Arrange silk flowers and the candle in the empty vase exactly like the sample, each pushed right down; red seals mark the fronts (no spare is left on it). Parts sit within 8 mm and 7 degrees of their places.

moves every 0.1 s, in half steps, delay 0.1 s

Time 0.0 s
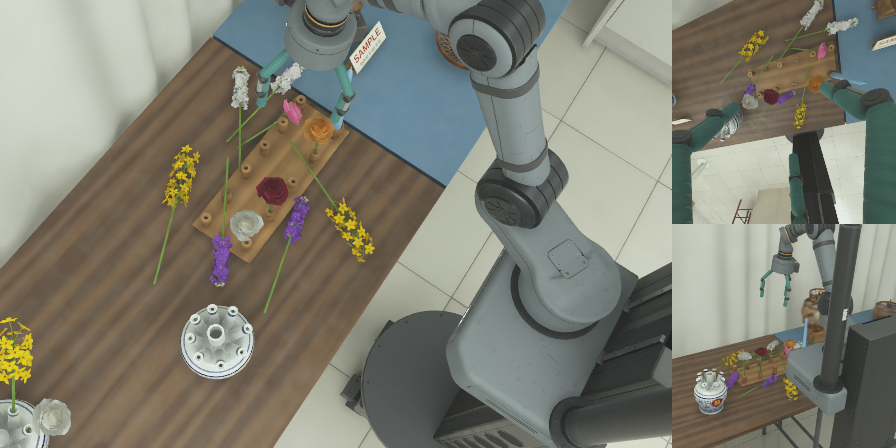C569 R516768406491599494514507599128e565674377

hold
R500504500
R500514500e500514500
R500526500e500528500
R500538500e500538500
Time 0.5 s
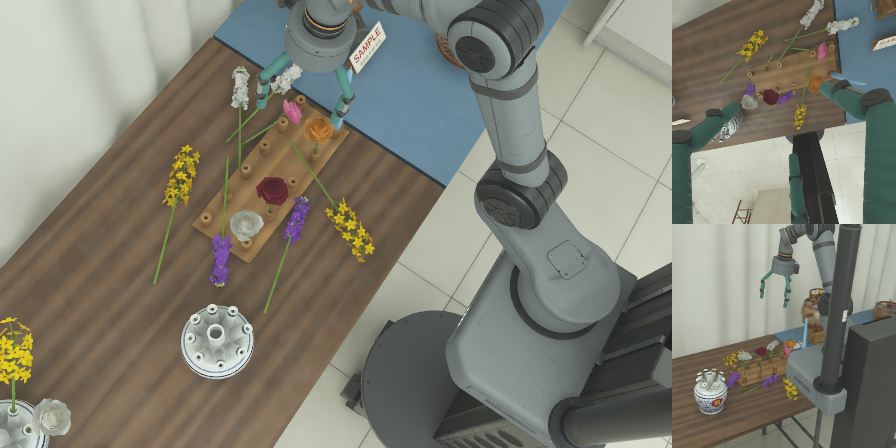C569 R516770406491599494514507599128e565675377

R500548500e498542501
R500552500e498544501
R500544500e500542500
R500540500e500540500
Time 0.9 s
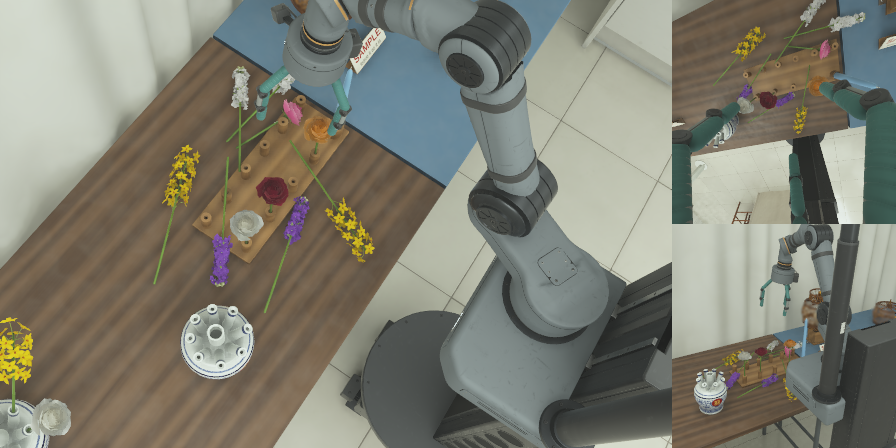C569 R516781406491599494514507599128e565684377

R500540500e500540500
R500540500e500542500
R500542500e500542500
R500542500e500540500
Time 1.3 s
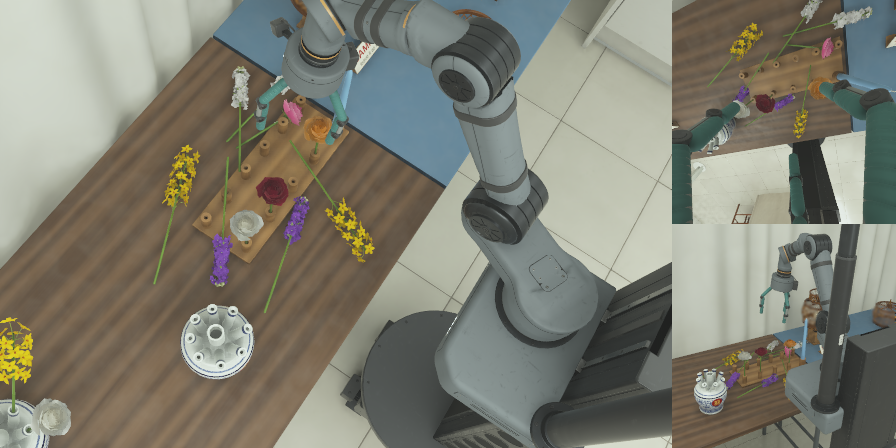C569 R516789406491599494514507599128e565693377

R500540500e500540500
R500538500e500540500
R500538500e500540500
R500538500e500540500
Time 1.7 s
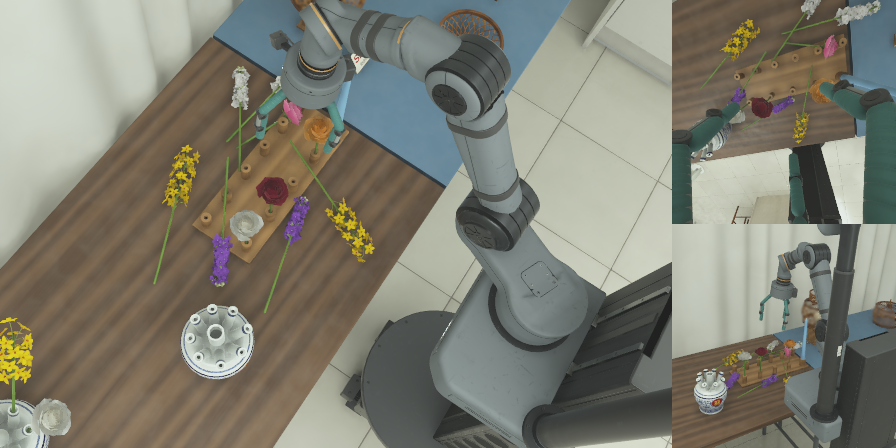C569 R516798406491599494514507599128e565701377

R500534500e502540499
R500522500e503534498
hold
hold
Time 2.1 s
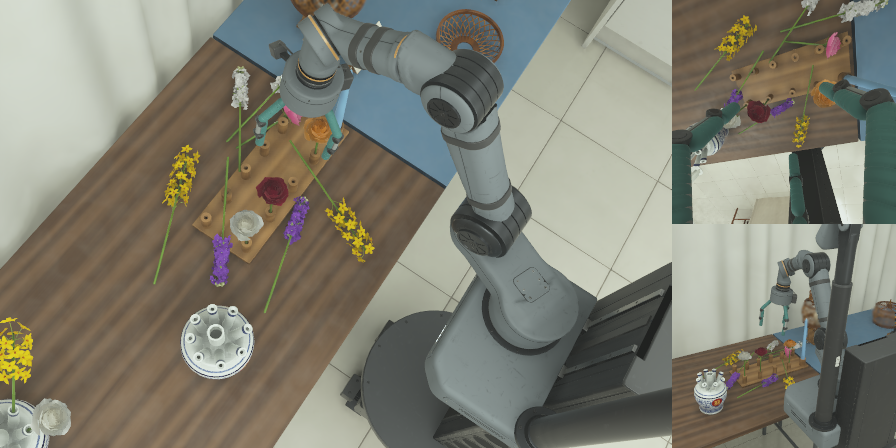C569 R516804406491599494514507599128e565710377

hold
hold
hold
R508484501494506509460
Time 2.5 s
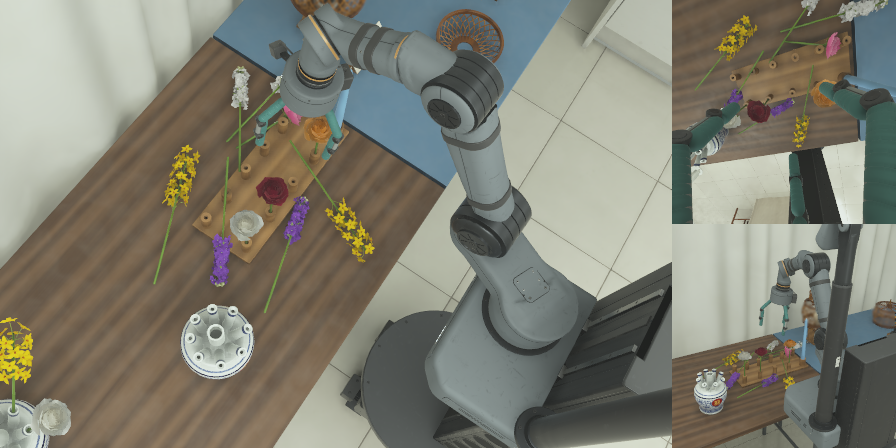C569 R516804406491599494514507599128e566710377

R519466503483512517460
R543464506468516520460
R559474508454516522460
R567492509446518521460
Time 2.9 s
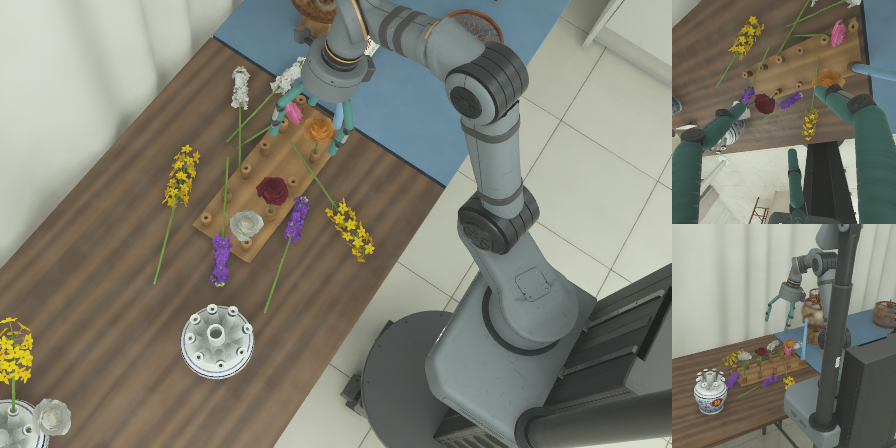C569 R522798406479596480521525595110e574708380

R573508510445520519460
R580526513447526518460
R584544515451532517460
R580564517460540516460
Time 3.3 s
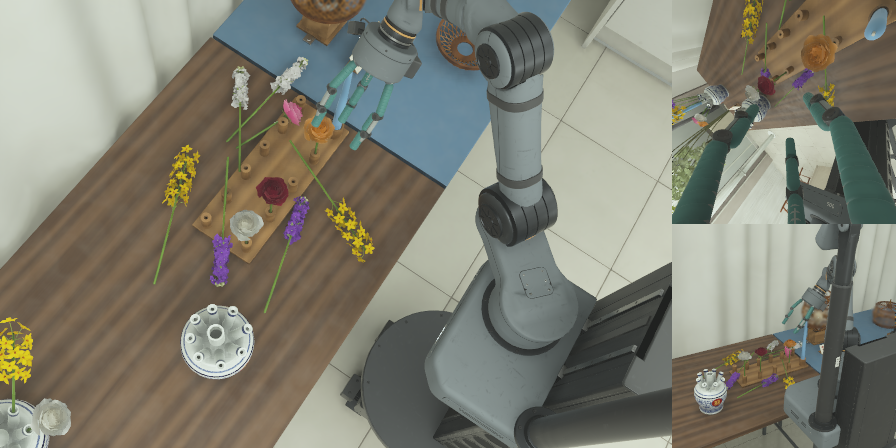C569 R538801408459577450529562573074e587714397

R575578520469546519460
R563586520484550523500
R549588522496552525500
R534582520504548524500
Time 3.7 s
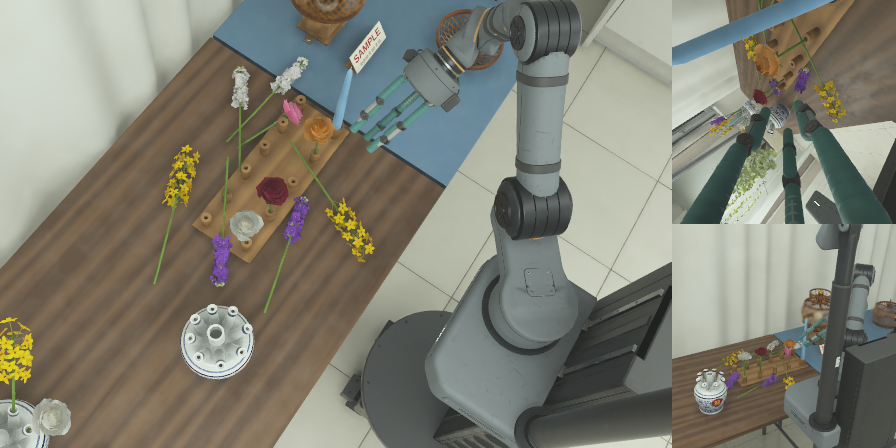C569 R552818412431557456537580547038e605724413

R521574519512544524500
R507564517517538525500
R499556516517532525500
R489550515517528525500
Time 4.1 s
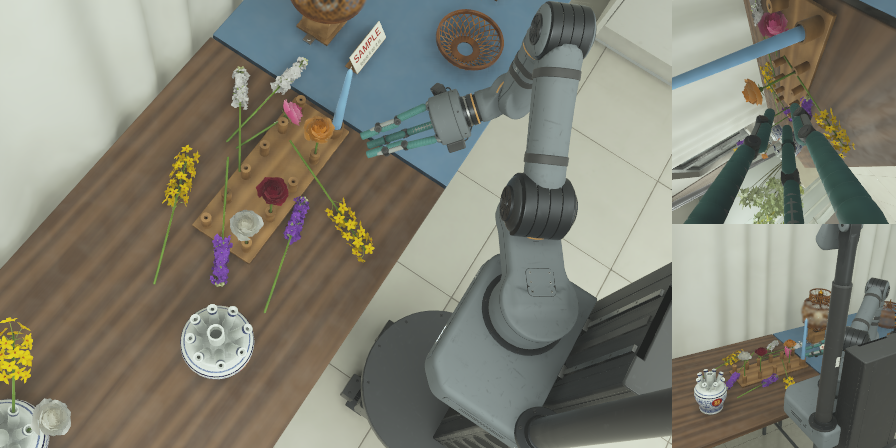C569 R555833416411543486534585541030e620740425

R479546515518526526500
R468542513516522526500
R462538512513518525500
R460530509512512521500
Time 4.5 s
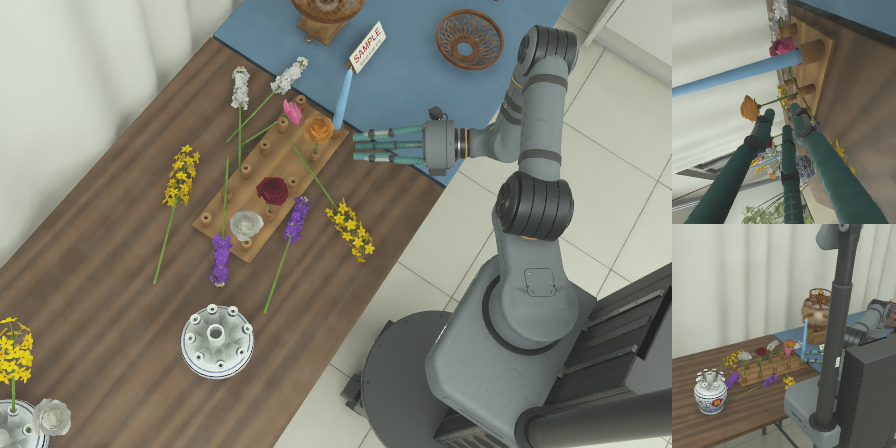C569 R550843420403524507525586545030e625766432

R463520506508508514500
R476510504503504508500
R490504502502500503500
hold
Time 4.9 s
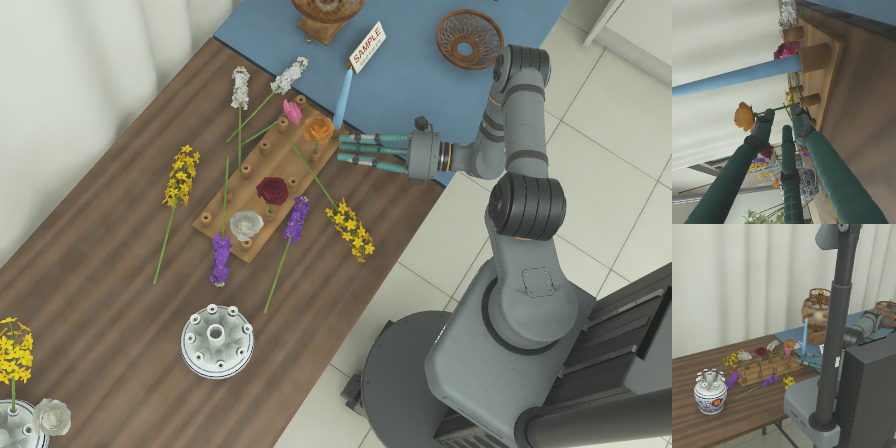C569 R544847421402514513519586548030e619781432

hold
hold
R475498503500502507500
R452496504502504513500
R442498504
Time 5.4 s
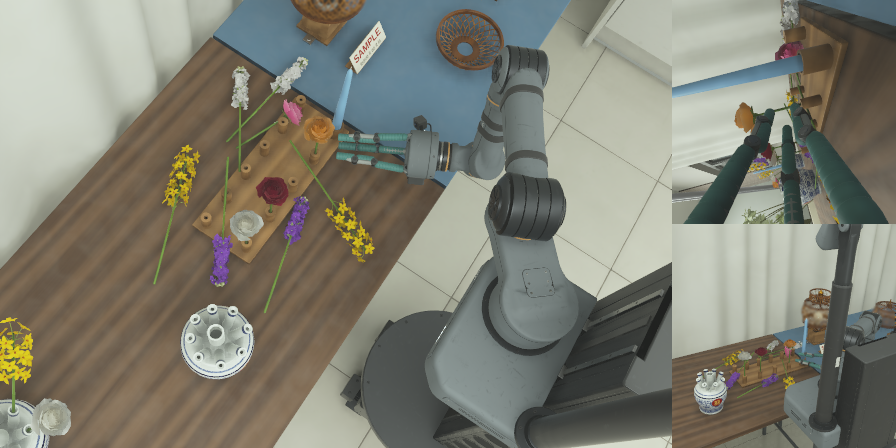C569 R542846422402512513517586548030e616783432

R447502508501502504500
R460502506
R471502503
R485500503
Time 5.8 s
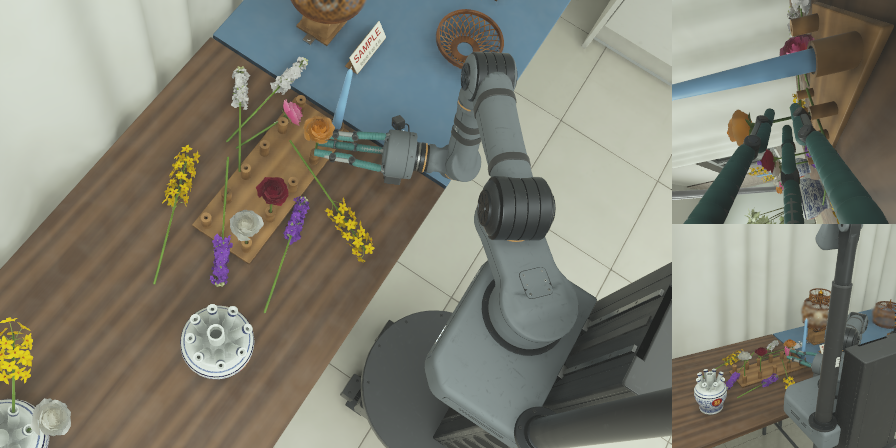C569 R531847423401507514513586549030e603786431

hold
hold
R500500500500500500477
hold
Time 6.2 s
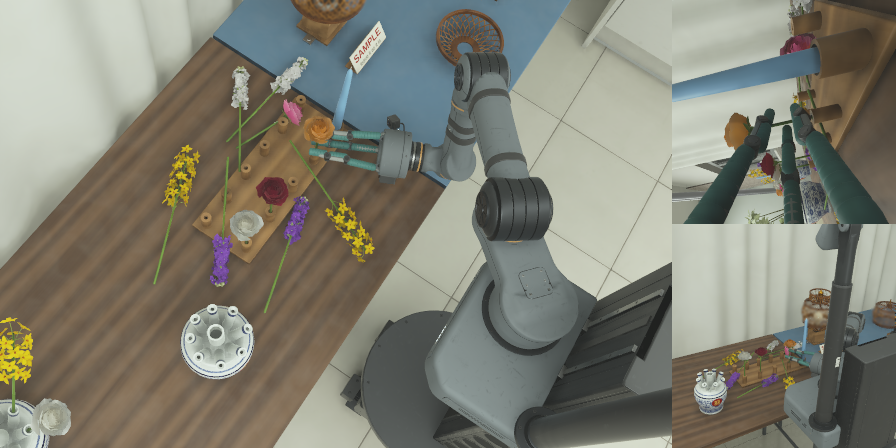C569 R529847423401507514513586549030e601786430

hold
hold
hold
hold
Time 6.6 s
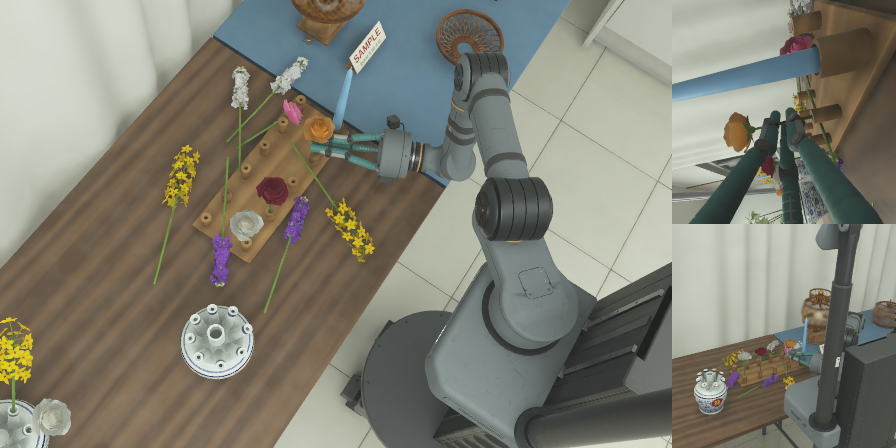C569 R529847423401507514513586549011e601786430

hold
R500496500
R500490500
R501482502
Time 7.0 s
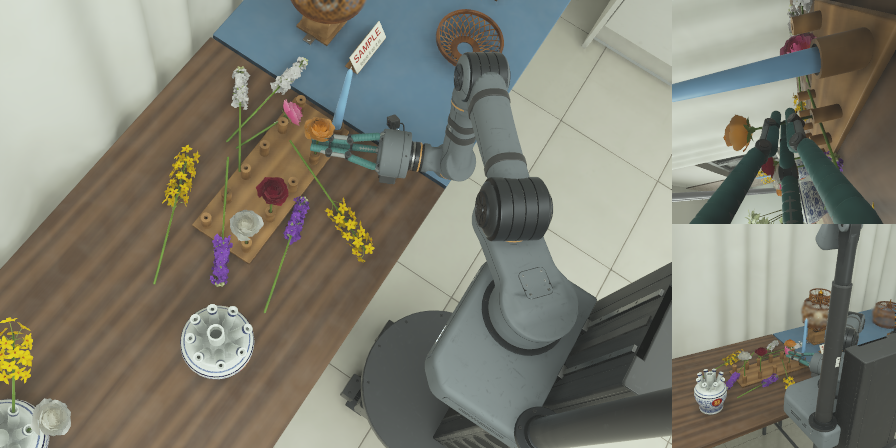C569 R529846423401507514513586549010e601785431

R500474500
R500466500
R500460500
R500460500
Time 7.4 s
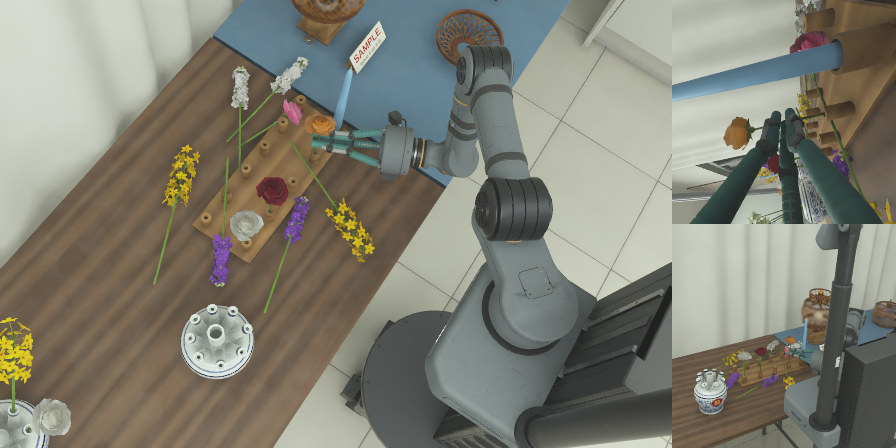C569 R529841423401508514514586549009e601780431

R500462500
R500472500
R500484500
R500492500
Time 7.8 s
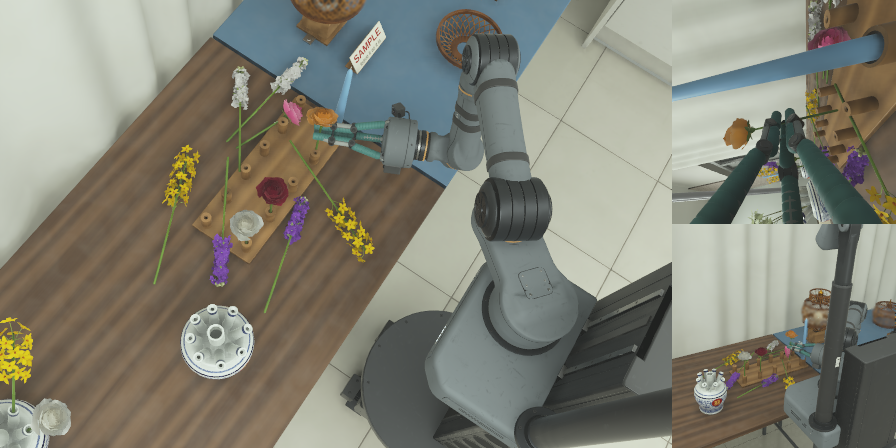C569 R529833423401508514514586549008e601772432

hold
hold
hold
R499480491497492500500
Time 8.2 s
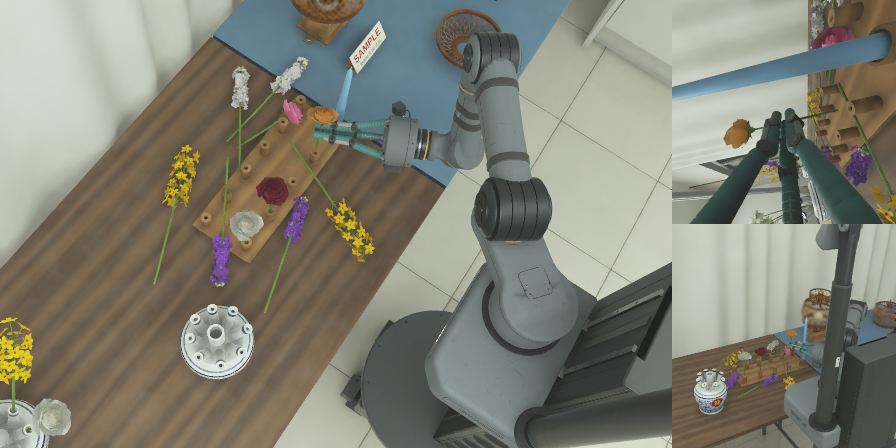C569 R529832423401507514513586549008e601771432

R499456478492484496500
R499440447484468494500
R499432415475452496500
R497432392472444498500
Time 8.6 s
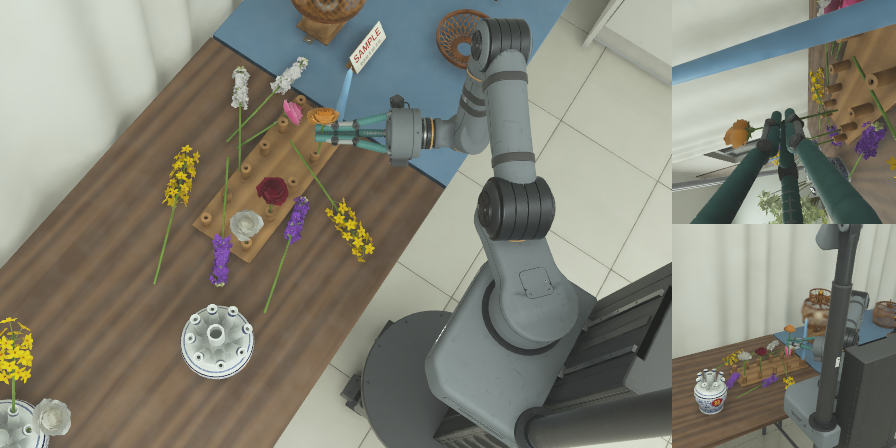C569 R529822415401511496508590543008e601760431

R494436380471442501500
R491440372478442503500
R489444369486442508500
R486448365498442514500
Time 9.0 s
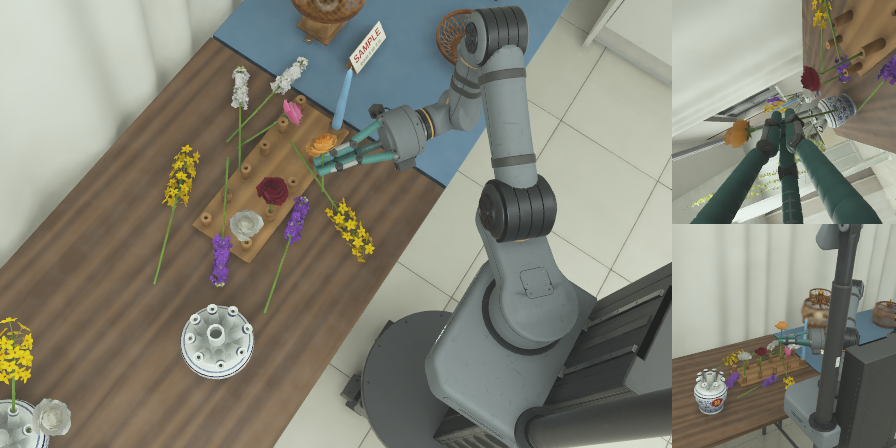C569 R527808389411507454493596526008e594746426

R482452366507442520500
R480458367513444522500
R479464366519446523500
R476470365524448524500
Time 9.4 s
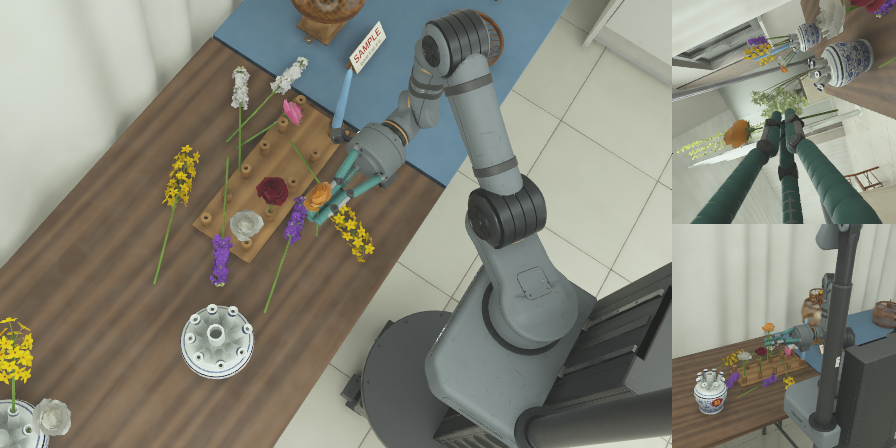C569 R524799360437501422470592525008e574740417

R473478367527448525500
R470488367529450524500
R467498369532452524500
R464510372533456523500e436464377
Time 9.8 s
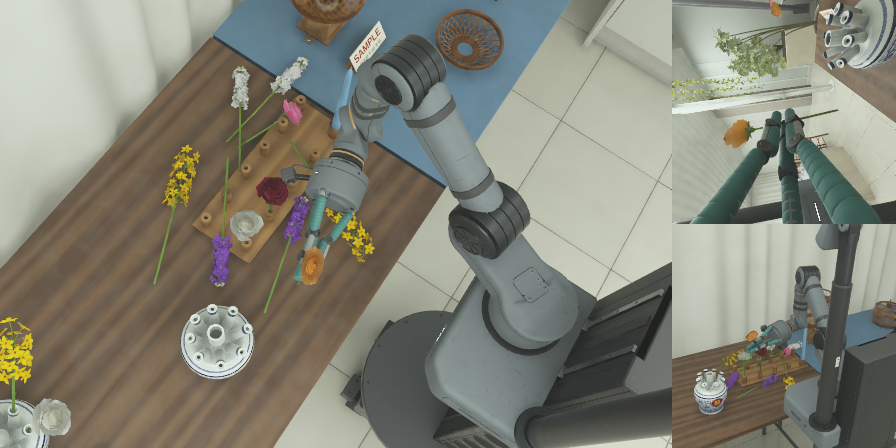C569 R518795331471512405445579527008e552730396

R462522375533462523500e446472381
R461534393530474525500e452480397
R461544410526486526500
R465546436519492523500
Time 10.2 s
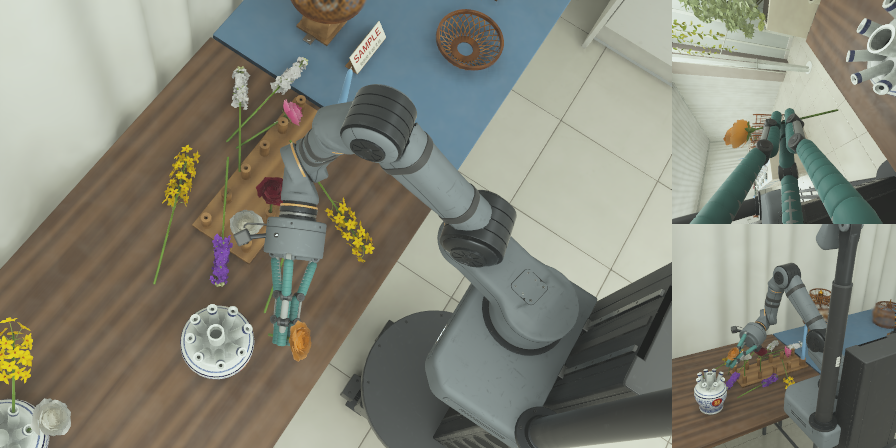C569 R510801306492532406424560527008e539724370

R476540466513494518500
R486526488507498510500
R495512496
hold
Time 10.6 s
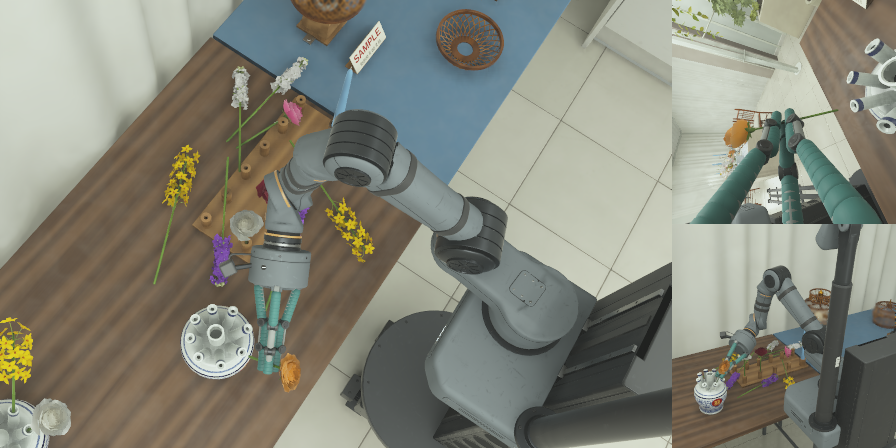C569 R505808299492538408417549527008e533725361

hold
hold
hold
hold
R495504506
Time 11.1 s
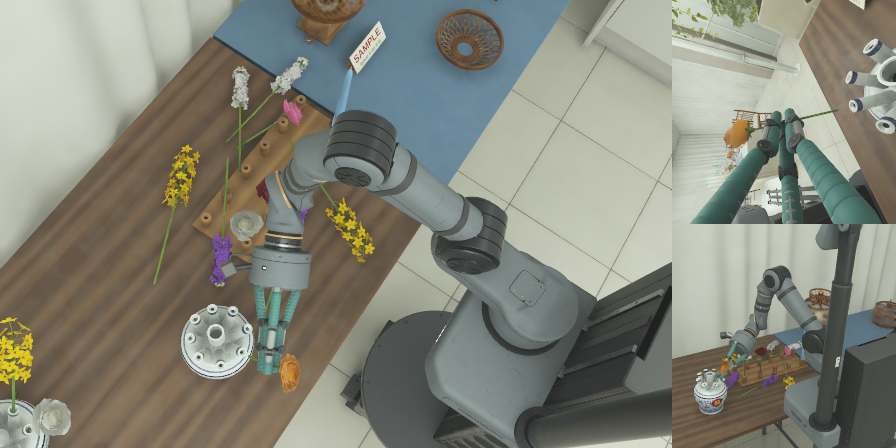C569 R505808299492539408417549528008e533725361

R491508511
R491514511
R490516507498500501500
R490518507
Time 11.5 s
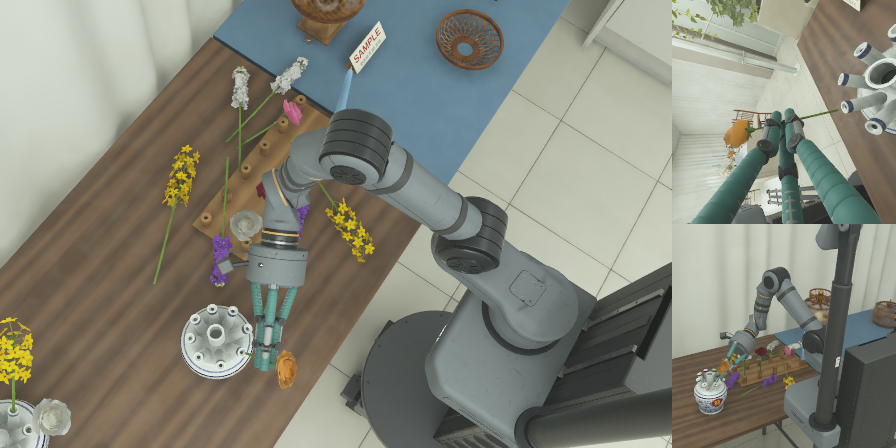C569 R504810300492538408417549528008e531727362

R489520508
R487524509
R487526509
R485528510
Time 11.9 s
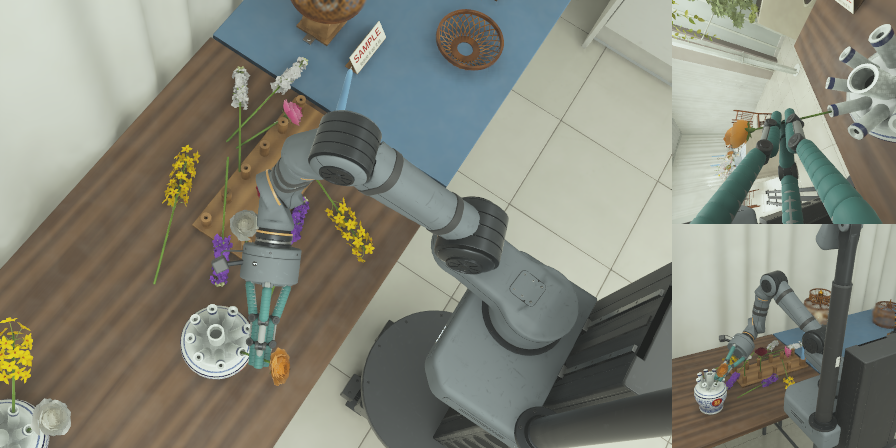C569 R501815302492538408417549527008e528732364

R487526509
R487526509
R487524506
R490518507
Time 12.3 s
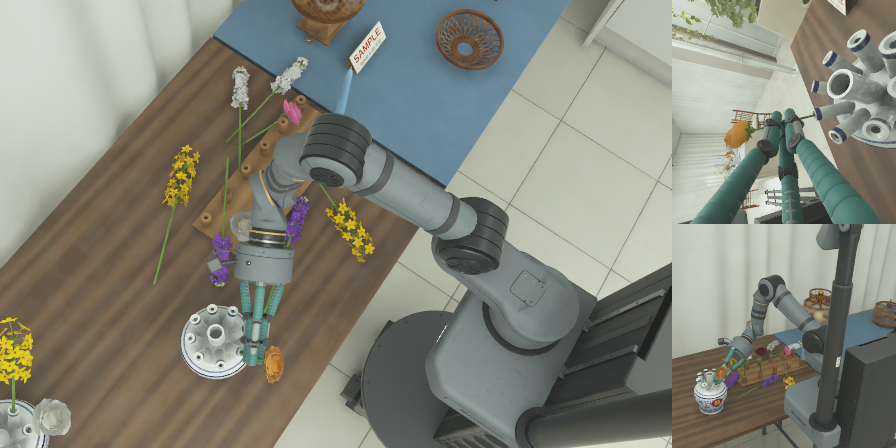C569 R499820304492537408417549527007e525737366

R493514505
R493514505
hold
hold
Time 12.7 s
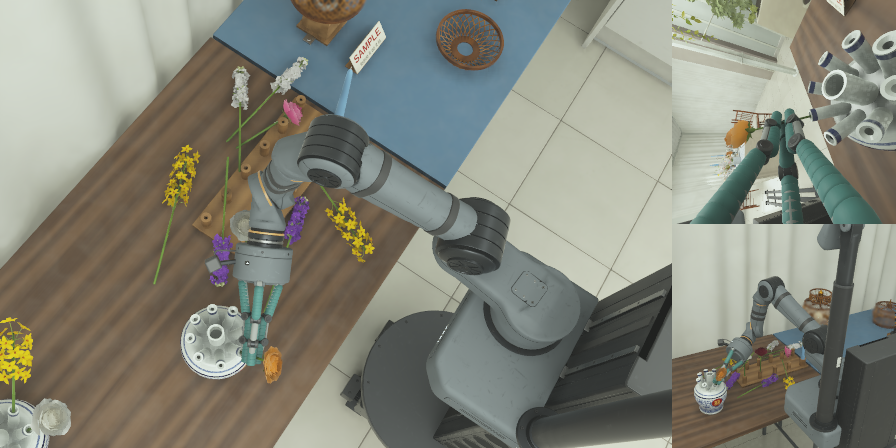C569 R498821304492537407417549527007e524740366

R492512506504500499519
hold
hold
hold
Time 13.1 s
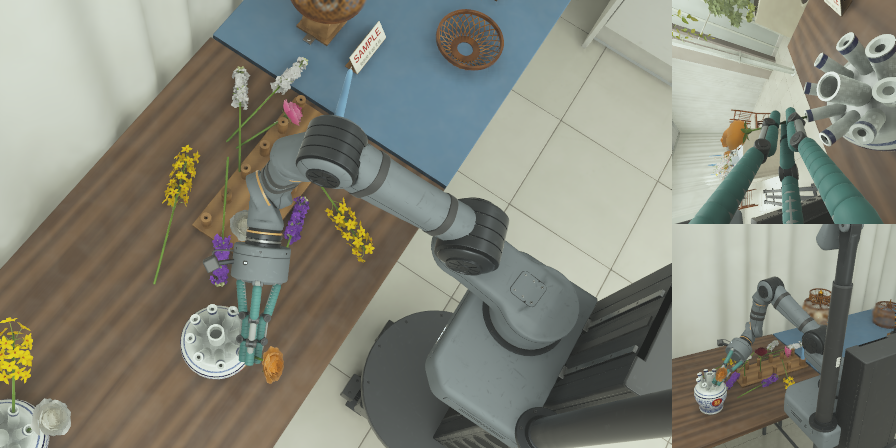C569 R497822305492538408417549527015e524740366

hold
hold
R500496507503502500500
R503488522506502501500
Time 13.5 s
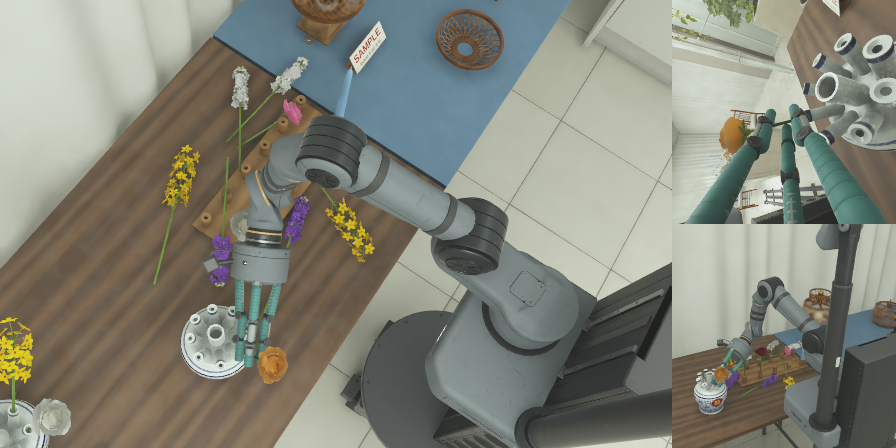C569 R497822305492539408417548528026e524740366

R508482536507504503500
R512482545508506501500
R519484555511506505504
R528484568516508509500
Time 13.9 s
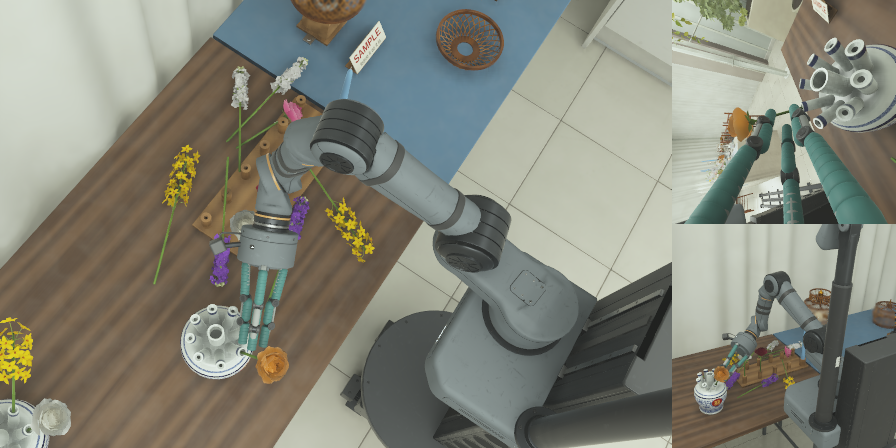C569 R499819313488544411417545534026e529734369

R541488586521512512500
R552498603525514514500
R558508611528512515500
R559518615532510511500
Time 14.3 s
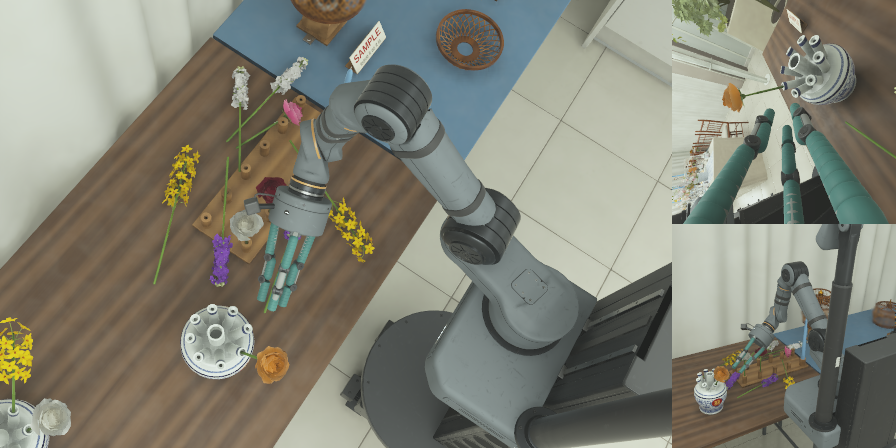C569 R509817333475556421418530548030e544723378

R560526617536506509500
R558532618539502507500
R554536619541500503500
R549540619544498501500
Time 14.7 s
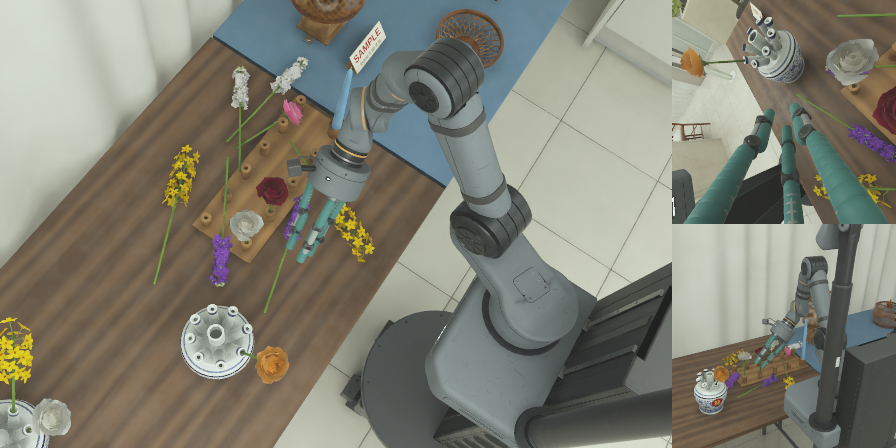C569 R522823358467573440418510557030e561716385

R546544622548496498500
R542546622549494497500
R534552622549494497500
R526558621549492497500
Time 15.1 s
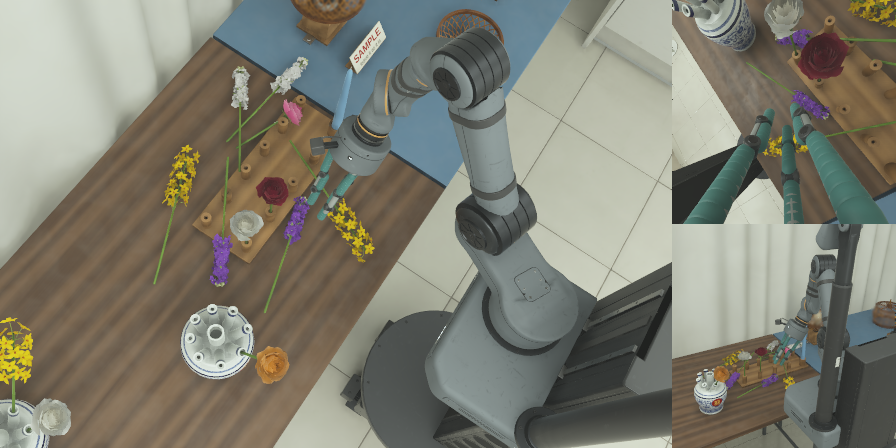C569 R532832384468589467417491555030e570714389

R518556602544492496500
R508550575535494495500
R503542547527496496500e486522515
R498534526518498497500e488520511
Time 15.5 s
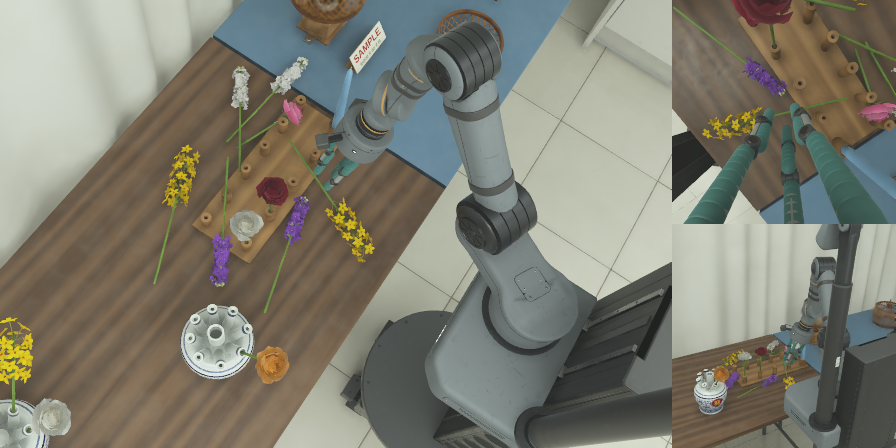C569 R535844403471595491414478546030e569717394

R498524514512500499500e488516504
R493516507e490512502
R494510502504498499500
R497504502
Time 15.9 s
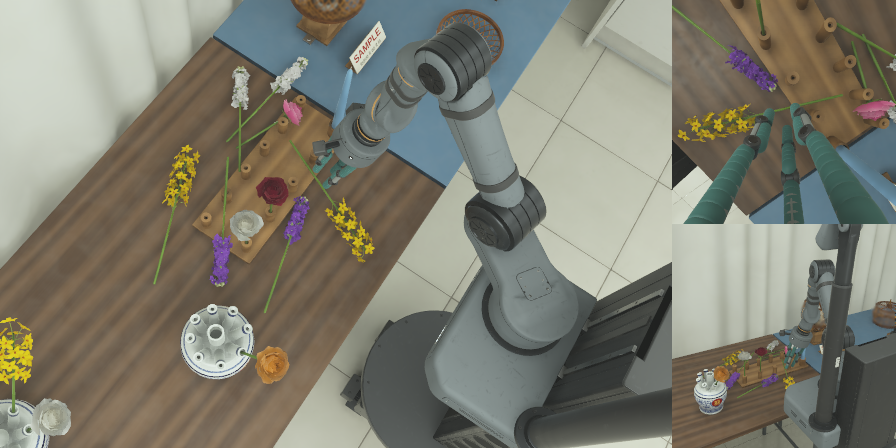C569 R535849406472596497413476544030e567721396

R500502500501500502500
hold
R500500500
hold
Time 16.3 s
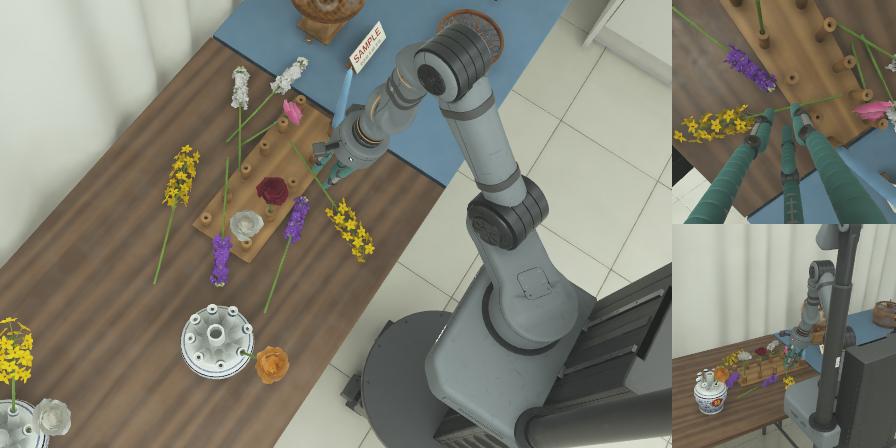C569 R535849406471596498413475543030e566722396

hold
R498514497
R495530496
R490544497500502500500
R487552495
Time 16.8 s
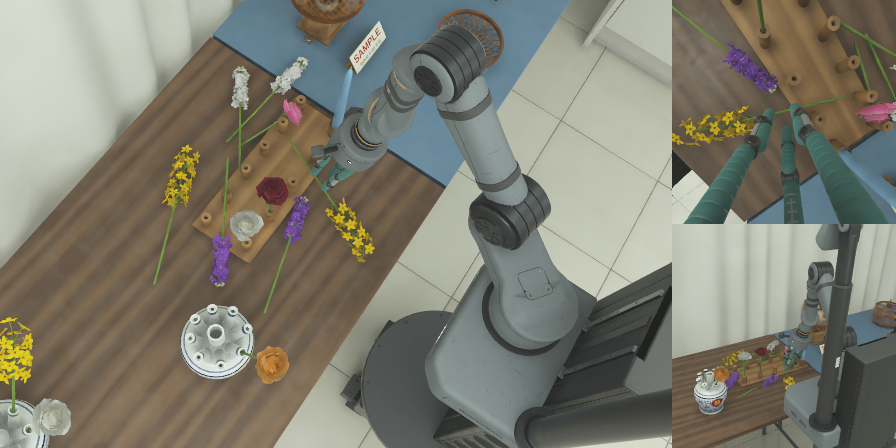C569 R534852405471596498413475543030e565725397

R488546496
R490534500500500500500
R494516502
hold
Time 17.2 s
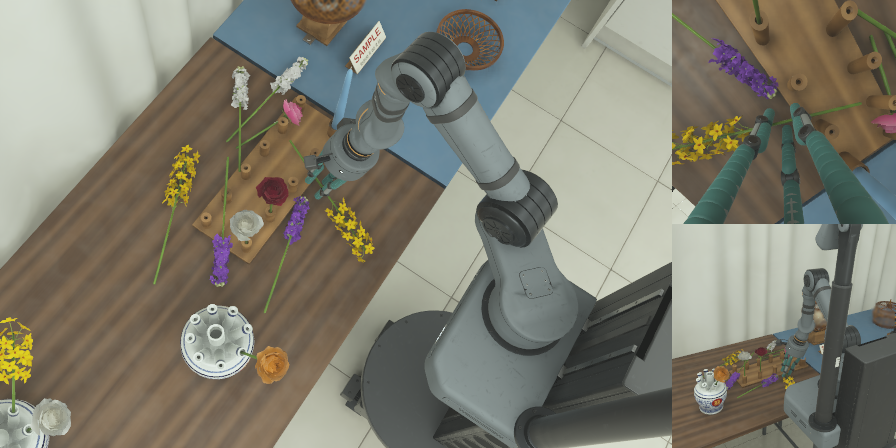C569 R532862405472596498414475544030e560733399

R500500500
R502500499500500500476
hold
hold
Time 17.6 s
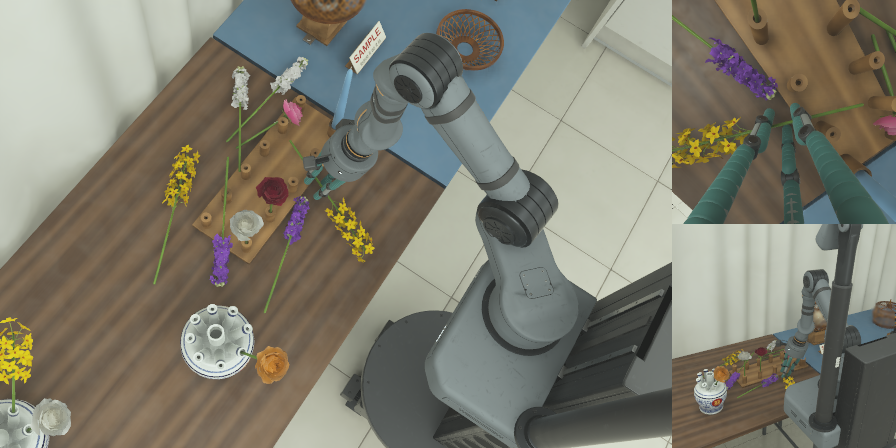C569 R531863405472596498414475544030e560734399

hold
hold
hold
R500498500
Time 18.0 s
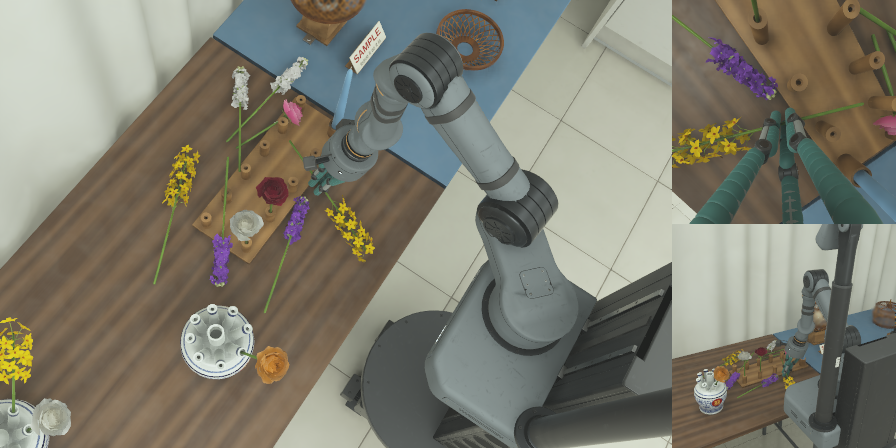C569 R531863405472596498414475544009e560734399

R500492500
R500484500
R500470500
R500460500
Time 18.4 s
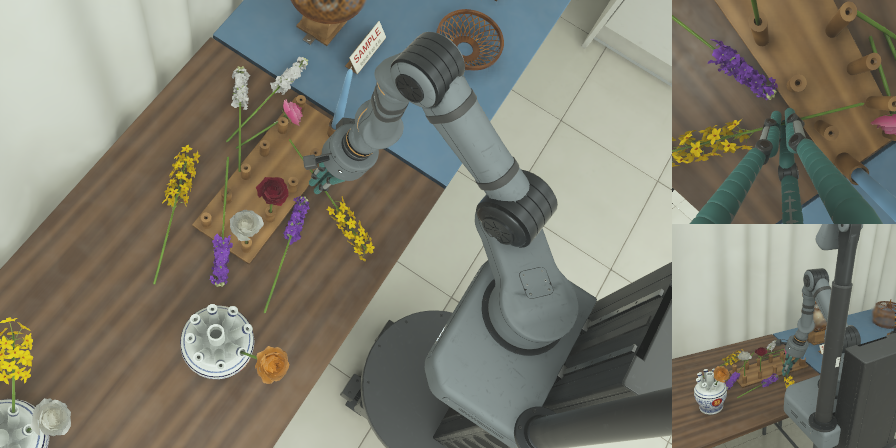C569 R531861405472596498414475544008e560732399

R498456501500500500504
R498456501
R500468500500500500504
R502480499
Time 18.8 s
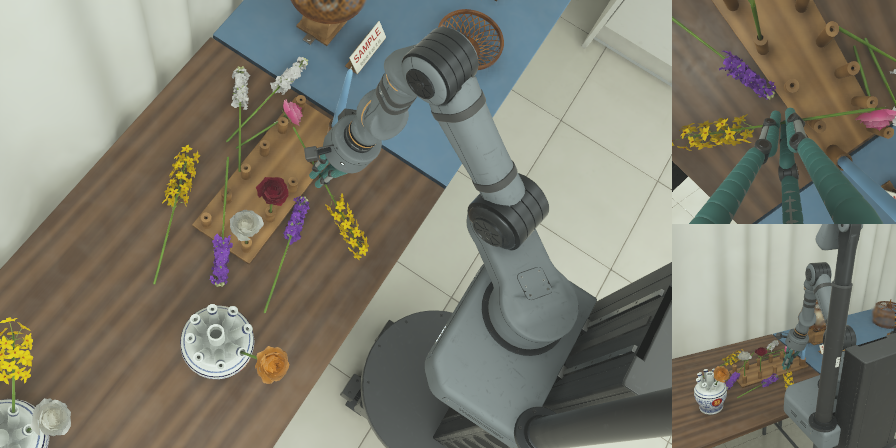C569 R531851405471596498414475544010e563724396

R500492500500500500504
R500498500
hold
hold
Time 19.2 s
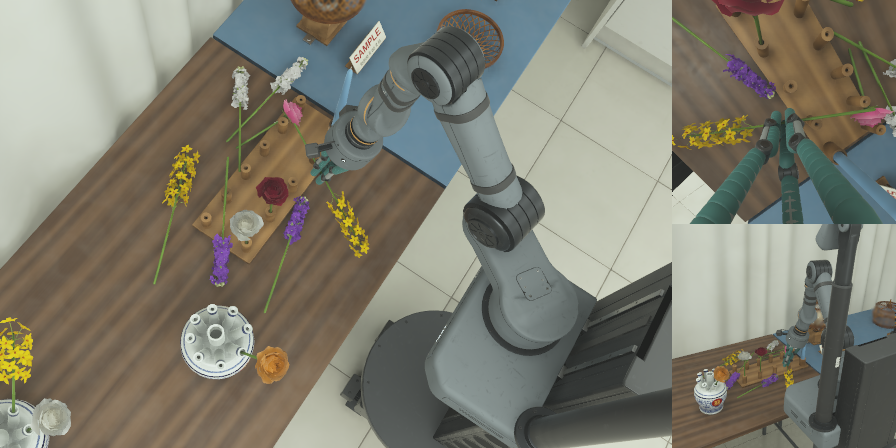C569 R531849405471596499414475544008e564722394

hold
hold
R499492498498500501500
R498482497497498502500
R497468495495498503500
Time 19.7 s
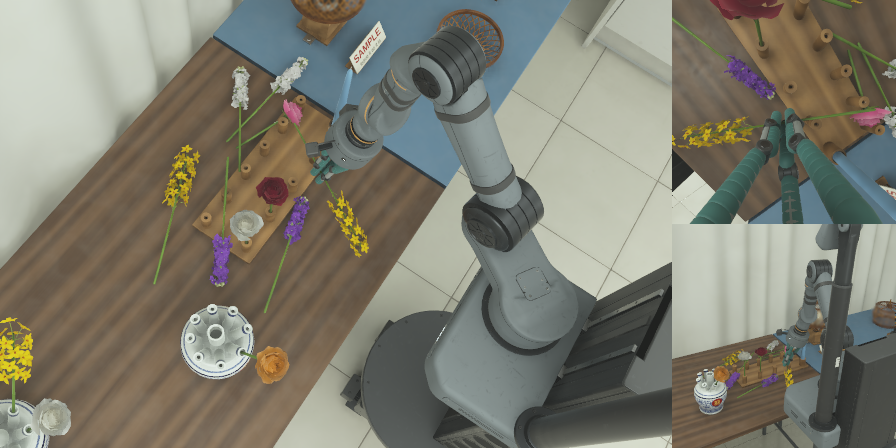C569 R531847405471596498414475544008e564721394

R494456492492498506500
R490438482489496508500
R485422471486496512500
R473406455480502514500
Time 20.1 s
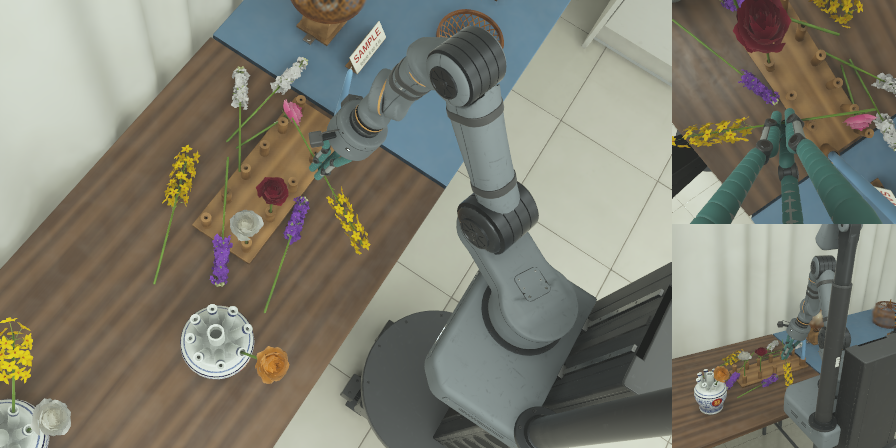C569 R529836402466594491414473544008e569715390

R463398443473508517500
R450402432467512516500
R440408425463514516500
R433420418460514513500
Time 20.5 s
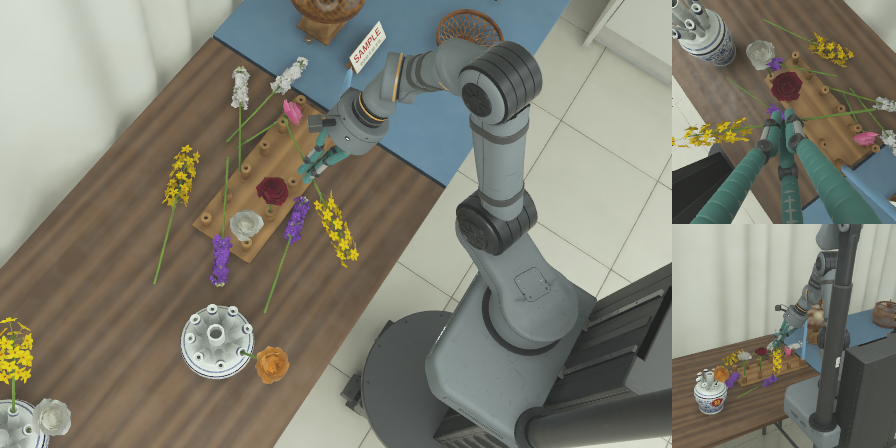C569 R521815389455586477421473555008e578707379

R427432410456514511500
R422446403453516506500
R422456399451516503500
R422466396450514498500
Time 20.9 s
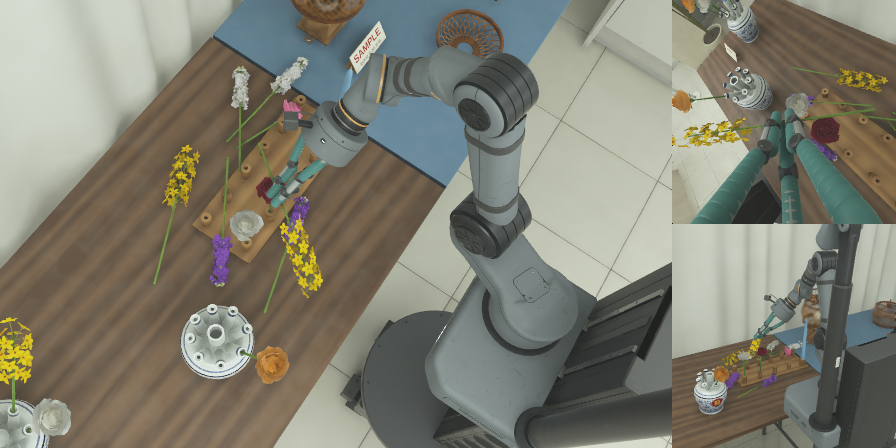C569 R506802370447573457430490571008e575705373

R424474395451512496500
R429482391450512491500
R431488387450512488500
R432492386452512484500
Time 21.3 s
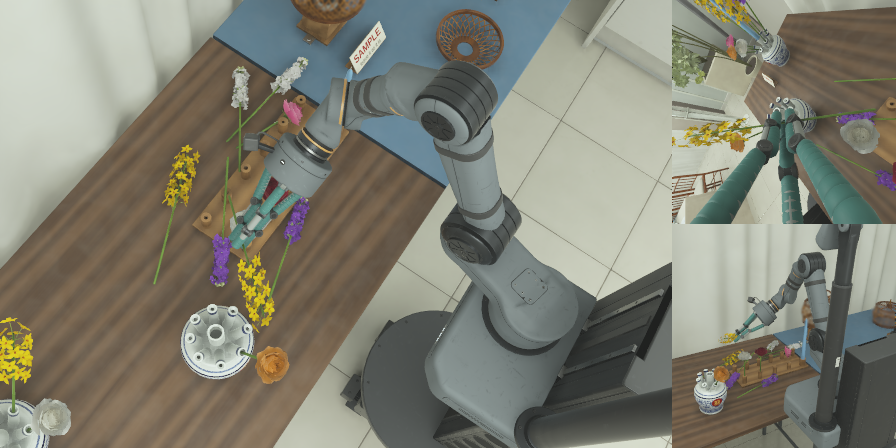C569 R490797347446557438437521575008e563709371

R437494386454512483500
R441496385454510483500
R446498384455510481500
R453500394461510479500
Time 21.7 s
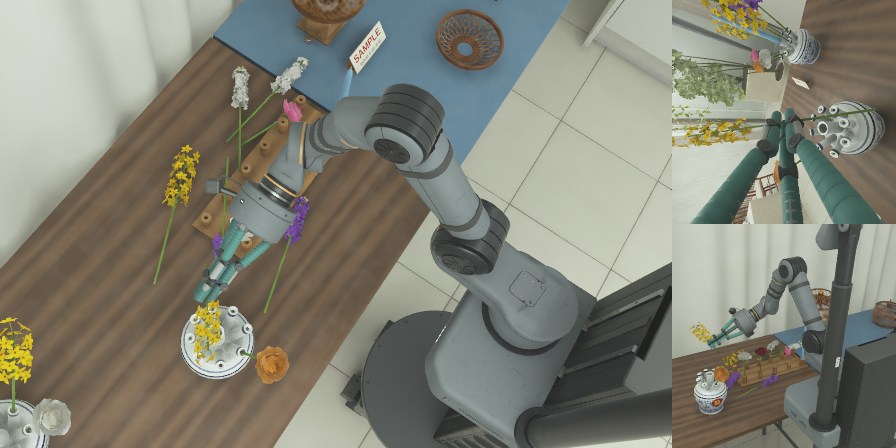C569 R477795322447540425448554566008e546715365

R461502403467508481500
R468500410472508481500
R473502419478508479500
R481504438485508479500
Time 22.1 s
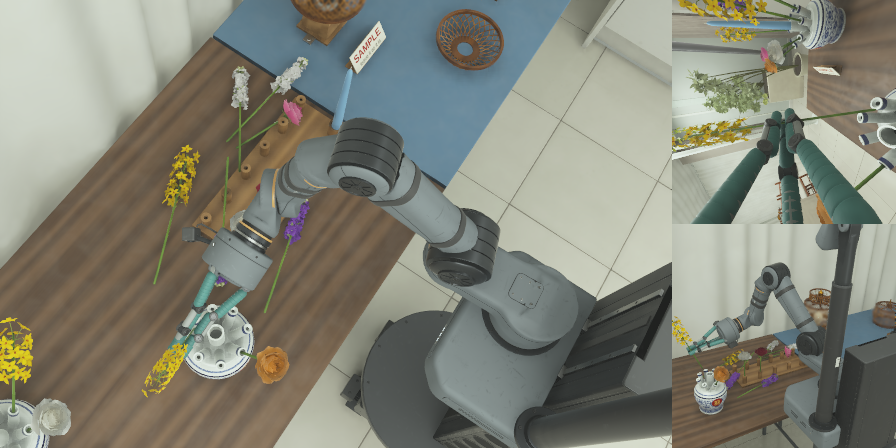C569 R469795302448530420462576553008e534721355

R487504458487508482500
R494502477492506489500
R497502492
R499500498
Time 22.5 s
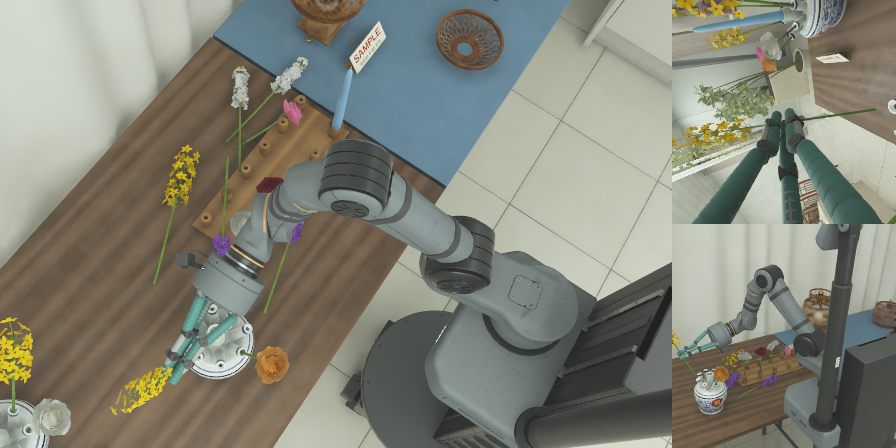C569 R466796293448530420474583549008e530721348

R500500500
hold
hold
R502506503498500501500
R505512504
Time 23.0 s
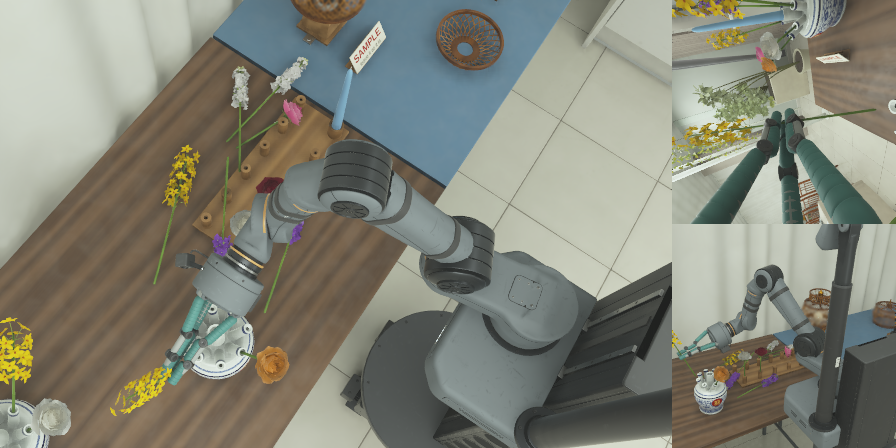C569 R466796293448530420474583549008e530721347

R506516505
R505518507
R506520508
R506522508
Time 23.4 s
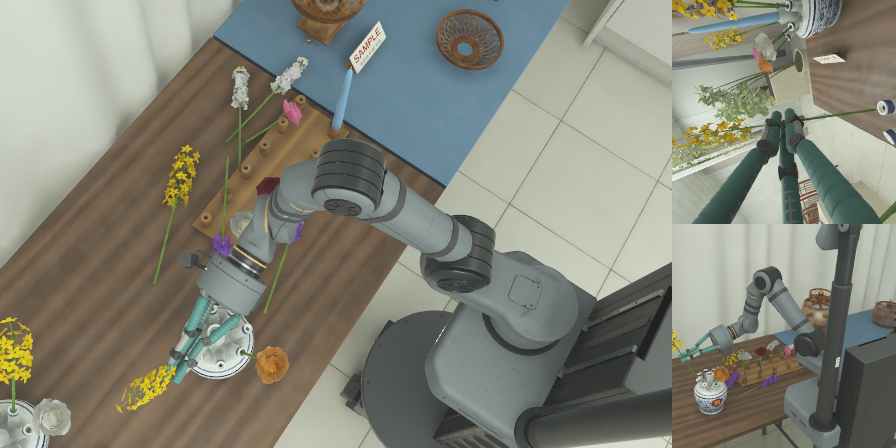C569 R467800295447529420473583548008e528724349

R506526508
R507530510
R508532511
R508532511
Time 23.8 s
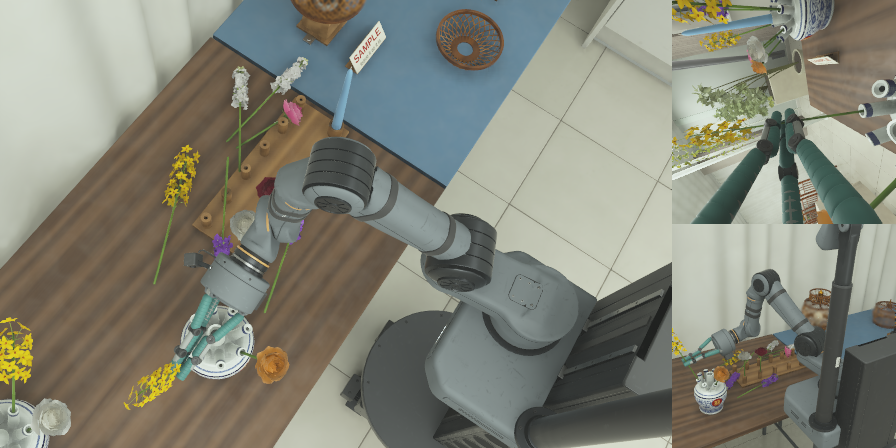C569 R469805297447529420473583548007e525728351

R507530510
R506524508
R505518504
R505514504
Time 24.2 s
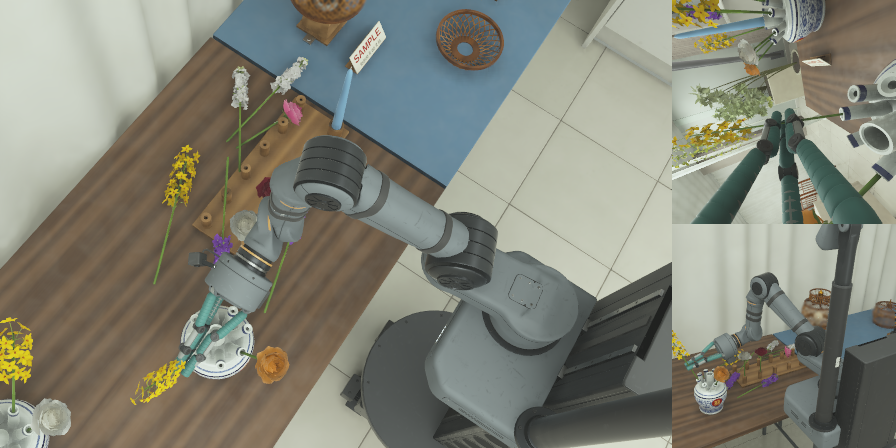C569 R470810298447529420473584548007e523732354

R504514502
hold
hold
R505514504
hold
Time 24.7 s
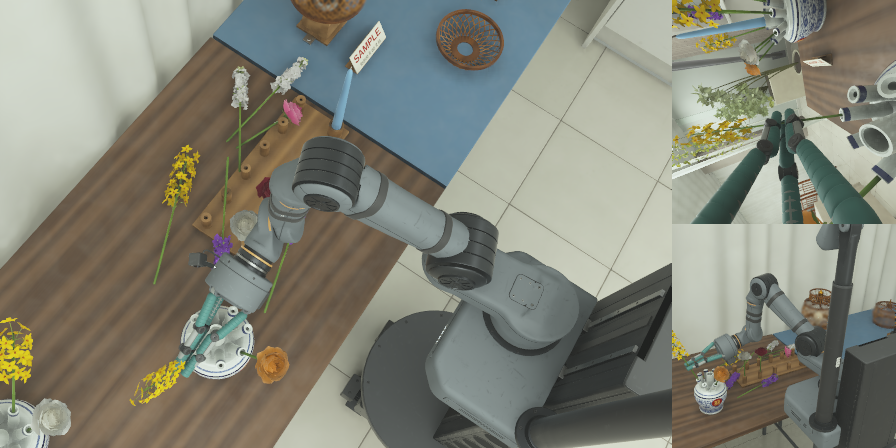C569 R470810298447528420472584547007e522733354

hold
R505514504503498498519
hold
hold
hold
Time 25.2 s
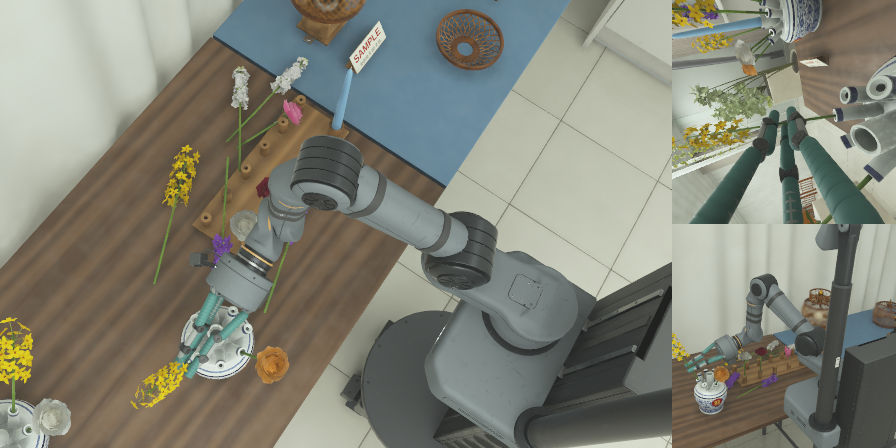C569 R470812299448529420473583548019e522734355

hold
hold
R505496507501500502500
R513490518505498507500
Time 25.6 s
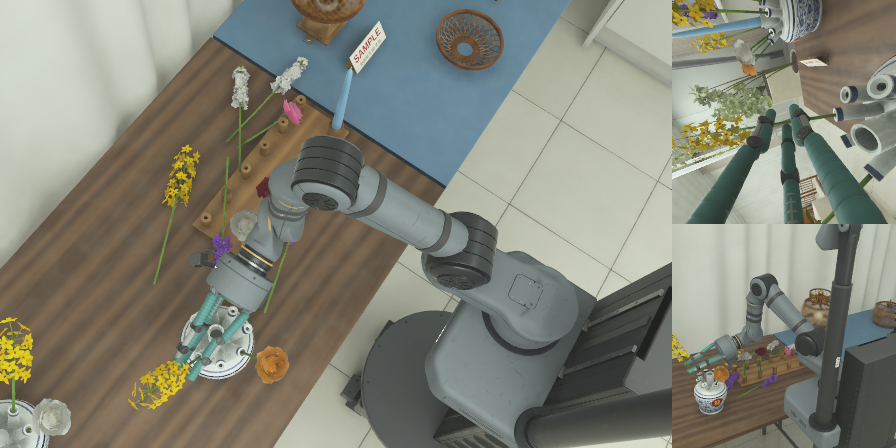C569 R470812299448529420473583548026e522734355

R520488528508494511500
R523488533509492516500
R531488541514488517504
R544488552523482518500
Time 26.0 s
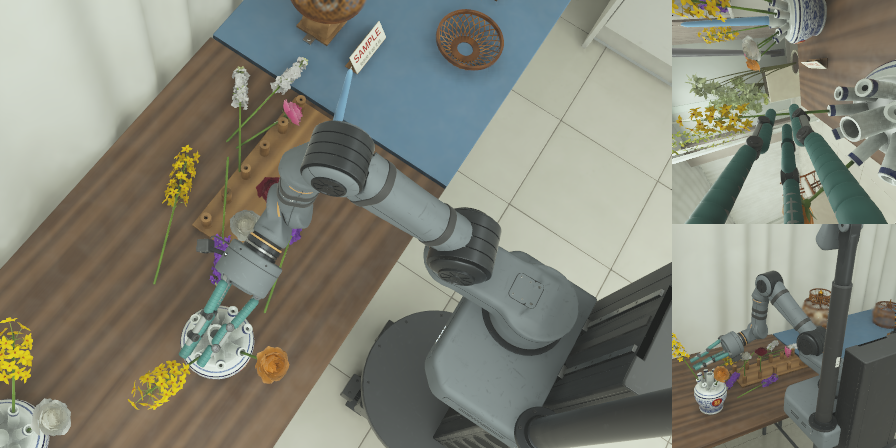C569 R475809305448529419463577552026e525731359

R554490560530474518500
R562496564535466519500
R561502560538458520500
R557504553537452521500
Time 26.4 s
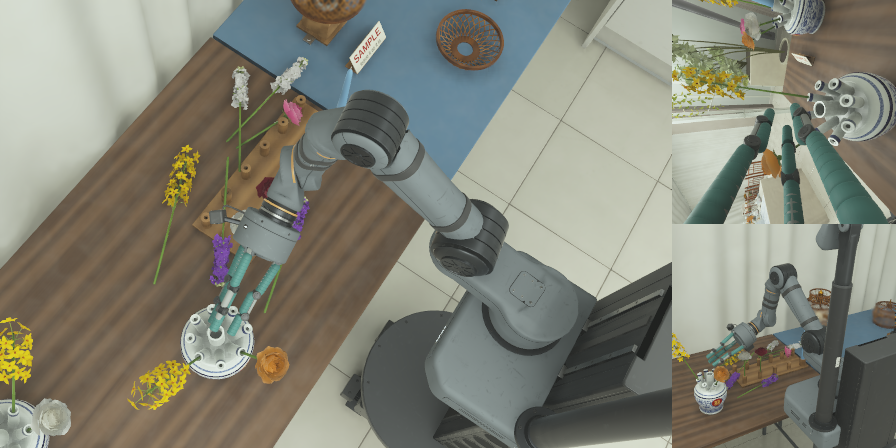C569 R487808318460542418441557557030e536724368

R549508546534450520500
R545510539531448520500
R540510536528446522500
R536512531524446524500
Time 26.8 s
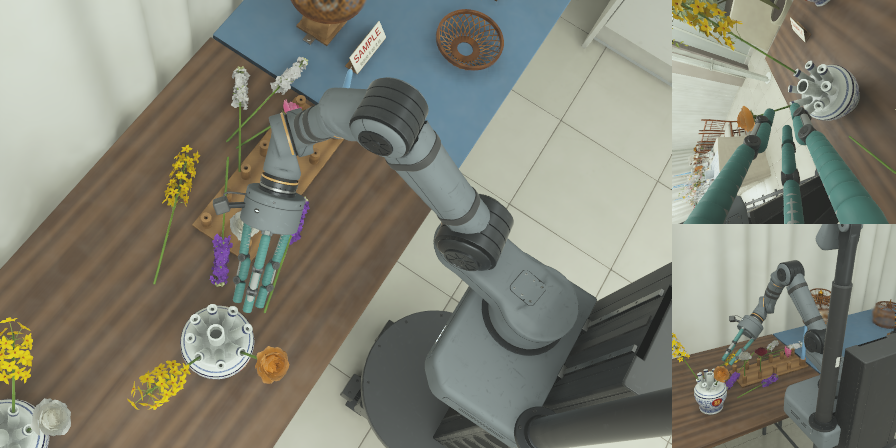C569 R498809328483558420415533541030e542721371

R532514529522446524500
R528514527520446525500e500506500
R526516526518448526500
R525516529518448529500
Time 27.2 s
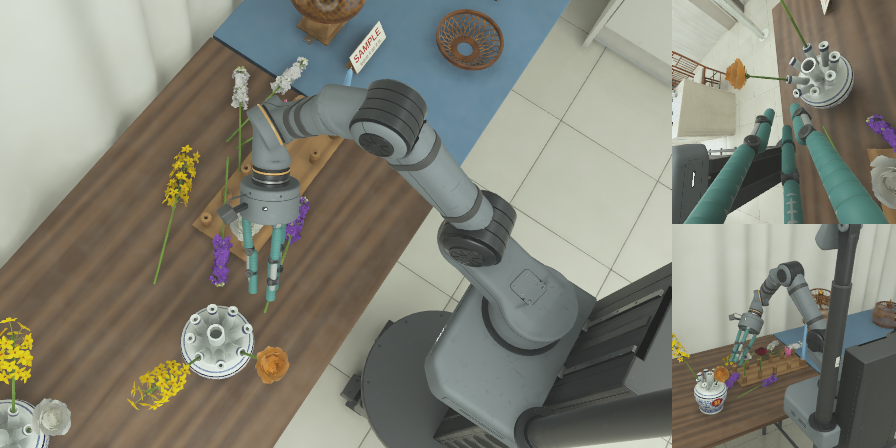C569 R505812334502569428401510506030e542721371

R523518526520448528500
R519518523520448528500
R517520525520448528500
R517522527520448528500
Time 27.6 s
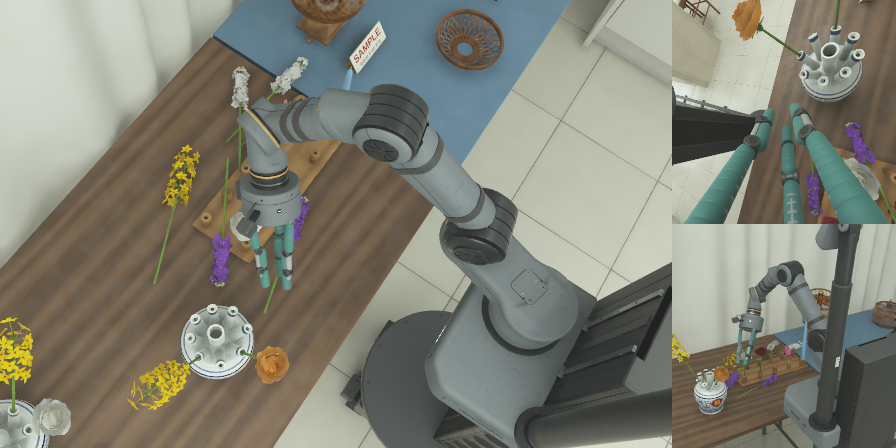C569 R509816340512580441406490468030e543720369

R515526529521448527500
R513526530521448527500
R512530528522448524500
R509532530522448524500
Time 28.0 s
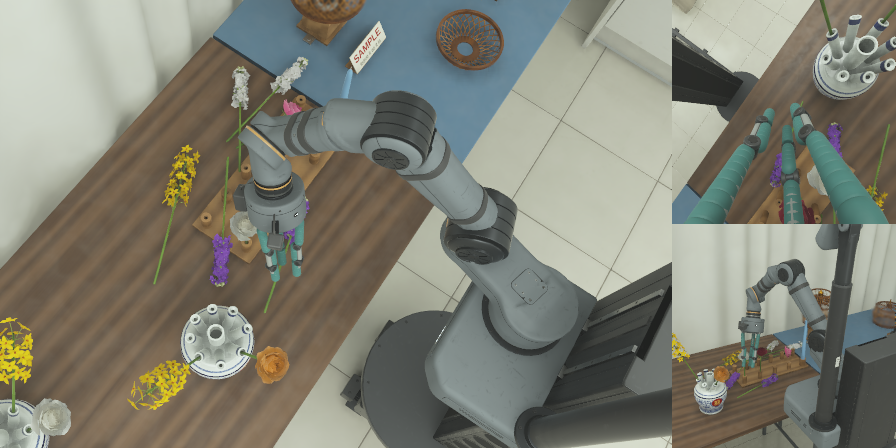C569 R513822347515590460430481432030e545718365

R507536531523448526500
R507538531523448526500
R506544533520448525500
R504550534518448526500
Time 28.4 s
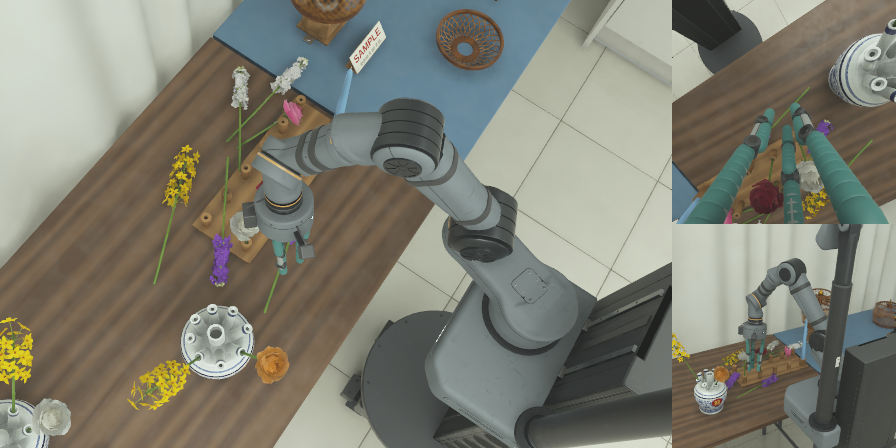C569 R515830353509598480466484407030e547715361

R501556533517446525500
R501562529516446523500
R499562523513452518500
R499552516508464511500
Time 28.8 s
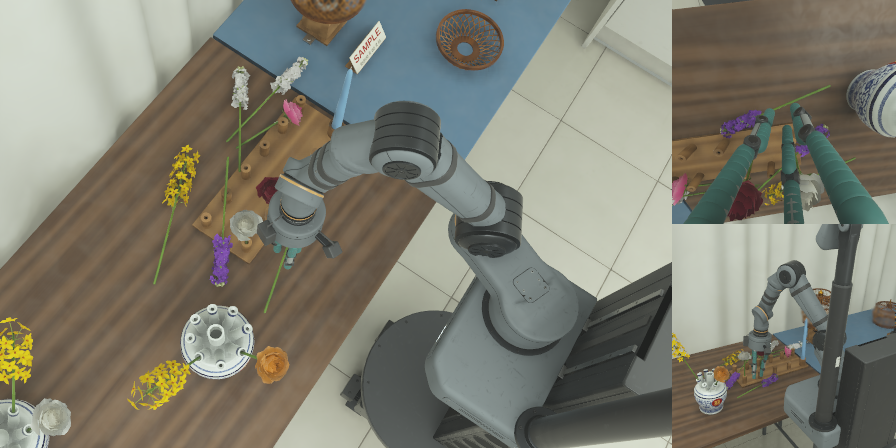C569 R515843360497600493508493401030e547718361

R497534507505478507500
R498516501502490503500
R500504500
R500500500500500500500
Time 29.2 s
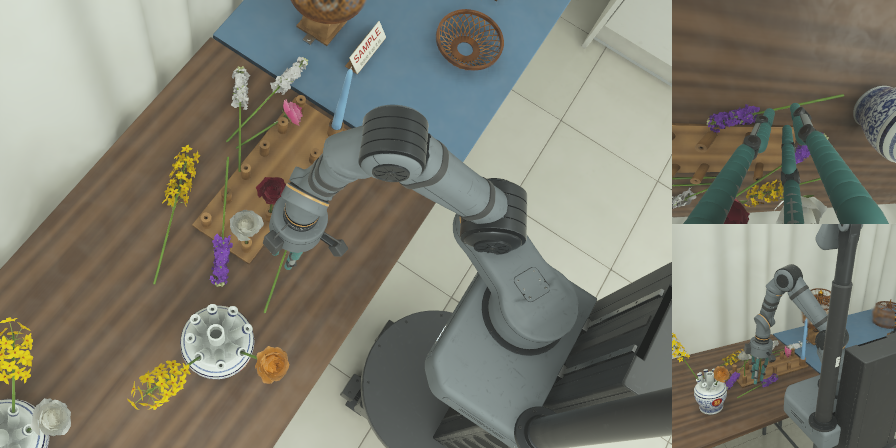C569 R515849361493600495523496403030e544723362

hold
hold
R502524503
R503546505
R501554504
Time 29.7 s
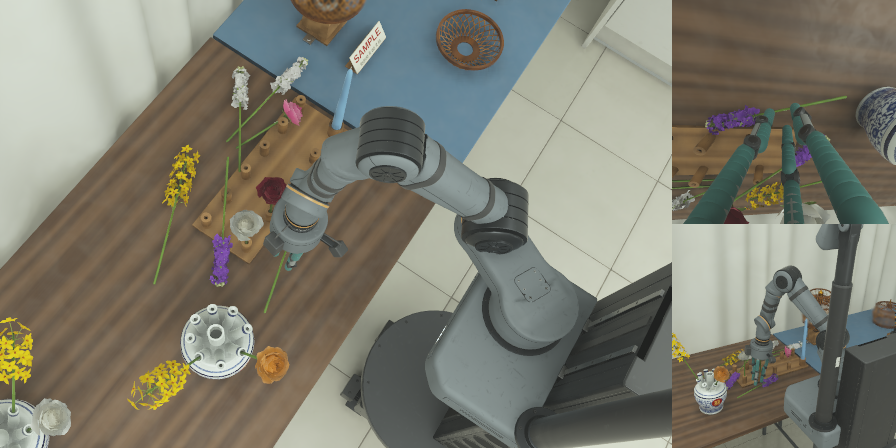C569 R515853362494600495522496403030e543724362

R498548501
R499536498
R500526497
R499514498
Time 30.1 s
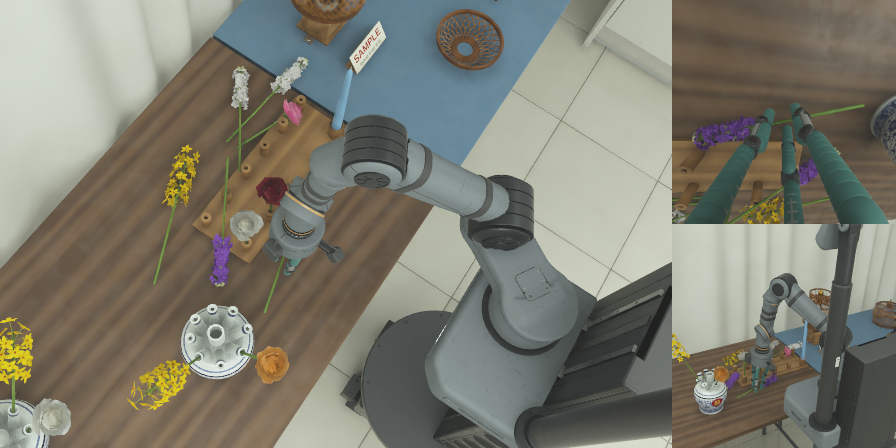C569 R515862362494600495522496403030e539733364

hold
hold
R500500500500500500476
hold
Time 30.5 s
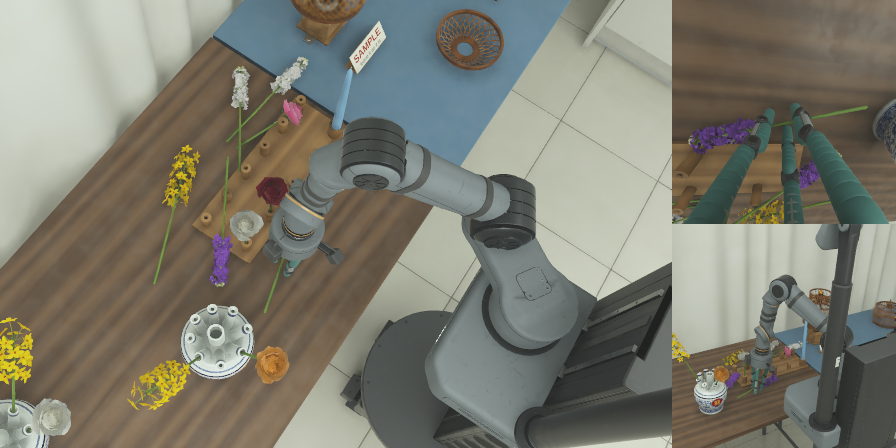C569 R515863362493600495522496403030e539735364

R500500500
hold
hold
hold
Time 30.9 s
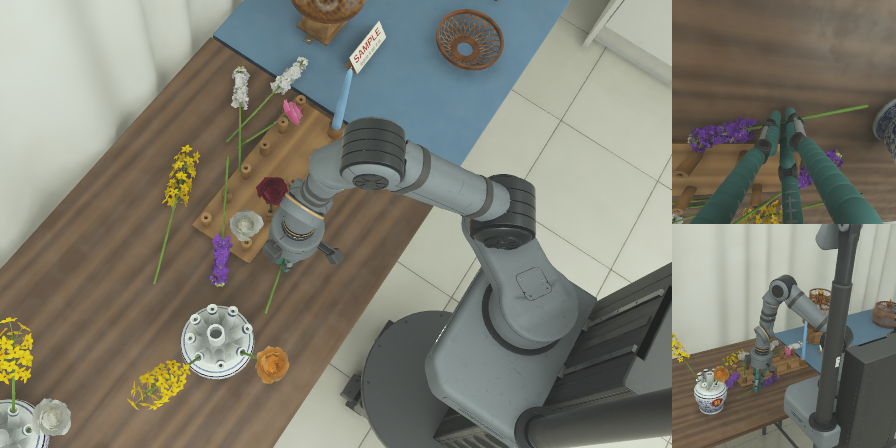C569 R515863362493600495522496403010e539735364

R500498500
R500492500
R500482500
R500470500
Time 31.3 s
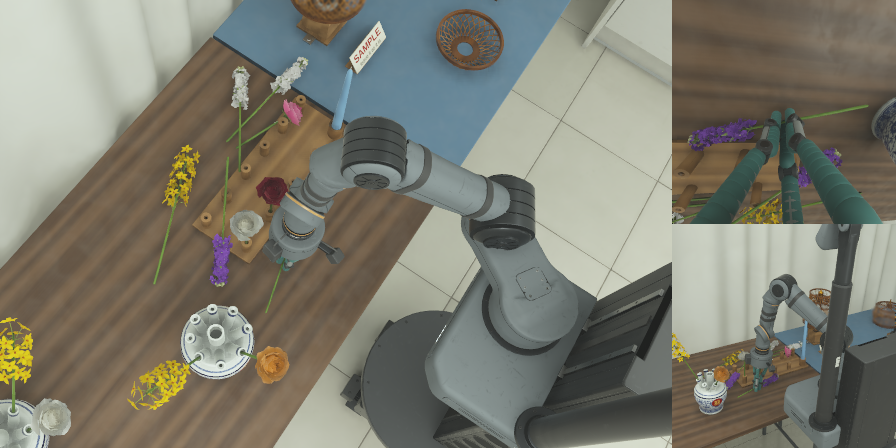C569 R515862362493600495522496403008e539734364

R500460500
R500456500
R500456500
R500468500
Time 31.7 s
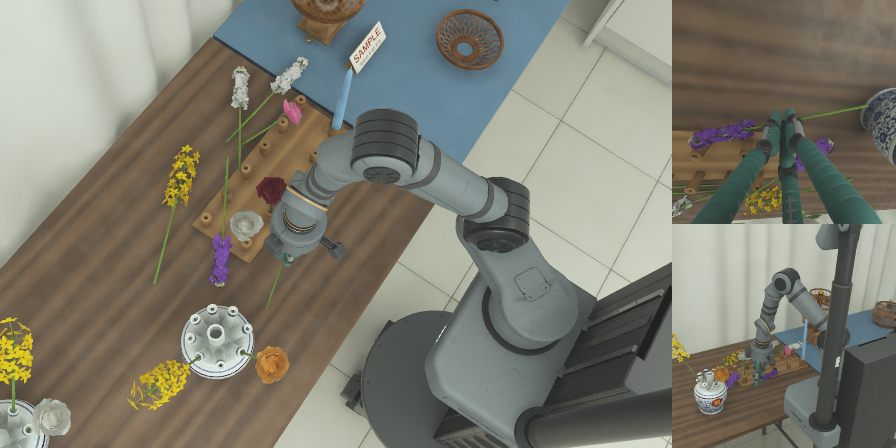C569 R515853362493600495523496403008e541727363

R500480500
hold
R500498500
hold
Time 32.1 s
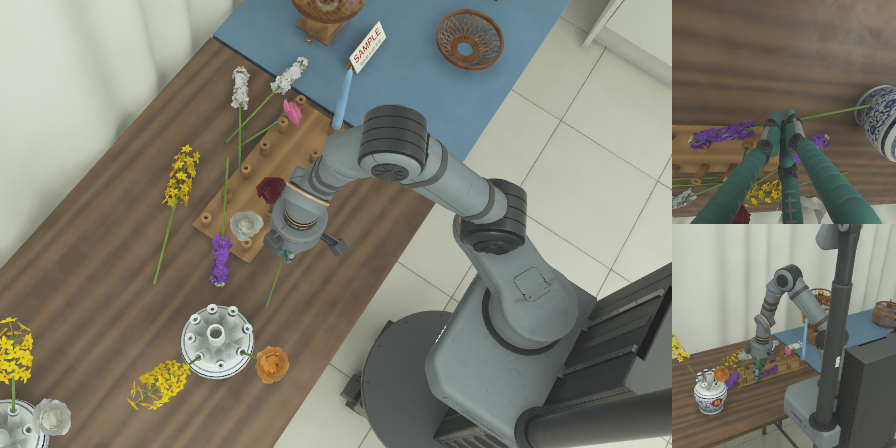C569 R515850362493600495522496403007e544723362

hold
R499474498498512497500
R498446497494528495500
R497428492486540490500
R495424486477548484500
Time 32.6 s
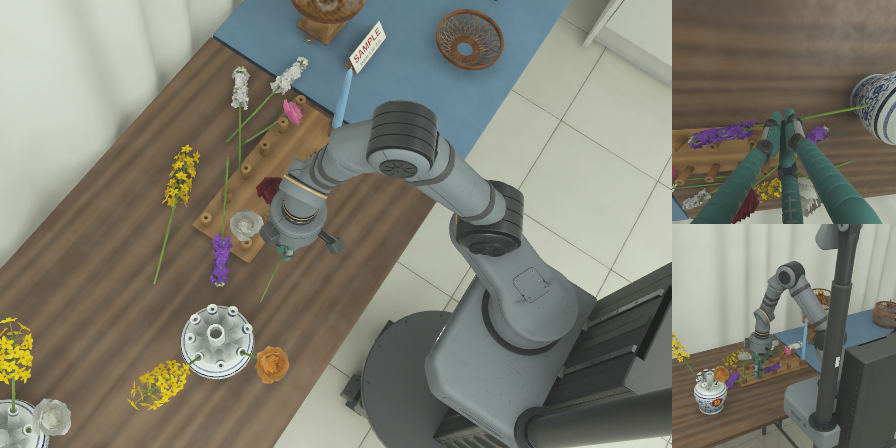C569 R514842361495600492509492401007e546719362

R490428482471550479500
R485434479467548477500
R483438475467546474500
R482442474468546471500
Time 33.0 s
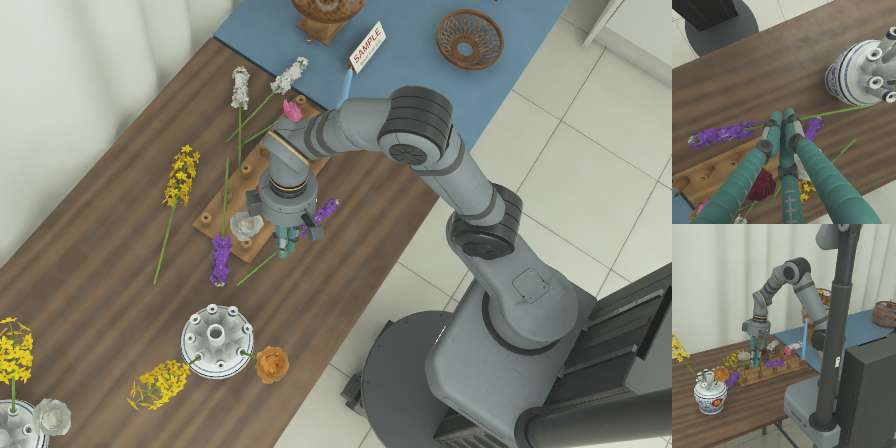C569 R512827357504596471470474408007e550715365

R480448472470546467500
R478450472470546465500
R476452473472546463500
R475452471475546464500
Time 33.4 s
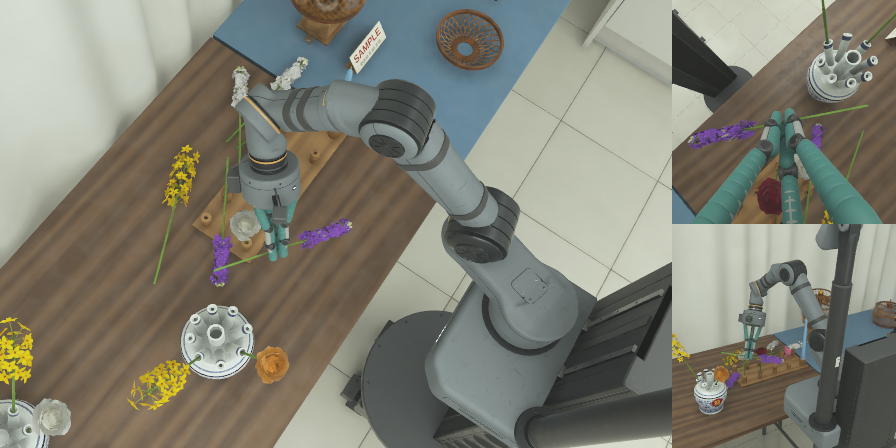C569 R508815351512585449435468431007e545719370

R474454470476544463500
R471456469477544460500
R465458468479544459500
R464460469480544458500
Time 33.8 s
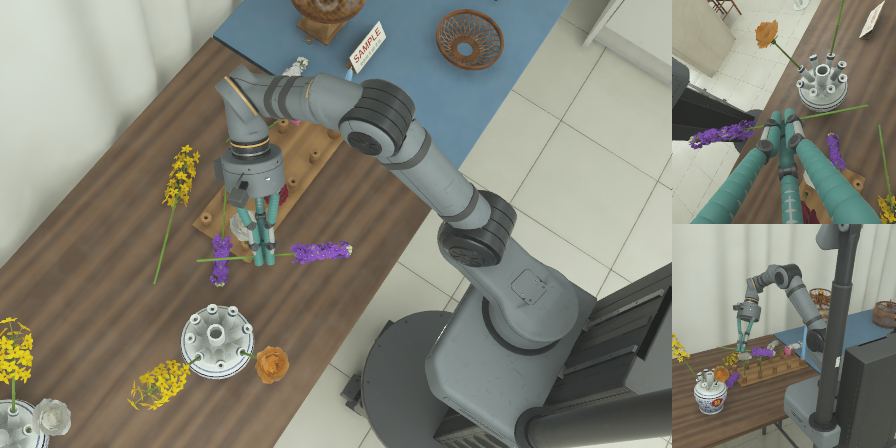C569 R502805345515571431409482462007e539725373

R464462466482544457500
R461462466483544458500
R459464465483544458500
R457468467483544458500
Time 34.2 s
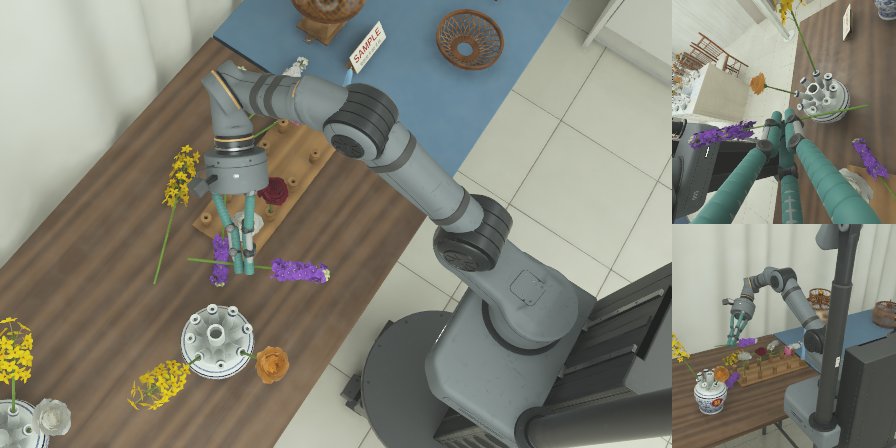C569 R493796338511557419401511494007e534730374

R456470465484544460500
R452472463484546460500
R449476462482546461500
R448480463482544461500
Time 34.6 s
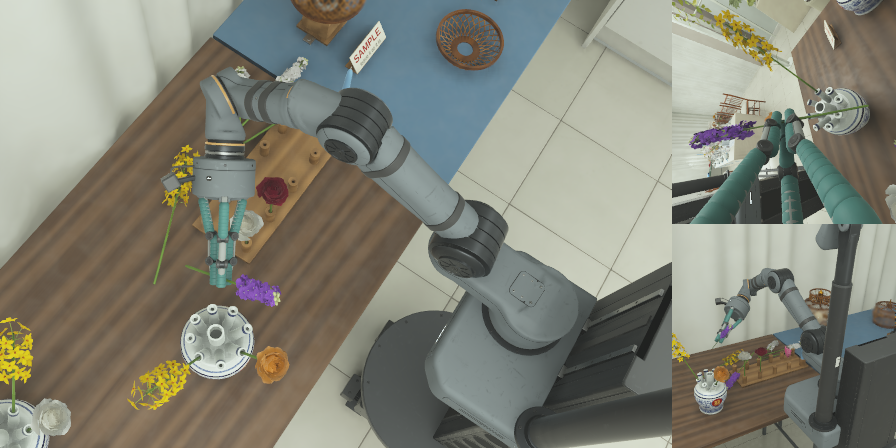C569 R483790330498545411412542523007e532731372

R446484462480544461500
R444490459478544462500
R444500459474544462500
R445508460469542463500
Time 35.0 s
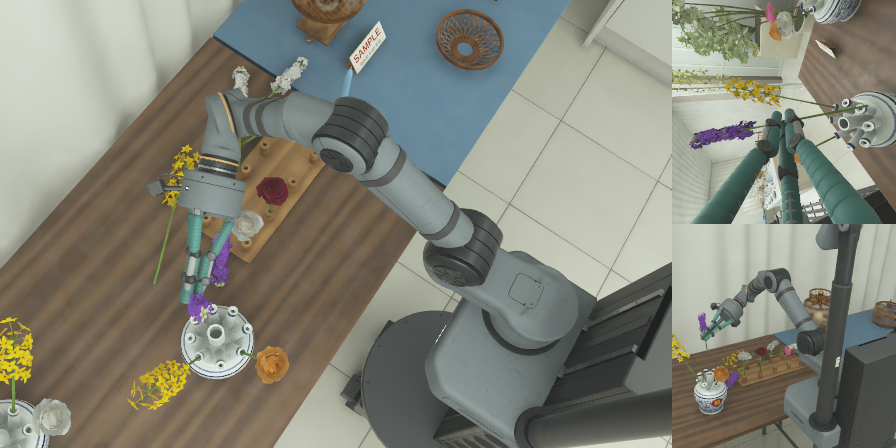C569 R471787321480534408439569539007e530730368

R452520463466534462500
R461528466468528464500
R474530474472518471500
R489524484479510481500
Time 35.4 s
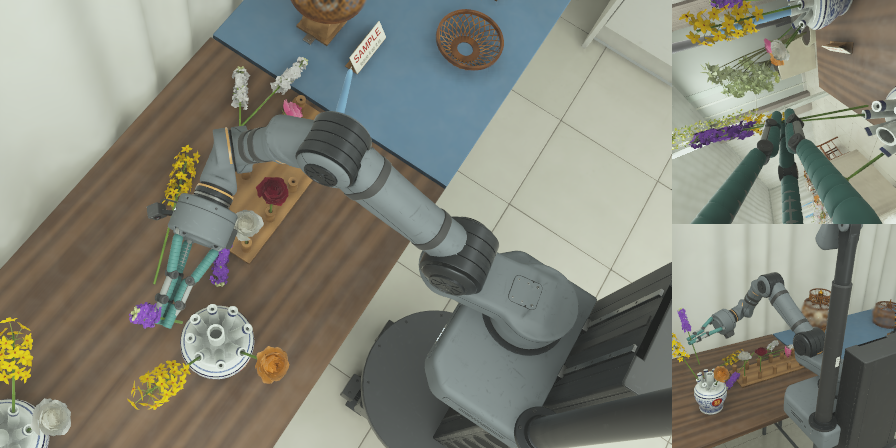C569 R462792313465519408470591530007e524734364

R498512494488504489500
R500504497497502495500
hold
hold
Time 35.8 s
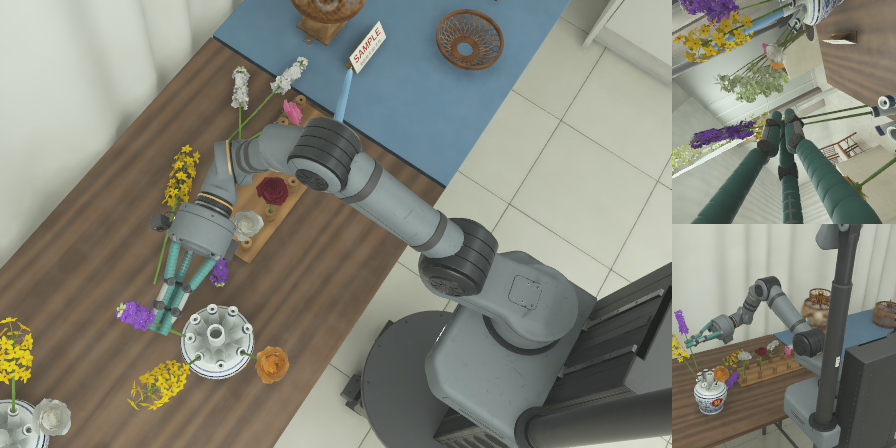C569 R461794312464514408478595523007e522739364

hold
R503508500
R506514501
R506518501
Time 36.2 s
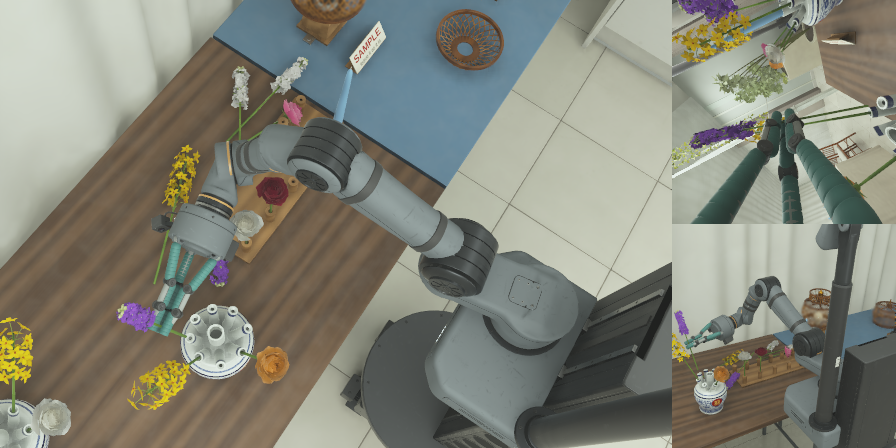C569 R461795312464515408478595524007e521739364

R506518501
R506520501
R506522501
R507526503
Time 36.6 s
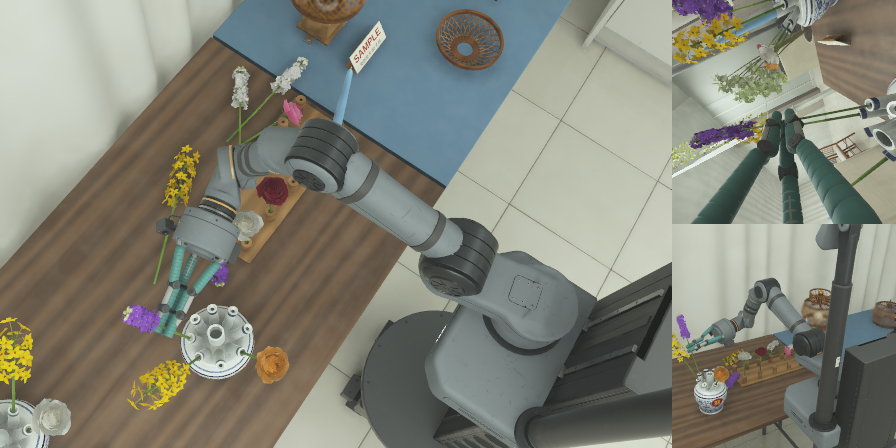C569 R462799312464514408478595524007e521741365

R508532501
R510536500
R510536500
R508532501
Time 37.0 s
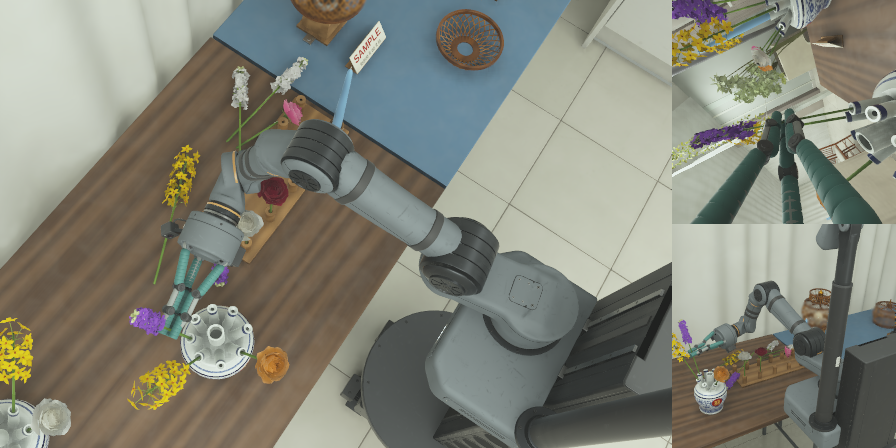C569 R464805312463514408478595523007e519745367

R507526500
R507522500
R504518499
hold
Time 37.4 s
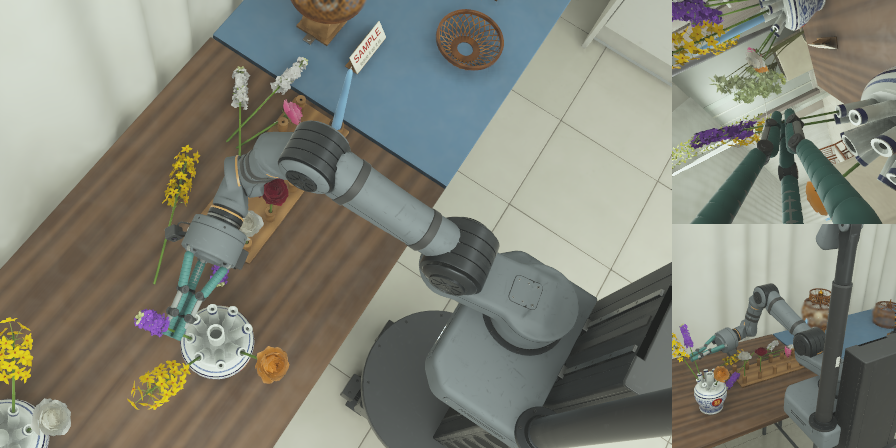C569 R465809313463513408477595523007e518748368

hold
hold
R506516498502498499519
hold
hold
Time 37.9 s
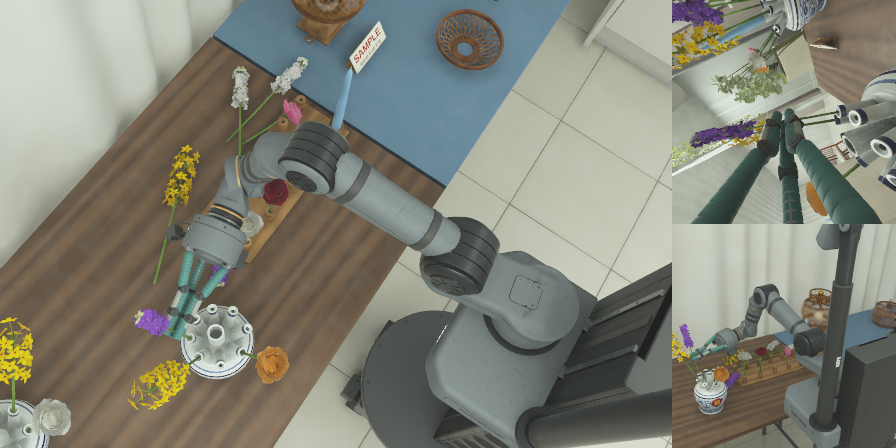C569 R465809313463512408477595522007e518749368

hold
hold
hold
R501498509503500500500
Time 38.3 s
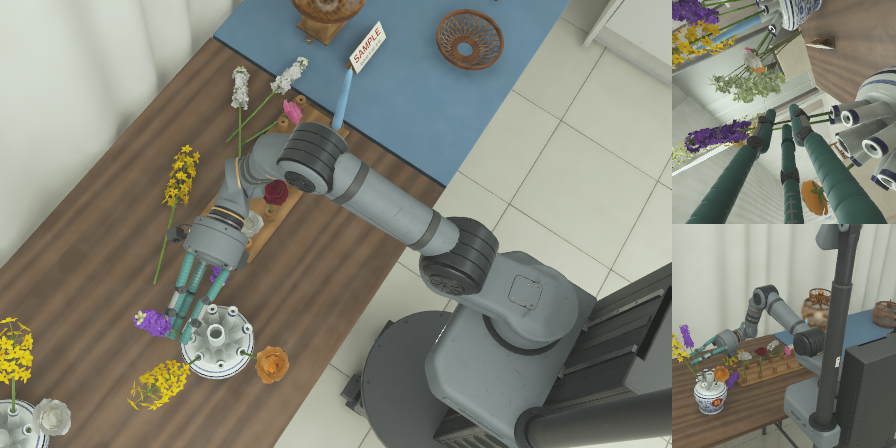C569 R466811313463514408478595523026e518750368

R506494523504502502500
R511490536507504503500
R512490545510504503500
R512492562513506505504
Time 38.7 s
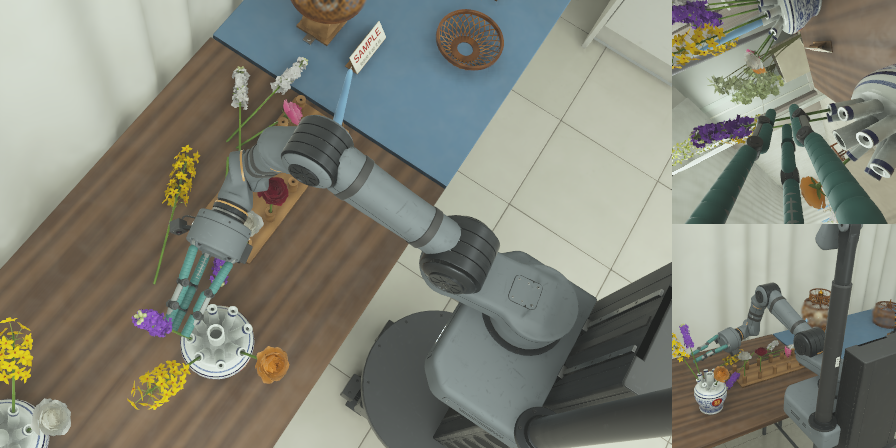C569 R467810317462516409477594526026e520747370

R514494586519512506500
R518496609525516507500
R520500625527518508500
R521508632531518505500
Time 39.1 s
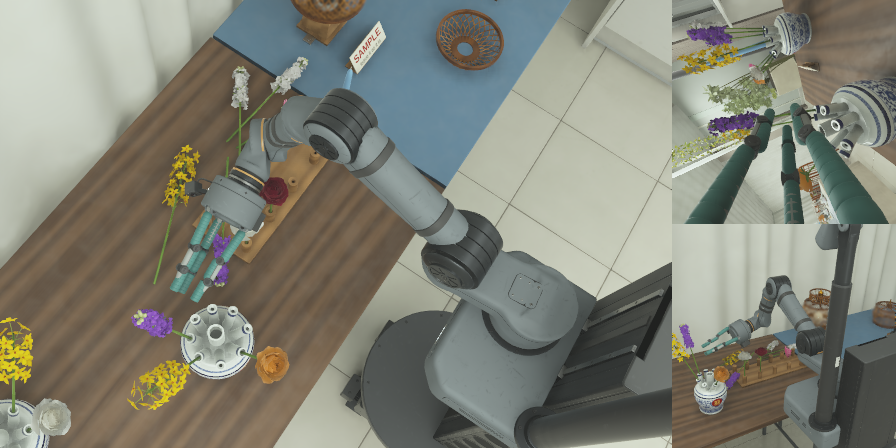C569 R470808335453527416476588541030e529739379

R523514630531516503500
R526516631531512503500
R527520630533508501500
R527524630534506500500
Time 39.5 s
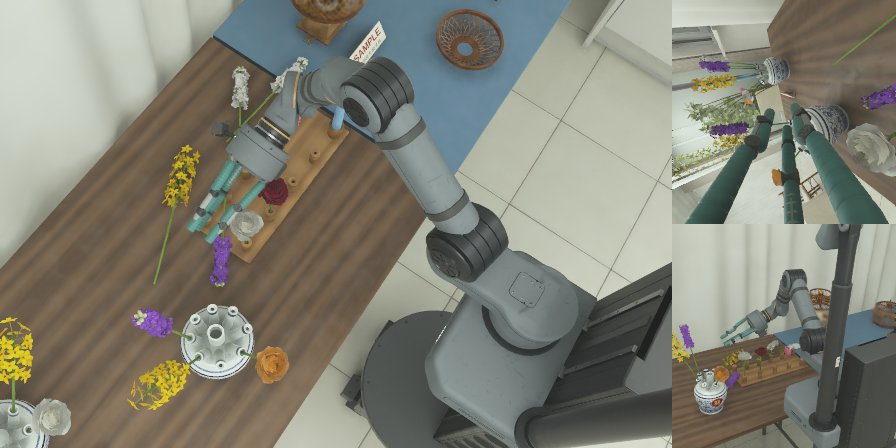C569 R475811363443543430479575563030e542734389

R529528629536502499500
R532534626538498498500
R534538625539494497500
R533544624539490497500
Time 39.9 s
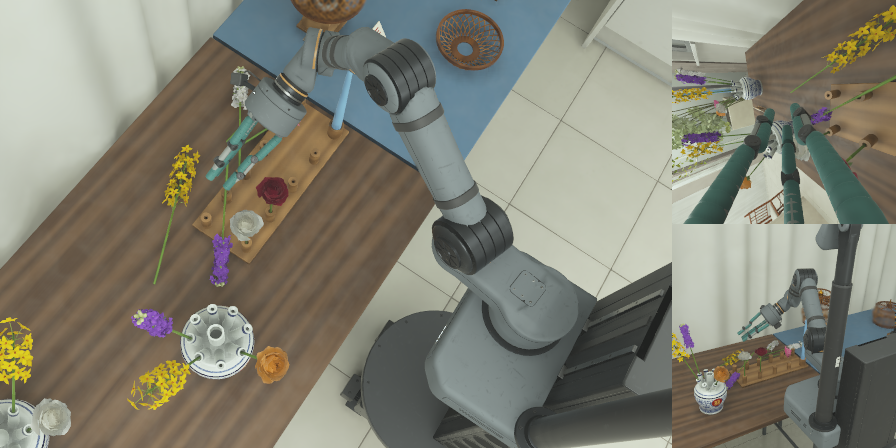C569 R482817391443560444480556580030e550734397

R532548622541486496500
R532556619544480496500
R530562616547476497500
R524570608547474497500
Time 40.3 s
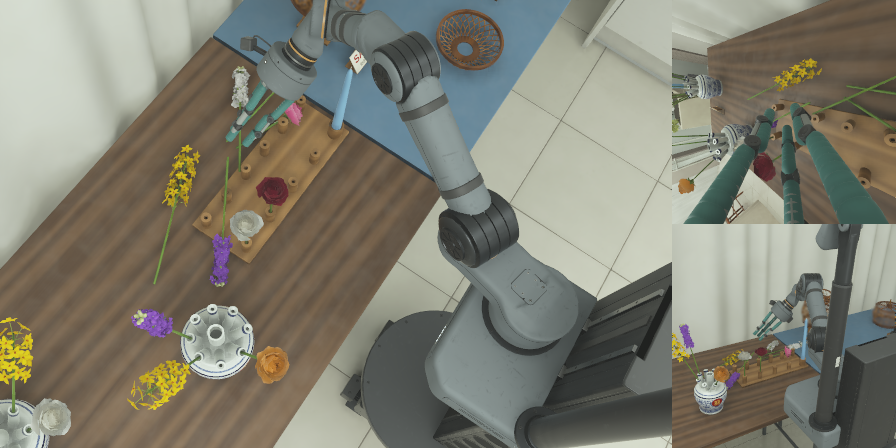C569 R490827418450576459471530591030e554742406

R518580599547472497500
R509580579541476496500
R499568547530482498500
R495546521517488500500
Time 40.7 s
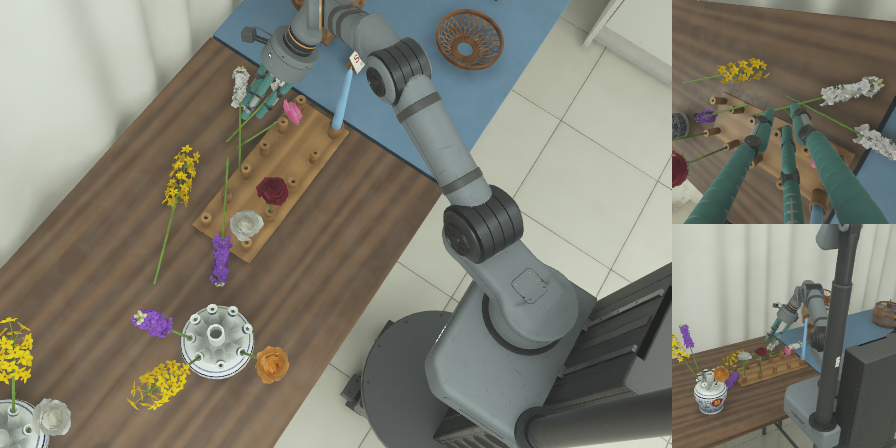C569 R494843440459588476453502588030e553756412

R495524506507494500500
hold
hold
hold
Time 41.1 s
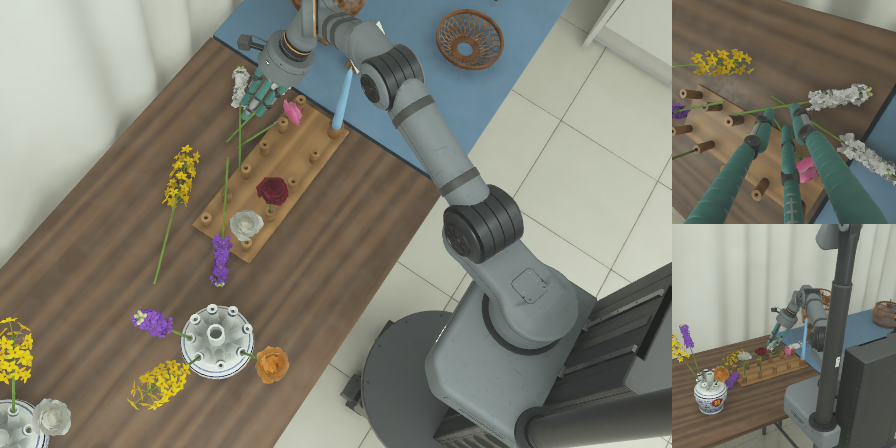C569 R494850443460590480448496585030e552760412

hold
hold
R491512491504502502500
R483526483507504503500
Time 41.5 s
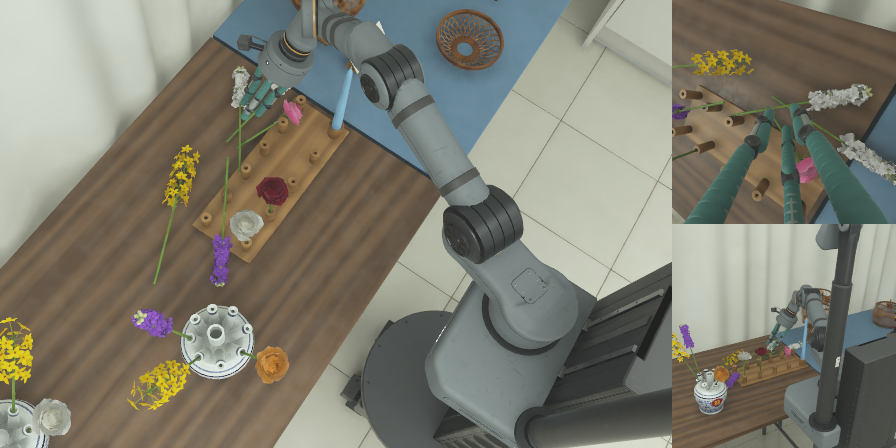C569 R493850443460590481449495586030e552760412

R476540480505504504500
R475546486504504502500
R480542492
R485528496
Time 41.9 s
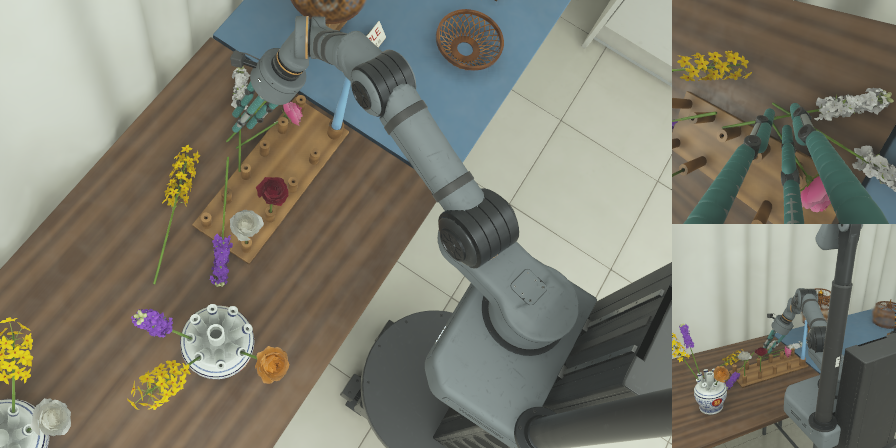C569 R489859439458589485451491587030e548761409

R492514496
hold
hold
R500500500501500502477
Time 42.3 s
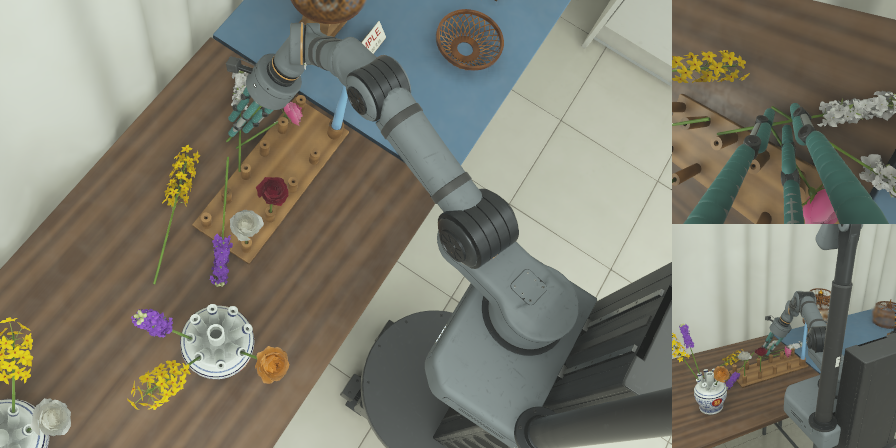C569 R487861439458589485451491587030e547764409

hold
hold
hold
hold
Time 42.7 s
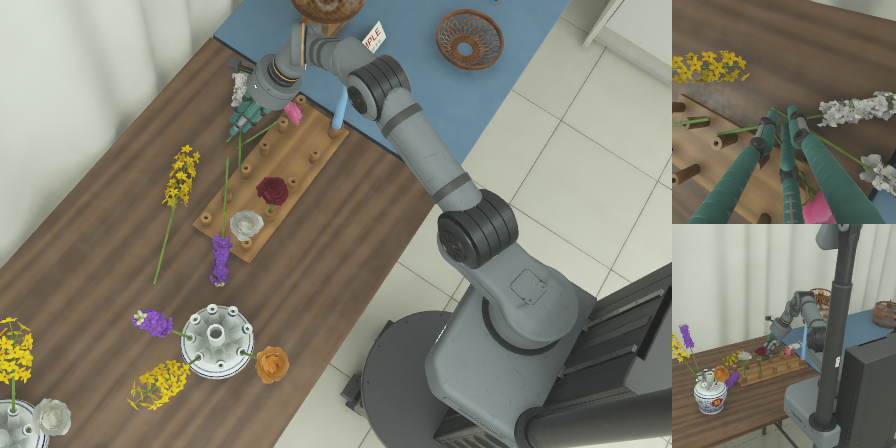C569 R487861439457589486451490587015e547764409

hold
hold
hold
R501500502500500500497
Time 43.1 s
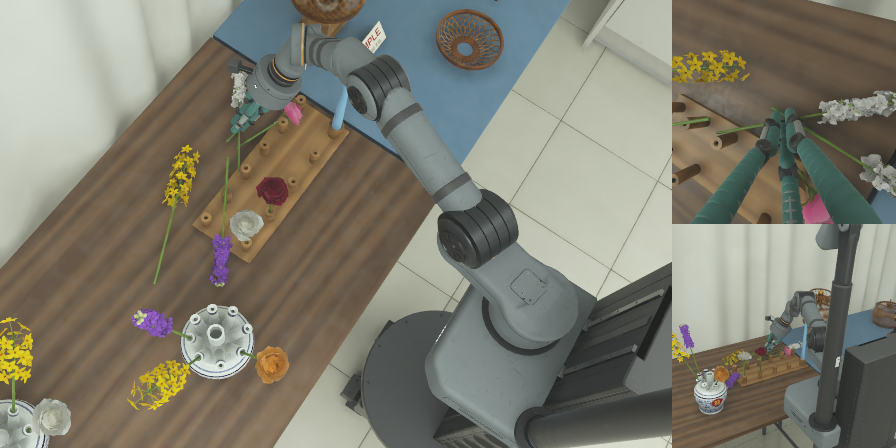C569 R487861439457589486451490587009e547764409

R501492502
R500482500
R500470500
R500460500
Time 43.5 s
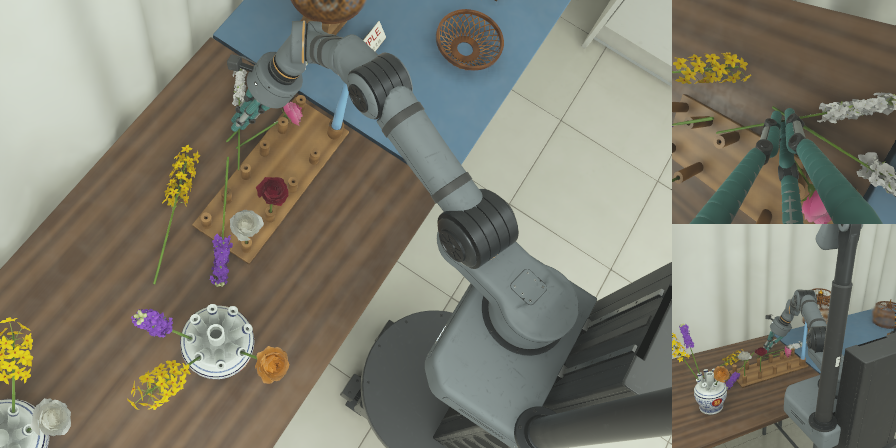C569 R487859439457589486451490587008e547762409

R500456500
R499456498
R500466500
R500478500
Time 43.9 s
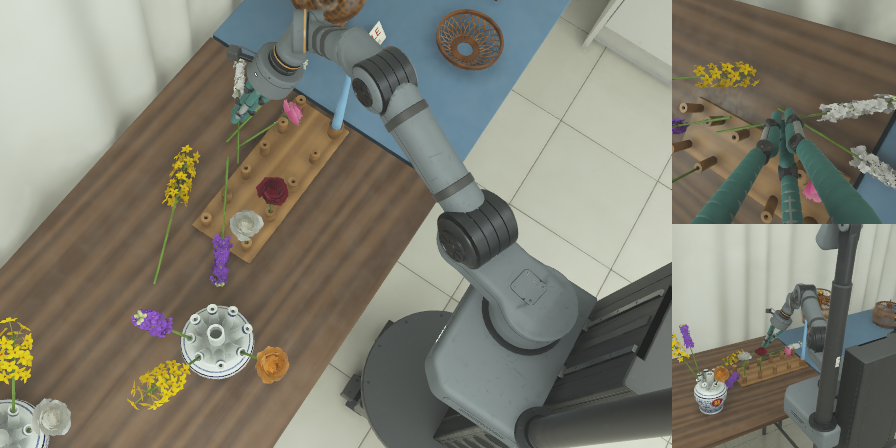C569 R487850439457589486451490587007e548755407

hold
R500498500
hold
hold
R496472491497488507500
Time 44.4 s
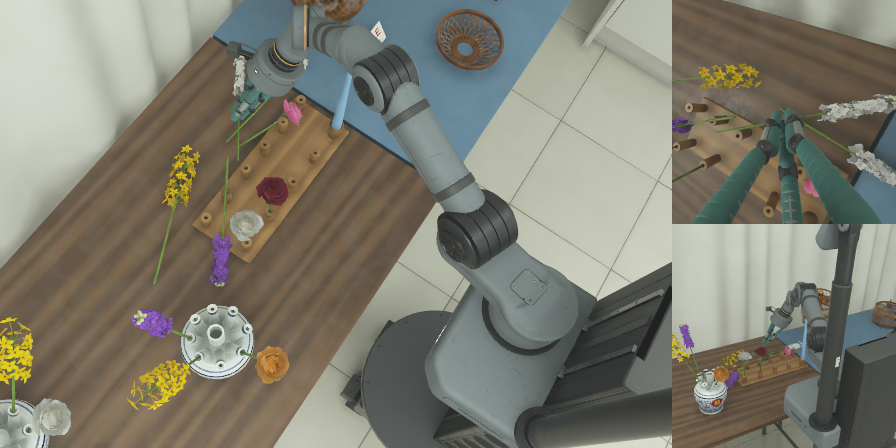C569 R487848439457589486451490587007e548754407

R491442480497476517500
R484416460496466529500
R480404436495462538500
R475400420495462545500
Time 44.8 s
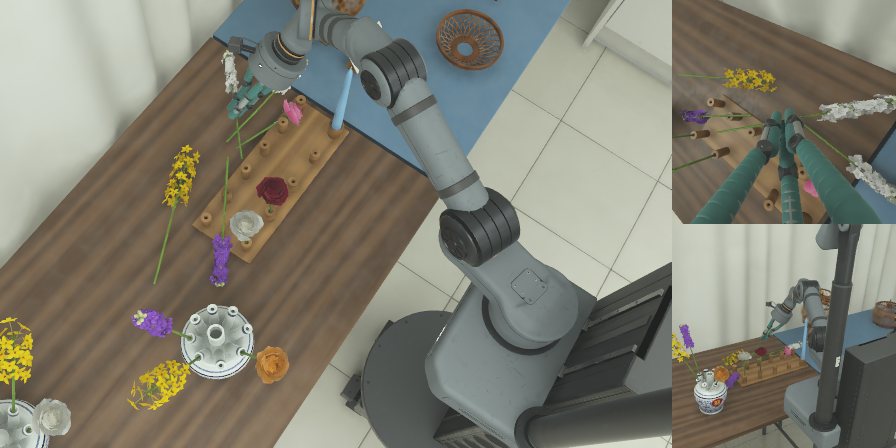C569 R485837434450583477440485578007e551749408

R476402410496462549500
R479408404500464552500e522456490
R480414399503466554500e518460487
R481422393509466555500
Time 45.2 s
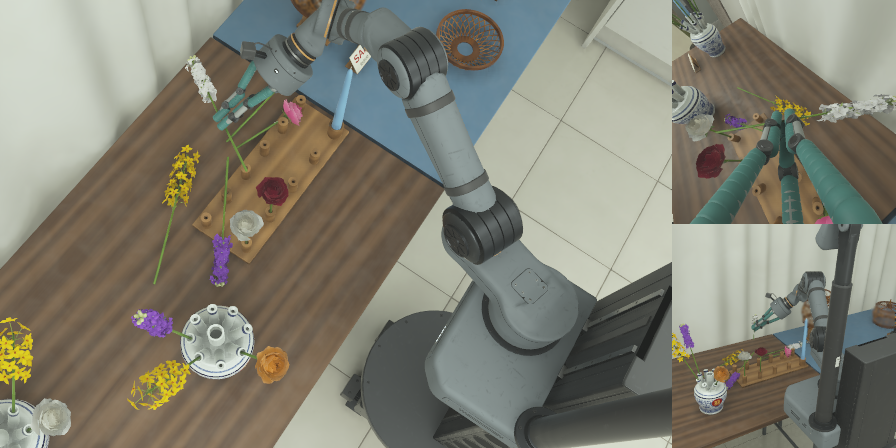C569 R480816415432562460430462560007e556737405

R481426389512468552500
R482434383517470552500
R482444381521470551500
R483452378524472549500
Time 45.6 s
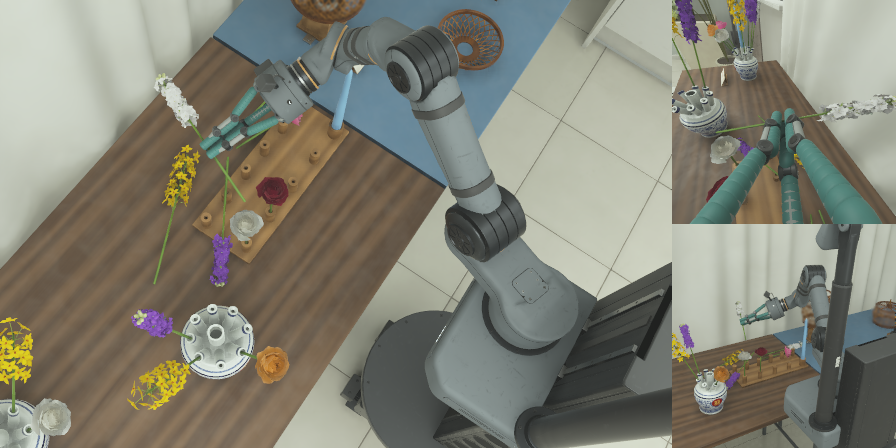C569 R476800392423538449439431539007e557729399

R483460375526472548500
R483470371529472545500
R481478372531474544500
R479488373533474543500
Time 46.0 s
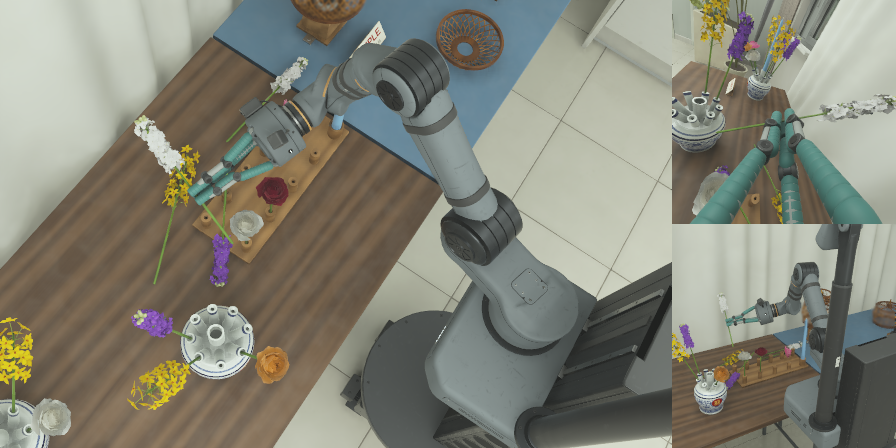C569 R472791365424522439463408512007e551725389

R479500376531474541500
R480510387528476539500
R481518403524482537500
R486520432516488530500
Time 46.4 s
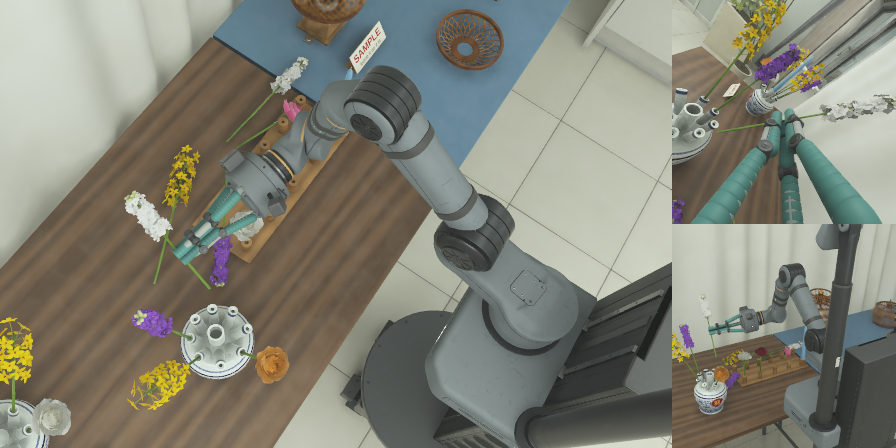C569 R468791339430514430494401486007e539726378

R492520457510490522500
R495514482505494514500
R498506494502498506500
hold
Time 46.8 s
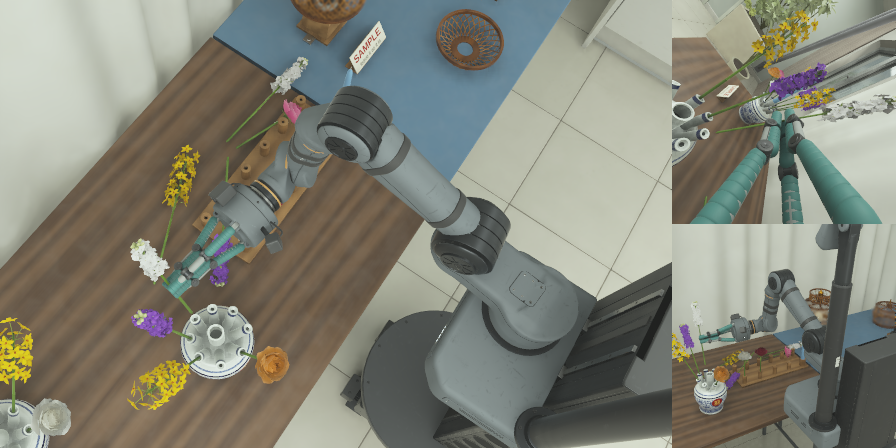C569 R465795328433509426513403478007e531733374

hold
hold
R500500500
R502502499
R503506498
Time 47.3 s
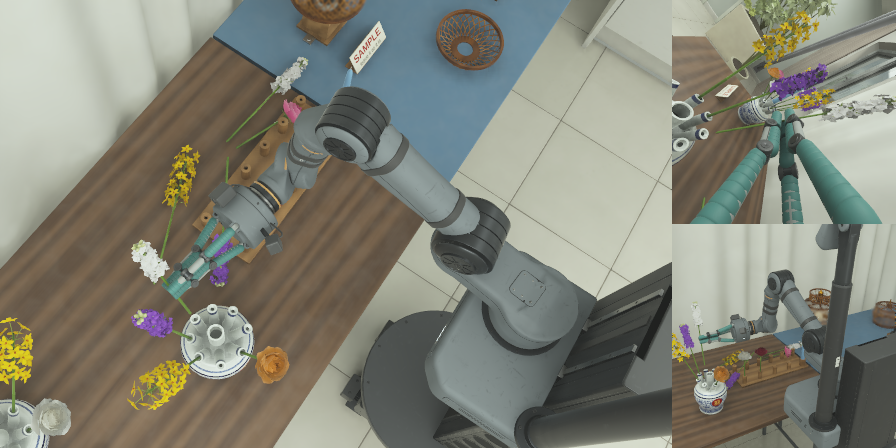C569 R465795328433508426513404477007e531733374

R507512495
R507516495
R505520497
R505522497
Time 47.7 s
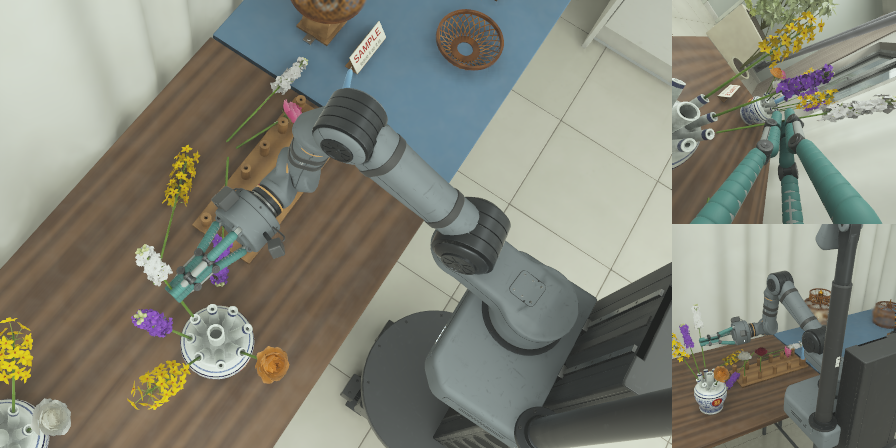C569 R467797327433508426513404477007e530734374

R505522497
R507528495
R507530495503500500500
R508534494
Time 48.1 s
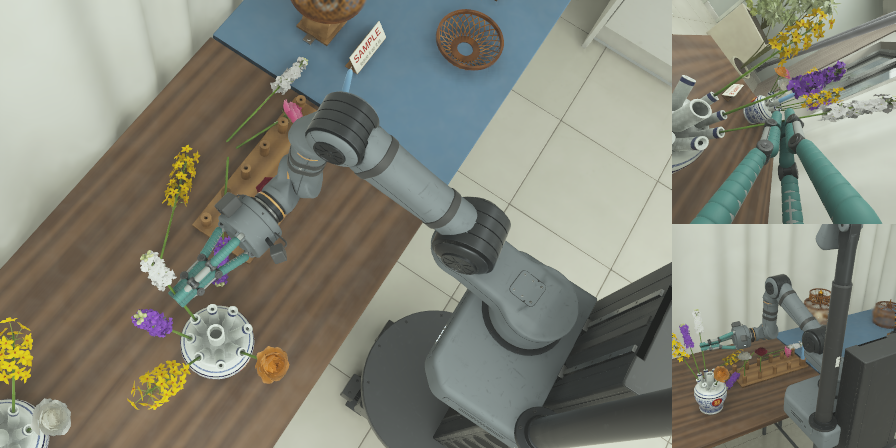C569 R468802326433508426513404477007e528739375

R510536493
R508534494
R508528494
R507522495
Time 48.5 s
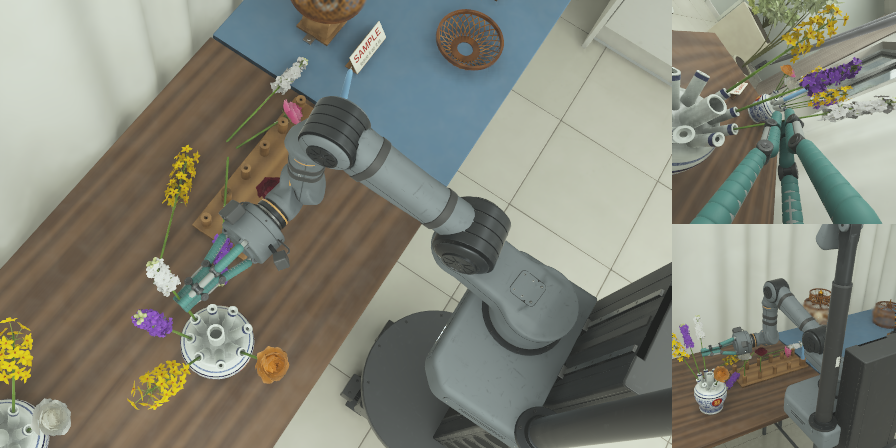C569 R469808325433508427514404477007e526744376

R505518497
R505514497
hold
hold
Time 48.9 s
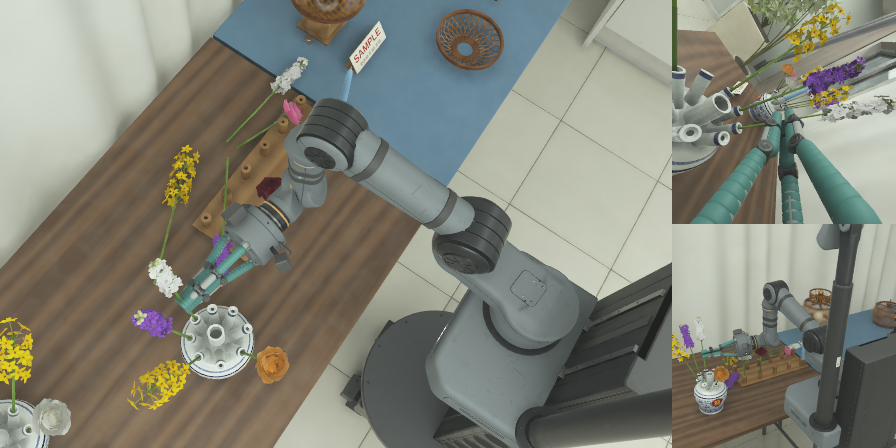C569 R469810325432507427515404477007e525746377

R504514495502498496519
hold
hold
hold
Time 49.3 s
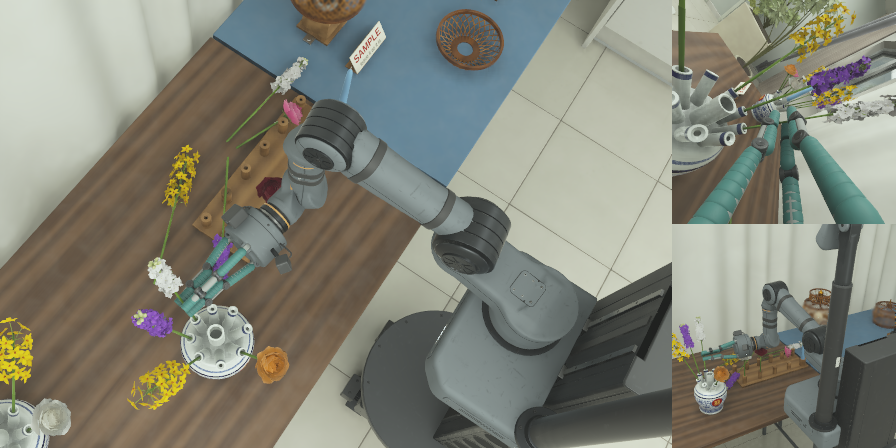C569 R470811325433508426513404477020e525747377

hold
hold
R506498508499500496500
R518494522495502486500
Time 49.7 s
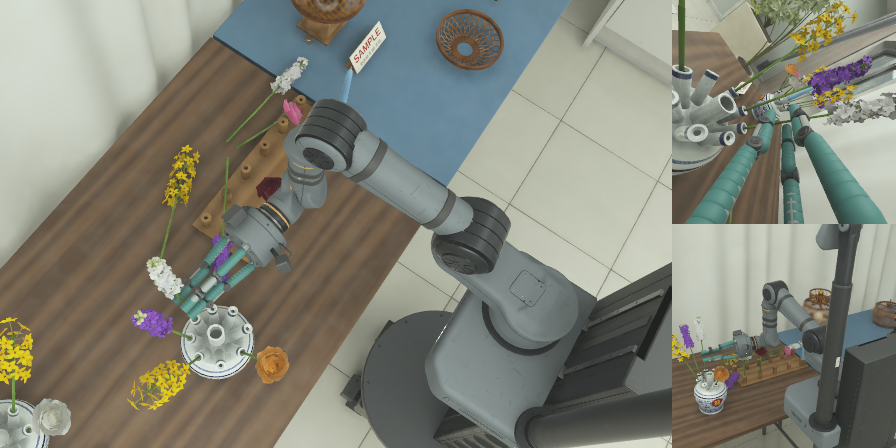C569 R470811325433509426513404477026e525747376

R529488538494504477500
R532482549493504473500
R536480562490508465504
R542478581488514455500
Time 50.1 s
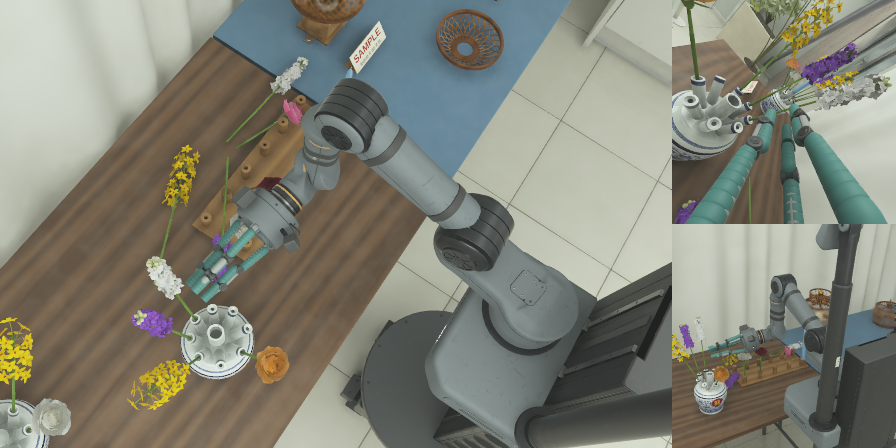C569 R476808334433517428495402481026e532739381

R543476592486522449500
R539478597483528448500
R533484596483530448500
R528490595482534449500
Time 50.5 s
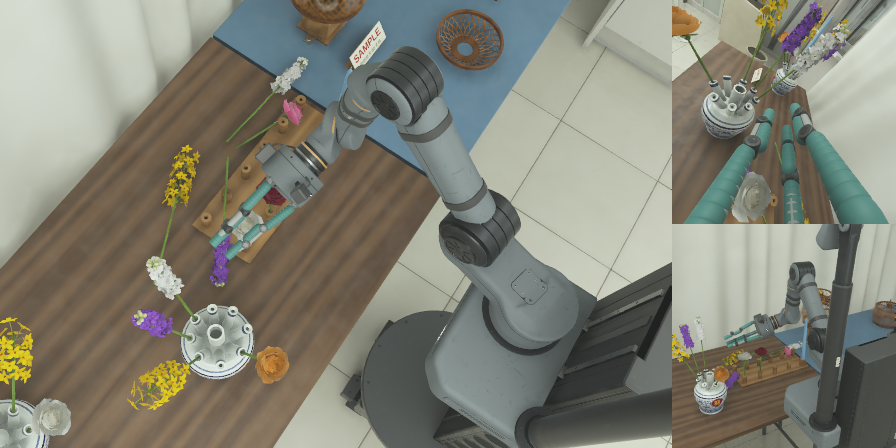C569 R485804353431535437457410497030e549724386

R523496592481538452500
R519500589481540452500
R515504585482540454500
R513508581481542455500
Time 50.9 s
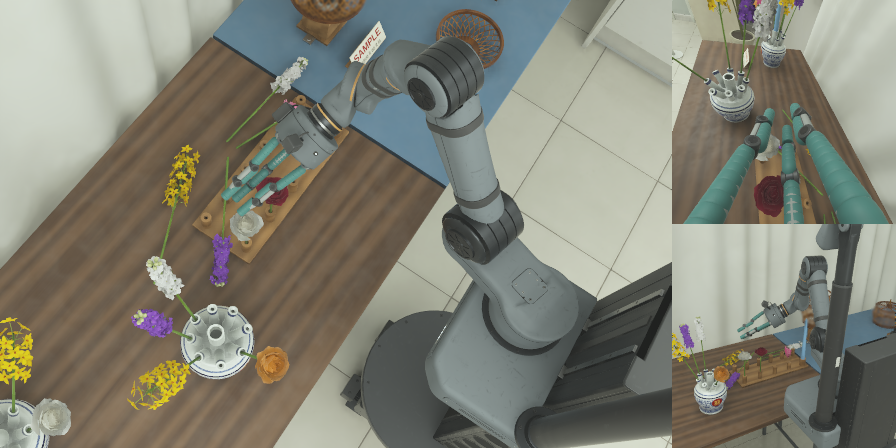C569 R490803373431553450430432523030e561716386

R512514580480544458500
R512518577482544457500
R510522574483546458500
R509524572484548460500
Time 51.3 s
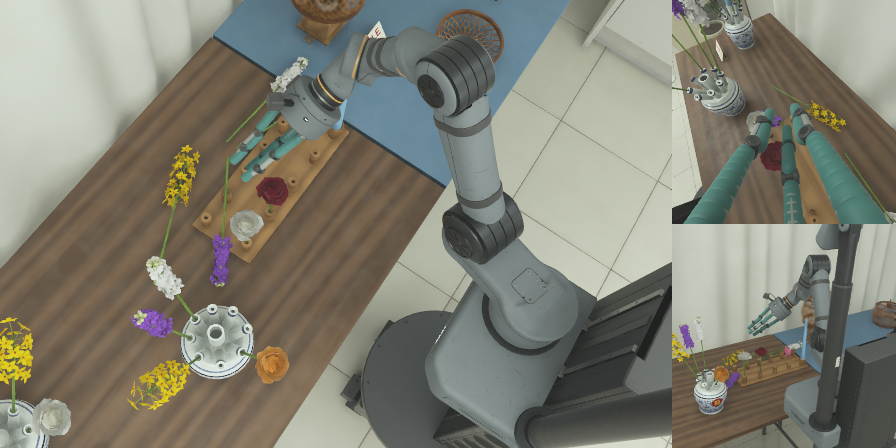C569 R493806391438569463425462555030e564714385

R507530569484548460500
R507534569486548459500
R507538566489548459500
R506540561490550461500
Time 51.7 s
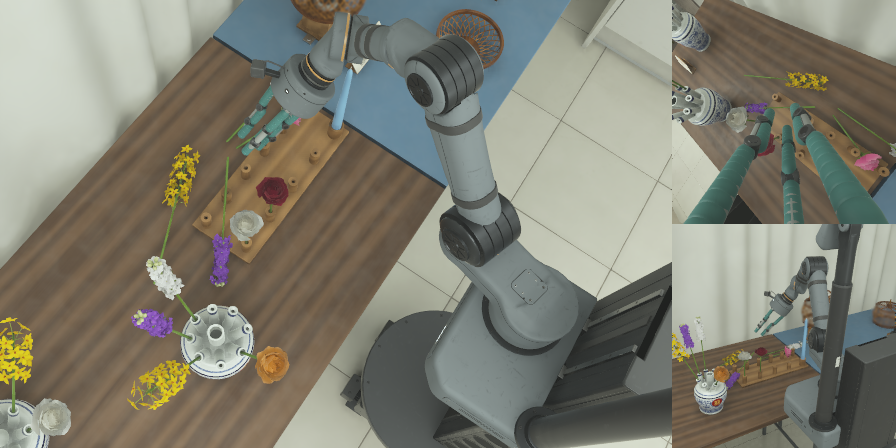C569 R495813406450583474442490581030e561717387

R506544561491550460500
R506548561494550460500
R507554559499552460500
R507558556501552460500
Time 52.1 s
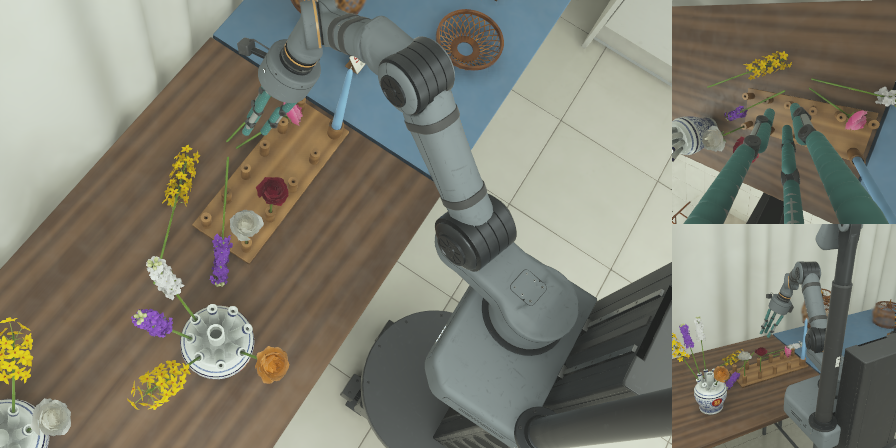C569 R497823420469594484476508597030e553724391

R508562553502552462500
R510568552506552464500
R509572548510552466500
R508574539514552468500
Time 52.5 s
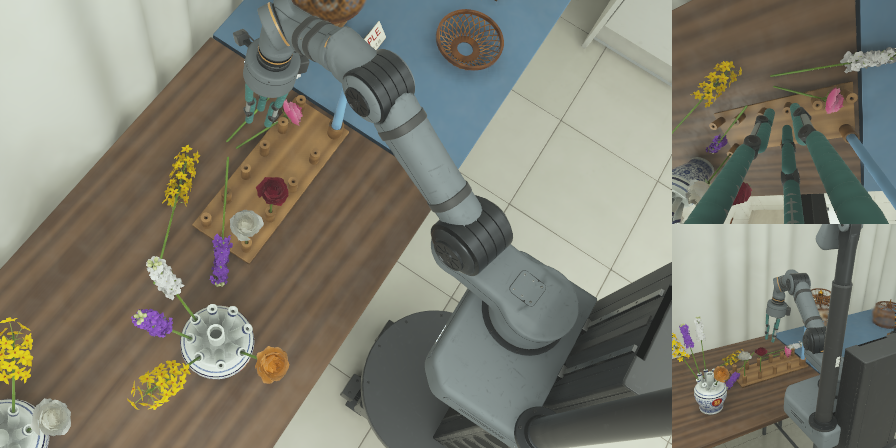C569 R499836432493600495516506598030e542740395

R508566529516546474500
R506552515513534484500
R502534506509522491500
R501516502505512497500
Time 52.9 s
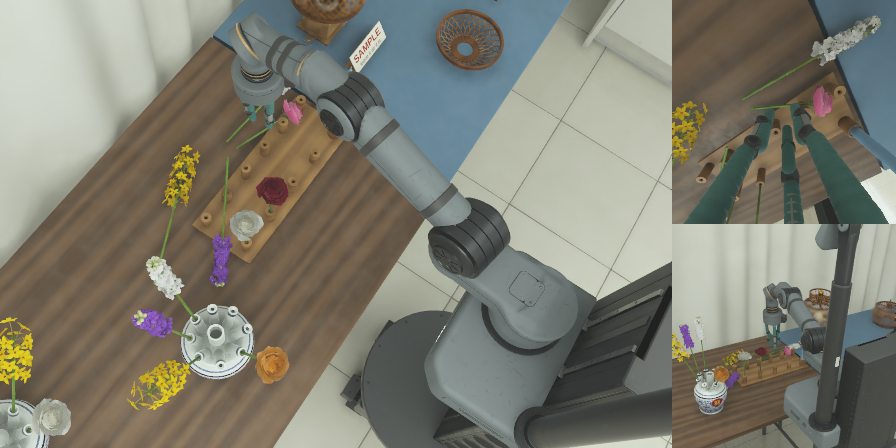C569 R501849438509600504545492589030e534758396

R500506500
hold
hold
R499500498
hold
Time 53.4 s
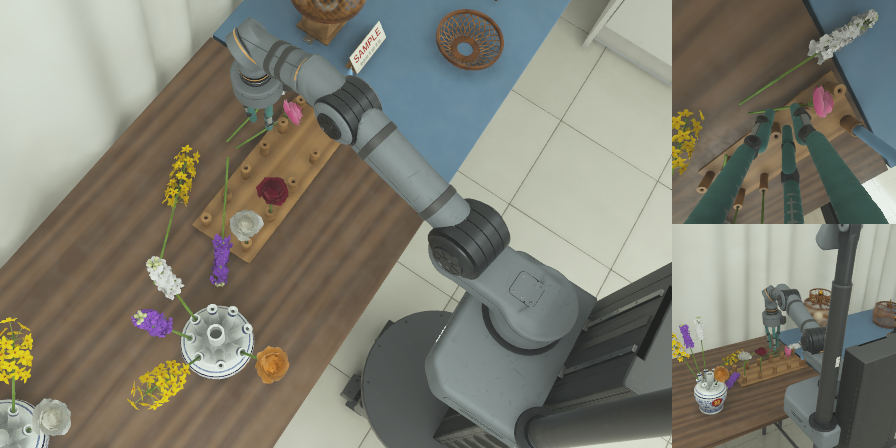C569 R501850438510599505548491587030e533760395

hold
R503522500
R505544504
R506552505
R506546505
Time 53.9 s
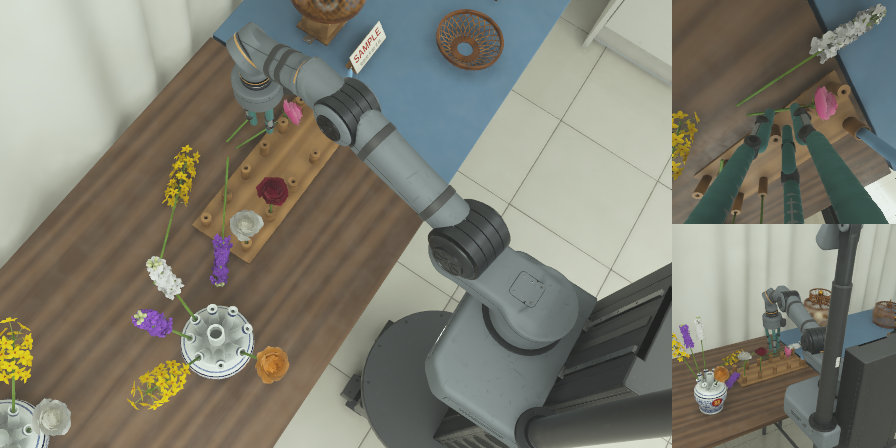C569 R501854439510599505548491587030e533763396

R502536503
R501526502
R501514502
hold
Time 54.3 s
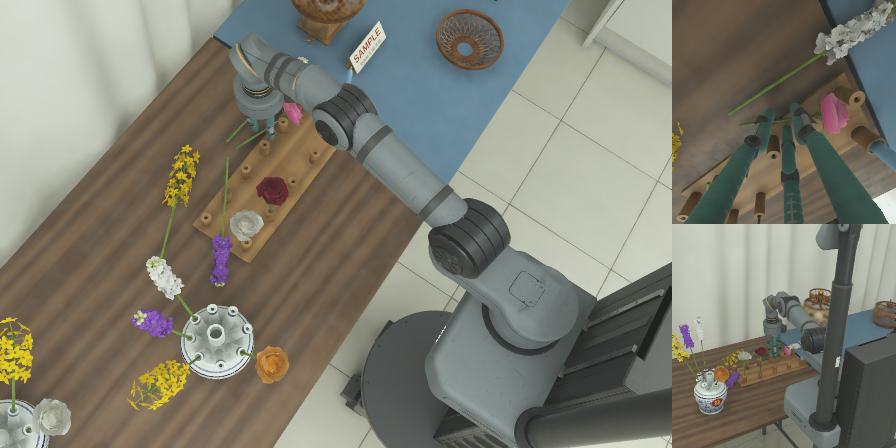C569 R502863439510599505548491587030e533769396

R500500500
R499500498500500500477
hold
R500500500
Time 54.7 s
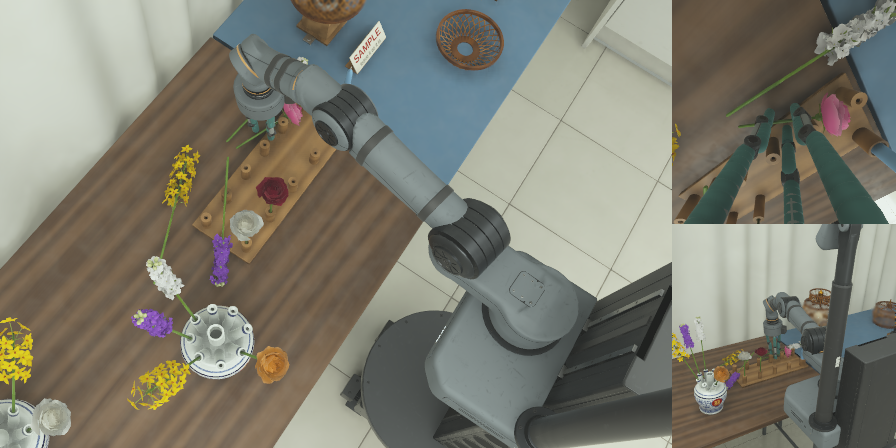C569 R502863439510599505548491587029e533769397

hold
hold
hold
hold
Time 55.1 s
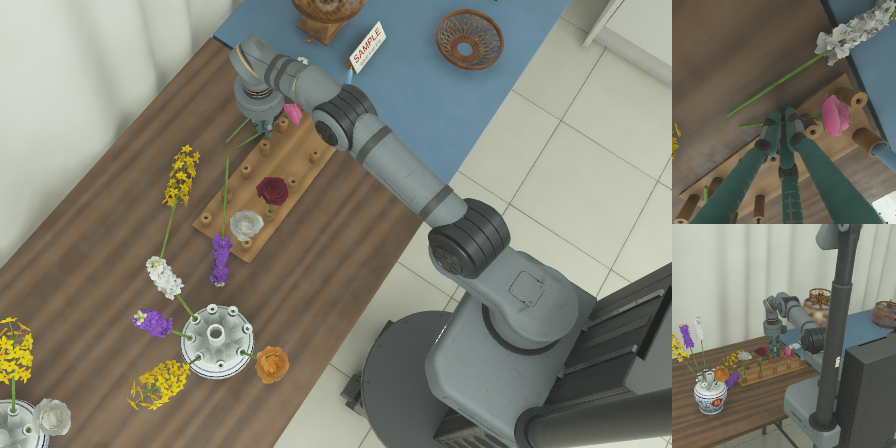C569 R502863439510599505548491587010e533769397

R500492500
R500482500
R500470500
R500460500
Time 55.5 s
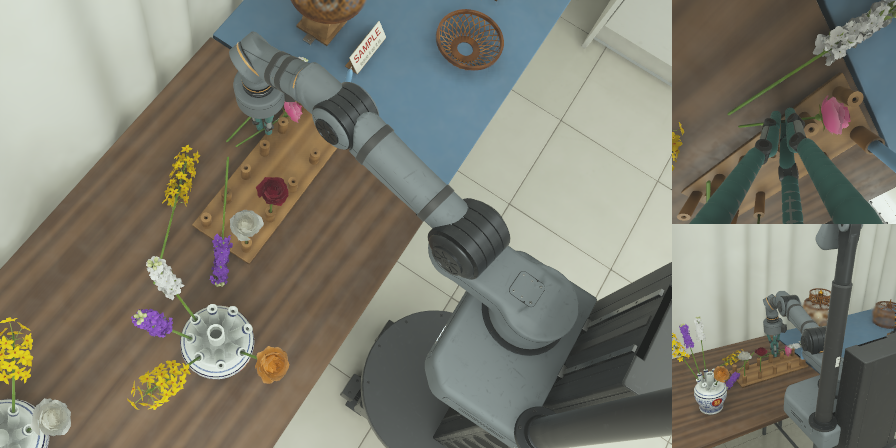C569 R502861439510599505548491587009e533767396

R500454500
R500456500
R500466500
R502480499
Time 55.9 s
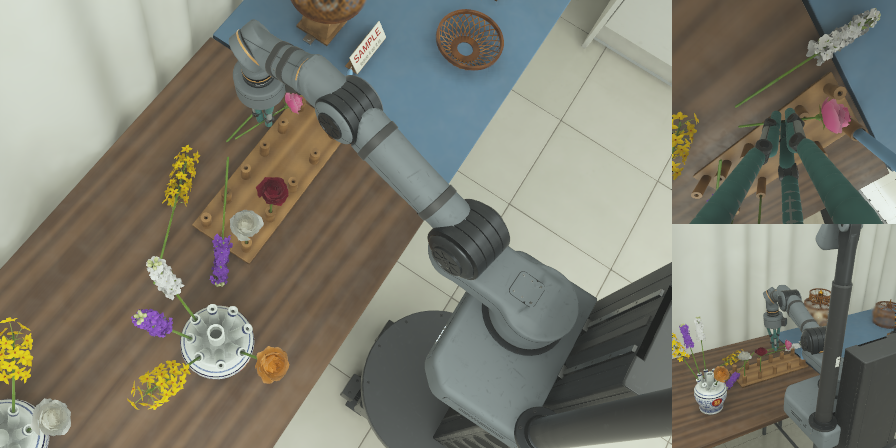C569 R502851439510599505548491587009e534761396

R502492499
R500498500
hold
hold
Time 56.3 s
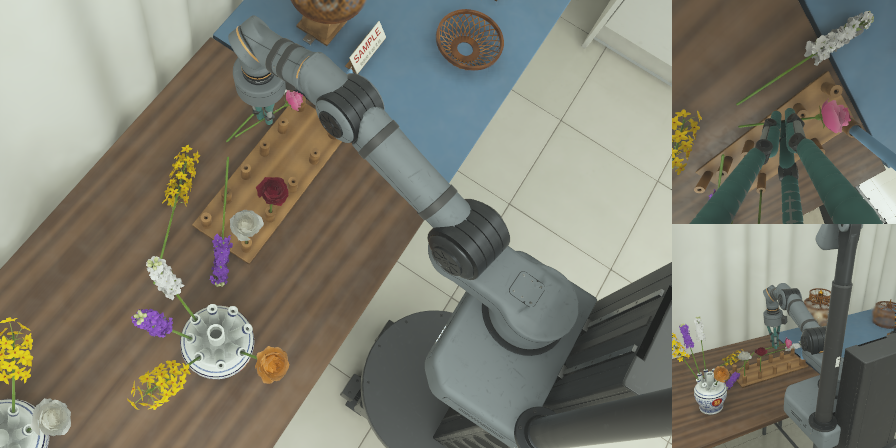C569 R502849439510599505548491587008e534759396

R500480497497486502500
R499458491493470505500
R499438481491458509500
R497426471489448512500
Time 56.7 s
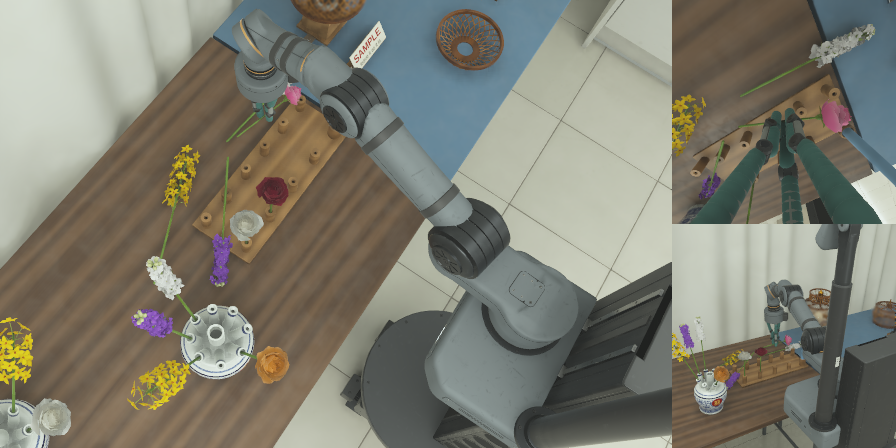C569 R502844438507600503535495594008e535755396

R496420463488444518500
R496422456491444521500
R497426451494444523500
R495428447496442525500
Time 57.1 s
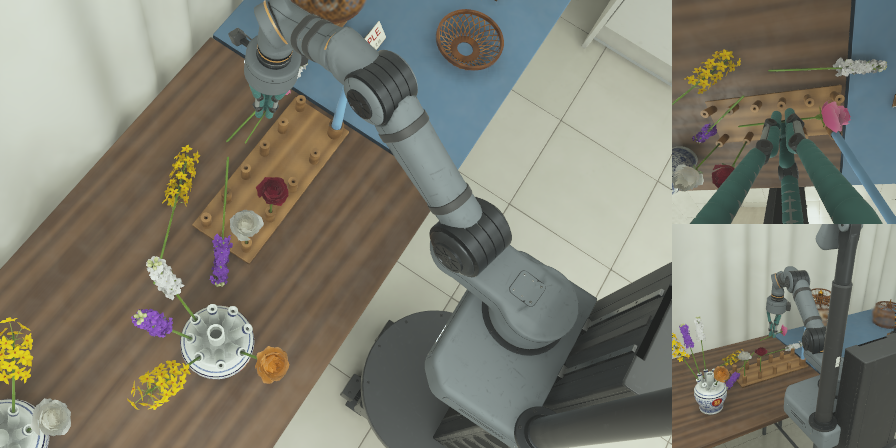C569 R501827430493600497493503600008e542736392

R494432443498442526500e552432476
R496436442501444526500
R496440439502444528500
R492444437505444528500
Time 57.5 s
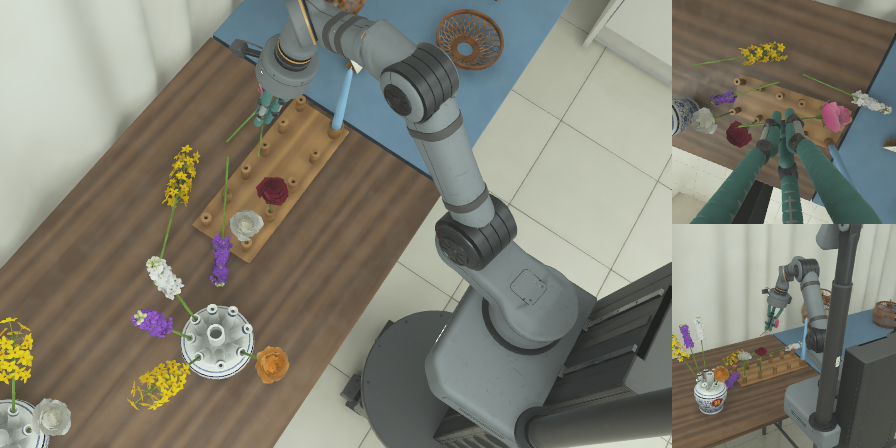C569 R500812417476597491452496588008e553720385

R493448434507444527500
R495450433510446528500
R495452433511446526500
R494456429514444527500
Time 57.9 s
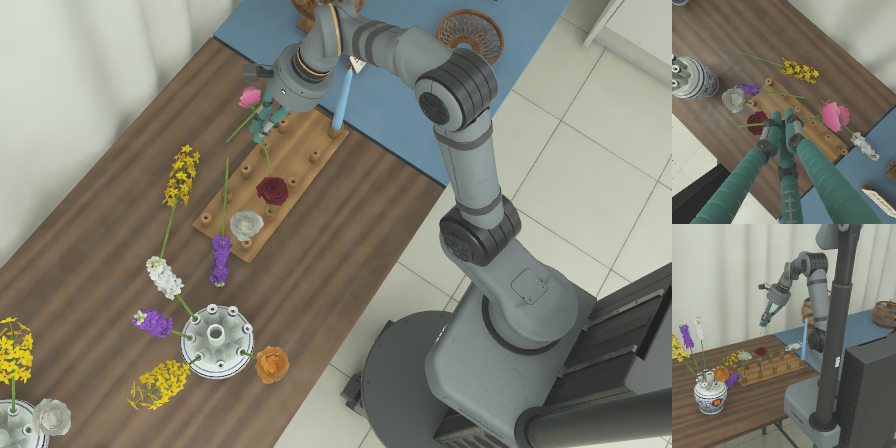C569 R499801403461591484424478561008e564710378

R493460427516444526500
R494462426516444526500
R495466423517446525500
R494468421517446525500
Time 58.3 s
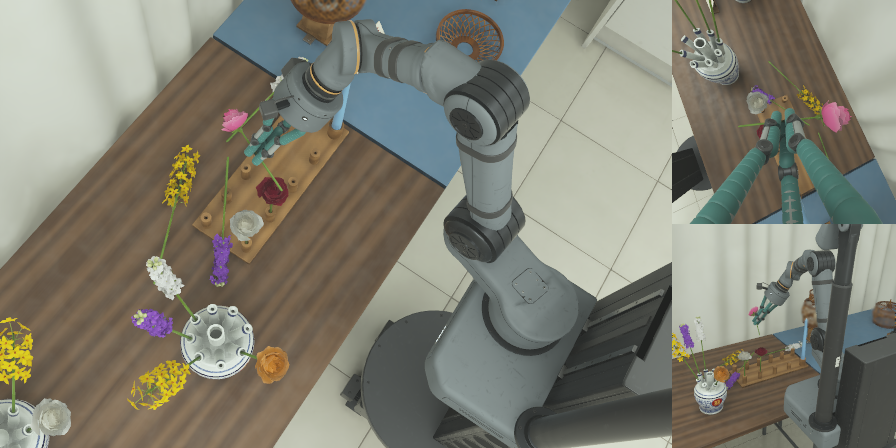C569 R498793387451584477413456522008e572705370

R493472420519446523500
R494476419519444523500
R495478416520444522500
R494482414520444522500
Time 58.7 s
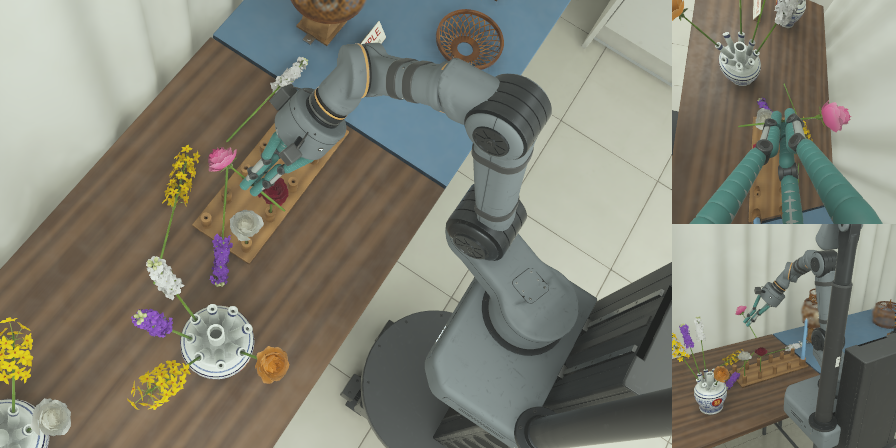C569 R496787370448579469422441479008e578702364

R493486410519444521500
R495490409517444520500
R493494407517444520500
R492500405517444520500
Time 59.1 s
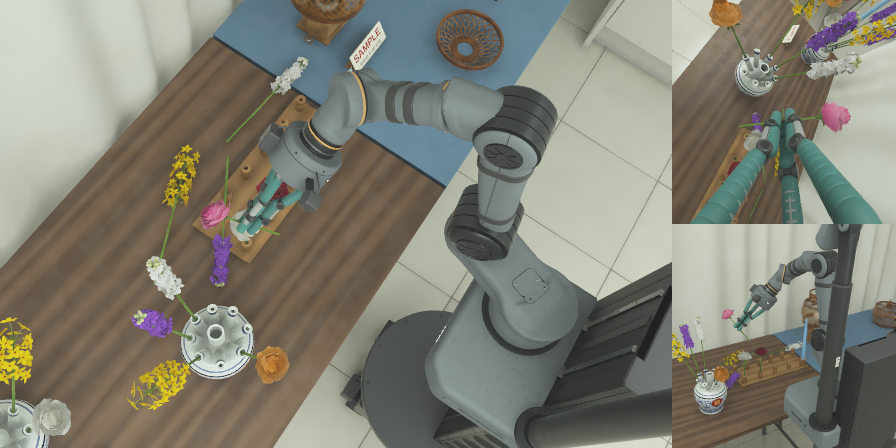C569 R495784350450577459449436443008e580702359

R494504401514442520500
R493508400514442520500
R492514398511442519500
R491522394508442519500
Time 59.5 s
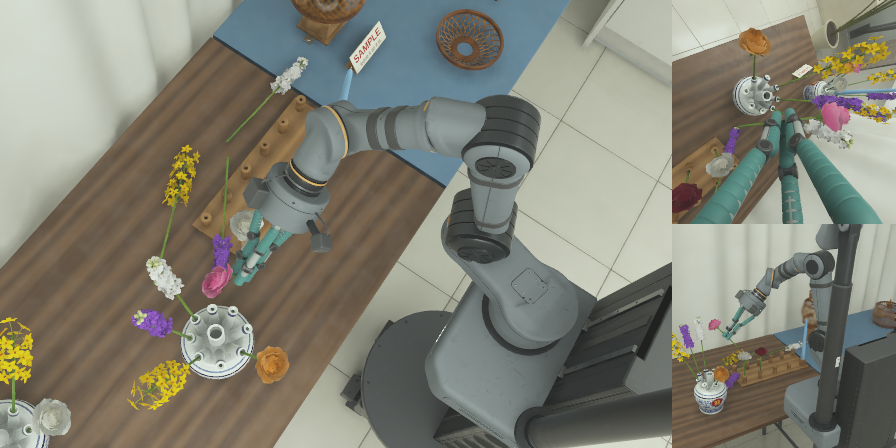C569 R493785329459575448489439421008e575702356

R490530392505442521500
R487536392501442522500
R489542398498446521500
R488548406496450522500
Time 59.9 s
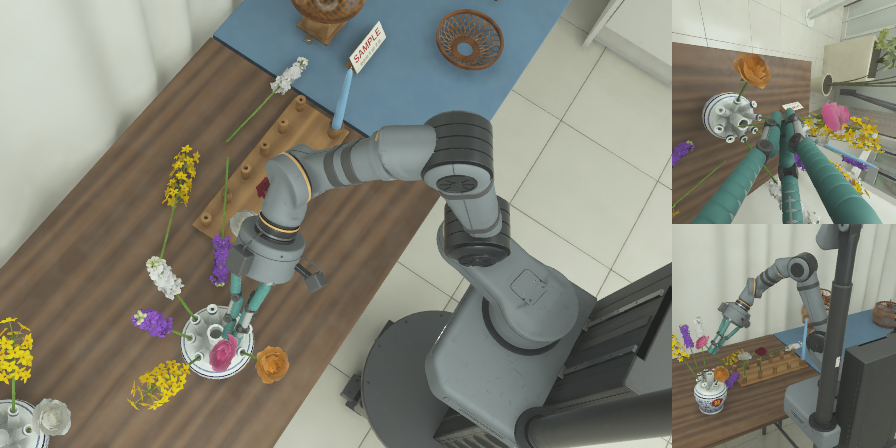C569 R491792305474572435532443424008e561706352

R488552423493462517500
R489552442491476511500
R490548465491488504500
R492540481493498500500
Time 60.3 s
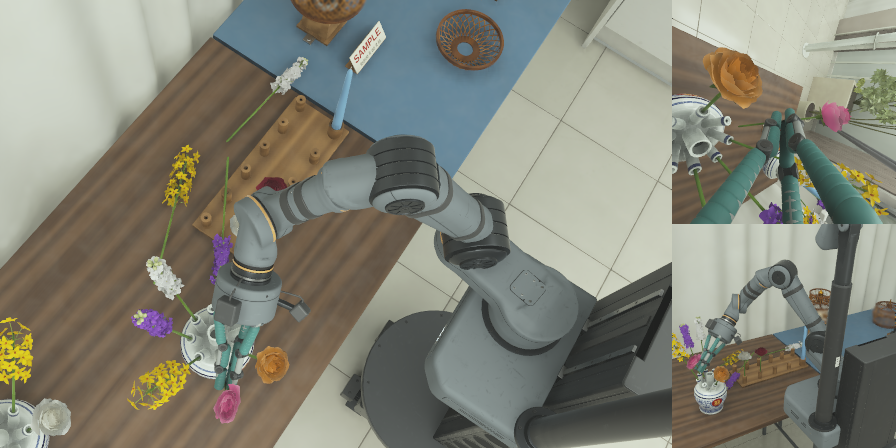C569 R489803290485566426556444439008e545714347

R494524495496502501500
R497510500
hold
hold
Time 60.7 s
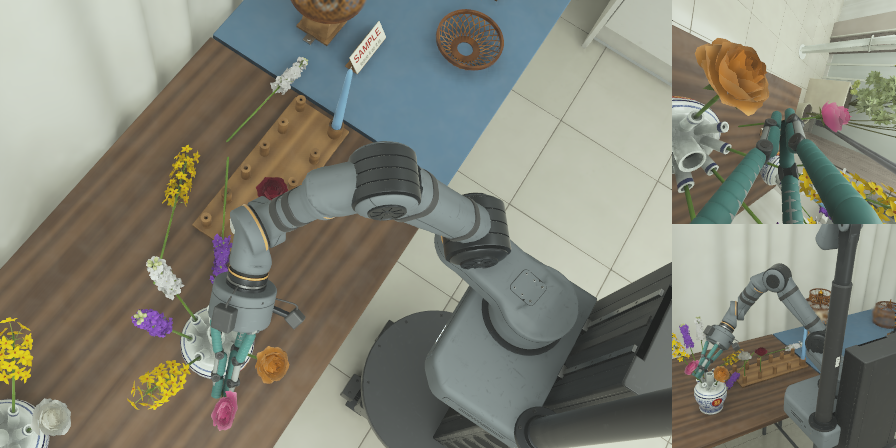C569 R488808288485564424557443441008e539718346

R502506503
R503514508
R502520513
R499524516
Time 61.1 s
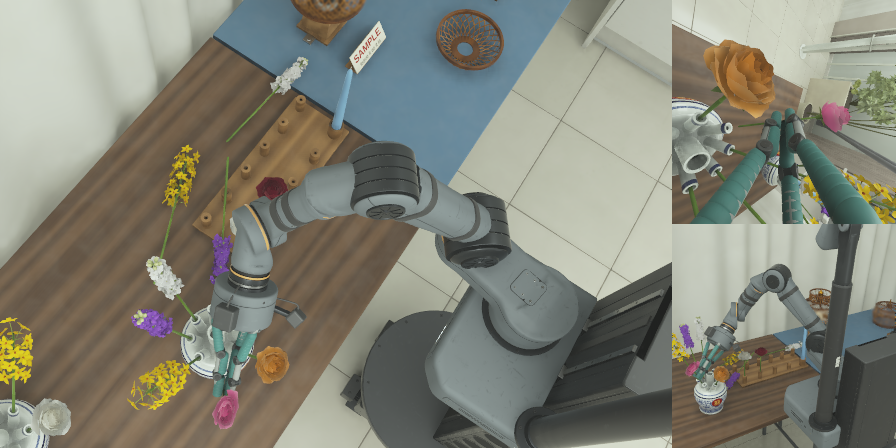C569 R488810289485564425556443440008e539719346

R496522515
R498520514
R497524517502500499500
R494536523
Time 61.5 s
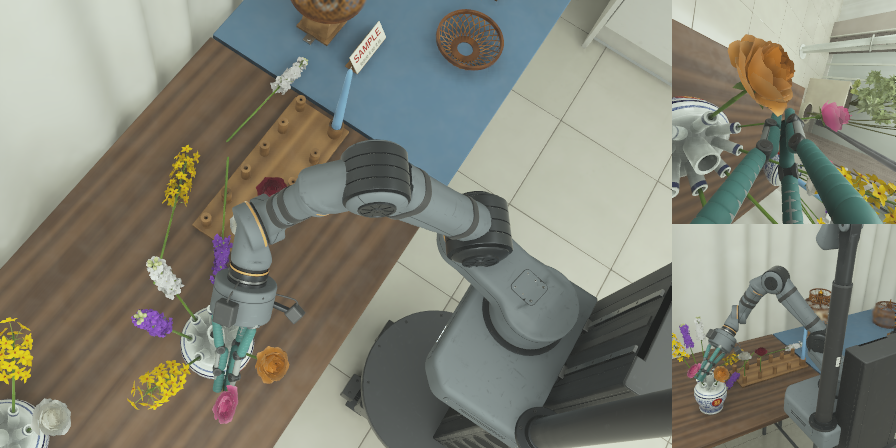C569 R488814292485564424557443441008e537722348

R493534522
R495532521
R497526517
R498522514
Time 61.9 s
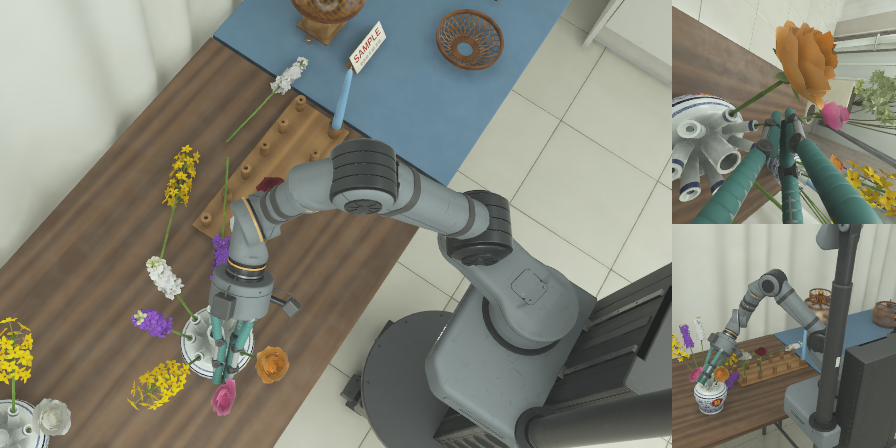C569 R487820296485564424556442441008e533726351

R498518514
R496516512
R496516512
hold
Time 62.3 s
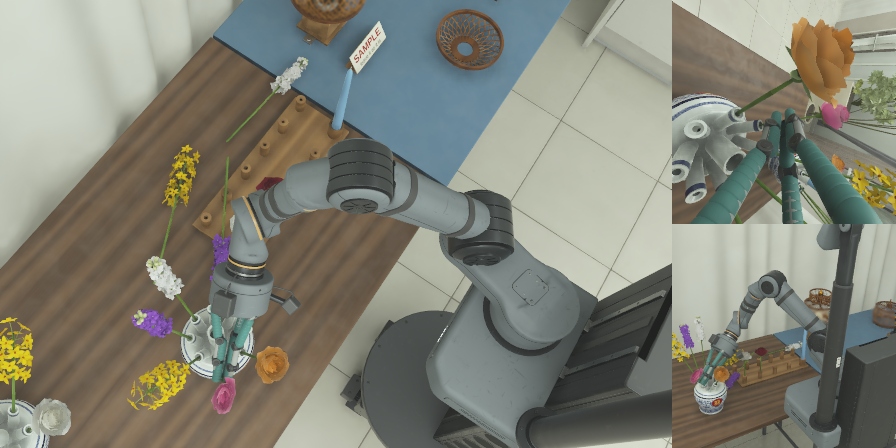C569 R487821296485563424557442441008e532728352

R498516511
hold
hold
R498516511504502499518
hold
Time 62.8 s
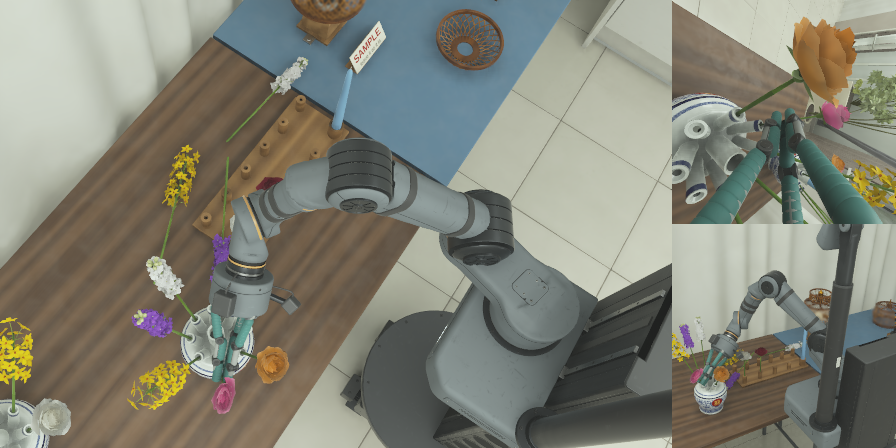C569 R487822296485563423556442441008e532728352

hold
R497502502
hold
hold
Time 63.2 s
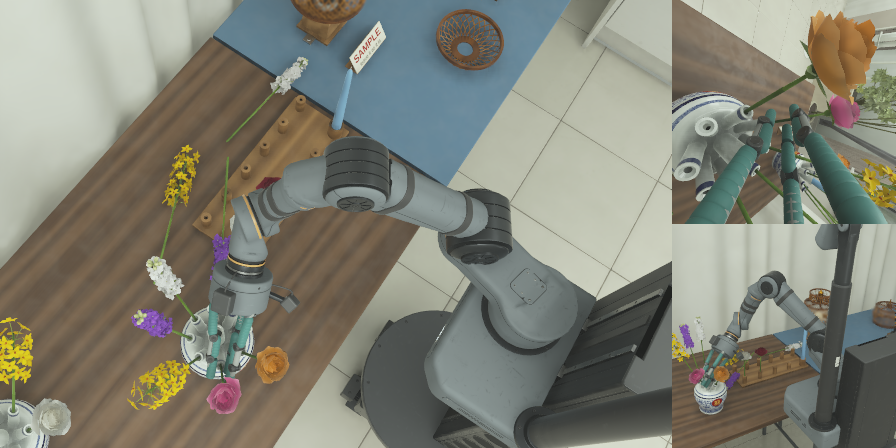C569 R486824298485564425556443440026e532729352

R501494504498504497500
R501484516496514491500
R505476528492524489500
R510472532489528488500
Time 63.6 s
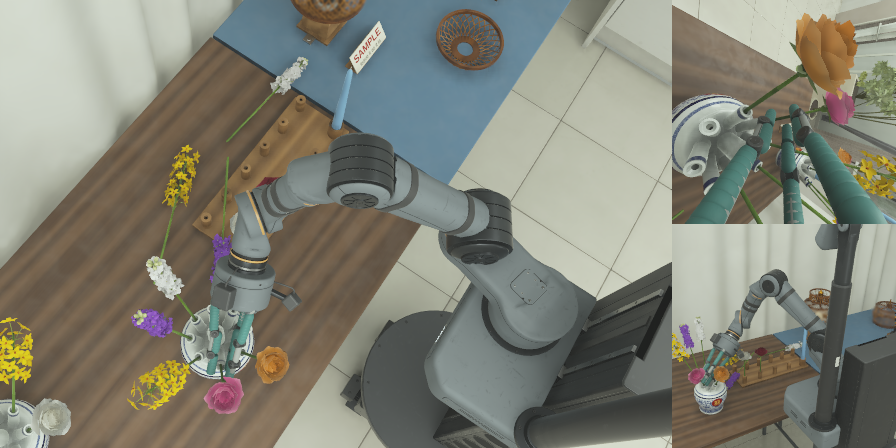C569 R487821300482563425549439437026e533727353

R514470537481532487497
R517470545472536485500
R521470554465538481500
R526472558459538480500
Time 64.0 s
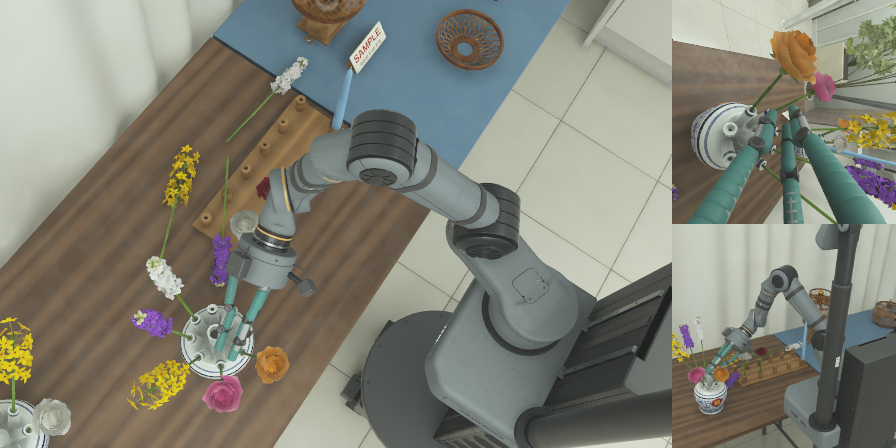C569 R490815309468553422525425439023e540724361

R527476557453536479500
R529482555451534478500
R528490554450530477500
R528494551448526475500
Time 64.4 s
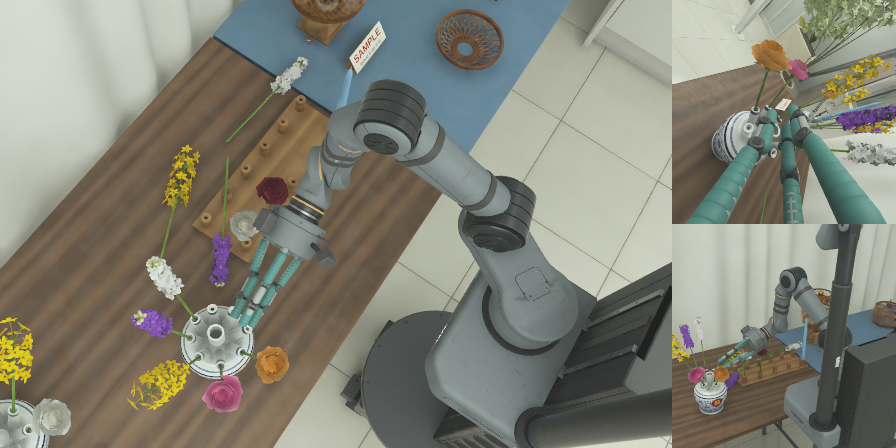C569 R496810321453532418497406465023e544728375

R529498548446524472500
R529502548446520472500
R529504548448518471500
R526508548448518468500
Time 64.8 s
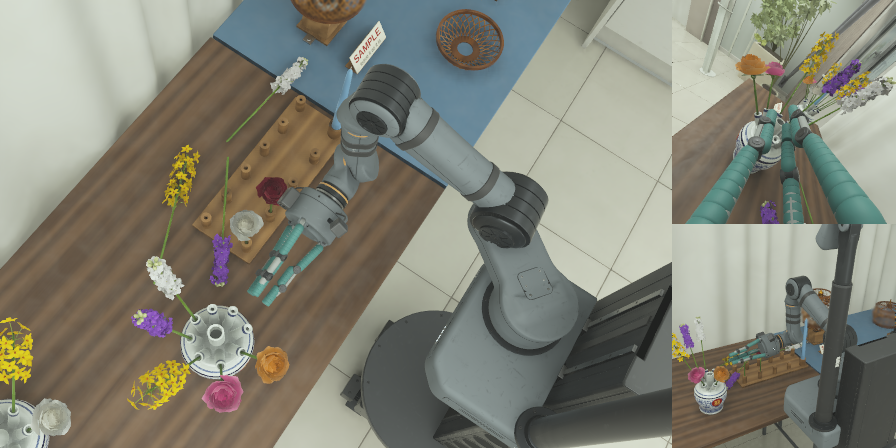C569 R502809332442510419474404506023e545742390

R527512545447516466500
R527516545449514465500
R524518544449514465500
R521520544450514464500
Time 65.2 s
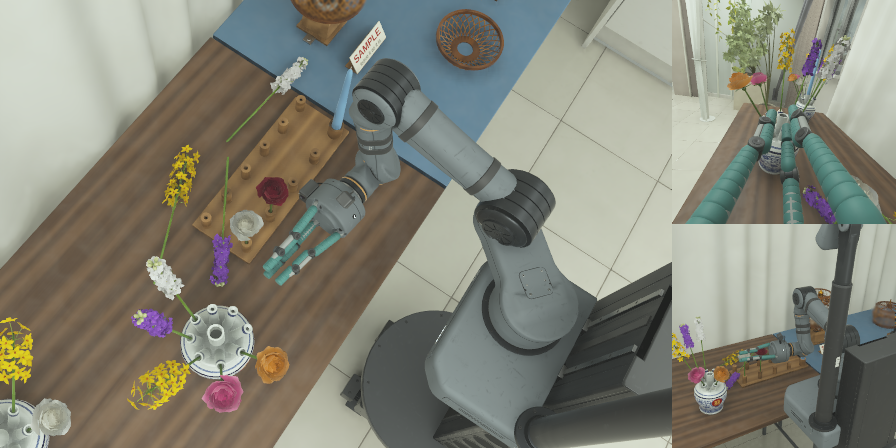C569 R508812342433495426455424546023e549756402

R520524542452512463500
R519526541452512460500
R517528542452514460500
R516530540452516460500e533532523
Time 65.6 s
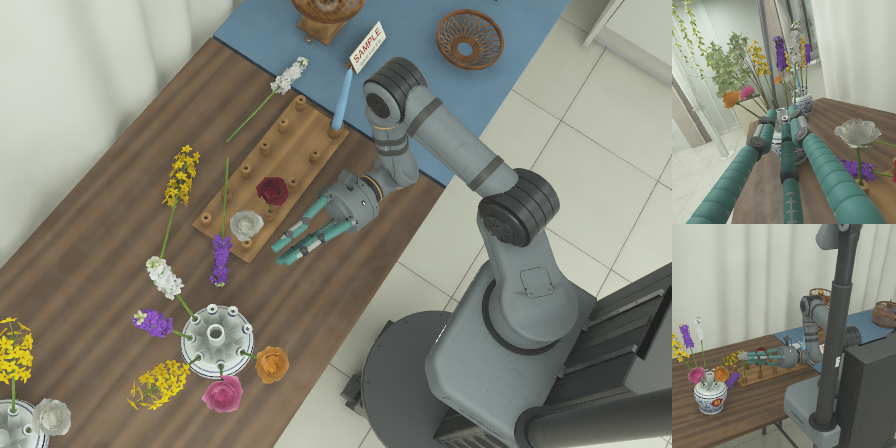C569 R512817352424490436444462573023e555767410

R511534541455516461500e534528518
R509536538457518459500
R505538538457520459500
R501540536455522461500
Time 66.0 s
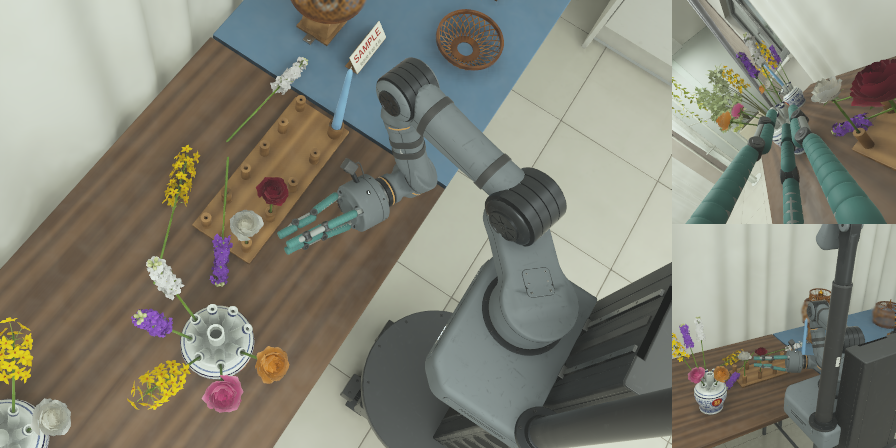C569 R514824360414495450450507586023e562774415

R498542536455522461500
R494542533457524459500
R490544531457524459500
R483544529457522459500
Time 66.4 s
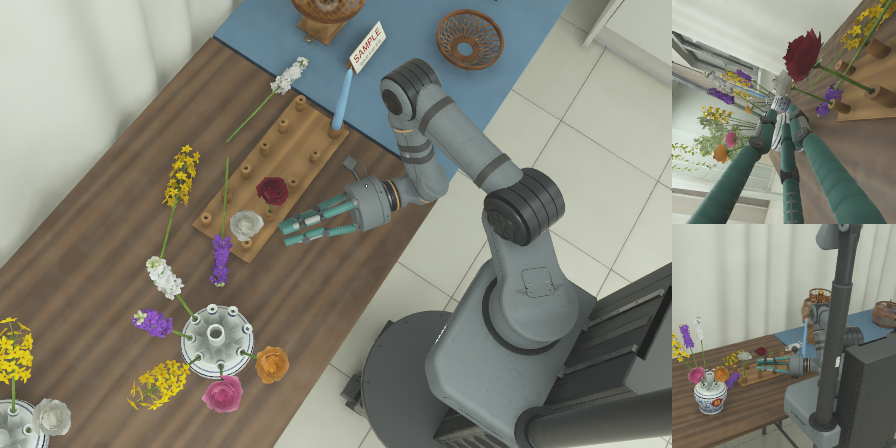C569 R513834368406508466473548584023e564778417

R477542523456520462500
R474538518457522467500
R475530513462520473500
R477520506467514481500
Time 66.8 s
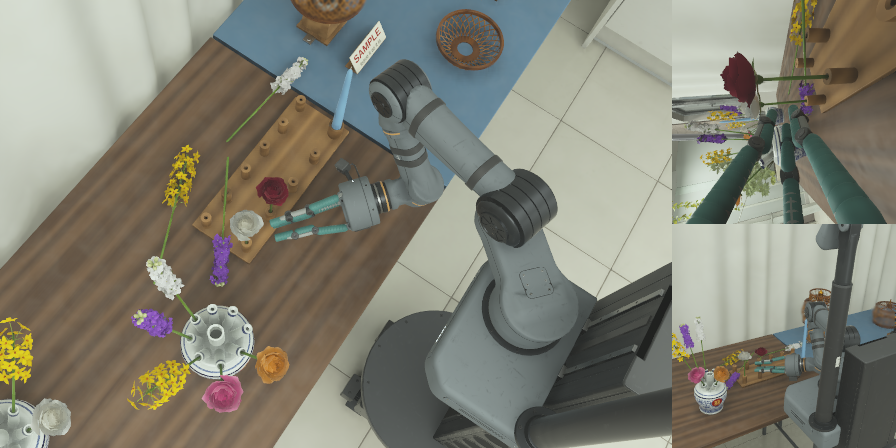C569 R509842373406523475501576565023e559776415

R484512501479508491500
R493506500489504495500
hold
hold
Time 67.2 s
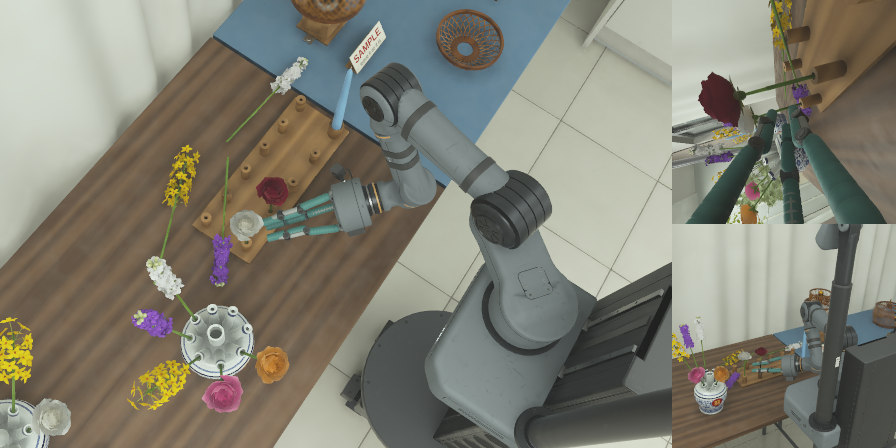C569 R506845373406526477510584553023e555776413

R493502497497502507507
R485504496495506513500
R477506492494510519500
R469508490494512519500
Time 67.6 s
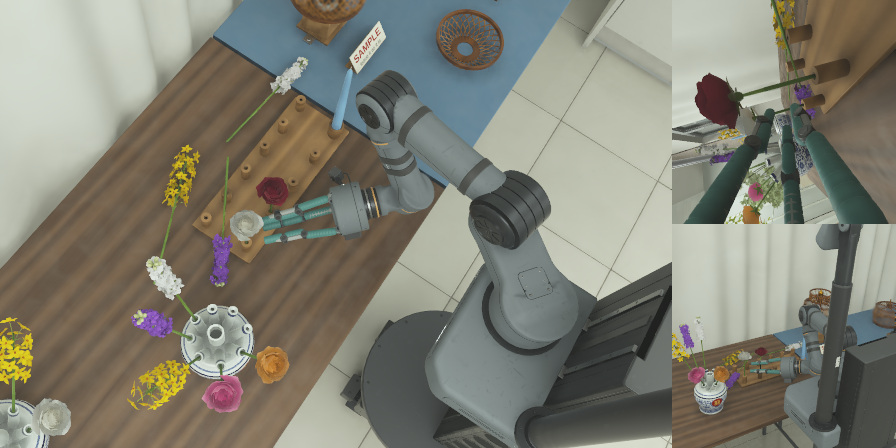C569 R504845373404519479506586551030e554780411

R461510490495508513500
R458508493497504507500
R465504495500502503500
R473502497
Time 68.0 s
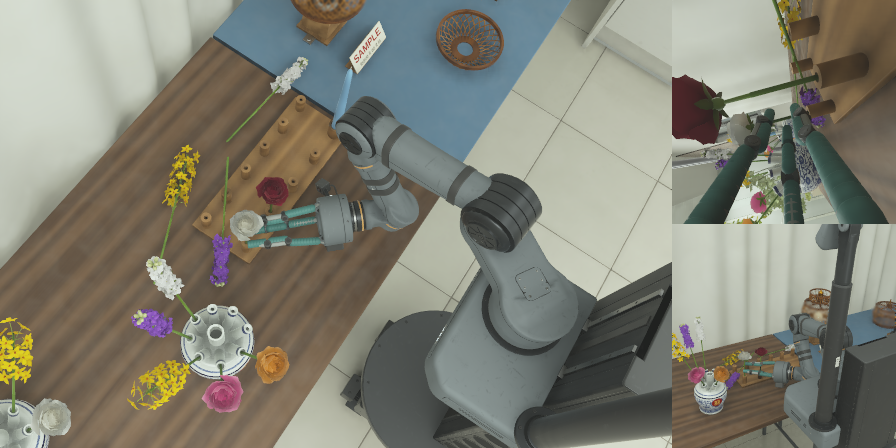C569 R495847371402510483501588548030e546789403

R486500498
hold
R500500500
R500500500500500500477
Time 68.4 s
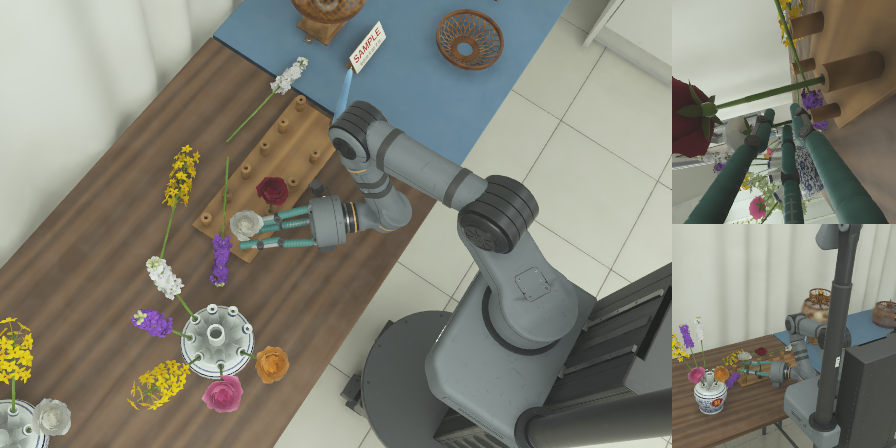C569 R493847370402510484501588548030e543789401

hold
hold
hold
hold
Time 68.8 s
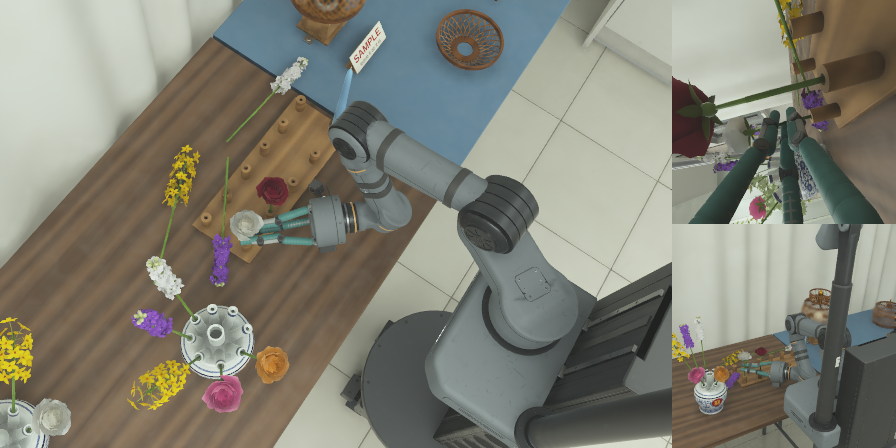C569 R493847370402510484501588548011e542789400

hold
hold
R500496500
R500492500
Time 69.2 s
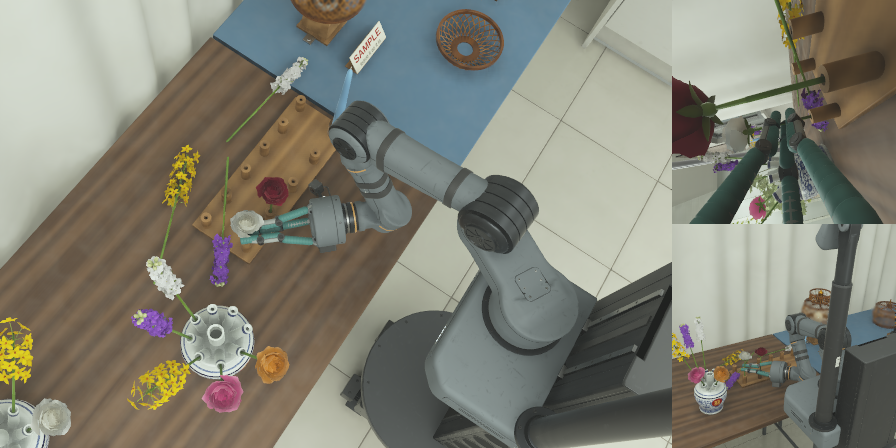C569 R493847370402510484501588548010e543789400

R500482500
R498472501
R498464501e495466493
R498460501e497464495
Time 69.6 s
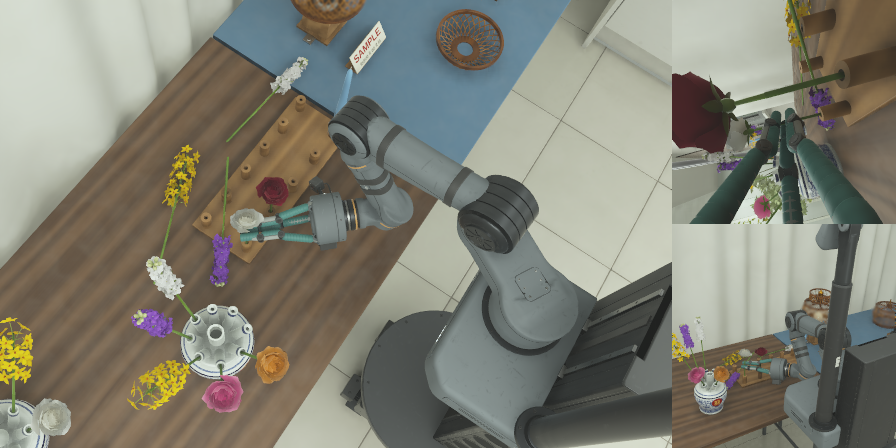C569 R493843371402511484502588548009e542785401

R500460503
R498464501
R498474501
R498484501
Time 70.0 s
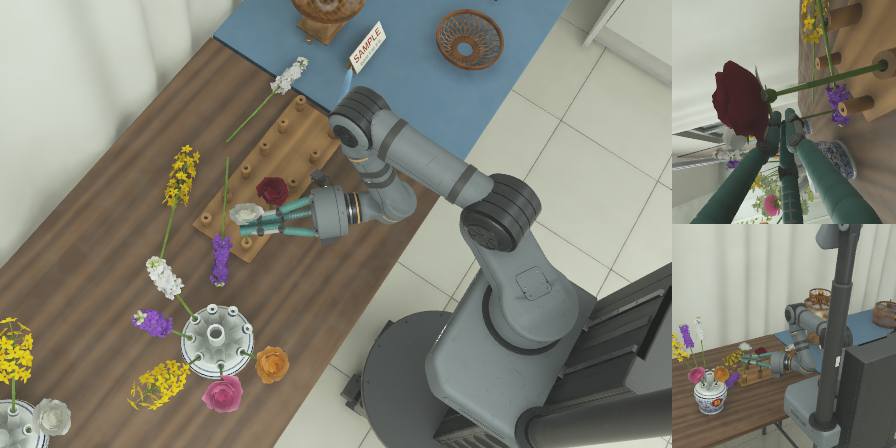C569 R492834371402511484502588548008e541777401

R500492500
hold
R500500500
hold
R500498500
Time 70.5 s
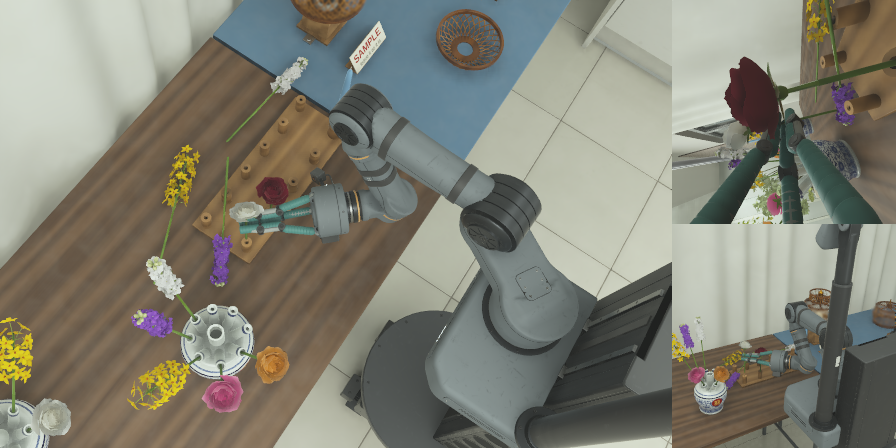C569 R492833371402510484501588548008e541775401

R502486496500496503500
R506472491497492507500
R516464484496486512500
R525458473498482518500
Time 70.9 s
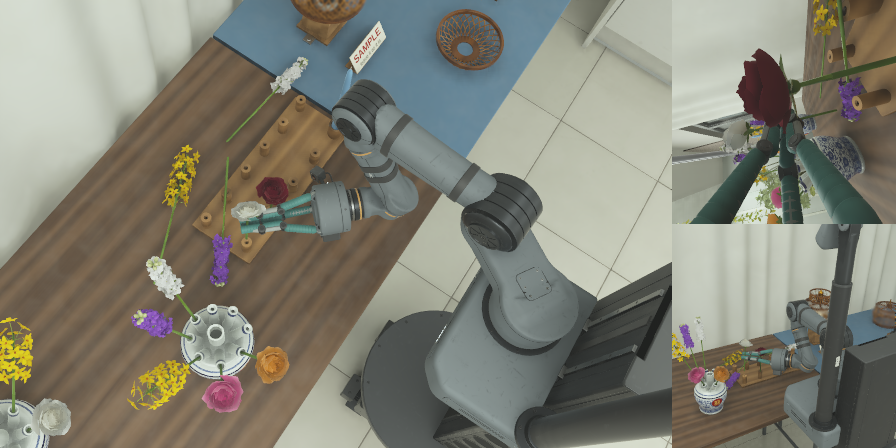C569 R493829369402507480496588547008e542773402

R537448455500474527500
R547440435501468533500
R556436419505464538500
R559438407509462540500
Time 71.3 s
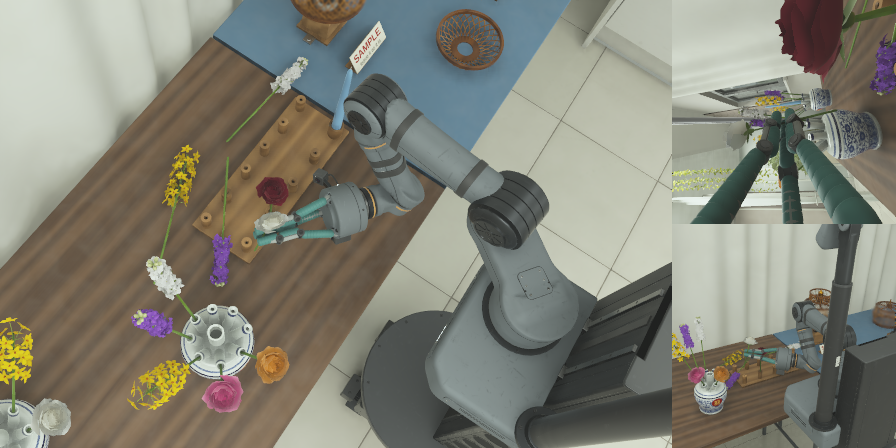C569 R502817358409488461469584544008e548775406

R554444396512460538500
R543452387512458535500
R523472386513462530500
R502492398512468524500e434496424
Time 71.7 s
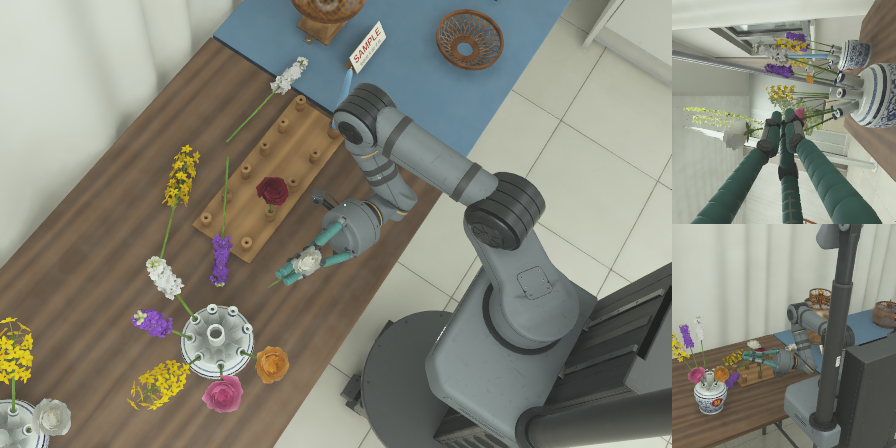C569 R512806336430470435437568537008e543776402

R487506426506478515500e446506430
R481514455502486510500e464512449
R483512480
R493506493501498502500
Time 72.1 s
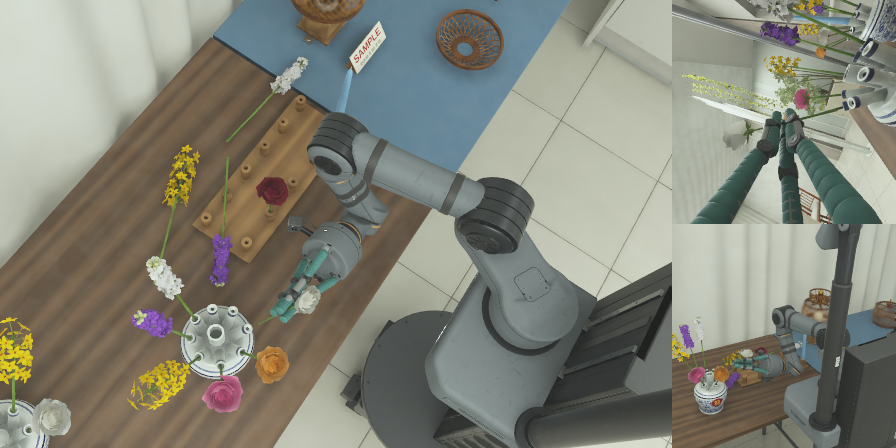C569 R510807322444467424425559529008e532777388

hold
hold
hold
R493504500
R487508499
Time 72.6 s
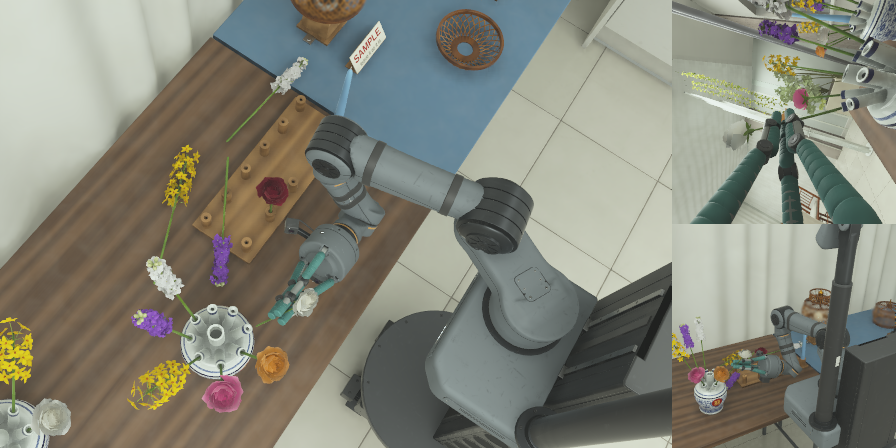C569 R509808321445467424424559529008e531778387

R486512498
R488516496
R489518498
R489520498
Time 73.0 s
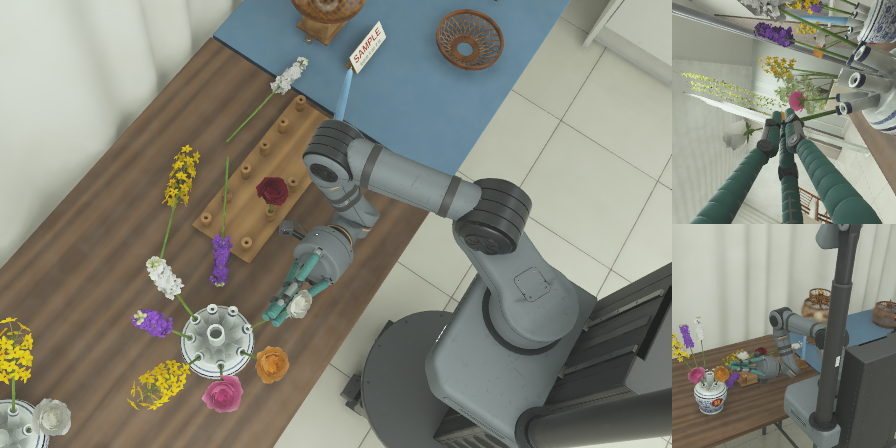C569 R506810321445467424424558529008e530780385

R485524496
R482526495
R481528497
R481528497
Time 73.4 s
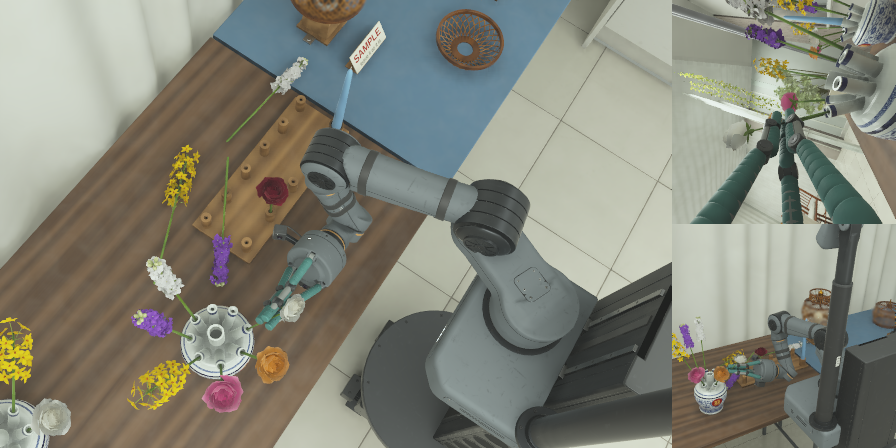C569 R504815320445466424424558529008e529784383

R483524497
R488520496
R490516497
R492512496
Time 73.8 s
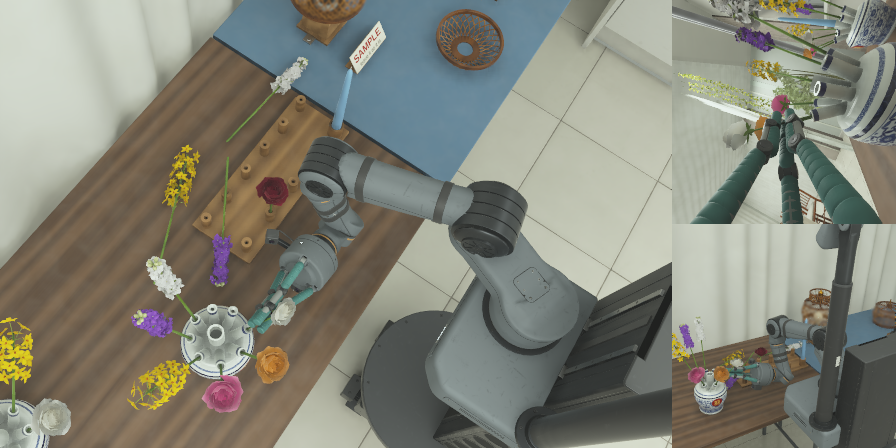C569 R500820320445466424424558529007e528788381

R492510499500502497500
hold
hold
R490510500500502497519
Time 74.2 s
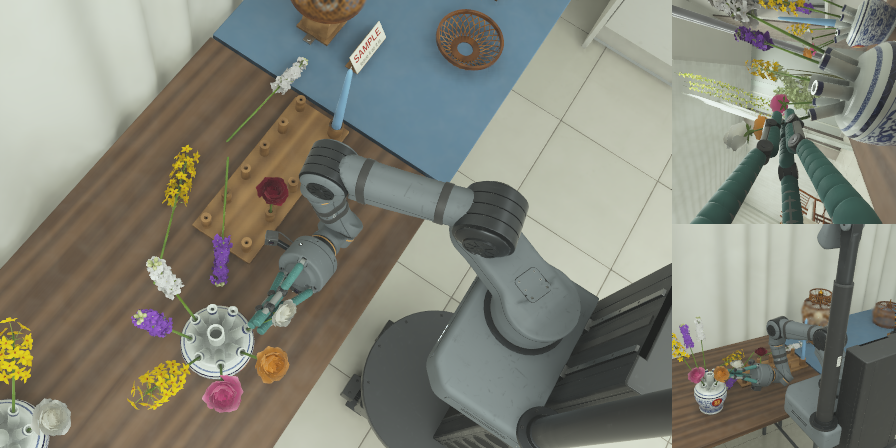C569 R500821320445466424424558529007e528789381

hold
hold
hold
hold
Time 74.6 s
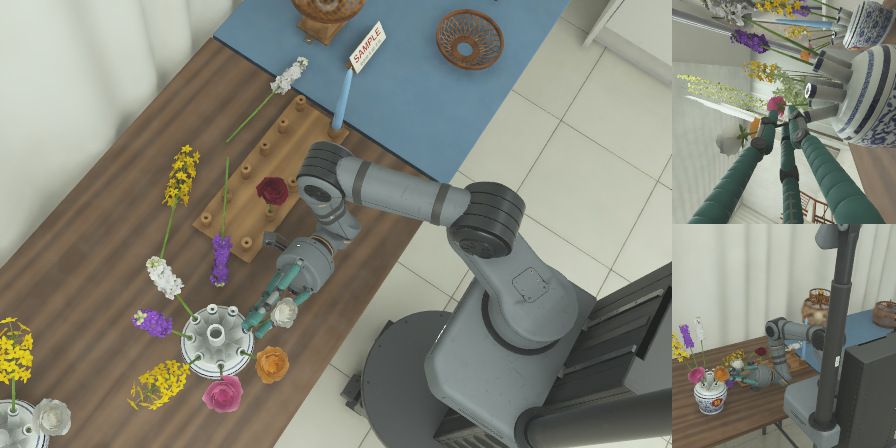C569 R499822319444466424425559529023e528790381

R500498500
R503502505502500499500
R514504517504502495500
R523504530504506492500
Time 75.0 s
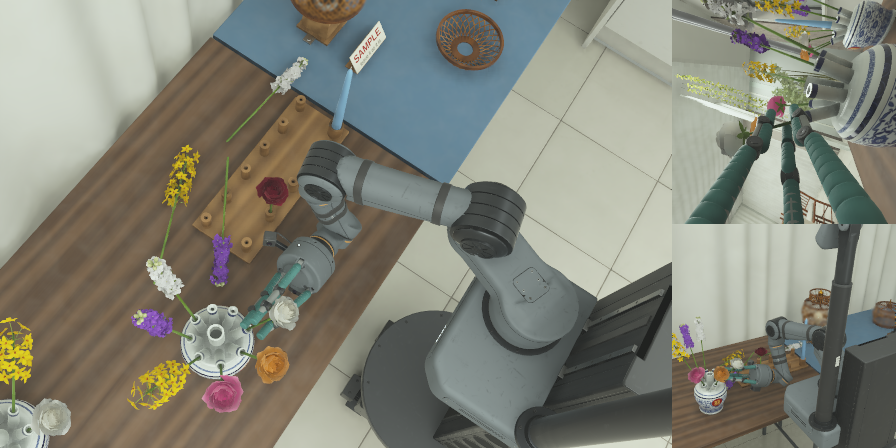C569 R499822320444467424425559530026e528789381

R527504535504506492500
R529502534506504491528
R527500535506504491500
R531498537506504491500
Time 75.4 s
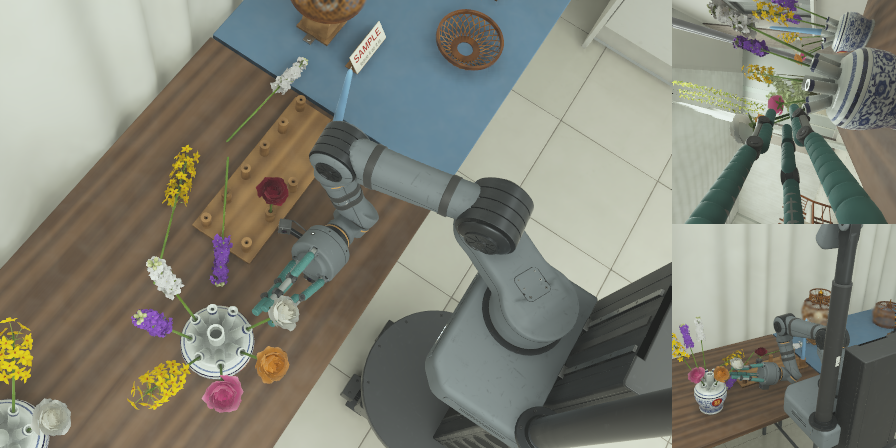C569 R505823327439474425430562535027e534787390

R536498541505504489500
R540496547504504485500
R547494553502504482500
R556488563501504477500
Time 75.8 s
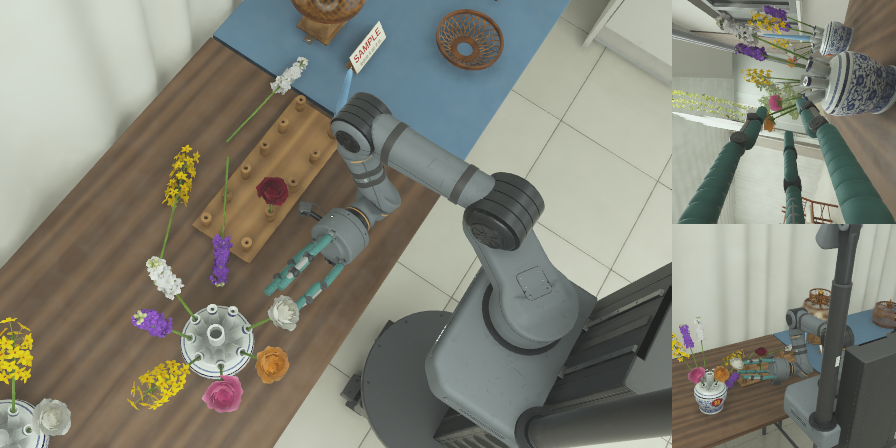C569 R513822335434482427437567540054e545781403

R568484577502502472500
R578478590502502464500
R582476599501504460500
R582474604501504460500
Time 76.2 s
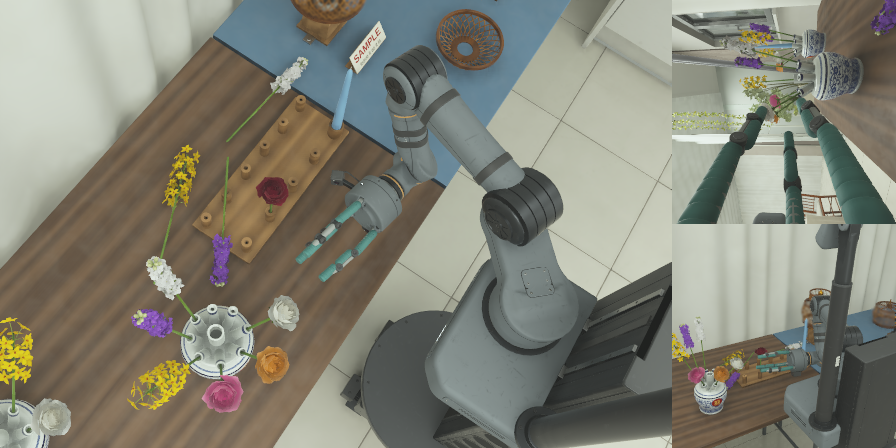C569 R527819352430497429454578542054e568765419

R581472605503506459500
R577472607506512457500
R574474612508516455500
R570476617511522456500
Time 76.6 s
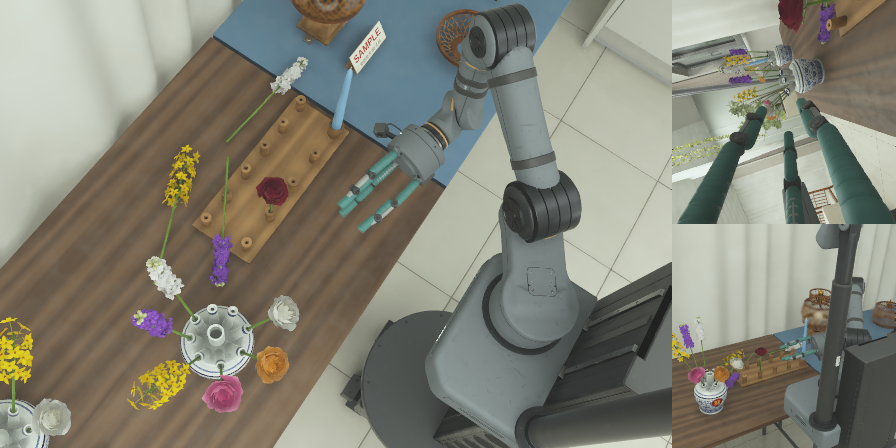C569 R545813374428522434484587546054e598738422

R565480621513528456500
R556488625513534459500e561436438
R545496630512542462500
R530512633513548469500
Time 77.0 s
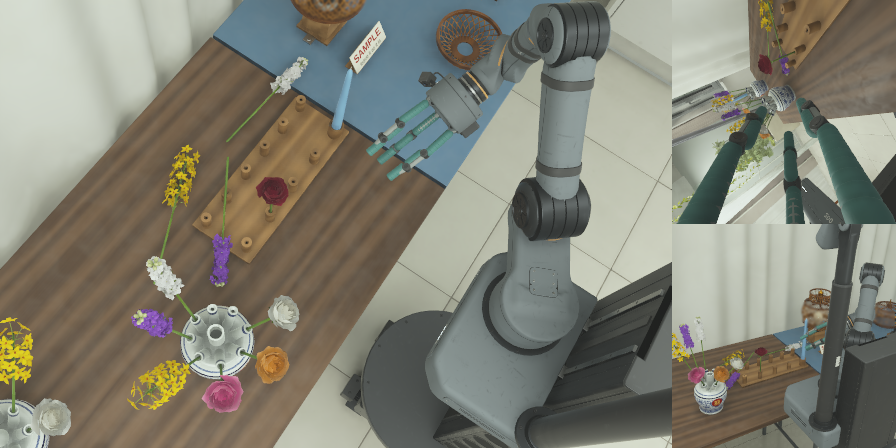C569 R559810400428551453523582553054e615719409

R508530634513552476500
R486550622513552484500
R466568602515548487500
R457572571515536490500
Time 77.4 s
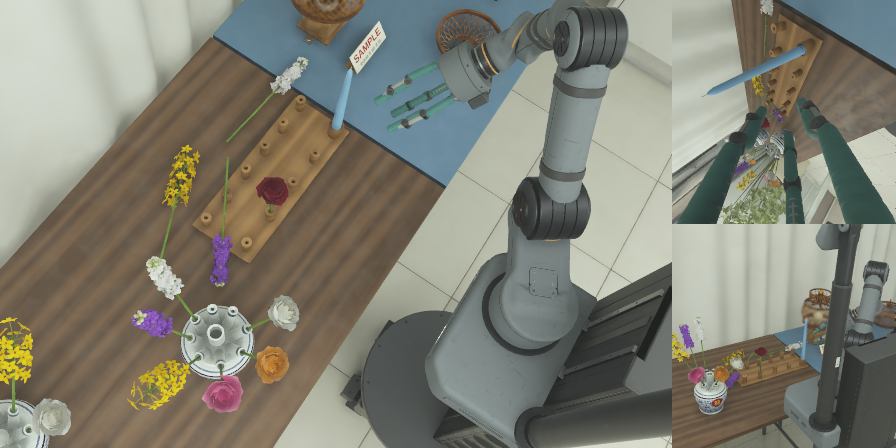C569 R562816427428567484556570544054e618717407

R458566544514522492500
R461558528512512496500
R464552518508508497500
R466546511506504498500
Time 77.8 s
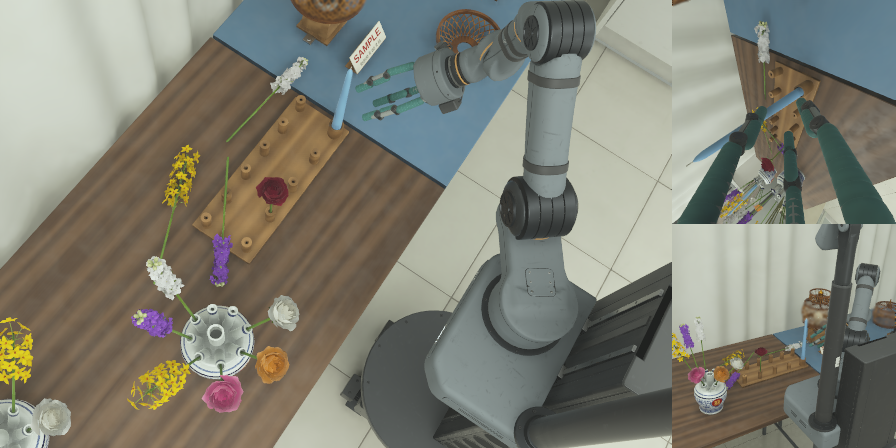C569 R554830439430571504567564538054e609723414

R467540506506502498500
R476528504
R487514502
hold
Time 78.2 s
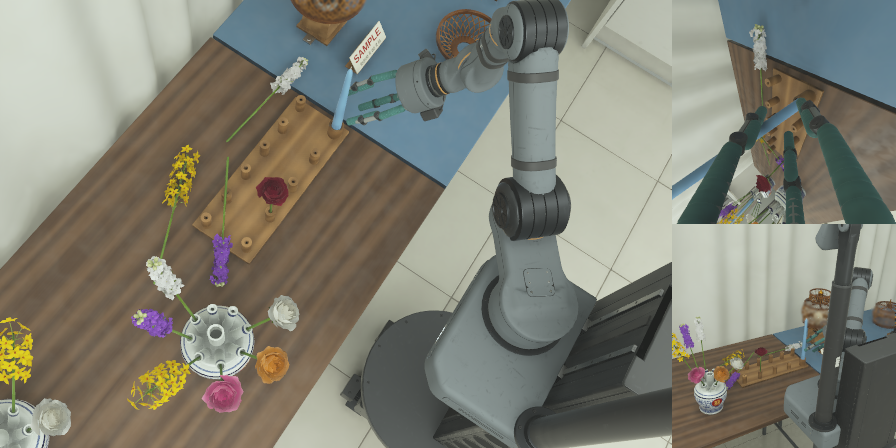C569 R548839441431572508569562539054e602730418

hold
hold
hold
R484510499501504502500
R470518499503506505500
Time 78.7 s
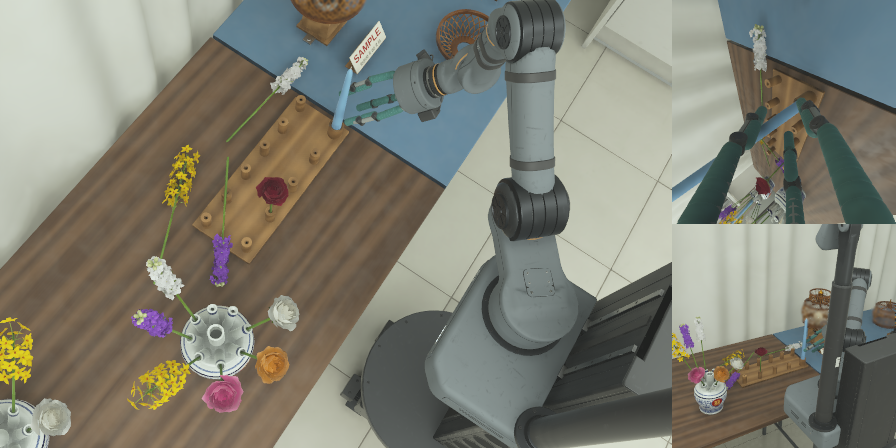C569 R548839441431572508569561539054e601730418

R461528500504506502500
R463530504503504500500
R471526503
R481520504
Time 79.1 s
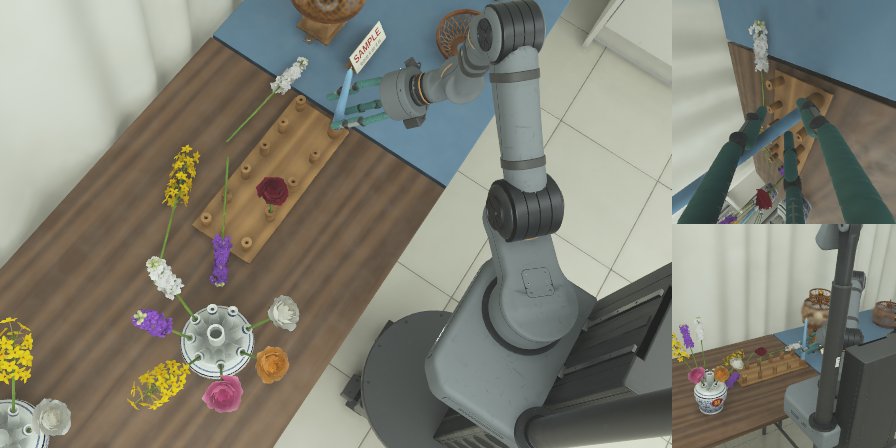C569 R540845441430571512569562537054e595735420

R490510502
hold
hold
R502500499500500500470
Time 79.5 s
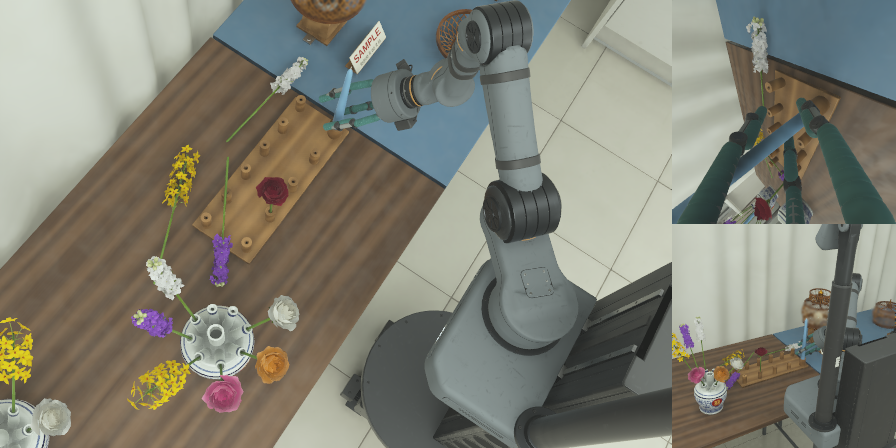C569 R537847442430571512569562537054e592738421

hold
hold
R500500500
hold
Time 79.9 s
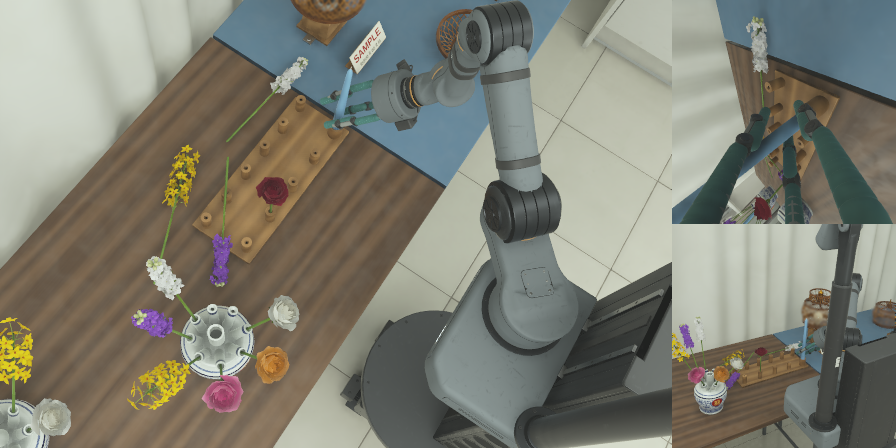C569 R538847441430571512569562537040e592738421

hold
hold
R499496498
R500490500
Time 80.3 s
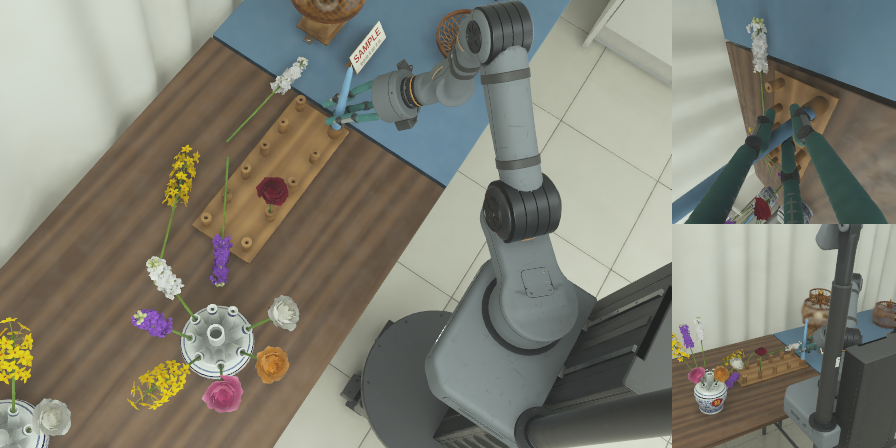C569 R538847442430571512569562538028e592738421

R500480500
R500472500
R500464500
R500460500
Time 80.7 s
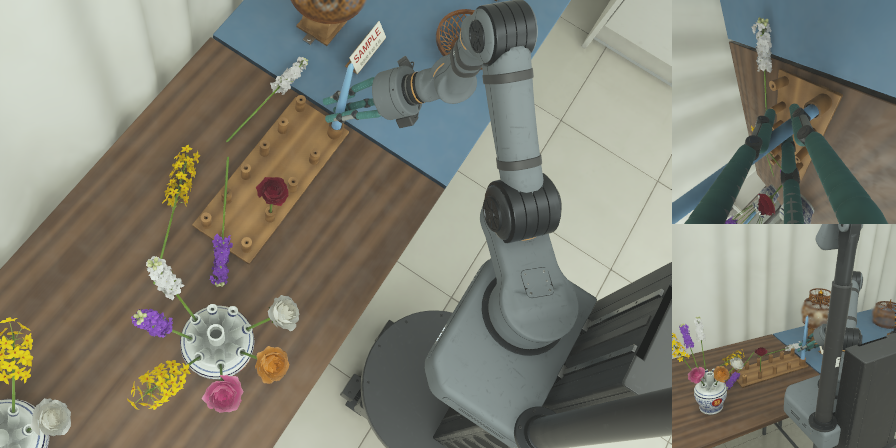C569 R538843442430571512569562538028e593734419

R500460500
R498462501
R498472501
R500482500
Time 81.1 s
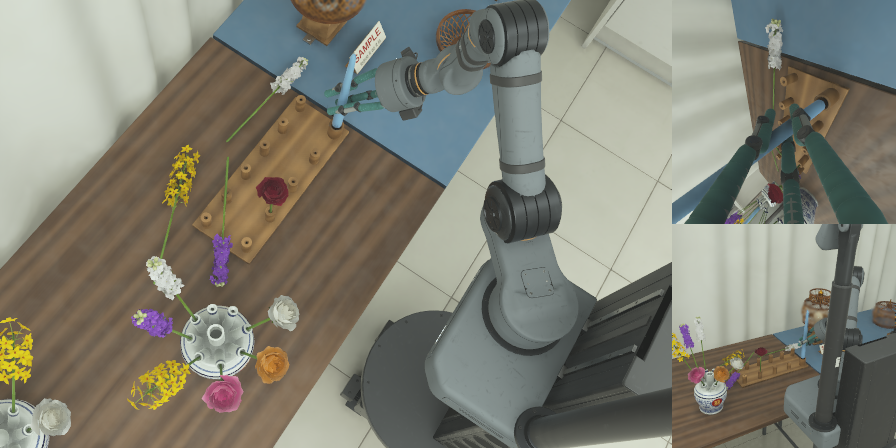C569 R538835442430571512569562537027e594727415

hold
hold
hold
hold
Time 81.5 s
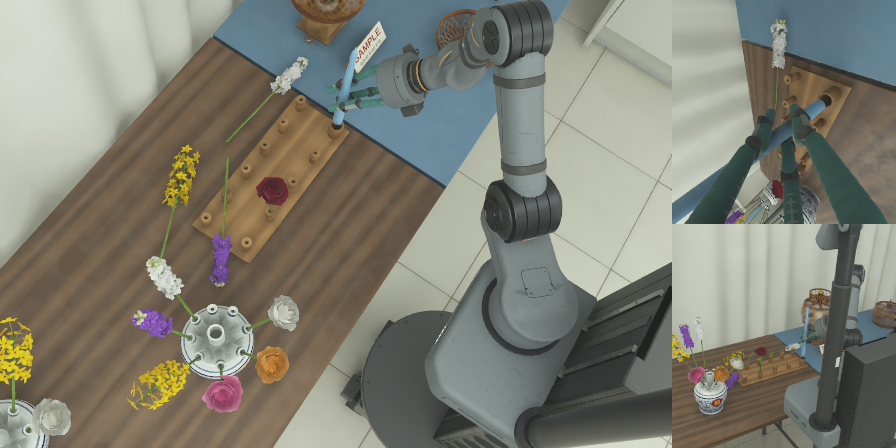C569 R538833442430571512569562537027e594725413

R495478489502494499500
R488454472503488493500
R475436444499482488500
R464430418496476483500
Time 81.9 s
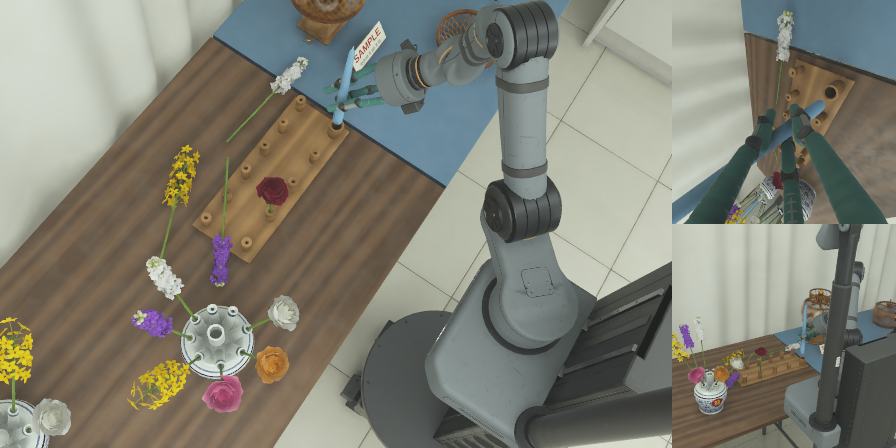C569 R536826437432573509569559542027e594721409

R459432399493474483500
R455438390491472484500
R453444384490472485500
R452450382490472485500e481474431
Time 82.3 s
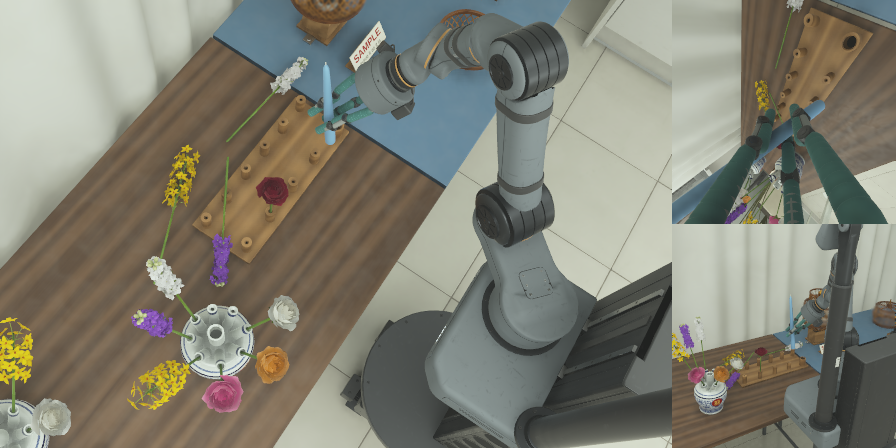C569 R527812416441581493567553553027e589709390

R449454379489472488500e482482439
R449456379490470492500
R448460377490470497500
R447466376492470499500
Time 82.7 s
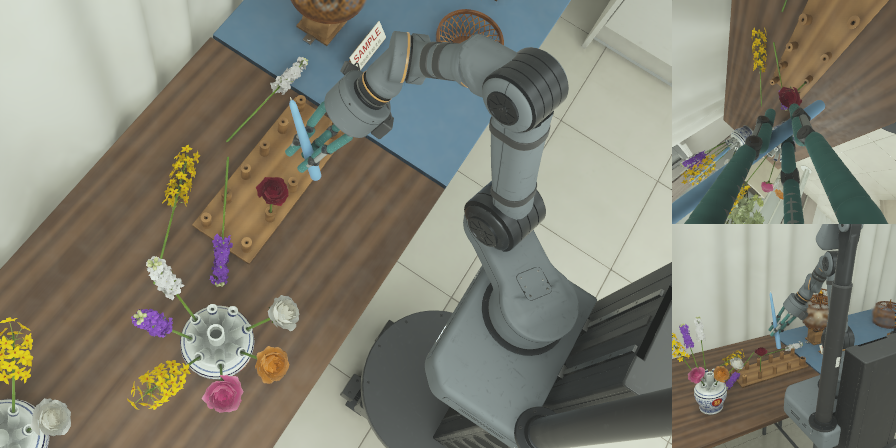C569 R517802390451584477559551563027e585704375

R446470377491470501500
R447472379493470505500
R444476378494470509500
R443480376496470512500
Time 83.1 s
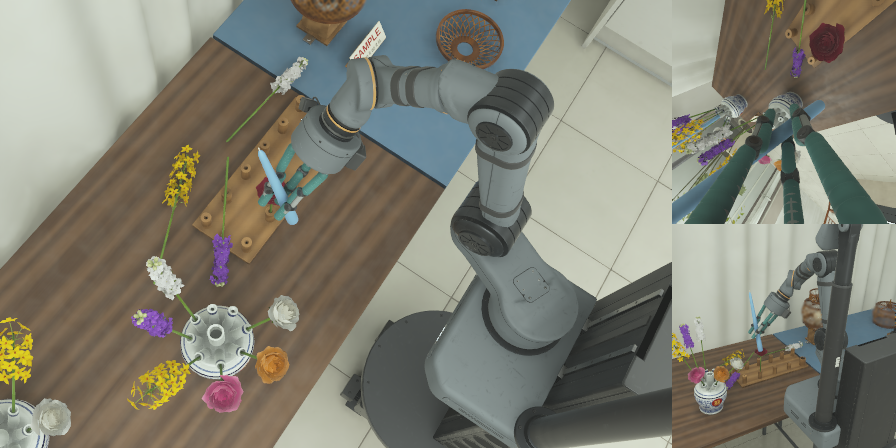C569 R505796364457582463543555572027e579703366

R441486378499468516500
R439490379500468517500
R437498383501466519500e450510477
R435506387501466522500
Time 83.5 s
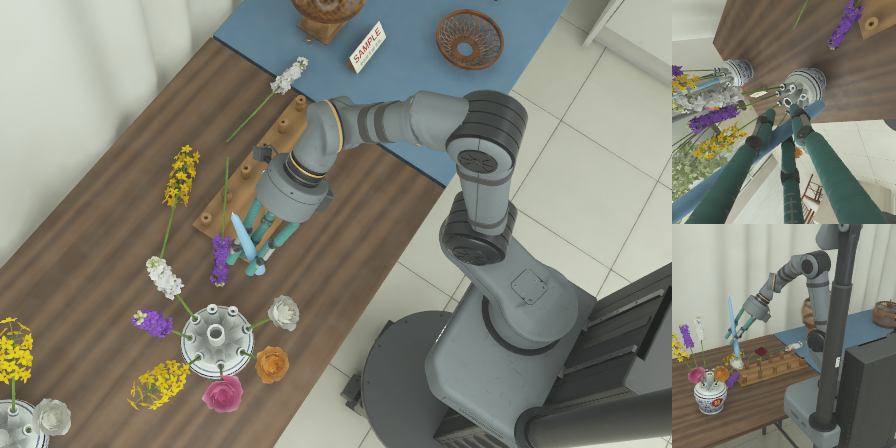C569 R492793337458577452519559579027e571703358

R440514400501470522500
R449522416500474517500
R464526442498482511500
R477524470496490505500
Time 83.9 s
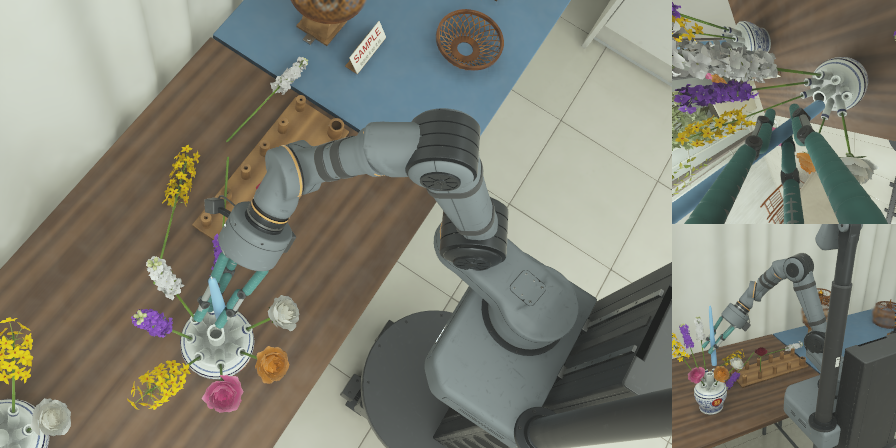C569 R480797316461572443493559580027e557707353

R489514488497496502500
R496506498
R500502500
hold
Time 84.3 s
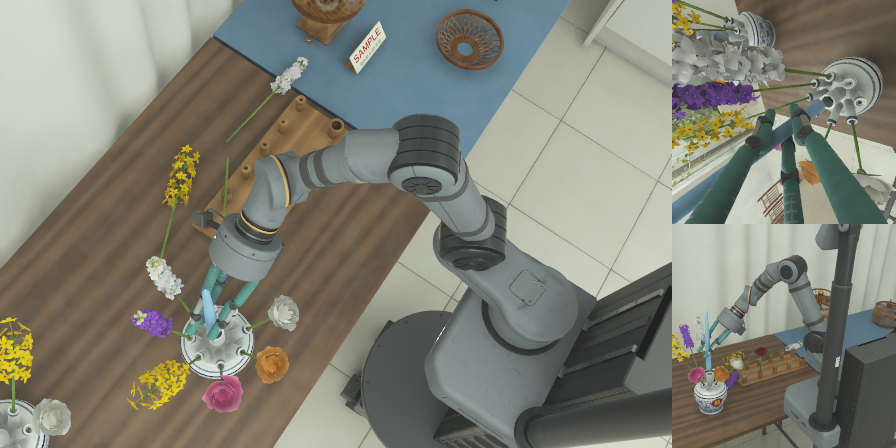C569 R478800314461571441490560579027e551710352

hold
R503508500
R507514500
R506520501
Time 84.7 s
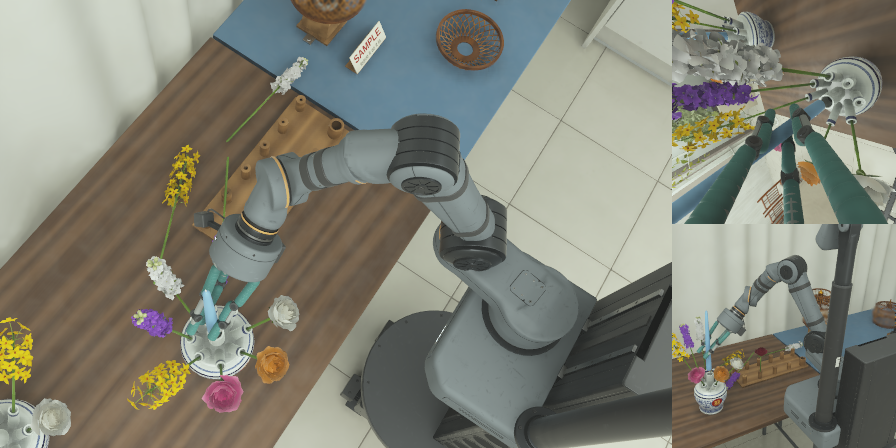C569 R479801314461571441490560579027e551710352

R503524500
R500524500
R500522500
R501524502
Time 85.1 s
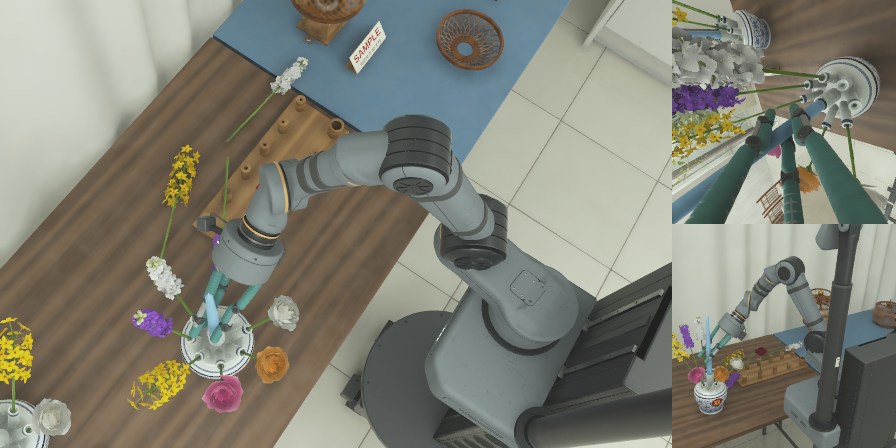C569 R479806314461571441490560579027e549711353

R501526502
R501530502
R502530499
R502526499
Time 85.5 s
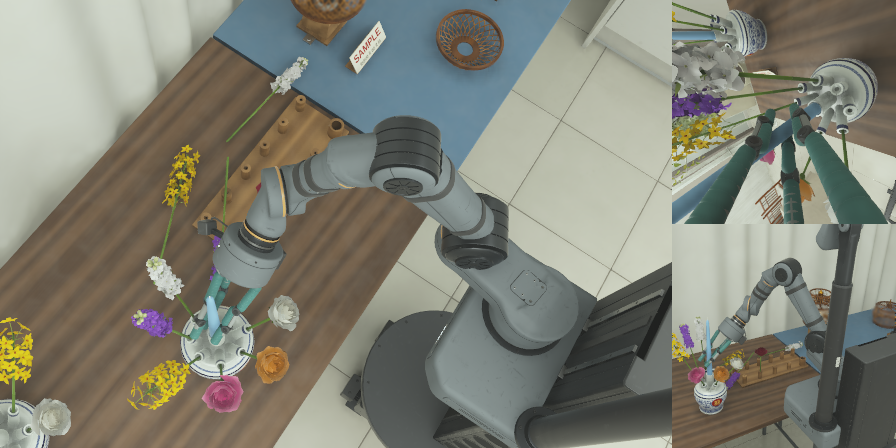C569 R479811314461571441490561579027e546714353

R502520499
R503514500
hold
hold
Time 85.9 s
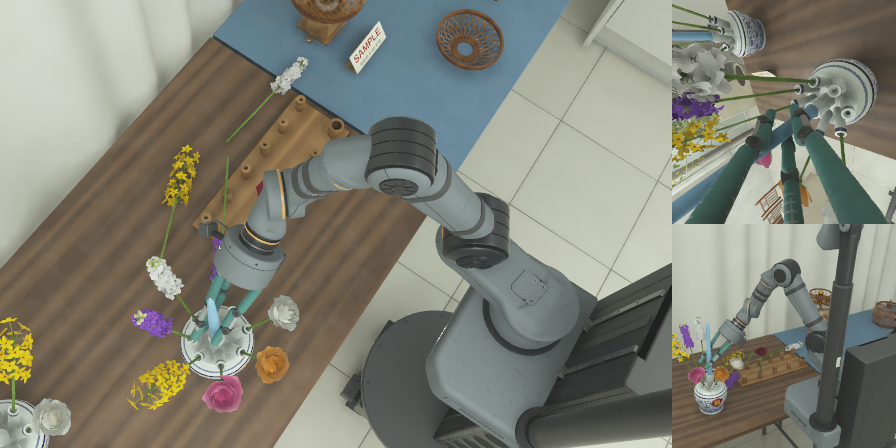C569 R479813314460570441490561579027e544715353

R502514499502498499521
hold
hold
R499504498
R501498502
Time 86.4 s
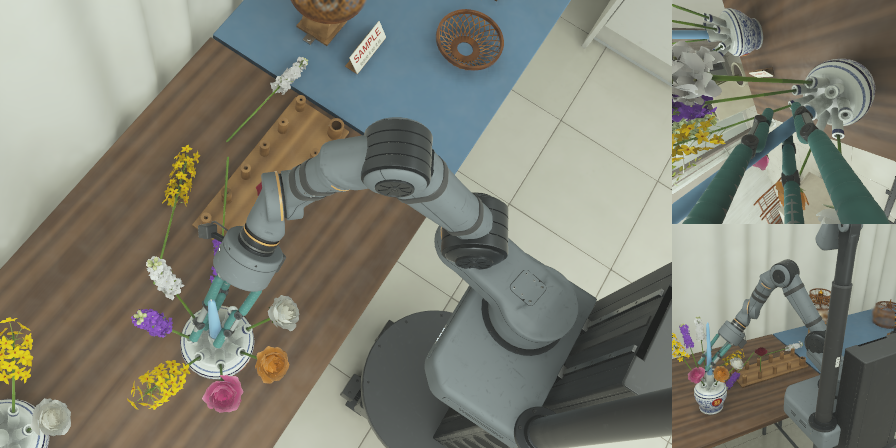C569 R479815313462571441489560579038e543716353

hold
R502494506
R507486517499500498500
R510482528500496503500
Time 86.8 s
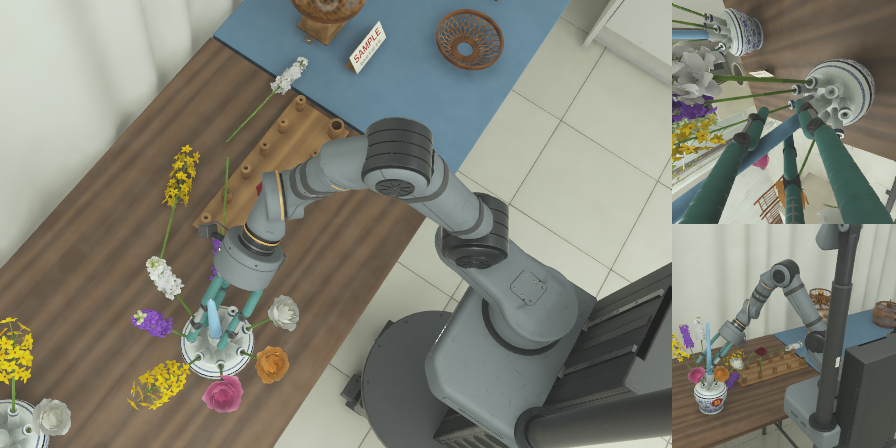C569 R480814314461571441489560579049e544715354

R511482534502488506500
R511486536505480511482
R509490540507474517500
R508490546510466522500
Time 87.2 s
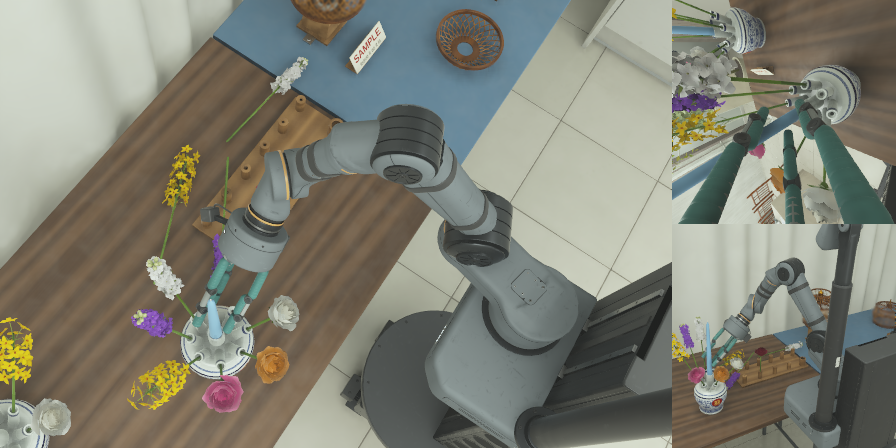C569 R482810321463570439480558579047e547714358

R507490551514460524500
R505494553518456526500
R503496549527454528500
R499498544531454527500
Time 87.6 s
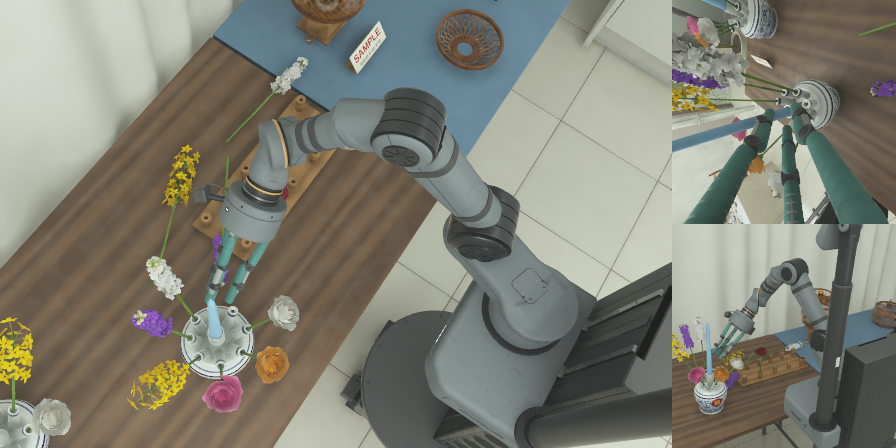C569 R483808331469571436448544574031e548717366

R497498541533454526500
R498500538534454525500
R496502537536452524500
R496502532536452524500
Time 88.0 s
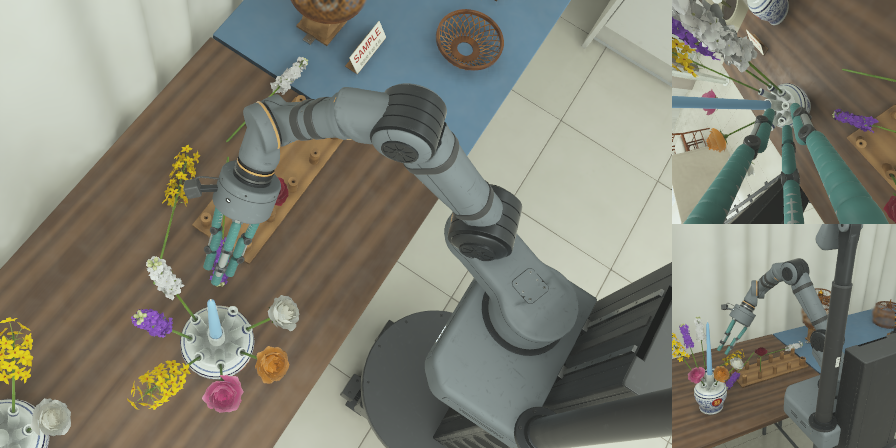C569 R483808341475580445419514557031e548717367

R495504528535452522500
R495504528535452519500
R497506527535452519500
R496508525537452518500
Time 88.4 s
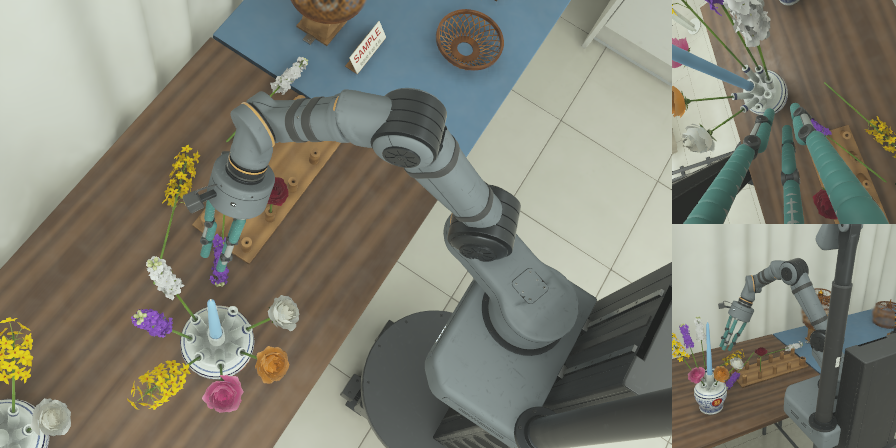C569 R483809348479589459403488523031e548716364

R498510526538450515500
R497510524536450514500
R496512525535452512500
R497514524537450511500
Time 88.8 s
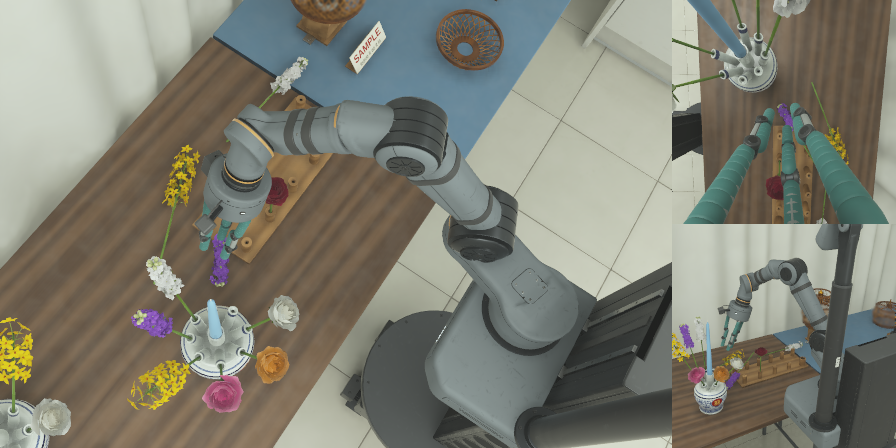C569 R482811354480595477405475481031e548715361

R499516523539450510500e506500484
R499518520539450507500
R502520523538450505500
R501522522538450502500
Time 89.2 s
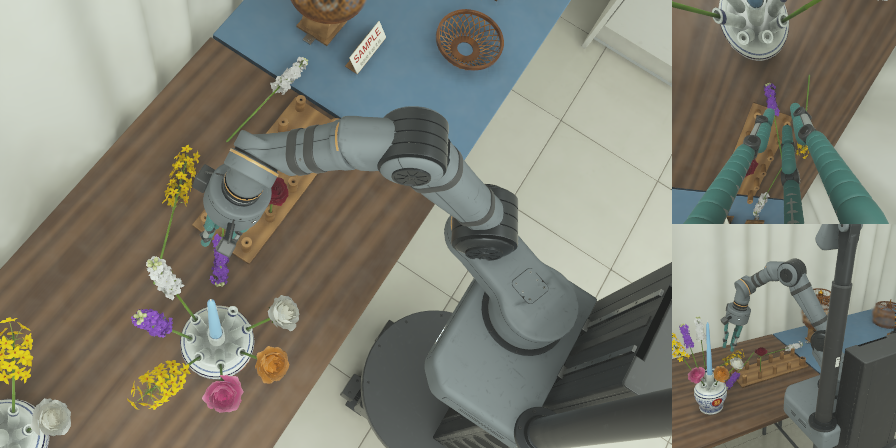C569 R481814359478598496422480440031e549715357

R503524522539452500500
R503528522540452499500
R506532523539452497500
R506534523540452494500
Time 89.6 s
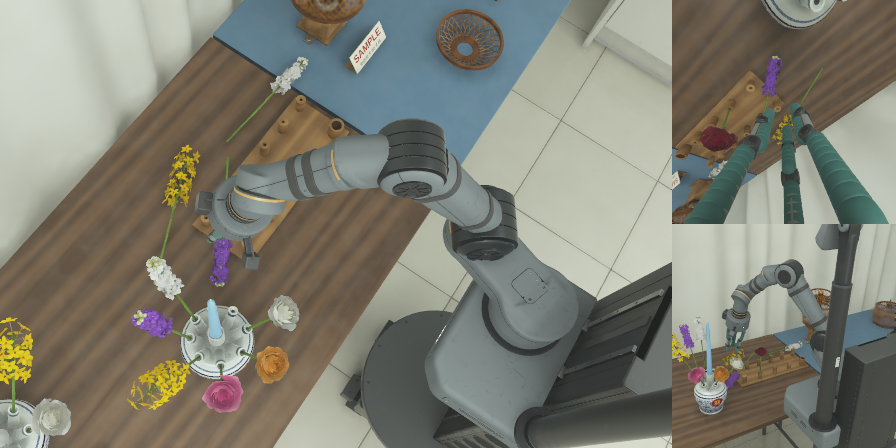C569 R482820364475596516451502413031e548715352

R509538523540452491500
R510544525541452489500
R512548528541454486500
R512548528538456485500
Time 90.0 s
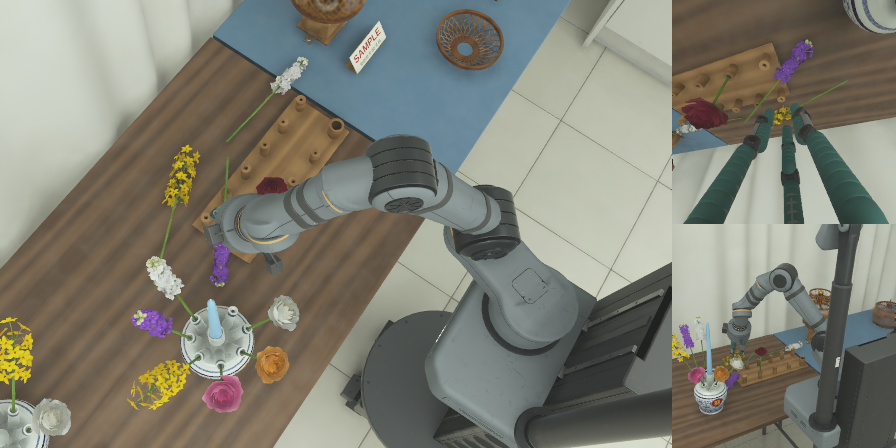C569 R484828369472590533487531406031e544719348

R511548526531462485500
R512546524524468486500
R509546523517472486500
R507542520512476486500
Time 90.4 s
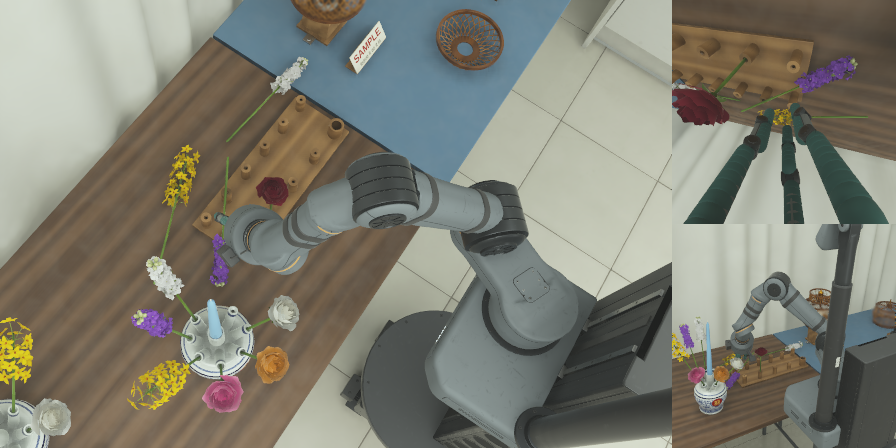C569 R486838375470584546518552417031e539727346

R504536517511478488500
R500524510508484490500
R499512506504492495500
hold
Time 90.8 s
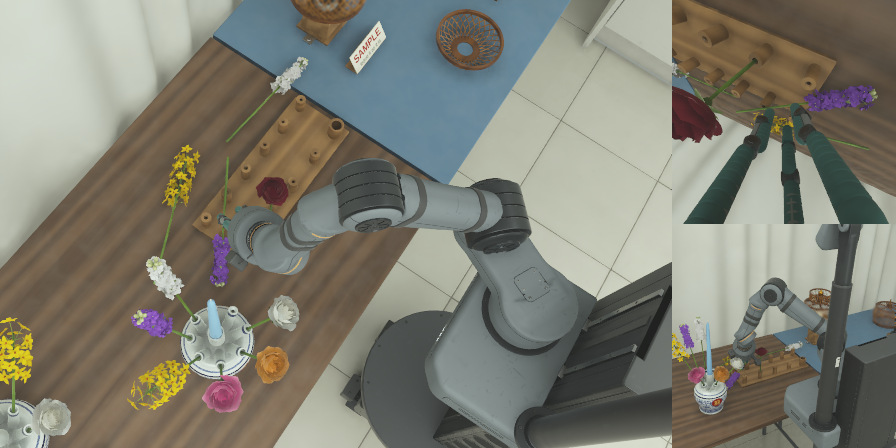C569 R487846378471583548536556425031e536733347

hold
hold
hold
R497518517
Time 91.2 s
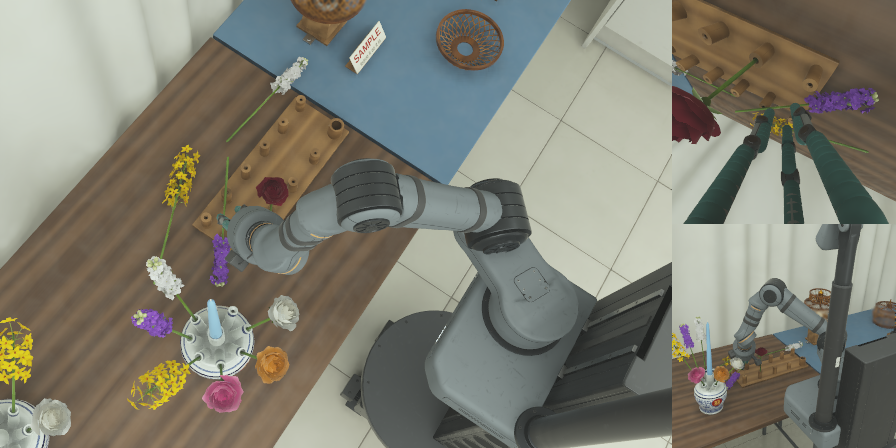C569 R487847378470583548537556426031e536734347

R493536532
R490544534
R487540526
R489532520
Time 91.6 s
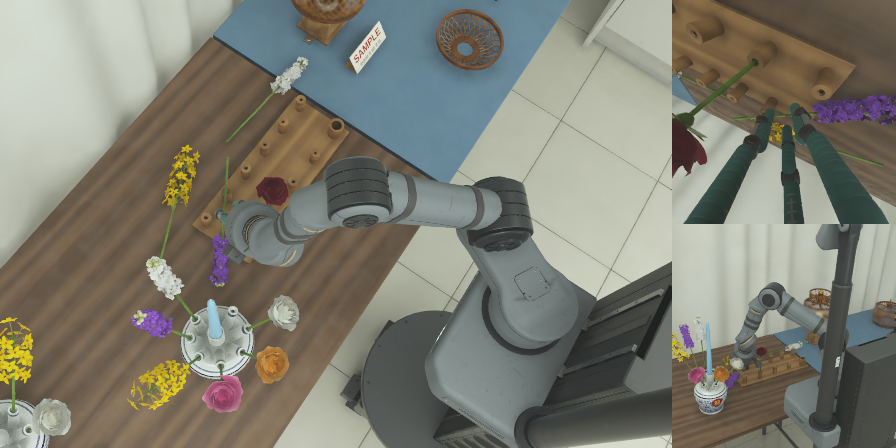C569 R485854384471583548537556426031e533739350

R492524513
R496512508
hold
R500500500
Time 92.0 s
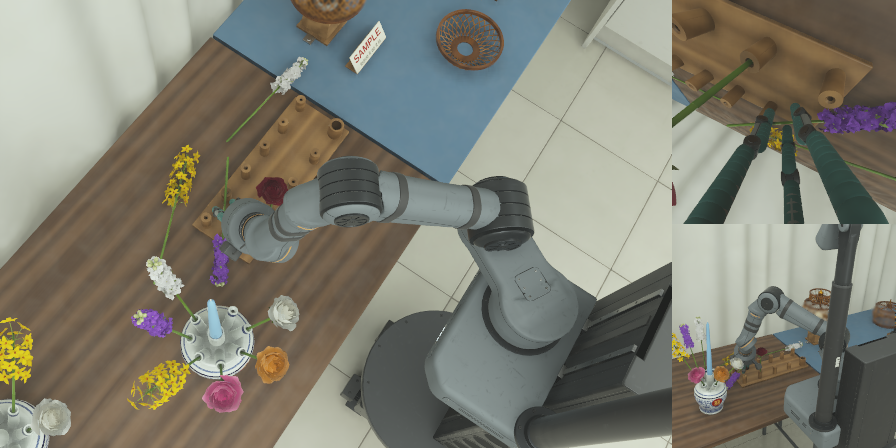C569 R483858387471583548537556426031e531745353

R500500497500498500476
hold
R500500500
hold
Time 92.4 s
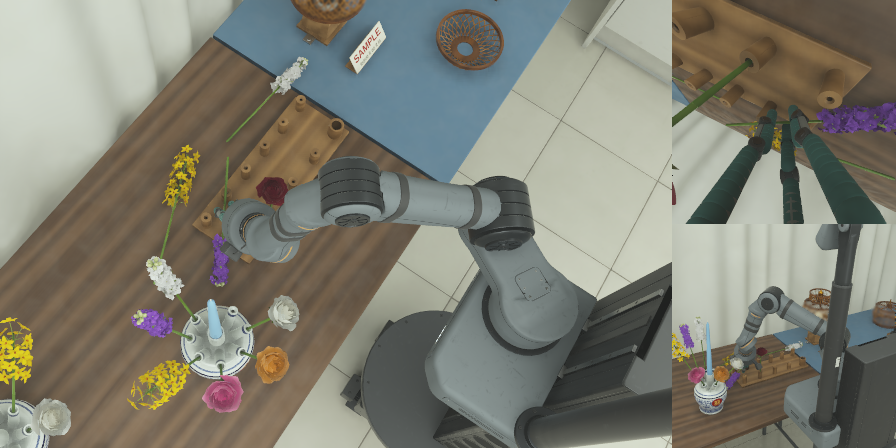C569 R483858386470583547538556426018e532745353

hold
hold
R501500502
R501494502
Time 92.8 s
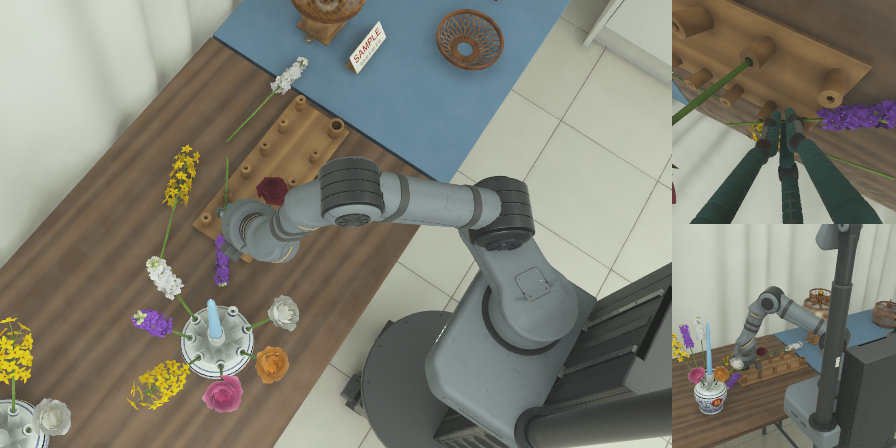C569 R483858386470583548538556426009e532745353

R501484502
R499470498
R499458498
R500454500
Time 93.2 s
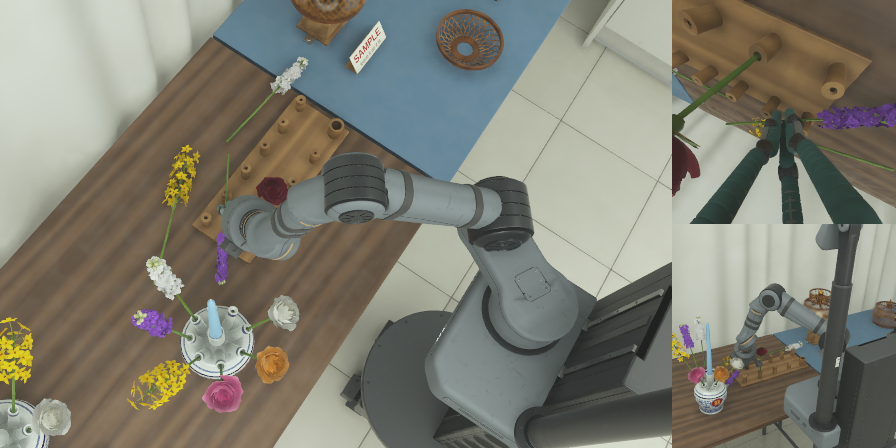C569 R483853386470583547538556426008e533742353

R500456500
R500468500
R500480500
R498490501
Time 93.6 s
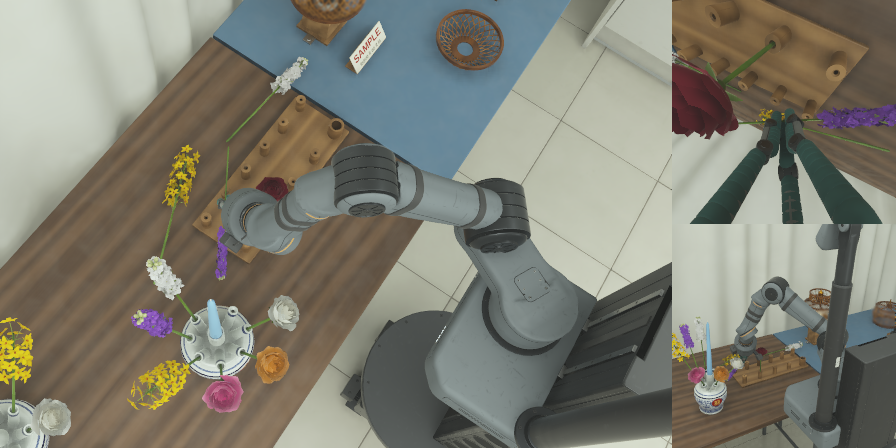C569 R484845386470583547538556426007e535734353

hold
R500500500
hold
R499496498498502501500
R499474496489500508500
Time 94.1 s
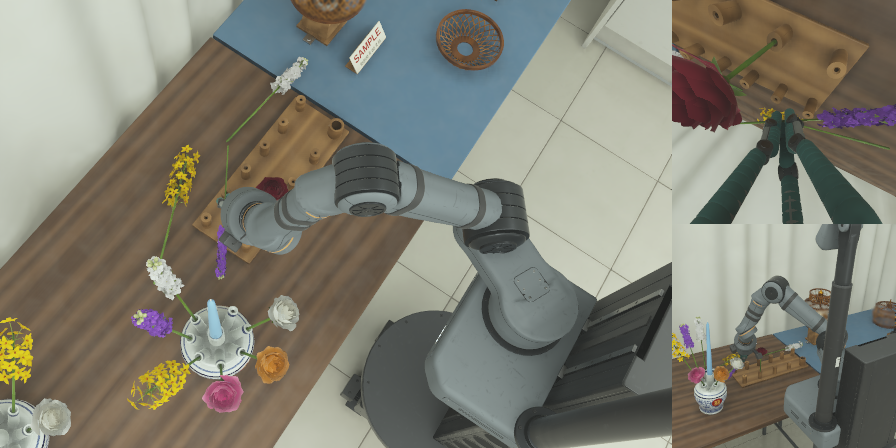C569 R483844386470583547538556426007e535733353

R500452493476500514500
R504436485462498522500
R504430475451496527500
R505432469443496527500
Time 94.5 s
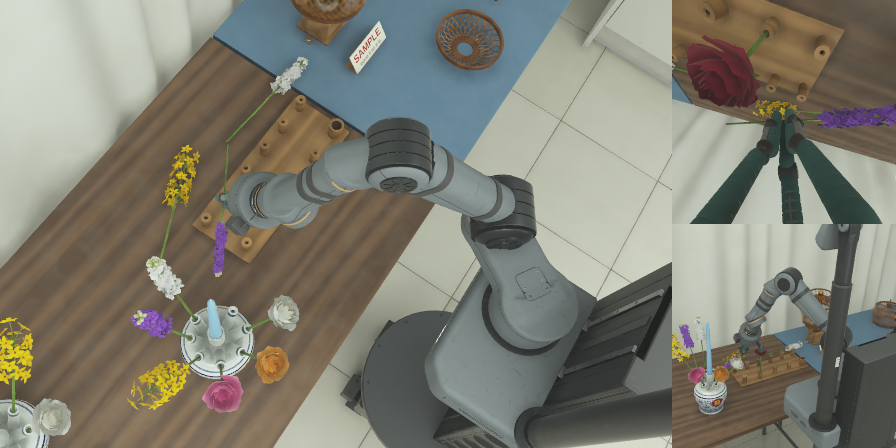C569 R483834384459586530531544416007e546724359

R505436465438494524500
R501440463439494521500
R500444458438496516500
R505444455438496512500
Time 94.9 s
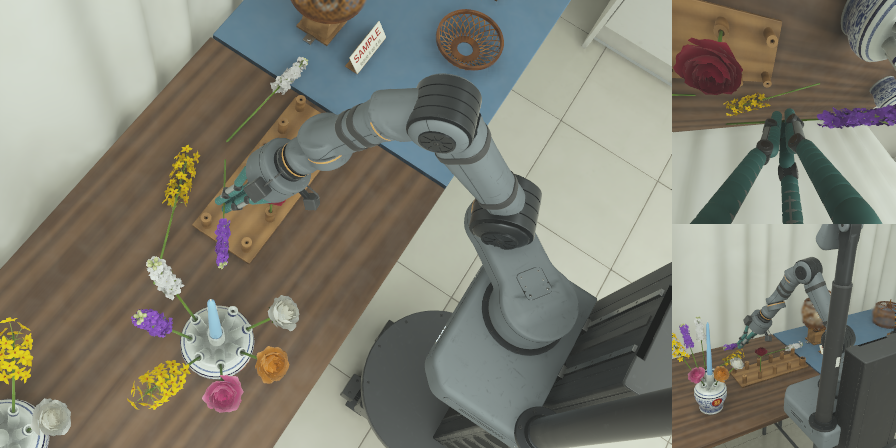C569 R484820376444582491529509405007e560714370

R506442452435496509500
R504440451433498505500
R502442450433498503500
R498442445434500500500
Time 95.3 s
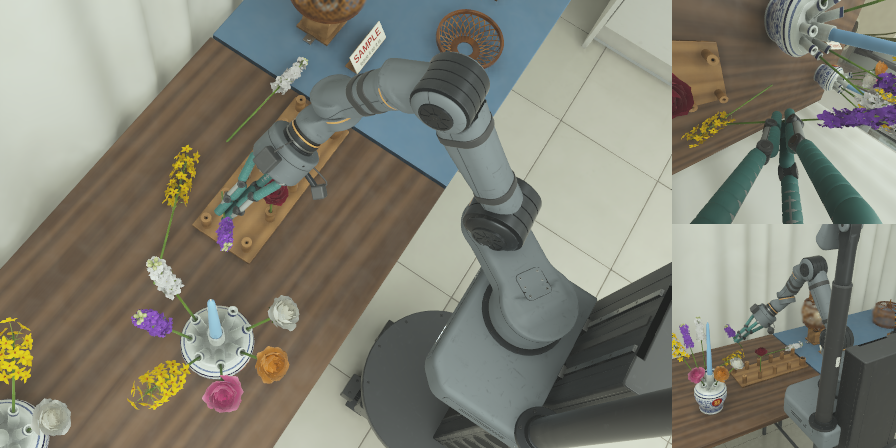C569 R485808366440566455530466411007e562714378

R496442442432500497500
R491446435432498494500
R487452433434498493500
R483464427435498492500
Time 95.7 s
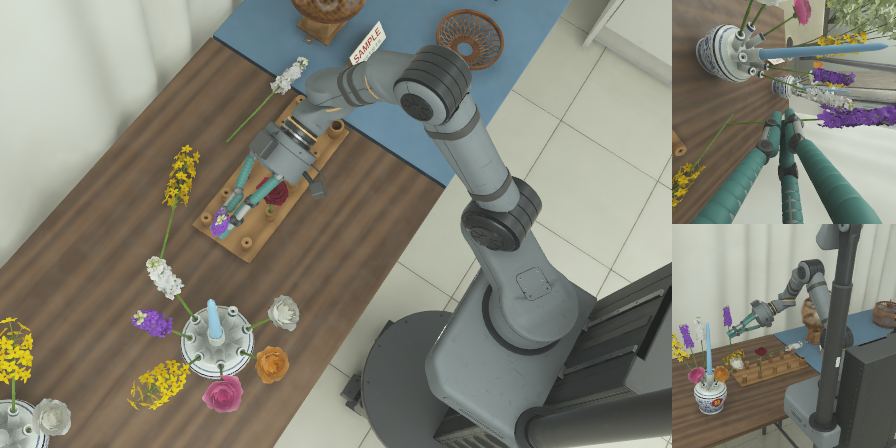C569 R483796353442539429528428437007e558720385

R481478428440496491500
R482500439453494492500
R486516456468494493500
R493514476483496497500
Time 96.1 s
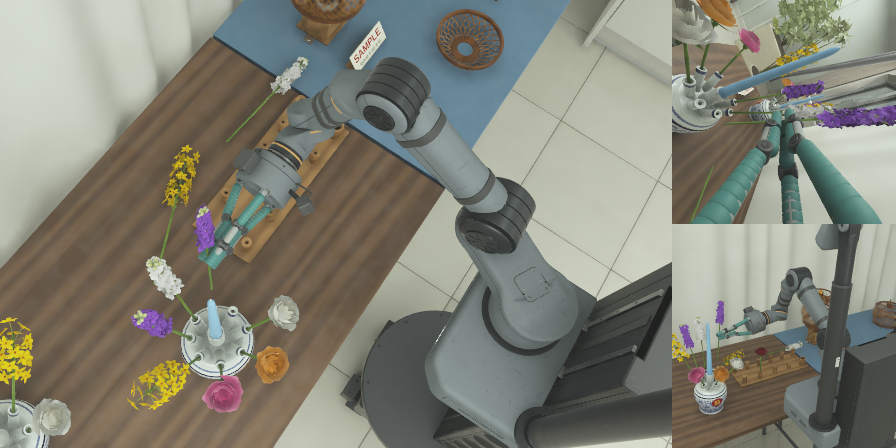C569 R479793339446514417523408469007e546730386

R498506490493500497500
hold
R502500499500500500500
hold
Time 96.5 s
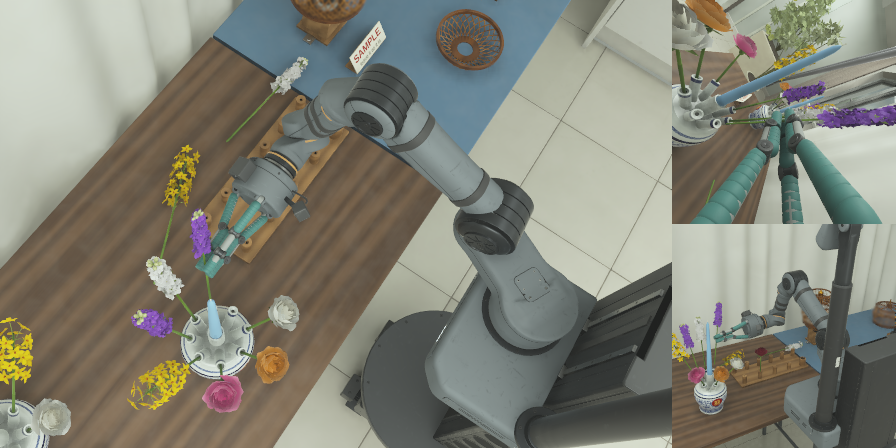C569 R479794337446510416522406474007e542735385

hold
R499506496
R500512493
R499518491
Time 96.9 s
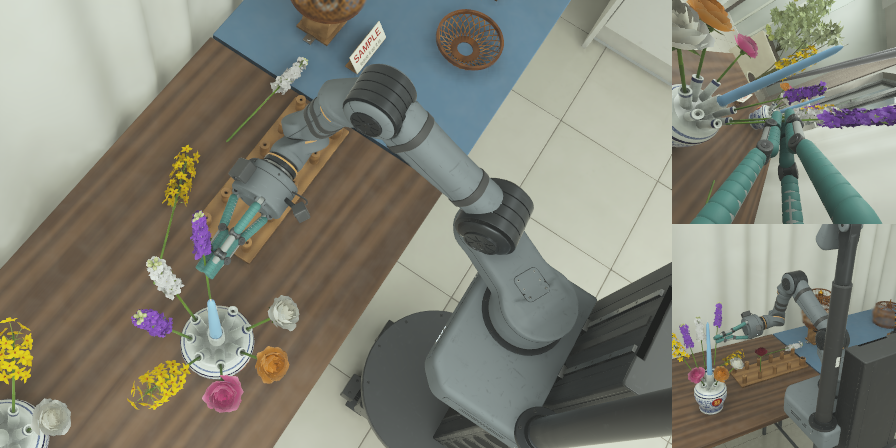C569 R479795336446510416522406474007e542735385

R500522493502500499500
R503524493
R503524493
R503526493
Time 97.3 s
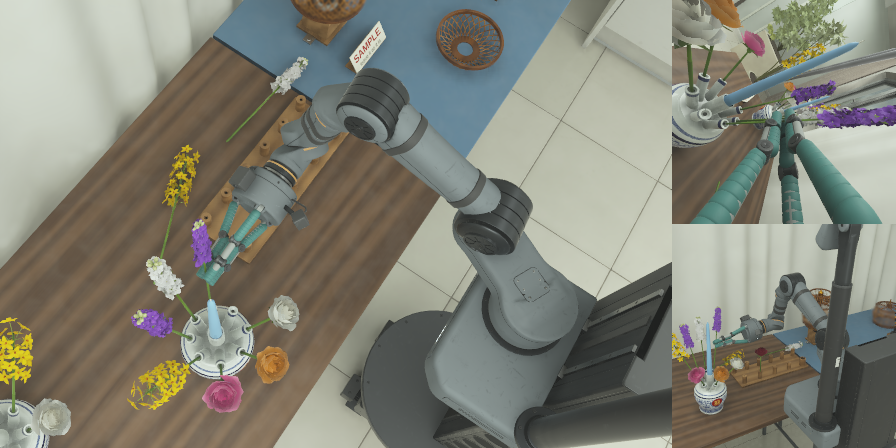C569 R479800335447511416522406474007e540738385

R501530492
R501532492
R501532492
R501526494
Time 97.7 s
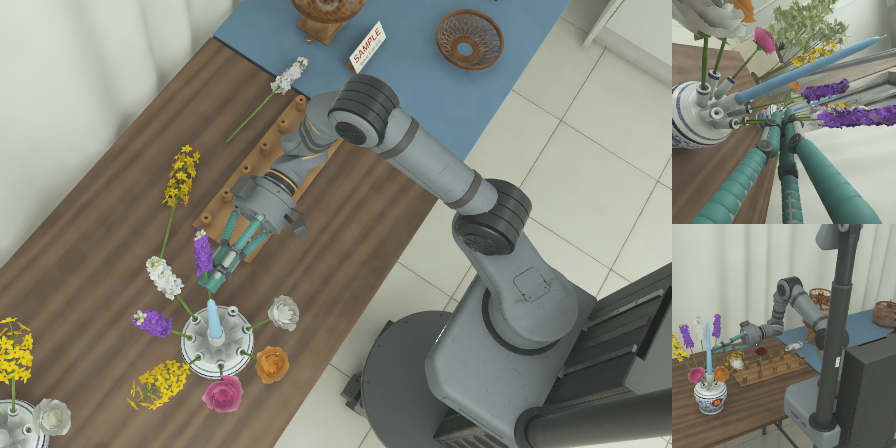C569 R479806333447511416522406474007e537743386

R501520494
R501516494e503514498
R502514496e500516500
R502516496e497510500
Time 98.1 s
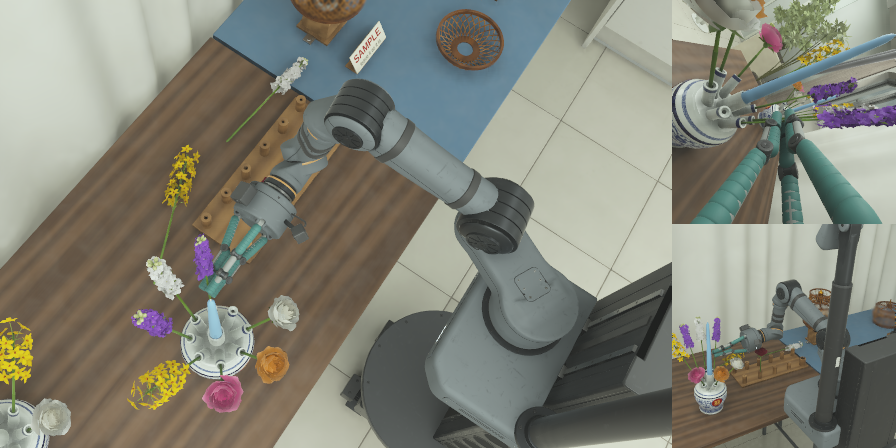C569 R480809332446510416523406474007e536746386

hold
R497514492
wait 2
R497514492502498496519
hold
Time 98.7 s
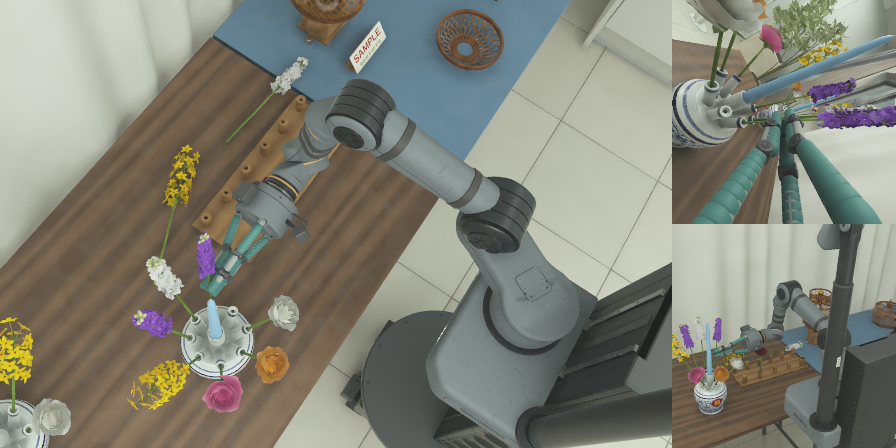C569 R480809333446509416524406474007e536747386

hold
hold
hold
hold
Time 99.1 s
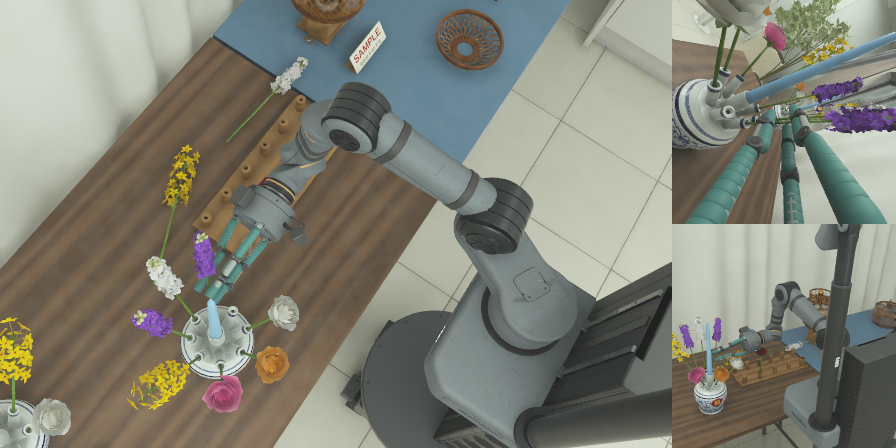C569 R479811331447511416522406474026e535748385

R505500511504502502500
R516498526512504506500
R521498541524506510500
R523502550536508514500
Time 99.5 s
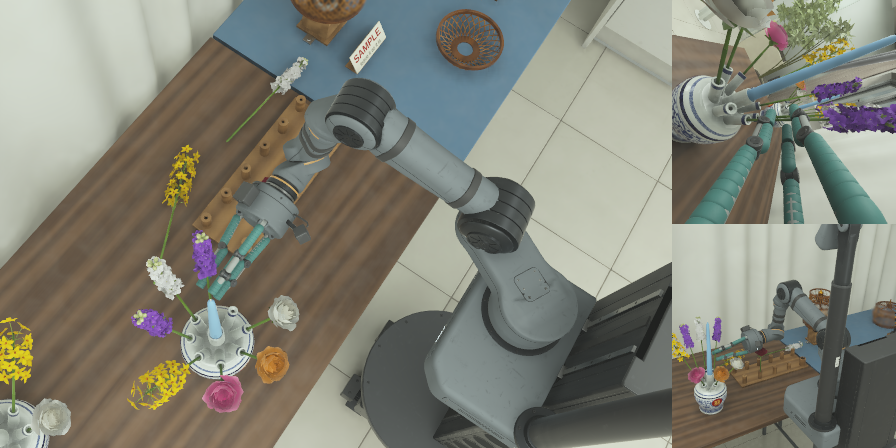C569 R481811334445513417524408470026e538746387

R517512552546510517504
R508522553554512518500
R497532556560512516500
R489540554564512514500
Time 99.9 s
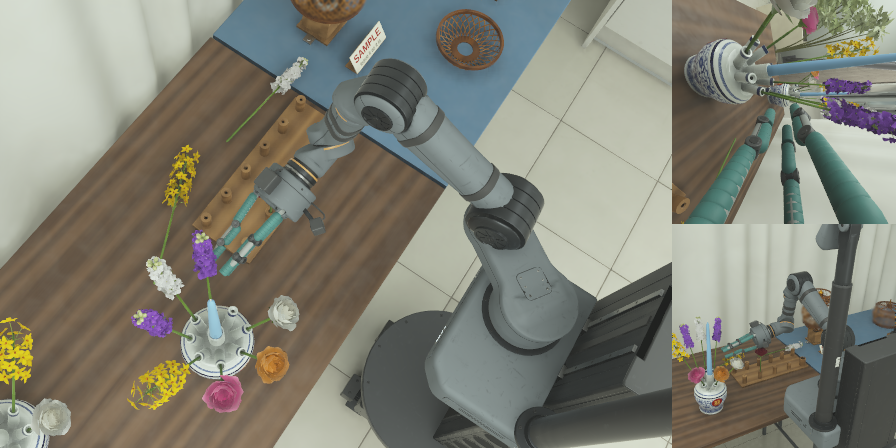C569 R485813345437531429531426440030e547735388

R478548552565512508500
R465554551564510501500
R453564548566508493500
R443576545566506486500
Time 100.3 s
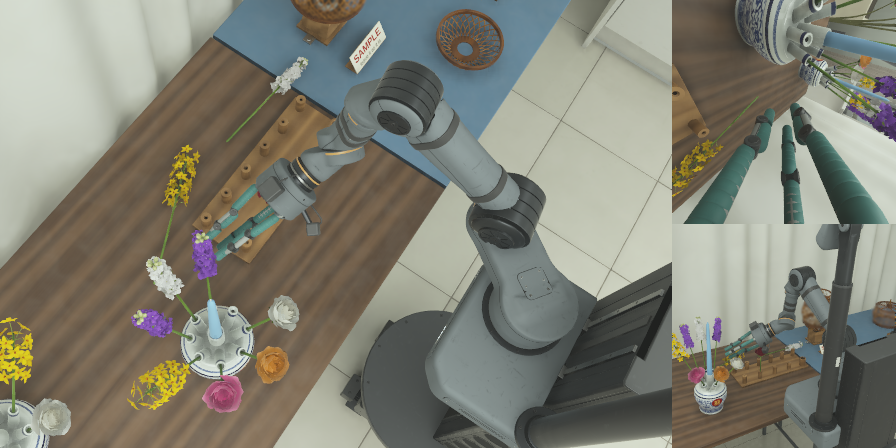C569 R480824357429554455529464411030e550728382

R436582538563502478500
R429586531558498471500
R436580520548496474500
R452564512533494481500
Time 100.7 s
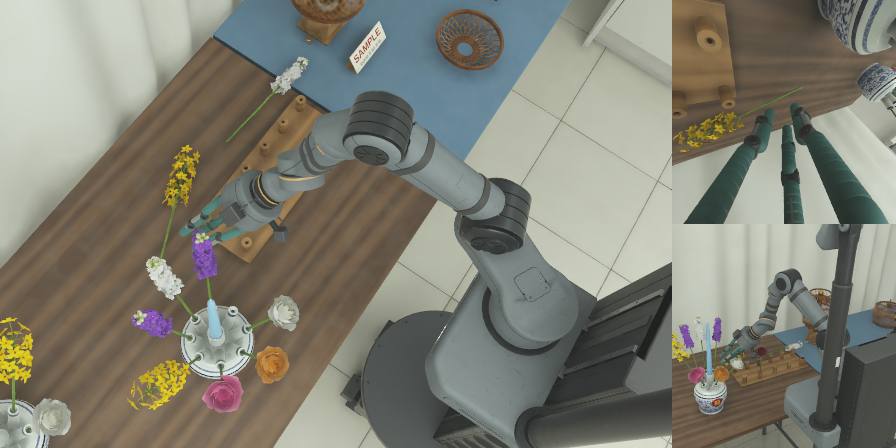C569 R468841366439578486527503404030e538731370

R470538506520496491500
R483516504509498496500
R493504500504500499500
hold
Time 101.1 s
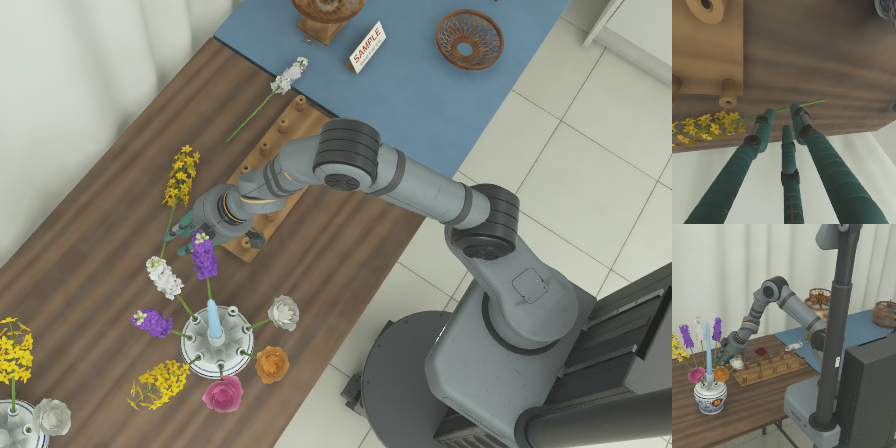C569 R461851368447585497532516407030e529738364

R498500501
hold
hold
hold
R497504500501500502500
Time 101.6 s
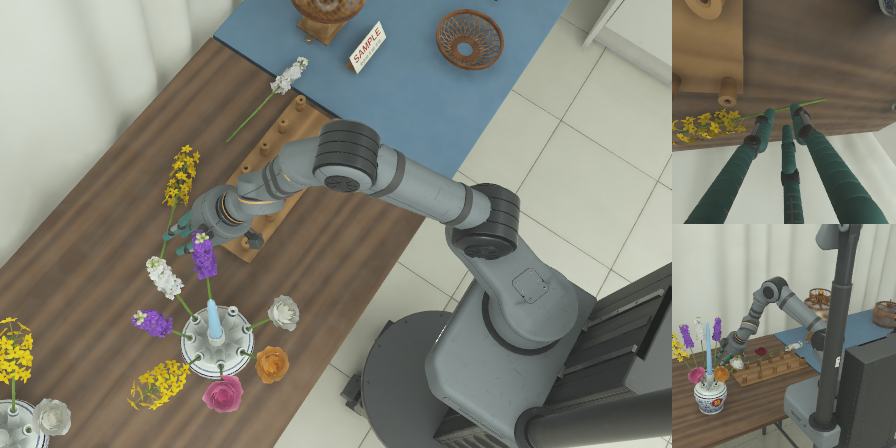C569 R460851368447585498531517407030e530738364

R496512498501500504500e511518502
R489520495502502506500
R485528496503502508500
R478536496503502508500
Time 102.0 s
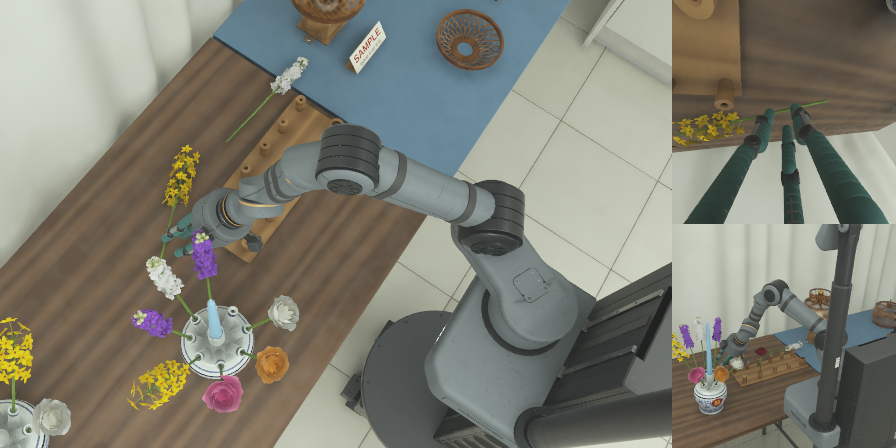C569 R459853367445583499530519407030e531742364

R476540500
R477534499501500502500
R481524501
R491512501
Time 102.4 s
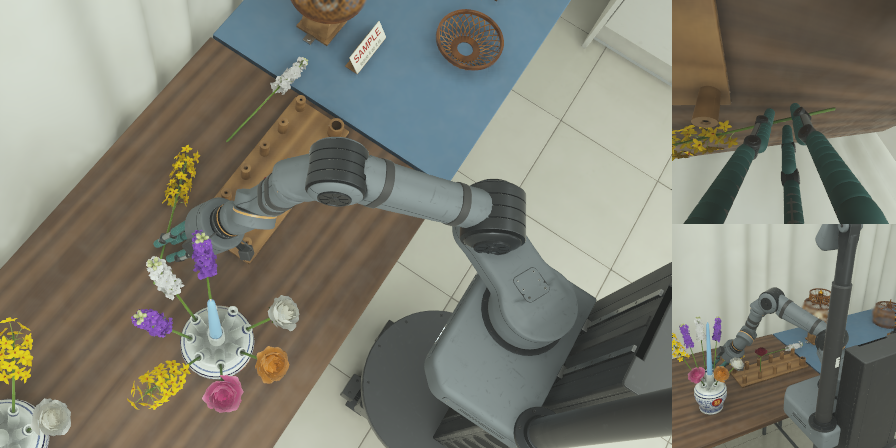C569 R454861367442582501529521407030e527751363

hold
hold
R500498500500500500477
hold
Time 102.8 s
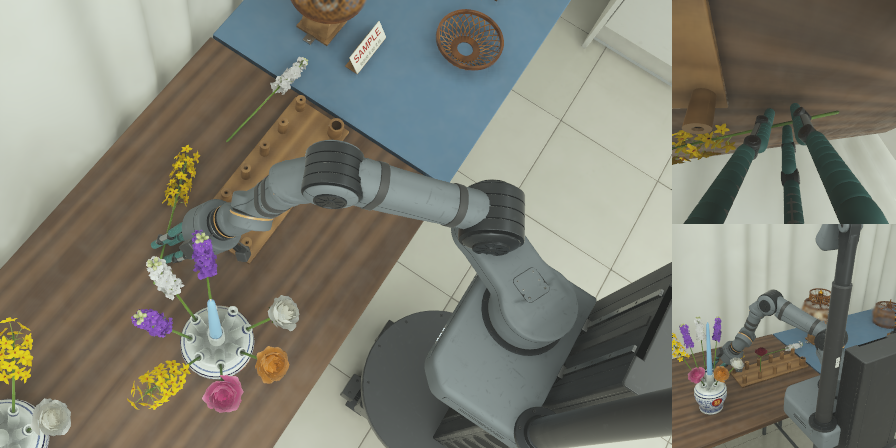C569 R453863367442581501529522407030e526752363

hold
hold
hold
hold
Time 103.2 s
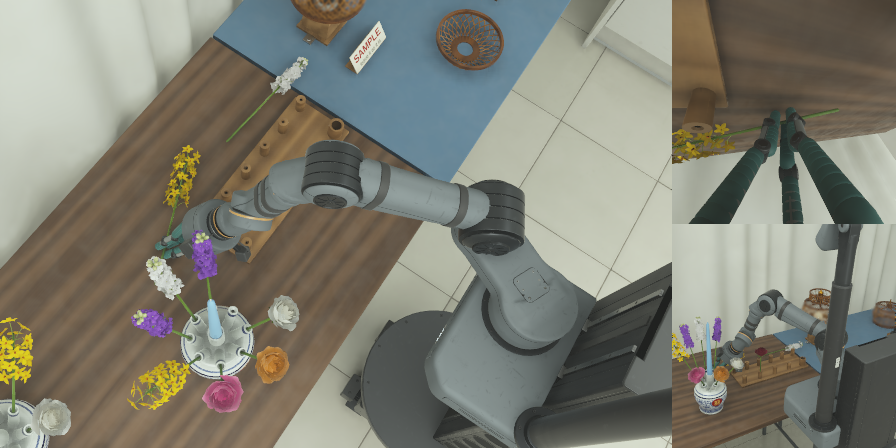C569 R453863367442582501529522407011e526752363

hold
R500492500
R500482500
R500470500
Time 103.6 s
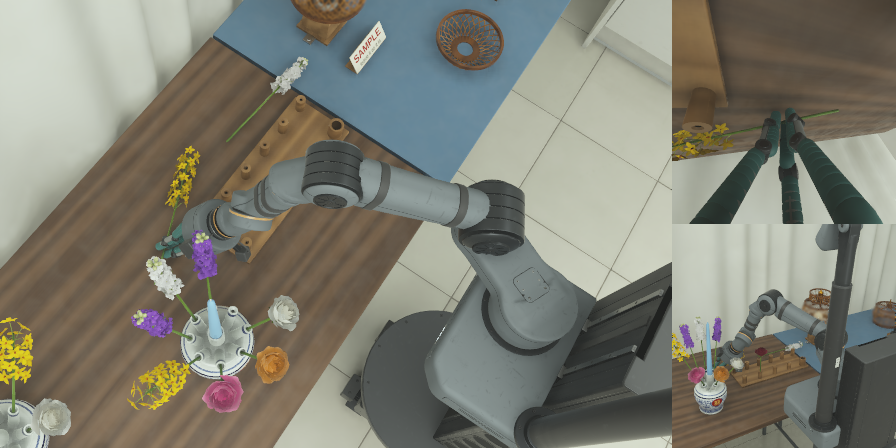C569 R453862367442581501529522407009e526752363

R500462500
R500456500
R500456500
R500466500
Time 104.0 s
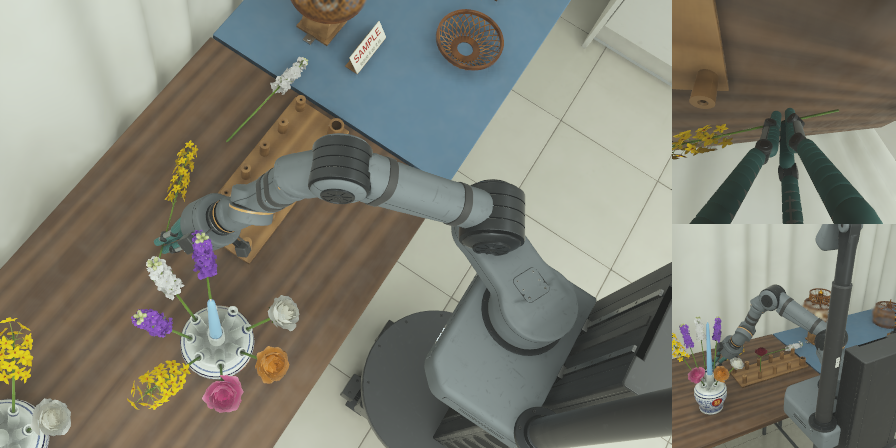C569 R453854367442581501529522407009e529746362

R500480500
R499492498
hold
hold
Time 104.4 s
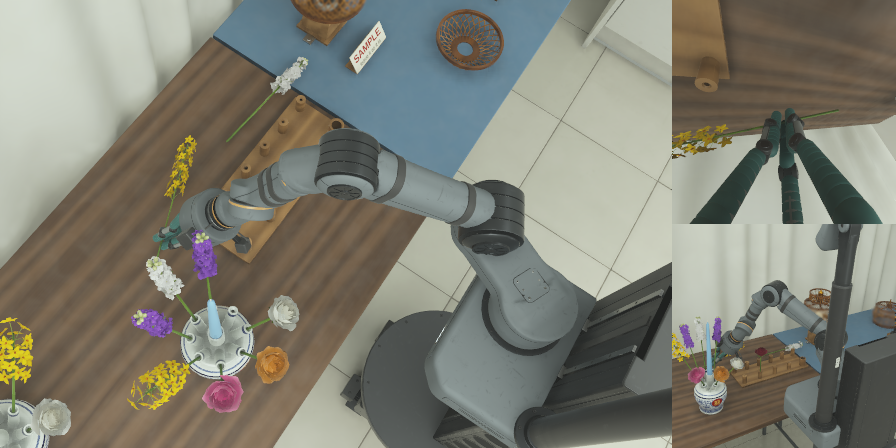C569 R453849367442582501529522407008e530741362

hold
R501476502496498505500
R506450501492494513500
R523422498488486518500
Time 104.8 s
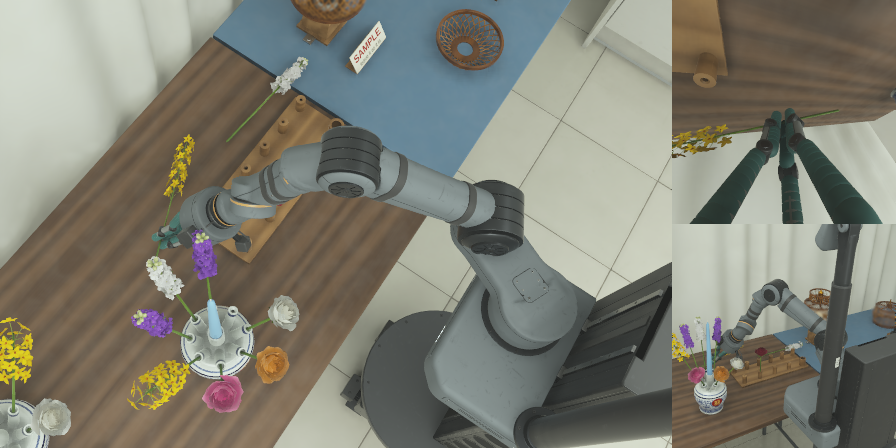C569 R453846367440580499529521407008e531740363

R543404492487476524500
R562404484495464531500
R572416477505456535500
R572428474513458540500
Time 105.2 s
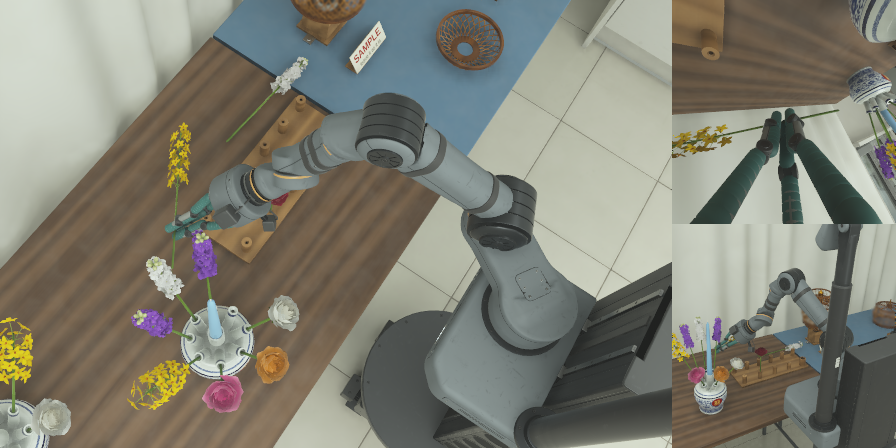C569 R463826365427566482543524413008e544728370

R568440472520462542500
R562450474525464546500
R557456473528468547500
R552464473530474547500
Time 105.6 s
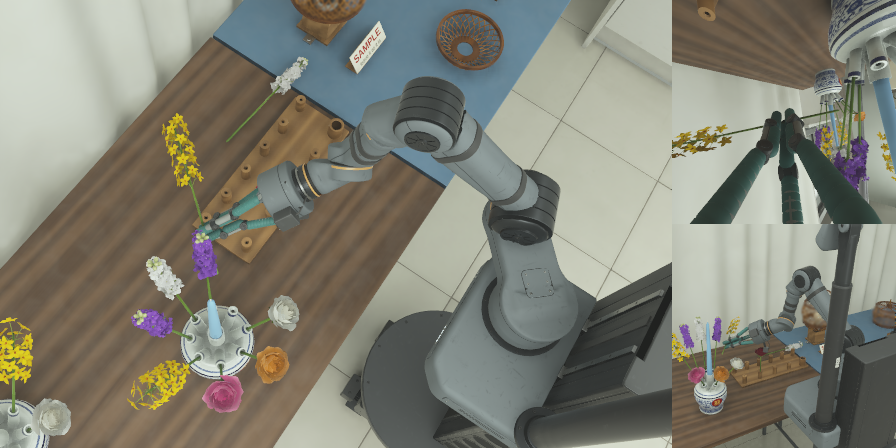C569 R478814359416545469552552433008e558725375

R548468471530476547500
R544472472532478549500
R542476473533482550500
R537480472534484549500
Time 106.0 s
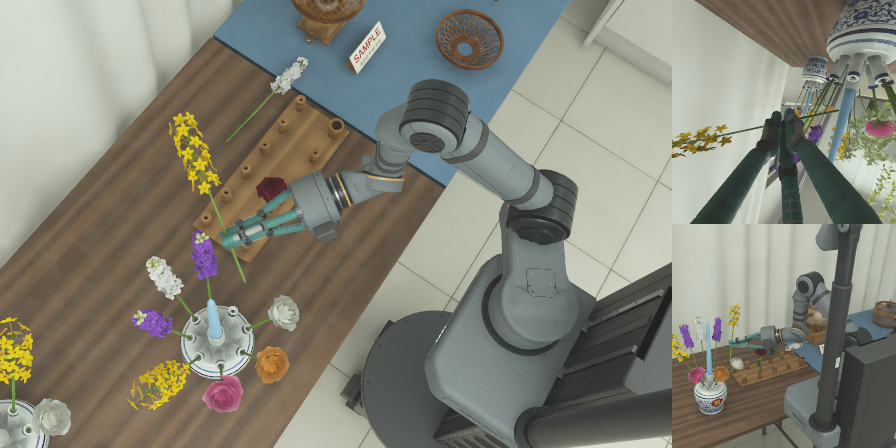C569 R488807353410522463538581456008e561731378

R533482470534486549500
R527484469536488551500
R524490468534490552500
R519494467533492550500
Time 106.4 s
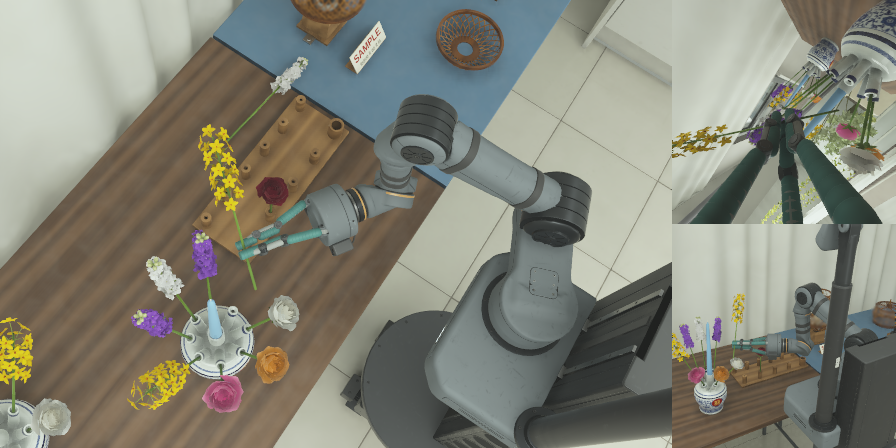C569 R494802346410499457507598483008e560743379

R513498466533494550500
R503502466530496550500
R497510468527498545500
R493514473520498535500
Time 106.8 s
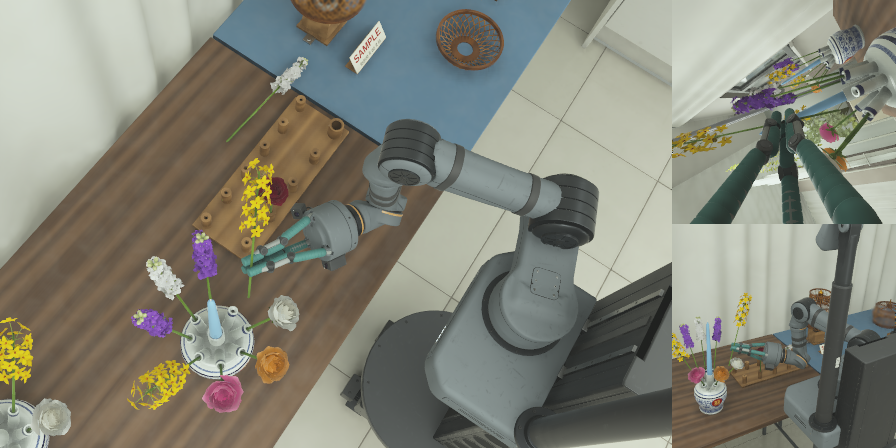C569 R496802339417477450470595506008e558759377

R491514480512500524500
R494510487506502513500
R497504495
hold
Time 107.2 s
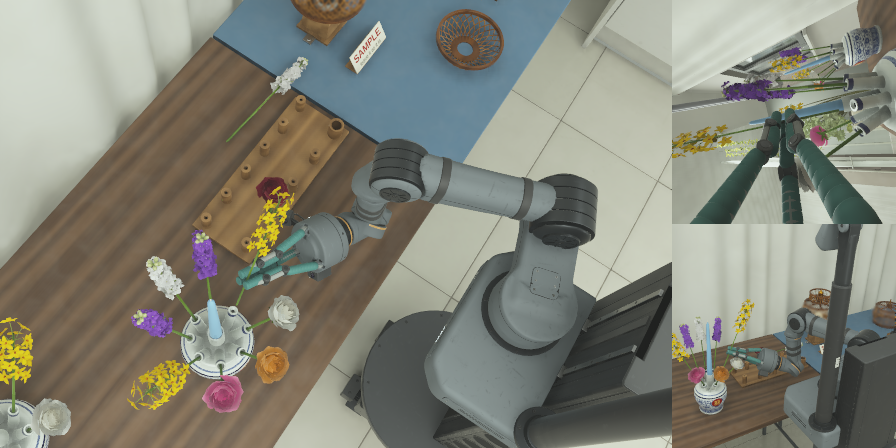C569 R494805335421468448455589513008e556770373

hold
hold
R496506498
R494512495
R493516493
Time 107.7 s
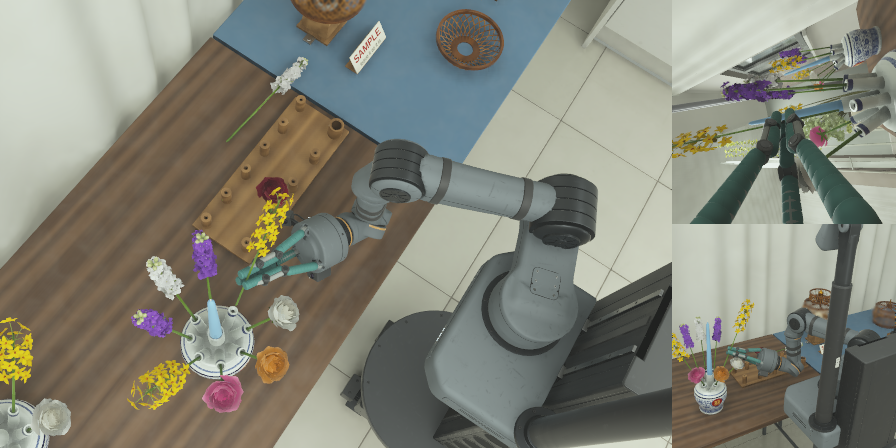C569 R494805335421469448456589514008e556770373

R494520492
R497522492
R497522492
R494524492
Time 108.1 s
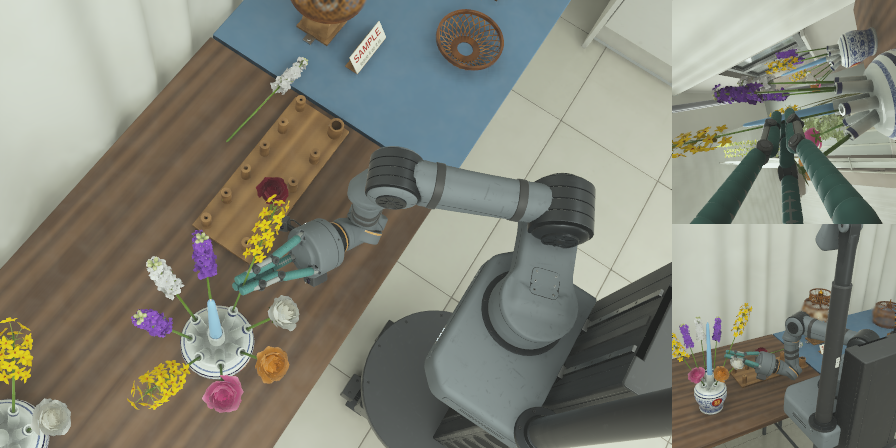C569 R493809334421468448456589513008e555774372

R493528490
R492534489
R492534486
R494528487
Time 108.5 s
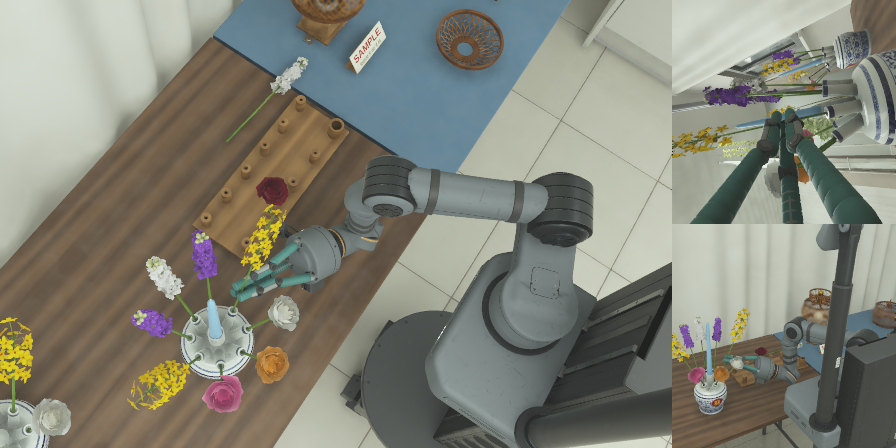C569 R492815332421468448455589513008e554780370

R495524489
R494520492
R495516493
hold
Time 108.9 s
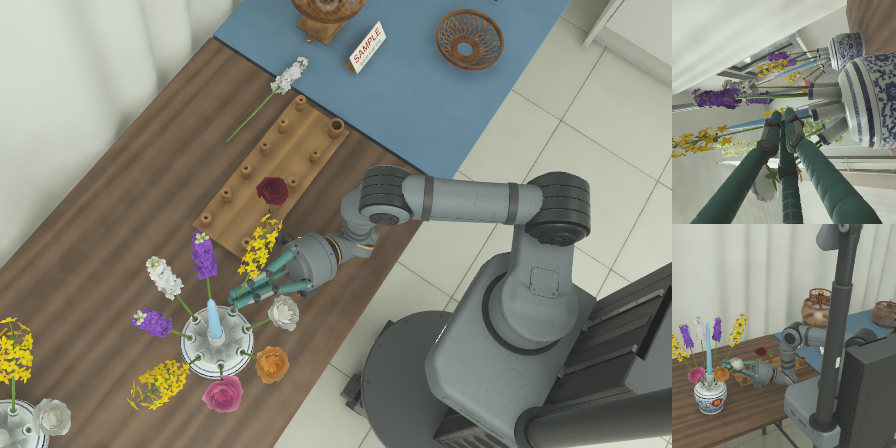C569 R490819331421468448455588514008e553785368

hold
R497512492
hold
hold
R497512492500498497519
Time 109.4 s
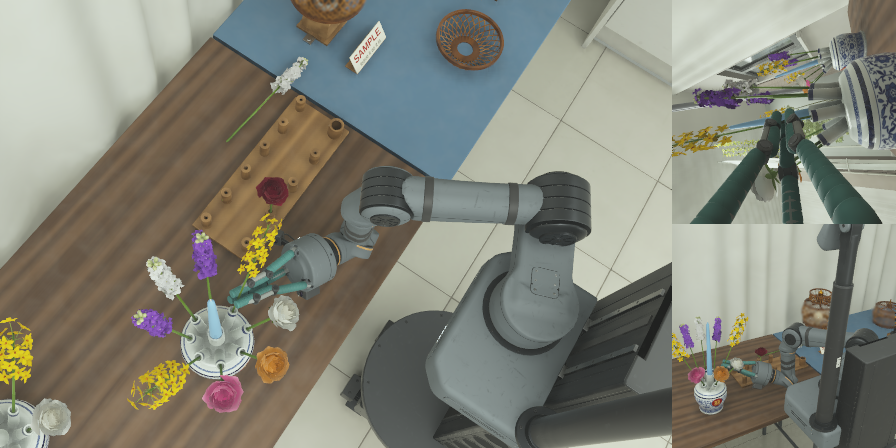C569 R490819331421467448455588513008e553786368

hold
hold
hold
hold
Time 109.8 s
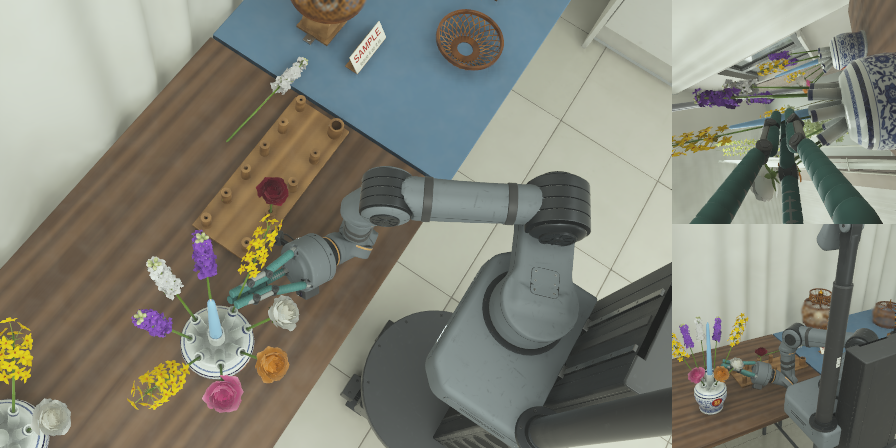C569 R490820330421467448455588513011e553786368

hold
hold
hold
R505500504502500499500e512498504
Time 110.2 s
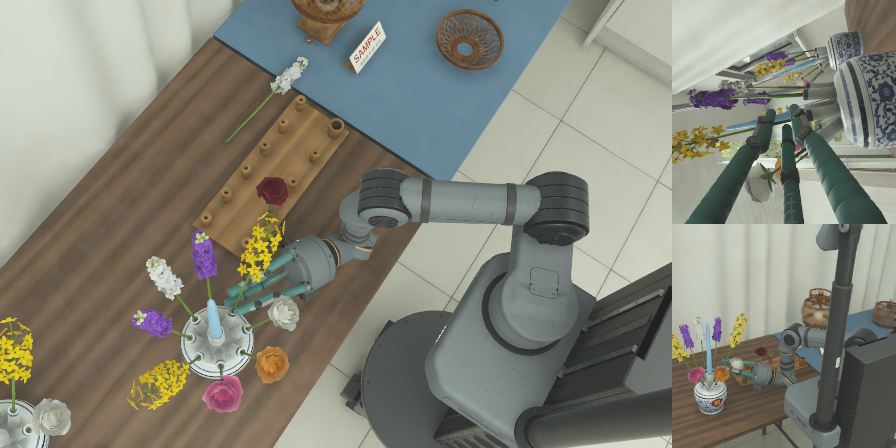C569 R490821330421468448455589513027e553786368

R515502511e524496510
R526504516504500499500e521498517
R530508515509498499500
R533510519513496498500
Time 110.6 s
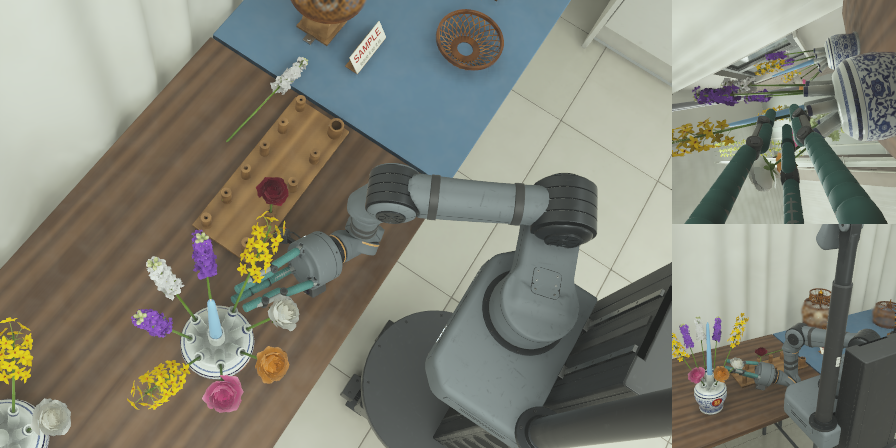C569 R494821332421470447456588515027e556786370

R538512522519494499500
R546512527519494499500
R551514530512496499500
R558512537500500500540
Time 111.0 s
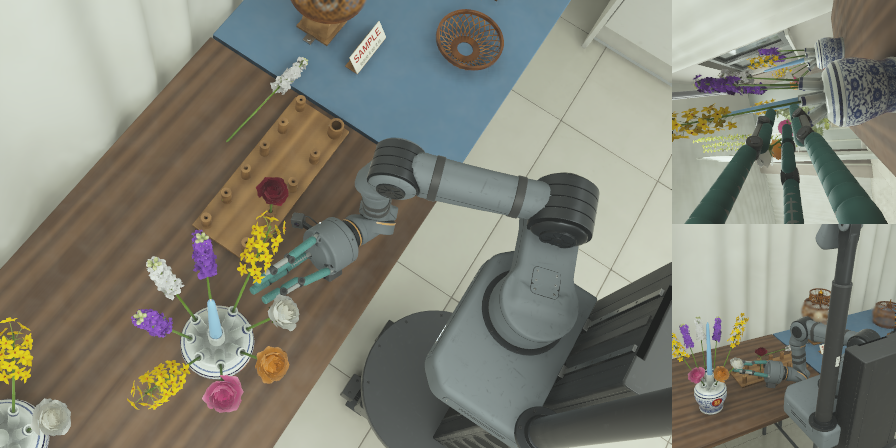C569 R503824337422478441457587525027e558782380

R565508547487502502540
R563504548480504502540
R554500543480504502540
R537498528487502502540
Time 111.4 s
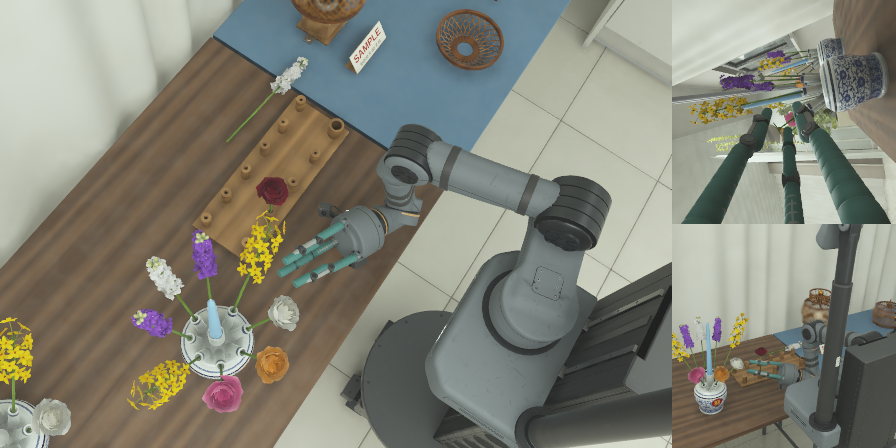C569 R517825347421472446456588517042e567788390

R515500511494502502540
R501500502498500501535
R499500498
hold
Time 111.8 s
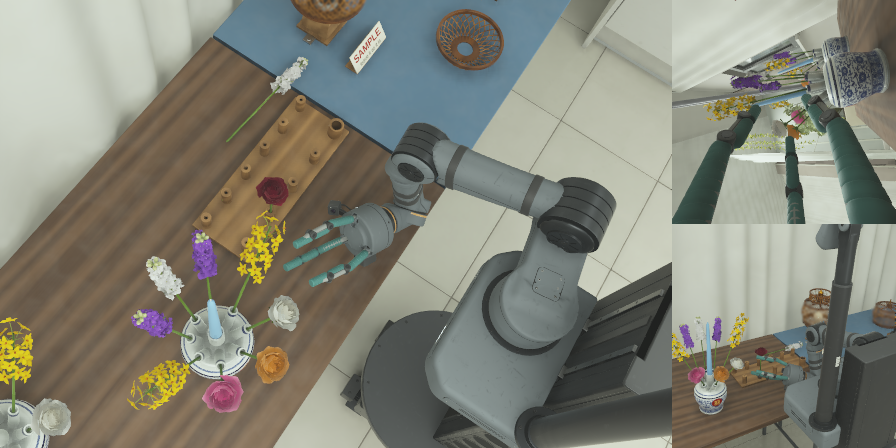C569 R520825349421469448456589514078e571791392

hold
hold
hold
hold
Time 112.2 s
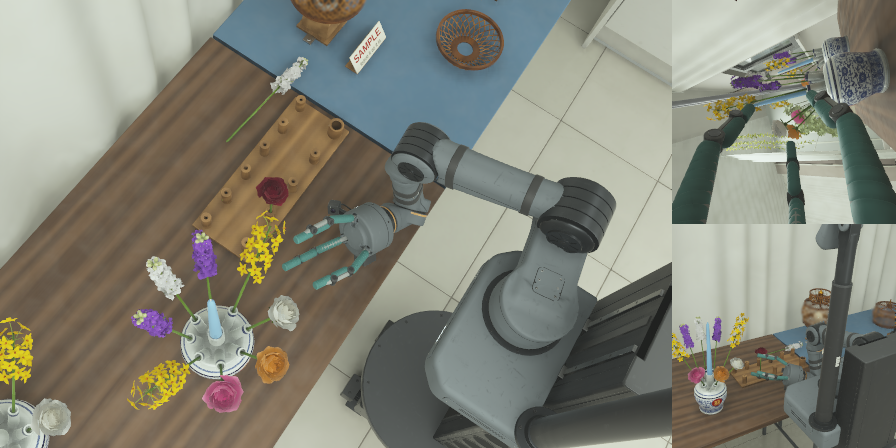C569 R520825349421469447456589514090e571791392

hold
hold
hold
hold
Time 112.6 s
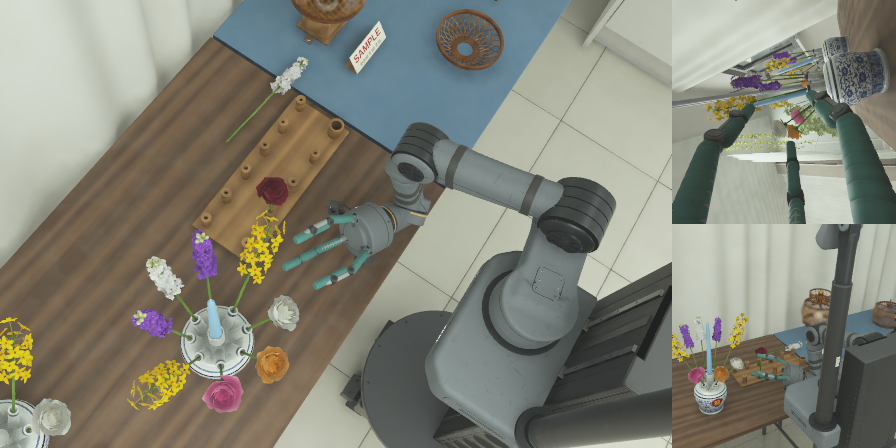C569 R520825349421469447456589514090e571791392

hold
hold
hold
hold
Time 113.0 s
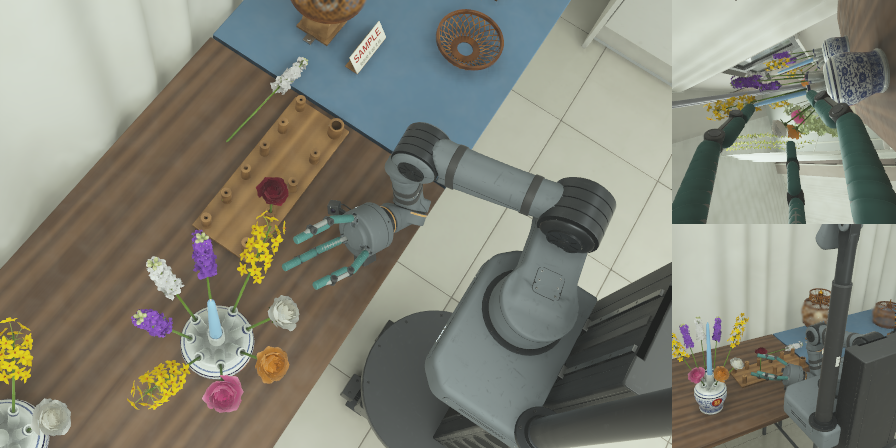C569 R520825349421469447456589514090e571791392

done
